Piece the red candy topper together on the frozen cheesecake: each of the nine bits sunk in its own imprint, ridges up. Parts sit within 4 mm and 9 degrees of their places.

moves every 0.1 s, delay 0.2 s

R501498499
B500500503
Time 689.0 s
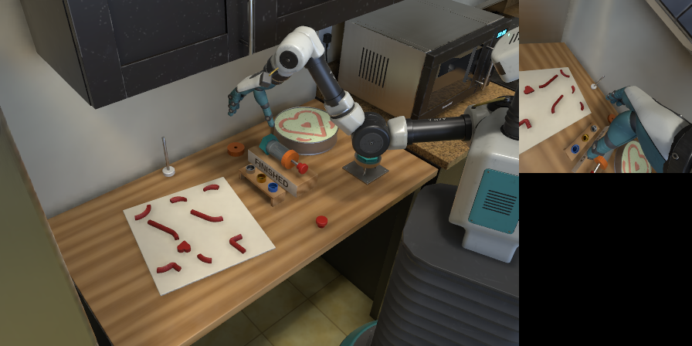C540 R493664503500600499413500548096t515488623i521606624m504606625r487607622l472604602e571673496

B499501509
B499502519
B499502529
R500499497 B498502538
B497503546
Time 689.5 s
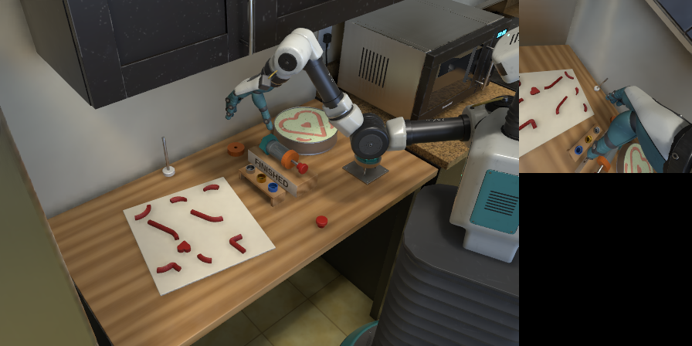C540 R491664498500600499411501545096t515488623i521606624m504606625r487607622l472604602e569673494

B497504554
B496505560
B496505567
B496505572
B495505577
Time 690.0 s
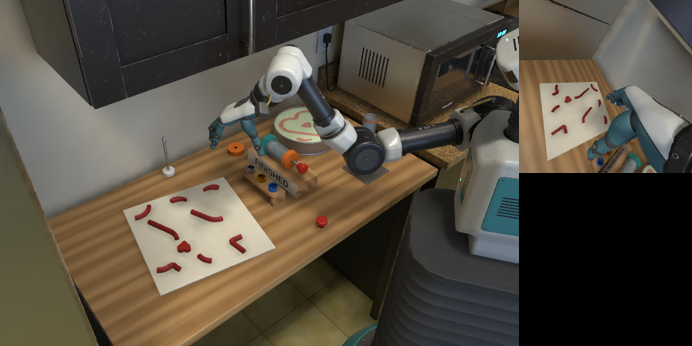C540 R484664462500600499403501524096t515488623i521606624m504606625r487607622l472604602e561673474

B495506579
B495506581
B495506581
B495506580
B496506579
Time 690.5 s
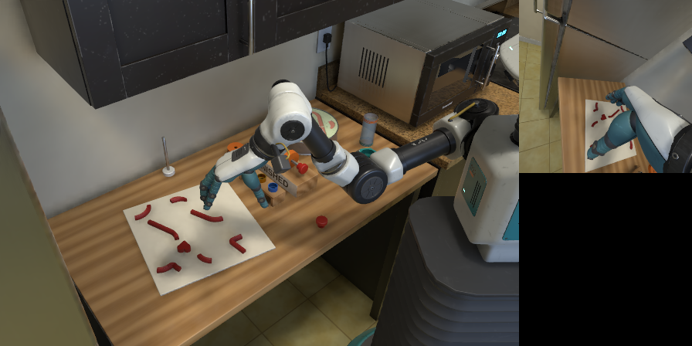C540 R487664417501600500400501497096t515488623i521606624m504606625r487607622l472604602e557673453

B496505575
B495505573
B496505567
B497504560
B497504553
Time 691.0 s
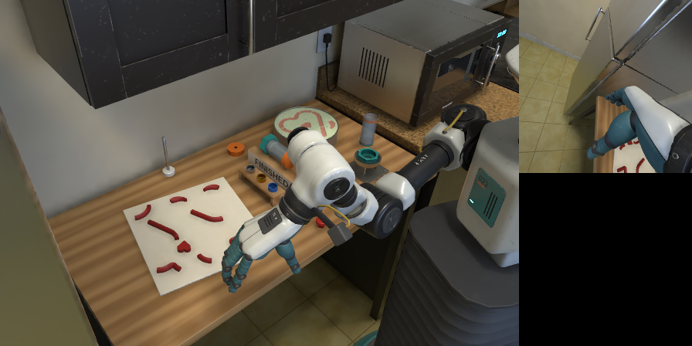C540 R502664372501600500405501469096t515488623i521606624m504606625r487607622l472604602e560673426

B497504546
B498503538
B498502529
B499501520
B499501510
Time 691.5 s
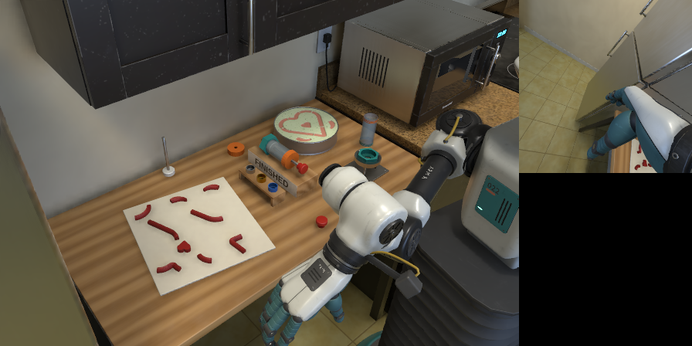C540 R519664346501600500412501452096t515488623i521606624m504606625r487607622l472604602e567673408

hold
hold
hold
hold
Rm500498500
Ri498500500m500481499r500489501l500498501
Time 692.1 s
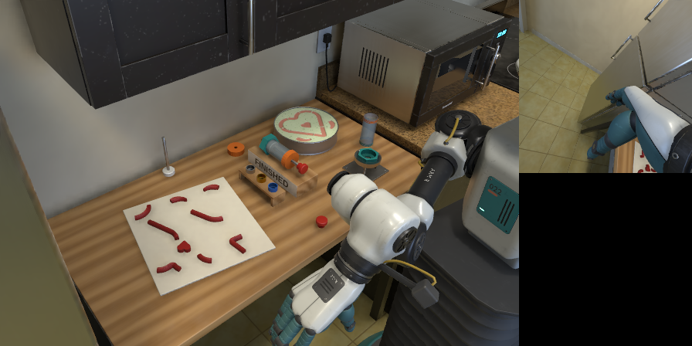C540 R521664344501600500413501450096t515488623i521606624m504606625r487607622l472604602e567673407

Ri496500500m500456485r500458494l502476507
Ri495500500m502445462r502437467l506446496
Rm502460457r503450448l507440468
Ri498500500m502483470l505463455
Rl501490465
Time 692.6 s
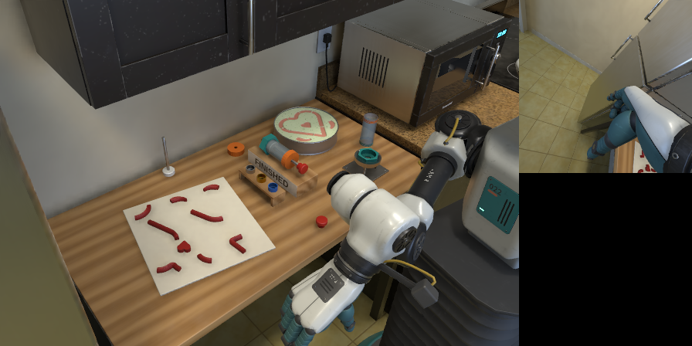C540 R521664344501600500413501450076t515488623i517605624m505552598r489549602l476561605e567673407

Rm500499494l500500486
Rt500501500i500499500m500500495r500501495l500501494
R493504504501503500500t500512501i500489501
R479512510501507500500t500515501i500487501
R469518516501510500500t500513499i500485495
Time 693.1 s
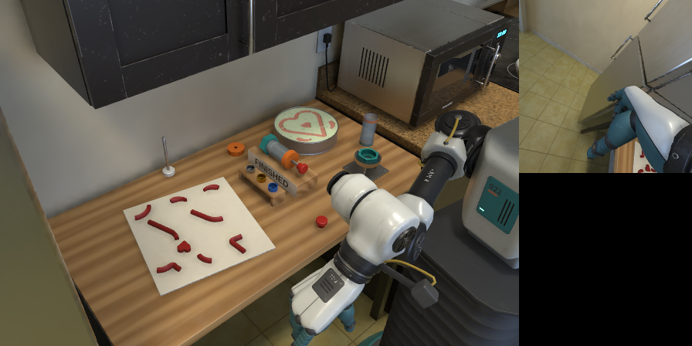C540 R520665344501600500413501451069t515489623i515604624m506543575r490540568l479539561e567673407

R466520519502511501500t500511493i500486487
R465521522502512501500t500513484i500487483
R465522523502513501500t501510485i501490489
R464523526503513502500t501510489i501490495
R464523529503513502500t501511496i501491499
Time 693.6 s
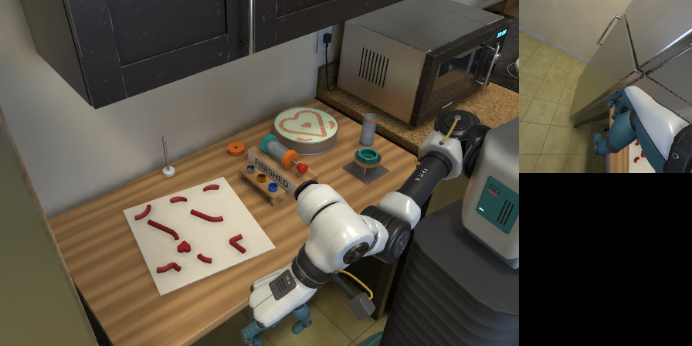C540 R502676354501600503405502469032t516513613i516578610m506543574r490540566l479539560e562676412

R463524532503513503500t501507499i501495500
R463524533503513504500t500502500i500496500
R464525536503514504500i500498500
R465524539503514504500t500500499
R465524542504514505500t500504500i500499500
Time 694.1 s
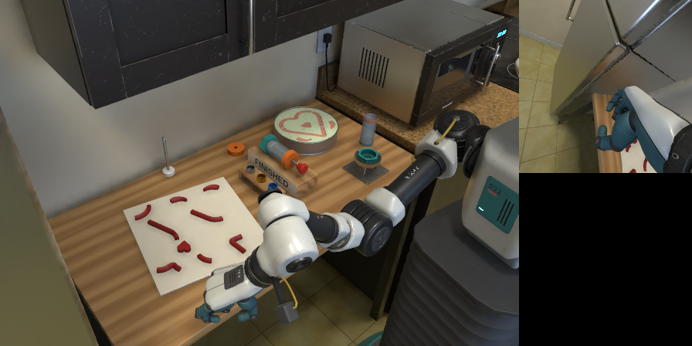C540 R482689371498600509400498493017t517523607i517568608m506543574r490540566l479539560e555681421

R464522544504515506500t500501500
R465521546504515508500t500503499i501495498m500500499r500500499l500500499
R465519548505515509500t500501500i500499500m500501500l501500500
R465516550505515512500t500504499i500497499m500500499l500500499
R463511552505515515500t500501501i499502501m500500501r500500501l500500501
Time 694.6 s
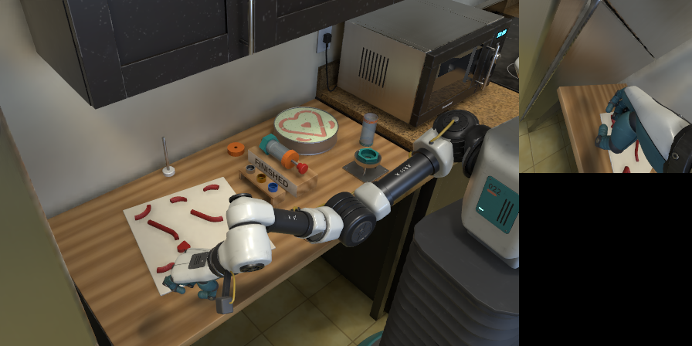C540 R461703396491598517403487520013t517526606i518565607m506543573r490540566l478539559e549685432

R464497541504513522500i500502500
R465474522502511530500
R469461512498508532500
R471457515494506531500
R472468532494505525500
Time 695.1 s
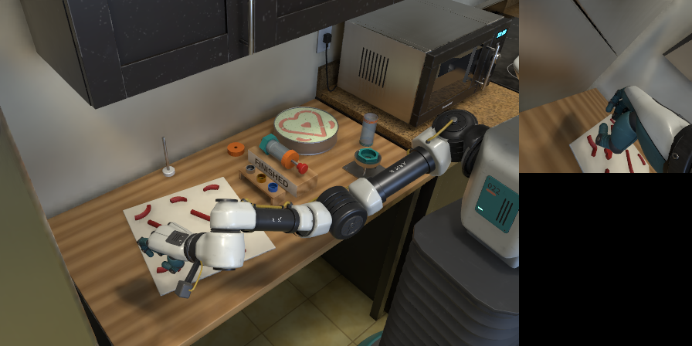C540 R439700417460587528423451541013t517527607i518567607m506543574r490540567l479539560e546687439

R471483551495504518500r500500499
R469487559497500517500
R467481555500494520500
R469472542505487523500
R473466527510480523500
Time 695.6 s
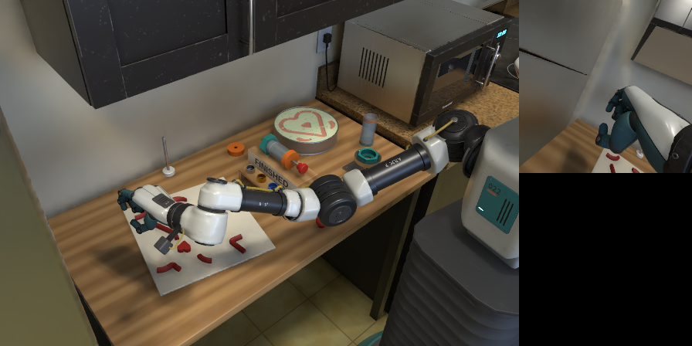C540 R421687439429566523450429549013t517527607i518567607m506543574r490540566l479539560e542688449

R481467516516476521500
R489474514521475518500
R497485512523476513500
R503492512524478509500
R506496511521481507500
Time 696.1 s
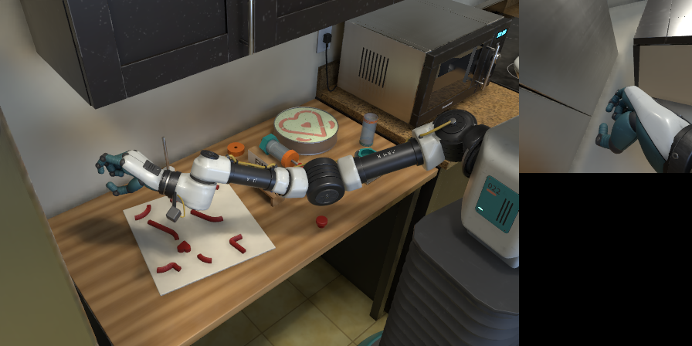C540 R408672452405532502468406511013t517527607i518567607m506543574r490540566l479539560e539690469

R507497506514487505500e501499513
R507498502508493502500e502506500
R508497499505496500500e503507499
R507498501504497500500
R507498503504497500500
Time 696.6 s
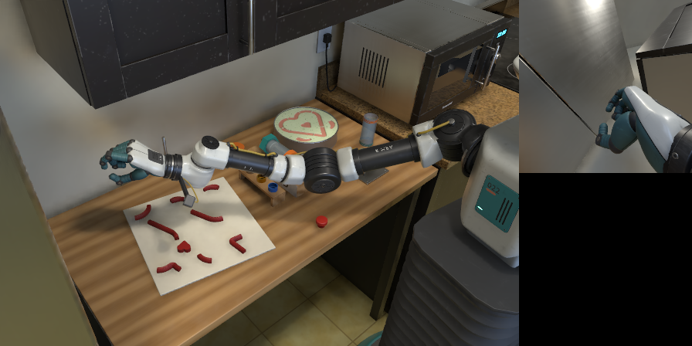C540 R409672455405526486478405476013t517527607i518567607m506543574r490540566l479539560e540691479

R507499503504497500500
R506498502504497501500
R506498501504496501500
R506498501504496501500
R506499501505497501500
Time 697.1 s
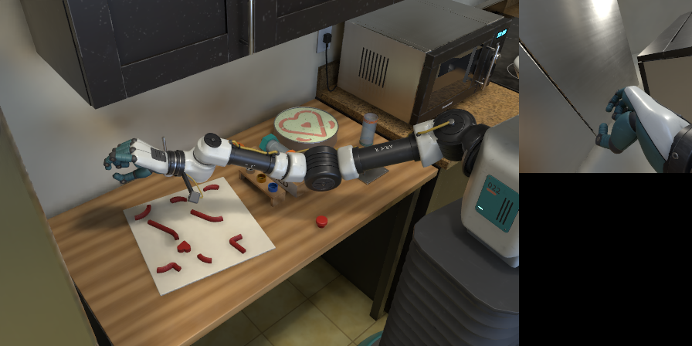C540 R410672457405527483480407469013t517527607i518567607m506543574r490540566l479539560e540691482

R506499502505497500500
R506499501504496500500
R507499501505495500500
R514506504512489499500
R523516506520481496500
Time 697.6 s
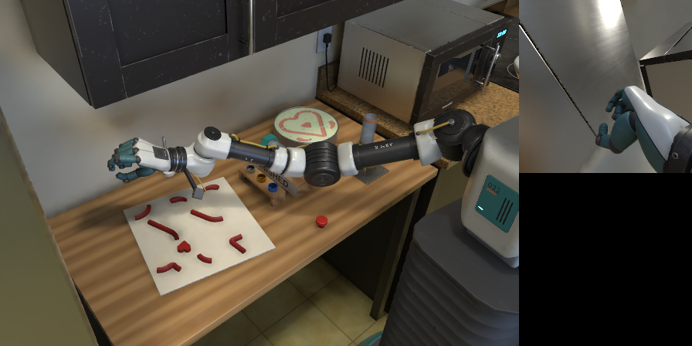C540 R412673457406527478483410460013t517527607i518567607m506543574r490540566l479539560e540690486

R531526503523477491500
R535533497523476485500
R534537488520479478500
R532538482517484473500
R532540481515491471500
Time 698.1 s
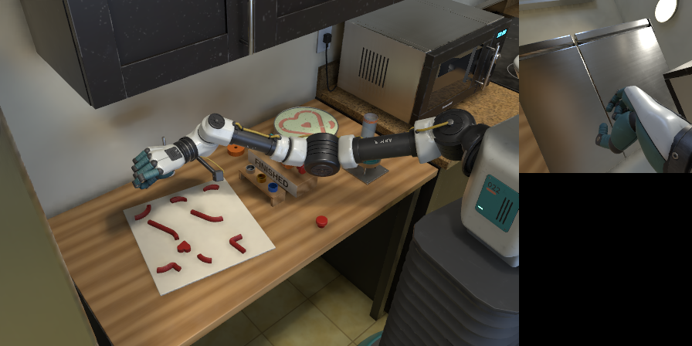C540 R427690456428557461490436424013t517527607i518567607m506543574r490540566l479539560e541688493

R531539483514497471500
R530538487513501472500
R530536489513504473500
R531533491513508476500
R531528493513510479500
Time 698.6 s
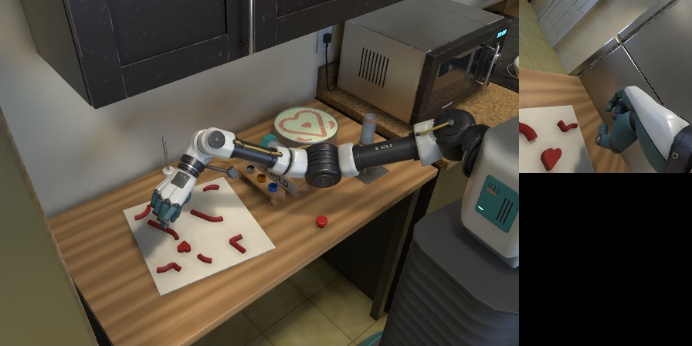C540 R445714449472593477468468411013t517527607i518567607m506543574r490540566l479539560e542693485

R531523496512512481500
R529517498511513484500
R520509500508509491500
hold
hold
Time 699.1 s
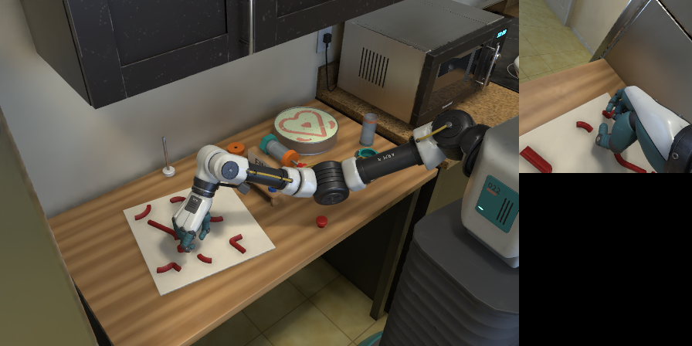C540 R460726448499600499446499416013t517527607i518567607m506543574r490540566l479539560e546703480

hold
hold
hold
R502497499
R503496498
hold
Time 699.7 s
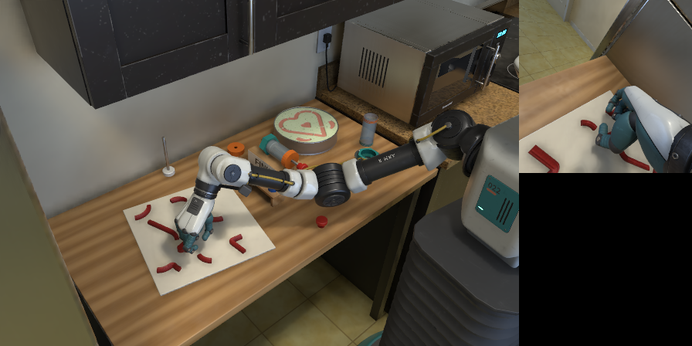C540 R460726448500600500445500416013t517527607i518567607m506543574r490540566l479539560e546702480

hold
hold
R502501500
R502504500
R502509501500500499500
R502514501
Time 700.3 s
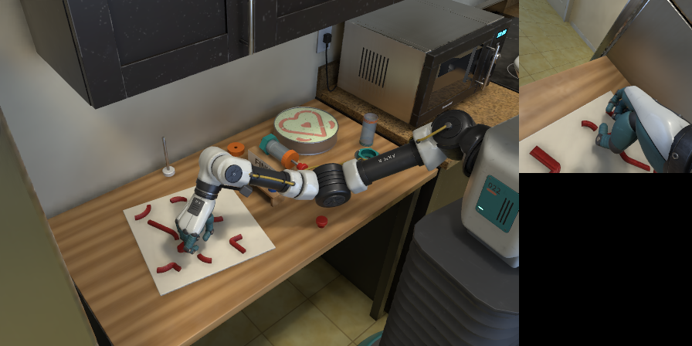C540 R461726448500600500445500416013t517527607i518567607m506543574r490540566l479539560e547703480

R502517501
R502518501501499500500
R502517501
R502515500
R502511500
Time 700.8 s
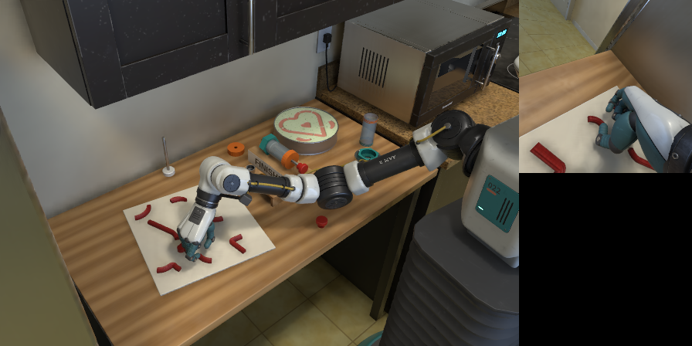C540 R461736449501600501446501416013t517527607i518567607m506543574r490540566l479539560e548705480

R501507499
hold
R502499500
hold
hold
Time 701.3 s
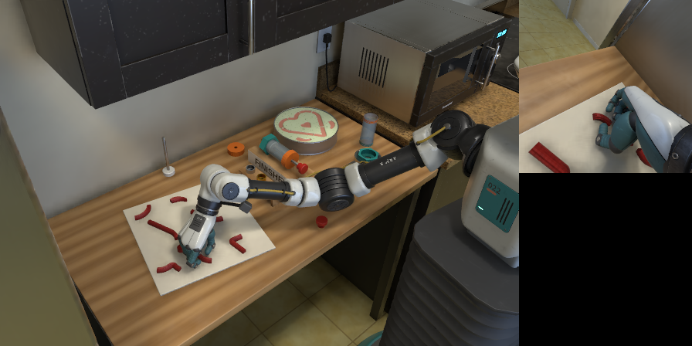C540 R461741448501600501446501416013t517527607i518567607m506543574r490540566l479539560e549706479

hold
R501499499
hold
R501500499
R501500500
R502500500
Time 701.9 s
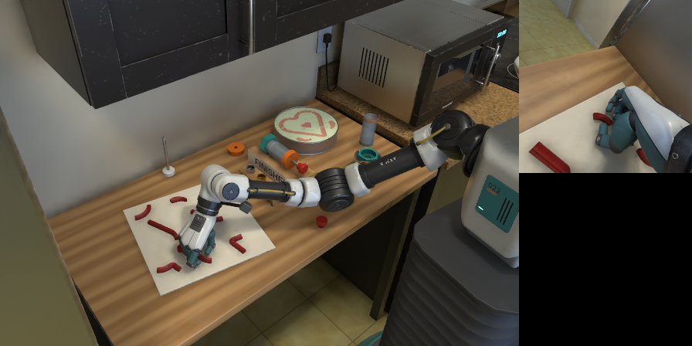C540 R461741449501600501446501416013t517527607i518567607m506543574r490540566l479539560e549706479

R502500500
R502500500
R501501500
hold
hold
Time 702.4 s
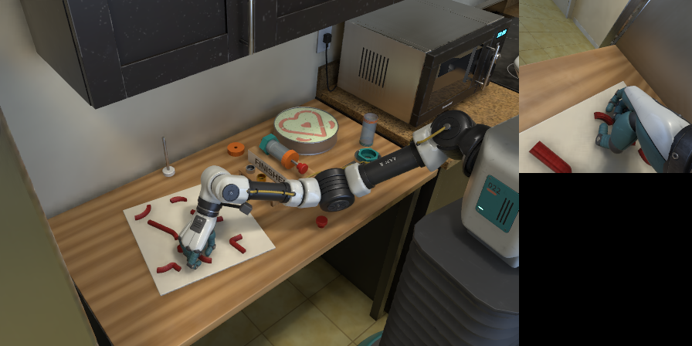C540 R461743449501600501446501416013t517527607i518567607m506543574r490540566l479539560e549707479

R502498499t501500499
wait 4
Rt500501501i500499501
R501497500t500505501i500496501
R501496500i500495500
Rt500504500i501495500
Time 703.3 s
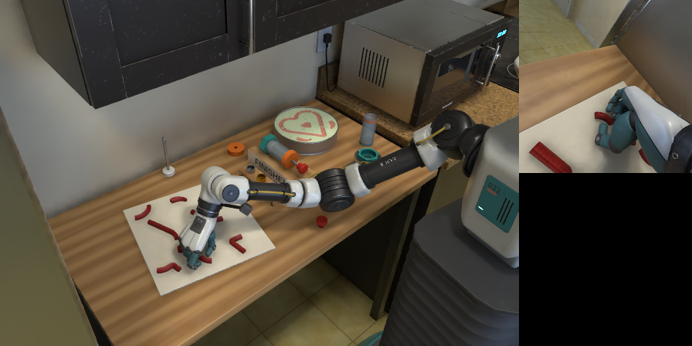C540 R461742449501600501446501416012t518528606i518566608m506543574r490540566l479539560e549707479

Ri501495500
Ri501495500
Rt499496500i500495500
Ri500495500
Rt500501499i500499499l500500499
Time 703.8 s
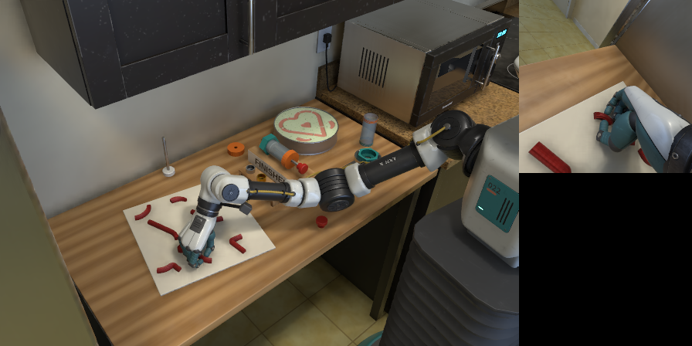C540 R461742449501600501446501416004t518533607i519559608m506543574r490540566l479539560e549707479

Rt501506498i501497498m500500497r500500498l500500497
Rr500500497l501500497
Rm500500497r500500497
Rt500504499i501496498m500500497r500500497l501501497
Rm500500497r500500497
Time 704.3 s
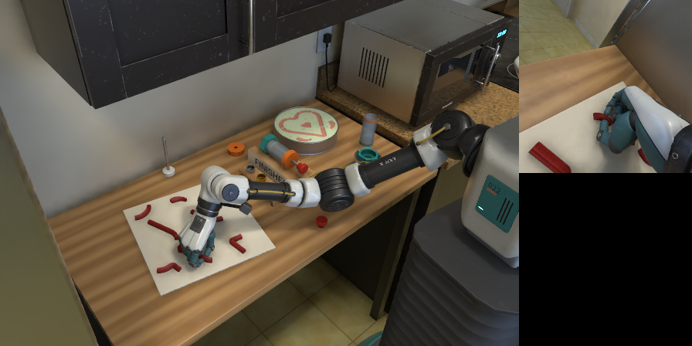C540 R461742449501600501446501416002t518533606i519557608m506543572r490540564l479539557e549707479

Rm500500497r500500497l500500498
Ri500496498m500500497r500501497l500500498
R502497499
R502492499m500501498l500501498
R502485500
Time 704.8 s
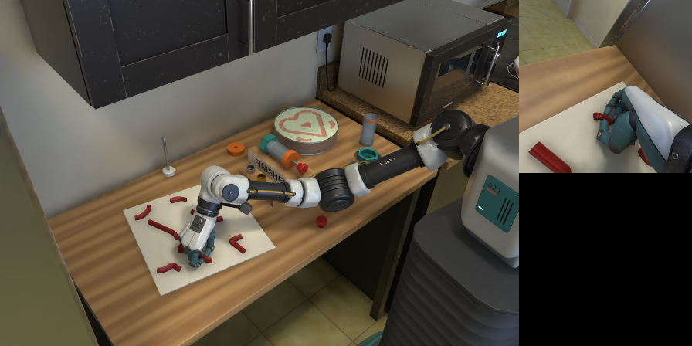C540 R461742449501600501446501416002t518534606i519557608m506543567r490540559l479540554e549707479

R501475500500501500500m500501498r499501499l500501499
R500467500500503500500
R498460499500509500500
R496458499500516500500
R493458499500523500500
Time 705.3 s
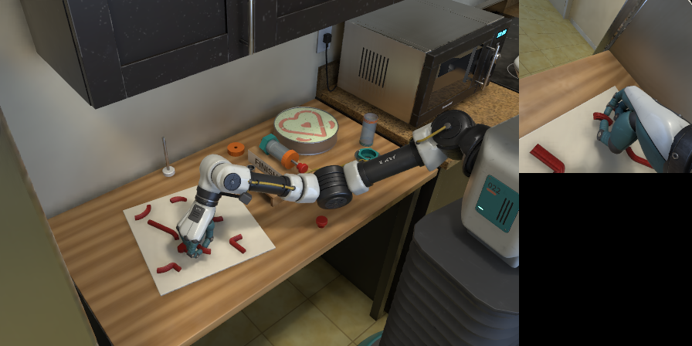C540 R460729449501600501441501419002t518534607i519557608m506545564r490541558l478541552e547704480

R491461499500528500500
R489468498500532501500
R488477498500536501500
R488487499500538500500
R488494499501538500500
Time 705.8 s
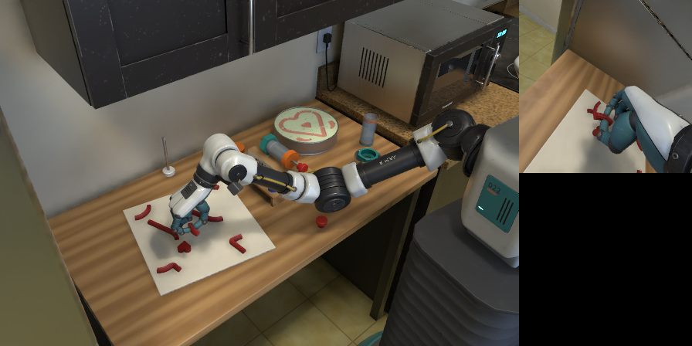C540 R455712448500600500411500455002t518534607i519557608m506545564r490541558l478541552e545701473

R488498499501536500500
R488499498501534501500
R490499498501530501500
R493499499501526500500
R495499500501519500500
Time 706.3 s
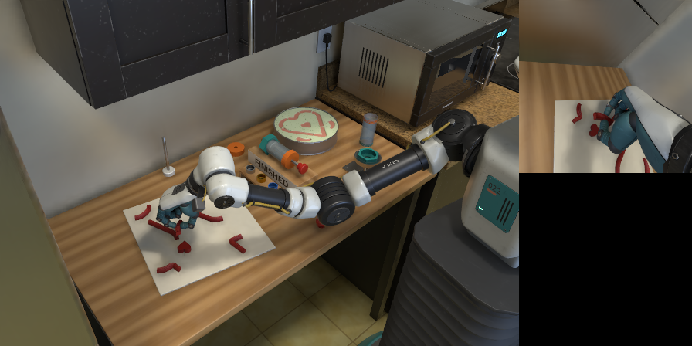C540 R448710448500600499402500520002t518534607i519557608m506545564r490541558l478541552e544696458

R497499499501512501500
hold
R502498500500501500500
R502498500
hold
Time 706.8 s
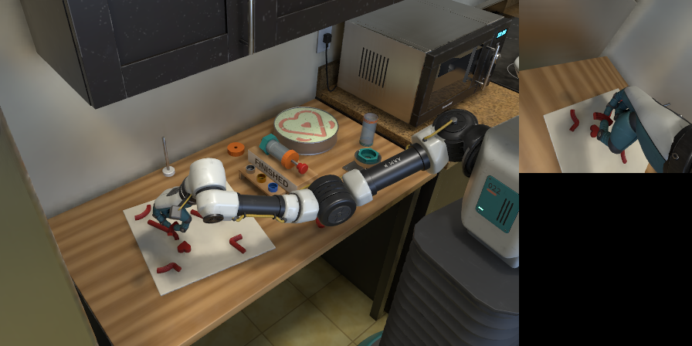C540 R445710448500600500410499544002t518534607i519557608m506545564r490541558l478541552e542689451

hold
B501500496
B502500488
B503501478
Rt499502499i501495497r500501500 B505501469
B507501461
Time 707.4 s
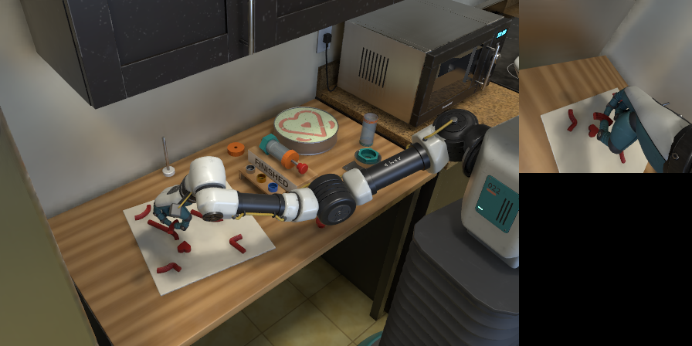C540 R445710450500600500411500545002t518534607i519557608m506545564r490541558l478541552e542689452

B508502454
B509502447
B510502439
B511502433
B511502430
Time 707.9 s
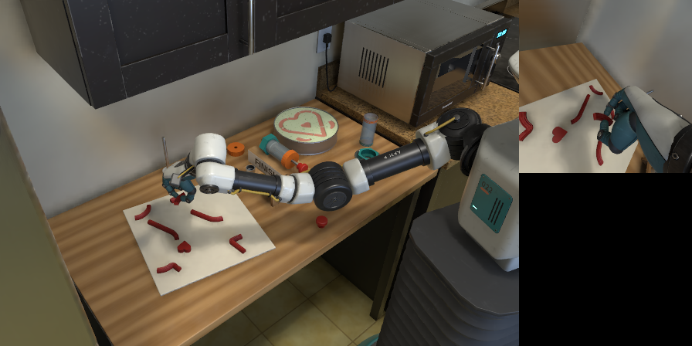C540 R447710478500600500419500559002t517533607i519557608m506545564r490542558l478541552e543689465

B512502426
B513502422
B514502418
B514502417
B513502419
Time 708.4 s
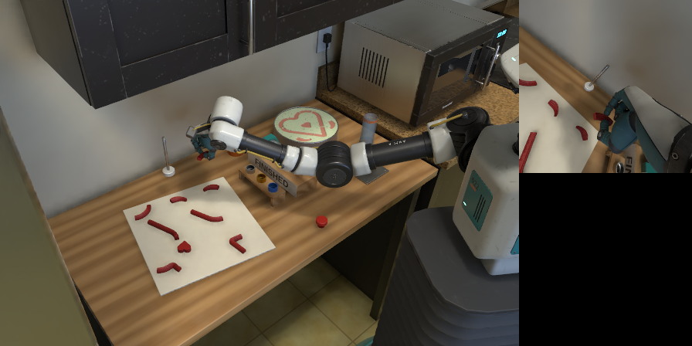C540 R460710526500600500438500578002t517533607i519557608m506545564r490542558l478541552e549689487

B513502419
B513502420
B513502423
B512502427
B512502430
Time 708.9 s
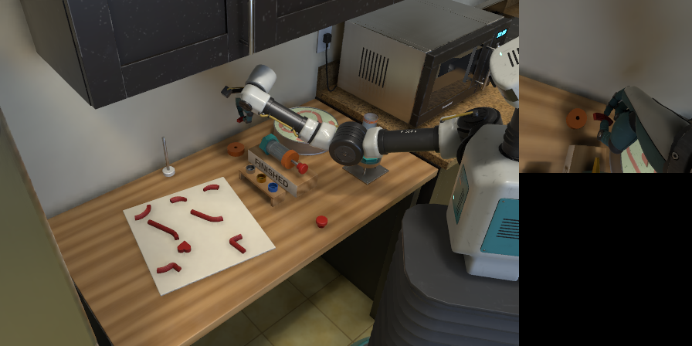C540 R490710573500600500465500594002t517533607i519557608m506545564r490542558l478541552e563689509

B511502436
B509501443
B508501450
B507501457
B506502464
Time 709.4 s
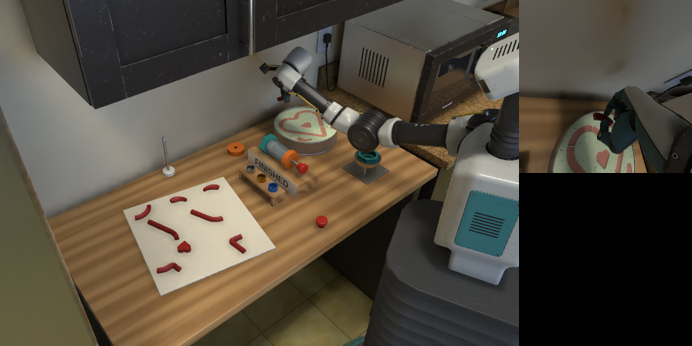C540 R525710604500600500489500599002t517533607i519557608m506545564r490542558l478541552e579689524

B504501474
B503501482
B502500491
hold
hold
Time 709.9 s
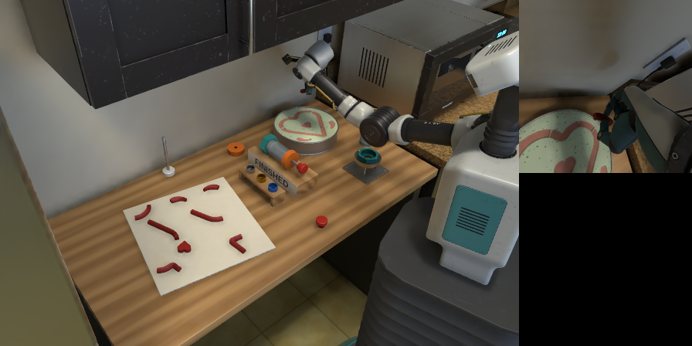C540 R544710615500600500502500600002t517533607i519557608m506545564r490542558l478541552e588689529

hold
hold
R500501498
R500505498
R500510498
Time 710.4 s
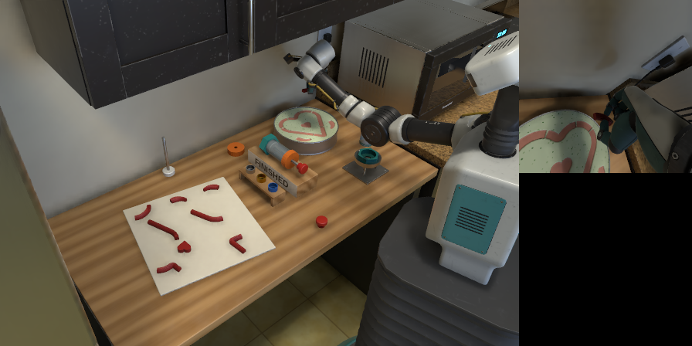C540 R544710615500600500502500600002t517533607i519557608m506545564r490542558l478541552e588689529

R499513499
R499517499500499500500
R500520498
R500520498
R499520498
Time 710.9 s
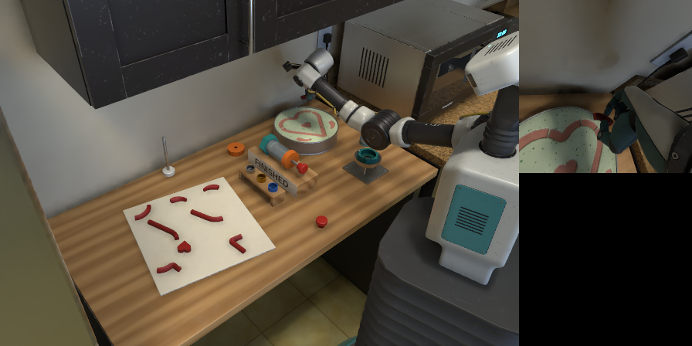C540 R544718616500600500501500600002t517533607i519557608m506545564r490542558l478541552e589692528

R499518498
R500515498
R501510499
R501507499
hold
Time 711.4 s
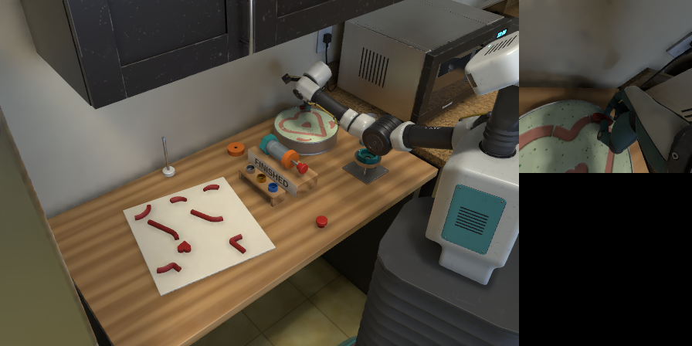C540 R543729615500600500501500600002t517533607i519557608m506545564r490542558l478541552e590696527

hold
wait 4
R501498499
hold
R501497499
R501497498
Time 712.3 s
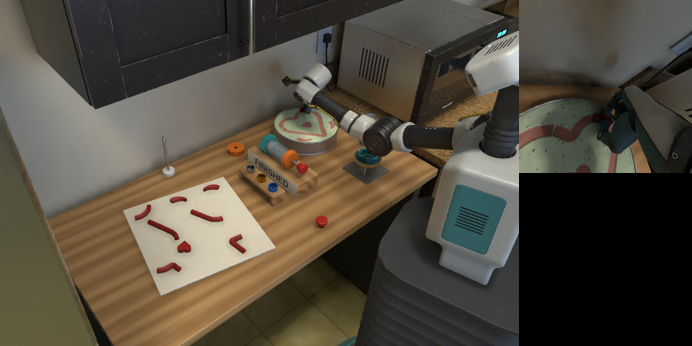C540 R544730616500600500501500600002t517533607i519557608m506545564r490542558l478541552e591696527

hold
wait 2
R501498498
R501499497
R501500498
R501501498
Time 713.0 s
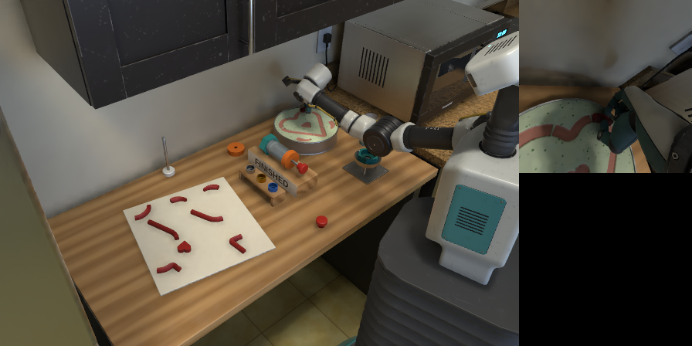C540 R544730615500600500501500600002t517533607i519557608m506545564r490542558l478541552e591697527

hold
hold
Rt500502499i500497498
Rt500501500i500499500
Rt500499500i500501500
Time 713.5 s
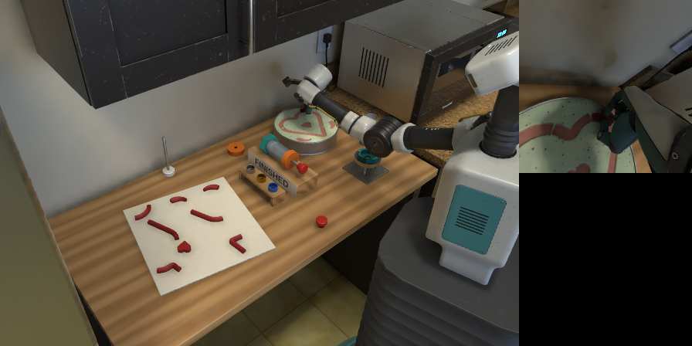C540 R544731615500600500501500600002t517533607i519557608m506545564r490542558l478541552e591697526

Rt500496501i500503500
Ri500504500
R500500499t500498500
Rt500501499
hold
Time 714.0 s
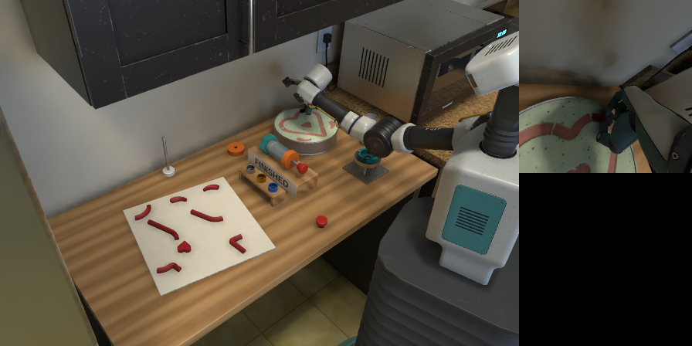C540 R544731615500600500501500600006t517530608i519558607m506545564r490542558l478541552e591697526

R500498499i499504502
R500493499
R500486499i499504502
R501475499i500503501m500500502r500500501l500499501
R501467497i500501500m500499505r500500503
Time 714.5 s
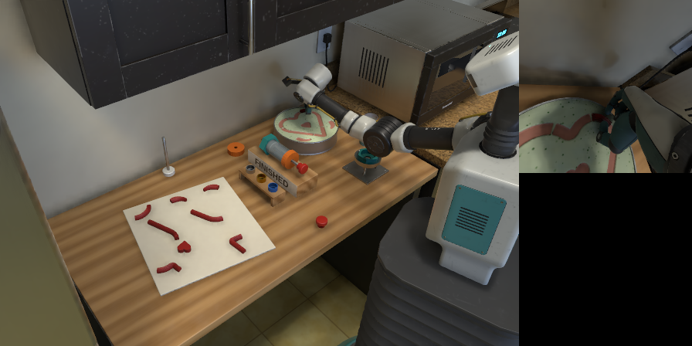C540 R544730615500600500501500600007t517531607i518562608m506545564r490542558l478541552e591697527

R501464494500503500500t500501500i500499499m500499507r500500504l501497503
R501466491500507500500m500500506r500500504l501499505
R501471484500514500500m500500504r500498504
R503479477500521500500r500498504
R503488473500525500500m500500502l500500502
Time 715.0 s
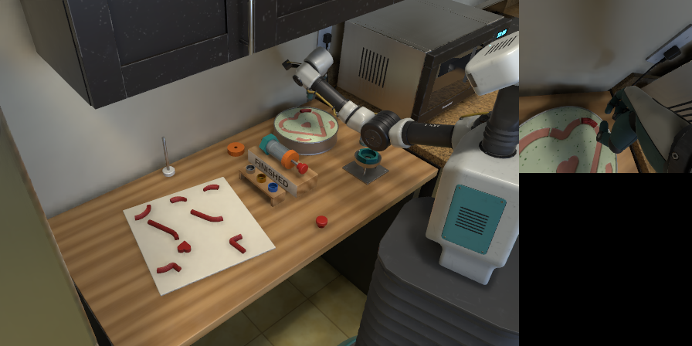C540 R544712612500600500512500599006t518532607i518562608m506544572r490542563l479539557e587691527

R503494473500526500500
R503498477500521499500r500500501
R502499484500515499500l500500501
R502499492499508500500
R501498496
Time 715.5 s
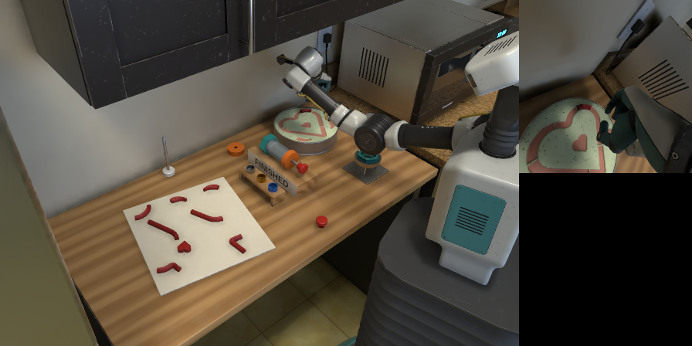C540 R546710601500600501548499588006t517532607i518562608m506544574r490540566l478539559e583691522

hold
hold
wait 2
R500499499
hold
hold
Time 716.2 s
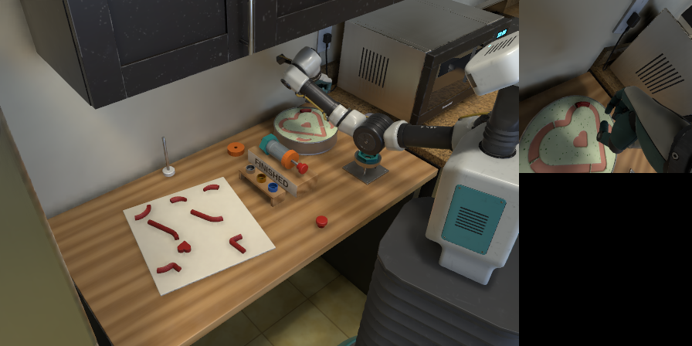C540 R546710600500600500552500586006t517532607i518562608m506544574r490540566l478539560e582691522

hold
B500501503
B500505514
R500498497 B500511529
B500516543
B500520554
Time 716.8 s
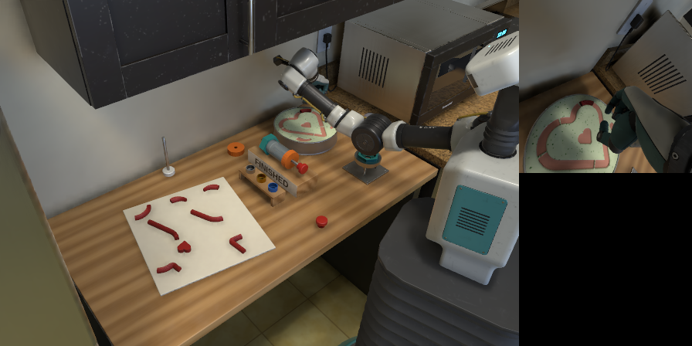C540 R538710596500600499548501588006t517532607i518562608m506544574r490540566l478539560e577691518

B499523563
B499526570
B499527573
B499526571
B498524566
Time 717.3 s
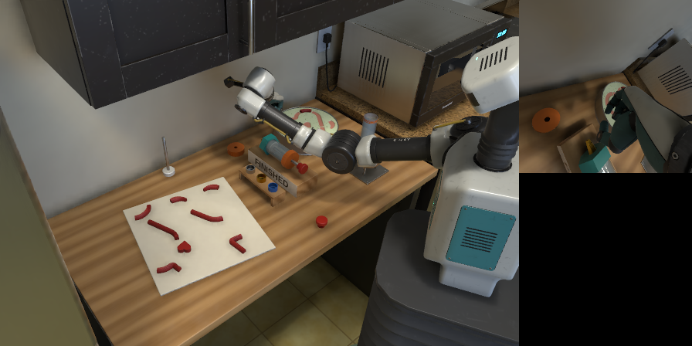C540 R494710560500600499526500597006t517532607i518562608m506544574r490540566l478539560e551691495

B499521558
B499517548
B500513536
B500507521
hold
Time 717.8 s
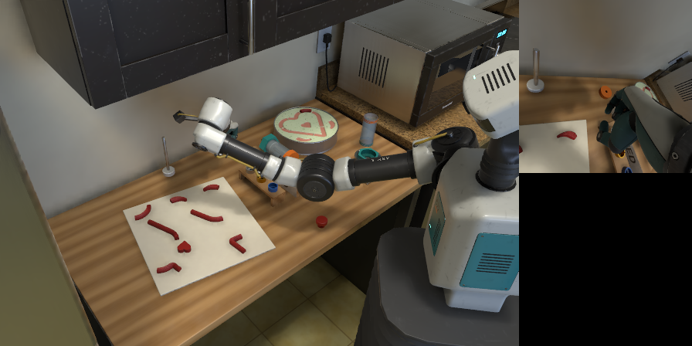C540 R466710523500600500506500600006t517532607i518562608m506544574r490540566l478539560e534691471

hold
hold
hold
hold
R501502497t500496500i499503500
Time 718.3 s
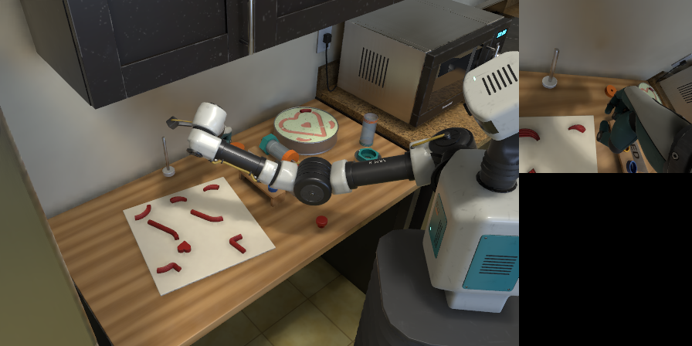C540 R465710522500600499505501600006t517532607i518562608m506544574r490540566l478539560e534691470

R501508499t500493500i499506500
R501517500i499506500
R501523499
R501529498
R500532498
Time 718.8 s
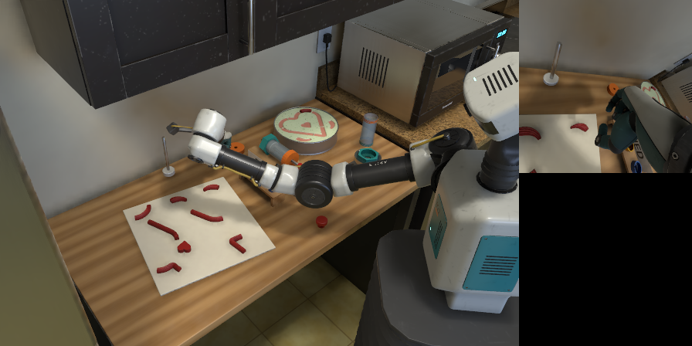C540 R464716521500600500505500600015t517526607i517568608m506544574r490540566l478539560e534693470

R500533498
R501533498
R501530499
R501526499
R501518499
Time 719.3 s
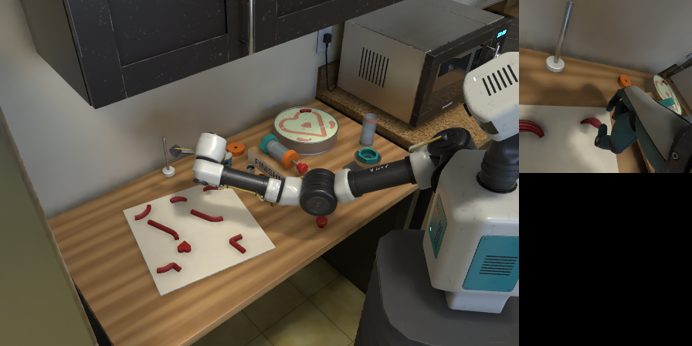C540 R464734521500600499505501600016t518525607i517569608m506544574r490540566l478539560e538699469

R502511499
R501504499
hold
hold
R502497499501500500500
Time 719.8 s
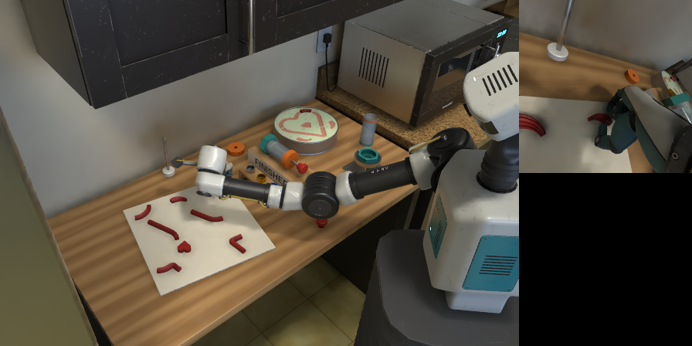C540 R464742521500600499505501600016t518525607i517569608m506544574r490540566l478539560e539701468

hold
R501498498
hold
R501492499
R501485499
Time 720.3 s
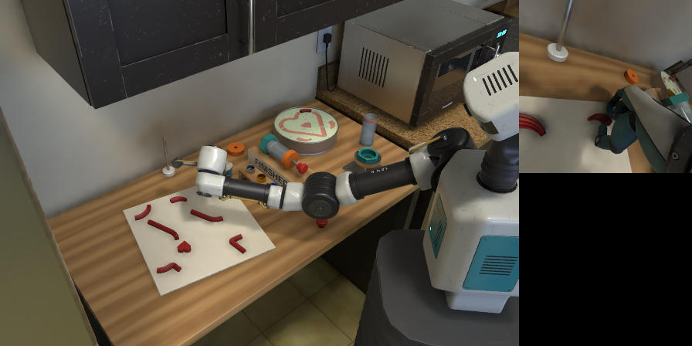C540 R464742521500600500505500600016t518525607i517569608m506544574r490540566l478539560e539702468

R501477500
R501472499500499500500
R502470500500498500500
R502473500500498500500
R502480500500498500500
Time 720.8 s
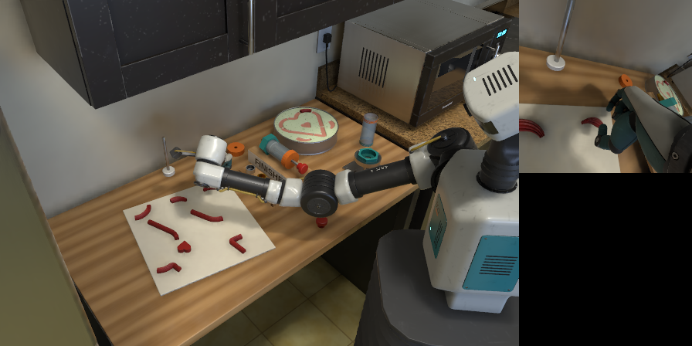C540 R464732521500600500504500600016t518525607i517569608m506544574r490540566l478539560e538700468

R502489500500497500500
R503495501
R502497500500499500500
R501498499500499500500
R501498499
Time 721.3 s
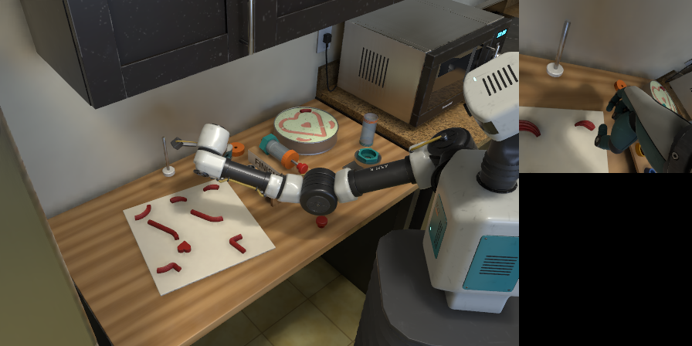C540 R465726522500600500500500600016t518525607i517569608m506544574r490540566l478539560e538699469

hold
hold
R501501498
R501505498500501500500
R500511497500502500500
R500515497500503501500
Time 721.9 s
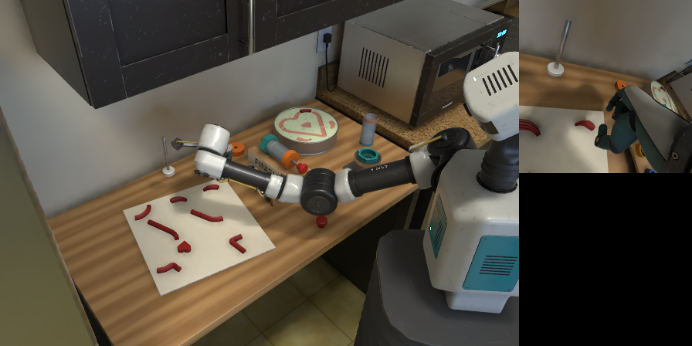C540 R465726522500600500499500600016t518525607i517569608m506544574r490540566l478539560e538700470

R500518497501503501500
R500520497501502500500
R500519497500501500500
R501516498
R501512499
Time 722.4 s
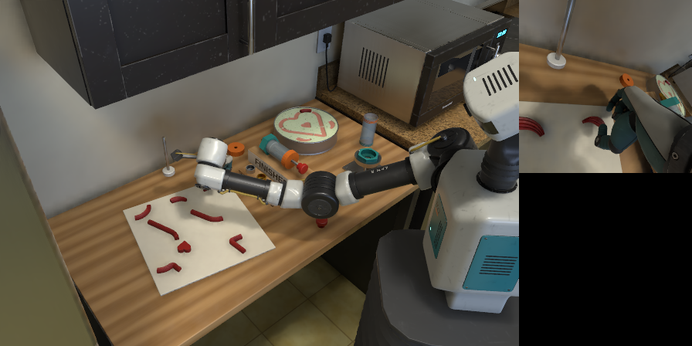C540 R464737521500600500503500600016t518525607i517569608m506544574r490540566l478539560e539701468

R501507499
R501502499
hold
R501498499
hold
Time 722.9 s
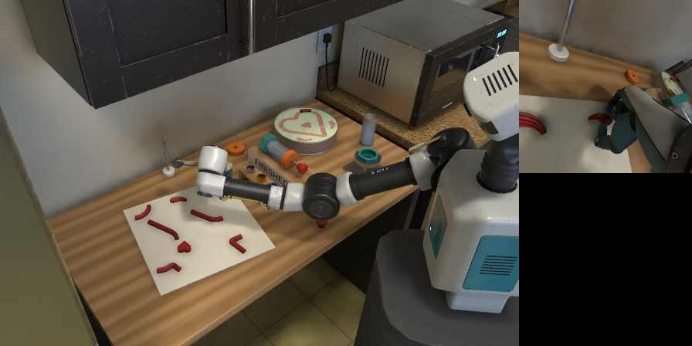C540 R464742521500600500504500600016t518525607i517569608m506544574r490540566l478539560e539702468

Rt500505500i501495500
hold
R501498499i501495500
Rt500502500i500495500
Ri500495500
Rt500502500i500495500
Rt500503500i501495500
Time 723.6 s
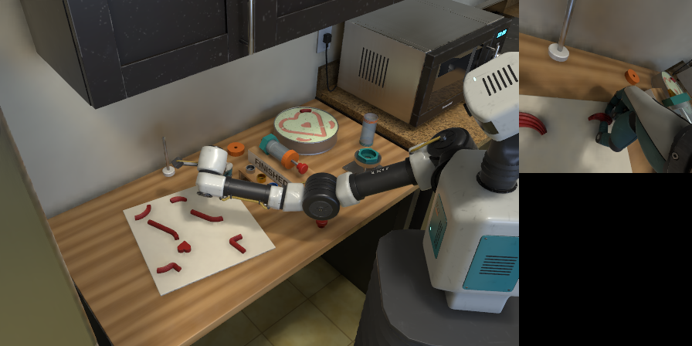C540 R464742521500600500504500600007t518531607i518562608m506544574r490540566l478539560e539702468

Rt500500499i500499499
Rt501502498i501497497m500500498r500500498l501500498
Rm500500497r500500497
Rt500504498i500496498m500500497r500500497l501500497
Ri500495499m500500497r500500497
Rm500500497r500500497l501500498
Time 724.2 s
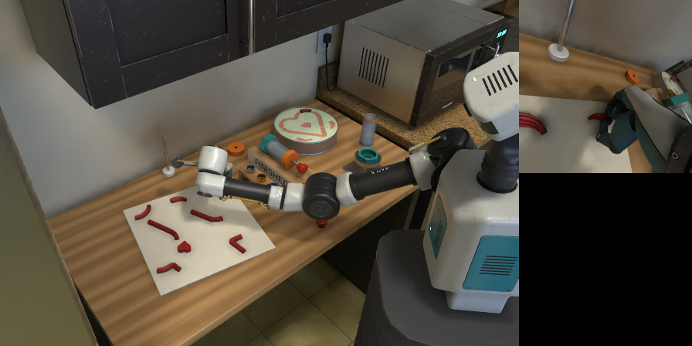C540 R464742521500600500504500600005t518532606i519559607m506544572r490540565l479539558e539702468

Ri501495498m500500497r500500497l500500498
Rm500500497r500500497l500500498
hold
Rm500500497r500501498l500501498
R501497499
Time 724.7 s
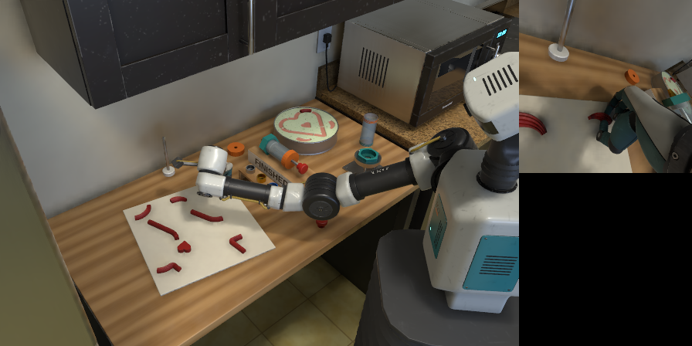C540 R464742521500600500504500600004t518532606i518560608m506544567r490540560l479539555e539702468

R501492499
R501485499m500501499r500501499l500501499
R502475499
R503467500500498500500
R505460501500494500500
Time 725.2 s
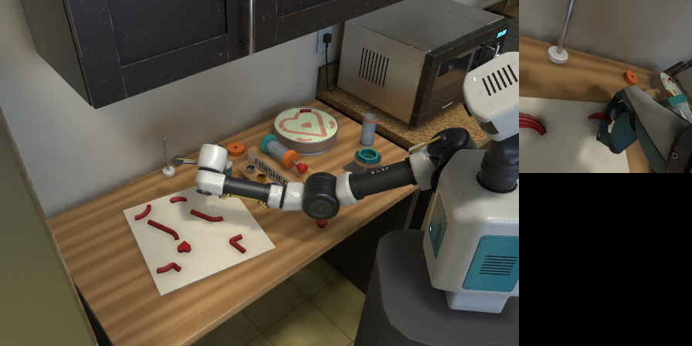C540 R464739521500600500504500600005t518532606i518560608m506544564r490541558l478540553e539702468

R508457502500489500500
R512458503500483500500
R515461504500478500500
R518468505500473500500
R520476506500469500500
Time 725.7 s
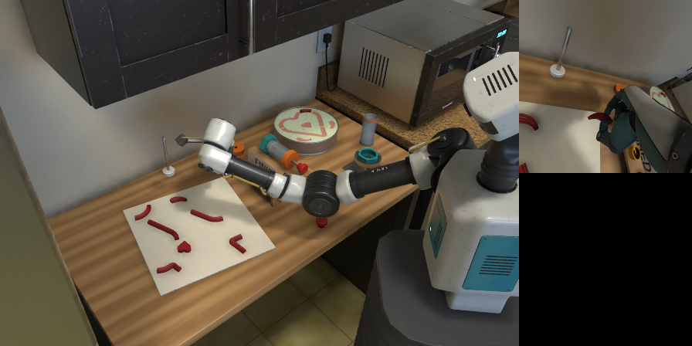C540 R467720522499600500488500599005t518532606i518560608m506545564r490541558l478541552e540702471

R523486508500466499500
R524493509500464500500
R525497509500462500500
R525498508500462500500
R524498508500462500500
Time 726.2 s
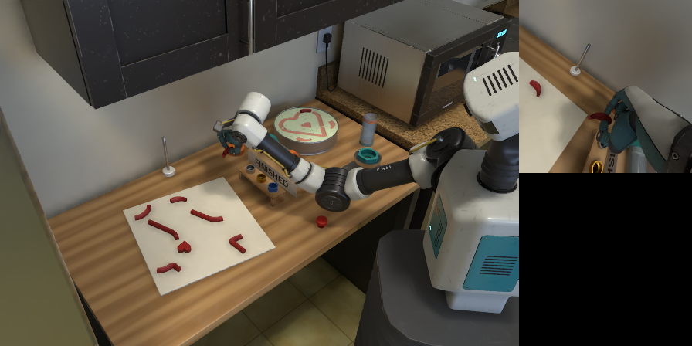C540 R478710526500600500435500576005t518532606i518560608m506545564r490541558l478541552e553711486

R524498507500462500500
R525498507499462500500
R525498508498462500500
R525497509498461500500
R525497509499461501500
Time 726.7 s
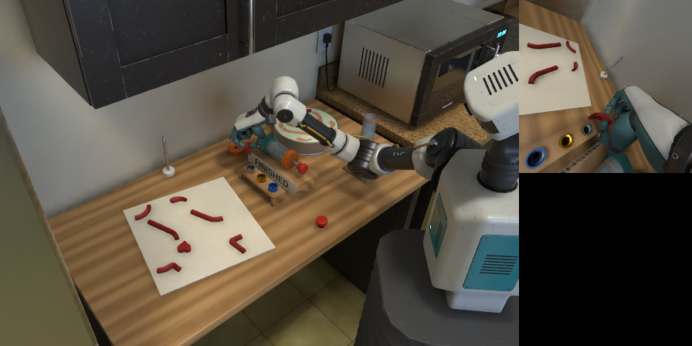C540 R492710531501600501400501507005t518532606i518560608m506545564r490541558l478541552e586700521

R525497509499461501500
R524497510499463500500
R522498509499466500500
R520499507499469500500
R518498506499473500500
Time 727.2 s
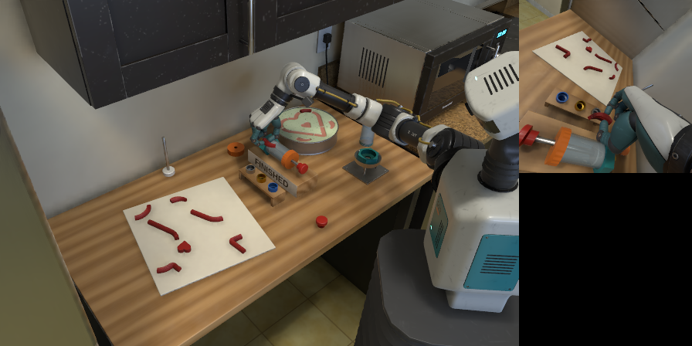C540 R505709536500600501417501444005t518532606i518560608m506545564r490541558l478541552e595686530

R515498505500477500500
R512498504500482500500
R508499502500488500500
R505499500500493499500
hold
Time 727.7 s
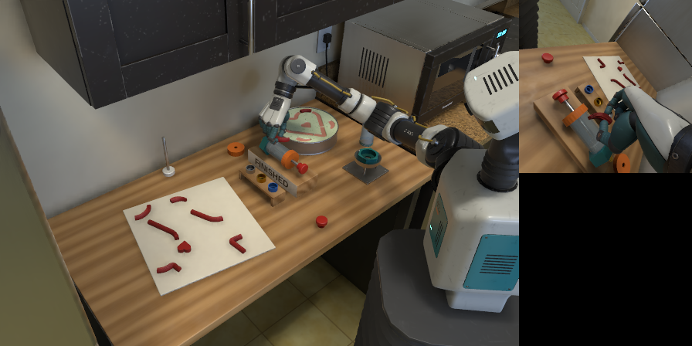C540 R513709539499600500451499413005t518532606i518560608m506545564r490541558l478541552e589686529

hold
Rt499502499i501495497r499501500
B499497500
B496491500
R502498500 B492483500
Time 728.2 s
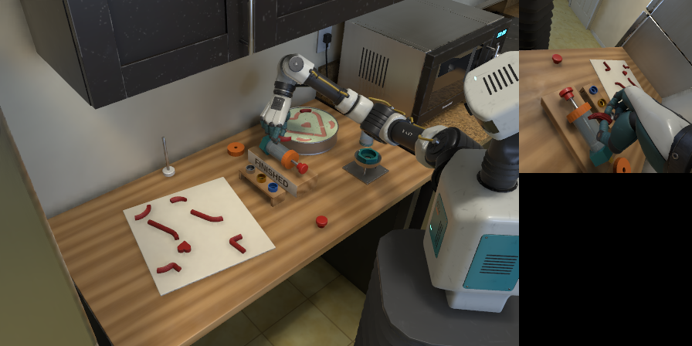C540 R514709540500600500457500410005t518532607i518559608m506545564r490542558l478541552e588686529

B488476500
B486471500
B484468499
B483466499
B483466500
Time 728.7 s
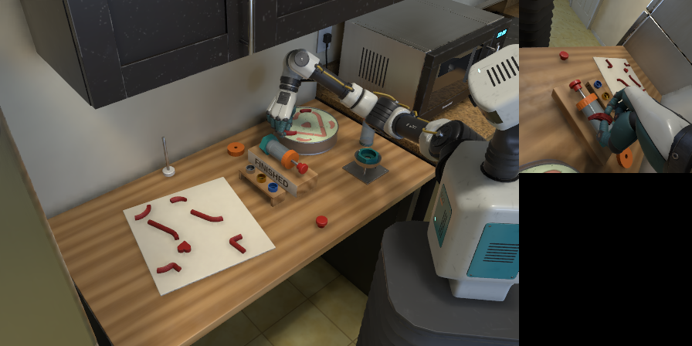C540 R520709549500600500457500410005t518532607i518559608m506545564r490542558l478541552e594686538

B484468500
B486472500
B489476500
B492483500
B496491499
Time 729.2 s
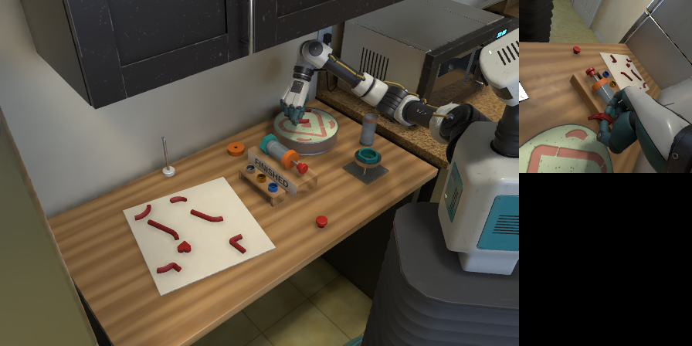C540 R532709567500600499457500410005t518532607i518559608m506545564r490542558l478541552e606686556

hold
hold
hold
hold
hold
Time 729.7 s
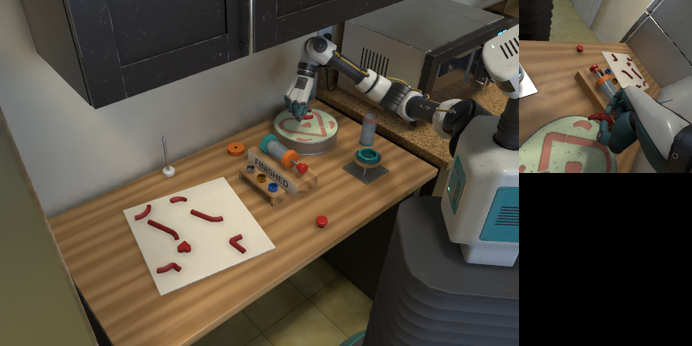C540 R533709569500600500457500410005t518532607i518559608m506545564r490542558l478541552e607686558

hold
hold
hold
R501501498499500500500
R501505499498500501500
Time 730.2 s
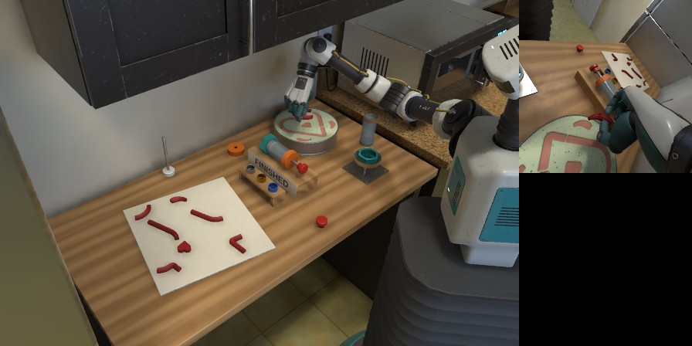C540 R534709570500600499457500410005t518532607i518559608m506545564r490542558l478541552e607686558

R502510499497500502500
R502514499497500502500
R502517499496499502500
R501519499496499502500
R501521499496500502500
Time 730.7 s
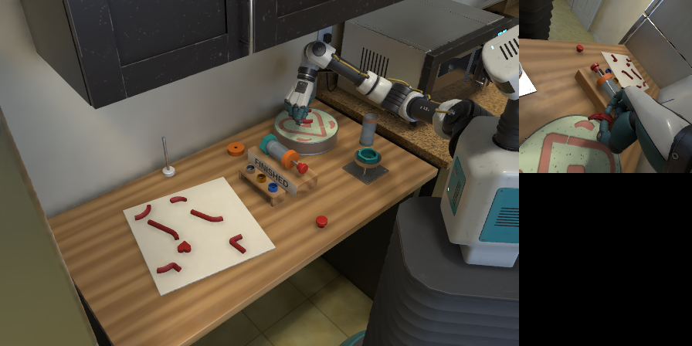C540 R534714570499600495457495410005t518532607i518559608m506545564r490542558l478541552e609687559

R501521498497500502500
R502518498498499501500
R502515499
R501511499
R501507498
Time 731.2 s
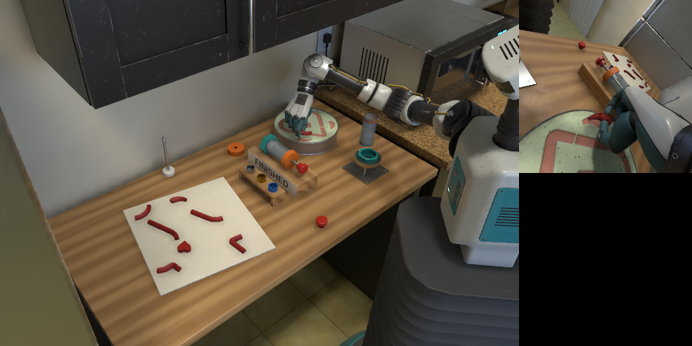C540 R534726570496599489458488410005t518532607i518559608m506545564r490542558l478541552e610691557

hold
R501499499
hold
hold
R501499499
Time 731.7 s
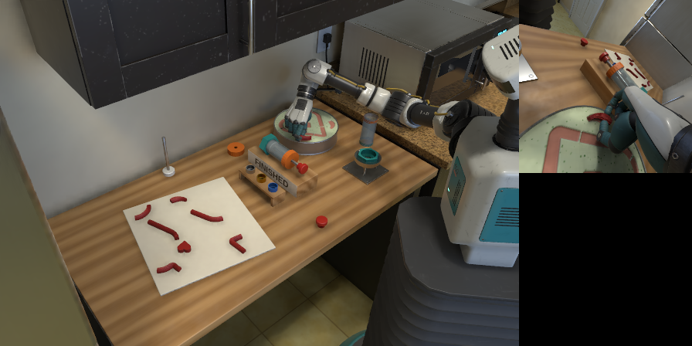C540 R534730570496599489458488410005t518532607i518559608m506545564r490542558l478541552e610692556

hold
R501500499
hold
R501499498
hold
hold
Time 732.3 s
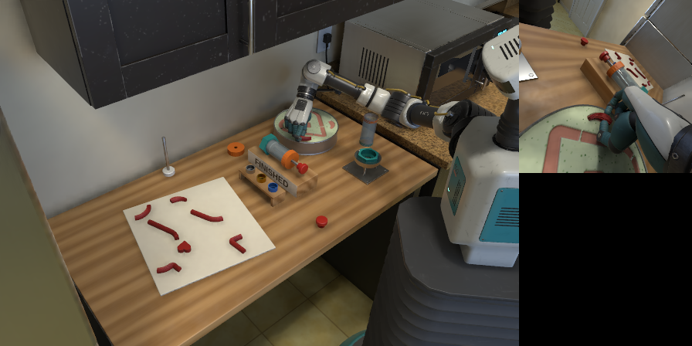C540 R534731570496599489458488410005t518532607i518559608m506545564r490542558l478541552e609693556

hold
Rt500501499i500497499
Rt500501500i500499500
Rt500498500i500502500
Rt500495502i500504500
Rt500496501
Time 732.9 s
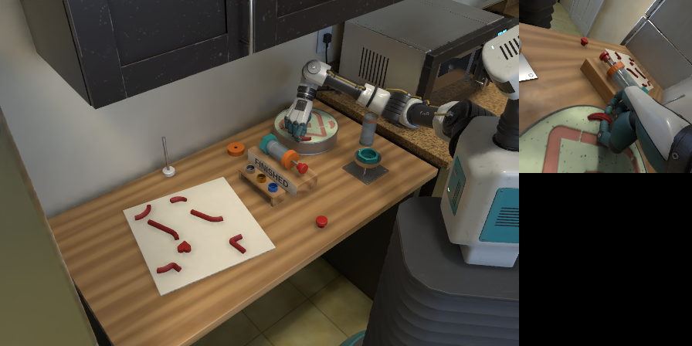C540 R534730570496599489458488410006t518532607i518560609m506545564r490542558l478541552e609693556

Rt500497500
Ri500501500
hold
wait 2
R501495499
R501489499
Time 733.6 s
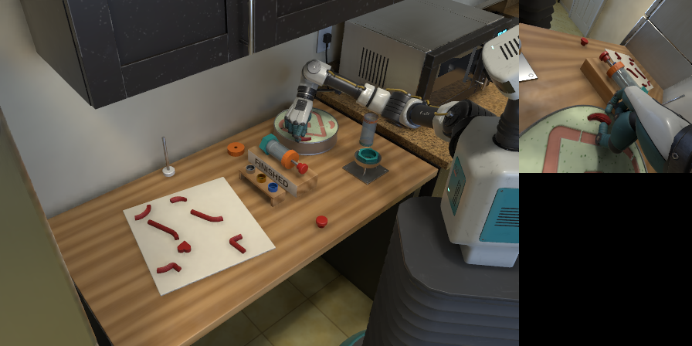C540 R534730570496599489458488410011t518528607i518563608m506545564r490542558l478541552e609693556

R500480498t500501500i500501500m500499503r500500502l500500502
R499472497500501501500m500499506r501498503l500499504
R494467495500503500500t500502500m500499507r501497504l500499503
R486465492501507500500m500500506r500498504
R476469487501511500500m500500504r500499503l500500502
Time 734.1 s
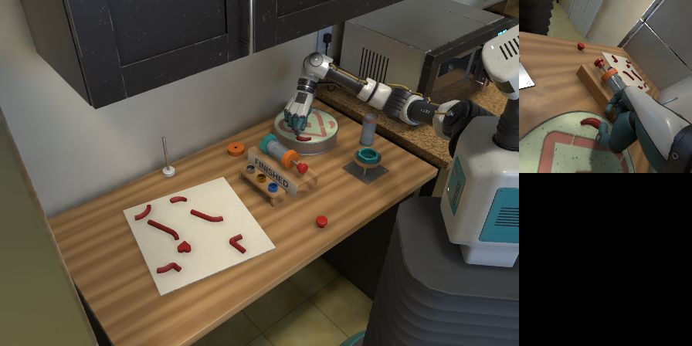C540 R533722569495599489457488410010t518529607i518564608m506544568r490541560l478540555e610690558

R468475483502514499500r500500502
R461483480502517498500r500500502
R455491478503519499500m500500501r500501502l501499503
R452497477503521499500r500501502
R452499476503521498500l501500501
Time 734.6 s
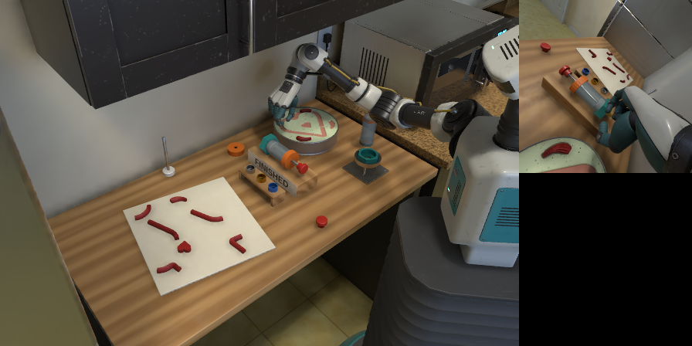C540 R517709562495600493436491423009t518530607i518564608m506544573r490539564l478540557e600691554

R453498476503521498500
R455498478502520498500l500500501
R459499480502518498500l500499501
R464499482502516499500
R472499486502513499500
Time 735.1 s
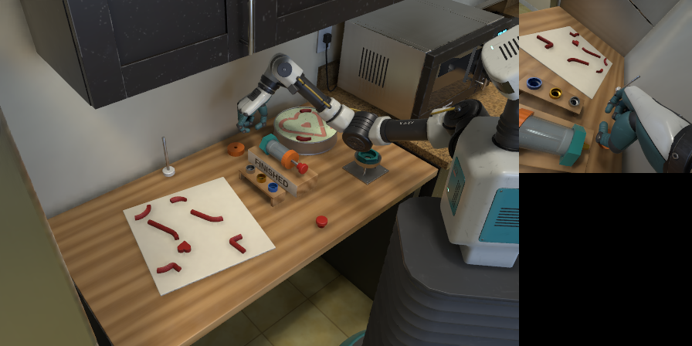C540 R491709550498600497412497452009t518530607i518564608m506544574r490540566l479539560e577698535

R482499491502509499500
R491499495
R497500497501502500500
hold
R502498499
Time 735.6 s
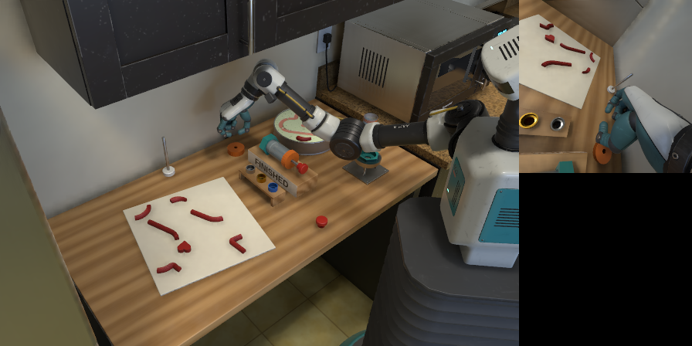C540 R479709545500600500405500468009t518530607i518564608m506544574r490540566l479539560e565696523

hold
B500501504
B501504515
B502508530
B502512545
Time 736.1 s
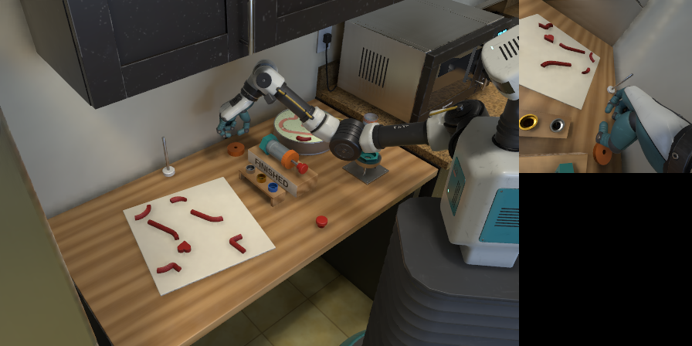C540 R479709544500600500405500468009t518530607i518564608m506544574r490540566l479539560e564696522

B502515558
B503517566
B503518569
B502518568
B502516563
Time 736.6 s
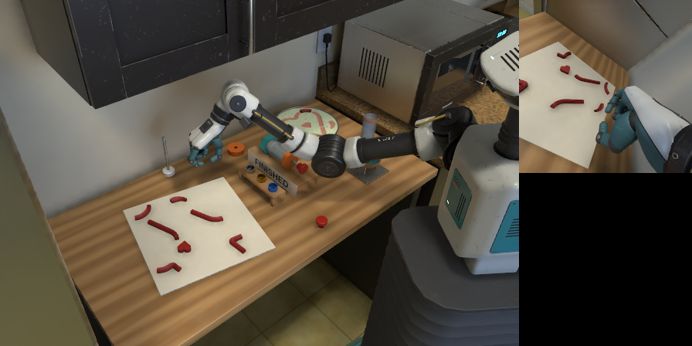C540 R458709505500600500414500450009t518530607i518564608m506544574r490540566l479539560e549696503

B502514555
B502511543
B501507527
B501502512
hold
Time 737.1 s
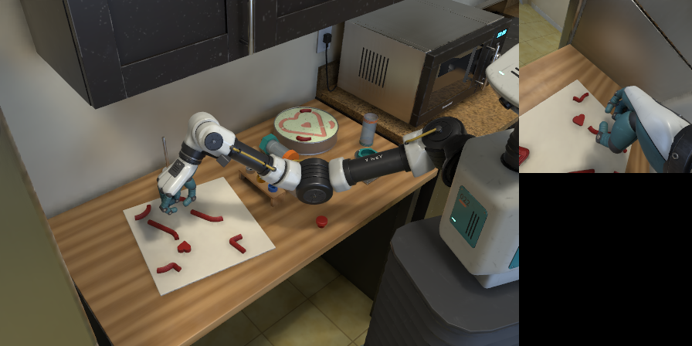C540 R447709462500600501426500433009t518530607i518564608m506544574r490540566l479539560e535696476

hold
hold
hold
hold
hold
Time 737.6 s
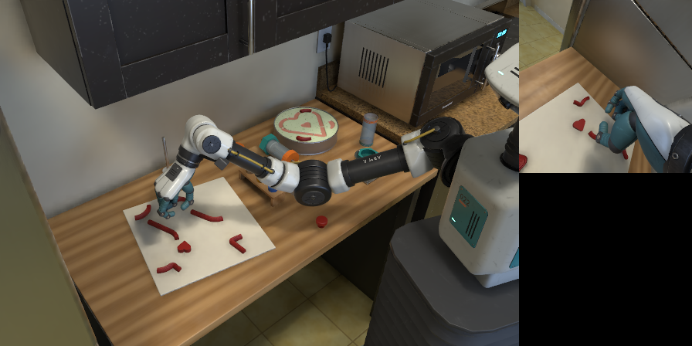C540 R446709460500600500426500433009t518530607i518564608m506544574r490540566l479539560e533696474

hold
hold
R502498499t499489500i498511499
R502500498t498489499i498512499
R501506498t498490500
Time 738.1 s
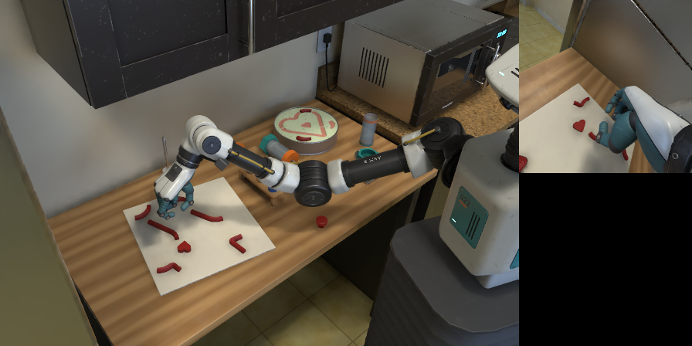C540 R446709460500600500426500433010t518530607i518565608m506544574r490540566l479539560e533696474

R501512498
R501519498t500498500
R502525498
R502529498
R501531498
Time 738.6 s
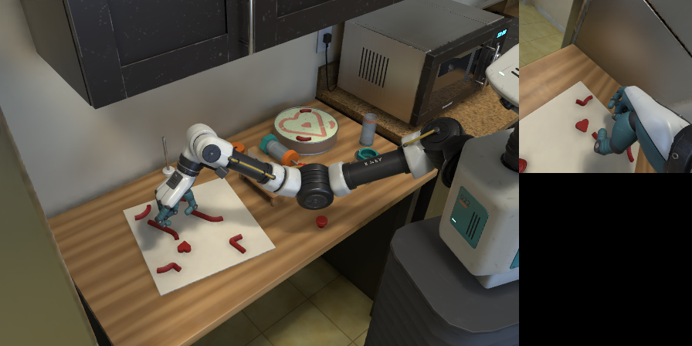C540 R446718459500600500426500433027t516518607i516576607m506544574r490540566l479539560e536700474

R501533498
R501532498500499500500
R502528499
R502523499
R502517499
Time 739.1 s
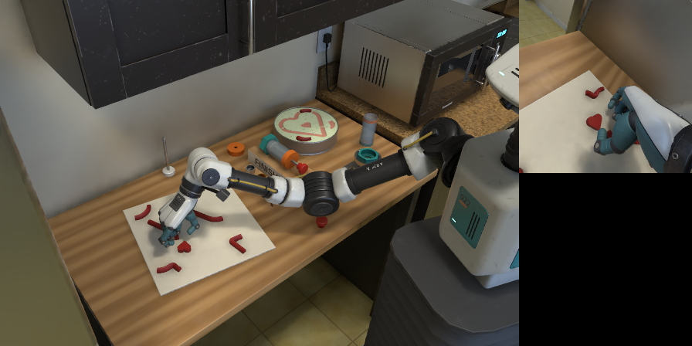C540 R446734459500600500427500432027t516518606i516576607m506544574r490540566l479539560e539705473

R501510499
R501504500
hold
hold
hold
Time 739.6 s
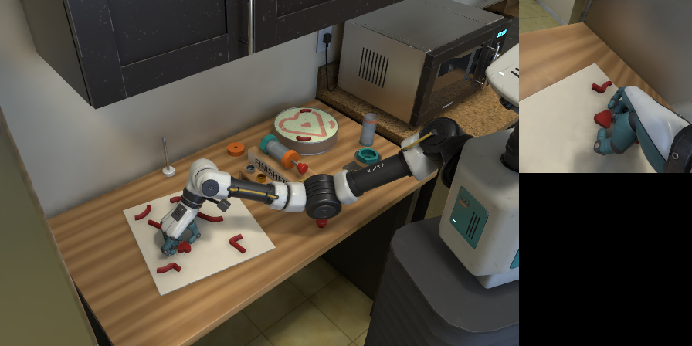C540 R446742459500600500427500432027t516518606i516576607m506544574r490540566l479539560e540707473

Rt501505500i501495500
hold
Ri500495500
Rt500502500i500495500
Ri501495500
Rt500498500i501495500
Rt500499500i500499500
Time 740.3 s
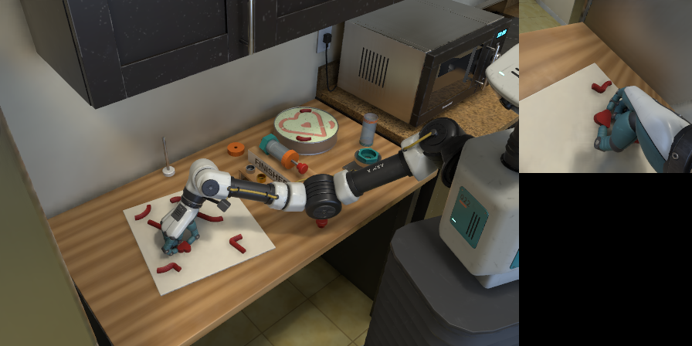C540 R446742459500600500427500432019t517523606i517569607m506544574r490540566l479539560e540707473

Rt500503499i500499499m500500498r500500498l500501498
Rt500505499i500499499m500500497r500500497l501500497
Rt500505499i500497499m500500497l501500497
Ri500496499m500500497r500500497l501500497
Ri501495499m500500497r500500497
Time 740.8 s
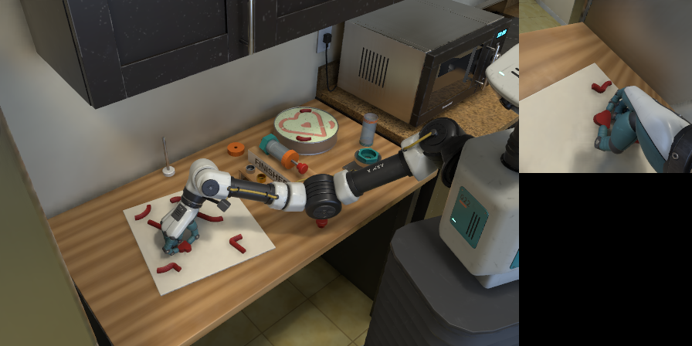C540 R446742459500600500427500432017t517524606i517568607m506544572r490540564l479539558e540707473

Rm500500497r500500497l500500498
Rm500500497r500500497l500500498
hold
R502494499m500500497r499501498l500501498
R502489499
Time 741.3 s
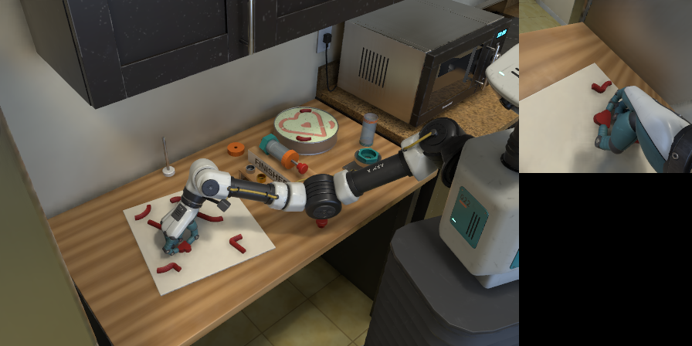C540 R446742459500600500427500432016t517525607i517568608m506544568r491540560l479539555e540707473

R501480499500501500500
R501471500500502500500m500501499r500502499l500501499
R500463500500506500500
R499458500500513500500
R498458500500521500500
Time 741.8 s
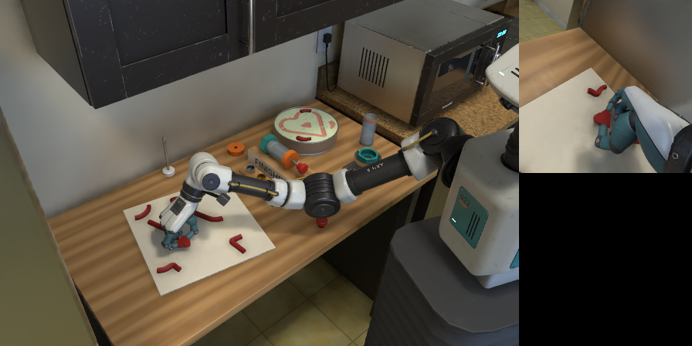C540 R446732459500600500425500434016t517525607i517568608m506544564r490542558l478541552e539705473

R497458500500527500500
R496464500500532500500
R495472500500537500500
R495482501501540500500
R495491501501542500500
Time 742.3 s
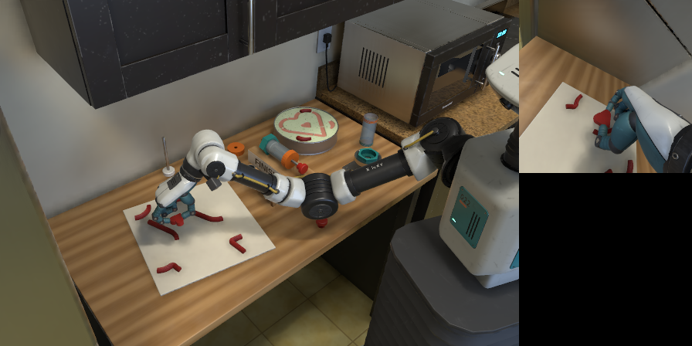C540 R444714459500600500405500469017t517525607i517568608m506545564r490542557l478541552e537703468

R495496501501540500500
R495498501501538500500
R495499501500535500500
R496499500500530500500
R498499500501524500500
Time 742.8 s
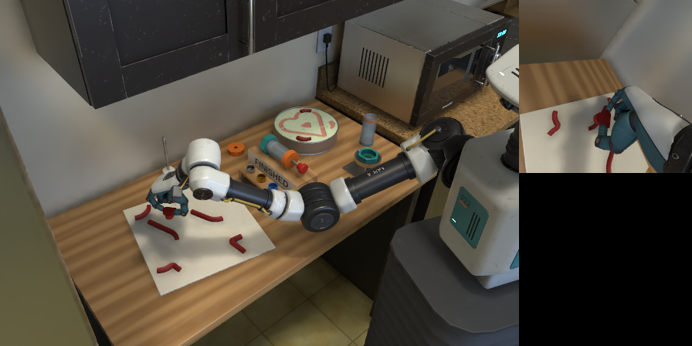C540 R441709460500600500409500542017t517525607i517568608m506545564r490542557l478541552e534697453

R499499500501517500500
R500498500500509500500
R501498500500504500500
R502498499
hold
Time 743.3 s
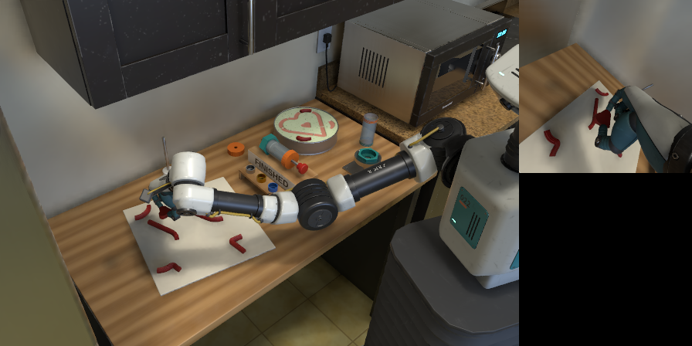C540 R439709461500600500432500573017t517525607i517568608m506545564r490542557l478541552e531689448

hold
B500500498
B500500491
B500500480
B500500469
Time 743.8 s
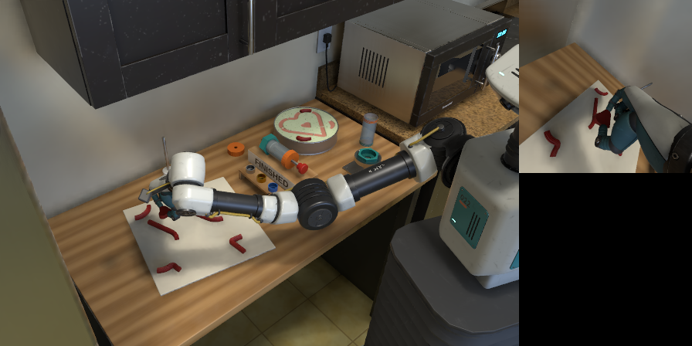C540 R439709461500600500433500574017t517525607i517568608m506545564r490542557l478541552e531689448

B500500460
B500500451
B499500443
B499500436
B500500430
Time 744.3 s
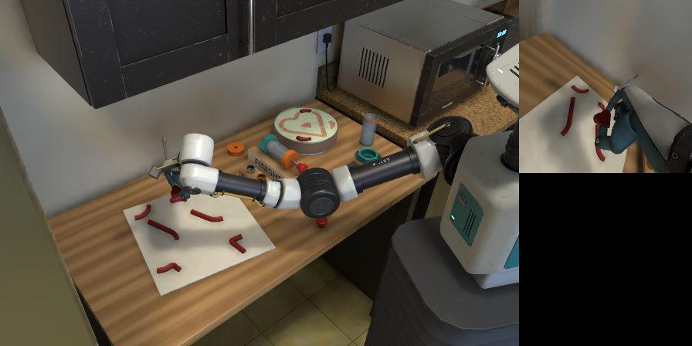C540 R445709484500600500443500582017t517525607i517568608m506545564r490542557l478541552e535689459

B500500425
Rt501503499 B499500423
R501498499 B499499420
B500499420
B500500421
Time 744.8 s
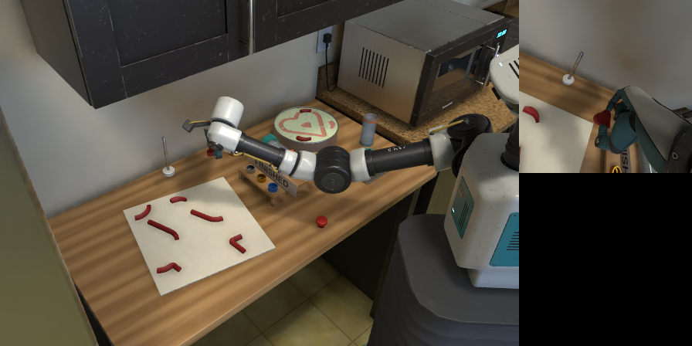C540 R472709534500600500469500595017t517525607i517568608m506545564r490542557l478541552e552689486

B499500422
B499500426
B500500433
B500500439
B500500446
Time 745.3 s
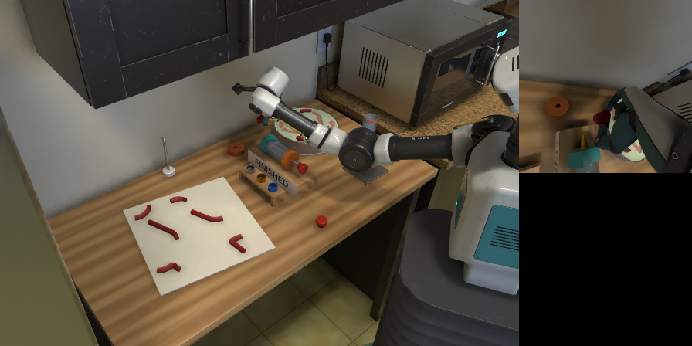C540 R507709571500600500495500600017t518525607i517568608m506545564r490542557l478541552e570689502

B499500454
B499500464
B500500473
B500500484
B500500494
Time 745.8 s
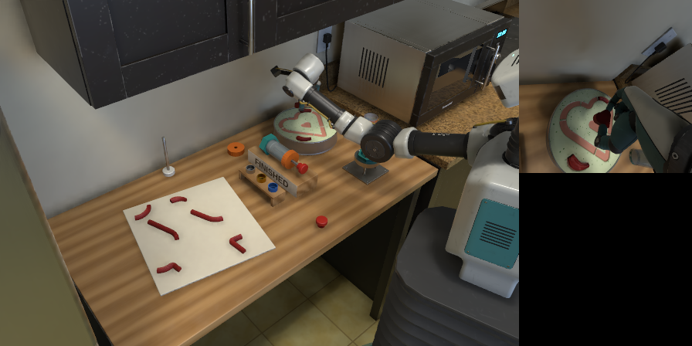C540 R538709591500600500514500599017t518525607i517568608m506545564r490542557l478541552e586689511

hold
hold
hold
hold
R501501498
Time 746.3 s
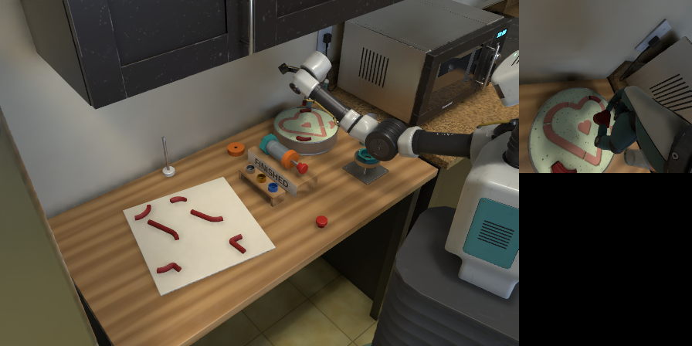C540 R542709593500600500517500599017t518525607i517568608m506545564r490542557l478541552e588689512

R501504498
R500510498
R500514498
R500518498
R501520498
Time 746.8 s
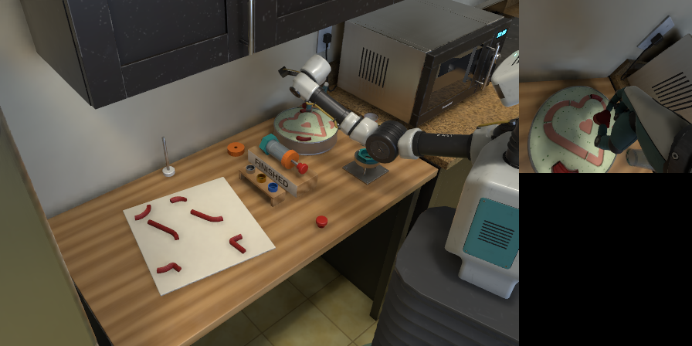C540 R542713593500600500517500599017t518525607i517568608m506545564r490542557l478541552e589690512

R501520498
R501520499
R500518499
R500516498
R501511498
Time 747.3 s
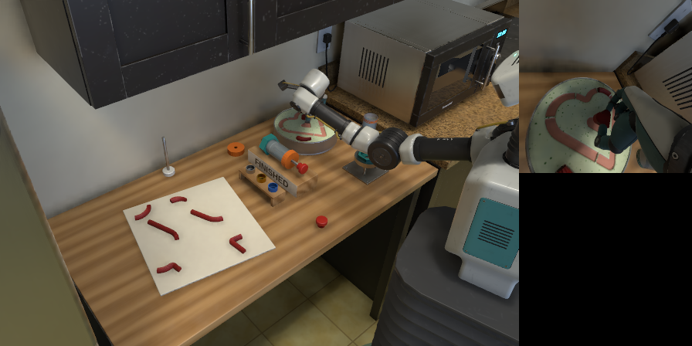C540 R543725593500600500517500599017t518525607i517568608m506545564r490542557l478541552e591695510

R501506498
R501501499
hold
R500498499
hold
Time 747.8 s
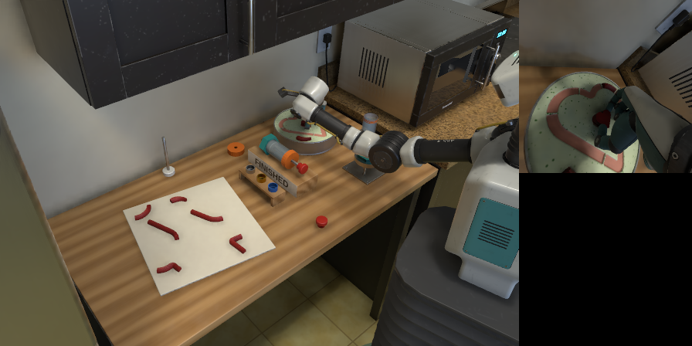C540 R543730593500600500517500599017t518525607i517568608m506545564r490542557l478541552e592697510

hold
R501498498503500503500
R501498497506500505500
R502499497507500506500
R501499498507500506500
R502499498
R502498497
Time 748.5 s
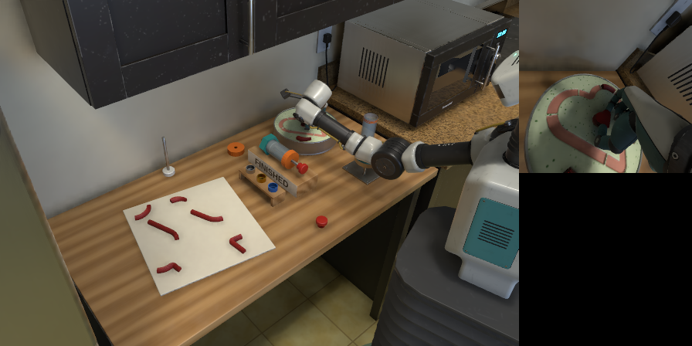C540 R543730593494600507517494598017t518525607i517568608m506545564r490542557l478541552e594703507

hold
R501499497
R500499498498500498500
R500499499495500495500
R499499500493500494500
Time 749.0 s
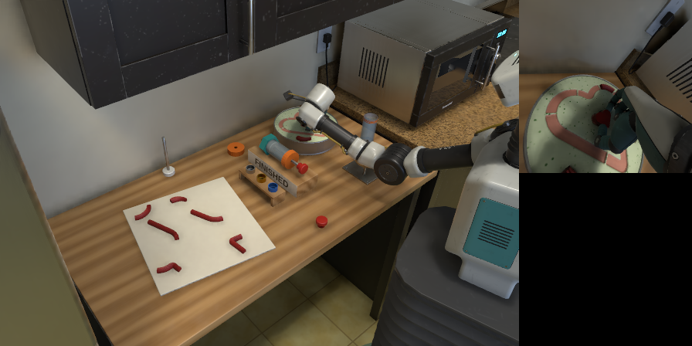C540 R543730592492599510518492598017t518525607i517568608m506545564r490542557l478541552e596706506

R499500500493500494500
hold
R501498499499500499500
hold
R501498498
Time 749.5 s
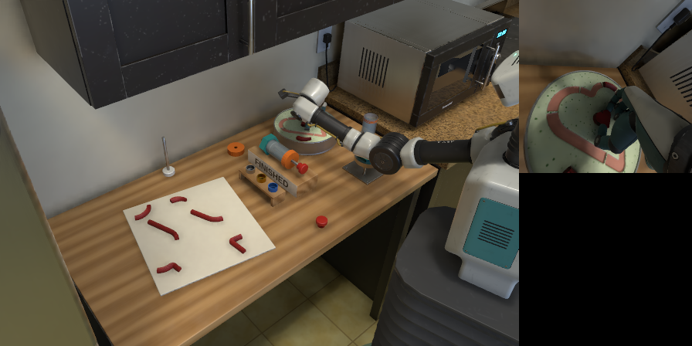C540 R543731593500600500517500599017t518525607i517568608m506545564r490542557l478541552e592699509

hold
hold
hold
R501498499
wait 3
Rt499501499i500497499
Rt499500500i500499500
Rt500498500i500502500
Rt500495501i500504500
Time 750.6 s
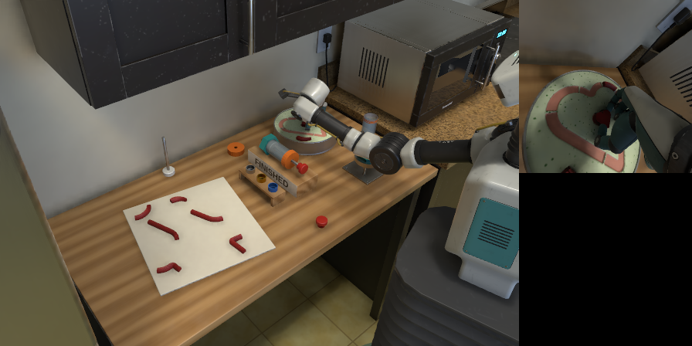C540 R543731593500600500517500599017t518524607i517568608m506545564r490542557l478541552e592699509

Rt500496500
Rt500498500
R500498498
hold
Ri500501500
hold
R500494499
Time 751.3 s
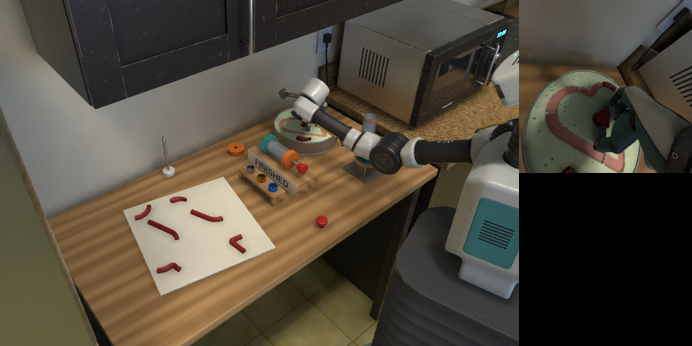C540 R543731593500600500517500599023t518520607i517572608m506545564r490542557l478541552e592699509

R500488499
R500480498t500501500m500499504r500499502l500499502
R500473496t499501499m500500506r500497504l500499504
R497466491500501500500i499500500m500500506r500497504l500499503
R493464483500502500500m500500506r500499505
R490468477500503500500l501500502
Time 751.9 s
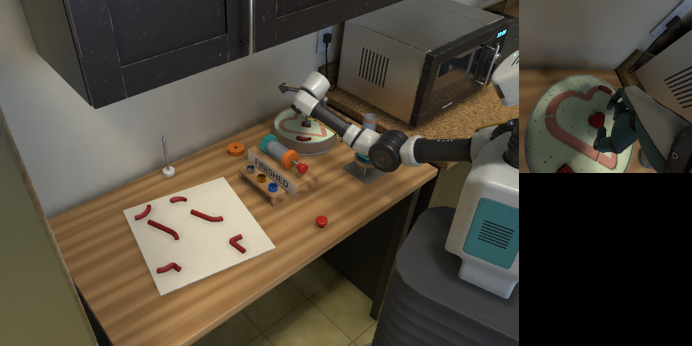C540 R543724592500600500517500599022t517521607i517572608m506544568r490541559l478540554e591697510

R488474474500504500500r500501503
R489483476500504500500
R492491481m500500501r500500502l500500502
R495496488500501500500r500500501
hold
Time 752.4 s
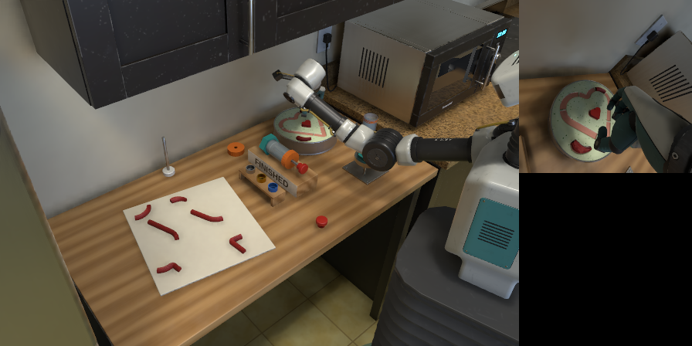C540 R537709580500600500523500597022t517521606i517572608m506544574r490540565l479540557e584693504

R500499498l500499501
hold
hold
B499500503
B497500510
B494499522
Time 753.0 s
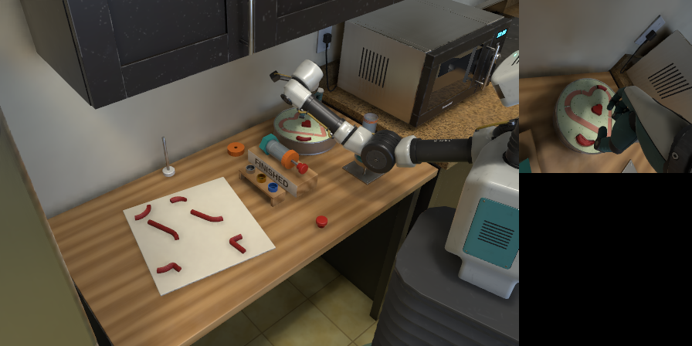C540 R536709579500600500524500597022t517521606i517572608m506544574r490540566l478539559e584693503

B490498534
B486498545
B484498554
B482498561
B480497569
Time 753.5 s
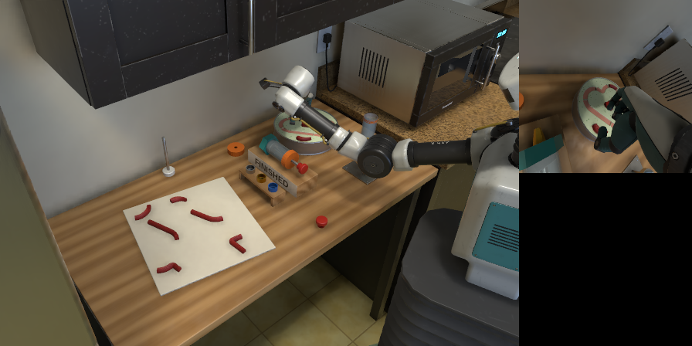C540 R525709568500600500514500599022t517521606i517572608m506544574r490540566l478539559e580693497

B478496574
B477496577
B477496578
B477496578
B478496575
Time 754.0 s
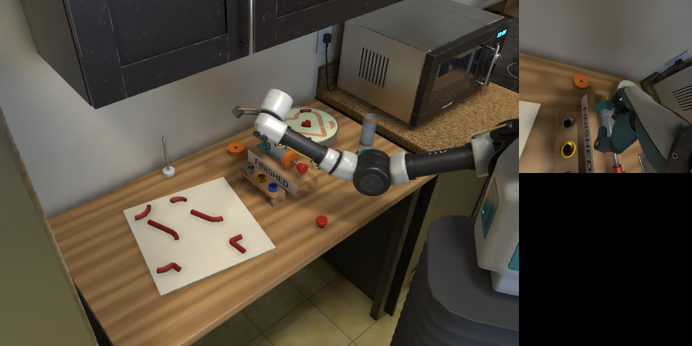C540 R501709533500600500488500599022t517521606i517572608m506544574r490540566l478539559e573693479

B479497570
B481497564
B483497557
B486498548
B489499539
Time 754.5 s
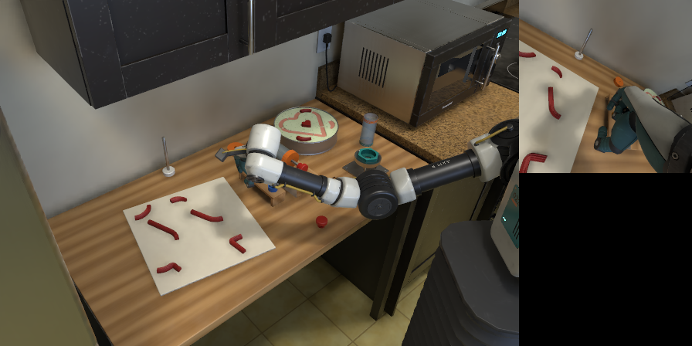C540 R487709490500600500462500592022t517521606i517572608m506544574r490540566l478539559e570693458

B492499528
B495499515
hold
hold
hold
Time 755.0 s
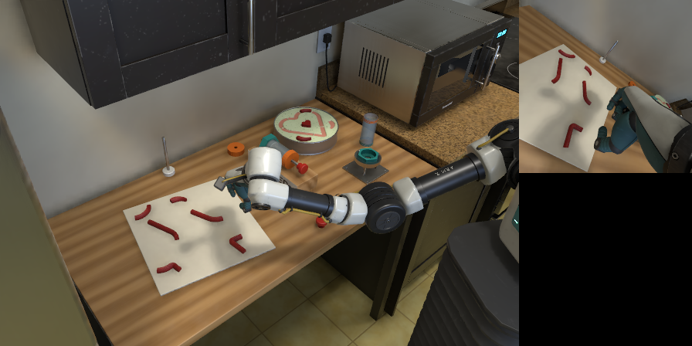C540 R485709469500600500450500587022t517521606i517572608m506544574r490540566l478539559e571692448

hold
hold
R502502499t501505500i501495500
R501509499
R500517498t500504500
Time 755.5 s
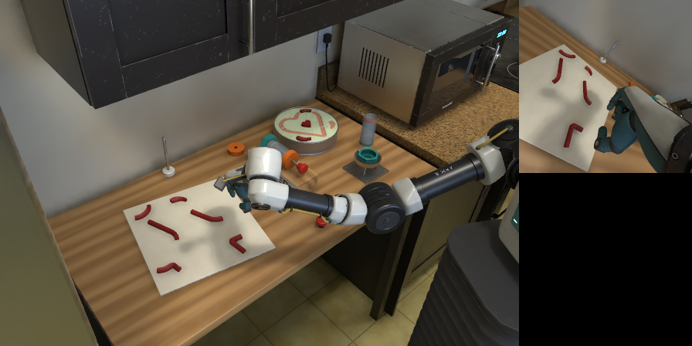C540 R485709469500600500450500587022t517521606i517572608m506544574r490540566l478539559e571693448

R500524497t500502500i500498500
R501530497
R500533497t500499499i500498499m500500499
R500535497t500501500i500499500m500499500
R501533498t500501500i500498500m500500499
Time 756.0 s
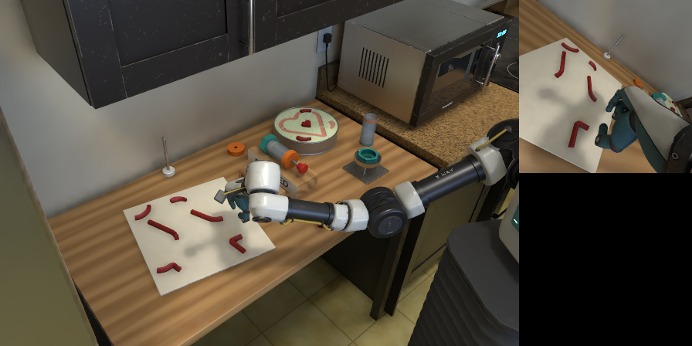C540 R484720469500600500450500587014t517527606i517567608m506544574r490540566l478539559e574697448

R501531498t500503499i500497499m500500497r500500497l501501498
R501526499t500500501i500501500m500500501r500501500l501500500
R501519499t500499501m500500502r500500501
R501511500
R501504499
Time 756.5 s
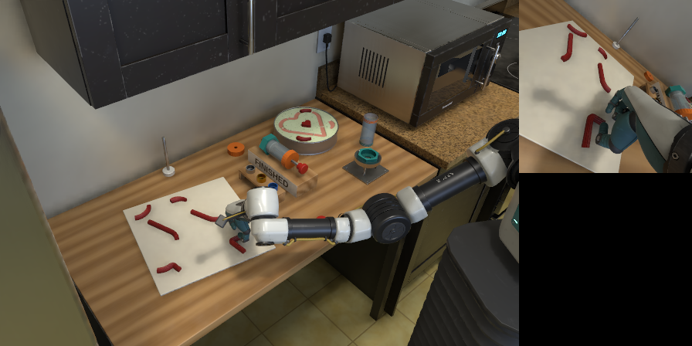C540 R484738468500600500450500587011t517528606i518564607m506543572r490540564l479539558e577702448

R502500499
hold
hold
Rt500505499i500495500
hold
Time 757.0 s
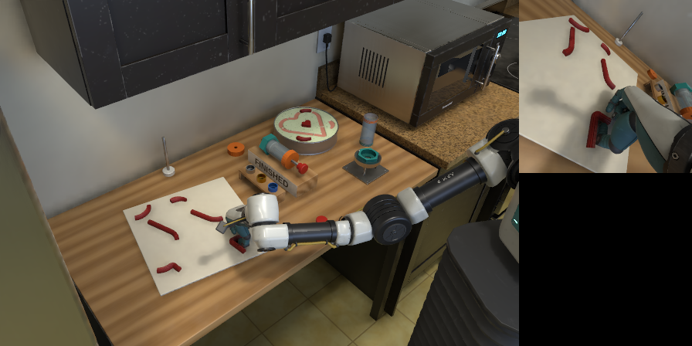C540 R484742468500600500450500587013t517527607i517567608m506544575r490540566l479539559e577703448

Rt500504500i500495500
Rt500502500i500495500
Ri500495500
Rt500502500i500495500
Rt500503500i500495500
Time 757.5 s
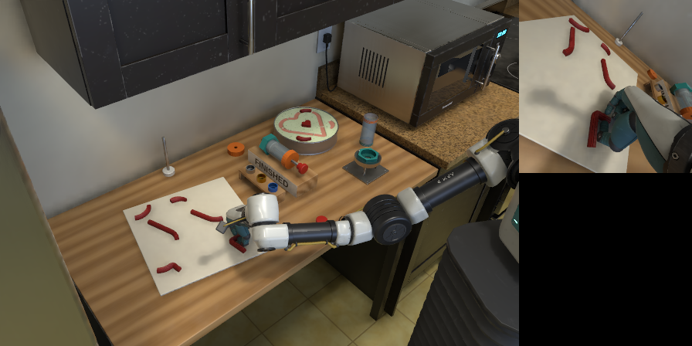C540 R484742468500600500450500587004t517532606i518560608m506544575r490540566l479539559e577703448

Rt500499500i500499500
Rt501502499i501497498m500500498r500500498l500500499
Rt501503498i501497497m500500497r500500497l500500497
Rt501505498i501496498m500500497r500500497
Rm500500497r500500497l501500497
Rm500500497r500500497
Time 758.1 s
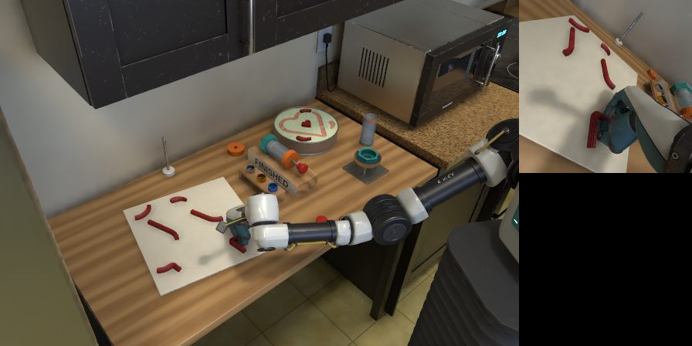C540 R484742468500600500450500587002t518533606i519557608m507544573r490540564l479539558e577703448

Rm500500497r500500497l500501498
Rm500500497r500500497l500501498
R501497500
R501492500m500500497r500501498l500501498
R501485499500499500500
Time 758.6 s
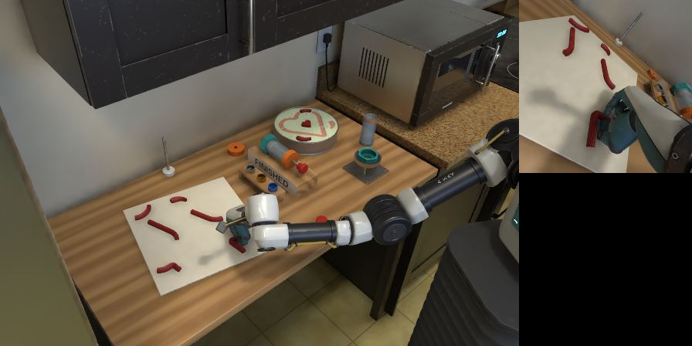C540 R484742468500600500450500587002t518534606i519557608m507544568r490540560l479540554e577703448

R502475499
R503467500500498500500m500501499r499501499
R505460504500494500500
R509458508500489500500
R513458511500484500500
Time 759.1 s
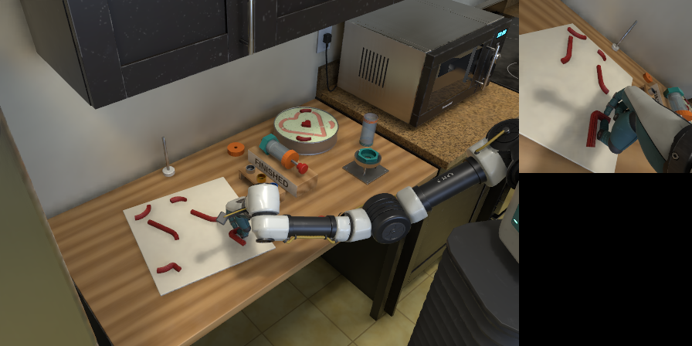C540 R484731468500600500447500585002t518534606i519557608m507544565r490541558l479541552e576702449

R517461514500480500500
R520468518501475500500
R522476521501471500500
R524486523500468499500
R526493524500465499500
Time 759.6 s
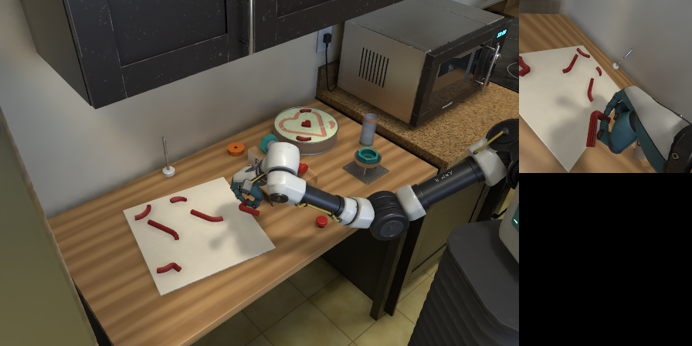C540 R491713475499600500424499564002t518534606i519557608m507545565r490541558l479541552e578706456

R526497524500464500500
R526498524499465500500
R526498524499466500500
R526498524500465500500
R526498524499465500500
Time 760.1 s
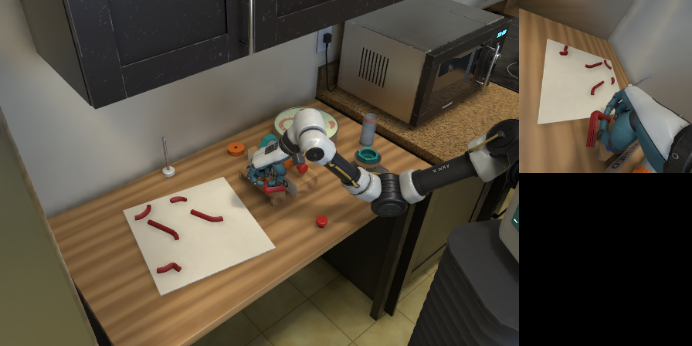C540 R504710488500600500400500507002t518534606i519557608m507545565r490541558l479541552e588713485

R526498524499465499500
R526498524499465499500
R526498525498465500500
R527497527498464500500
R526497526499465500500
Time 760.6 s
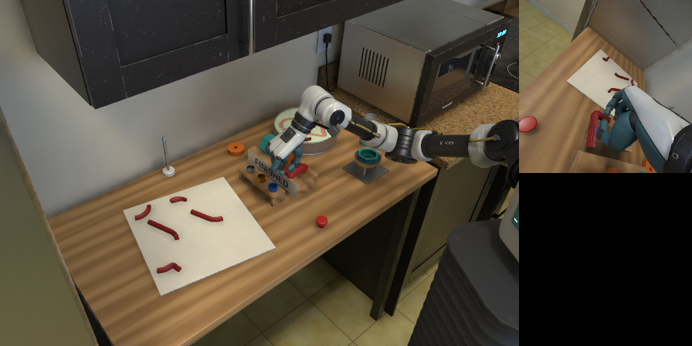C540 R518710501500600502417501444002t518534606i519557608m507545565r490541557l479541552e607698523

R525497525499466500500
R522498522499470500500
R520498520500473500500
R517499517500477499500
R514499513500482499500
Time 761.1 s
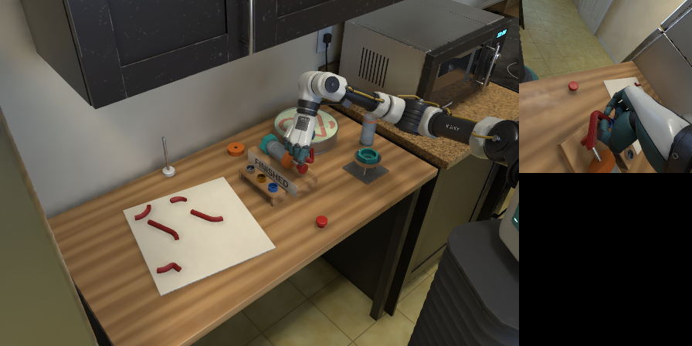C540 R531709515499600500467500405002t518534606i519557608m507545565r490541557l479541552e612684534

R510499508500487499500
R507498505500492500500
R504498502500496500500
R502498500
hold
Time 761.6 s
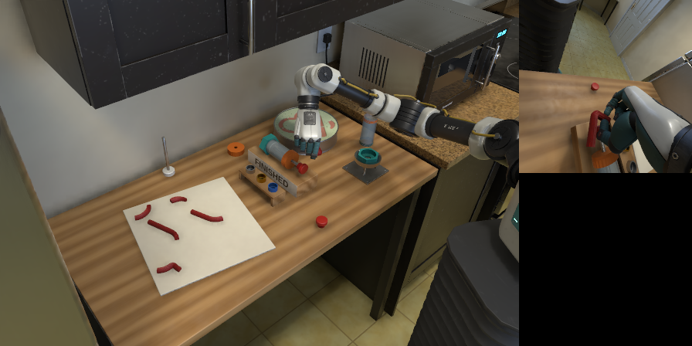C540 R538709521499600499499499400002t518534606i519557608m507545565r490541557l479541552e609684532

hold
B500499499
B502493494
B506481484
B509468472
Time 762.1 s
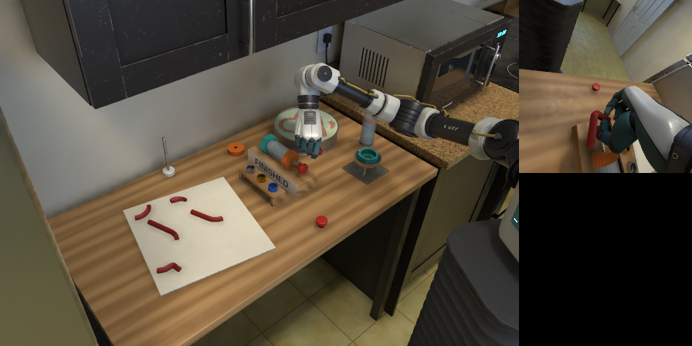C540 R538709522500600500499500400002t518534606i519557608m507545565r490541557l479541552e609684532

B511457463
B513451459
B513451459
B511457463
B509465469
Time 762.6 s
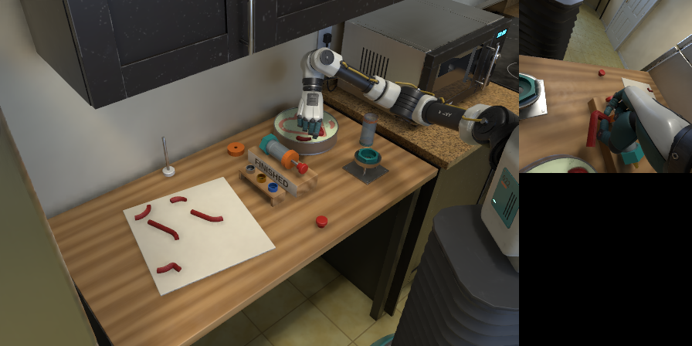C540 R542710551500600500488500401002t518534606i519557608m507545565r490541557l479541552e614684553

Rt500503499i501495497r500501500 B506478480
B503491491
hold
hold
hold
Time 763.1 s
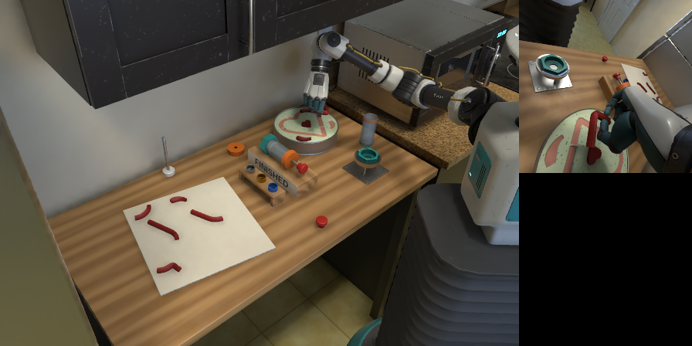C540 R549709577500600499479499402002t518534606i519557608m507545565r490542558l479541552e621684572

hold
hold
hold
hold
hold
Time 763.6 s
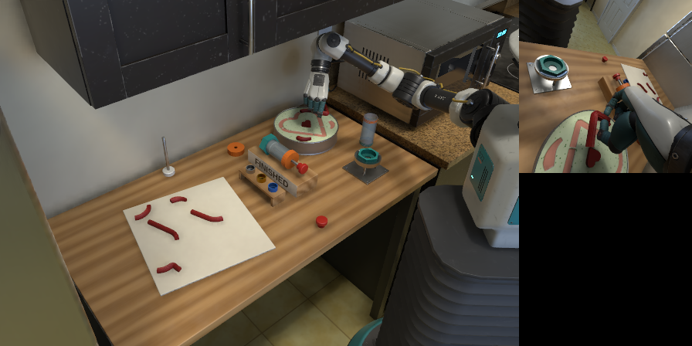C540 R549710576500600499479499402002t518534607i519557608m507545565r490542558l479541552e620684572

hold
R501501499
R501505499
R501510498500501500500
R500514498
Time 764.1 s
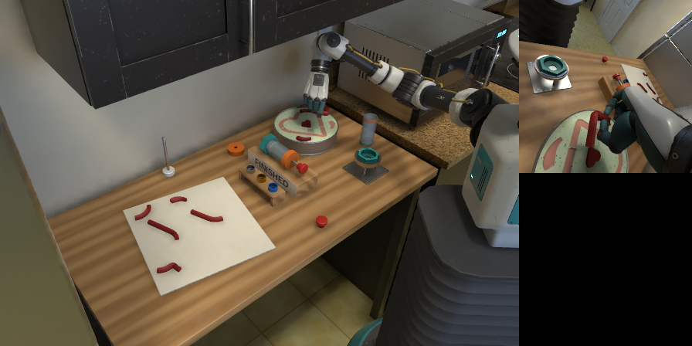C540 R549710576500600500479500402002t518534607i519557608m507545565r490542558l479541552e621685572

R501517498
R500519498500501500500
R501520498
R501520498
R501519498
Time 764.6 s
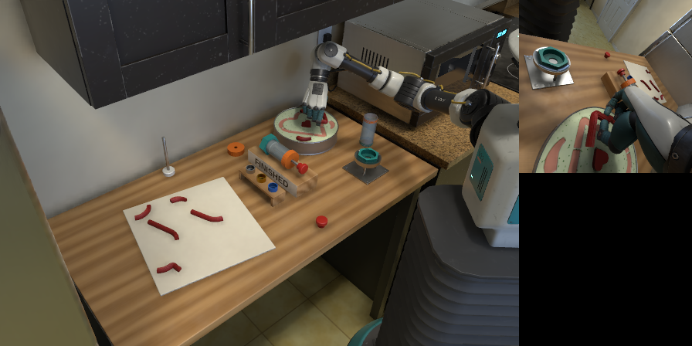C540 R549719576500600499477499403002t518534607i519557608m507545565r490542558l479541552e622687571

R500516499
R501511499
R501506499
hold
hold
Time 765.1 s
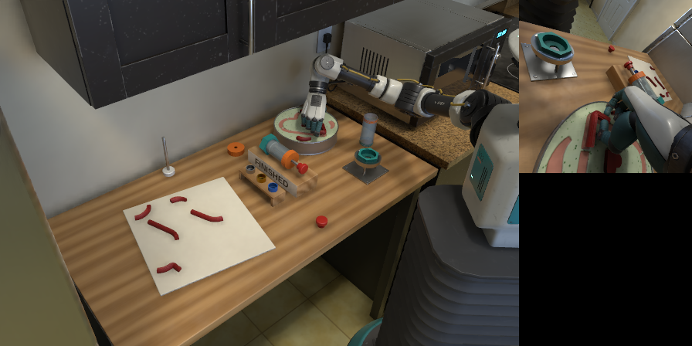C540 R549729576500600499477499403002t518534607i519557608m507545565r490542558l479541552e623691570

hold
R501498499500501500500
R502499500
R502500500
R501501500
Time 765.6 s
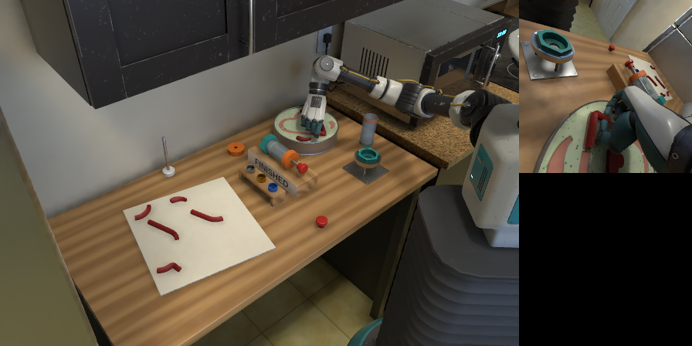C540 R549730576500600499476499403002t518534607i519557608m507545565r490542558l479541552e623691570

R501501499
R501501498
hold
hold
hold
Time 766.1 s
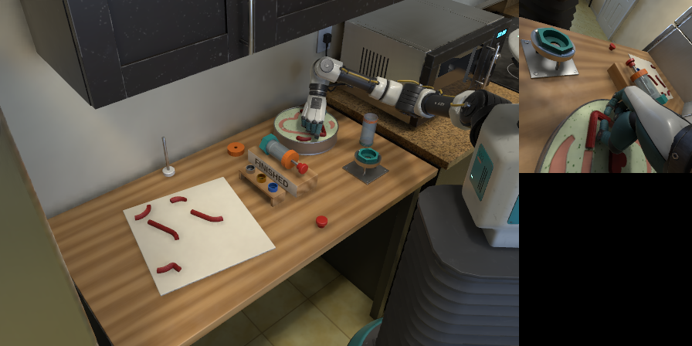C540 R549731576500600499476499403002t518534607i519557608m507545565r490542558l479541552e623692569

Rt500502499i500498499
Rt500500499i500499500
Rt500498500i500502500
Rt500496500i500504500
hold
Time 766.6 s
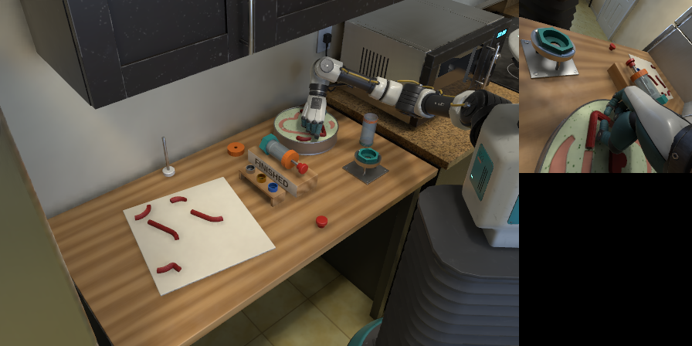C540 R549731576500600499476499403003t518533607i519557608m507545565r490542558l479541552e623692569

Rt500499500
Rt500501500
R501498499
R501494499
R501489499i500501500
R501481498i499501500m500499505r500500503l500499502
R500472496t500501500i499501500m500500506r500500504l501497503
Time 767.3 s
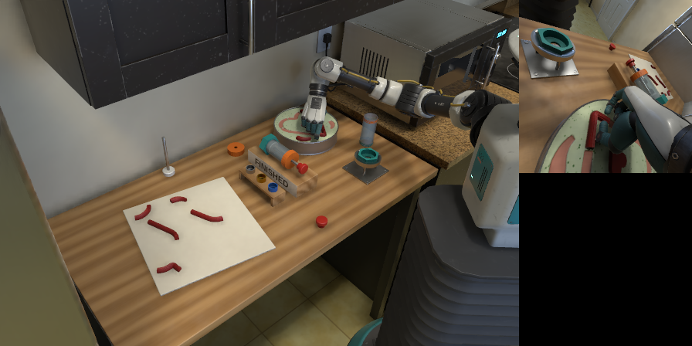C540 R549730576500600499476499403007t518531607i519561608m507545565r490542558l479541552e623692569

R500467491500498500500m500500506r500499503l500499505
R499464484501496500500m500500505r500500502l500500504
R498468477501494500500r500500502
R497474474500494500500r500500502l500500502
R498483475500494500500r500500502
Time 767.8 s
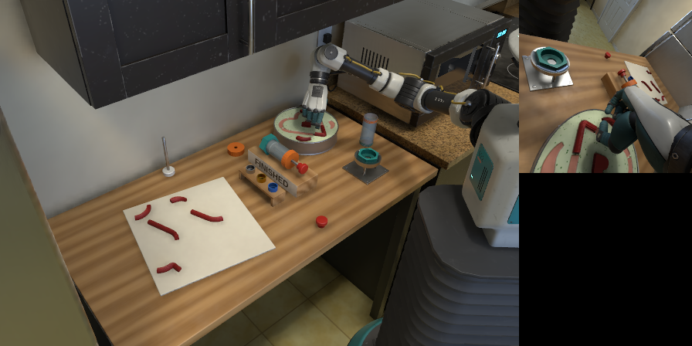C540 R548716573500600500479500402006t518532607i518562608m507544572r490542562l478539557e622687571

R499492481500495500500r500500502l501500501
R499497488l501500501
R500498494r500499501
Rr500499501
hold
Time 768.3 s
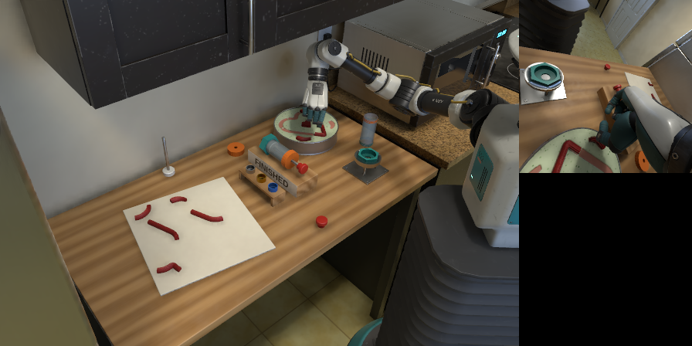C540 R547709562500600500488500401006t518532607i518562608m507544574r490542565l479539559e618689569

Rr500499501
B502500502
B506501509
B513503520
B521505530
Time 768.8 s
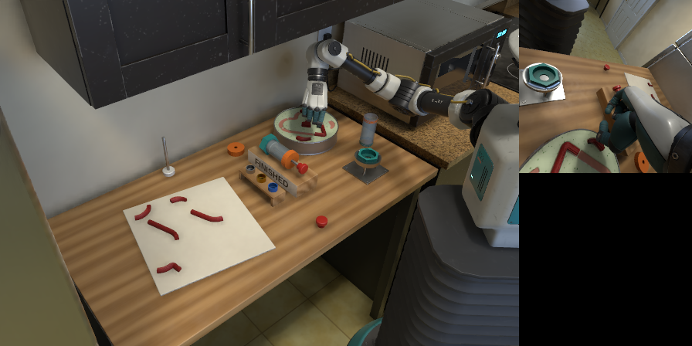C540 R546709561500600500489500401006t518532607i518562608m507544574r490540566l479539560e617689569

B528506540
R496500498 B534507548
B538509555
B542510562
B545511567
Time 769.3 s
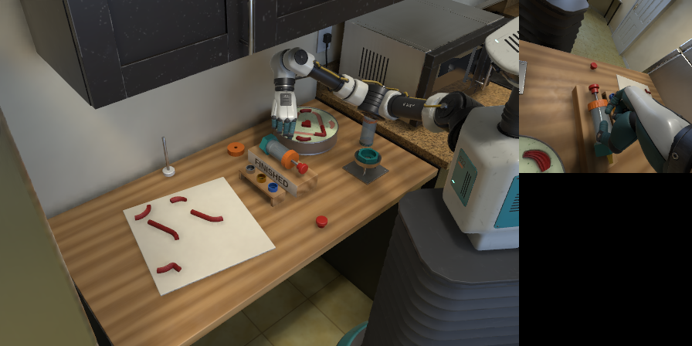C540 R513709540500600500505500400006t518532607i518562608m507544574r490540566l479539560e582689559

B548512570
B548513570
B548512570
B546511567
B544511565
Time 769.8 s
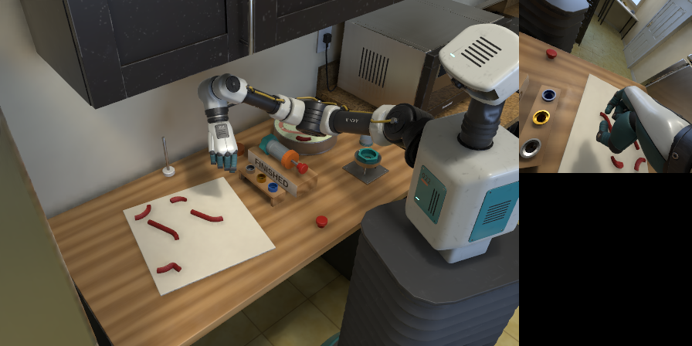C540 R469709496500600500530500405006t518532607i518562608m507544574r490540566l479539560e531689532

B540511560
B536509552
B531507544
B525505536
B517504526
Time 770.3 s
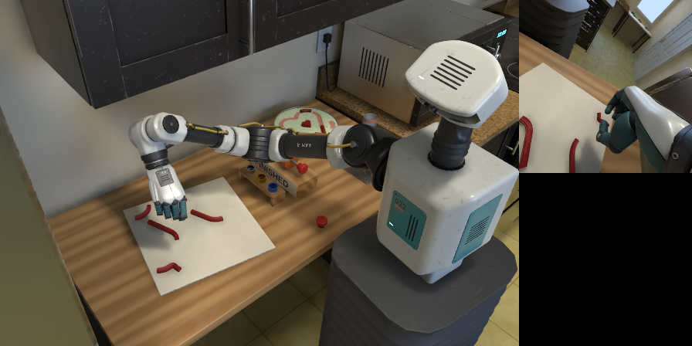C540 R444709455500600500549500413006t518532607i518562608m507544574r490540566l479539560e501689506

B511502516
hold
hold
Rt500499500i500501500 B500500500
R502503499t499495500i499505500
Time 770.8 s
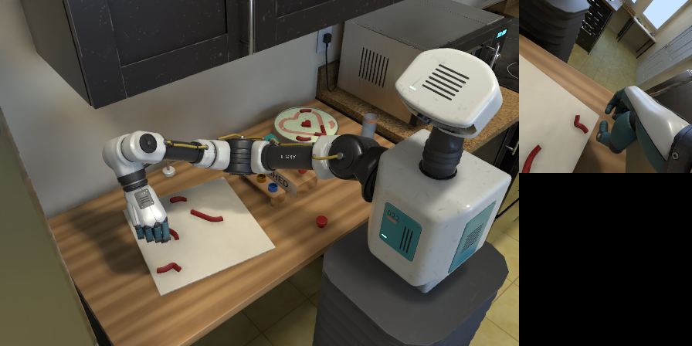C540 R438709441500600500555500416006t518532607i518562608m507544574r490540566l479539560e488688493

R500509497
R501517498
R502524499t500499500m500500501
R502530500
R502533499
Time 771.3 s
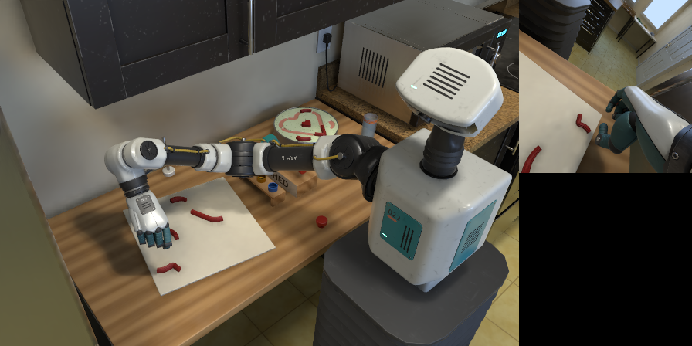C540 R438715440500600500555500416013t517527607i517567608m507544574r490540566l479539560e489690492

R502534499500499500500
R502534499
R502531500
R501527500
R501519500
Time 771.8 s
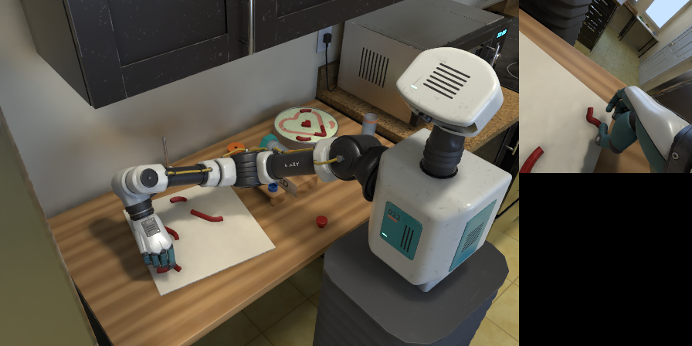C540 R438736440500600500555500417013t517527606i517567608m507544574r490540566l479539560e493700490

R502512499
hold
hold
R501498500
hold
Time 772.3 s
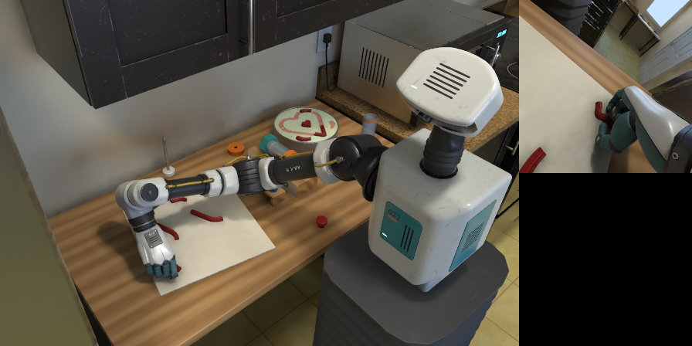C540 R438742440500600500555500417013t517527606i517567608m507544574r490540566l479539560e494703489

Rt500505500i500495500
hold
Ri501495500
Ri501495500
Rt500501500i501495500
Rt500502500i500495500
Rt500503500i500495500
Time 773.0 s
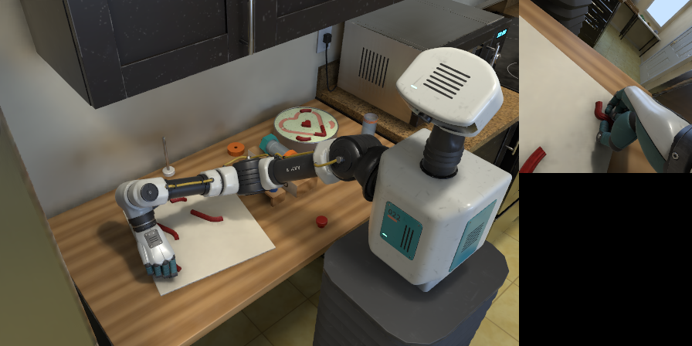C540 R438742440500600500555500417005t517532607i518560608m507544574r490540566l479539560e494703489

Rt500500499i500499499
Rt501502498i501497497m500500498r500500498l500500498
Rt501503498m500500497r500500497
Rt501504498i501496498m500500497r500500497l501500497
Rt500503499m500500497r500500497
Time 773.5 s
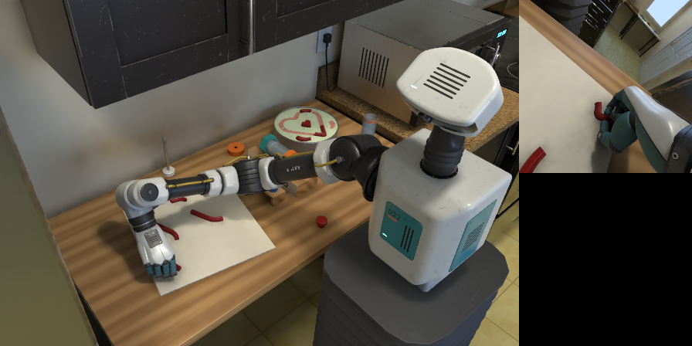C540 R438742440500600500555500417003t517533606i519557608m507544574r490540566l479539559e494703489

Rm500500497r500500497l501501497
Rm500500497r500500497
Rm500500497r500500497l500500498
R501497500m500500497r500501498l500500498
R501492500
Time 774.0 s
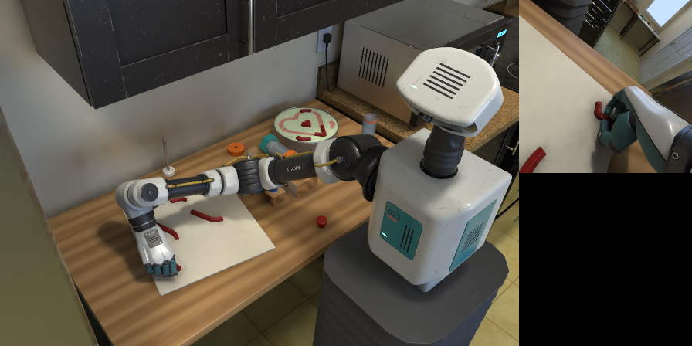C540 R438742440500600500555500417002t518534606i519557608m507544569r490540561l479540555e494703489

R501485500m500500497r500501499l500501499
R501475500500501500500
R499467500500503500500r499501499l500501499
R493461500500506500500
R487458501500510500500
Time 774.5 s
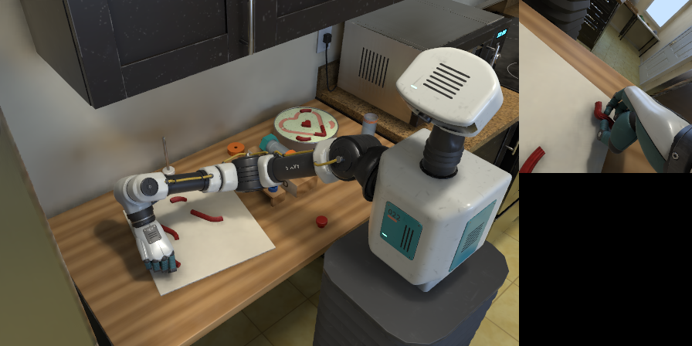C540 R438737440500600500555500416002t518534606i519557608m507544564r490541559l479540553e493700490

R482458502500515500500
R480461503500517500500
R480467502500517500500
R482476502500516501500
R486486501500512501500
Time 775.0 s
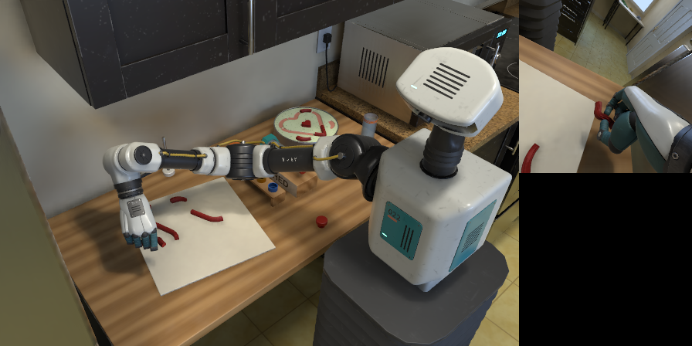C540 R430716441500600500536500407002t518534606i519557608m507544564r490542558l478541552e488691491

R491493501500508501500
R496497500500505500500
hold
hold
hold
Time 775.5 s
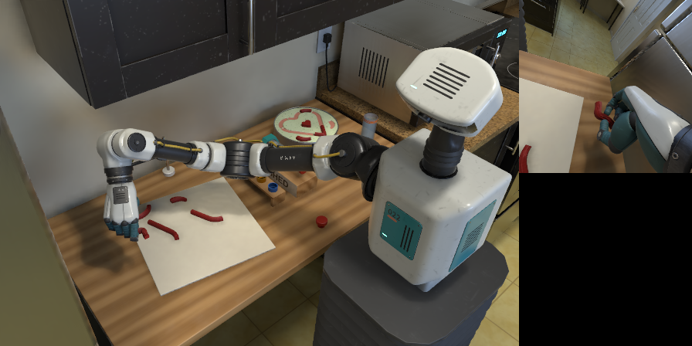C540 R423709442500600500516500401002t518534606i519557608m507544564r490542558l478541552e486689489

B500500498
B500500492
B500500484
B500500475
B500500467
B500500459
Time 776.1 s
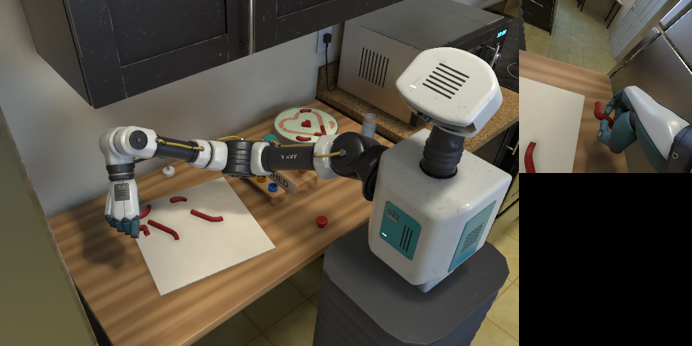C540 R423709446500600500514500401002t518534606i519557608m507544564r490542558l478541552e487689491

B500500452
B500500445
B500500439
B500501434
B500501429
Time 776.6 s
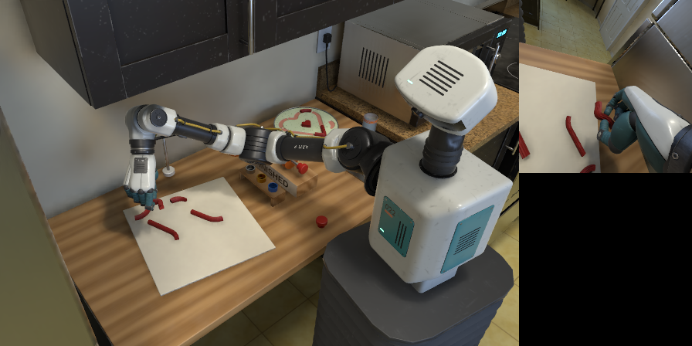C540 R430709472500600500497500400002t518534606i519557608m507544564r490542558l478541552e501689506

B500500424
B500500422
B500500419
B500500418
B500500417
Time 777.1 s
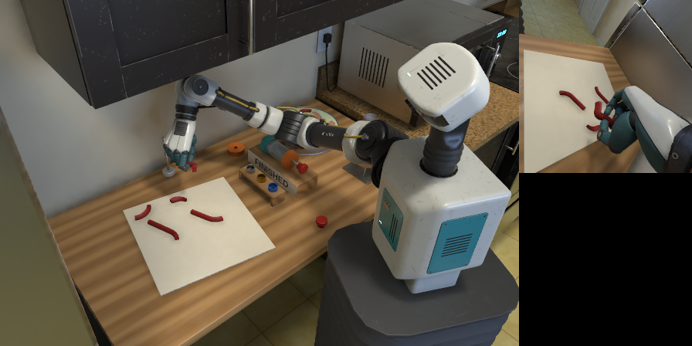C540 R450709511500600500470500404002t518534606i519557608m507544564r490542558l478541552e527689525

B500501418
B500501419
B500500422
B500500425
B501500429
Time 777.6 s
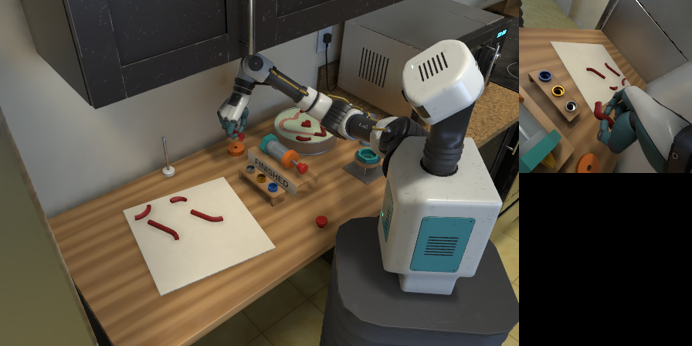C540 R489709551500600500440500420002t518534606i519557608m507544564r490542558l478541552e570689539

B501500434
B500500440
B500501446
B500501453
B500500460
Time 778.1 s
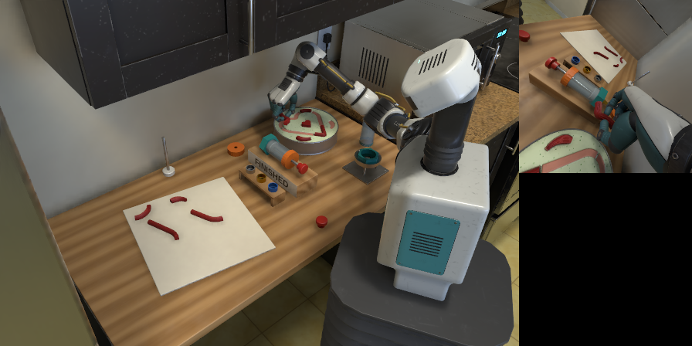C540 R522709570500600500423500436002t518534606i519557608m507544564r490542558l478541552e595689539

B500500468
B500500476
B500500484
B500500493
hold
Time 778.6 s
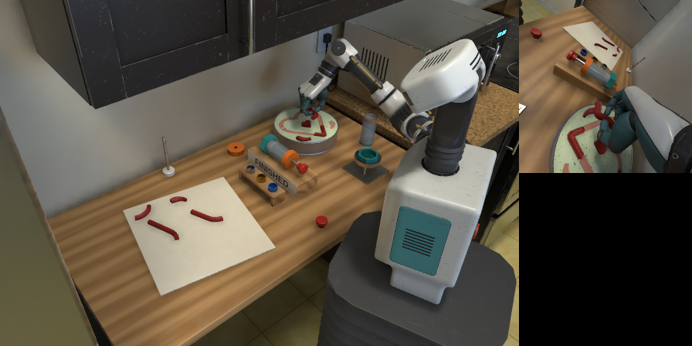C540 R544709577500600500415500448002t518534606i519557608m507544564r490542558l478541552e612689536

hold
R498498505500505500500
R495499512500510500500
R490503521500517500500
R486509530500524500500
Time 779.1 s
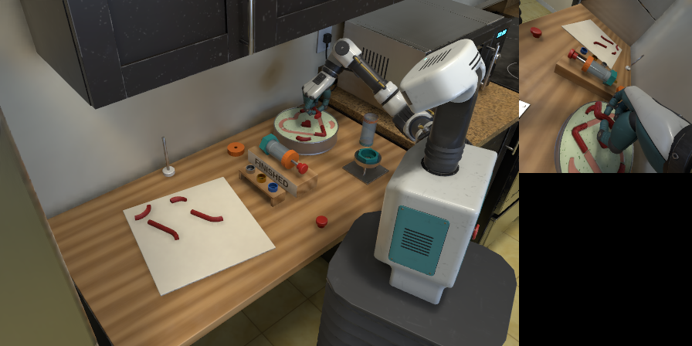C540 R545709579500600500412500453002t518534606i519557608m507544564r490542558l478541552e611689536

R483516536501529500500
R482521538501531500500
R484524537501530500500
R485523534501527500500
R489517525502521499500
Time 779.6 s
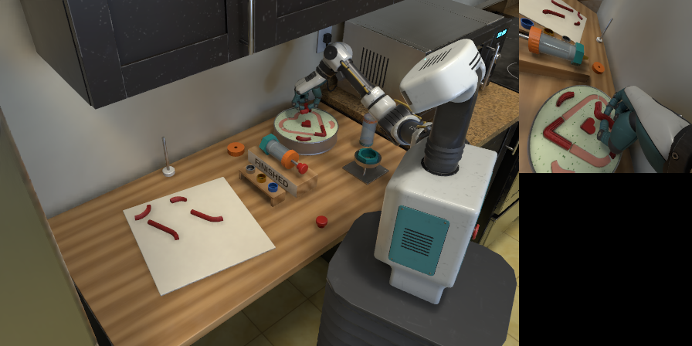C540 R538716595500600499400500494002t518534606i519557608m507544564r490542558l478541552e601692535

R493511516502514499500
R497505507501507500500
hold
hold
R500498498501500500500
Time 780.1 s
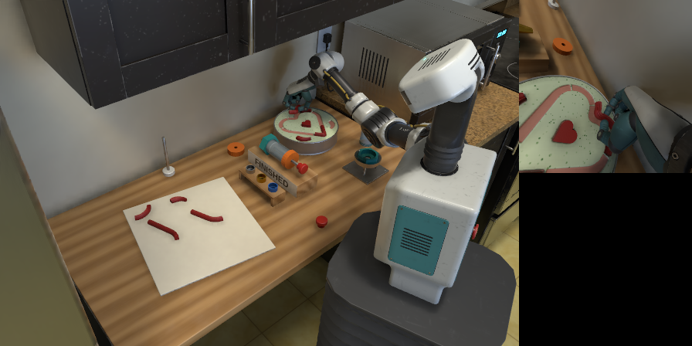C540 R533726608500600499404501527002t518534606i519557608m507544564r490542558l478541552e590693533

hold
R501500498
R501503498500501500500
R501506498
R501508498
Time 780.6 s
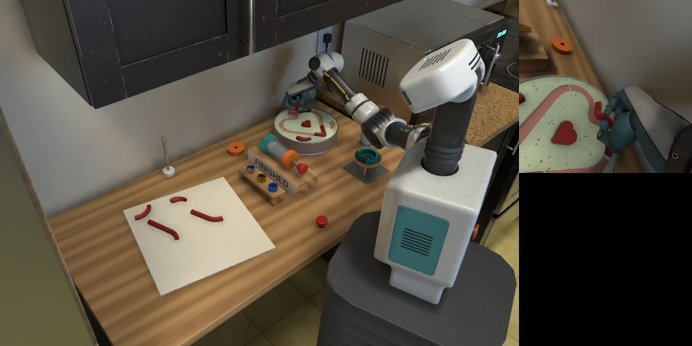C540 R533726608500600500404500527002t518534606i519557608m507544564r490542558l478541552e590694533

R501506498
R501504498
hold
R500499498
hold
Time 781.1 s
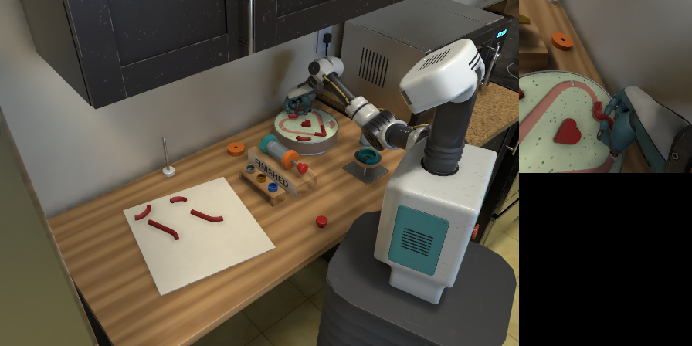C540 R533730608500600500404500528002t518534606i519557608m507544564r490542558l478541552e590695532

hold
hold
hold
R501497498
R502497498
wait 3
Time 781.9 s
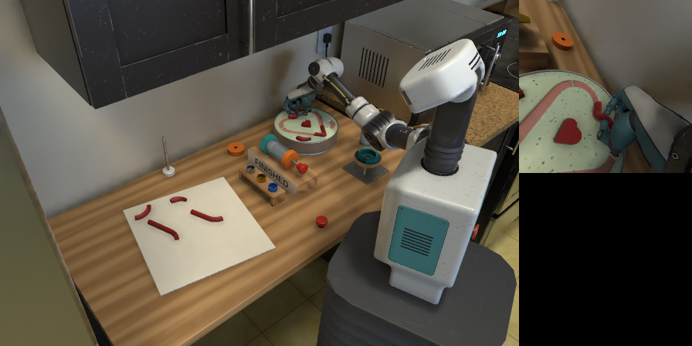C540 R533730608500600500404500528002t518534606i519557608m507544564r490542558l478541552e591695532

R501499499
R501500499500501500500
R501500498
R500500498
hold
R501500498
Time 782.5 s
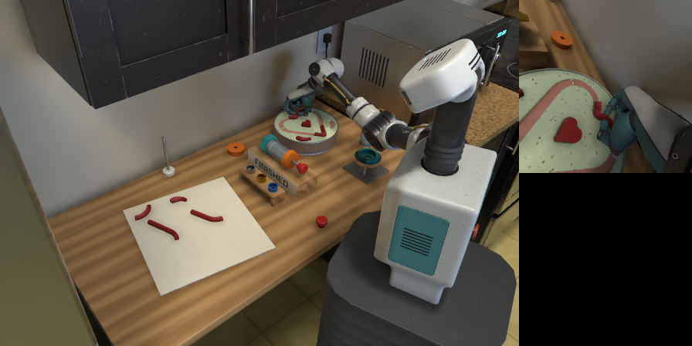C540 R533731608500600500404500529002t518534606i519557608m507544564r490542558l478541552e591696532

Rt499503498r500501499
hold
hold
R500500498
hold
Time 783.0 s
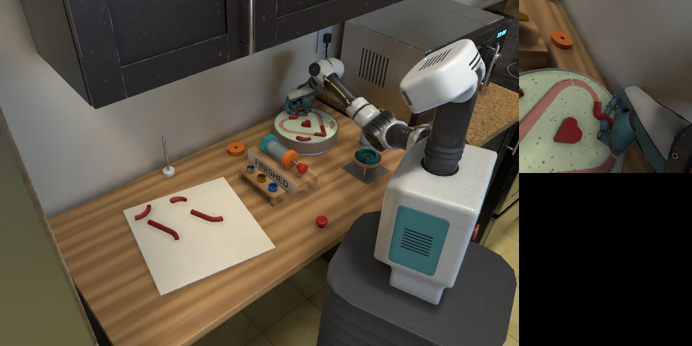C540 R533731608500600500404500529002t518534606i519557608m507544564r490542557l478541552e591696532

hold
R500499497
hold
hold
hold
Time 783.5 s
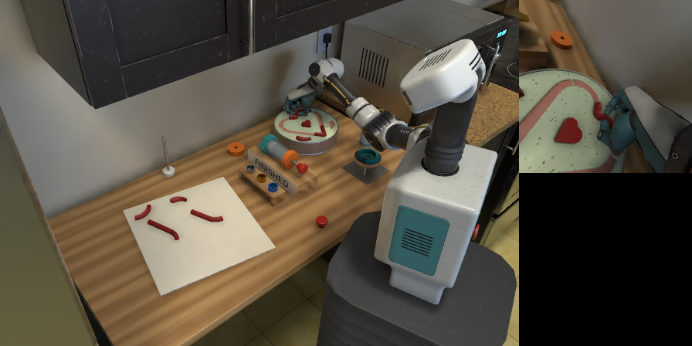C540 R533731608500600500404500529002t517534606i519557608m507544564r490542557l478541552e591696532

R500499497
hold
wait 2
Rt500501499i500498499
Rt501500500i500499500
Rt500498500i500502500
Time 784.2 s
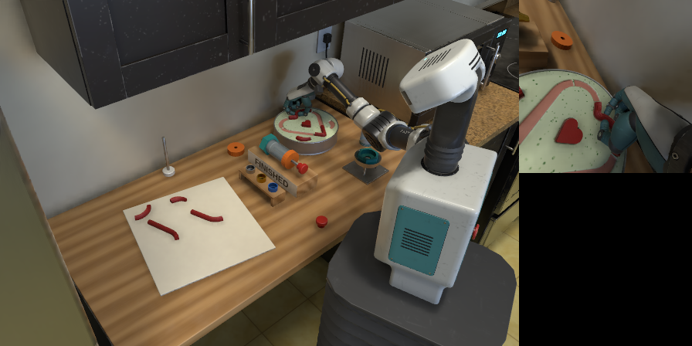C540 R533731608500600500404500529002t517534606i519557608m507544564r490542557l478541552e591696532

Rt500496501i500503500
hold
Rt500499500
Rt500499500i500502501
hold
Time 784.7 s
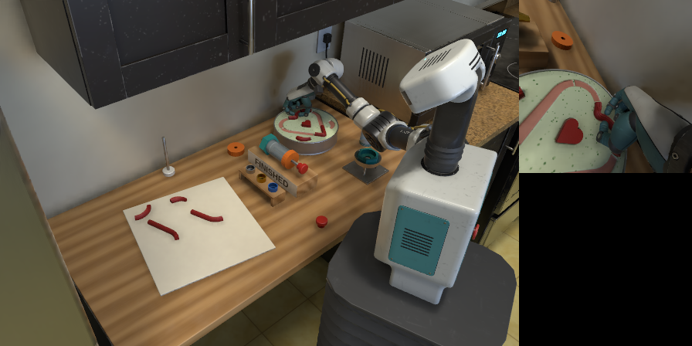C540 R533731607500600500404500529006t517531606i519559607m507544564r490542557l478541552e591696532

R501495498
R501489498
R500480497501499500500t500501500i499502500m500500502r500499502l500500501
R499472495501497500500m500499506r500499504l500499504
R498466485500490500500t500501500m500499507l500499503
R495464472500480500500m499500506
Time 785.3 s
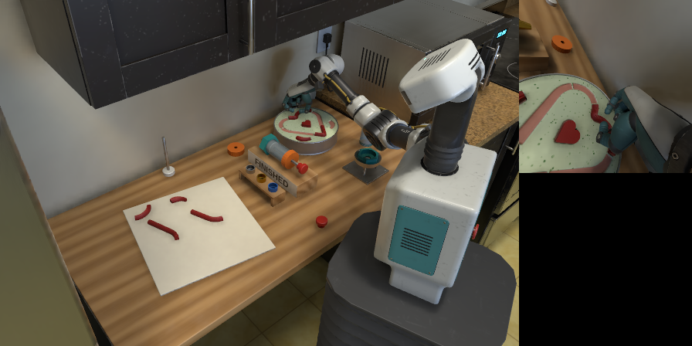C540 R533724607500600500404500527007t517531606i518562608m507544567r490541559l478541554e591694533

R493467461500472500500m499501504r500500502l500500502
R492474455500468501500m500500502
R493483459500470501500m500500502r500500502
R494491468499476500500i500499500r500500502l501500502
R496496479499484500500r500500502
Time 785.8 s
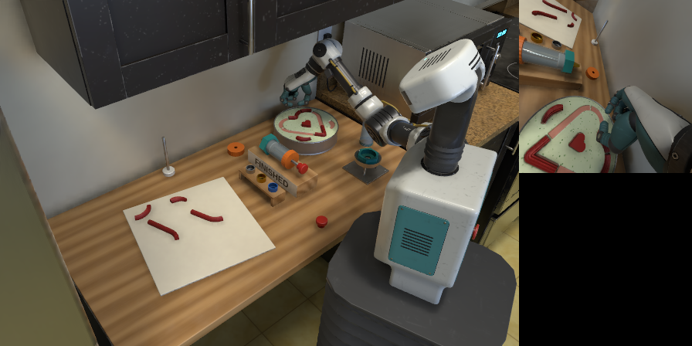C540 R529710590500600501401500484007t517531606i518563608m506543573r490541563l478540557e592692534

R499498489r500500502
Rl500499501
Rr500499501
hold
B500501502
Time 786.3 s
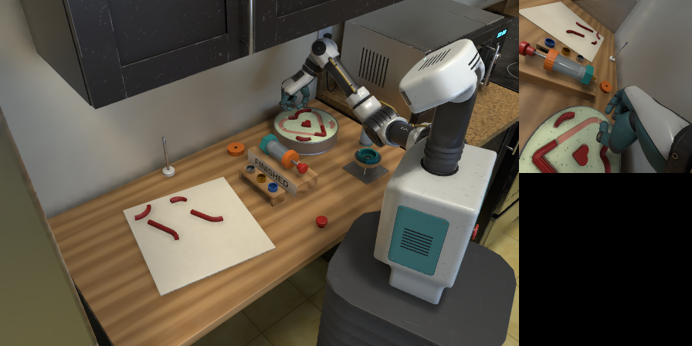C540 R528710583499600500406500466006t517531606i518562608m506543574r490541565l478539559e591693534

B500503510
Rl501500500 B499507523
B498511536
R499498497 B498515547
B498517556
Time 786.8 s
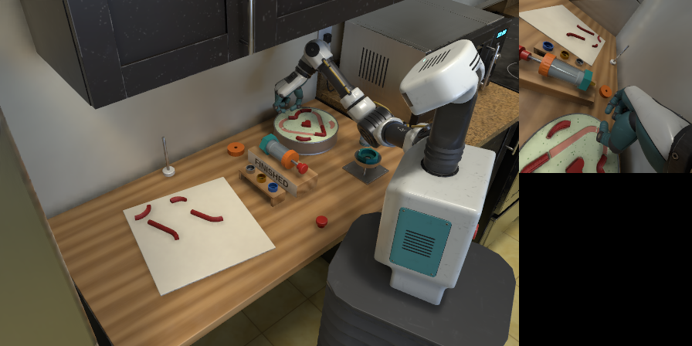C540 R520710579499600500408499461006t517531606i518562608m506543574r490540566l478539559e586693533

R500498498 B497519564
B496521570
B496523574
B497524576
B496524578
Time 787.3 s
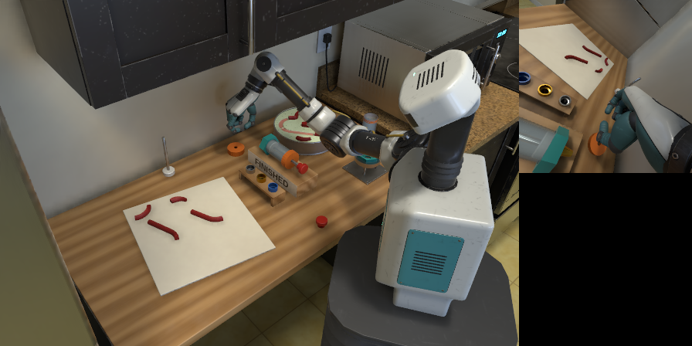C540 R481710549500600500419500441006t517531606i518562608m506543574r490540566l479539559e558693521

B496522575
B496521572
B497520564
B498518556
B498514547
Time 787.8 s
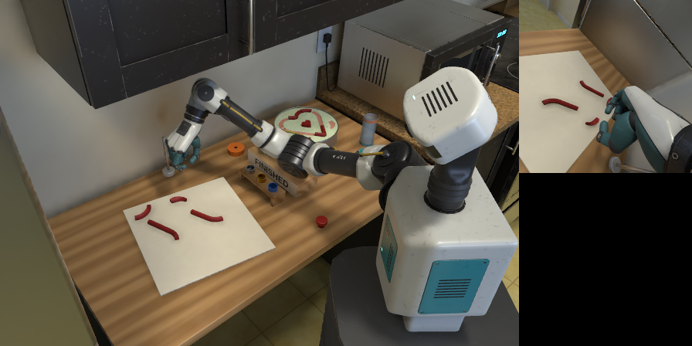C540 R445710503500600500439500421006t517531606i518562608m506543574r490540566l479539559e526693498

B498511538
B499508525
B500504513
hold
hold
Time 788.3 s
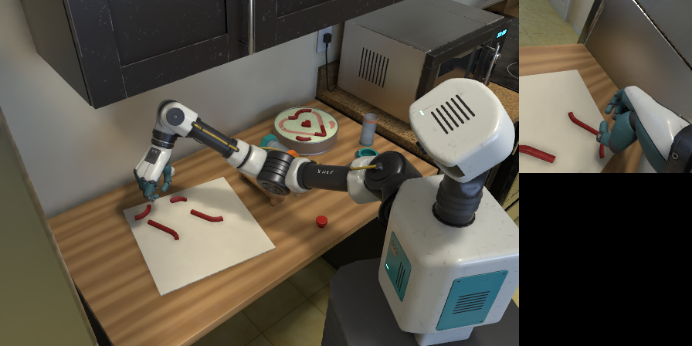C540 R432709476500600500451500413006t517531606i518562608m506543574r490540566l479539559e512693480

hold
hold
hold
hold
hold
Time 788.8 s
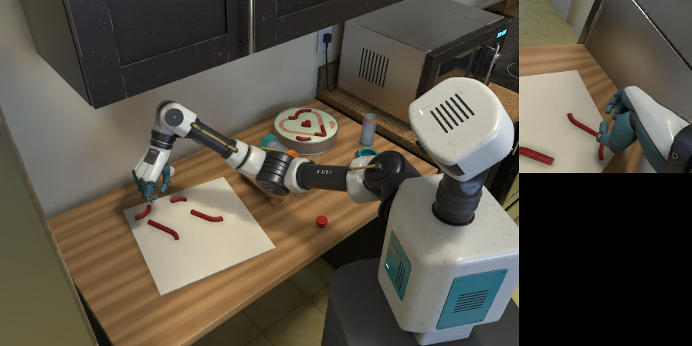C540 R431710476499600500451500413006t517531606i518562608m506543574r490540566l479539559e511693480

hold
R501503499t500496500i500504500
R501508499
R502516499i499503500
R501523499
R501530499
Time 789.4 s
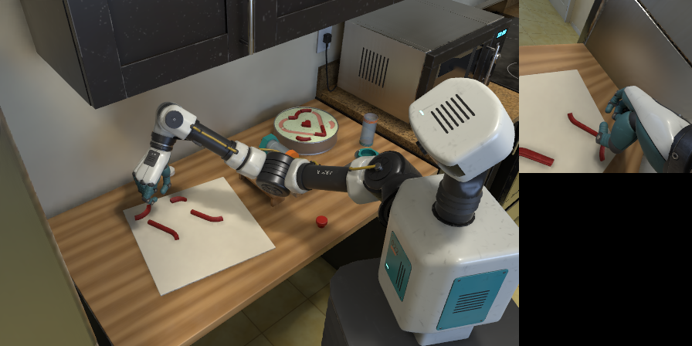C540 R431712476499600500451500413011t517528606i518566608m506543574r490540566l479539559e512694479

R501533499
R501534498
R501533498
R501530499
R501526499
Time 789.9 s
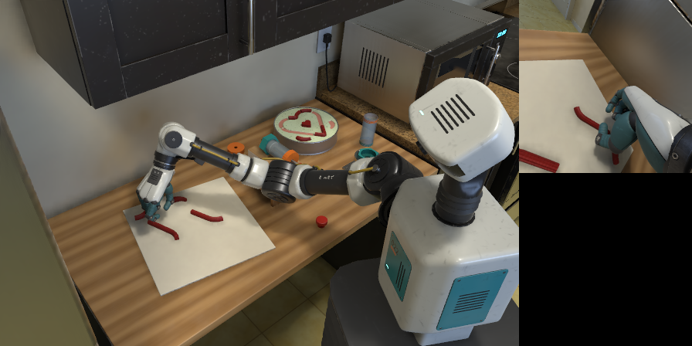C540 R431728476500600500451500413012t517528606i517566608m506543574r490540566l479539559e515699478

R502519499
R502512500
R501504499
hold
R502498499
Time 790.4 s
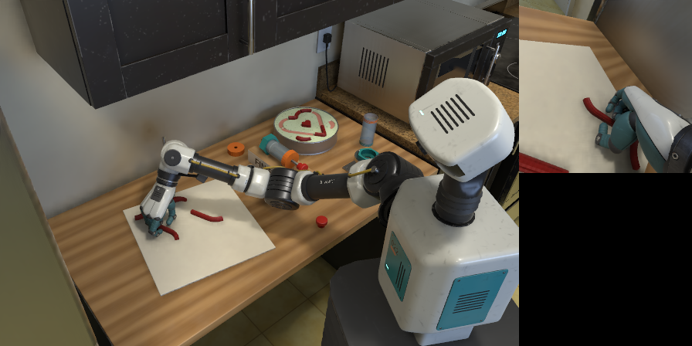C540 R431742476499600500451500413012t517528606i517566608m506543574r490540566l479539559e516703476

hold
Rt500505500i501495500
hold
Ri501495500
Rt500502500i500495500
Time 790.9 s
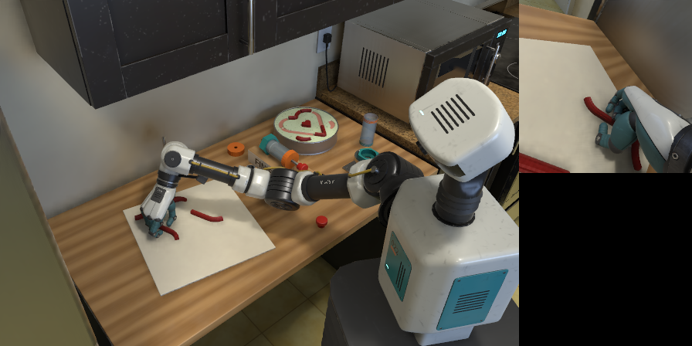C540 R431742476499600500451500413009t517530607i518564608m506543574r490540566l479539559e516704476

Ri500495500
R501498499t500502500i500494500
Rt500501500i500499500
Rt500501499i500498498m500500499
Rt501503498i501497497m500500497r500500497l500500497
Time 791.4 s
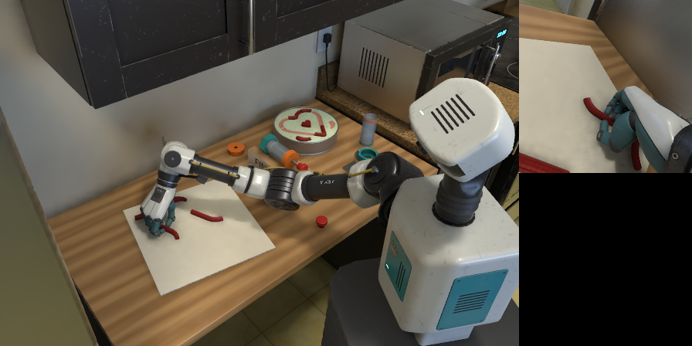C540 R431742476499600500451500413003t517533607i518558609m506543574r490540566l479539559e516703476

Rl501500497
Rt500504498i501495498m500500497r500500497
Rm500500497r500500497l501501498
Rm500500497l500500498
Rm500500497r500500497l500500498
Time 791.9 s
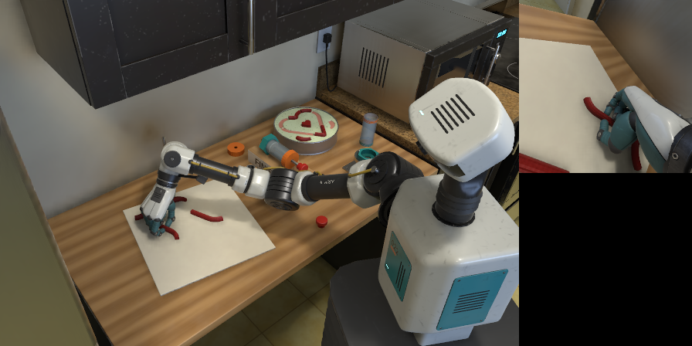C540 R431742476499600500451500413002t518534606i519557608m506543571r490540563l479539557e516703476

Rm500500497l500501498
R501498499
Rm500501498r500501498l500501499
hold
hold
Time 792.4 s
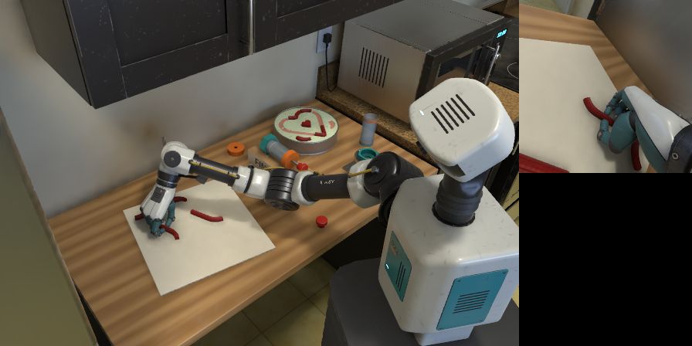C540 R431742476499600500451500413002t518534606i519557608m506544565r490541558l478541553e516703476

R501492499m500500499r500501499l500501499
R501485499
R501475499500501500500
R500467499500503500500
R498460500500508500500
R495456500500513500500
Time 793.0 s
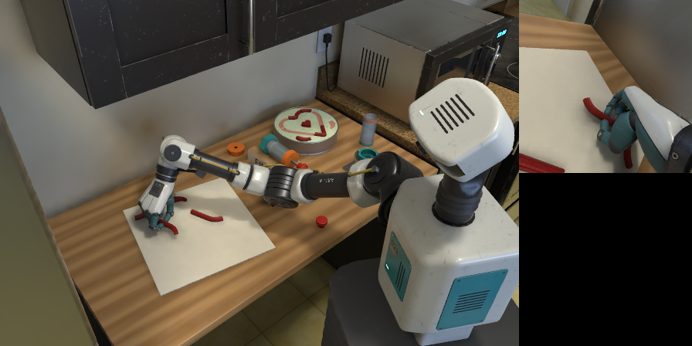C540 R431735476500600500450500413002t518534606i519557608m506544564r490542557l478542552e516702477

R492457500500520500500
R489461500500526500500
R487468500500531500500
R485476500500535500500
R483485501500538500500
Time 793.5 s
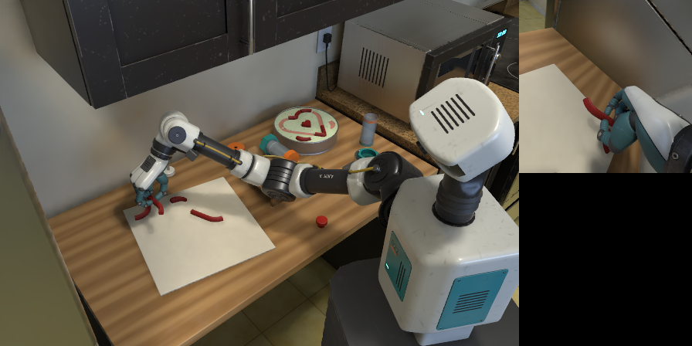C540 R426714477500600500423500436002t518534606i519557608m506544564r490542557l478542552e514698479

R482493501500540500500
R482498501500541500500
R482499501501542500500
R483498501501541500500
R484499501501539499500
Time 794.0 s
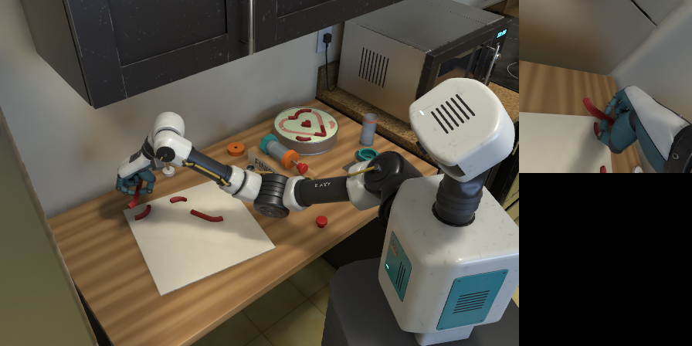C540 R416709478500600499400500504002t518534606i519557608m506544564r490542557l478542552e509702468

R485499501501536499500
R486499500501533500500
R488499500501529500500
R491499500501524500500
R494499500501516500500
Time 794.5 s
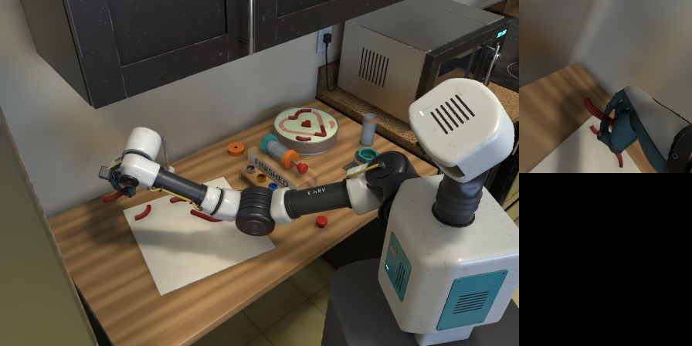C540 R407709479500600499425501566002t518534606i519557608m506544564r490542557l478542552e498696449

R497499499501510500500
R500498499
R501498499500502500500
hold
hold
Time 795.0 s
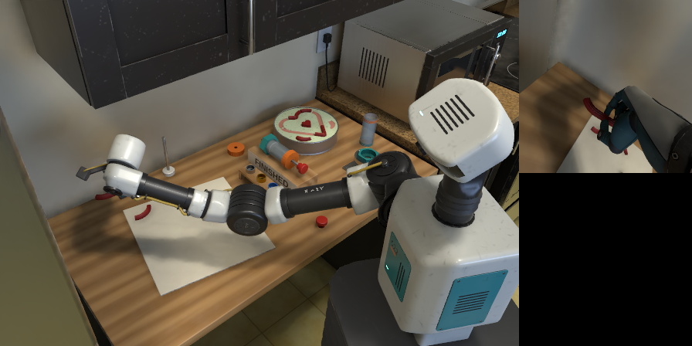C540 R404709479500600500442500581002t518534606i519557608m506544564r490542557l478542552e493689442

hold
B500500494
B500500485
B500500473
B500500463
B500500453
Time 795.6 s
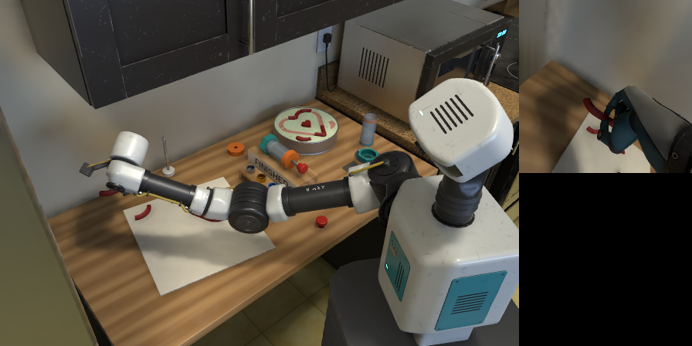C540 R407709484500600500444500583002t518534606i519557608m506544564r490542557l478542552e494689444

Rt501503499 B500500445
B500500437
B500500431
B500500425
B500500422
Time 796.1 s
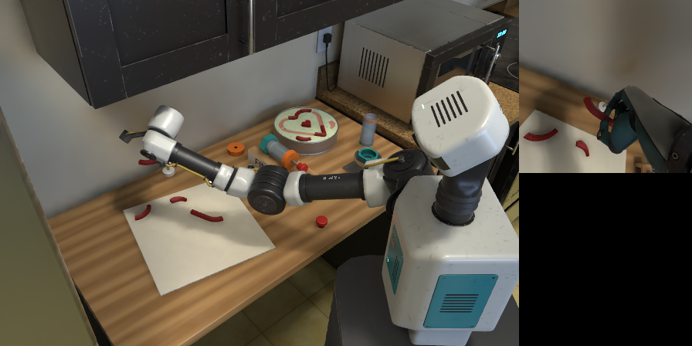C540 R430710517500600500462500593002t518534606i519557608m506544564r490542557l478542552e506689459

B500500421
B500500421
B500500422
B500500426
B500500429
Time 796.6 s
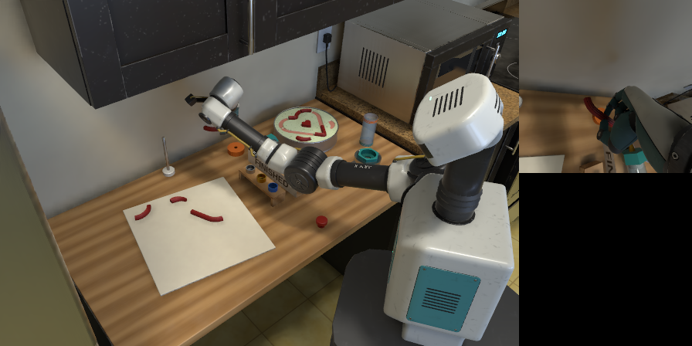C540 R474709556500600500491500600002t518534606i519557608m506544564r490542557l478542552e530689478

B500500435
B500500444
B500500453
B500500461
B500500471
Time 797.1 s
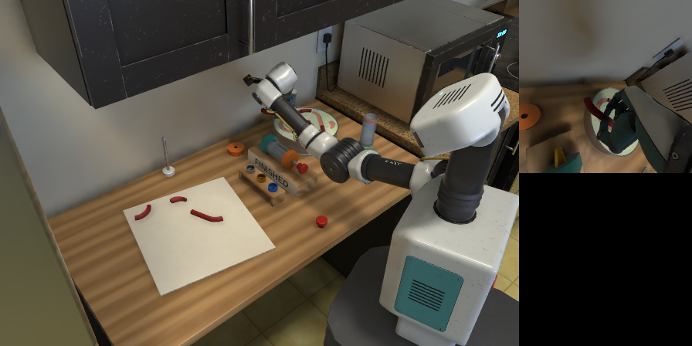C540 R518709577500600500515501599002t518534606i519557608m506544564r490542557l478542552e554689488

B500500483
hold
hold
B500500500
R501501498
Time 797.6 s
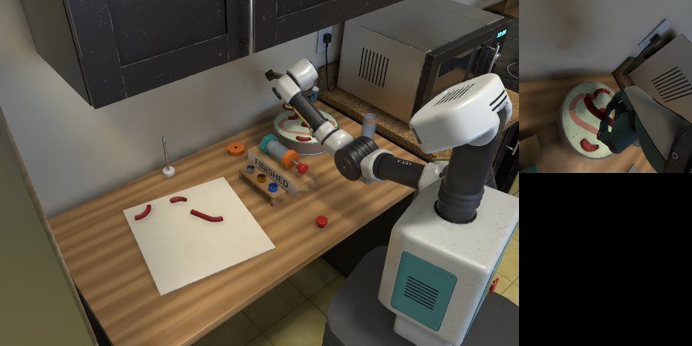C540 R532709581500600500522500597002t518534606i519557608m506544564r490542557l478542552e564689491

R501504498
R501509499
R501514498500499500500
R501518498
R500519499
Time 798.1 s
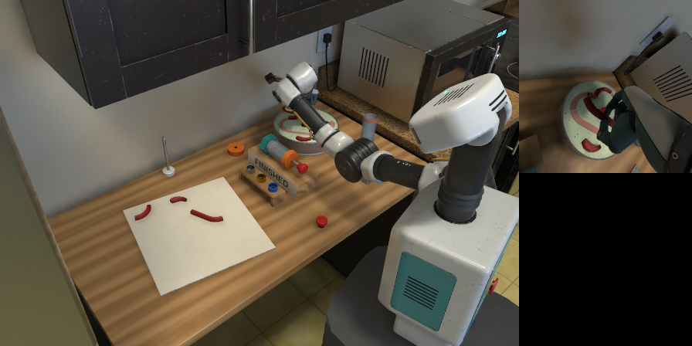C540 R533713581500600500522500597002t518534606i519557608m506544564r490542557l478542552e564690490

R500521498500499500500
R500520498
R501518498
R500516498
R500511498
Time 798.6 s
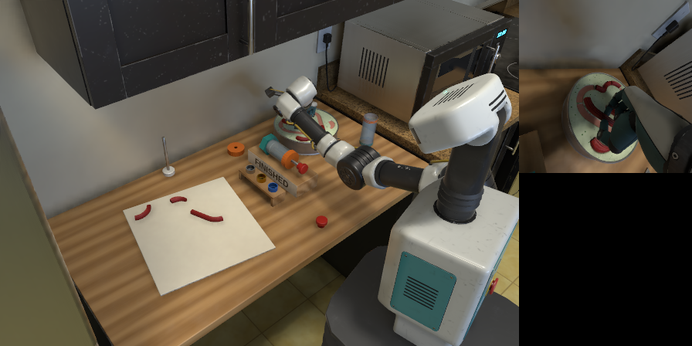C540 R533725581500600499521501598002t518534606i519557608m506544564r490542557l478542552e566695489

R500506498
R501502498
hold
hold
R500497499
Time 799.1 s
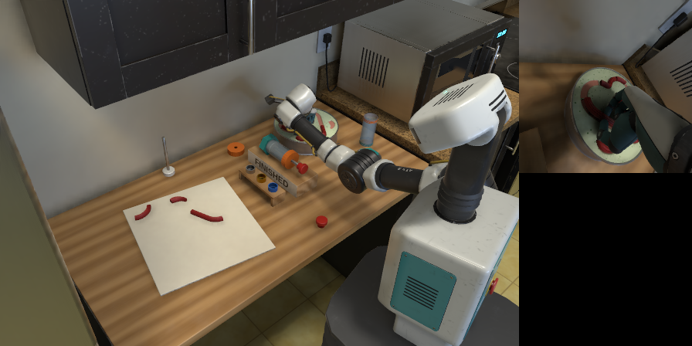C540 R533730581500600499521501598002t518534606i519557608m506544564r490542557l478542552e567697488

hold
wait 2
R499498498
hold
R500499498
R500500498
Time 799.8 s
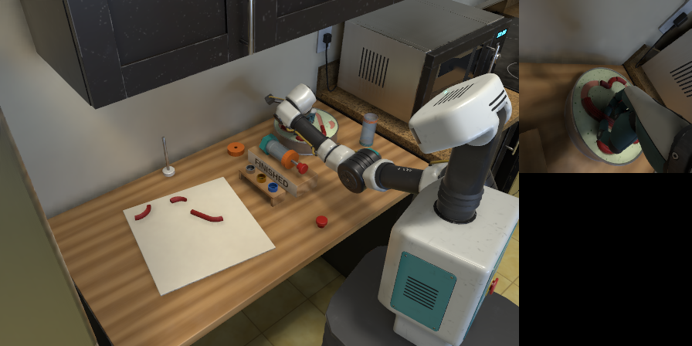C540 R532730581500600499521501598002t518534606i519557608m506544564r490542557l478542552e567697488

R501500498500499500500
hold
hold
hold
R500498498
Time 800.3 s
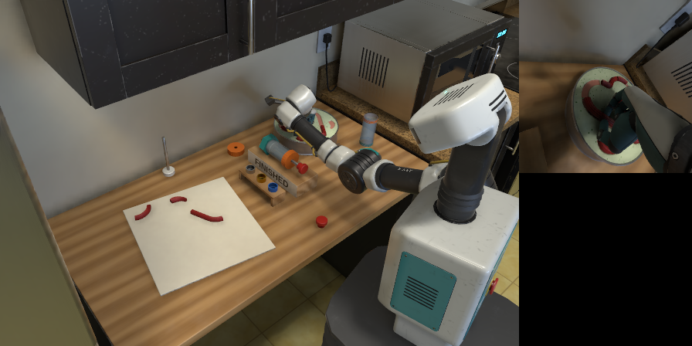C540 R532731581500600499520501598002t518534606i519557608m506544564r490542557l478542552e567698488

R500498497
hold
R500499498
hold
hold
Rt499502499i500496498
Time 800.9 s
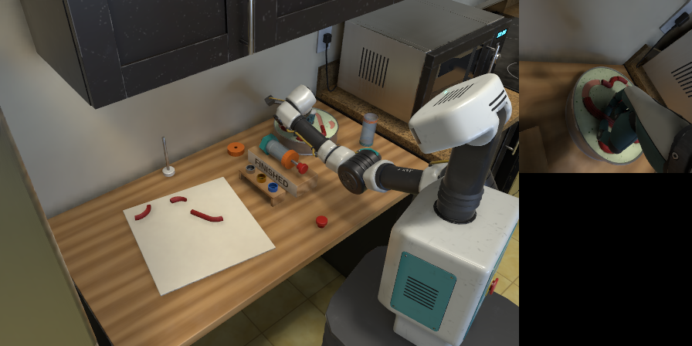C540 R532731581500600499520501598002t518534606i519557608m506544564r490542557l478542552e567698487

Rt500501500i500499500
Rt500499500i500501500
Rt500496501i500503500
Rt500496501i500504500
R501499498t500497500
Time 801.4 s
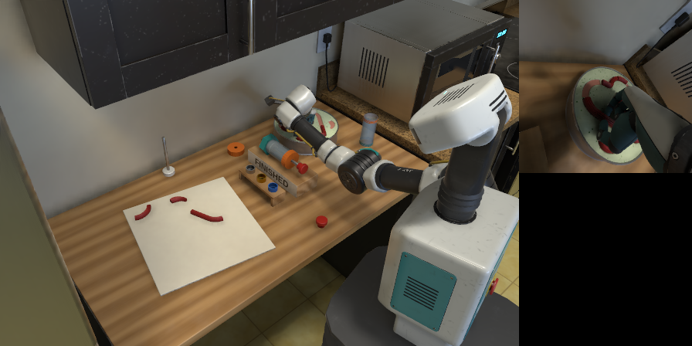C540 R532731581500600499520501598004t519533606i518559608m506544564r490542557l478542552e567698487

Ri500501500
Rt499498499
R501497498t499498500
R501492498
R501485498
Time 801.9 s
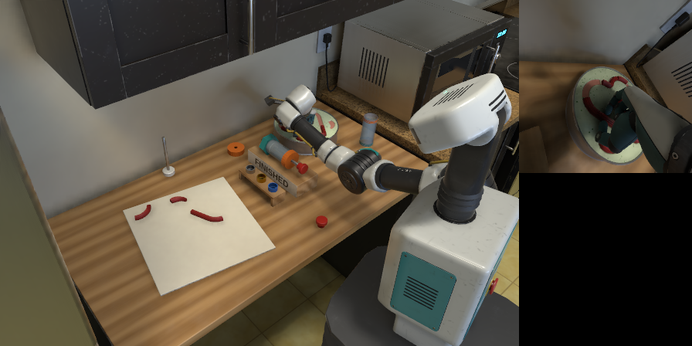C540 R532731581500600499520501598007t519530606i518561608m506544564r490542557l478542552e567698487

R500475499501498500500t499500500i499502500m500500501r500500501l500500501
R499468499501495500500t500502500m500499505r500500503
R498465499500485500500t500502500m500500506r500499504l501497503
R497465499500476500500m500500506l500499503
R497470499501469501500m500500505l500499502
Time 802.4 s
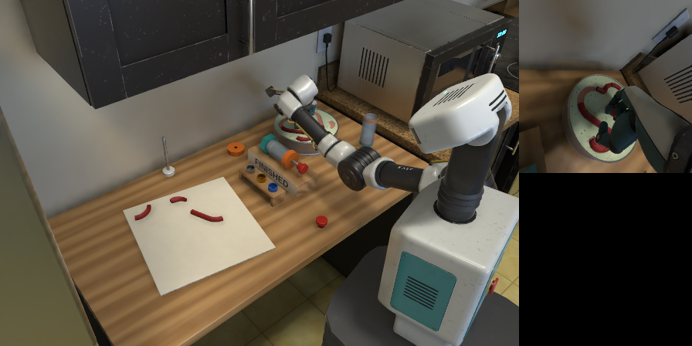C540 R532720580500600500514500599008t518530606i518563608m506543567r490542559l478541553e567696489

R497478498500467501500i500499499m500500502r500500502l500500502
R497487499500473500500t499501500m500500502
R497494499500481500500i500499500r500500502l500500502
R498498498500489501500m500500502r500500502
Rr500500502l500500502
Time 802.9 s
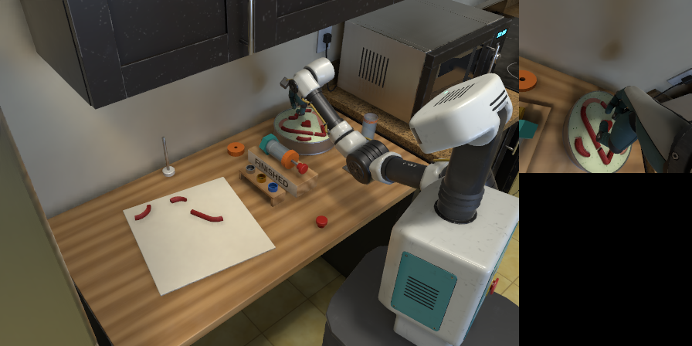C540 R530709581500600500463500593007t518531606i518562608m506543573r490541563l478540557e573694493

Rr500500502
Rl501500501
B500500501
Rl501499501 B501503507
B501509519
B502516534
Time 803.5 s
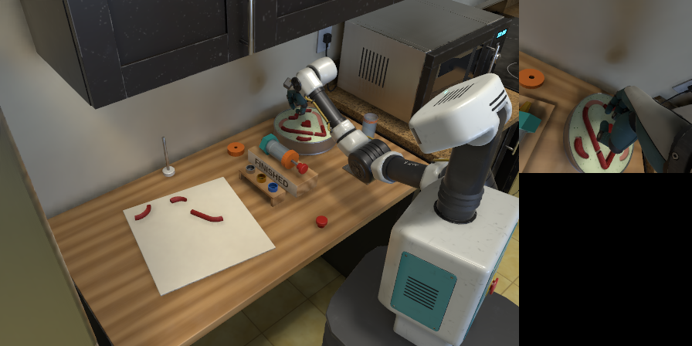C540 R529709580499600500457500590006t517532606i518562608m506543574r490541566l479539559e573694494

B502521547
B503526557
B503530565
B504532570
B503533574
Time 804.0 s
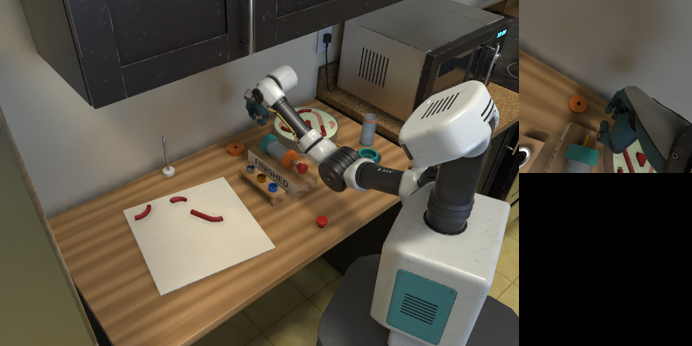C540 R486709558499600500441500581006t517532606i518562608m506543574r490541566l479539560e546694481

B503534575
B503532571
R502497499501500500500 B503529565
B502526557
B502521547
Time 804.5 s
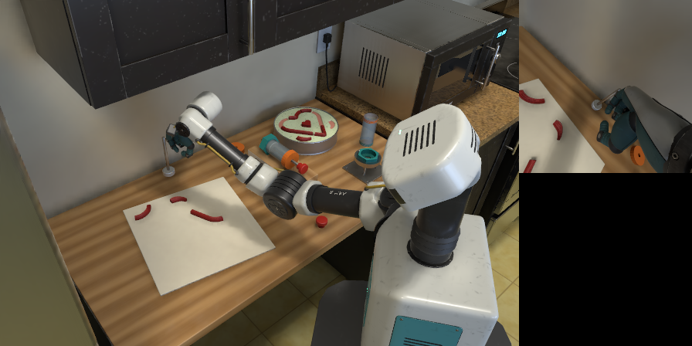C540 R436709517500600500423500564006t517532606i518562608m506543574r490541566l479539560e516694461

B502515534
B501509520
hold
hold
R502503500t500497500i500502499 B500500500
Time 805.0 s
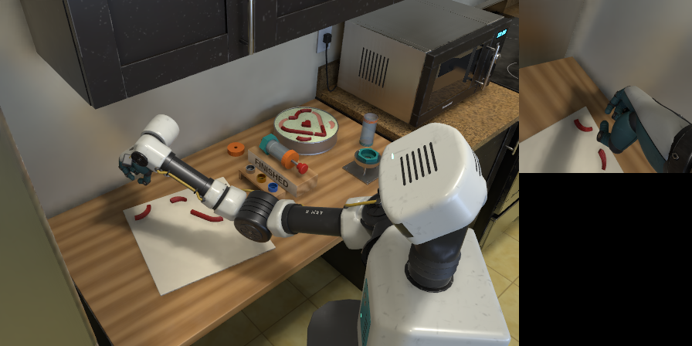C540 R414709491500600500415500553006t517532606i518562608m506543574r490541566l479539560e499694442

R501509498t500495500i499504499
R500516496
R500522498
R502529500
R503533501
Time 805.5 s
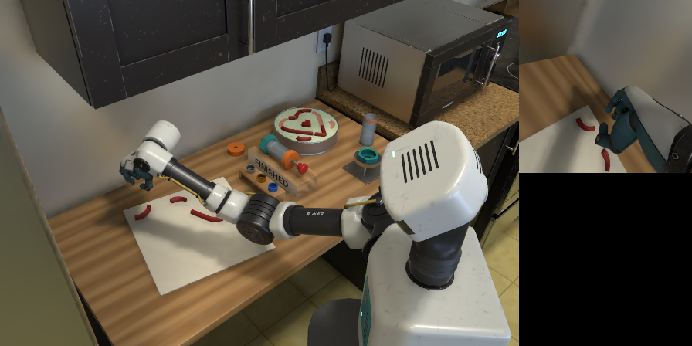C540 R414715491500600500415500553012t517528606i517566607m506543574r490541566l479539560e500696441

R502534501
R501534500
R501531499
R501525499
R502518499
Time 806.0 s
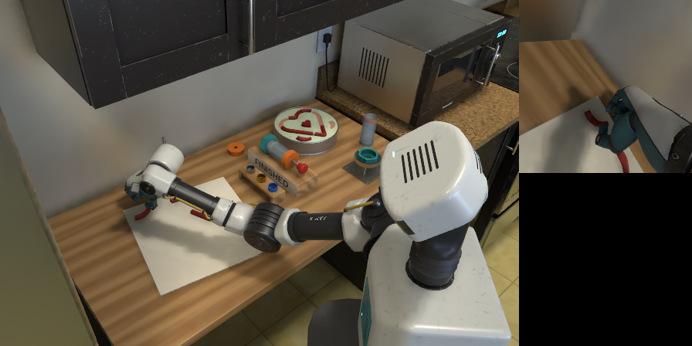C540 R415734492500600500415500553013t517527606i517566607m506543574r490541566l479539560e504702440

R502512499
hold
R501500499
hold
hold
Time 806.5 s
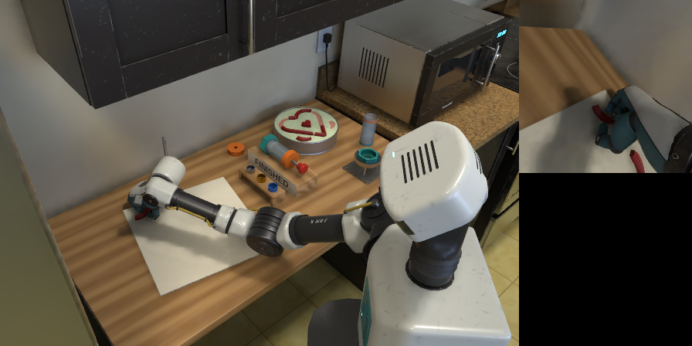C540 R415742492499600500415500553013t517527606i517566607m506543574r490541566l479539560e505705439

Rt500505500i500496500
hold
R501497498i500495500
Ri500495500
Rt500501500i500495500
Rt500502500i500495500
Rt500503500i500495500
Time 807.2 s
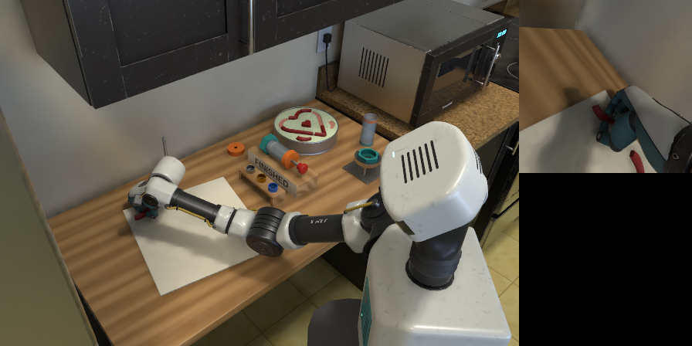C540 R415742492499600500415499553005t517532606i518561608m506543574r490541566l479539560e505705439

Rt500499500i500499500
Rt501501498i501498498m500500498r500500499l500501499
Rt501503498i501497497m500500497r500500497l500500497
Rt501504498i501496498m500500497
Rt500503499m500500497r500500497l501500497
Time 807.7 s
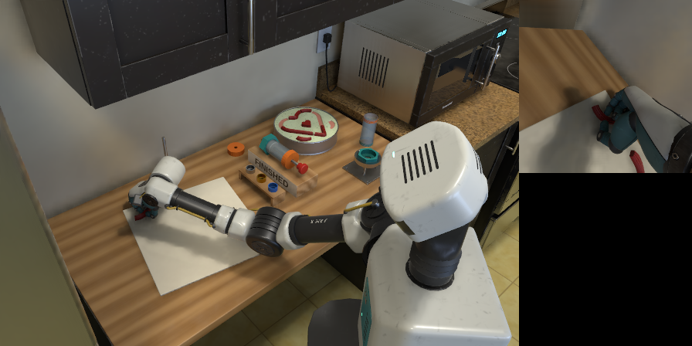C540 R415742492499600500415500553003t518533606i519557608m506543573r490541565l479539559e505705439

Rm500500497r500500497
Rm500500497l501501498
Rm500500497r500500497l500500498
hold
Rm500500497r499501498l500501498
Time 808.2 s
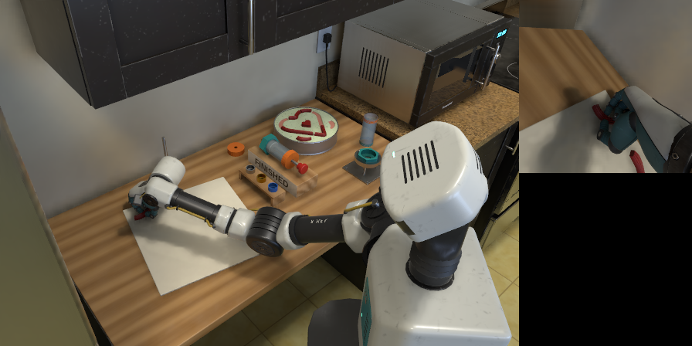C540 R415742492499600500415499553002t518534606i519557608m506544567r491541560l479539554e505705439

R501497499
R501492499
R501485499m500501499r500501499l500501499
R502477499500501500500
R503471499500503500500
R505469498500509500500
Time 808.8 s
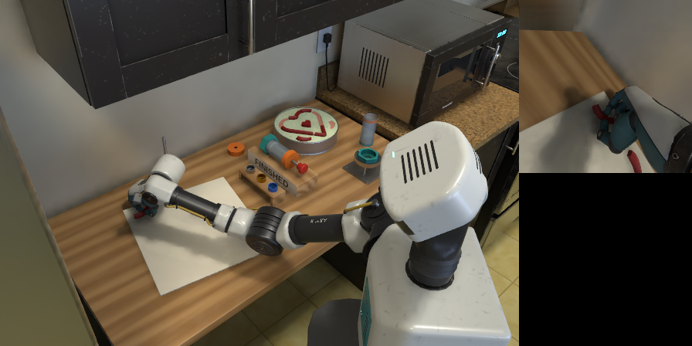C540 R415739492499600500415499553002t518534606i519557608m506544565r490542558l479541553e505704440

R508472497500515500500
R512481495500521499500
R515488495500527499500
R517494494500531500500
R519497494500534500500
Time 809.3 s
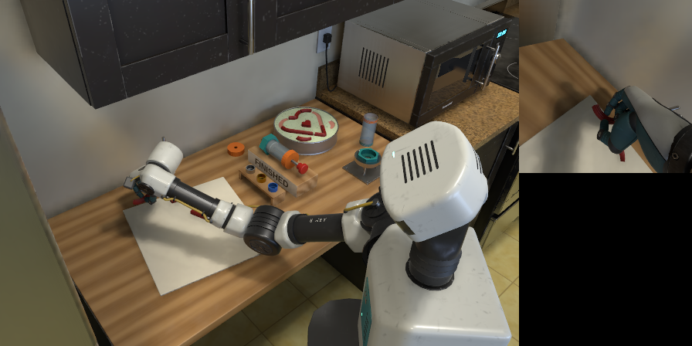C540 R419726491500600500432500574002t518534606i519557608m506545564r490542558l478541552e503704437

R520499493500536499500
R520499494500537499500
R519498494500536499500
R518498494500533499500
R516499494500529499500
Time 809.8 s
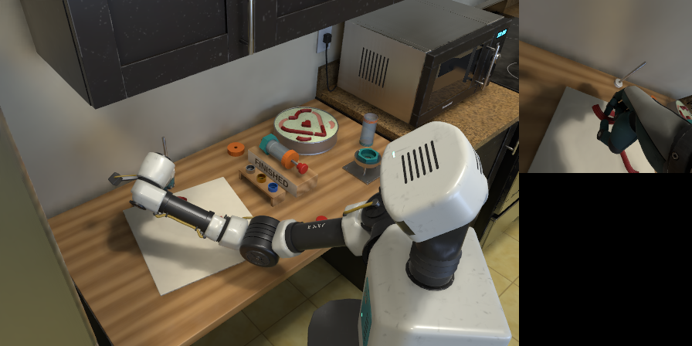C540 R428725488500600500484500599002t518534606i519557608m506545564r490542558l478541552e501705432

R513498495500524499500
R510498496500518500500
R507498497500512500500
hold
hold
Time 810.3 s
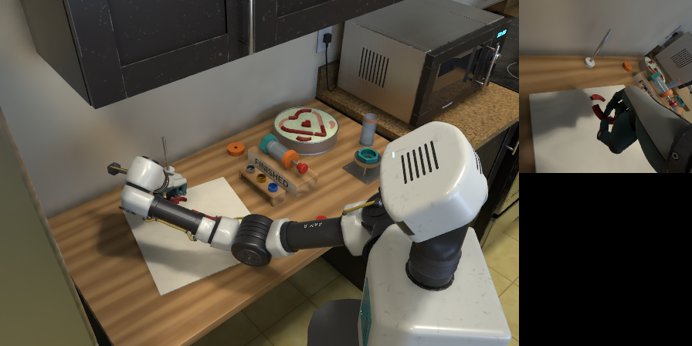C540 R435725486500600500534500594002t518534606i519557608m506545564r490542558l478541552e496701429

R501498499
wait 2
R501500499
R501503499
R501507499
R501510498
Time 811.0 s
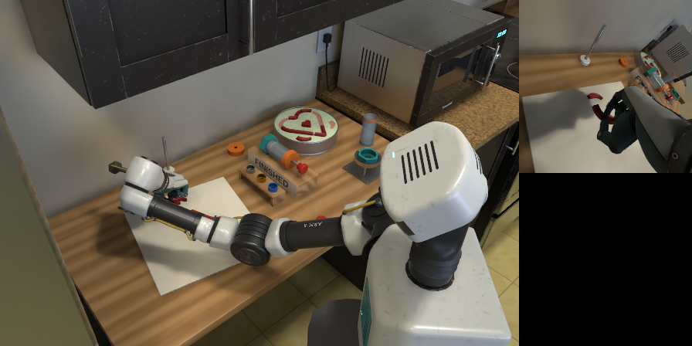C540 R436726486500600500538500593002t518534606i519557608m506545564r490542558l478541552e496700429

R502513498500499500500
R502514498
R501514499
R501514498
R501513498
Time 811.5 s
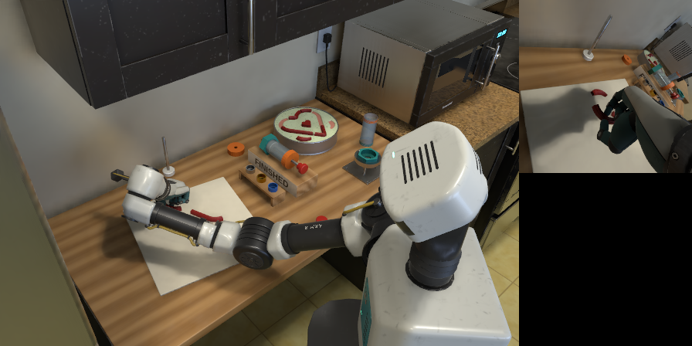C540 R436733486500600499537500593002t518534606i519557608m506545564r490542558l478541552e498703428

R501511499
R501508499
R501504499
R501501499
hold
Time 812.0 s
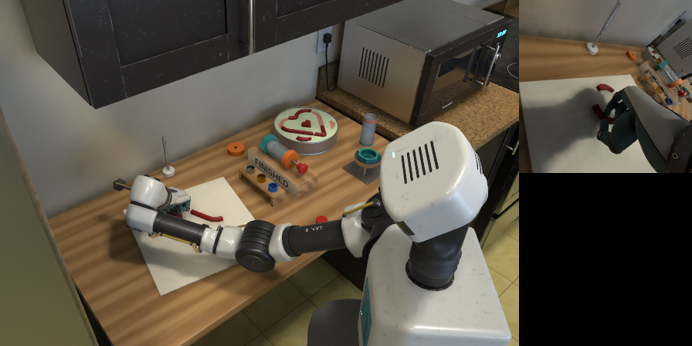C540 R436740486500600499537500593002t518534606i519557608m506545564r490542558l478541552e499705428

hold
R501498499500499500500
hold
R501499499
R501500499
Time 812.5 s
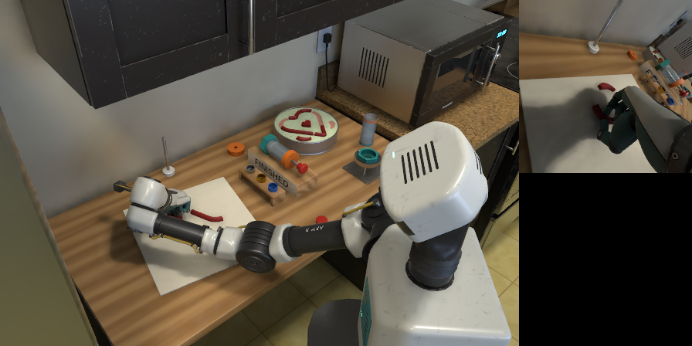C540 R436741486500600499536501593002t518534606i519557608m506545564r490542558l478541552e499705428

R501501498
R501501498
hold
hold
hold
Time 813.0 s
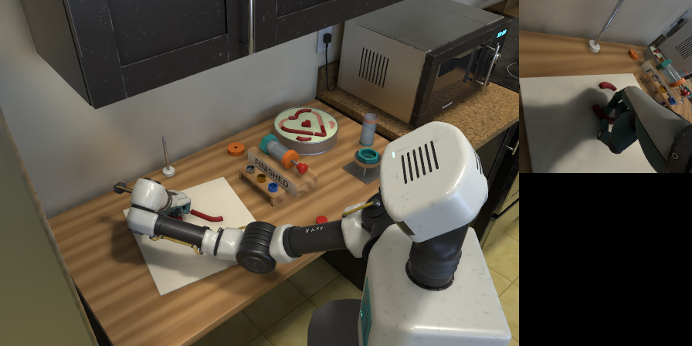C540 R436742486500600499536500593002t518534606i519557608m506545564r490542558l478541552e499705427

Rt500501500i500498499
Rt500499500i500499500
Rt500498500i500502500
Rt500497501i500503500
Rt500498500
Ri500503500m500500501r500500501l500500501
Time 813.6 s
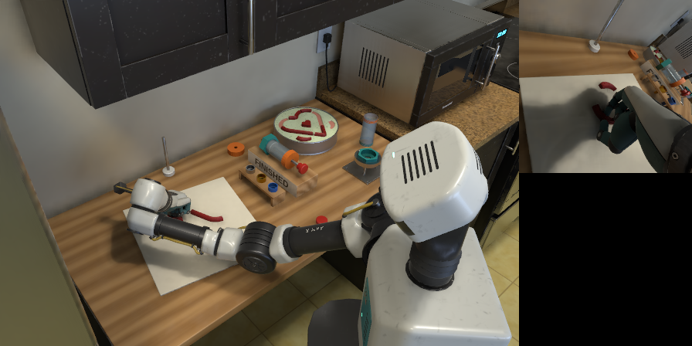C540 R436742486500600499536500593004t518533606i519558608m506545564r490542558l478541552e499705427

Rt500501500m500499505r500498503
Rm500499507r500497504l501497503
R501494499i499500500m500500506r500497504l501498504
R501489499i499500500m500500505r500500502l500499502
R501481500501499501500r500500502l500500502
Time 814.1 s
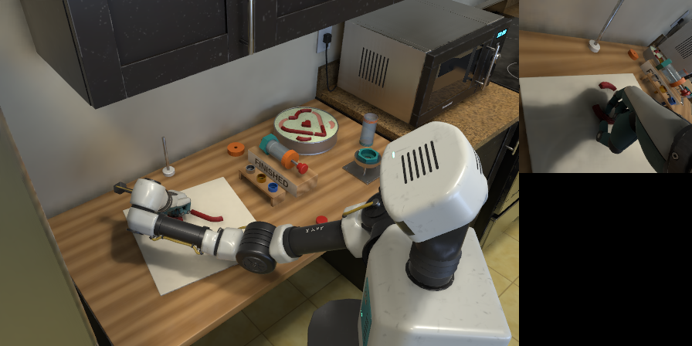C540 R436742486500600499536501593006t518532607i519562608m506543570r490540561l479540554e499705427

R501474501501498501500r500500502l500500502
R501470506501493502500r500500502
R501470514501486504500l500500502
R502476522501479506500r500501501
R503485528501474508500r500501501
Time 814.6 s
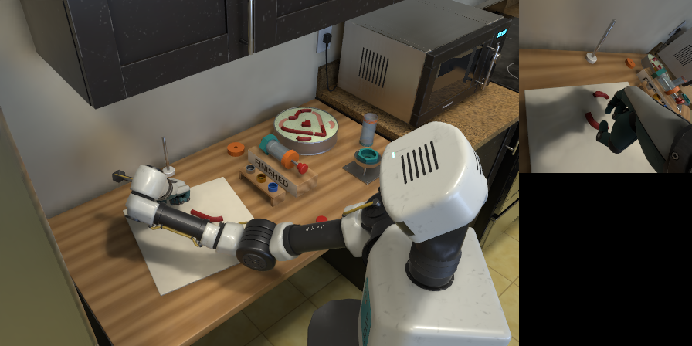C540 R436729489497600501525500597006t518532607i518562608m506543574r490539565l478539558e501705431

R503492530501472509500r500501501
R502496529500473509500
R501497523499477508500
R501497517499483506500
R501497509500490504500
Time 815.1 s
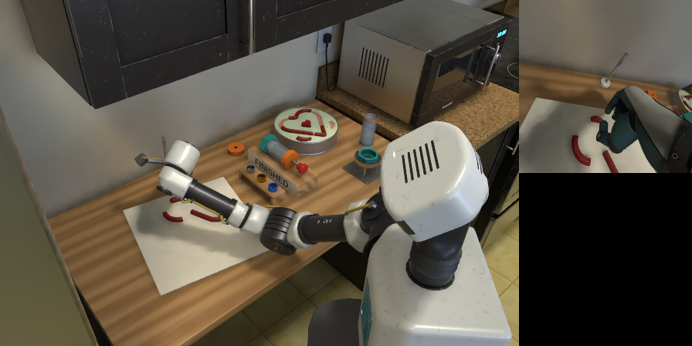C540 R436725503484599497482500598006t518532607i518562608m506543574r490540566l478539559e513709444

R501498503500496502500
hold
hold
hold
R501502499t499493501i499506500
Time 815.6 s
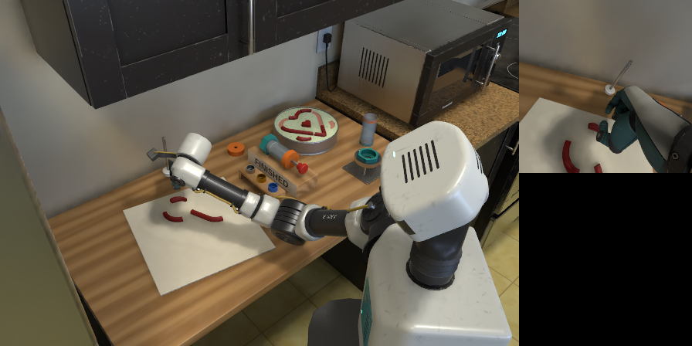C540 R436725507480598494469500595006t518532607i518562608m506543574r490540566l478539559e520709451

R501506499
R501511499t499495500
R501515499t500499499
R501519498t500500499
R500520498
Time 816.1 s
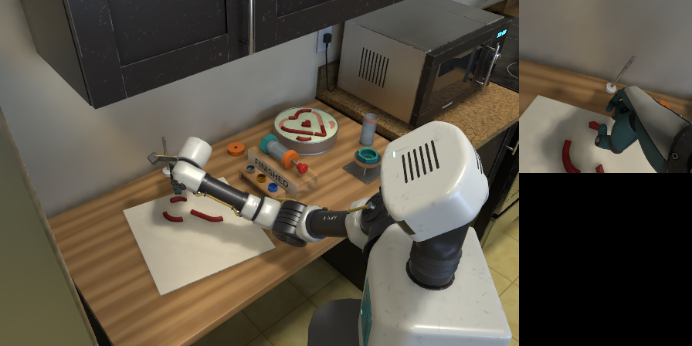C540 R436729507480598494469500595015t517526607i517568608m506543574r490540566l478539559e521710451

R501520499
R501518499
R501513499
R501507499
R501503499
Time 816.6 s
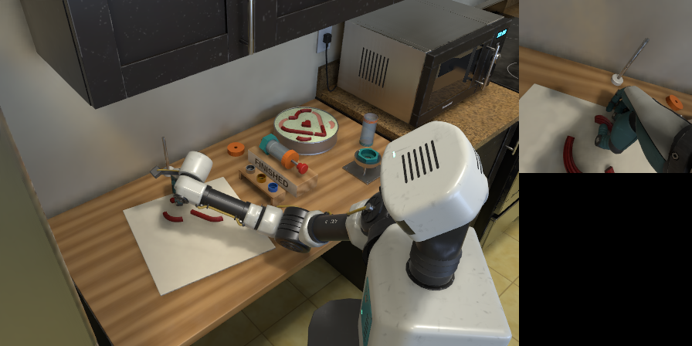C540 R436741507480598494469500595015t517526607i517568608m506543574r490540566l478539559e523713449

hold
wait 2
R501497498t501505500i501495500
R501496498
R501497499t500504500i501495500
Ri501495500
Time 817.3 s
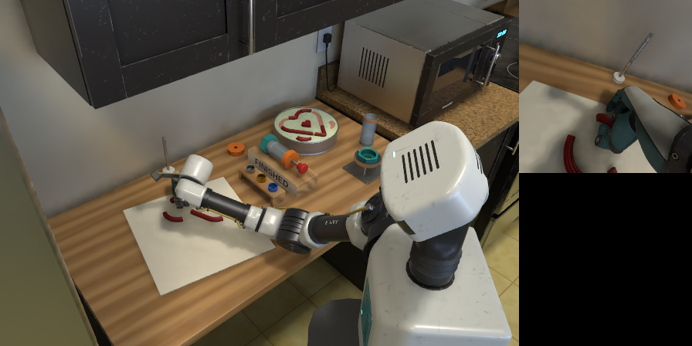C540 R436742507480598494469500595014t517527607i517567608m506543574r490540566l478539559e523714448

Rt499501500i500495500
Rt500502500i500495500
Rt500503500
Rt500501499i500498499
Rt501502498i501496497m500500497r500500497l501500498
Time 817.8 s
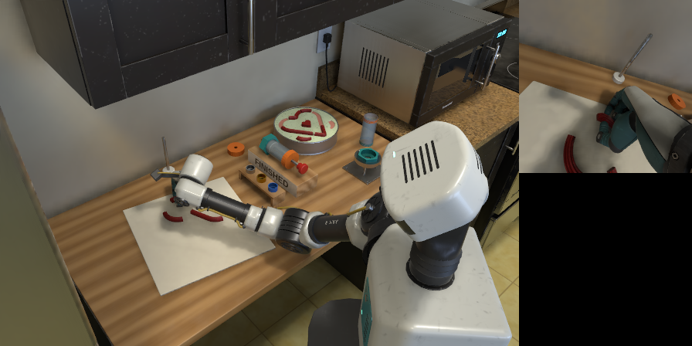C540 R436742507480598494469500595005t517531607i518559609m506543574r490540566l478539559e523714448

hold
Rt500504498i501495498m500500497r500500497l501500497
Rm500500497r500500497
Rm500500497r500500497l500500498
Rm500500497r500500497l500500498
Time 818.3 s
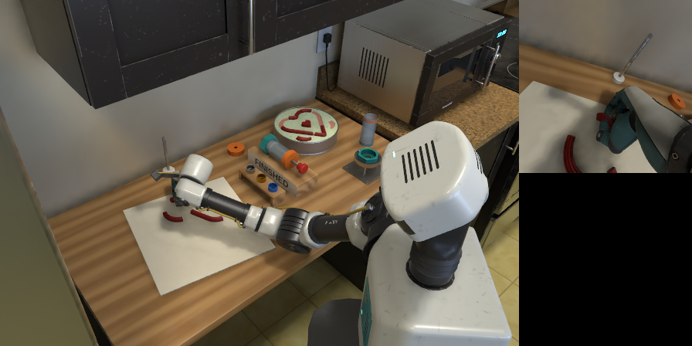C540 R436742507480598494469500595004t518532606i518559608m507544570r490540562l479539556e523714448

hold
R501497499m500500497r500501498l500501498
R501492499
R501485499
R500475497500501500500m500501499r499501499l500501499
R499466495500504500500
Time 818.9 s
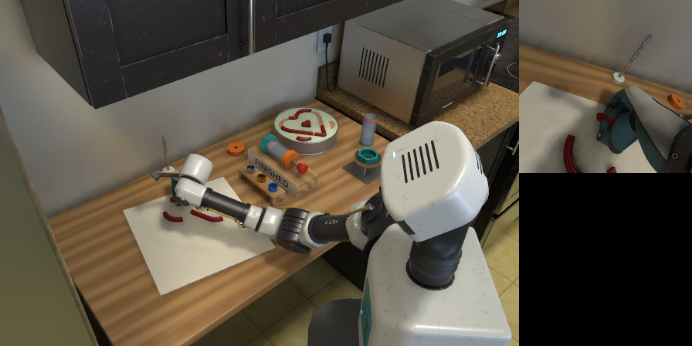C540 R436741507480598494469500595004t518533606i518559609m507544566r490541559l479540553e523714449

R497460488500510500500
R495457480500517500500
R492458472500524500500
R491460466500529499500
R490468463500532499500
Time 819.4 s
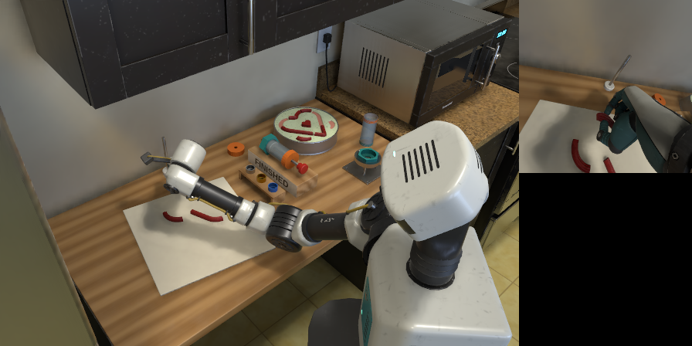C540 R434724503479598496483500599004t518533606i518559609m507544564r490542558l478541552e515710446

R489475462500533500500
R490485465500531500500
R491493469500527499500
R494497477500520499500
R496498484500513500500
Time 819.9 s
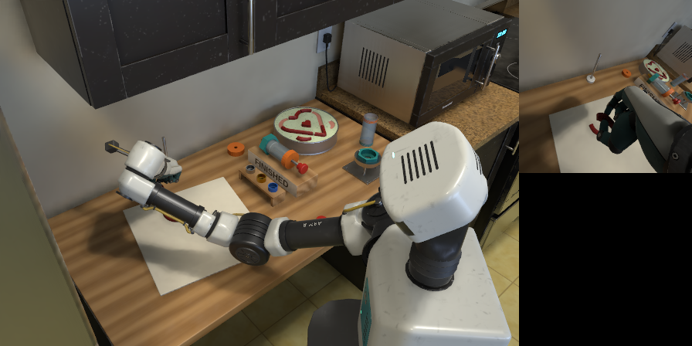C540 R429710485480598508539501592004t518533606i518559609m507545564r490542558l478541552e494698427

R499498492500507500500
hold
hold
hold
B500499497
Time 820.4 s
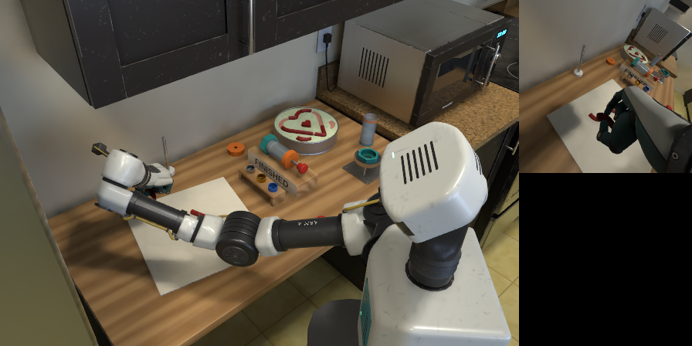C540 R426709478483598512559500581004t518533606i518559609m507545564r490542558l478541552e489691422

B501495490
B503488478
B504482466
B505476456
B506471447
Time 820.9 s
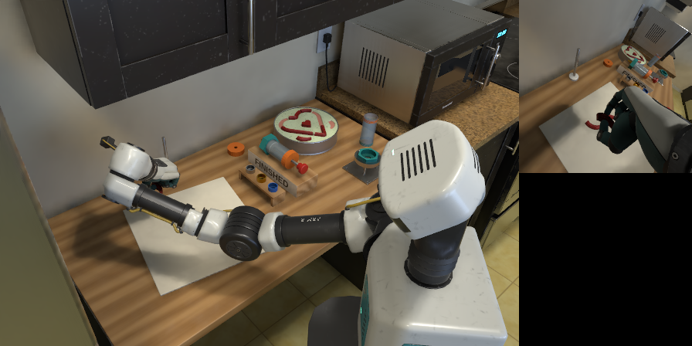C540 R434709490484598513563500577004t518533606i518559609m507545564r490542558l478541552e492691431

B507467438
B507464431
B507461427
B507460424
B507459422
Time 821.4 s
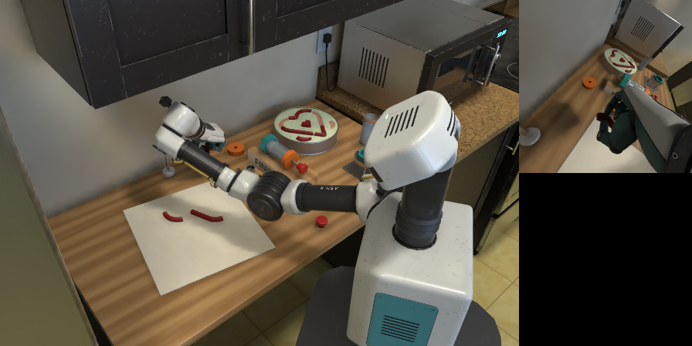C540 R468709536488598516580500560004t518533606i518559609m507545564r490542558l478541552e512691464

B507459423
B507460425
B507462428
B506465433
B505469442
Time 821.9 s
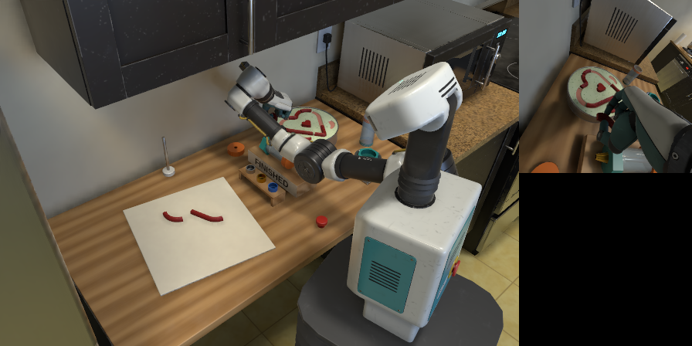C540 R518709574492598519593500538004t518533606i518559609m507545564r490542558l478541552e537691491

B505474450
Rt499502499i501494497r500501499 B505479460
B504485471
B502490482
hold
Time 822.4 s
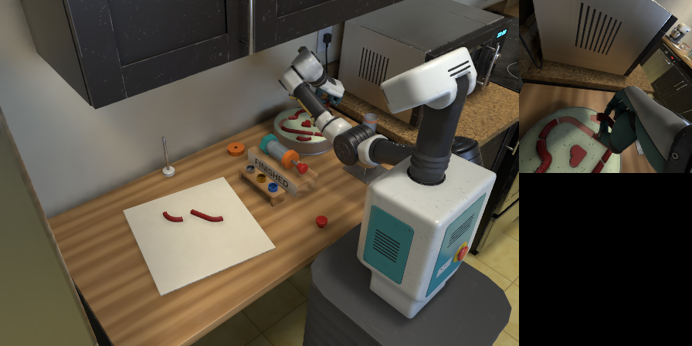C540 R560709593496598520598500519004t518533607i518559609m507545564r490542557l478541552e565691509

hold
hold
hold
hold
hold
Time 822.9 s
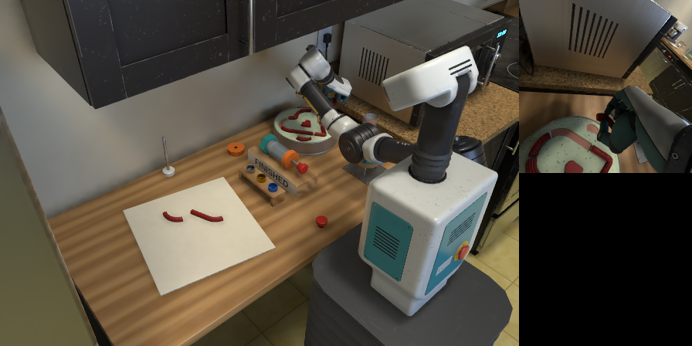C540 R564709595497598520599500517004t517532607i518559608m507545564r490542557l478541552e570691511

hold
hold
hold
hold
R500501498500500499500
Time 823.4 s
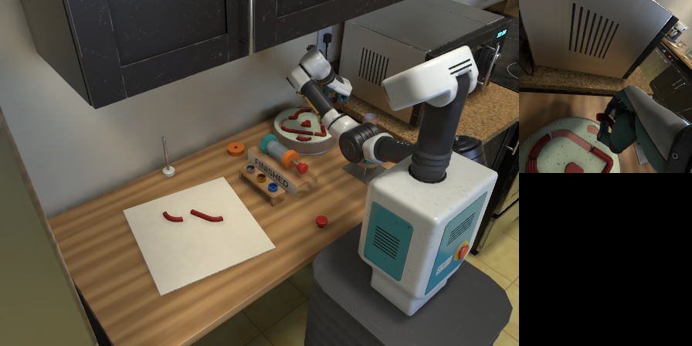C540 R565709595496598520599500517004t517532607i518559608m507545564r490542557l478541552e570691511

R500505498500499498500
R499510498501499497500
R499513497501499496500
R499517497501498495500
R499520497501498495500
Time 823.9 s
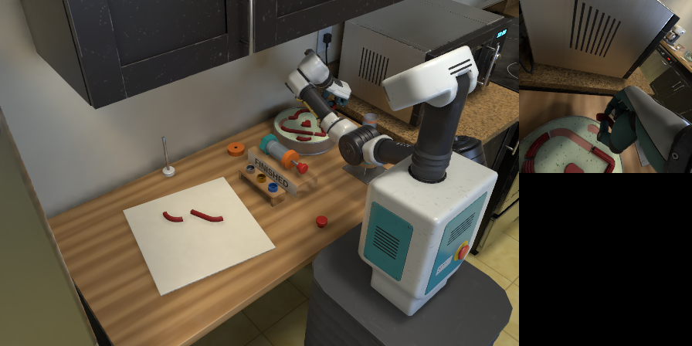C540 R565713595500598521598497518004t517532607i518559608m507545564r490542557l478541552e570693510

R498520497502499496500
R499520497501499496500
R499518498
R500516498
R500511499501500500500
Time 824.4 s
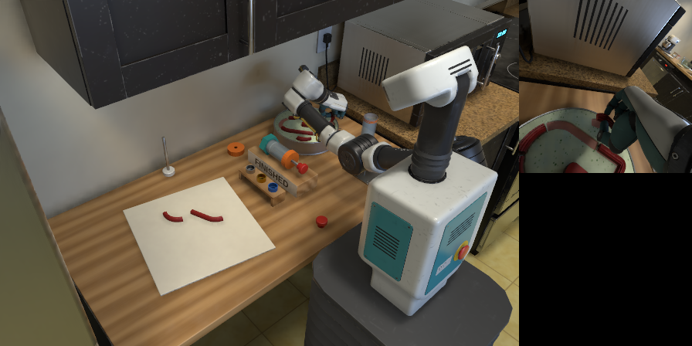C540 R564724594507597522597488521004t517532607i518559608m507545564r490542557l478541552e570698507

R500506499
R500502498
hold
hold
hold
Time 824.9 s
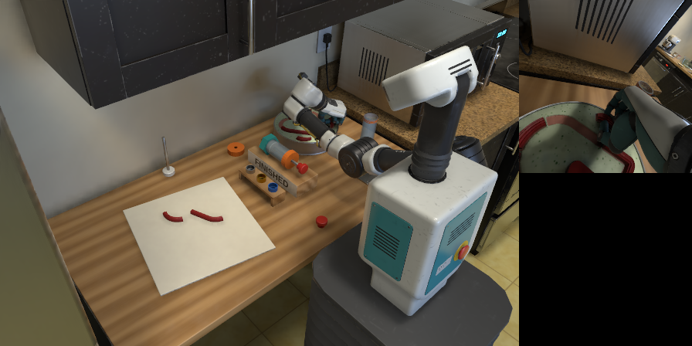C540 R564730594507597523597488521004t517532607i518559608m507545564r490542557l478541552e570700506

R501497499
hold
R501498499
R501500499
hold
R500500498
hold
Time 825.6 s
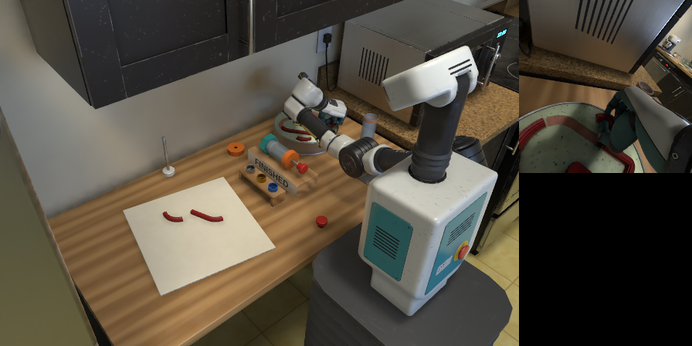C540 R565730594507597523597488521004t517532607i518559608m507545564r490542557l478541552e570700506

hold
hold
R500499499
hold
hold
Ri501495498
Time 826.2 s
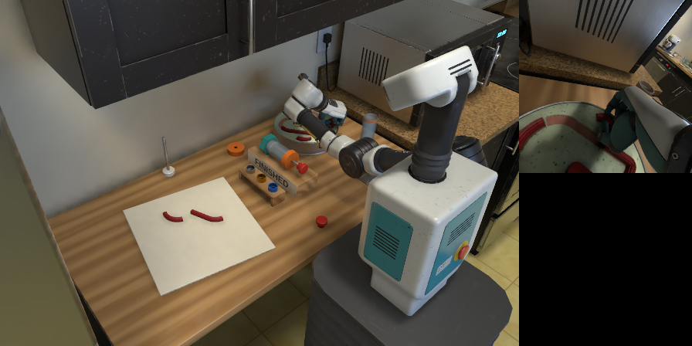C540 R565730594507597523597488521004t517533607i518559609m507545564r490542557l478541552e570700506

Rt500501499i500498499
R500499498t500499500i500501500
Rt500496500i500503500
Rt500495501i500504499
hold
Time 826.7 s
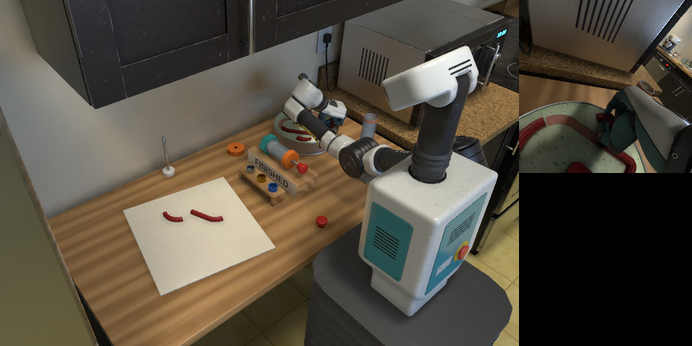C540 R565731594507597523597488521005t517532606i518560609m507545564r490542557l478541552e570700506

Rt500497501
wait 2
Rt500497501
R499497499
R499492499t499497502
R500485499
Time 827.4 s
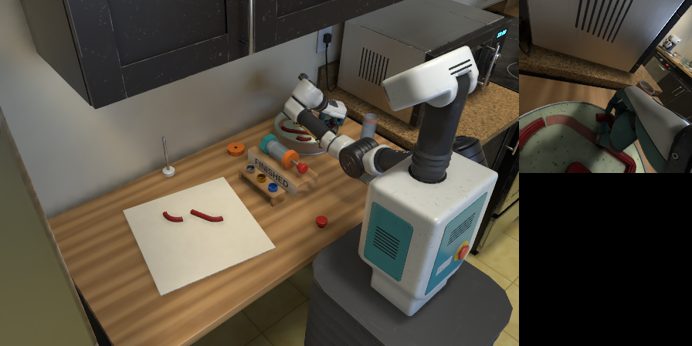C540 R565731594507597523597488521010t517529606i518564608m507545564r490542557l478541552e570700506

R500475498500500500500t500502500i500501500m500499504r500500502l500499502
R499468497498499500500t501503499m500500506r500500504l500499504
R497465496495496501500m500500506r500499503l500499503
R495466495491494503500m500500505r500499502
R494471494489493503500i500499500m500499504r500500502l500500502
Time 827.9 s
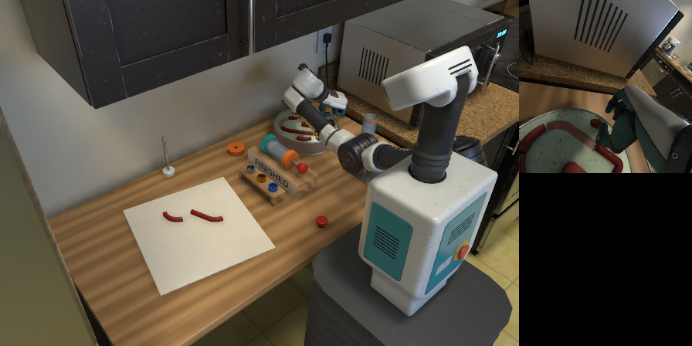C540 R564720594507598520597489522011t517529607i518564608m507544569r490542560l478540555e569697507

R493478494488492503500r500500502
R494488495490493502500r500500502l501500502
R496495496493496501500r500500502l501500502
R498498497496498500500r500500502
R499498498499499500500
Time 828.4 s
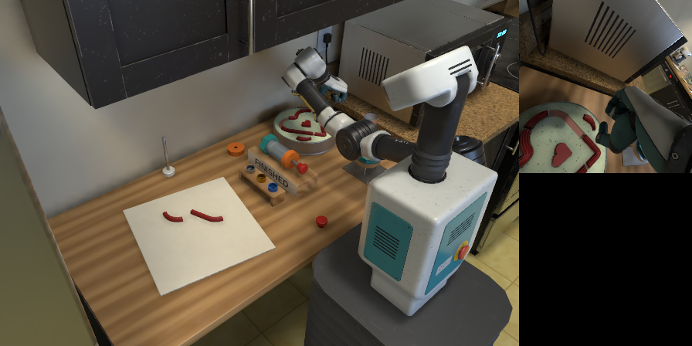C540 R561709591500600502593499536009t518530607i518564608m507543574r490542563l478540558e567688511

R500498498r500499501l500499501
Rr500499501
hold
Rr500499501 B498503506
Rl501500500 B494507517
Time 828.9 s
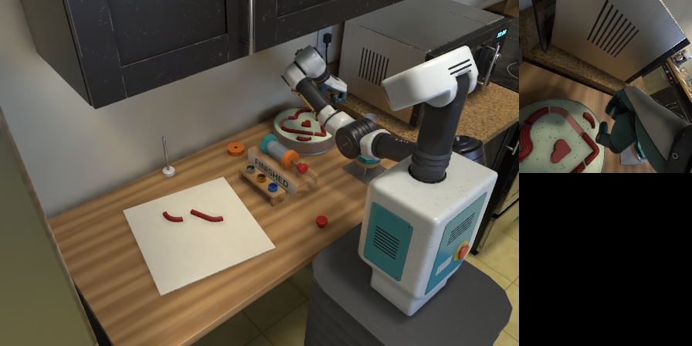C540 R560710591500600500593500537009t518530607i518564608m507543574r490541565l478539559e567687511

B489512530
B484516542
B480520552
B477523562
B474526569
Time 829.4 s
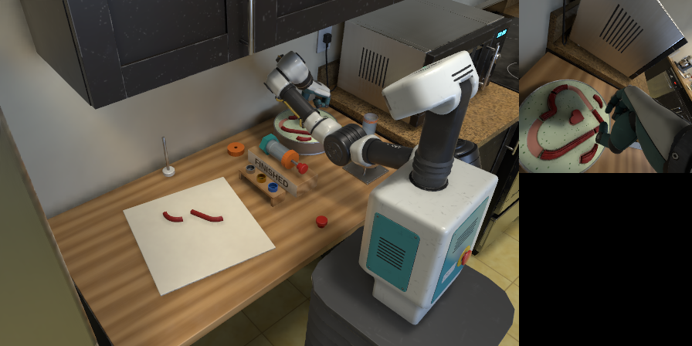C540 R542710581500600500589500546009t518530607i518564608m507543574r490540566l479539560e558688504

B472527573
B471528575
B471528577
B471528577
B472527573
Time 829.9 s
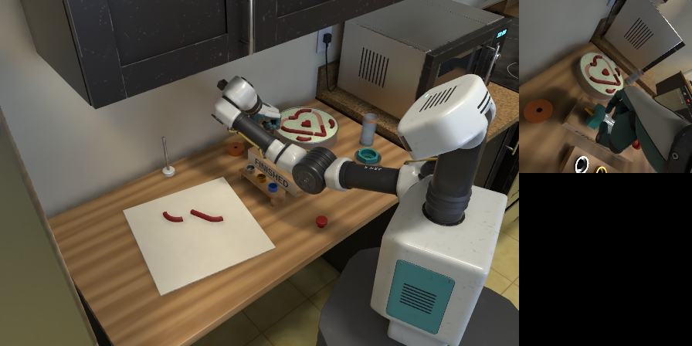C540 R498709545500600500573500568009t518530607i518564608m507543574r490540566l479539560e535687477

B474525566
B477523560
B481519551
B486515540
B490511529
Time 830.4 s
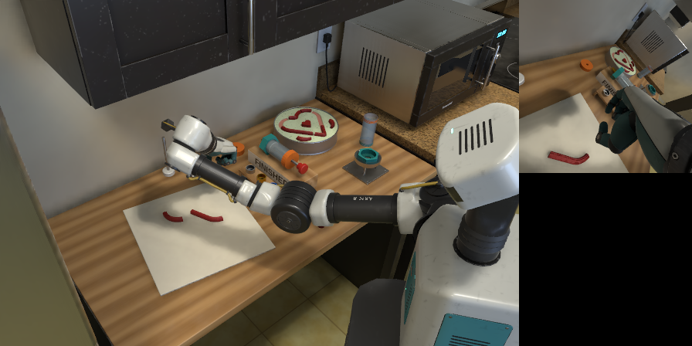C540 R467709501500600500554499584009t518530607i518564608m507543574r490540566l479539560e520687443

R500499500 B494507517
hold
hold
hold
hold
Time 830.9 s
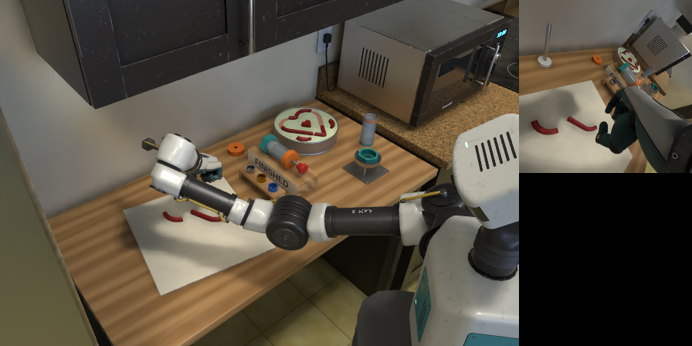C540 R460709487500600500547500588009t518530607i518564608m507543574r490540566l479539560e516687430

hold
R502502497t499498500i499503500
R502508499
R502517500
R502524500t500499500
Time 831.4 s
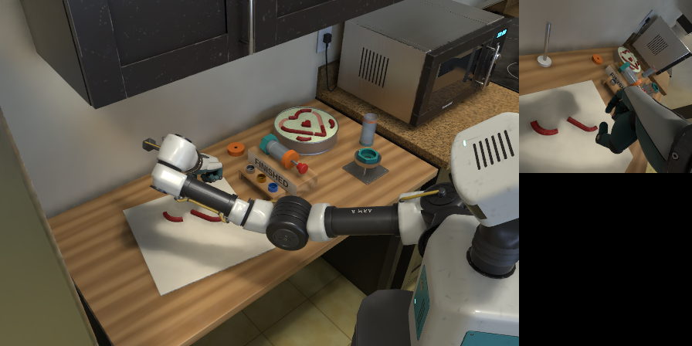C540 R460711487500600500547500588010t517529606i517565608m507543574r490540566l479539560e516688430

R502529499
R502532499
R501534499
R501534499
R501529499
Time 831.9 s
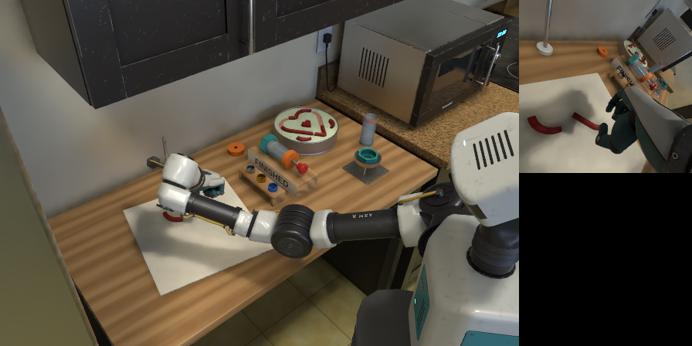C540 R460726487500600500547500588012t517528606i517567608m507543574r490540566l479539560e519694430

R502526499
R502518499
R501512499
R501505499
hold
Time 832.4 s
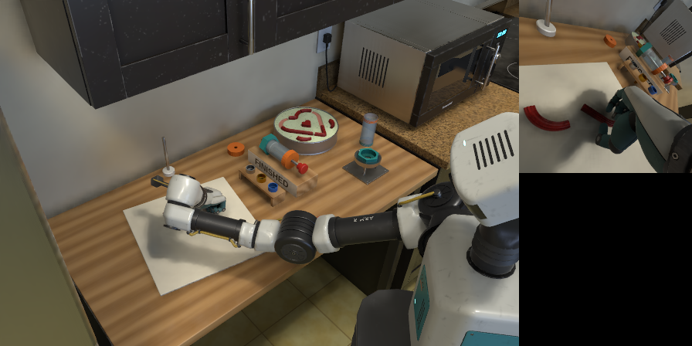C540 R461741487500600500547500588012t517527606i517567608m507543574r490540566l479539560e521698429

hold
Rt501505500i501495500
hold
Rt500504500i500495500
Ri501495500
Rt500501500i501495500
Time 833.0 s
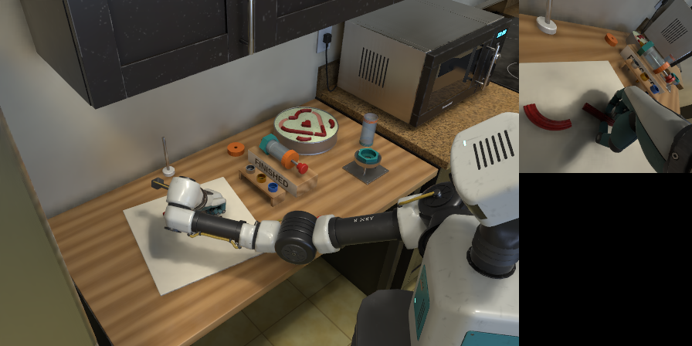C540 R461742487500600500547500588007t518531606i518563608m507543574r490540566l479539560e521698429

Rt500502500i501495500
Rt500503500i500495500
Rt500500499i500498499
Rt500502498i500497497m500500497r500500497l500500498
Rl501500497
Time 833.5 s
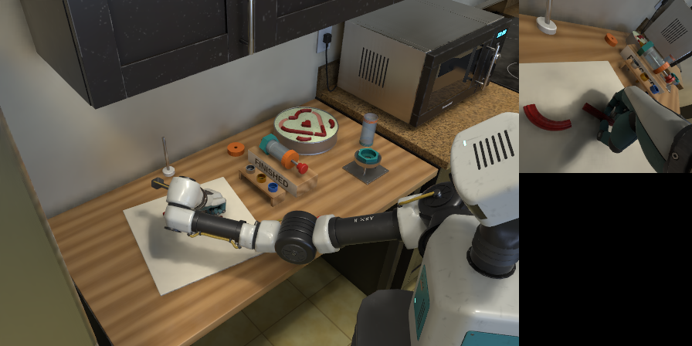C540 R461742487500600500547500588002t517533607i518557609m507543574r490540566l479539560e521698429

Rt501505498i501496498m500500497r500500497
Rm500500497r500500497l501501497
Rm500500497r500500497
Rm500500497r500500497l500500498
Rm500500497r500501497l500500498
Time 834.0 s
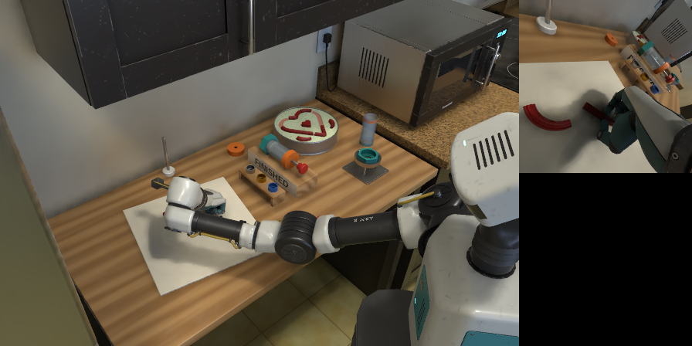C540 R461742487500600500547500588001t518534606i519557608m507543569r490540562l479539556e521698429

R501494498
R501489498
R501480499m500501498r500501499l500501499
R501471499500499501500
R501463499500496501500
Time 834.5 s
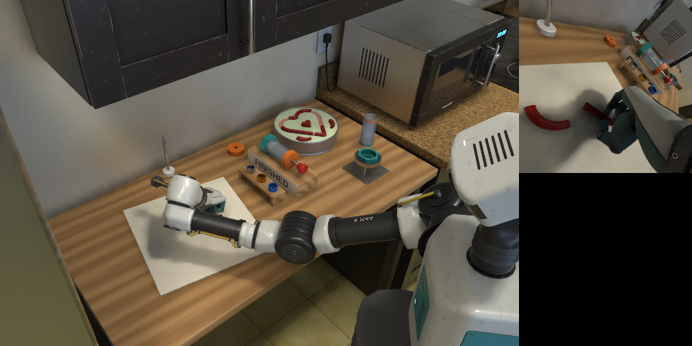C540 R460738487500600500547500588002t518534606i519557608m507544566r490541558l479540553e521698429

R501458500500492500500
R500457500500487499500
R500459500500482500500
R500464500500477500500
R500471501500473500500
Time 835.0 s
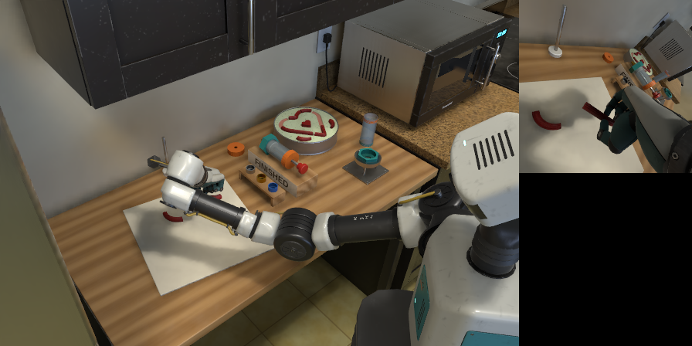C540 R460717488500600500530500595002t518534606i519557608m507544564r490541558l478541553e521697431

R499480501500470500500
R499490501500467500500
R499497501500465500500
R499498502500463500500
R499498502500461501500
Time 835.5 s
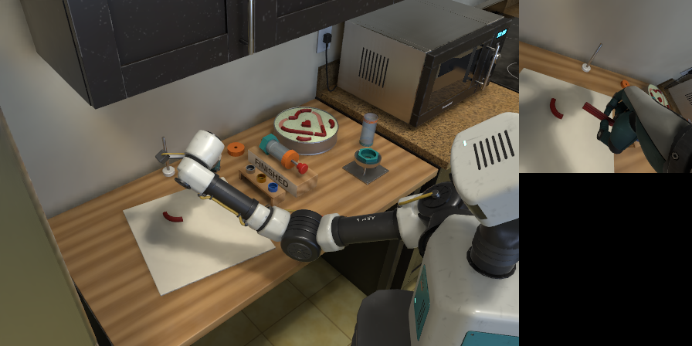C540 R459709489500600500479500598002t518534606i519557608m507544564r490541558l478541553e525702434

R499498501500460501500
R499498501500460500500
R499498501500460500500
R499498502500460501500t500503499r499501499
R499498502499462501500
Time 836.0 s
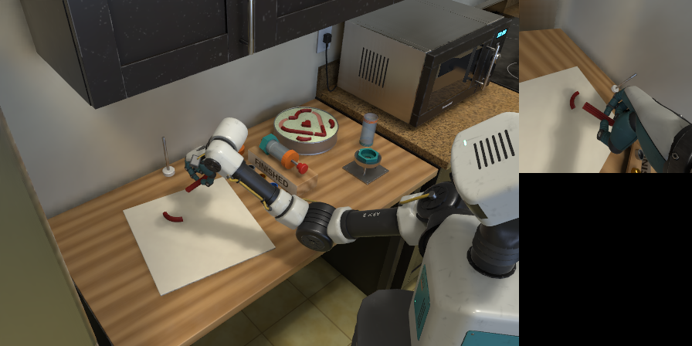C540 R458709490500600500419500558002t518534606i519557608m507544564r490541558l479541553e535707445

R499498502499464500500
R499498501500466500500
R499498501500468500500
R499498501499471500500
R500498500499476501500
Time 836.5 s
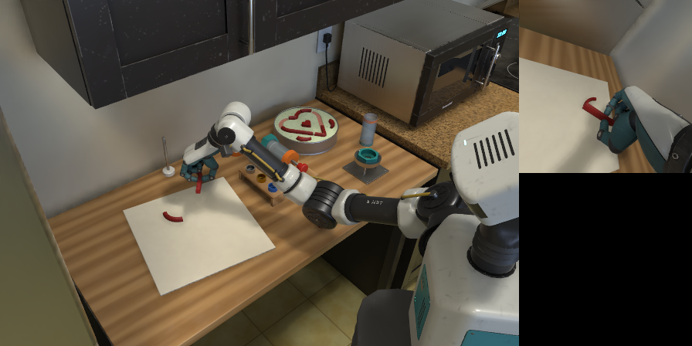C540 R457709492501600500401501488002t518534606i519557608m507544564r490542557l478541552e540698459

R501498500500480501500
R501497500500485500500
R500497499500490500500
R500498498500494500500
hold
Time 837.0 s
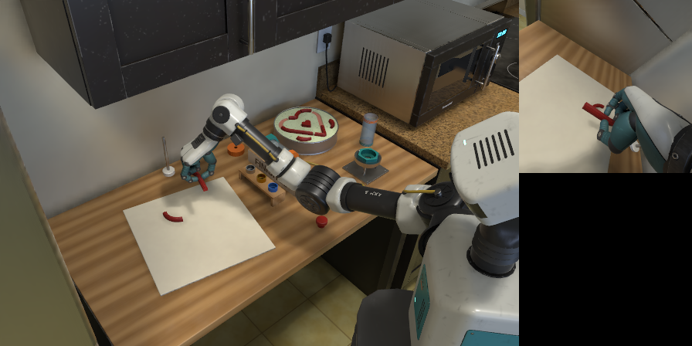C540 R457709492500600499410500457002t518534606i519557608m507544564r490542557l478541552e536690461

hold
hold
B500498499
B500493495
B499486489
B499479483
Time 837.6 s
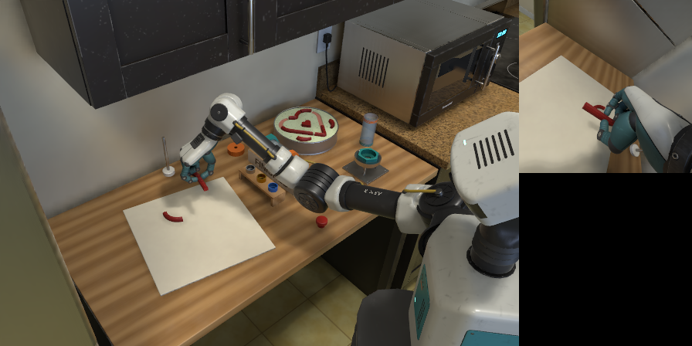C540 R457709492500600499411500454002t518534606i519557608m507544564r490542557l478541552e535689461

B499472478
B498466474
B497461470
B497457466
B497453463
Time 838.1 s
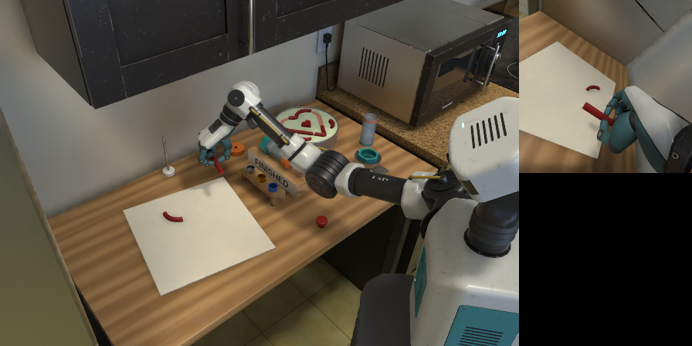C540 R469709513500600499408500460002t518534606i519557608m507544564r490542557l478541552e545688476

B496451461
B496450460
B496450460
B496449460
B496452462
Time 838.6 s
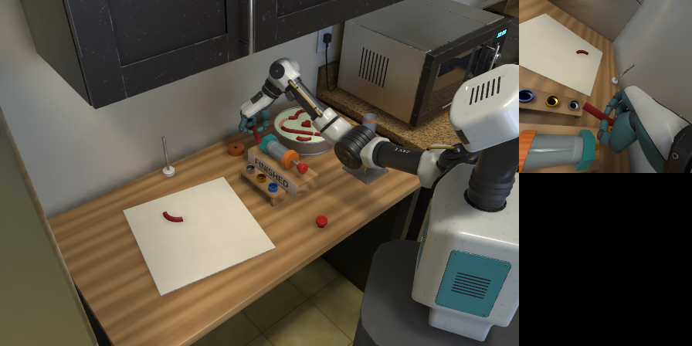C540 R498710553500600499404500473002t518534606i519557608m507544564r490542557l478541552e568689505

B497454463
B497458467
R500498497501500500500 B497463471
B498468475
B499475480
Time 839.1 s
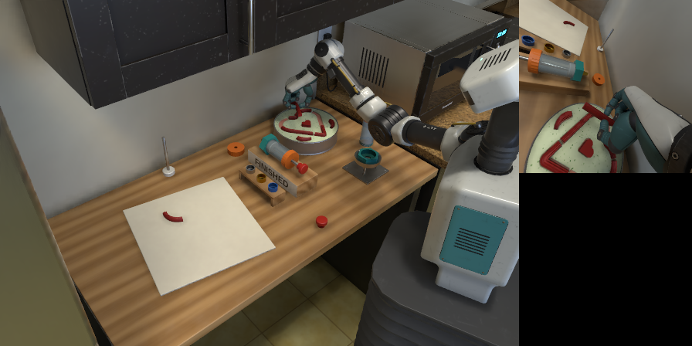C540 R536709590500600499401500488002t518534606i519557608m507544564r490542557l478541552e601689535

B499481485
B499488491
B500495496
hold
hold
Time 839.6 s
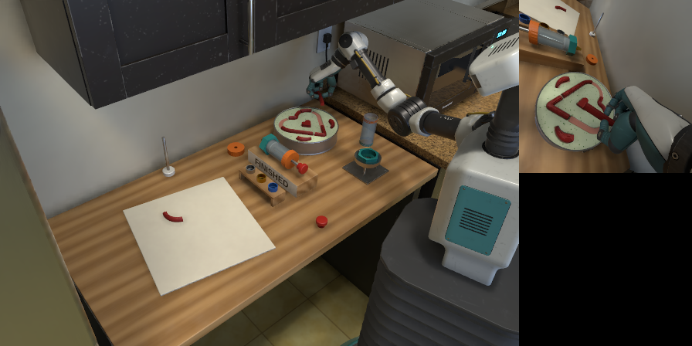C540 R553709604500600499400500494002t518534606i519557608m507544564r490542557l478541552e612689542

hold
hold
hold
hold
hold
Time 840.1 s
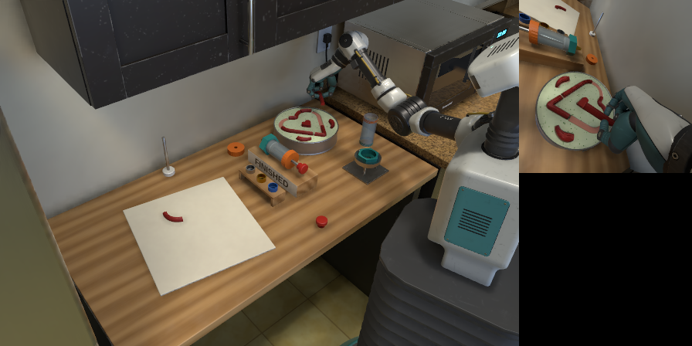C540 R553709603500600499400500494002t518534606i519557608m507544564r490542557l478541552e612689542

Rt499503498i501495497l500501500
hold
hold
R501501498
R501505498
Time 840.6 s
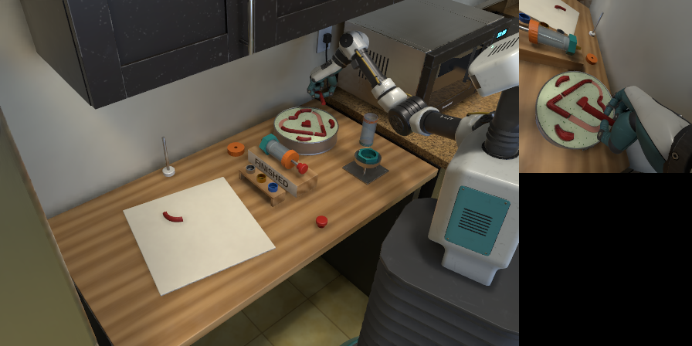C540 R553709603500600499400500494002t517534606i519557608m507544564r489542557l478542552e611689542

R501510499
R501514499
R501517498
R501519498
R501521498
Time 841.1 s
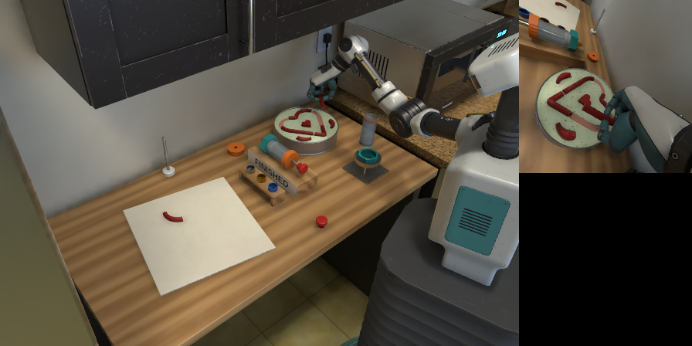C540 R553714603500600499400500494002t517534606i519557608m507544564r489542557l478542552e612691542

R501521498
R501519498
R501516498
R501511498
R500506498
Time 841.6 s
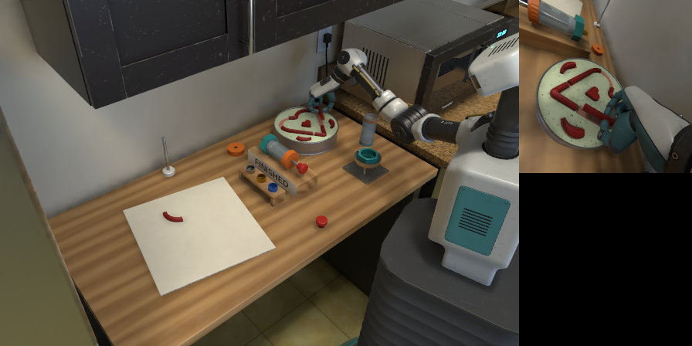C540 R553726603500600499400500494002t517534606i519557608m507544564r489542557l478542552e614696540

hold
hold
hold
R501499498500499500500
R501500498
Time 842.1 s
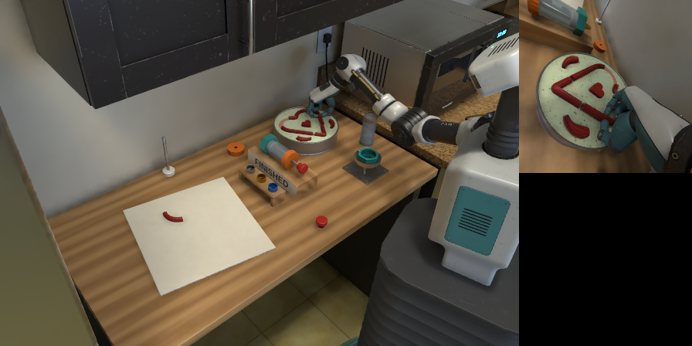C540 R553730603500600499400500494002t517534606i519557608m507544564r489542557l478542552e615697539

R500501498
R500500498
R500500498
hold
hold
R501499498
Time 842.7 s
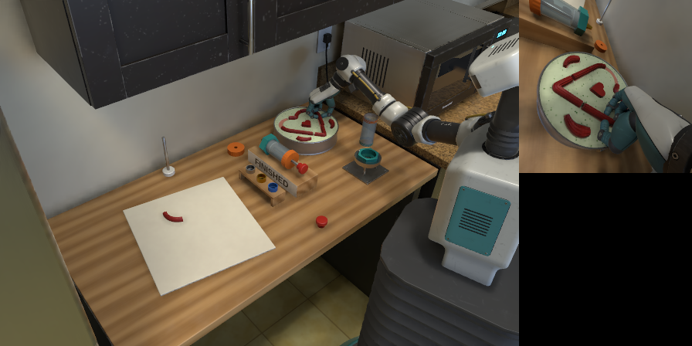C540 R553731603500600499400500493002t517534606i519557608m507544564r489542557l478542552e614697539

R501498498
R501497498500501500500
R501497498500503500500
R501498498501504500500
R500498498500503500500
R500499498500502500500
R500501498
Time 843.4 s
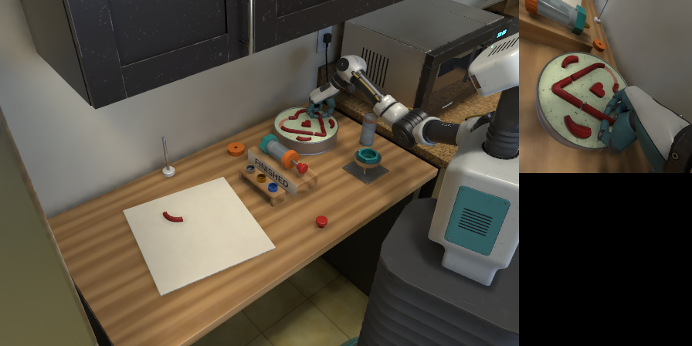C540 R554731603500600499400500496002t517534606i519557608m507544564r489542557l478542552e616698539

hold
hold
hold
Rt500501500i500497499
Rt500501500i500500501
Rt500498500i500502500
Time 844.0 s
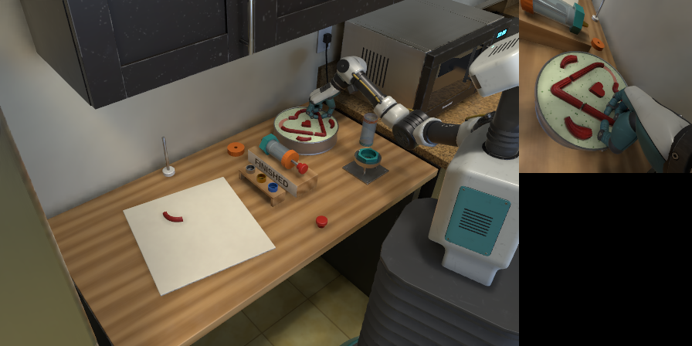C540 R553731603500600499400500498002t517534606i519557608m507544564r489542557l478542552e616699539

Rt500496501i500504500
Rt500497500
Rt500498500
hold
hold
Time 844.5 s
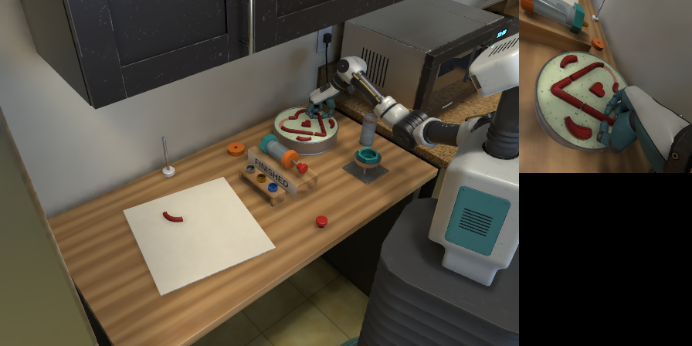C540 R553731603500600499400500498006t517531606i519559607m507544564r489542557l478542552e616699539

R501496499t500499500
R501490499i499502501
R500481498t500501500i499502501m500500502r500499501l500499501
R499471496501499500500i499501500m500499505r500500502l501498503
R496466492500495500500m500500506r500498506l500499502
R491465485500490500500m500500506l501498503
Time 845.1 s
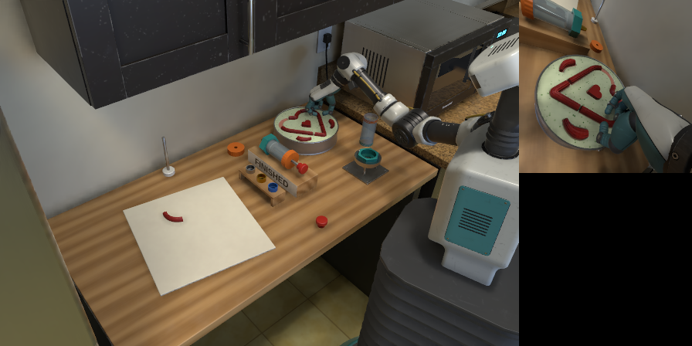C540 R553726603500600499400500498007t517531606i518562608m507544566r490542558l478541553e616698539

R486468480500485500500m499500505r500500504l501498503
R483474477500483500500m499500502r500500502l501499503
R485482479500485500500m500500502r500500502
R489491483500488500500r500500502l500500501
R494496489500493500500m500500501l500500501
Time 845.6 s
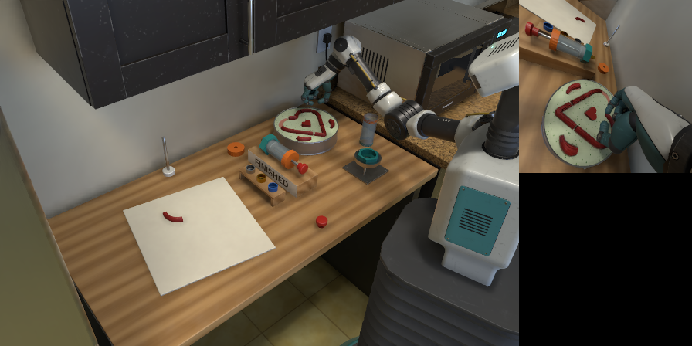C540 R547711594500600500403500475007t517531606i518562608m506543573r490540564l479538558e608691540

R498498494500497500500
Rl501501501
hold
hold
B501501503
B502503511
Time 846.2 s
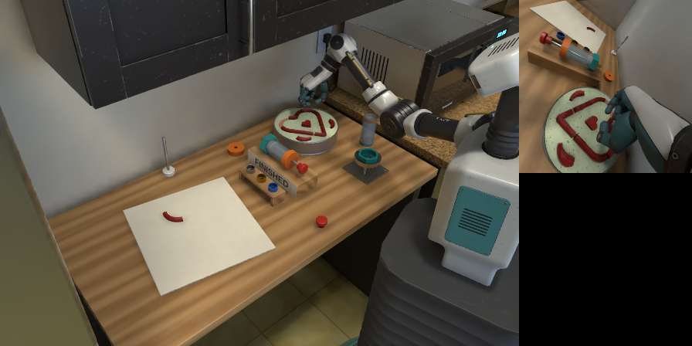C540 R544710591500600500406500466007t517531606i518562608m506543574r490541566l479539559e605689539

B504506524
B507510536
B510513547
R498498498 B511516557
B512519566
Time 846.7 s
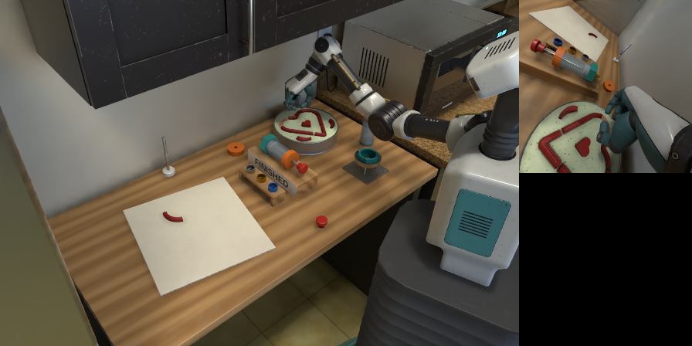C540 R528710583500600500409500459007t517531606i518562608m506543574r490541566l479539559e595689537

B513521571
B514521575
B514521576
B514521576
B514521575
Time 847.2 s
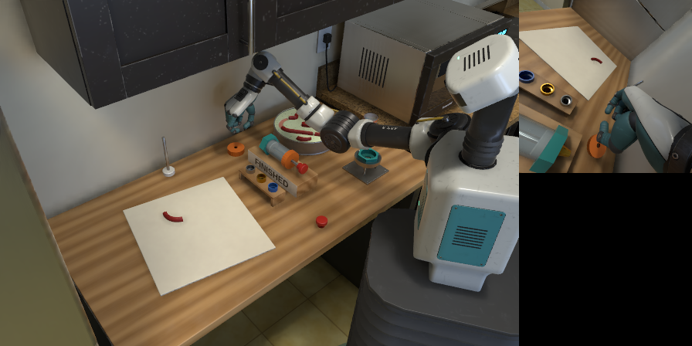C540 R480710549500600500423500437007t517531606i518562608m506543574r490541566l479539559e558689522

B513520570
B511518562
B510516554
B508512545
B506509533
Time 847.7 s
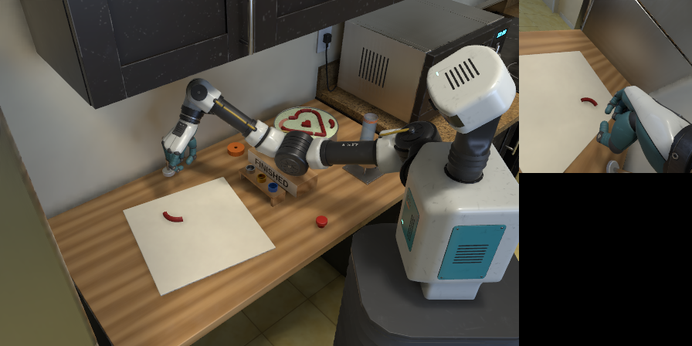C540 R443710503500600500442500419007t517531606i518562608m506543574r490541566l479539559e524689497

B504505521
hold
hold
hold
hold
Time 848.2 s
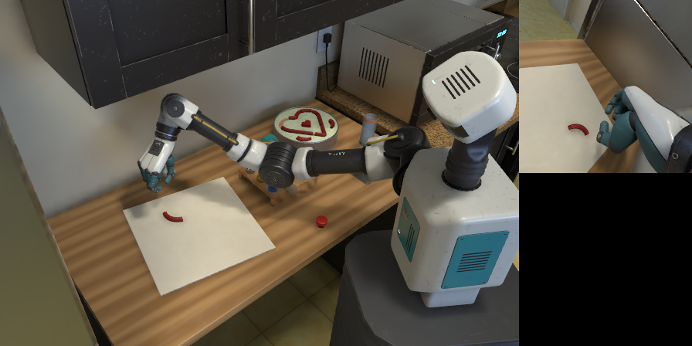C540 R433710486500600500449500414007t517531606i518562608m506543574r490541566l479539559e513689485

hold
R501503498t500496500i499504500
R501509499
R501517500
R501522499
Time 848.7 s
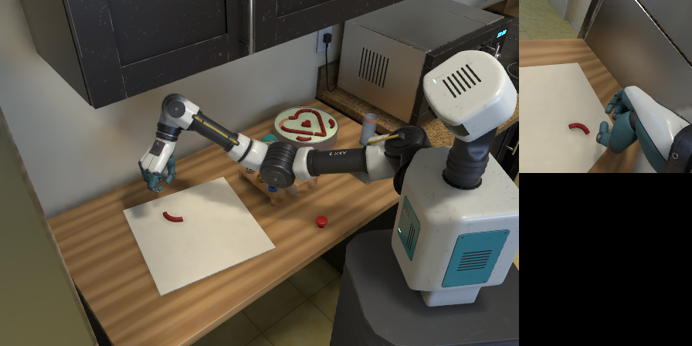C540 R433711486500600500449500414010t517529606i518564608m506543574r490541566l479539559e513690485

R501528498
R501532498
R501534498
R501533498
R501530498
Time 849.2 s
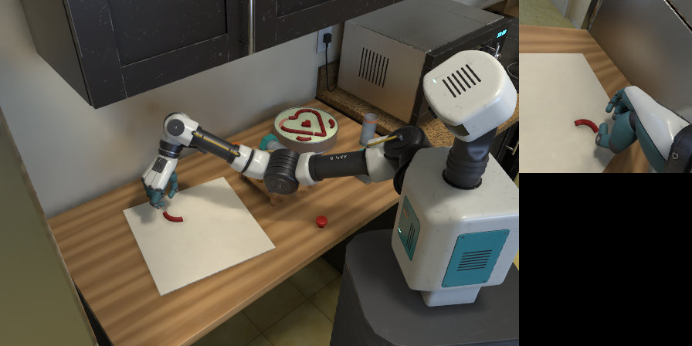C540 R433727486500600500449500414012t517528606i517566608m506543574r490541566l479539559e515695484

R501526499
R502519499
R502512499
hold
R501499499
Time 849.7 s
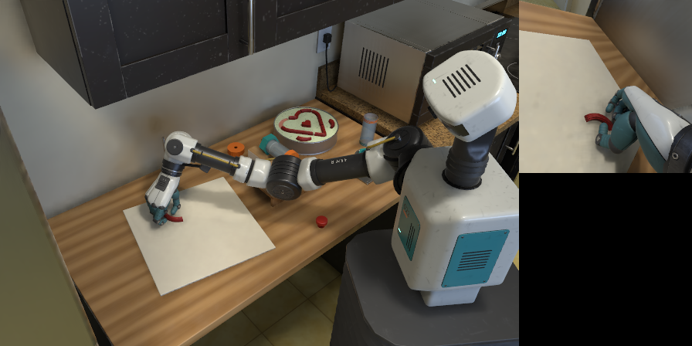C540 R433742486500600500449500414012t517528606i517566608m506543574r490541566l479539559e517699483

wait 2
Rt501505500i501495500
hold
Rt500504500i501495500
Ri501494500
Rt499501500i500495500
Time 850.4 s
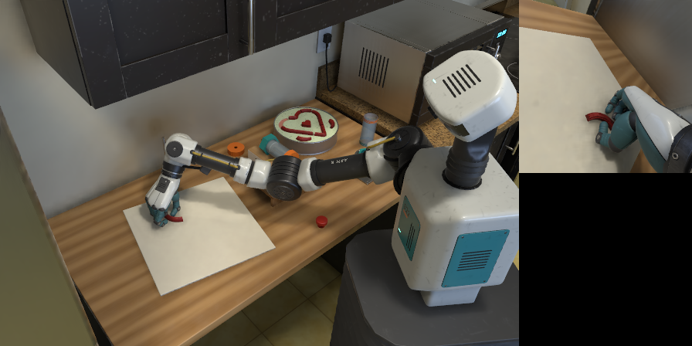C540 R433742486500600500449500414007t518531606i518563608m506543574r490541566l479539559e517699483

Rt500502500i500494500
Rt500499500i500499499
Rt501501499i501497498m500500499r500500499l500500499
Rt501503498i501497497m500500497r500500497l500500497
Rt501504498i501496498
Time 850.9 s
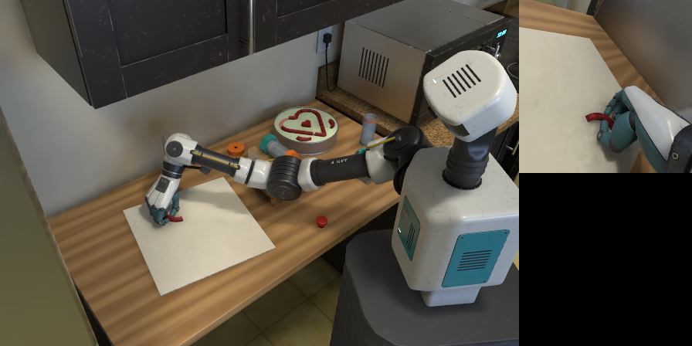C540 R433742486500600500449500414003t517532607i518557609m506543574r490541566l479539559e517699483

Rm500500497r500500497l501500497
Rt499503499i500495498m500500497r500500497
Rm500500497l501501498
Rm500500497r500500497l500501498
hold
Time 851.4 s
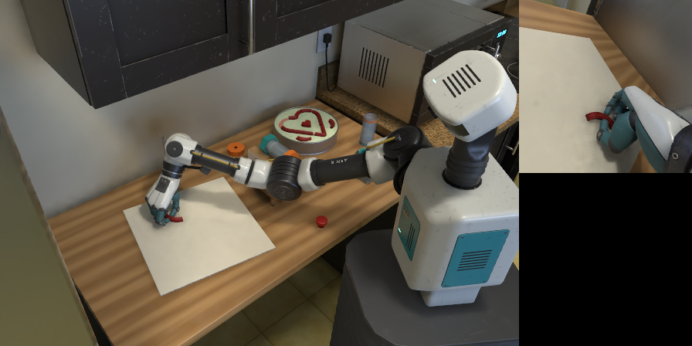C540 R433742486500600500449500414002t518534606i519557608m506543570r490540562l479539556e517699483

Rt500503498m500500497r500501498l500501498
hold
R502495499
R502489499m500501499r500501499
R501480499
R499470499500502500500
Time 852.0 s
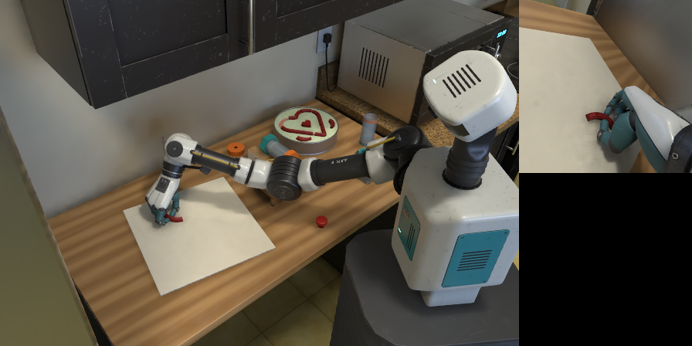C540 R433742486500600500449500414002t518534606i518557608m506543565r490541559l479541552e517699483

R494463499500509500500
R486459500500518500500
R478458500500526500500
R473459499500533500500
R471464499501536500500
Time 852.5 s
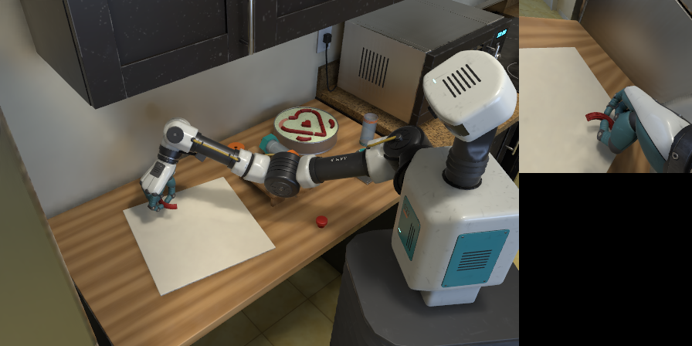C540 R430726486500600500437500422002t518534606i518557608m506544564r490542558l479541552e515696483

R471470499501535501500
R476480500501530501500
R483490500501522501500
R490496500501513500500
R497498499500506500500
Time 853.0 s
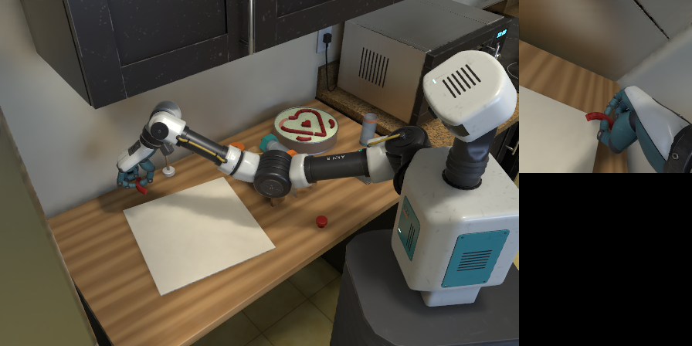C540 R413709487500600500403500476002t518534606i518557608m506544564r490542558l479541552e508687472

hold
hold
hold
B500499497
B498498489
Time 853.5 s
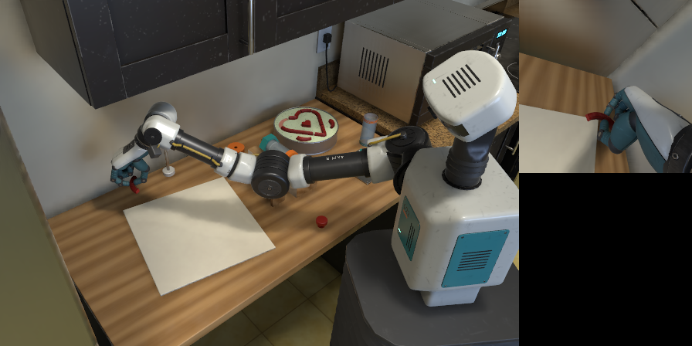C540 R411709487500600500401500484002t518534606i518557608m506544564r490542558l479541552e507686471

B496496477
B495494464
B493491452
B491489443
B490488435
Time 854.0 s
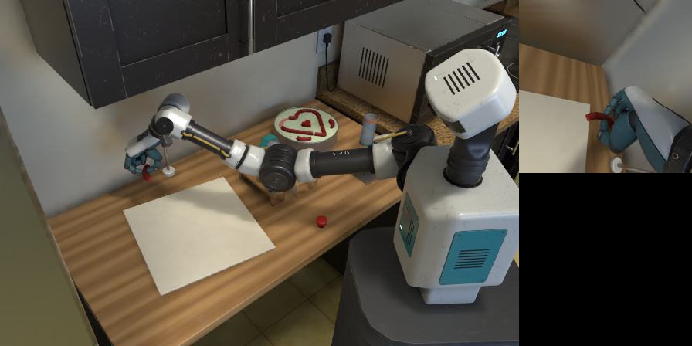C540 R420709504500600500400500492002t518534606i518557608m506544564r490542558l479541552e512686478

B489488428
B488487425
B488487425
R501498498 B488487424
B488487426
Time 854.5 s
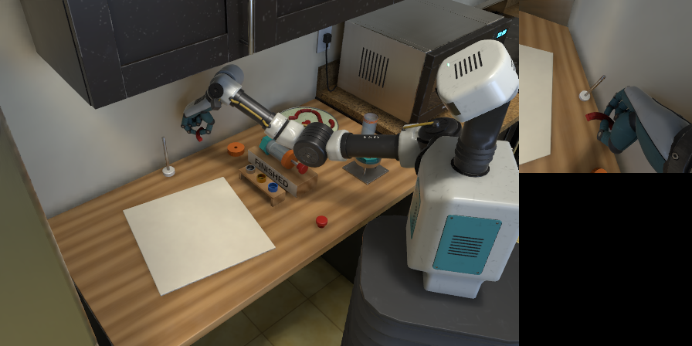C540 R460709557500600500402500521002t518534606i518557608m506544564r490542558l479541552e544686507

B489488431
B491489439
B492491447
B493493457
B495495468
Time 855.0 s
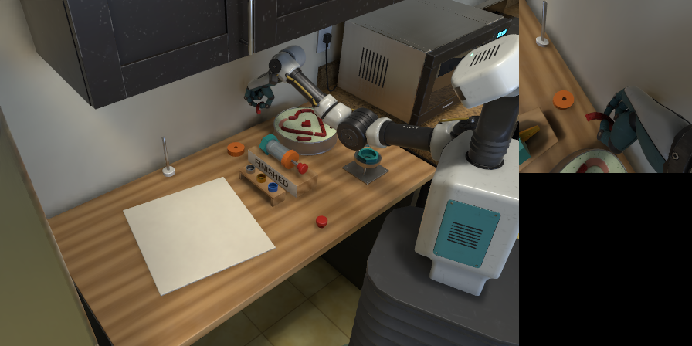C540 R502709589500600500410500543002t518534606i518557608m506544564r490542558l479541552e569686521

B498496481
B499498492
hold
hold
R501497498501500500500
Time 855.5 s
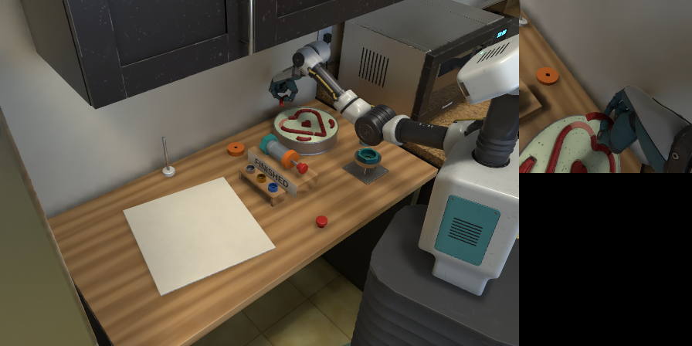C540 R519710599500600500413500550002t518534606i518557608m506544564r490542558l479541552e583686525

hold
hold
hold
hold
hold
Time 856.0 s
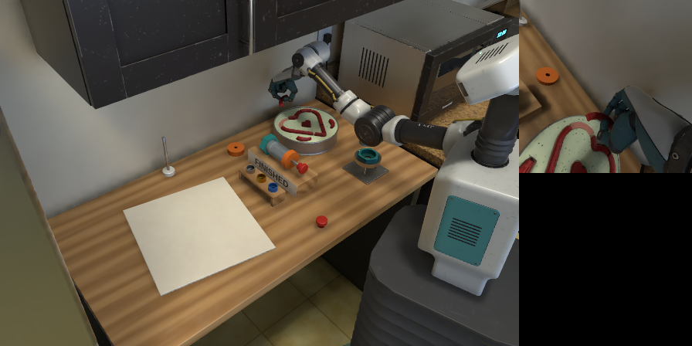C540 R519709598500600501413500550002t518534606i518557608m506544564r490542558l479541552e583686525

R501501498t499502498i501495497
R501505498
R501510498500501500500
R501514498
R501518497500501500500
R501520497
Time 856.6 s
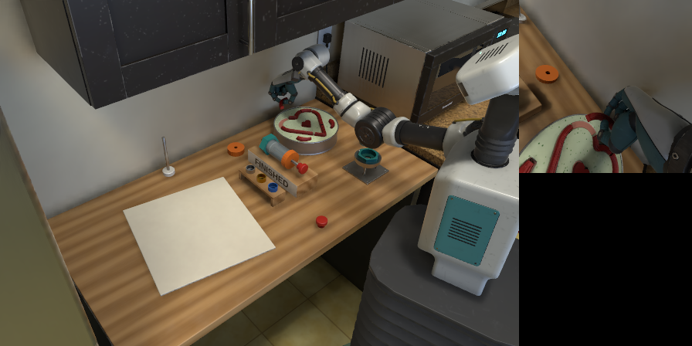C540 R519714598500600500414500551002t517534606i518557608m506544564r490542558l479541552e584689525

R501521497500501500500
R500520498
R500519498
R501516498
R501511499
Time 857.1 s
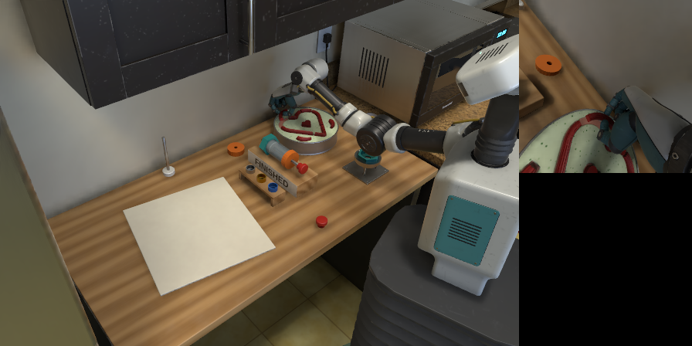C540 R519725598500600500414500552002t517534606i518557608m506544564r490542558l479541552e585693523

R501507499
R500502498
hold
hold
R501497499
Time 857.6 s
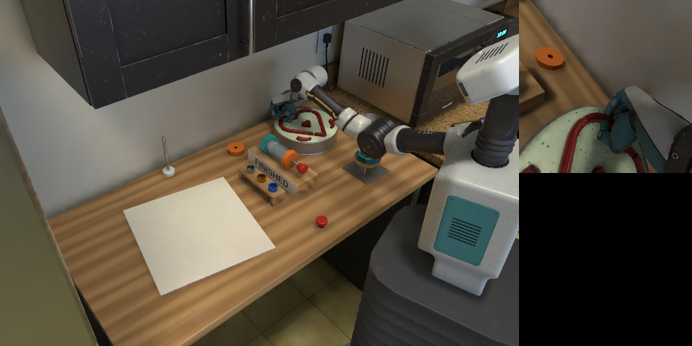C540 R519730598500600500414500552002t517534606i518557608m506544564r490542558l479541552e586695522

hold
hold
R502498498
hold
R502499499
R501499499
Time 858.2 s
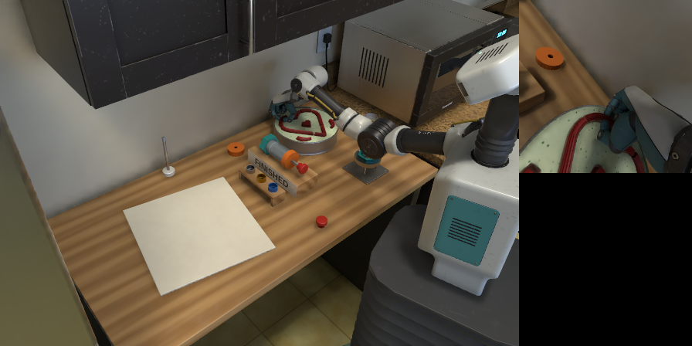C540 R520730598500600500414500552002t517534606i518557608m506544564r490542558l479541552e586695523

R501499498
R500500498
R500500498500501500500
hold
hold
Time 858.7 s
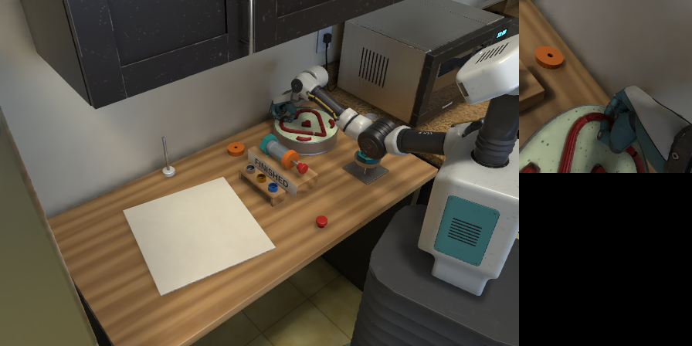C540 R520731598500600500415500552002t517534606i518557608m506544564r490542558l479541552e586696523

hold
R501499498
R500498498500501499500
R500499497500502500500
R500500497
R501501498
R501501498500500499500
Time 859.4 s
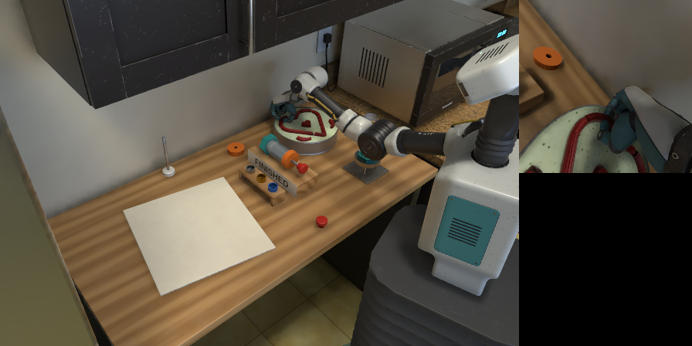C540 R519731598500600501416499554002t517534606i518557608m506544564r490542558l479541552e586696522

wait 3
R501500498
hold
hold
R502500498
hold
hold
Rt499502499i501496498
Rt500501500i501499500
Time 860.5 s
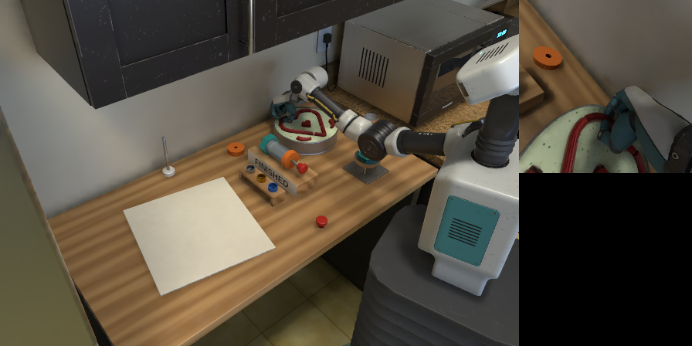C540 R520731598500600501416500554002t517534606i518557608m506544564r490542558l479541552e586697522

Rt500499500i500501500
Rt500496500i499503500
hold
hold
Rt500501500
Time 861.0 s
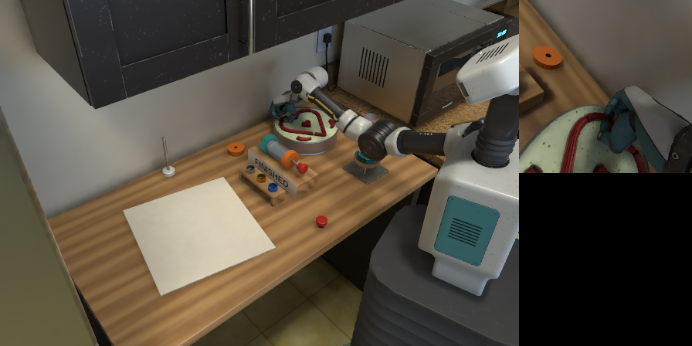C540 R520731598500600501416500554004t517532606i518559608m506544564r490542558l479541552e586697522

Ri499502501
R500499499
R500493499i499503501
R501486499
R501476499i500502500m500499502r500500502l500500502
R502469499m500499506r500498503l500500503
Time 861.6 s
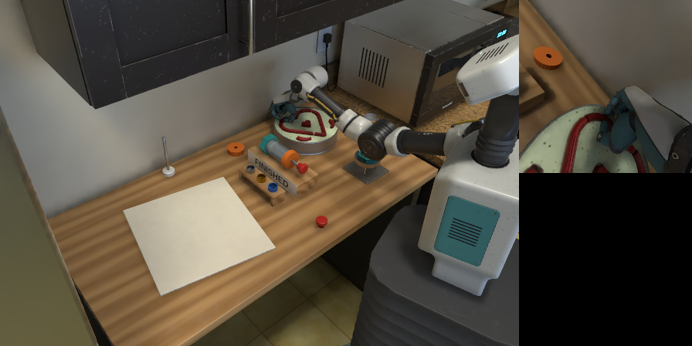C540 R520729598500600500416500554007t517532606i518562609m506544564r490542558l479541552e586696522

R507465501i500500499m500499507r500497504l500499503
R516467503m500500506r500498504l500500503
R527473507m500500504r500500502l500500502
R537481511r500500502l500500502
R544490514r500500502
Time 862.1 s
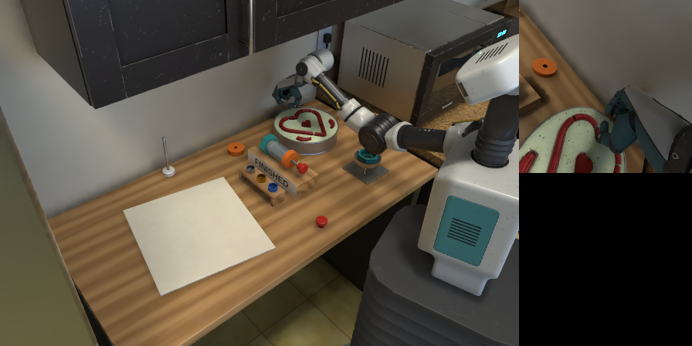C540 R526713600500600501416500554006t517532606i518562608m506543573r490539563l478541557e589693526

R547496515
R545498514l500499501
R541497512m500501501r500501501l501499502
R530497509l500499501
R520498505l501499501
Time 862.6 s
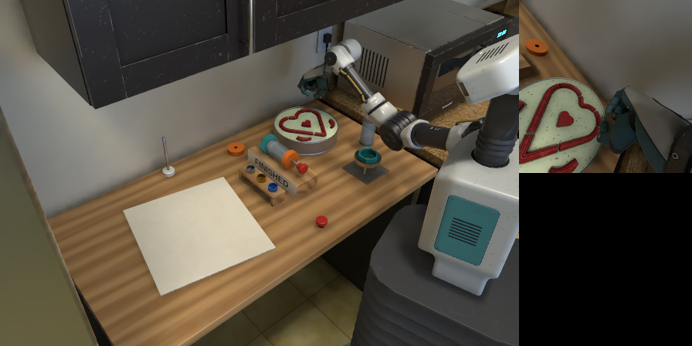C540 R548711608500600501416500554006t517532606i518562608m506543573r490539565l478540558e604696533

R510499501
hold
hold
hold
hold
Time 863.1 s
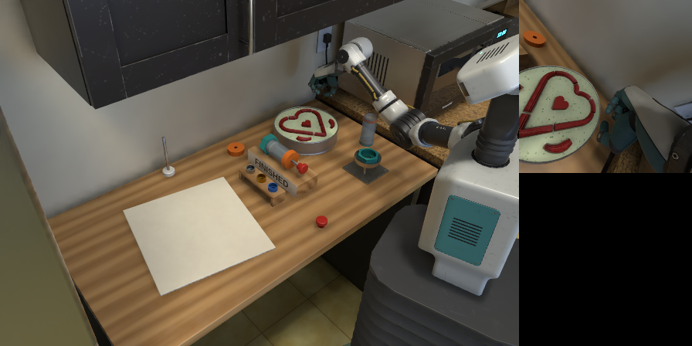C540 R555711610500600500416500554007t517532606i518562608m506544574r490540566l479539560e612696536

hold
hold
hold
hold
hold
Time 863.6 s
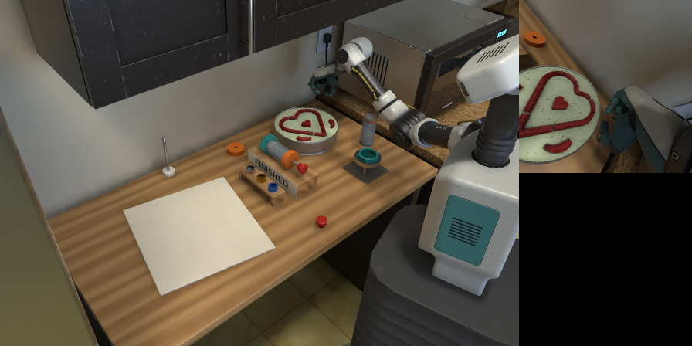C540 R555711610500600500416500554007t517532606i518562608m506544574r490540566l479539560e612696536

hold
hold
hold
hold
hold
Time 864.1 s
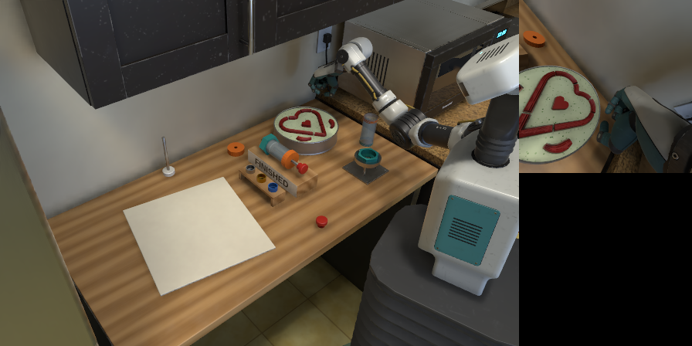C540 R555711610500600500416500554007t517532606i518562608m506544574r490540566l479539560e612696536

done
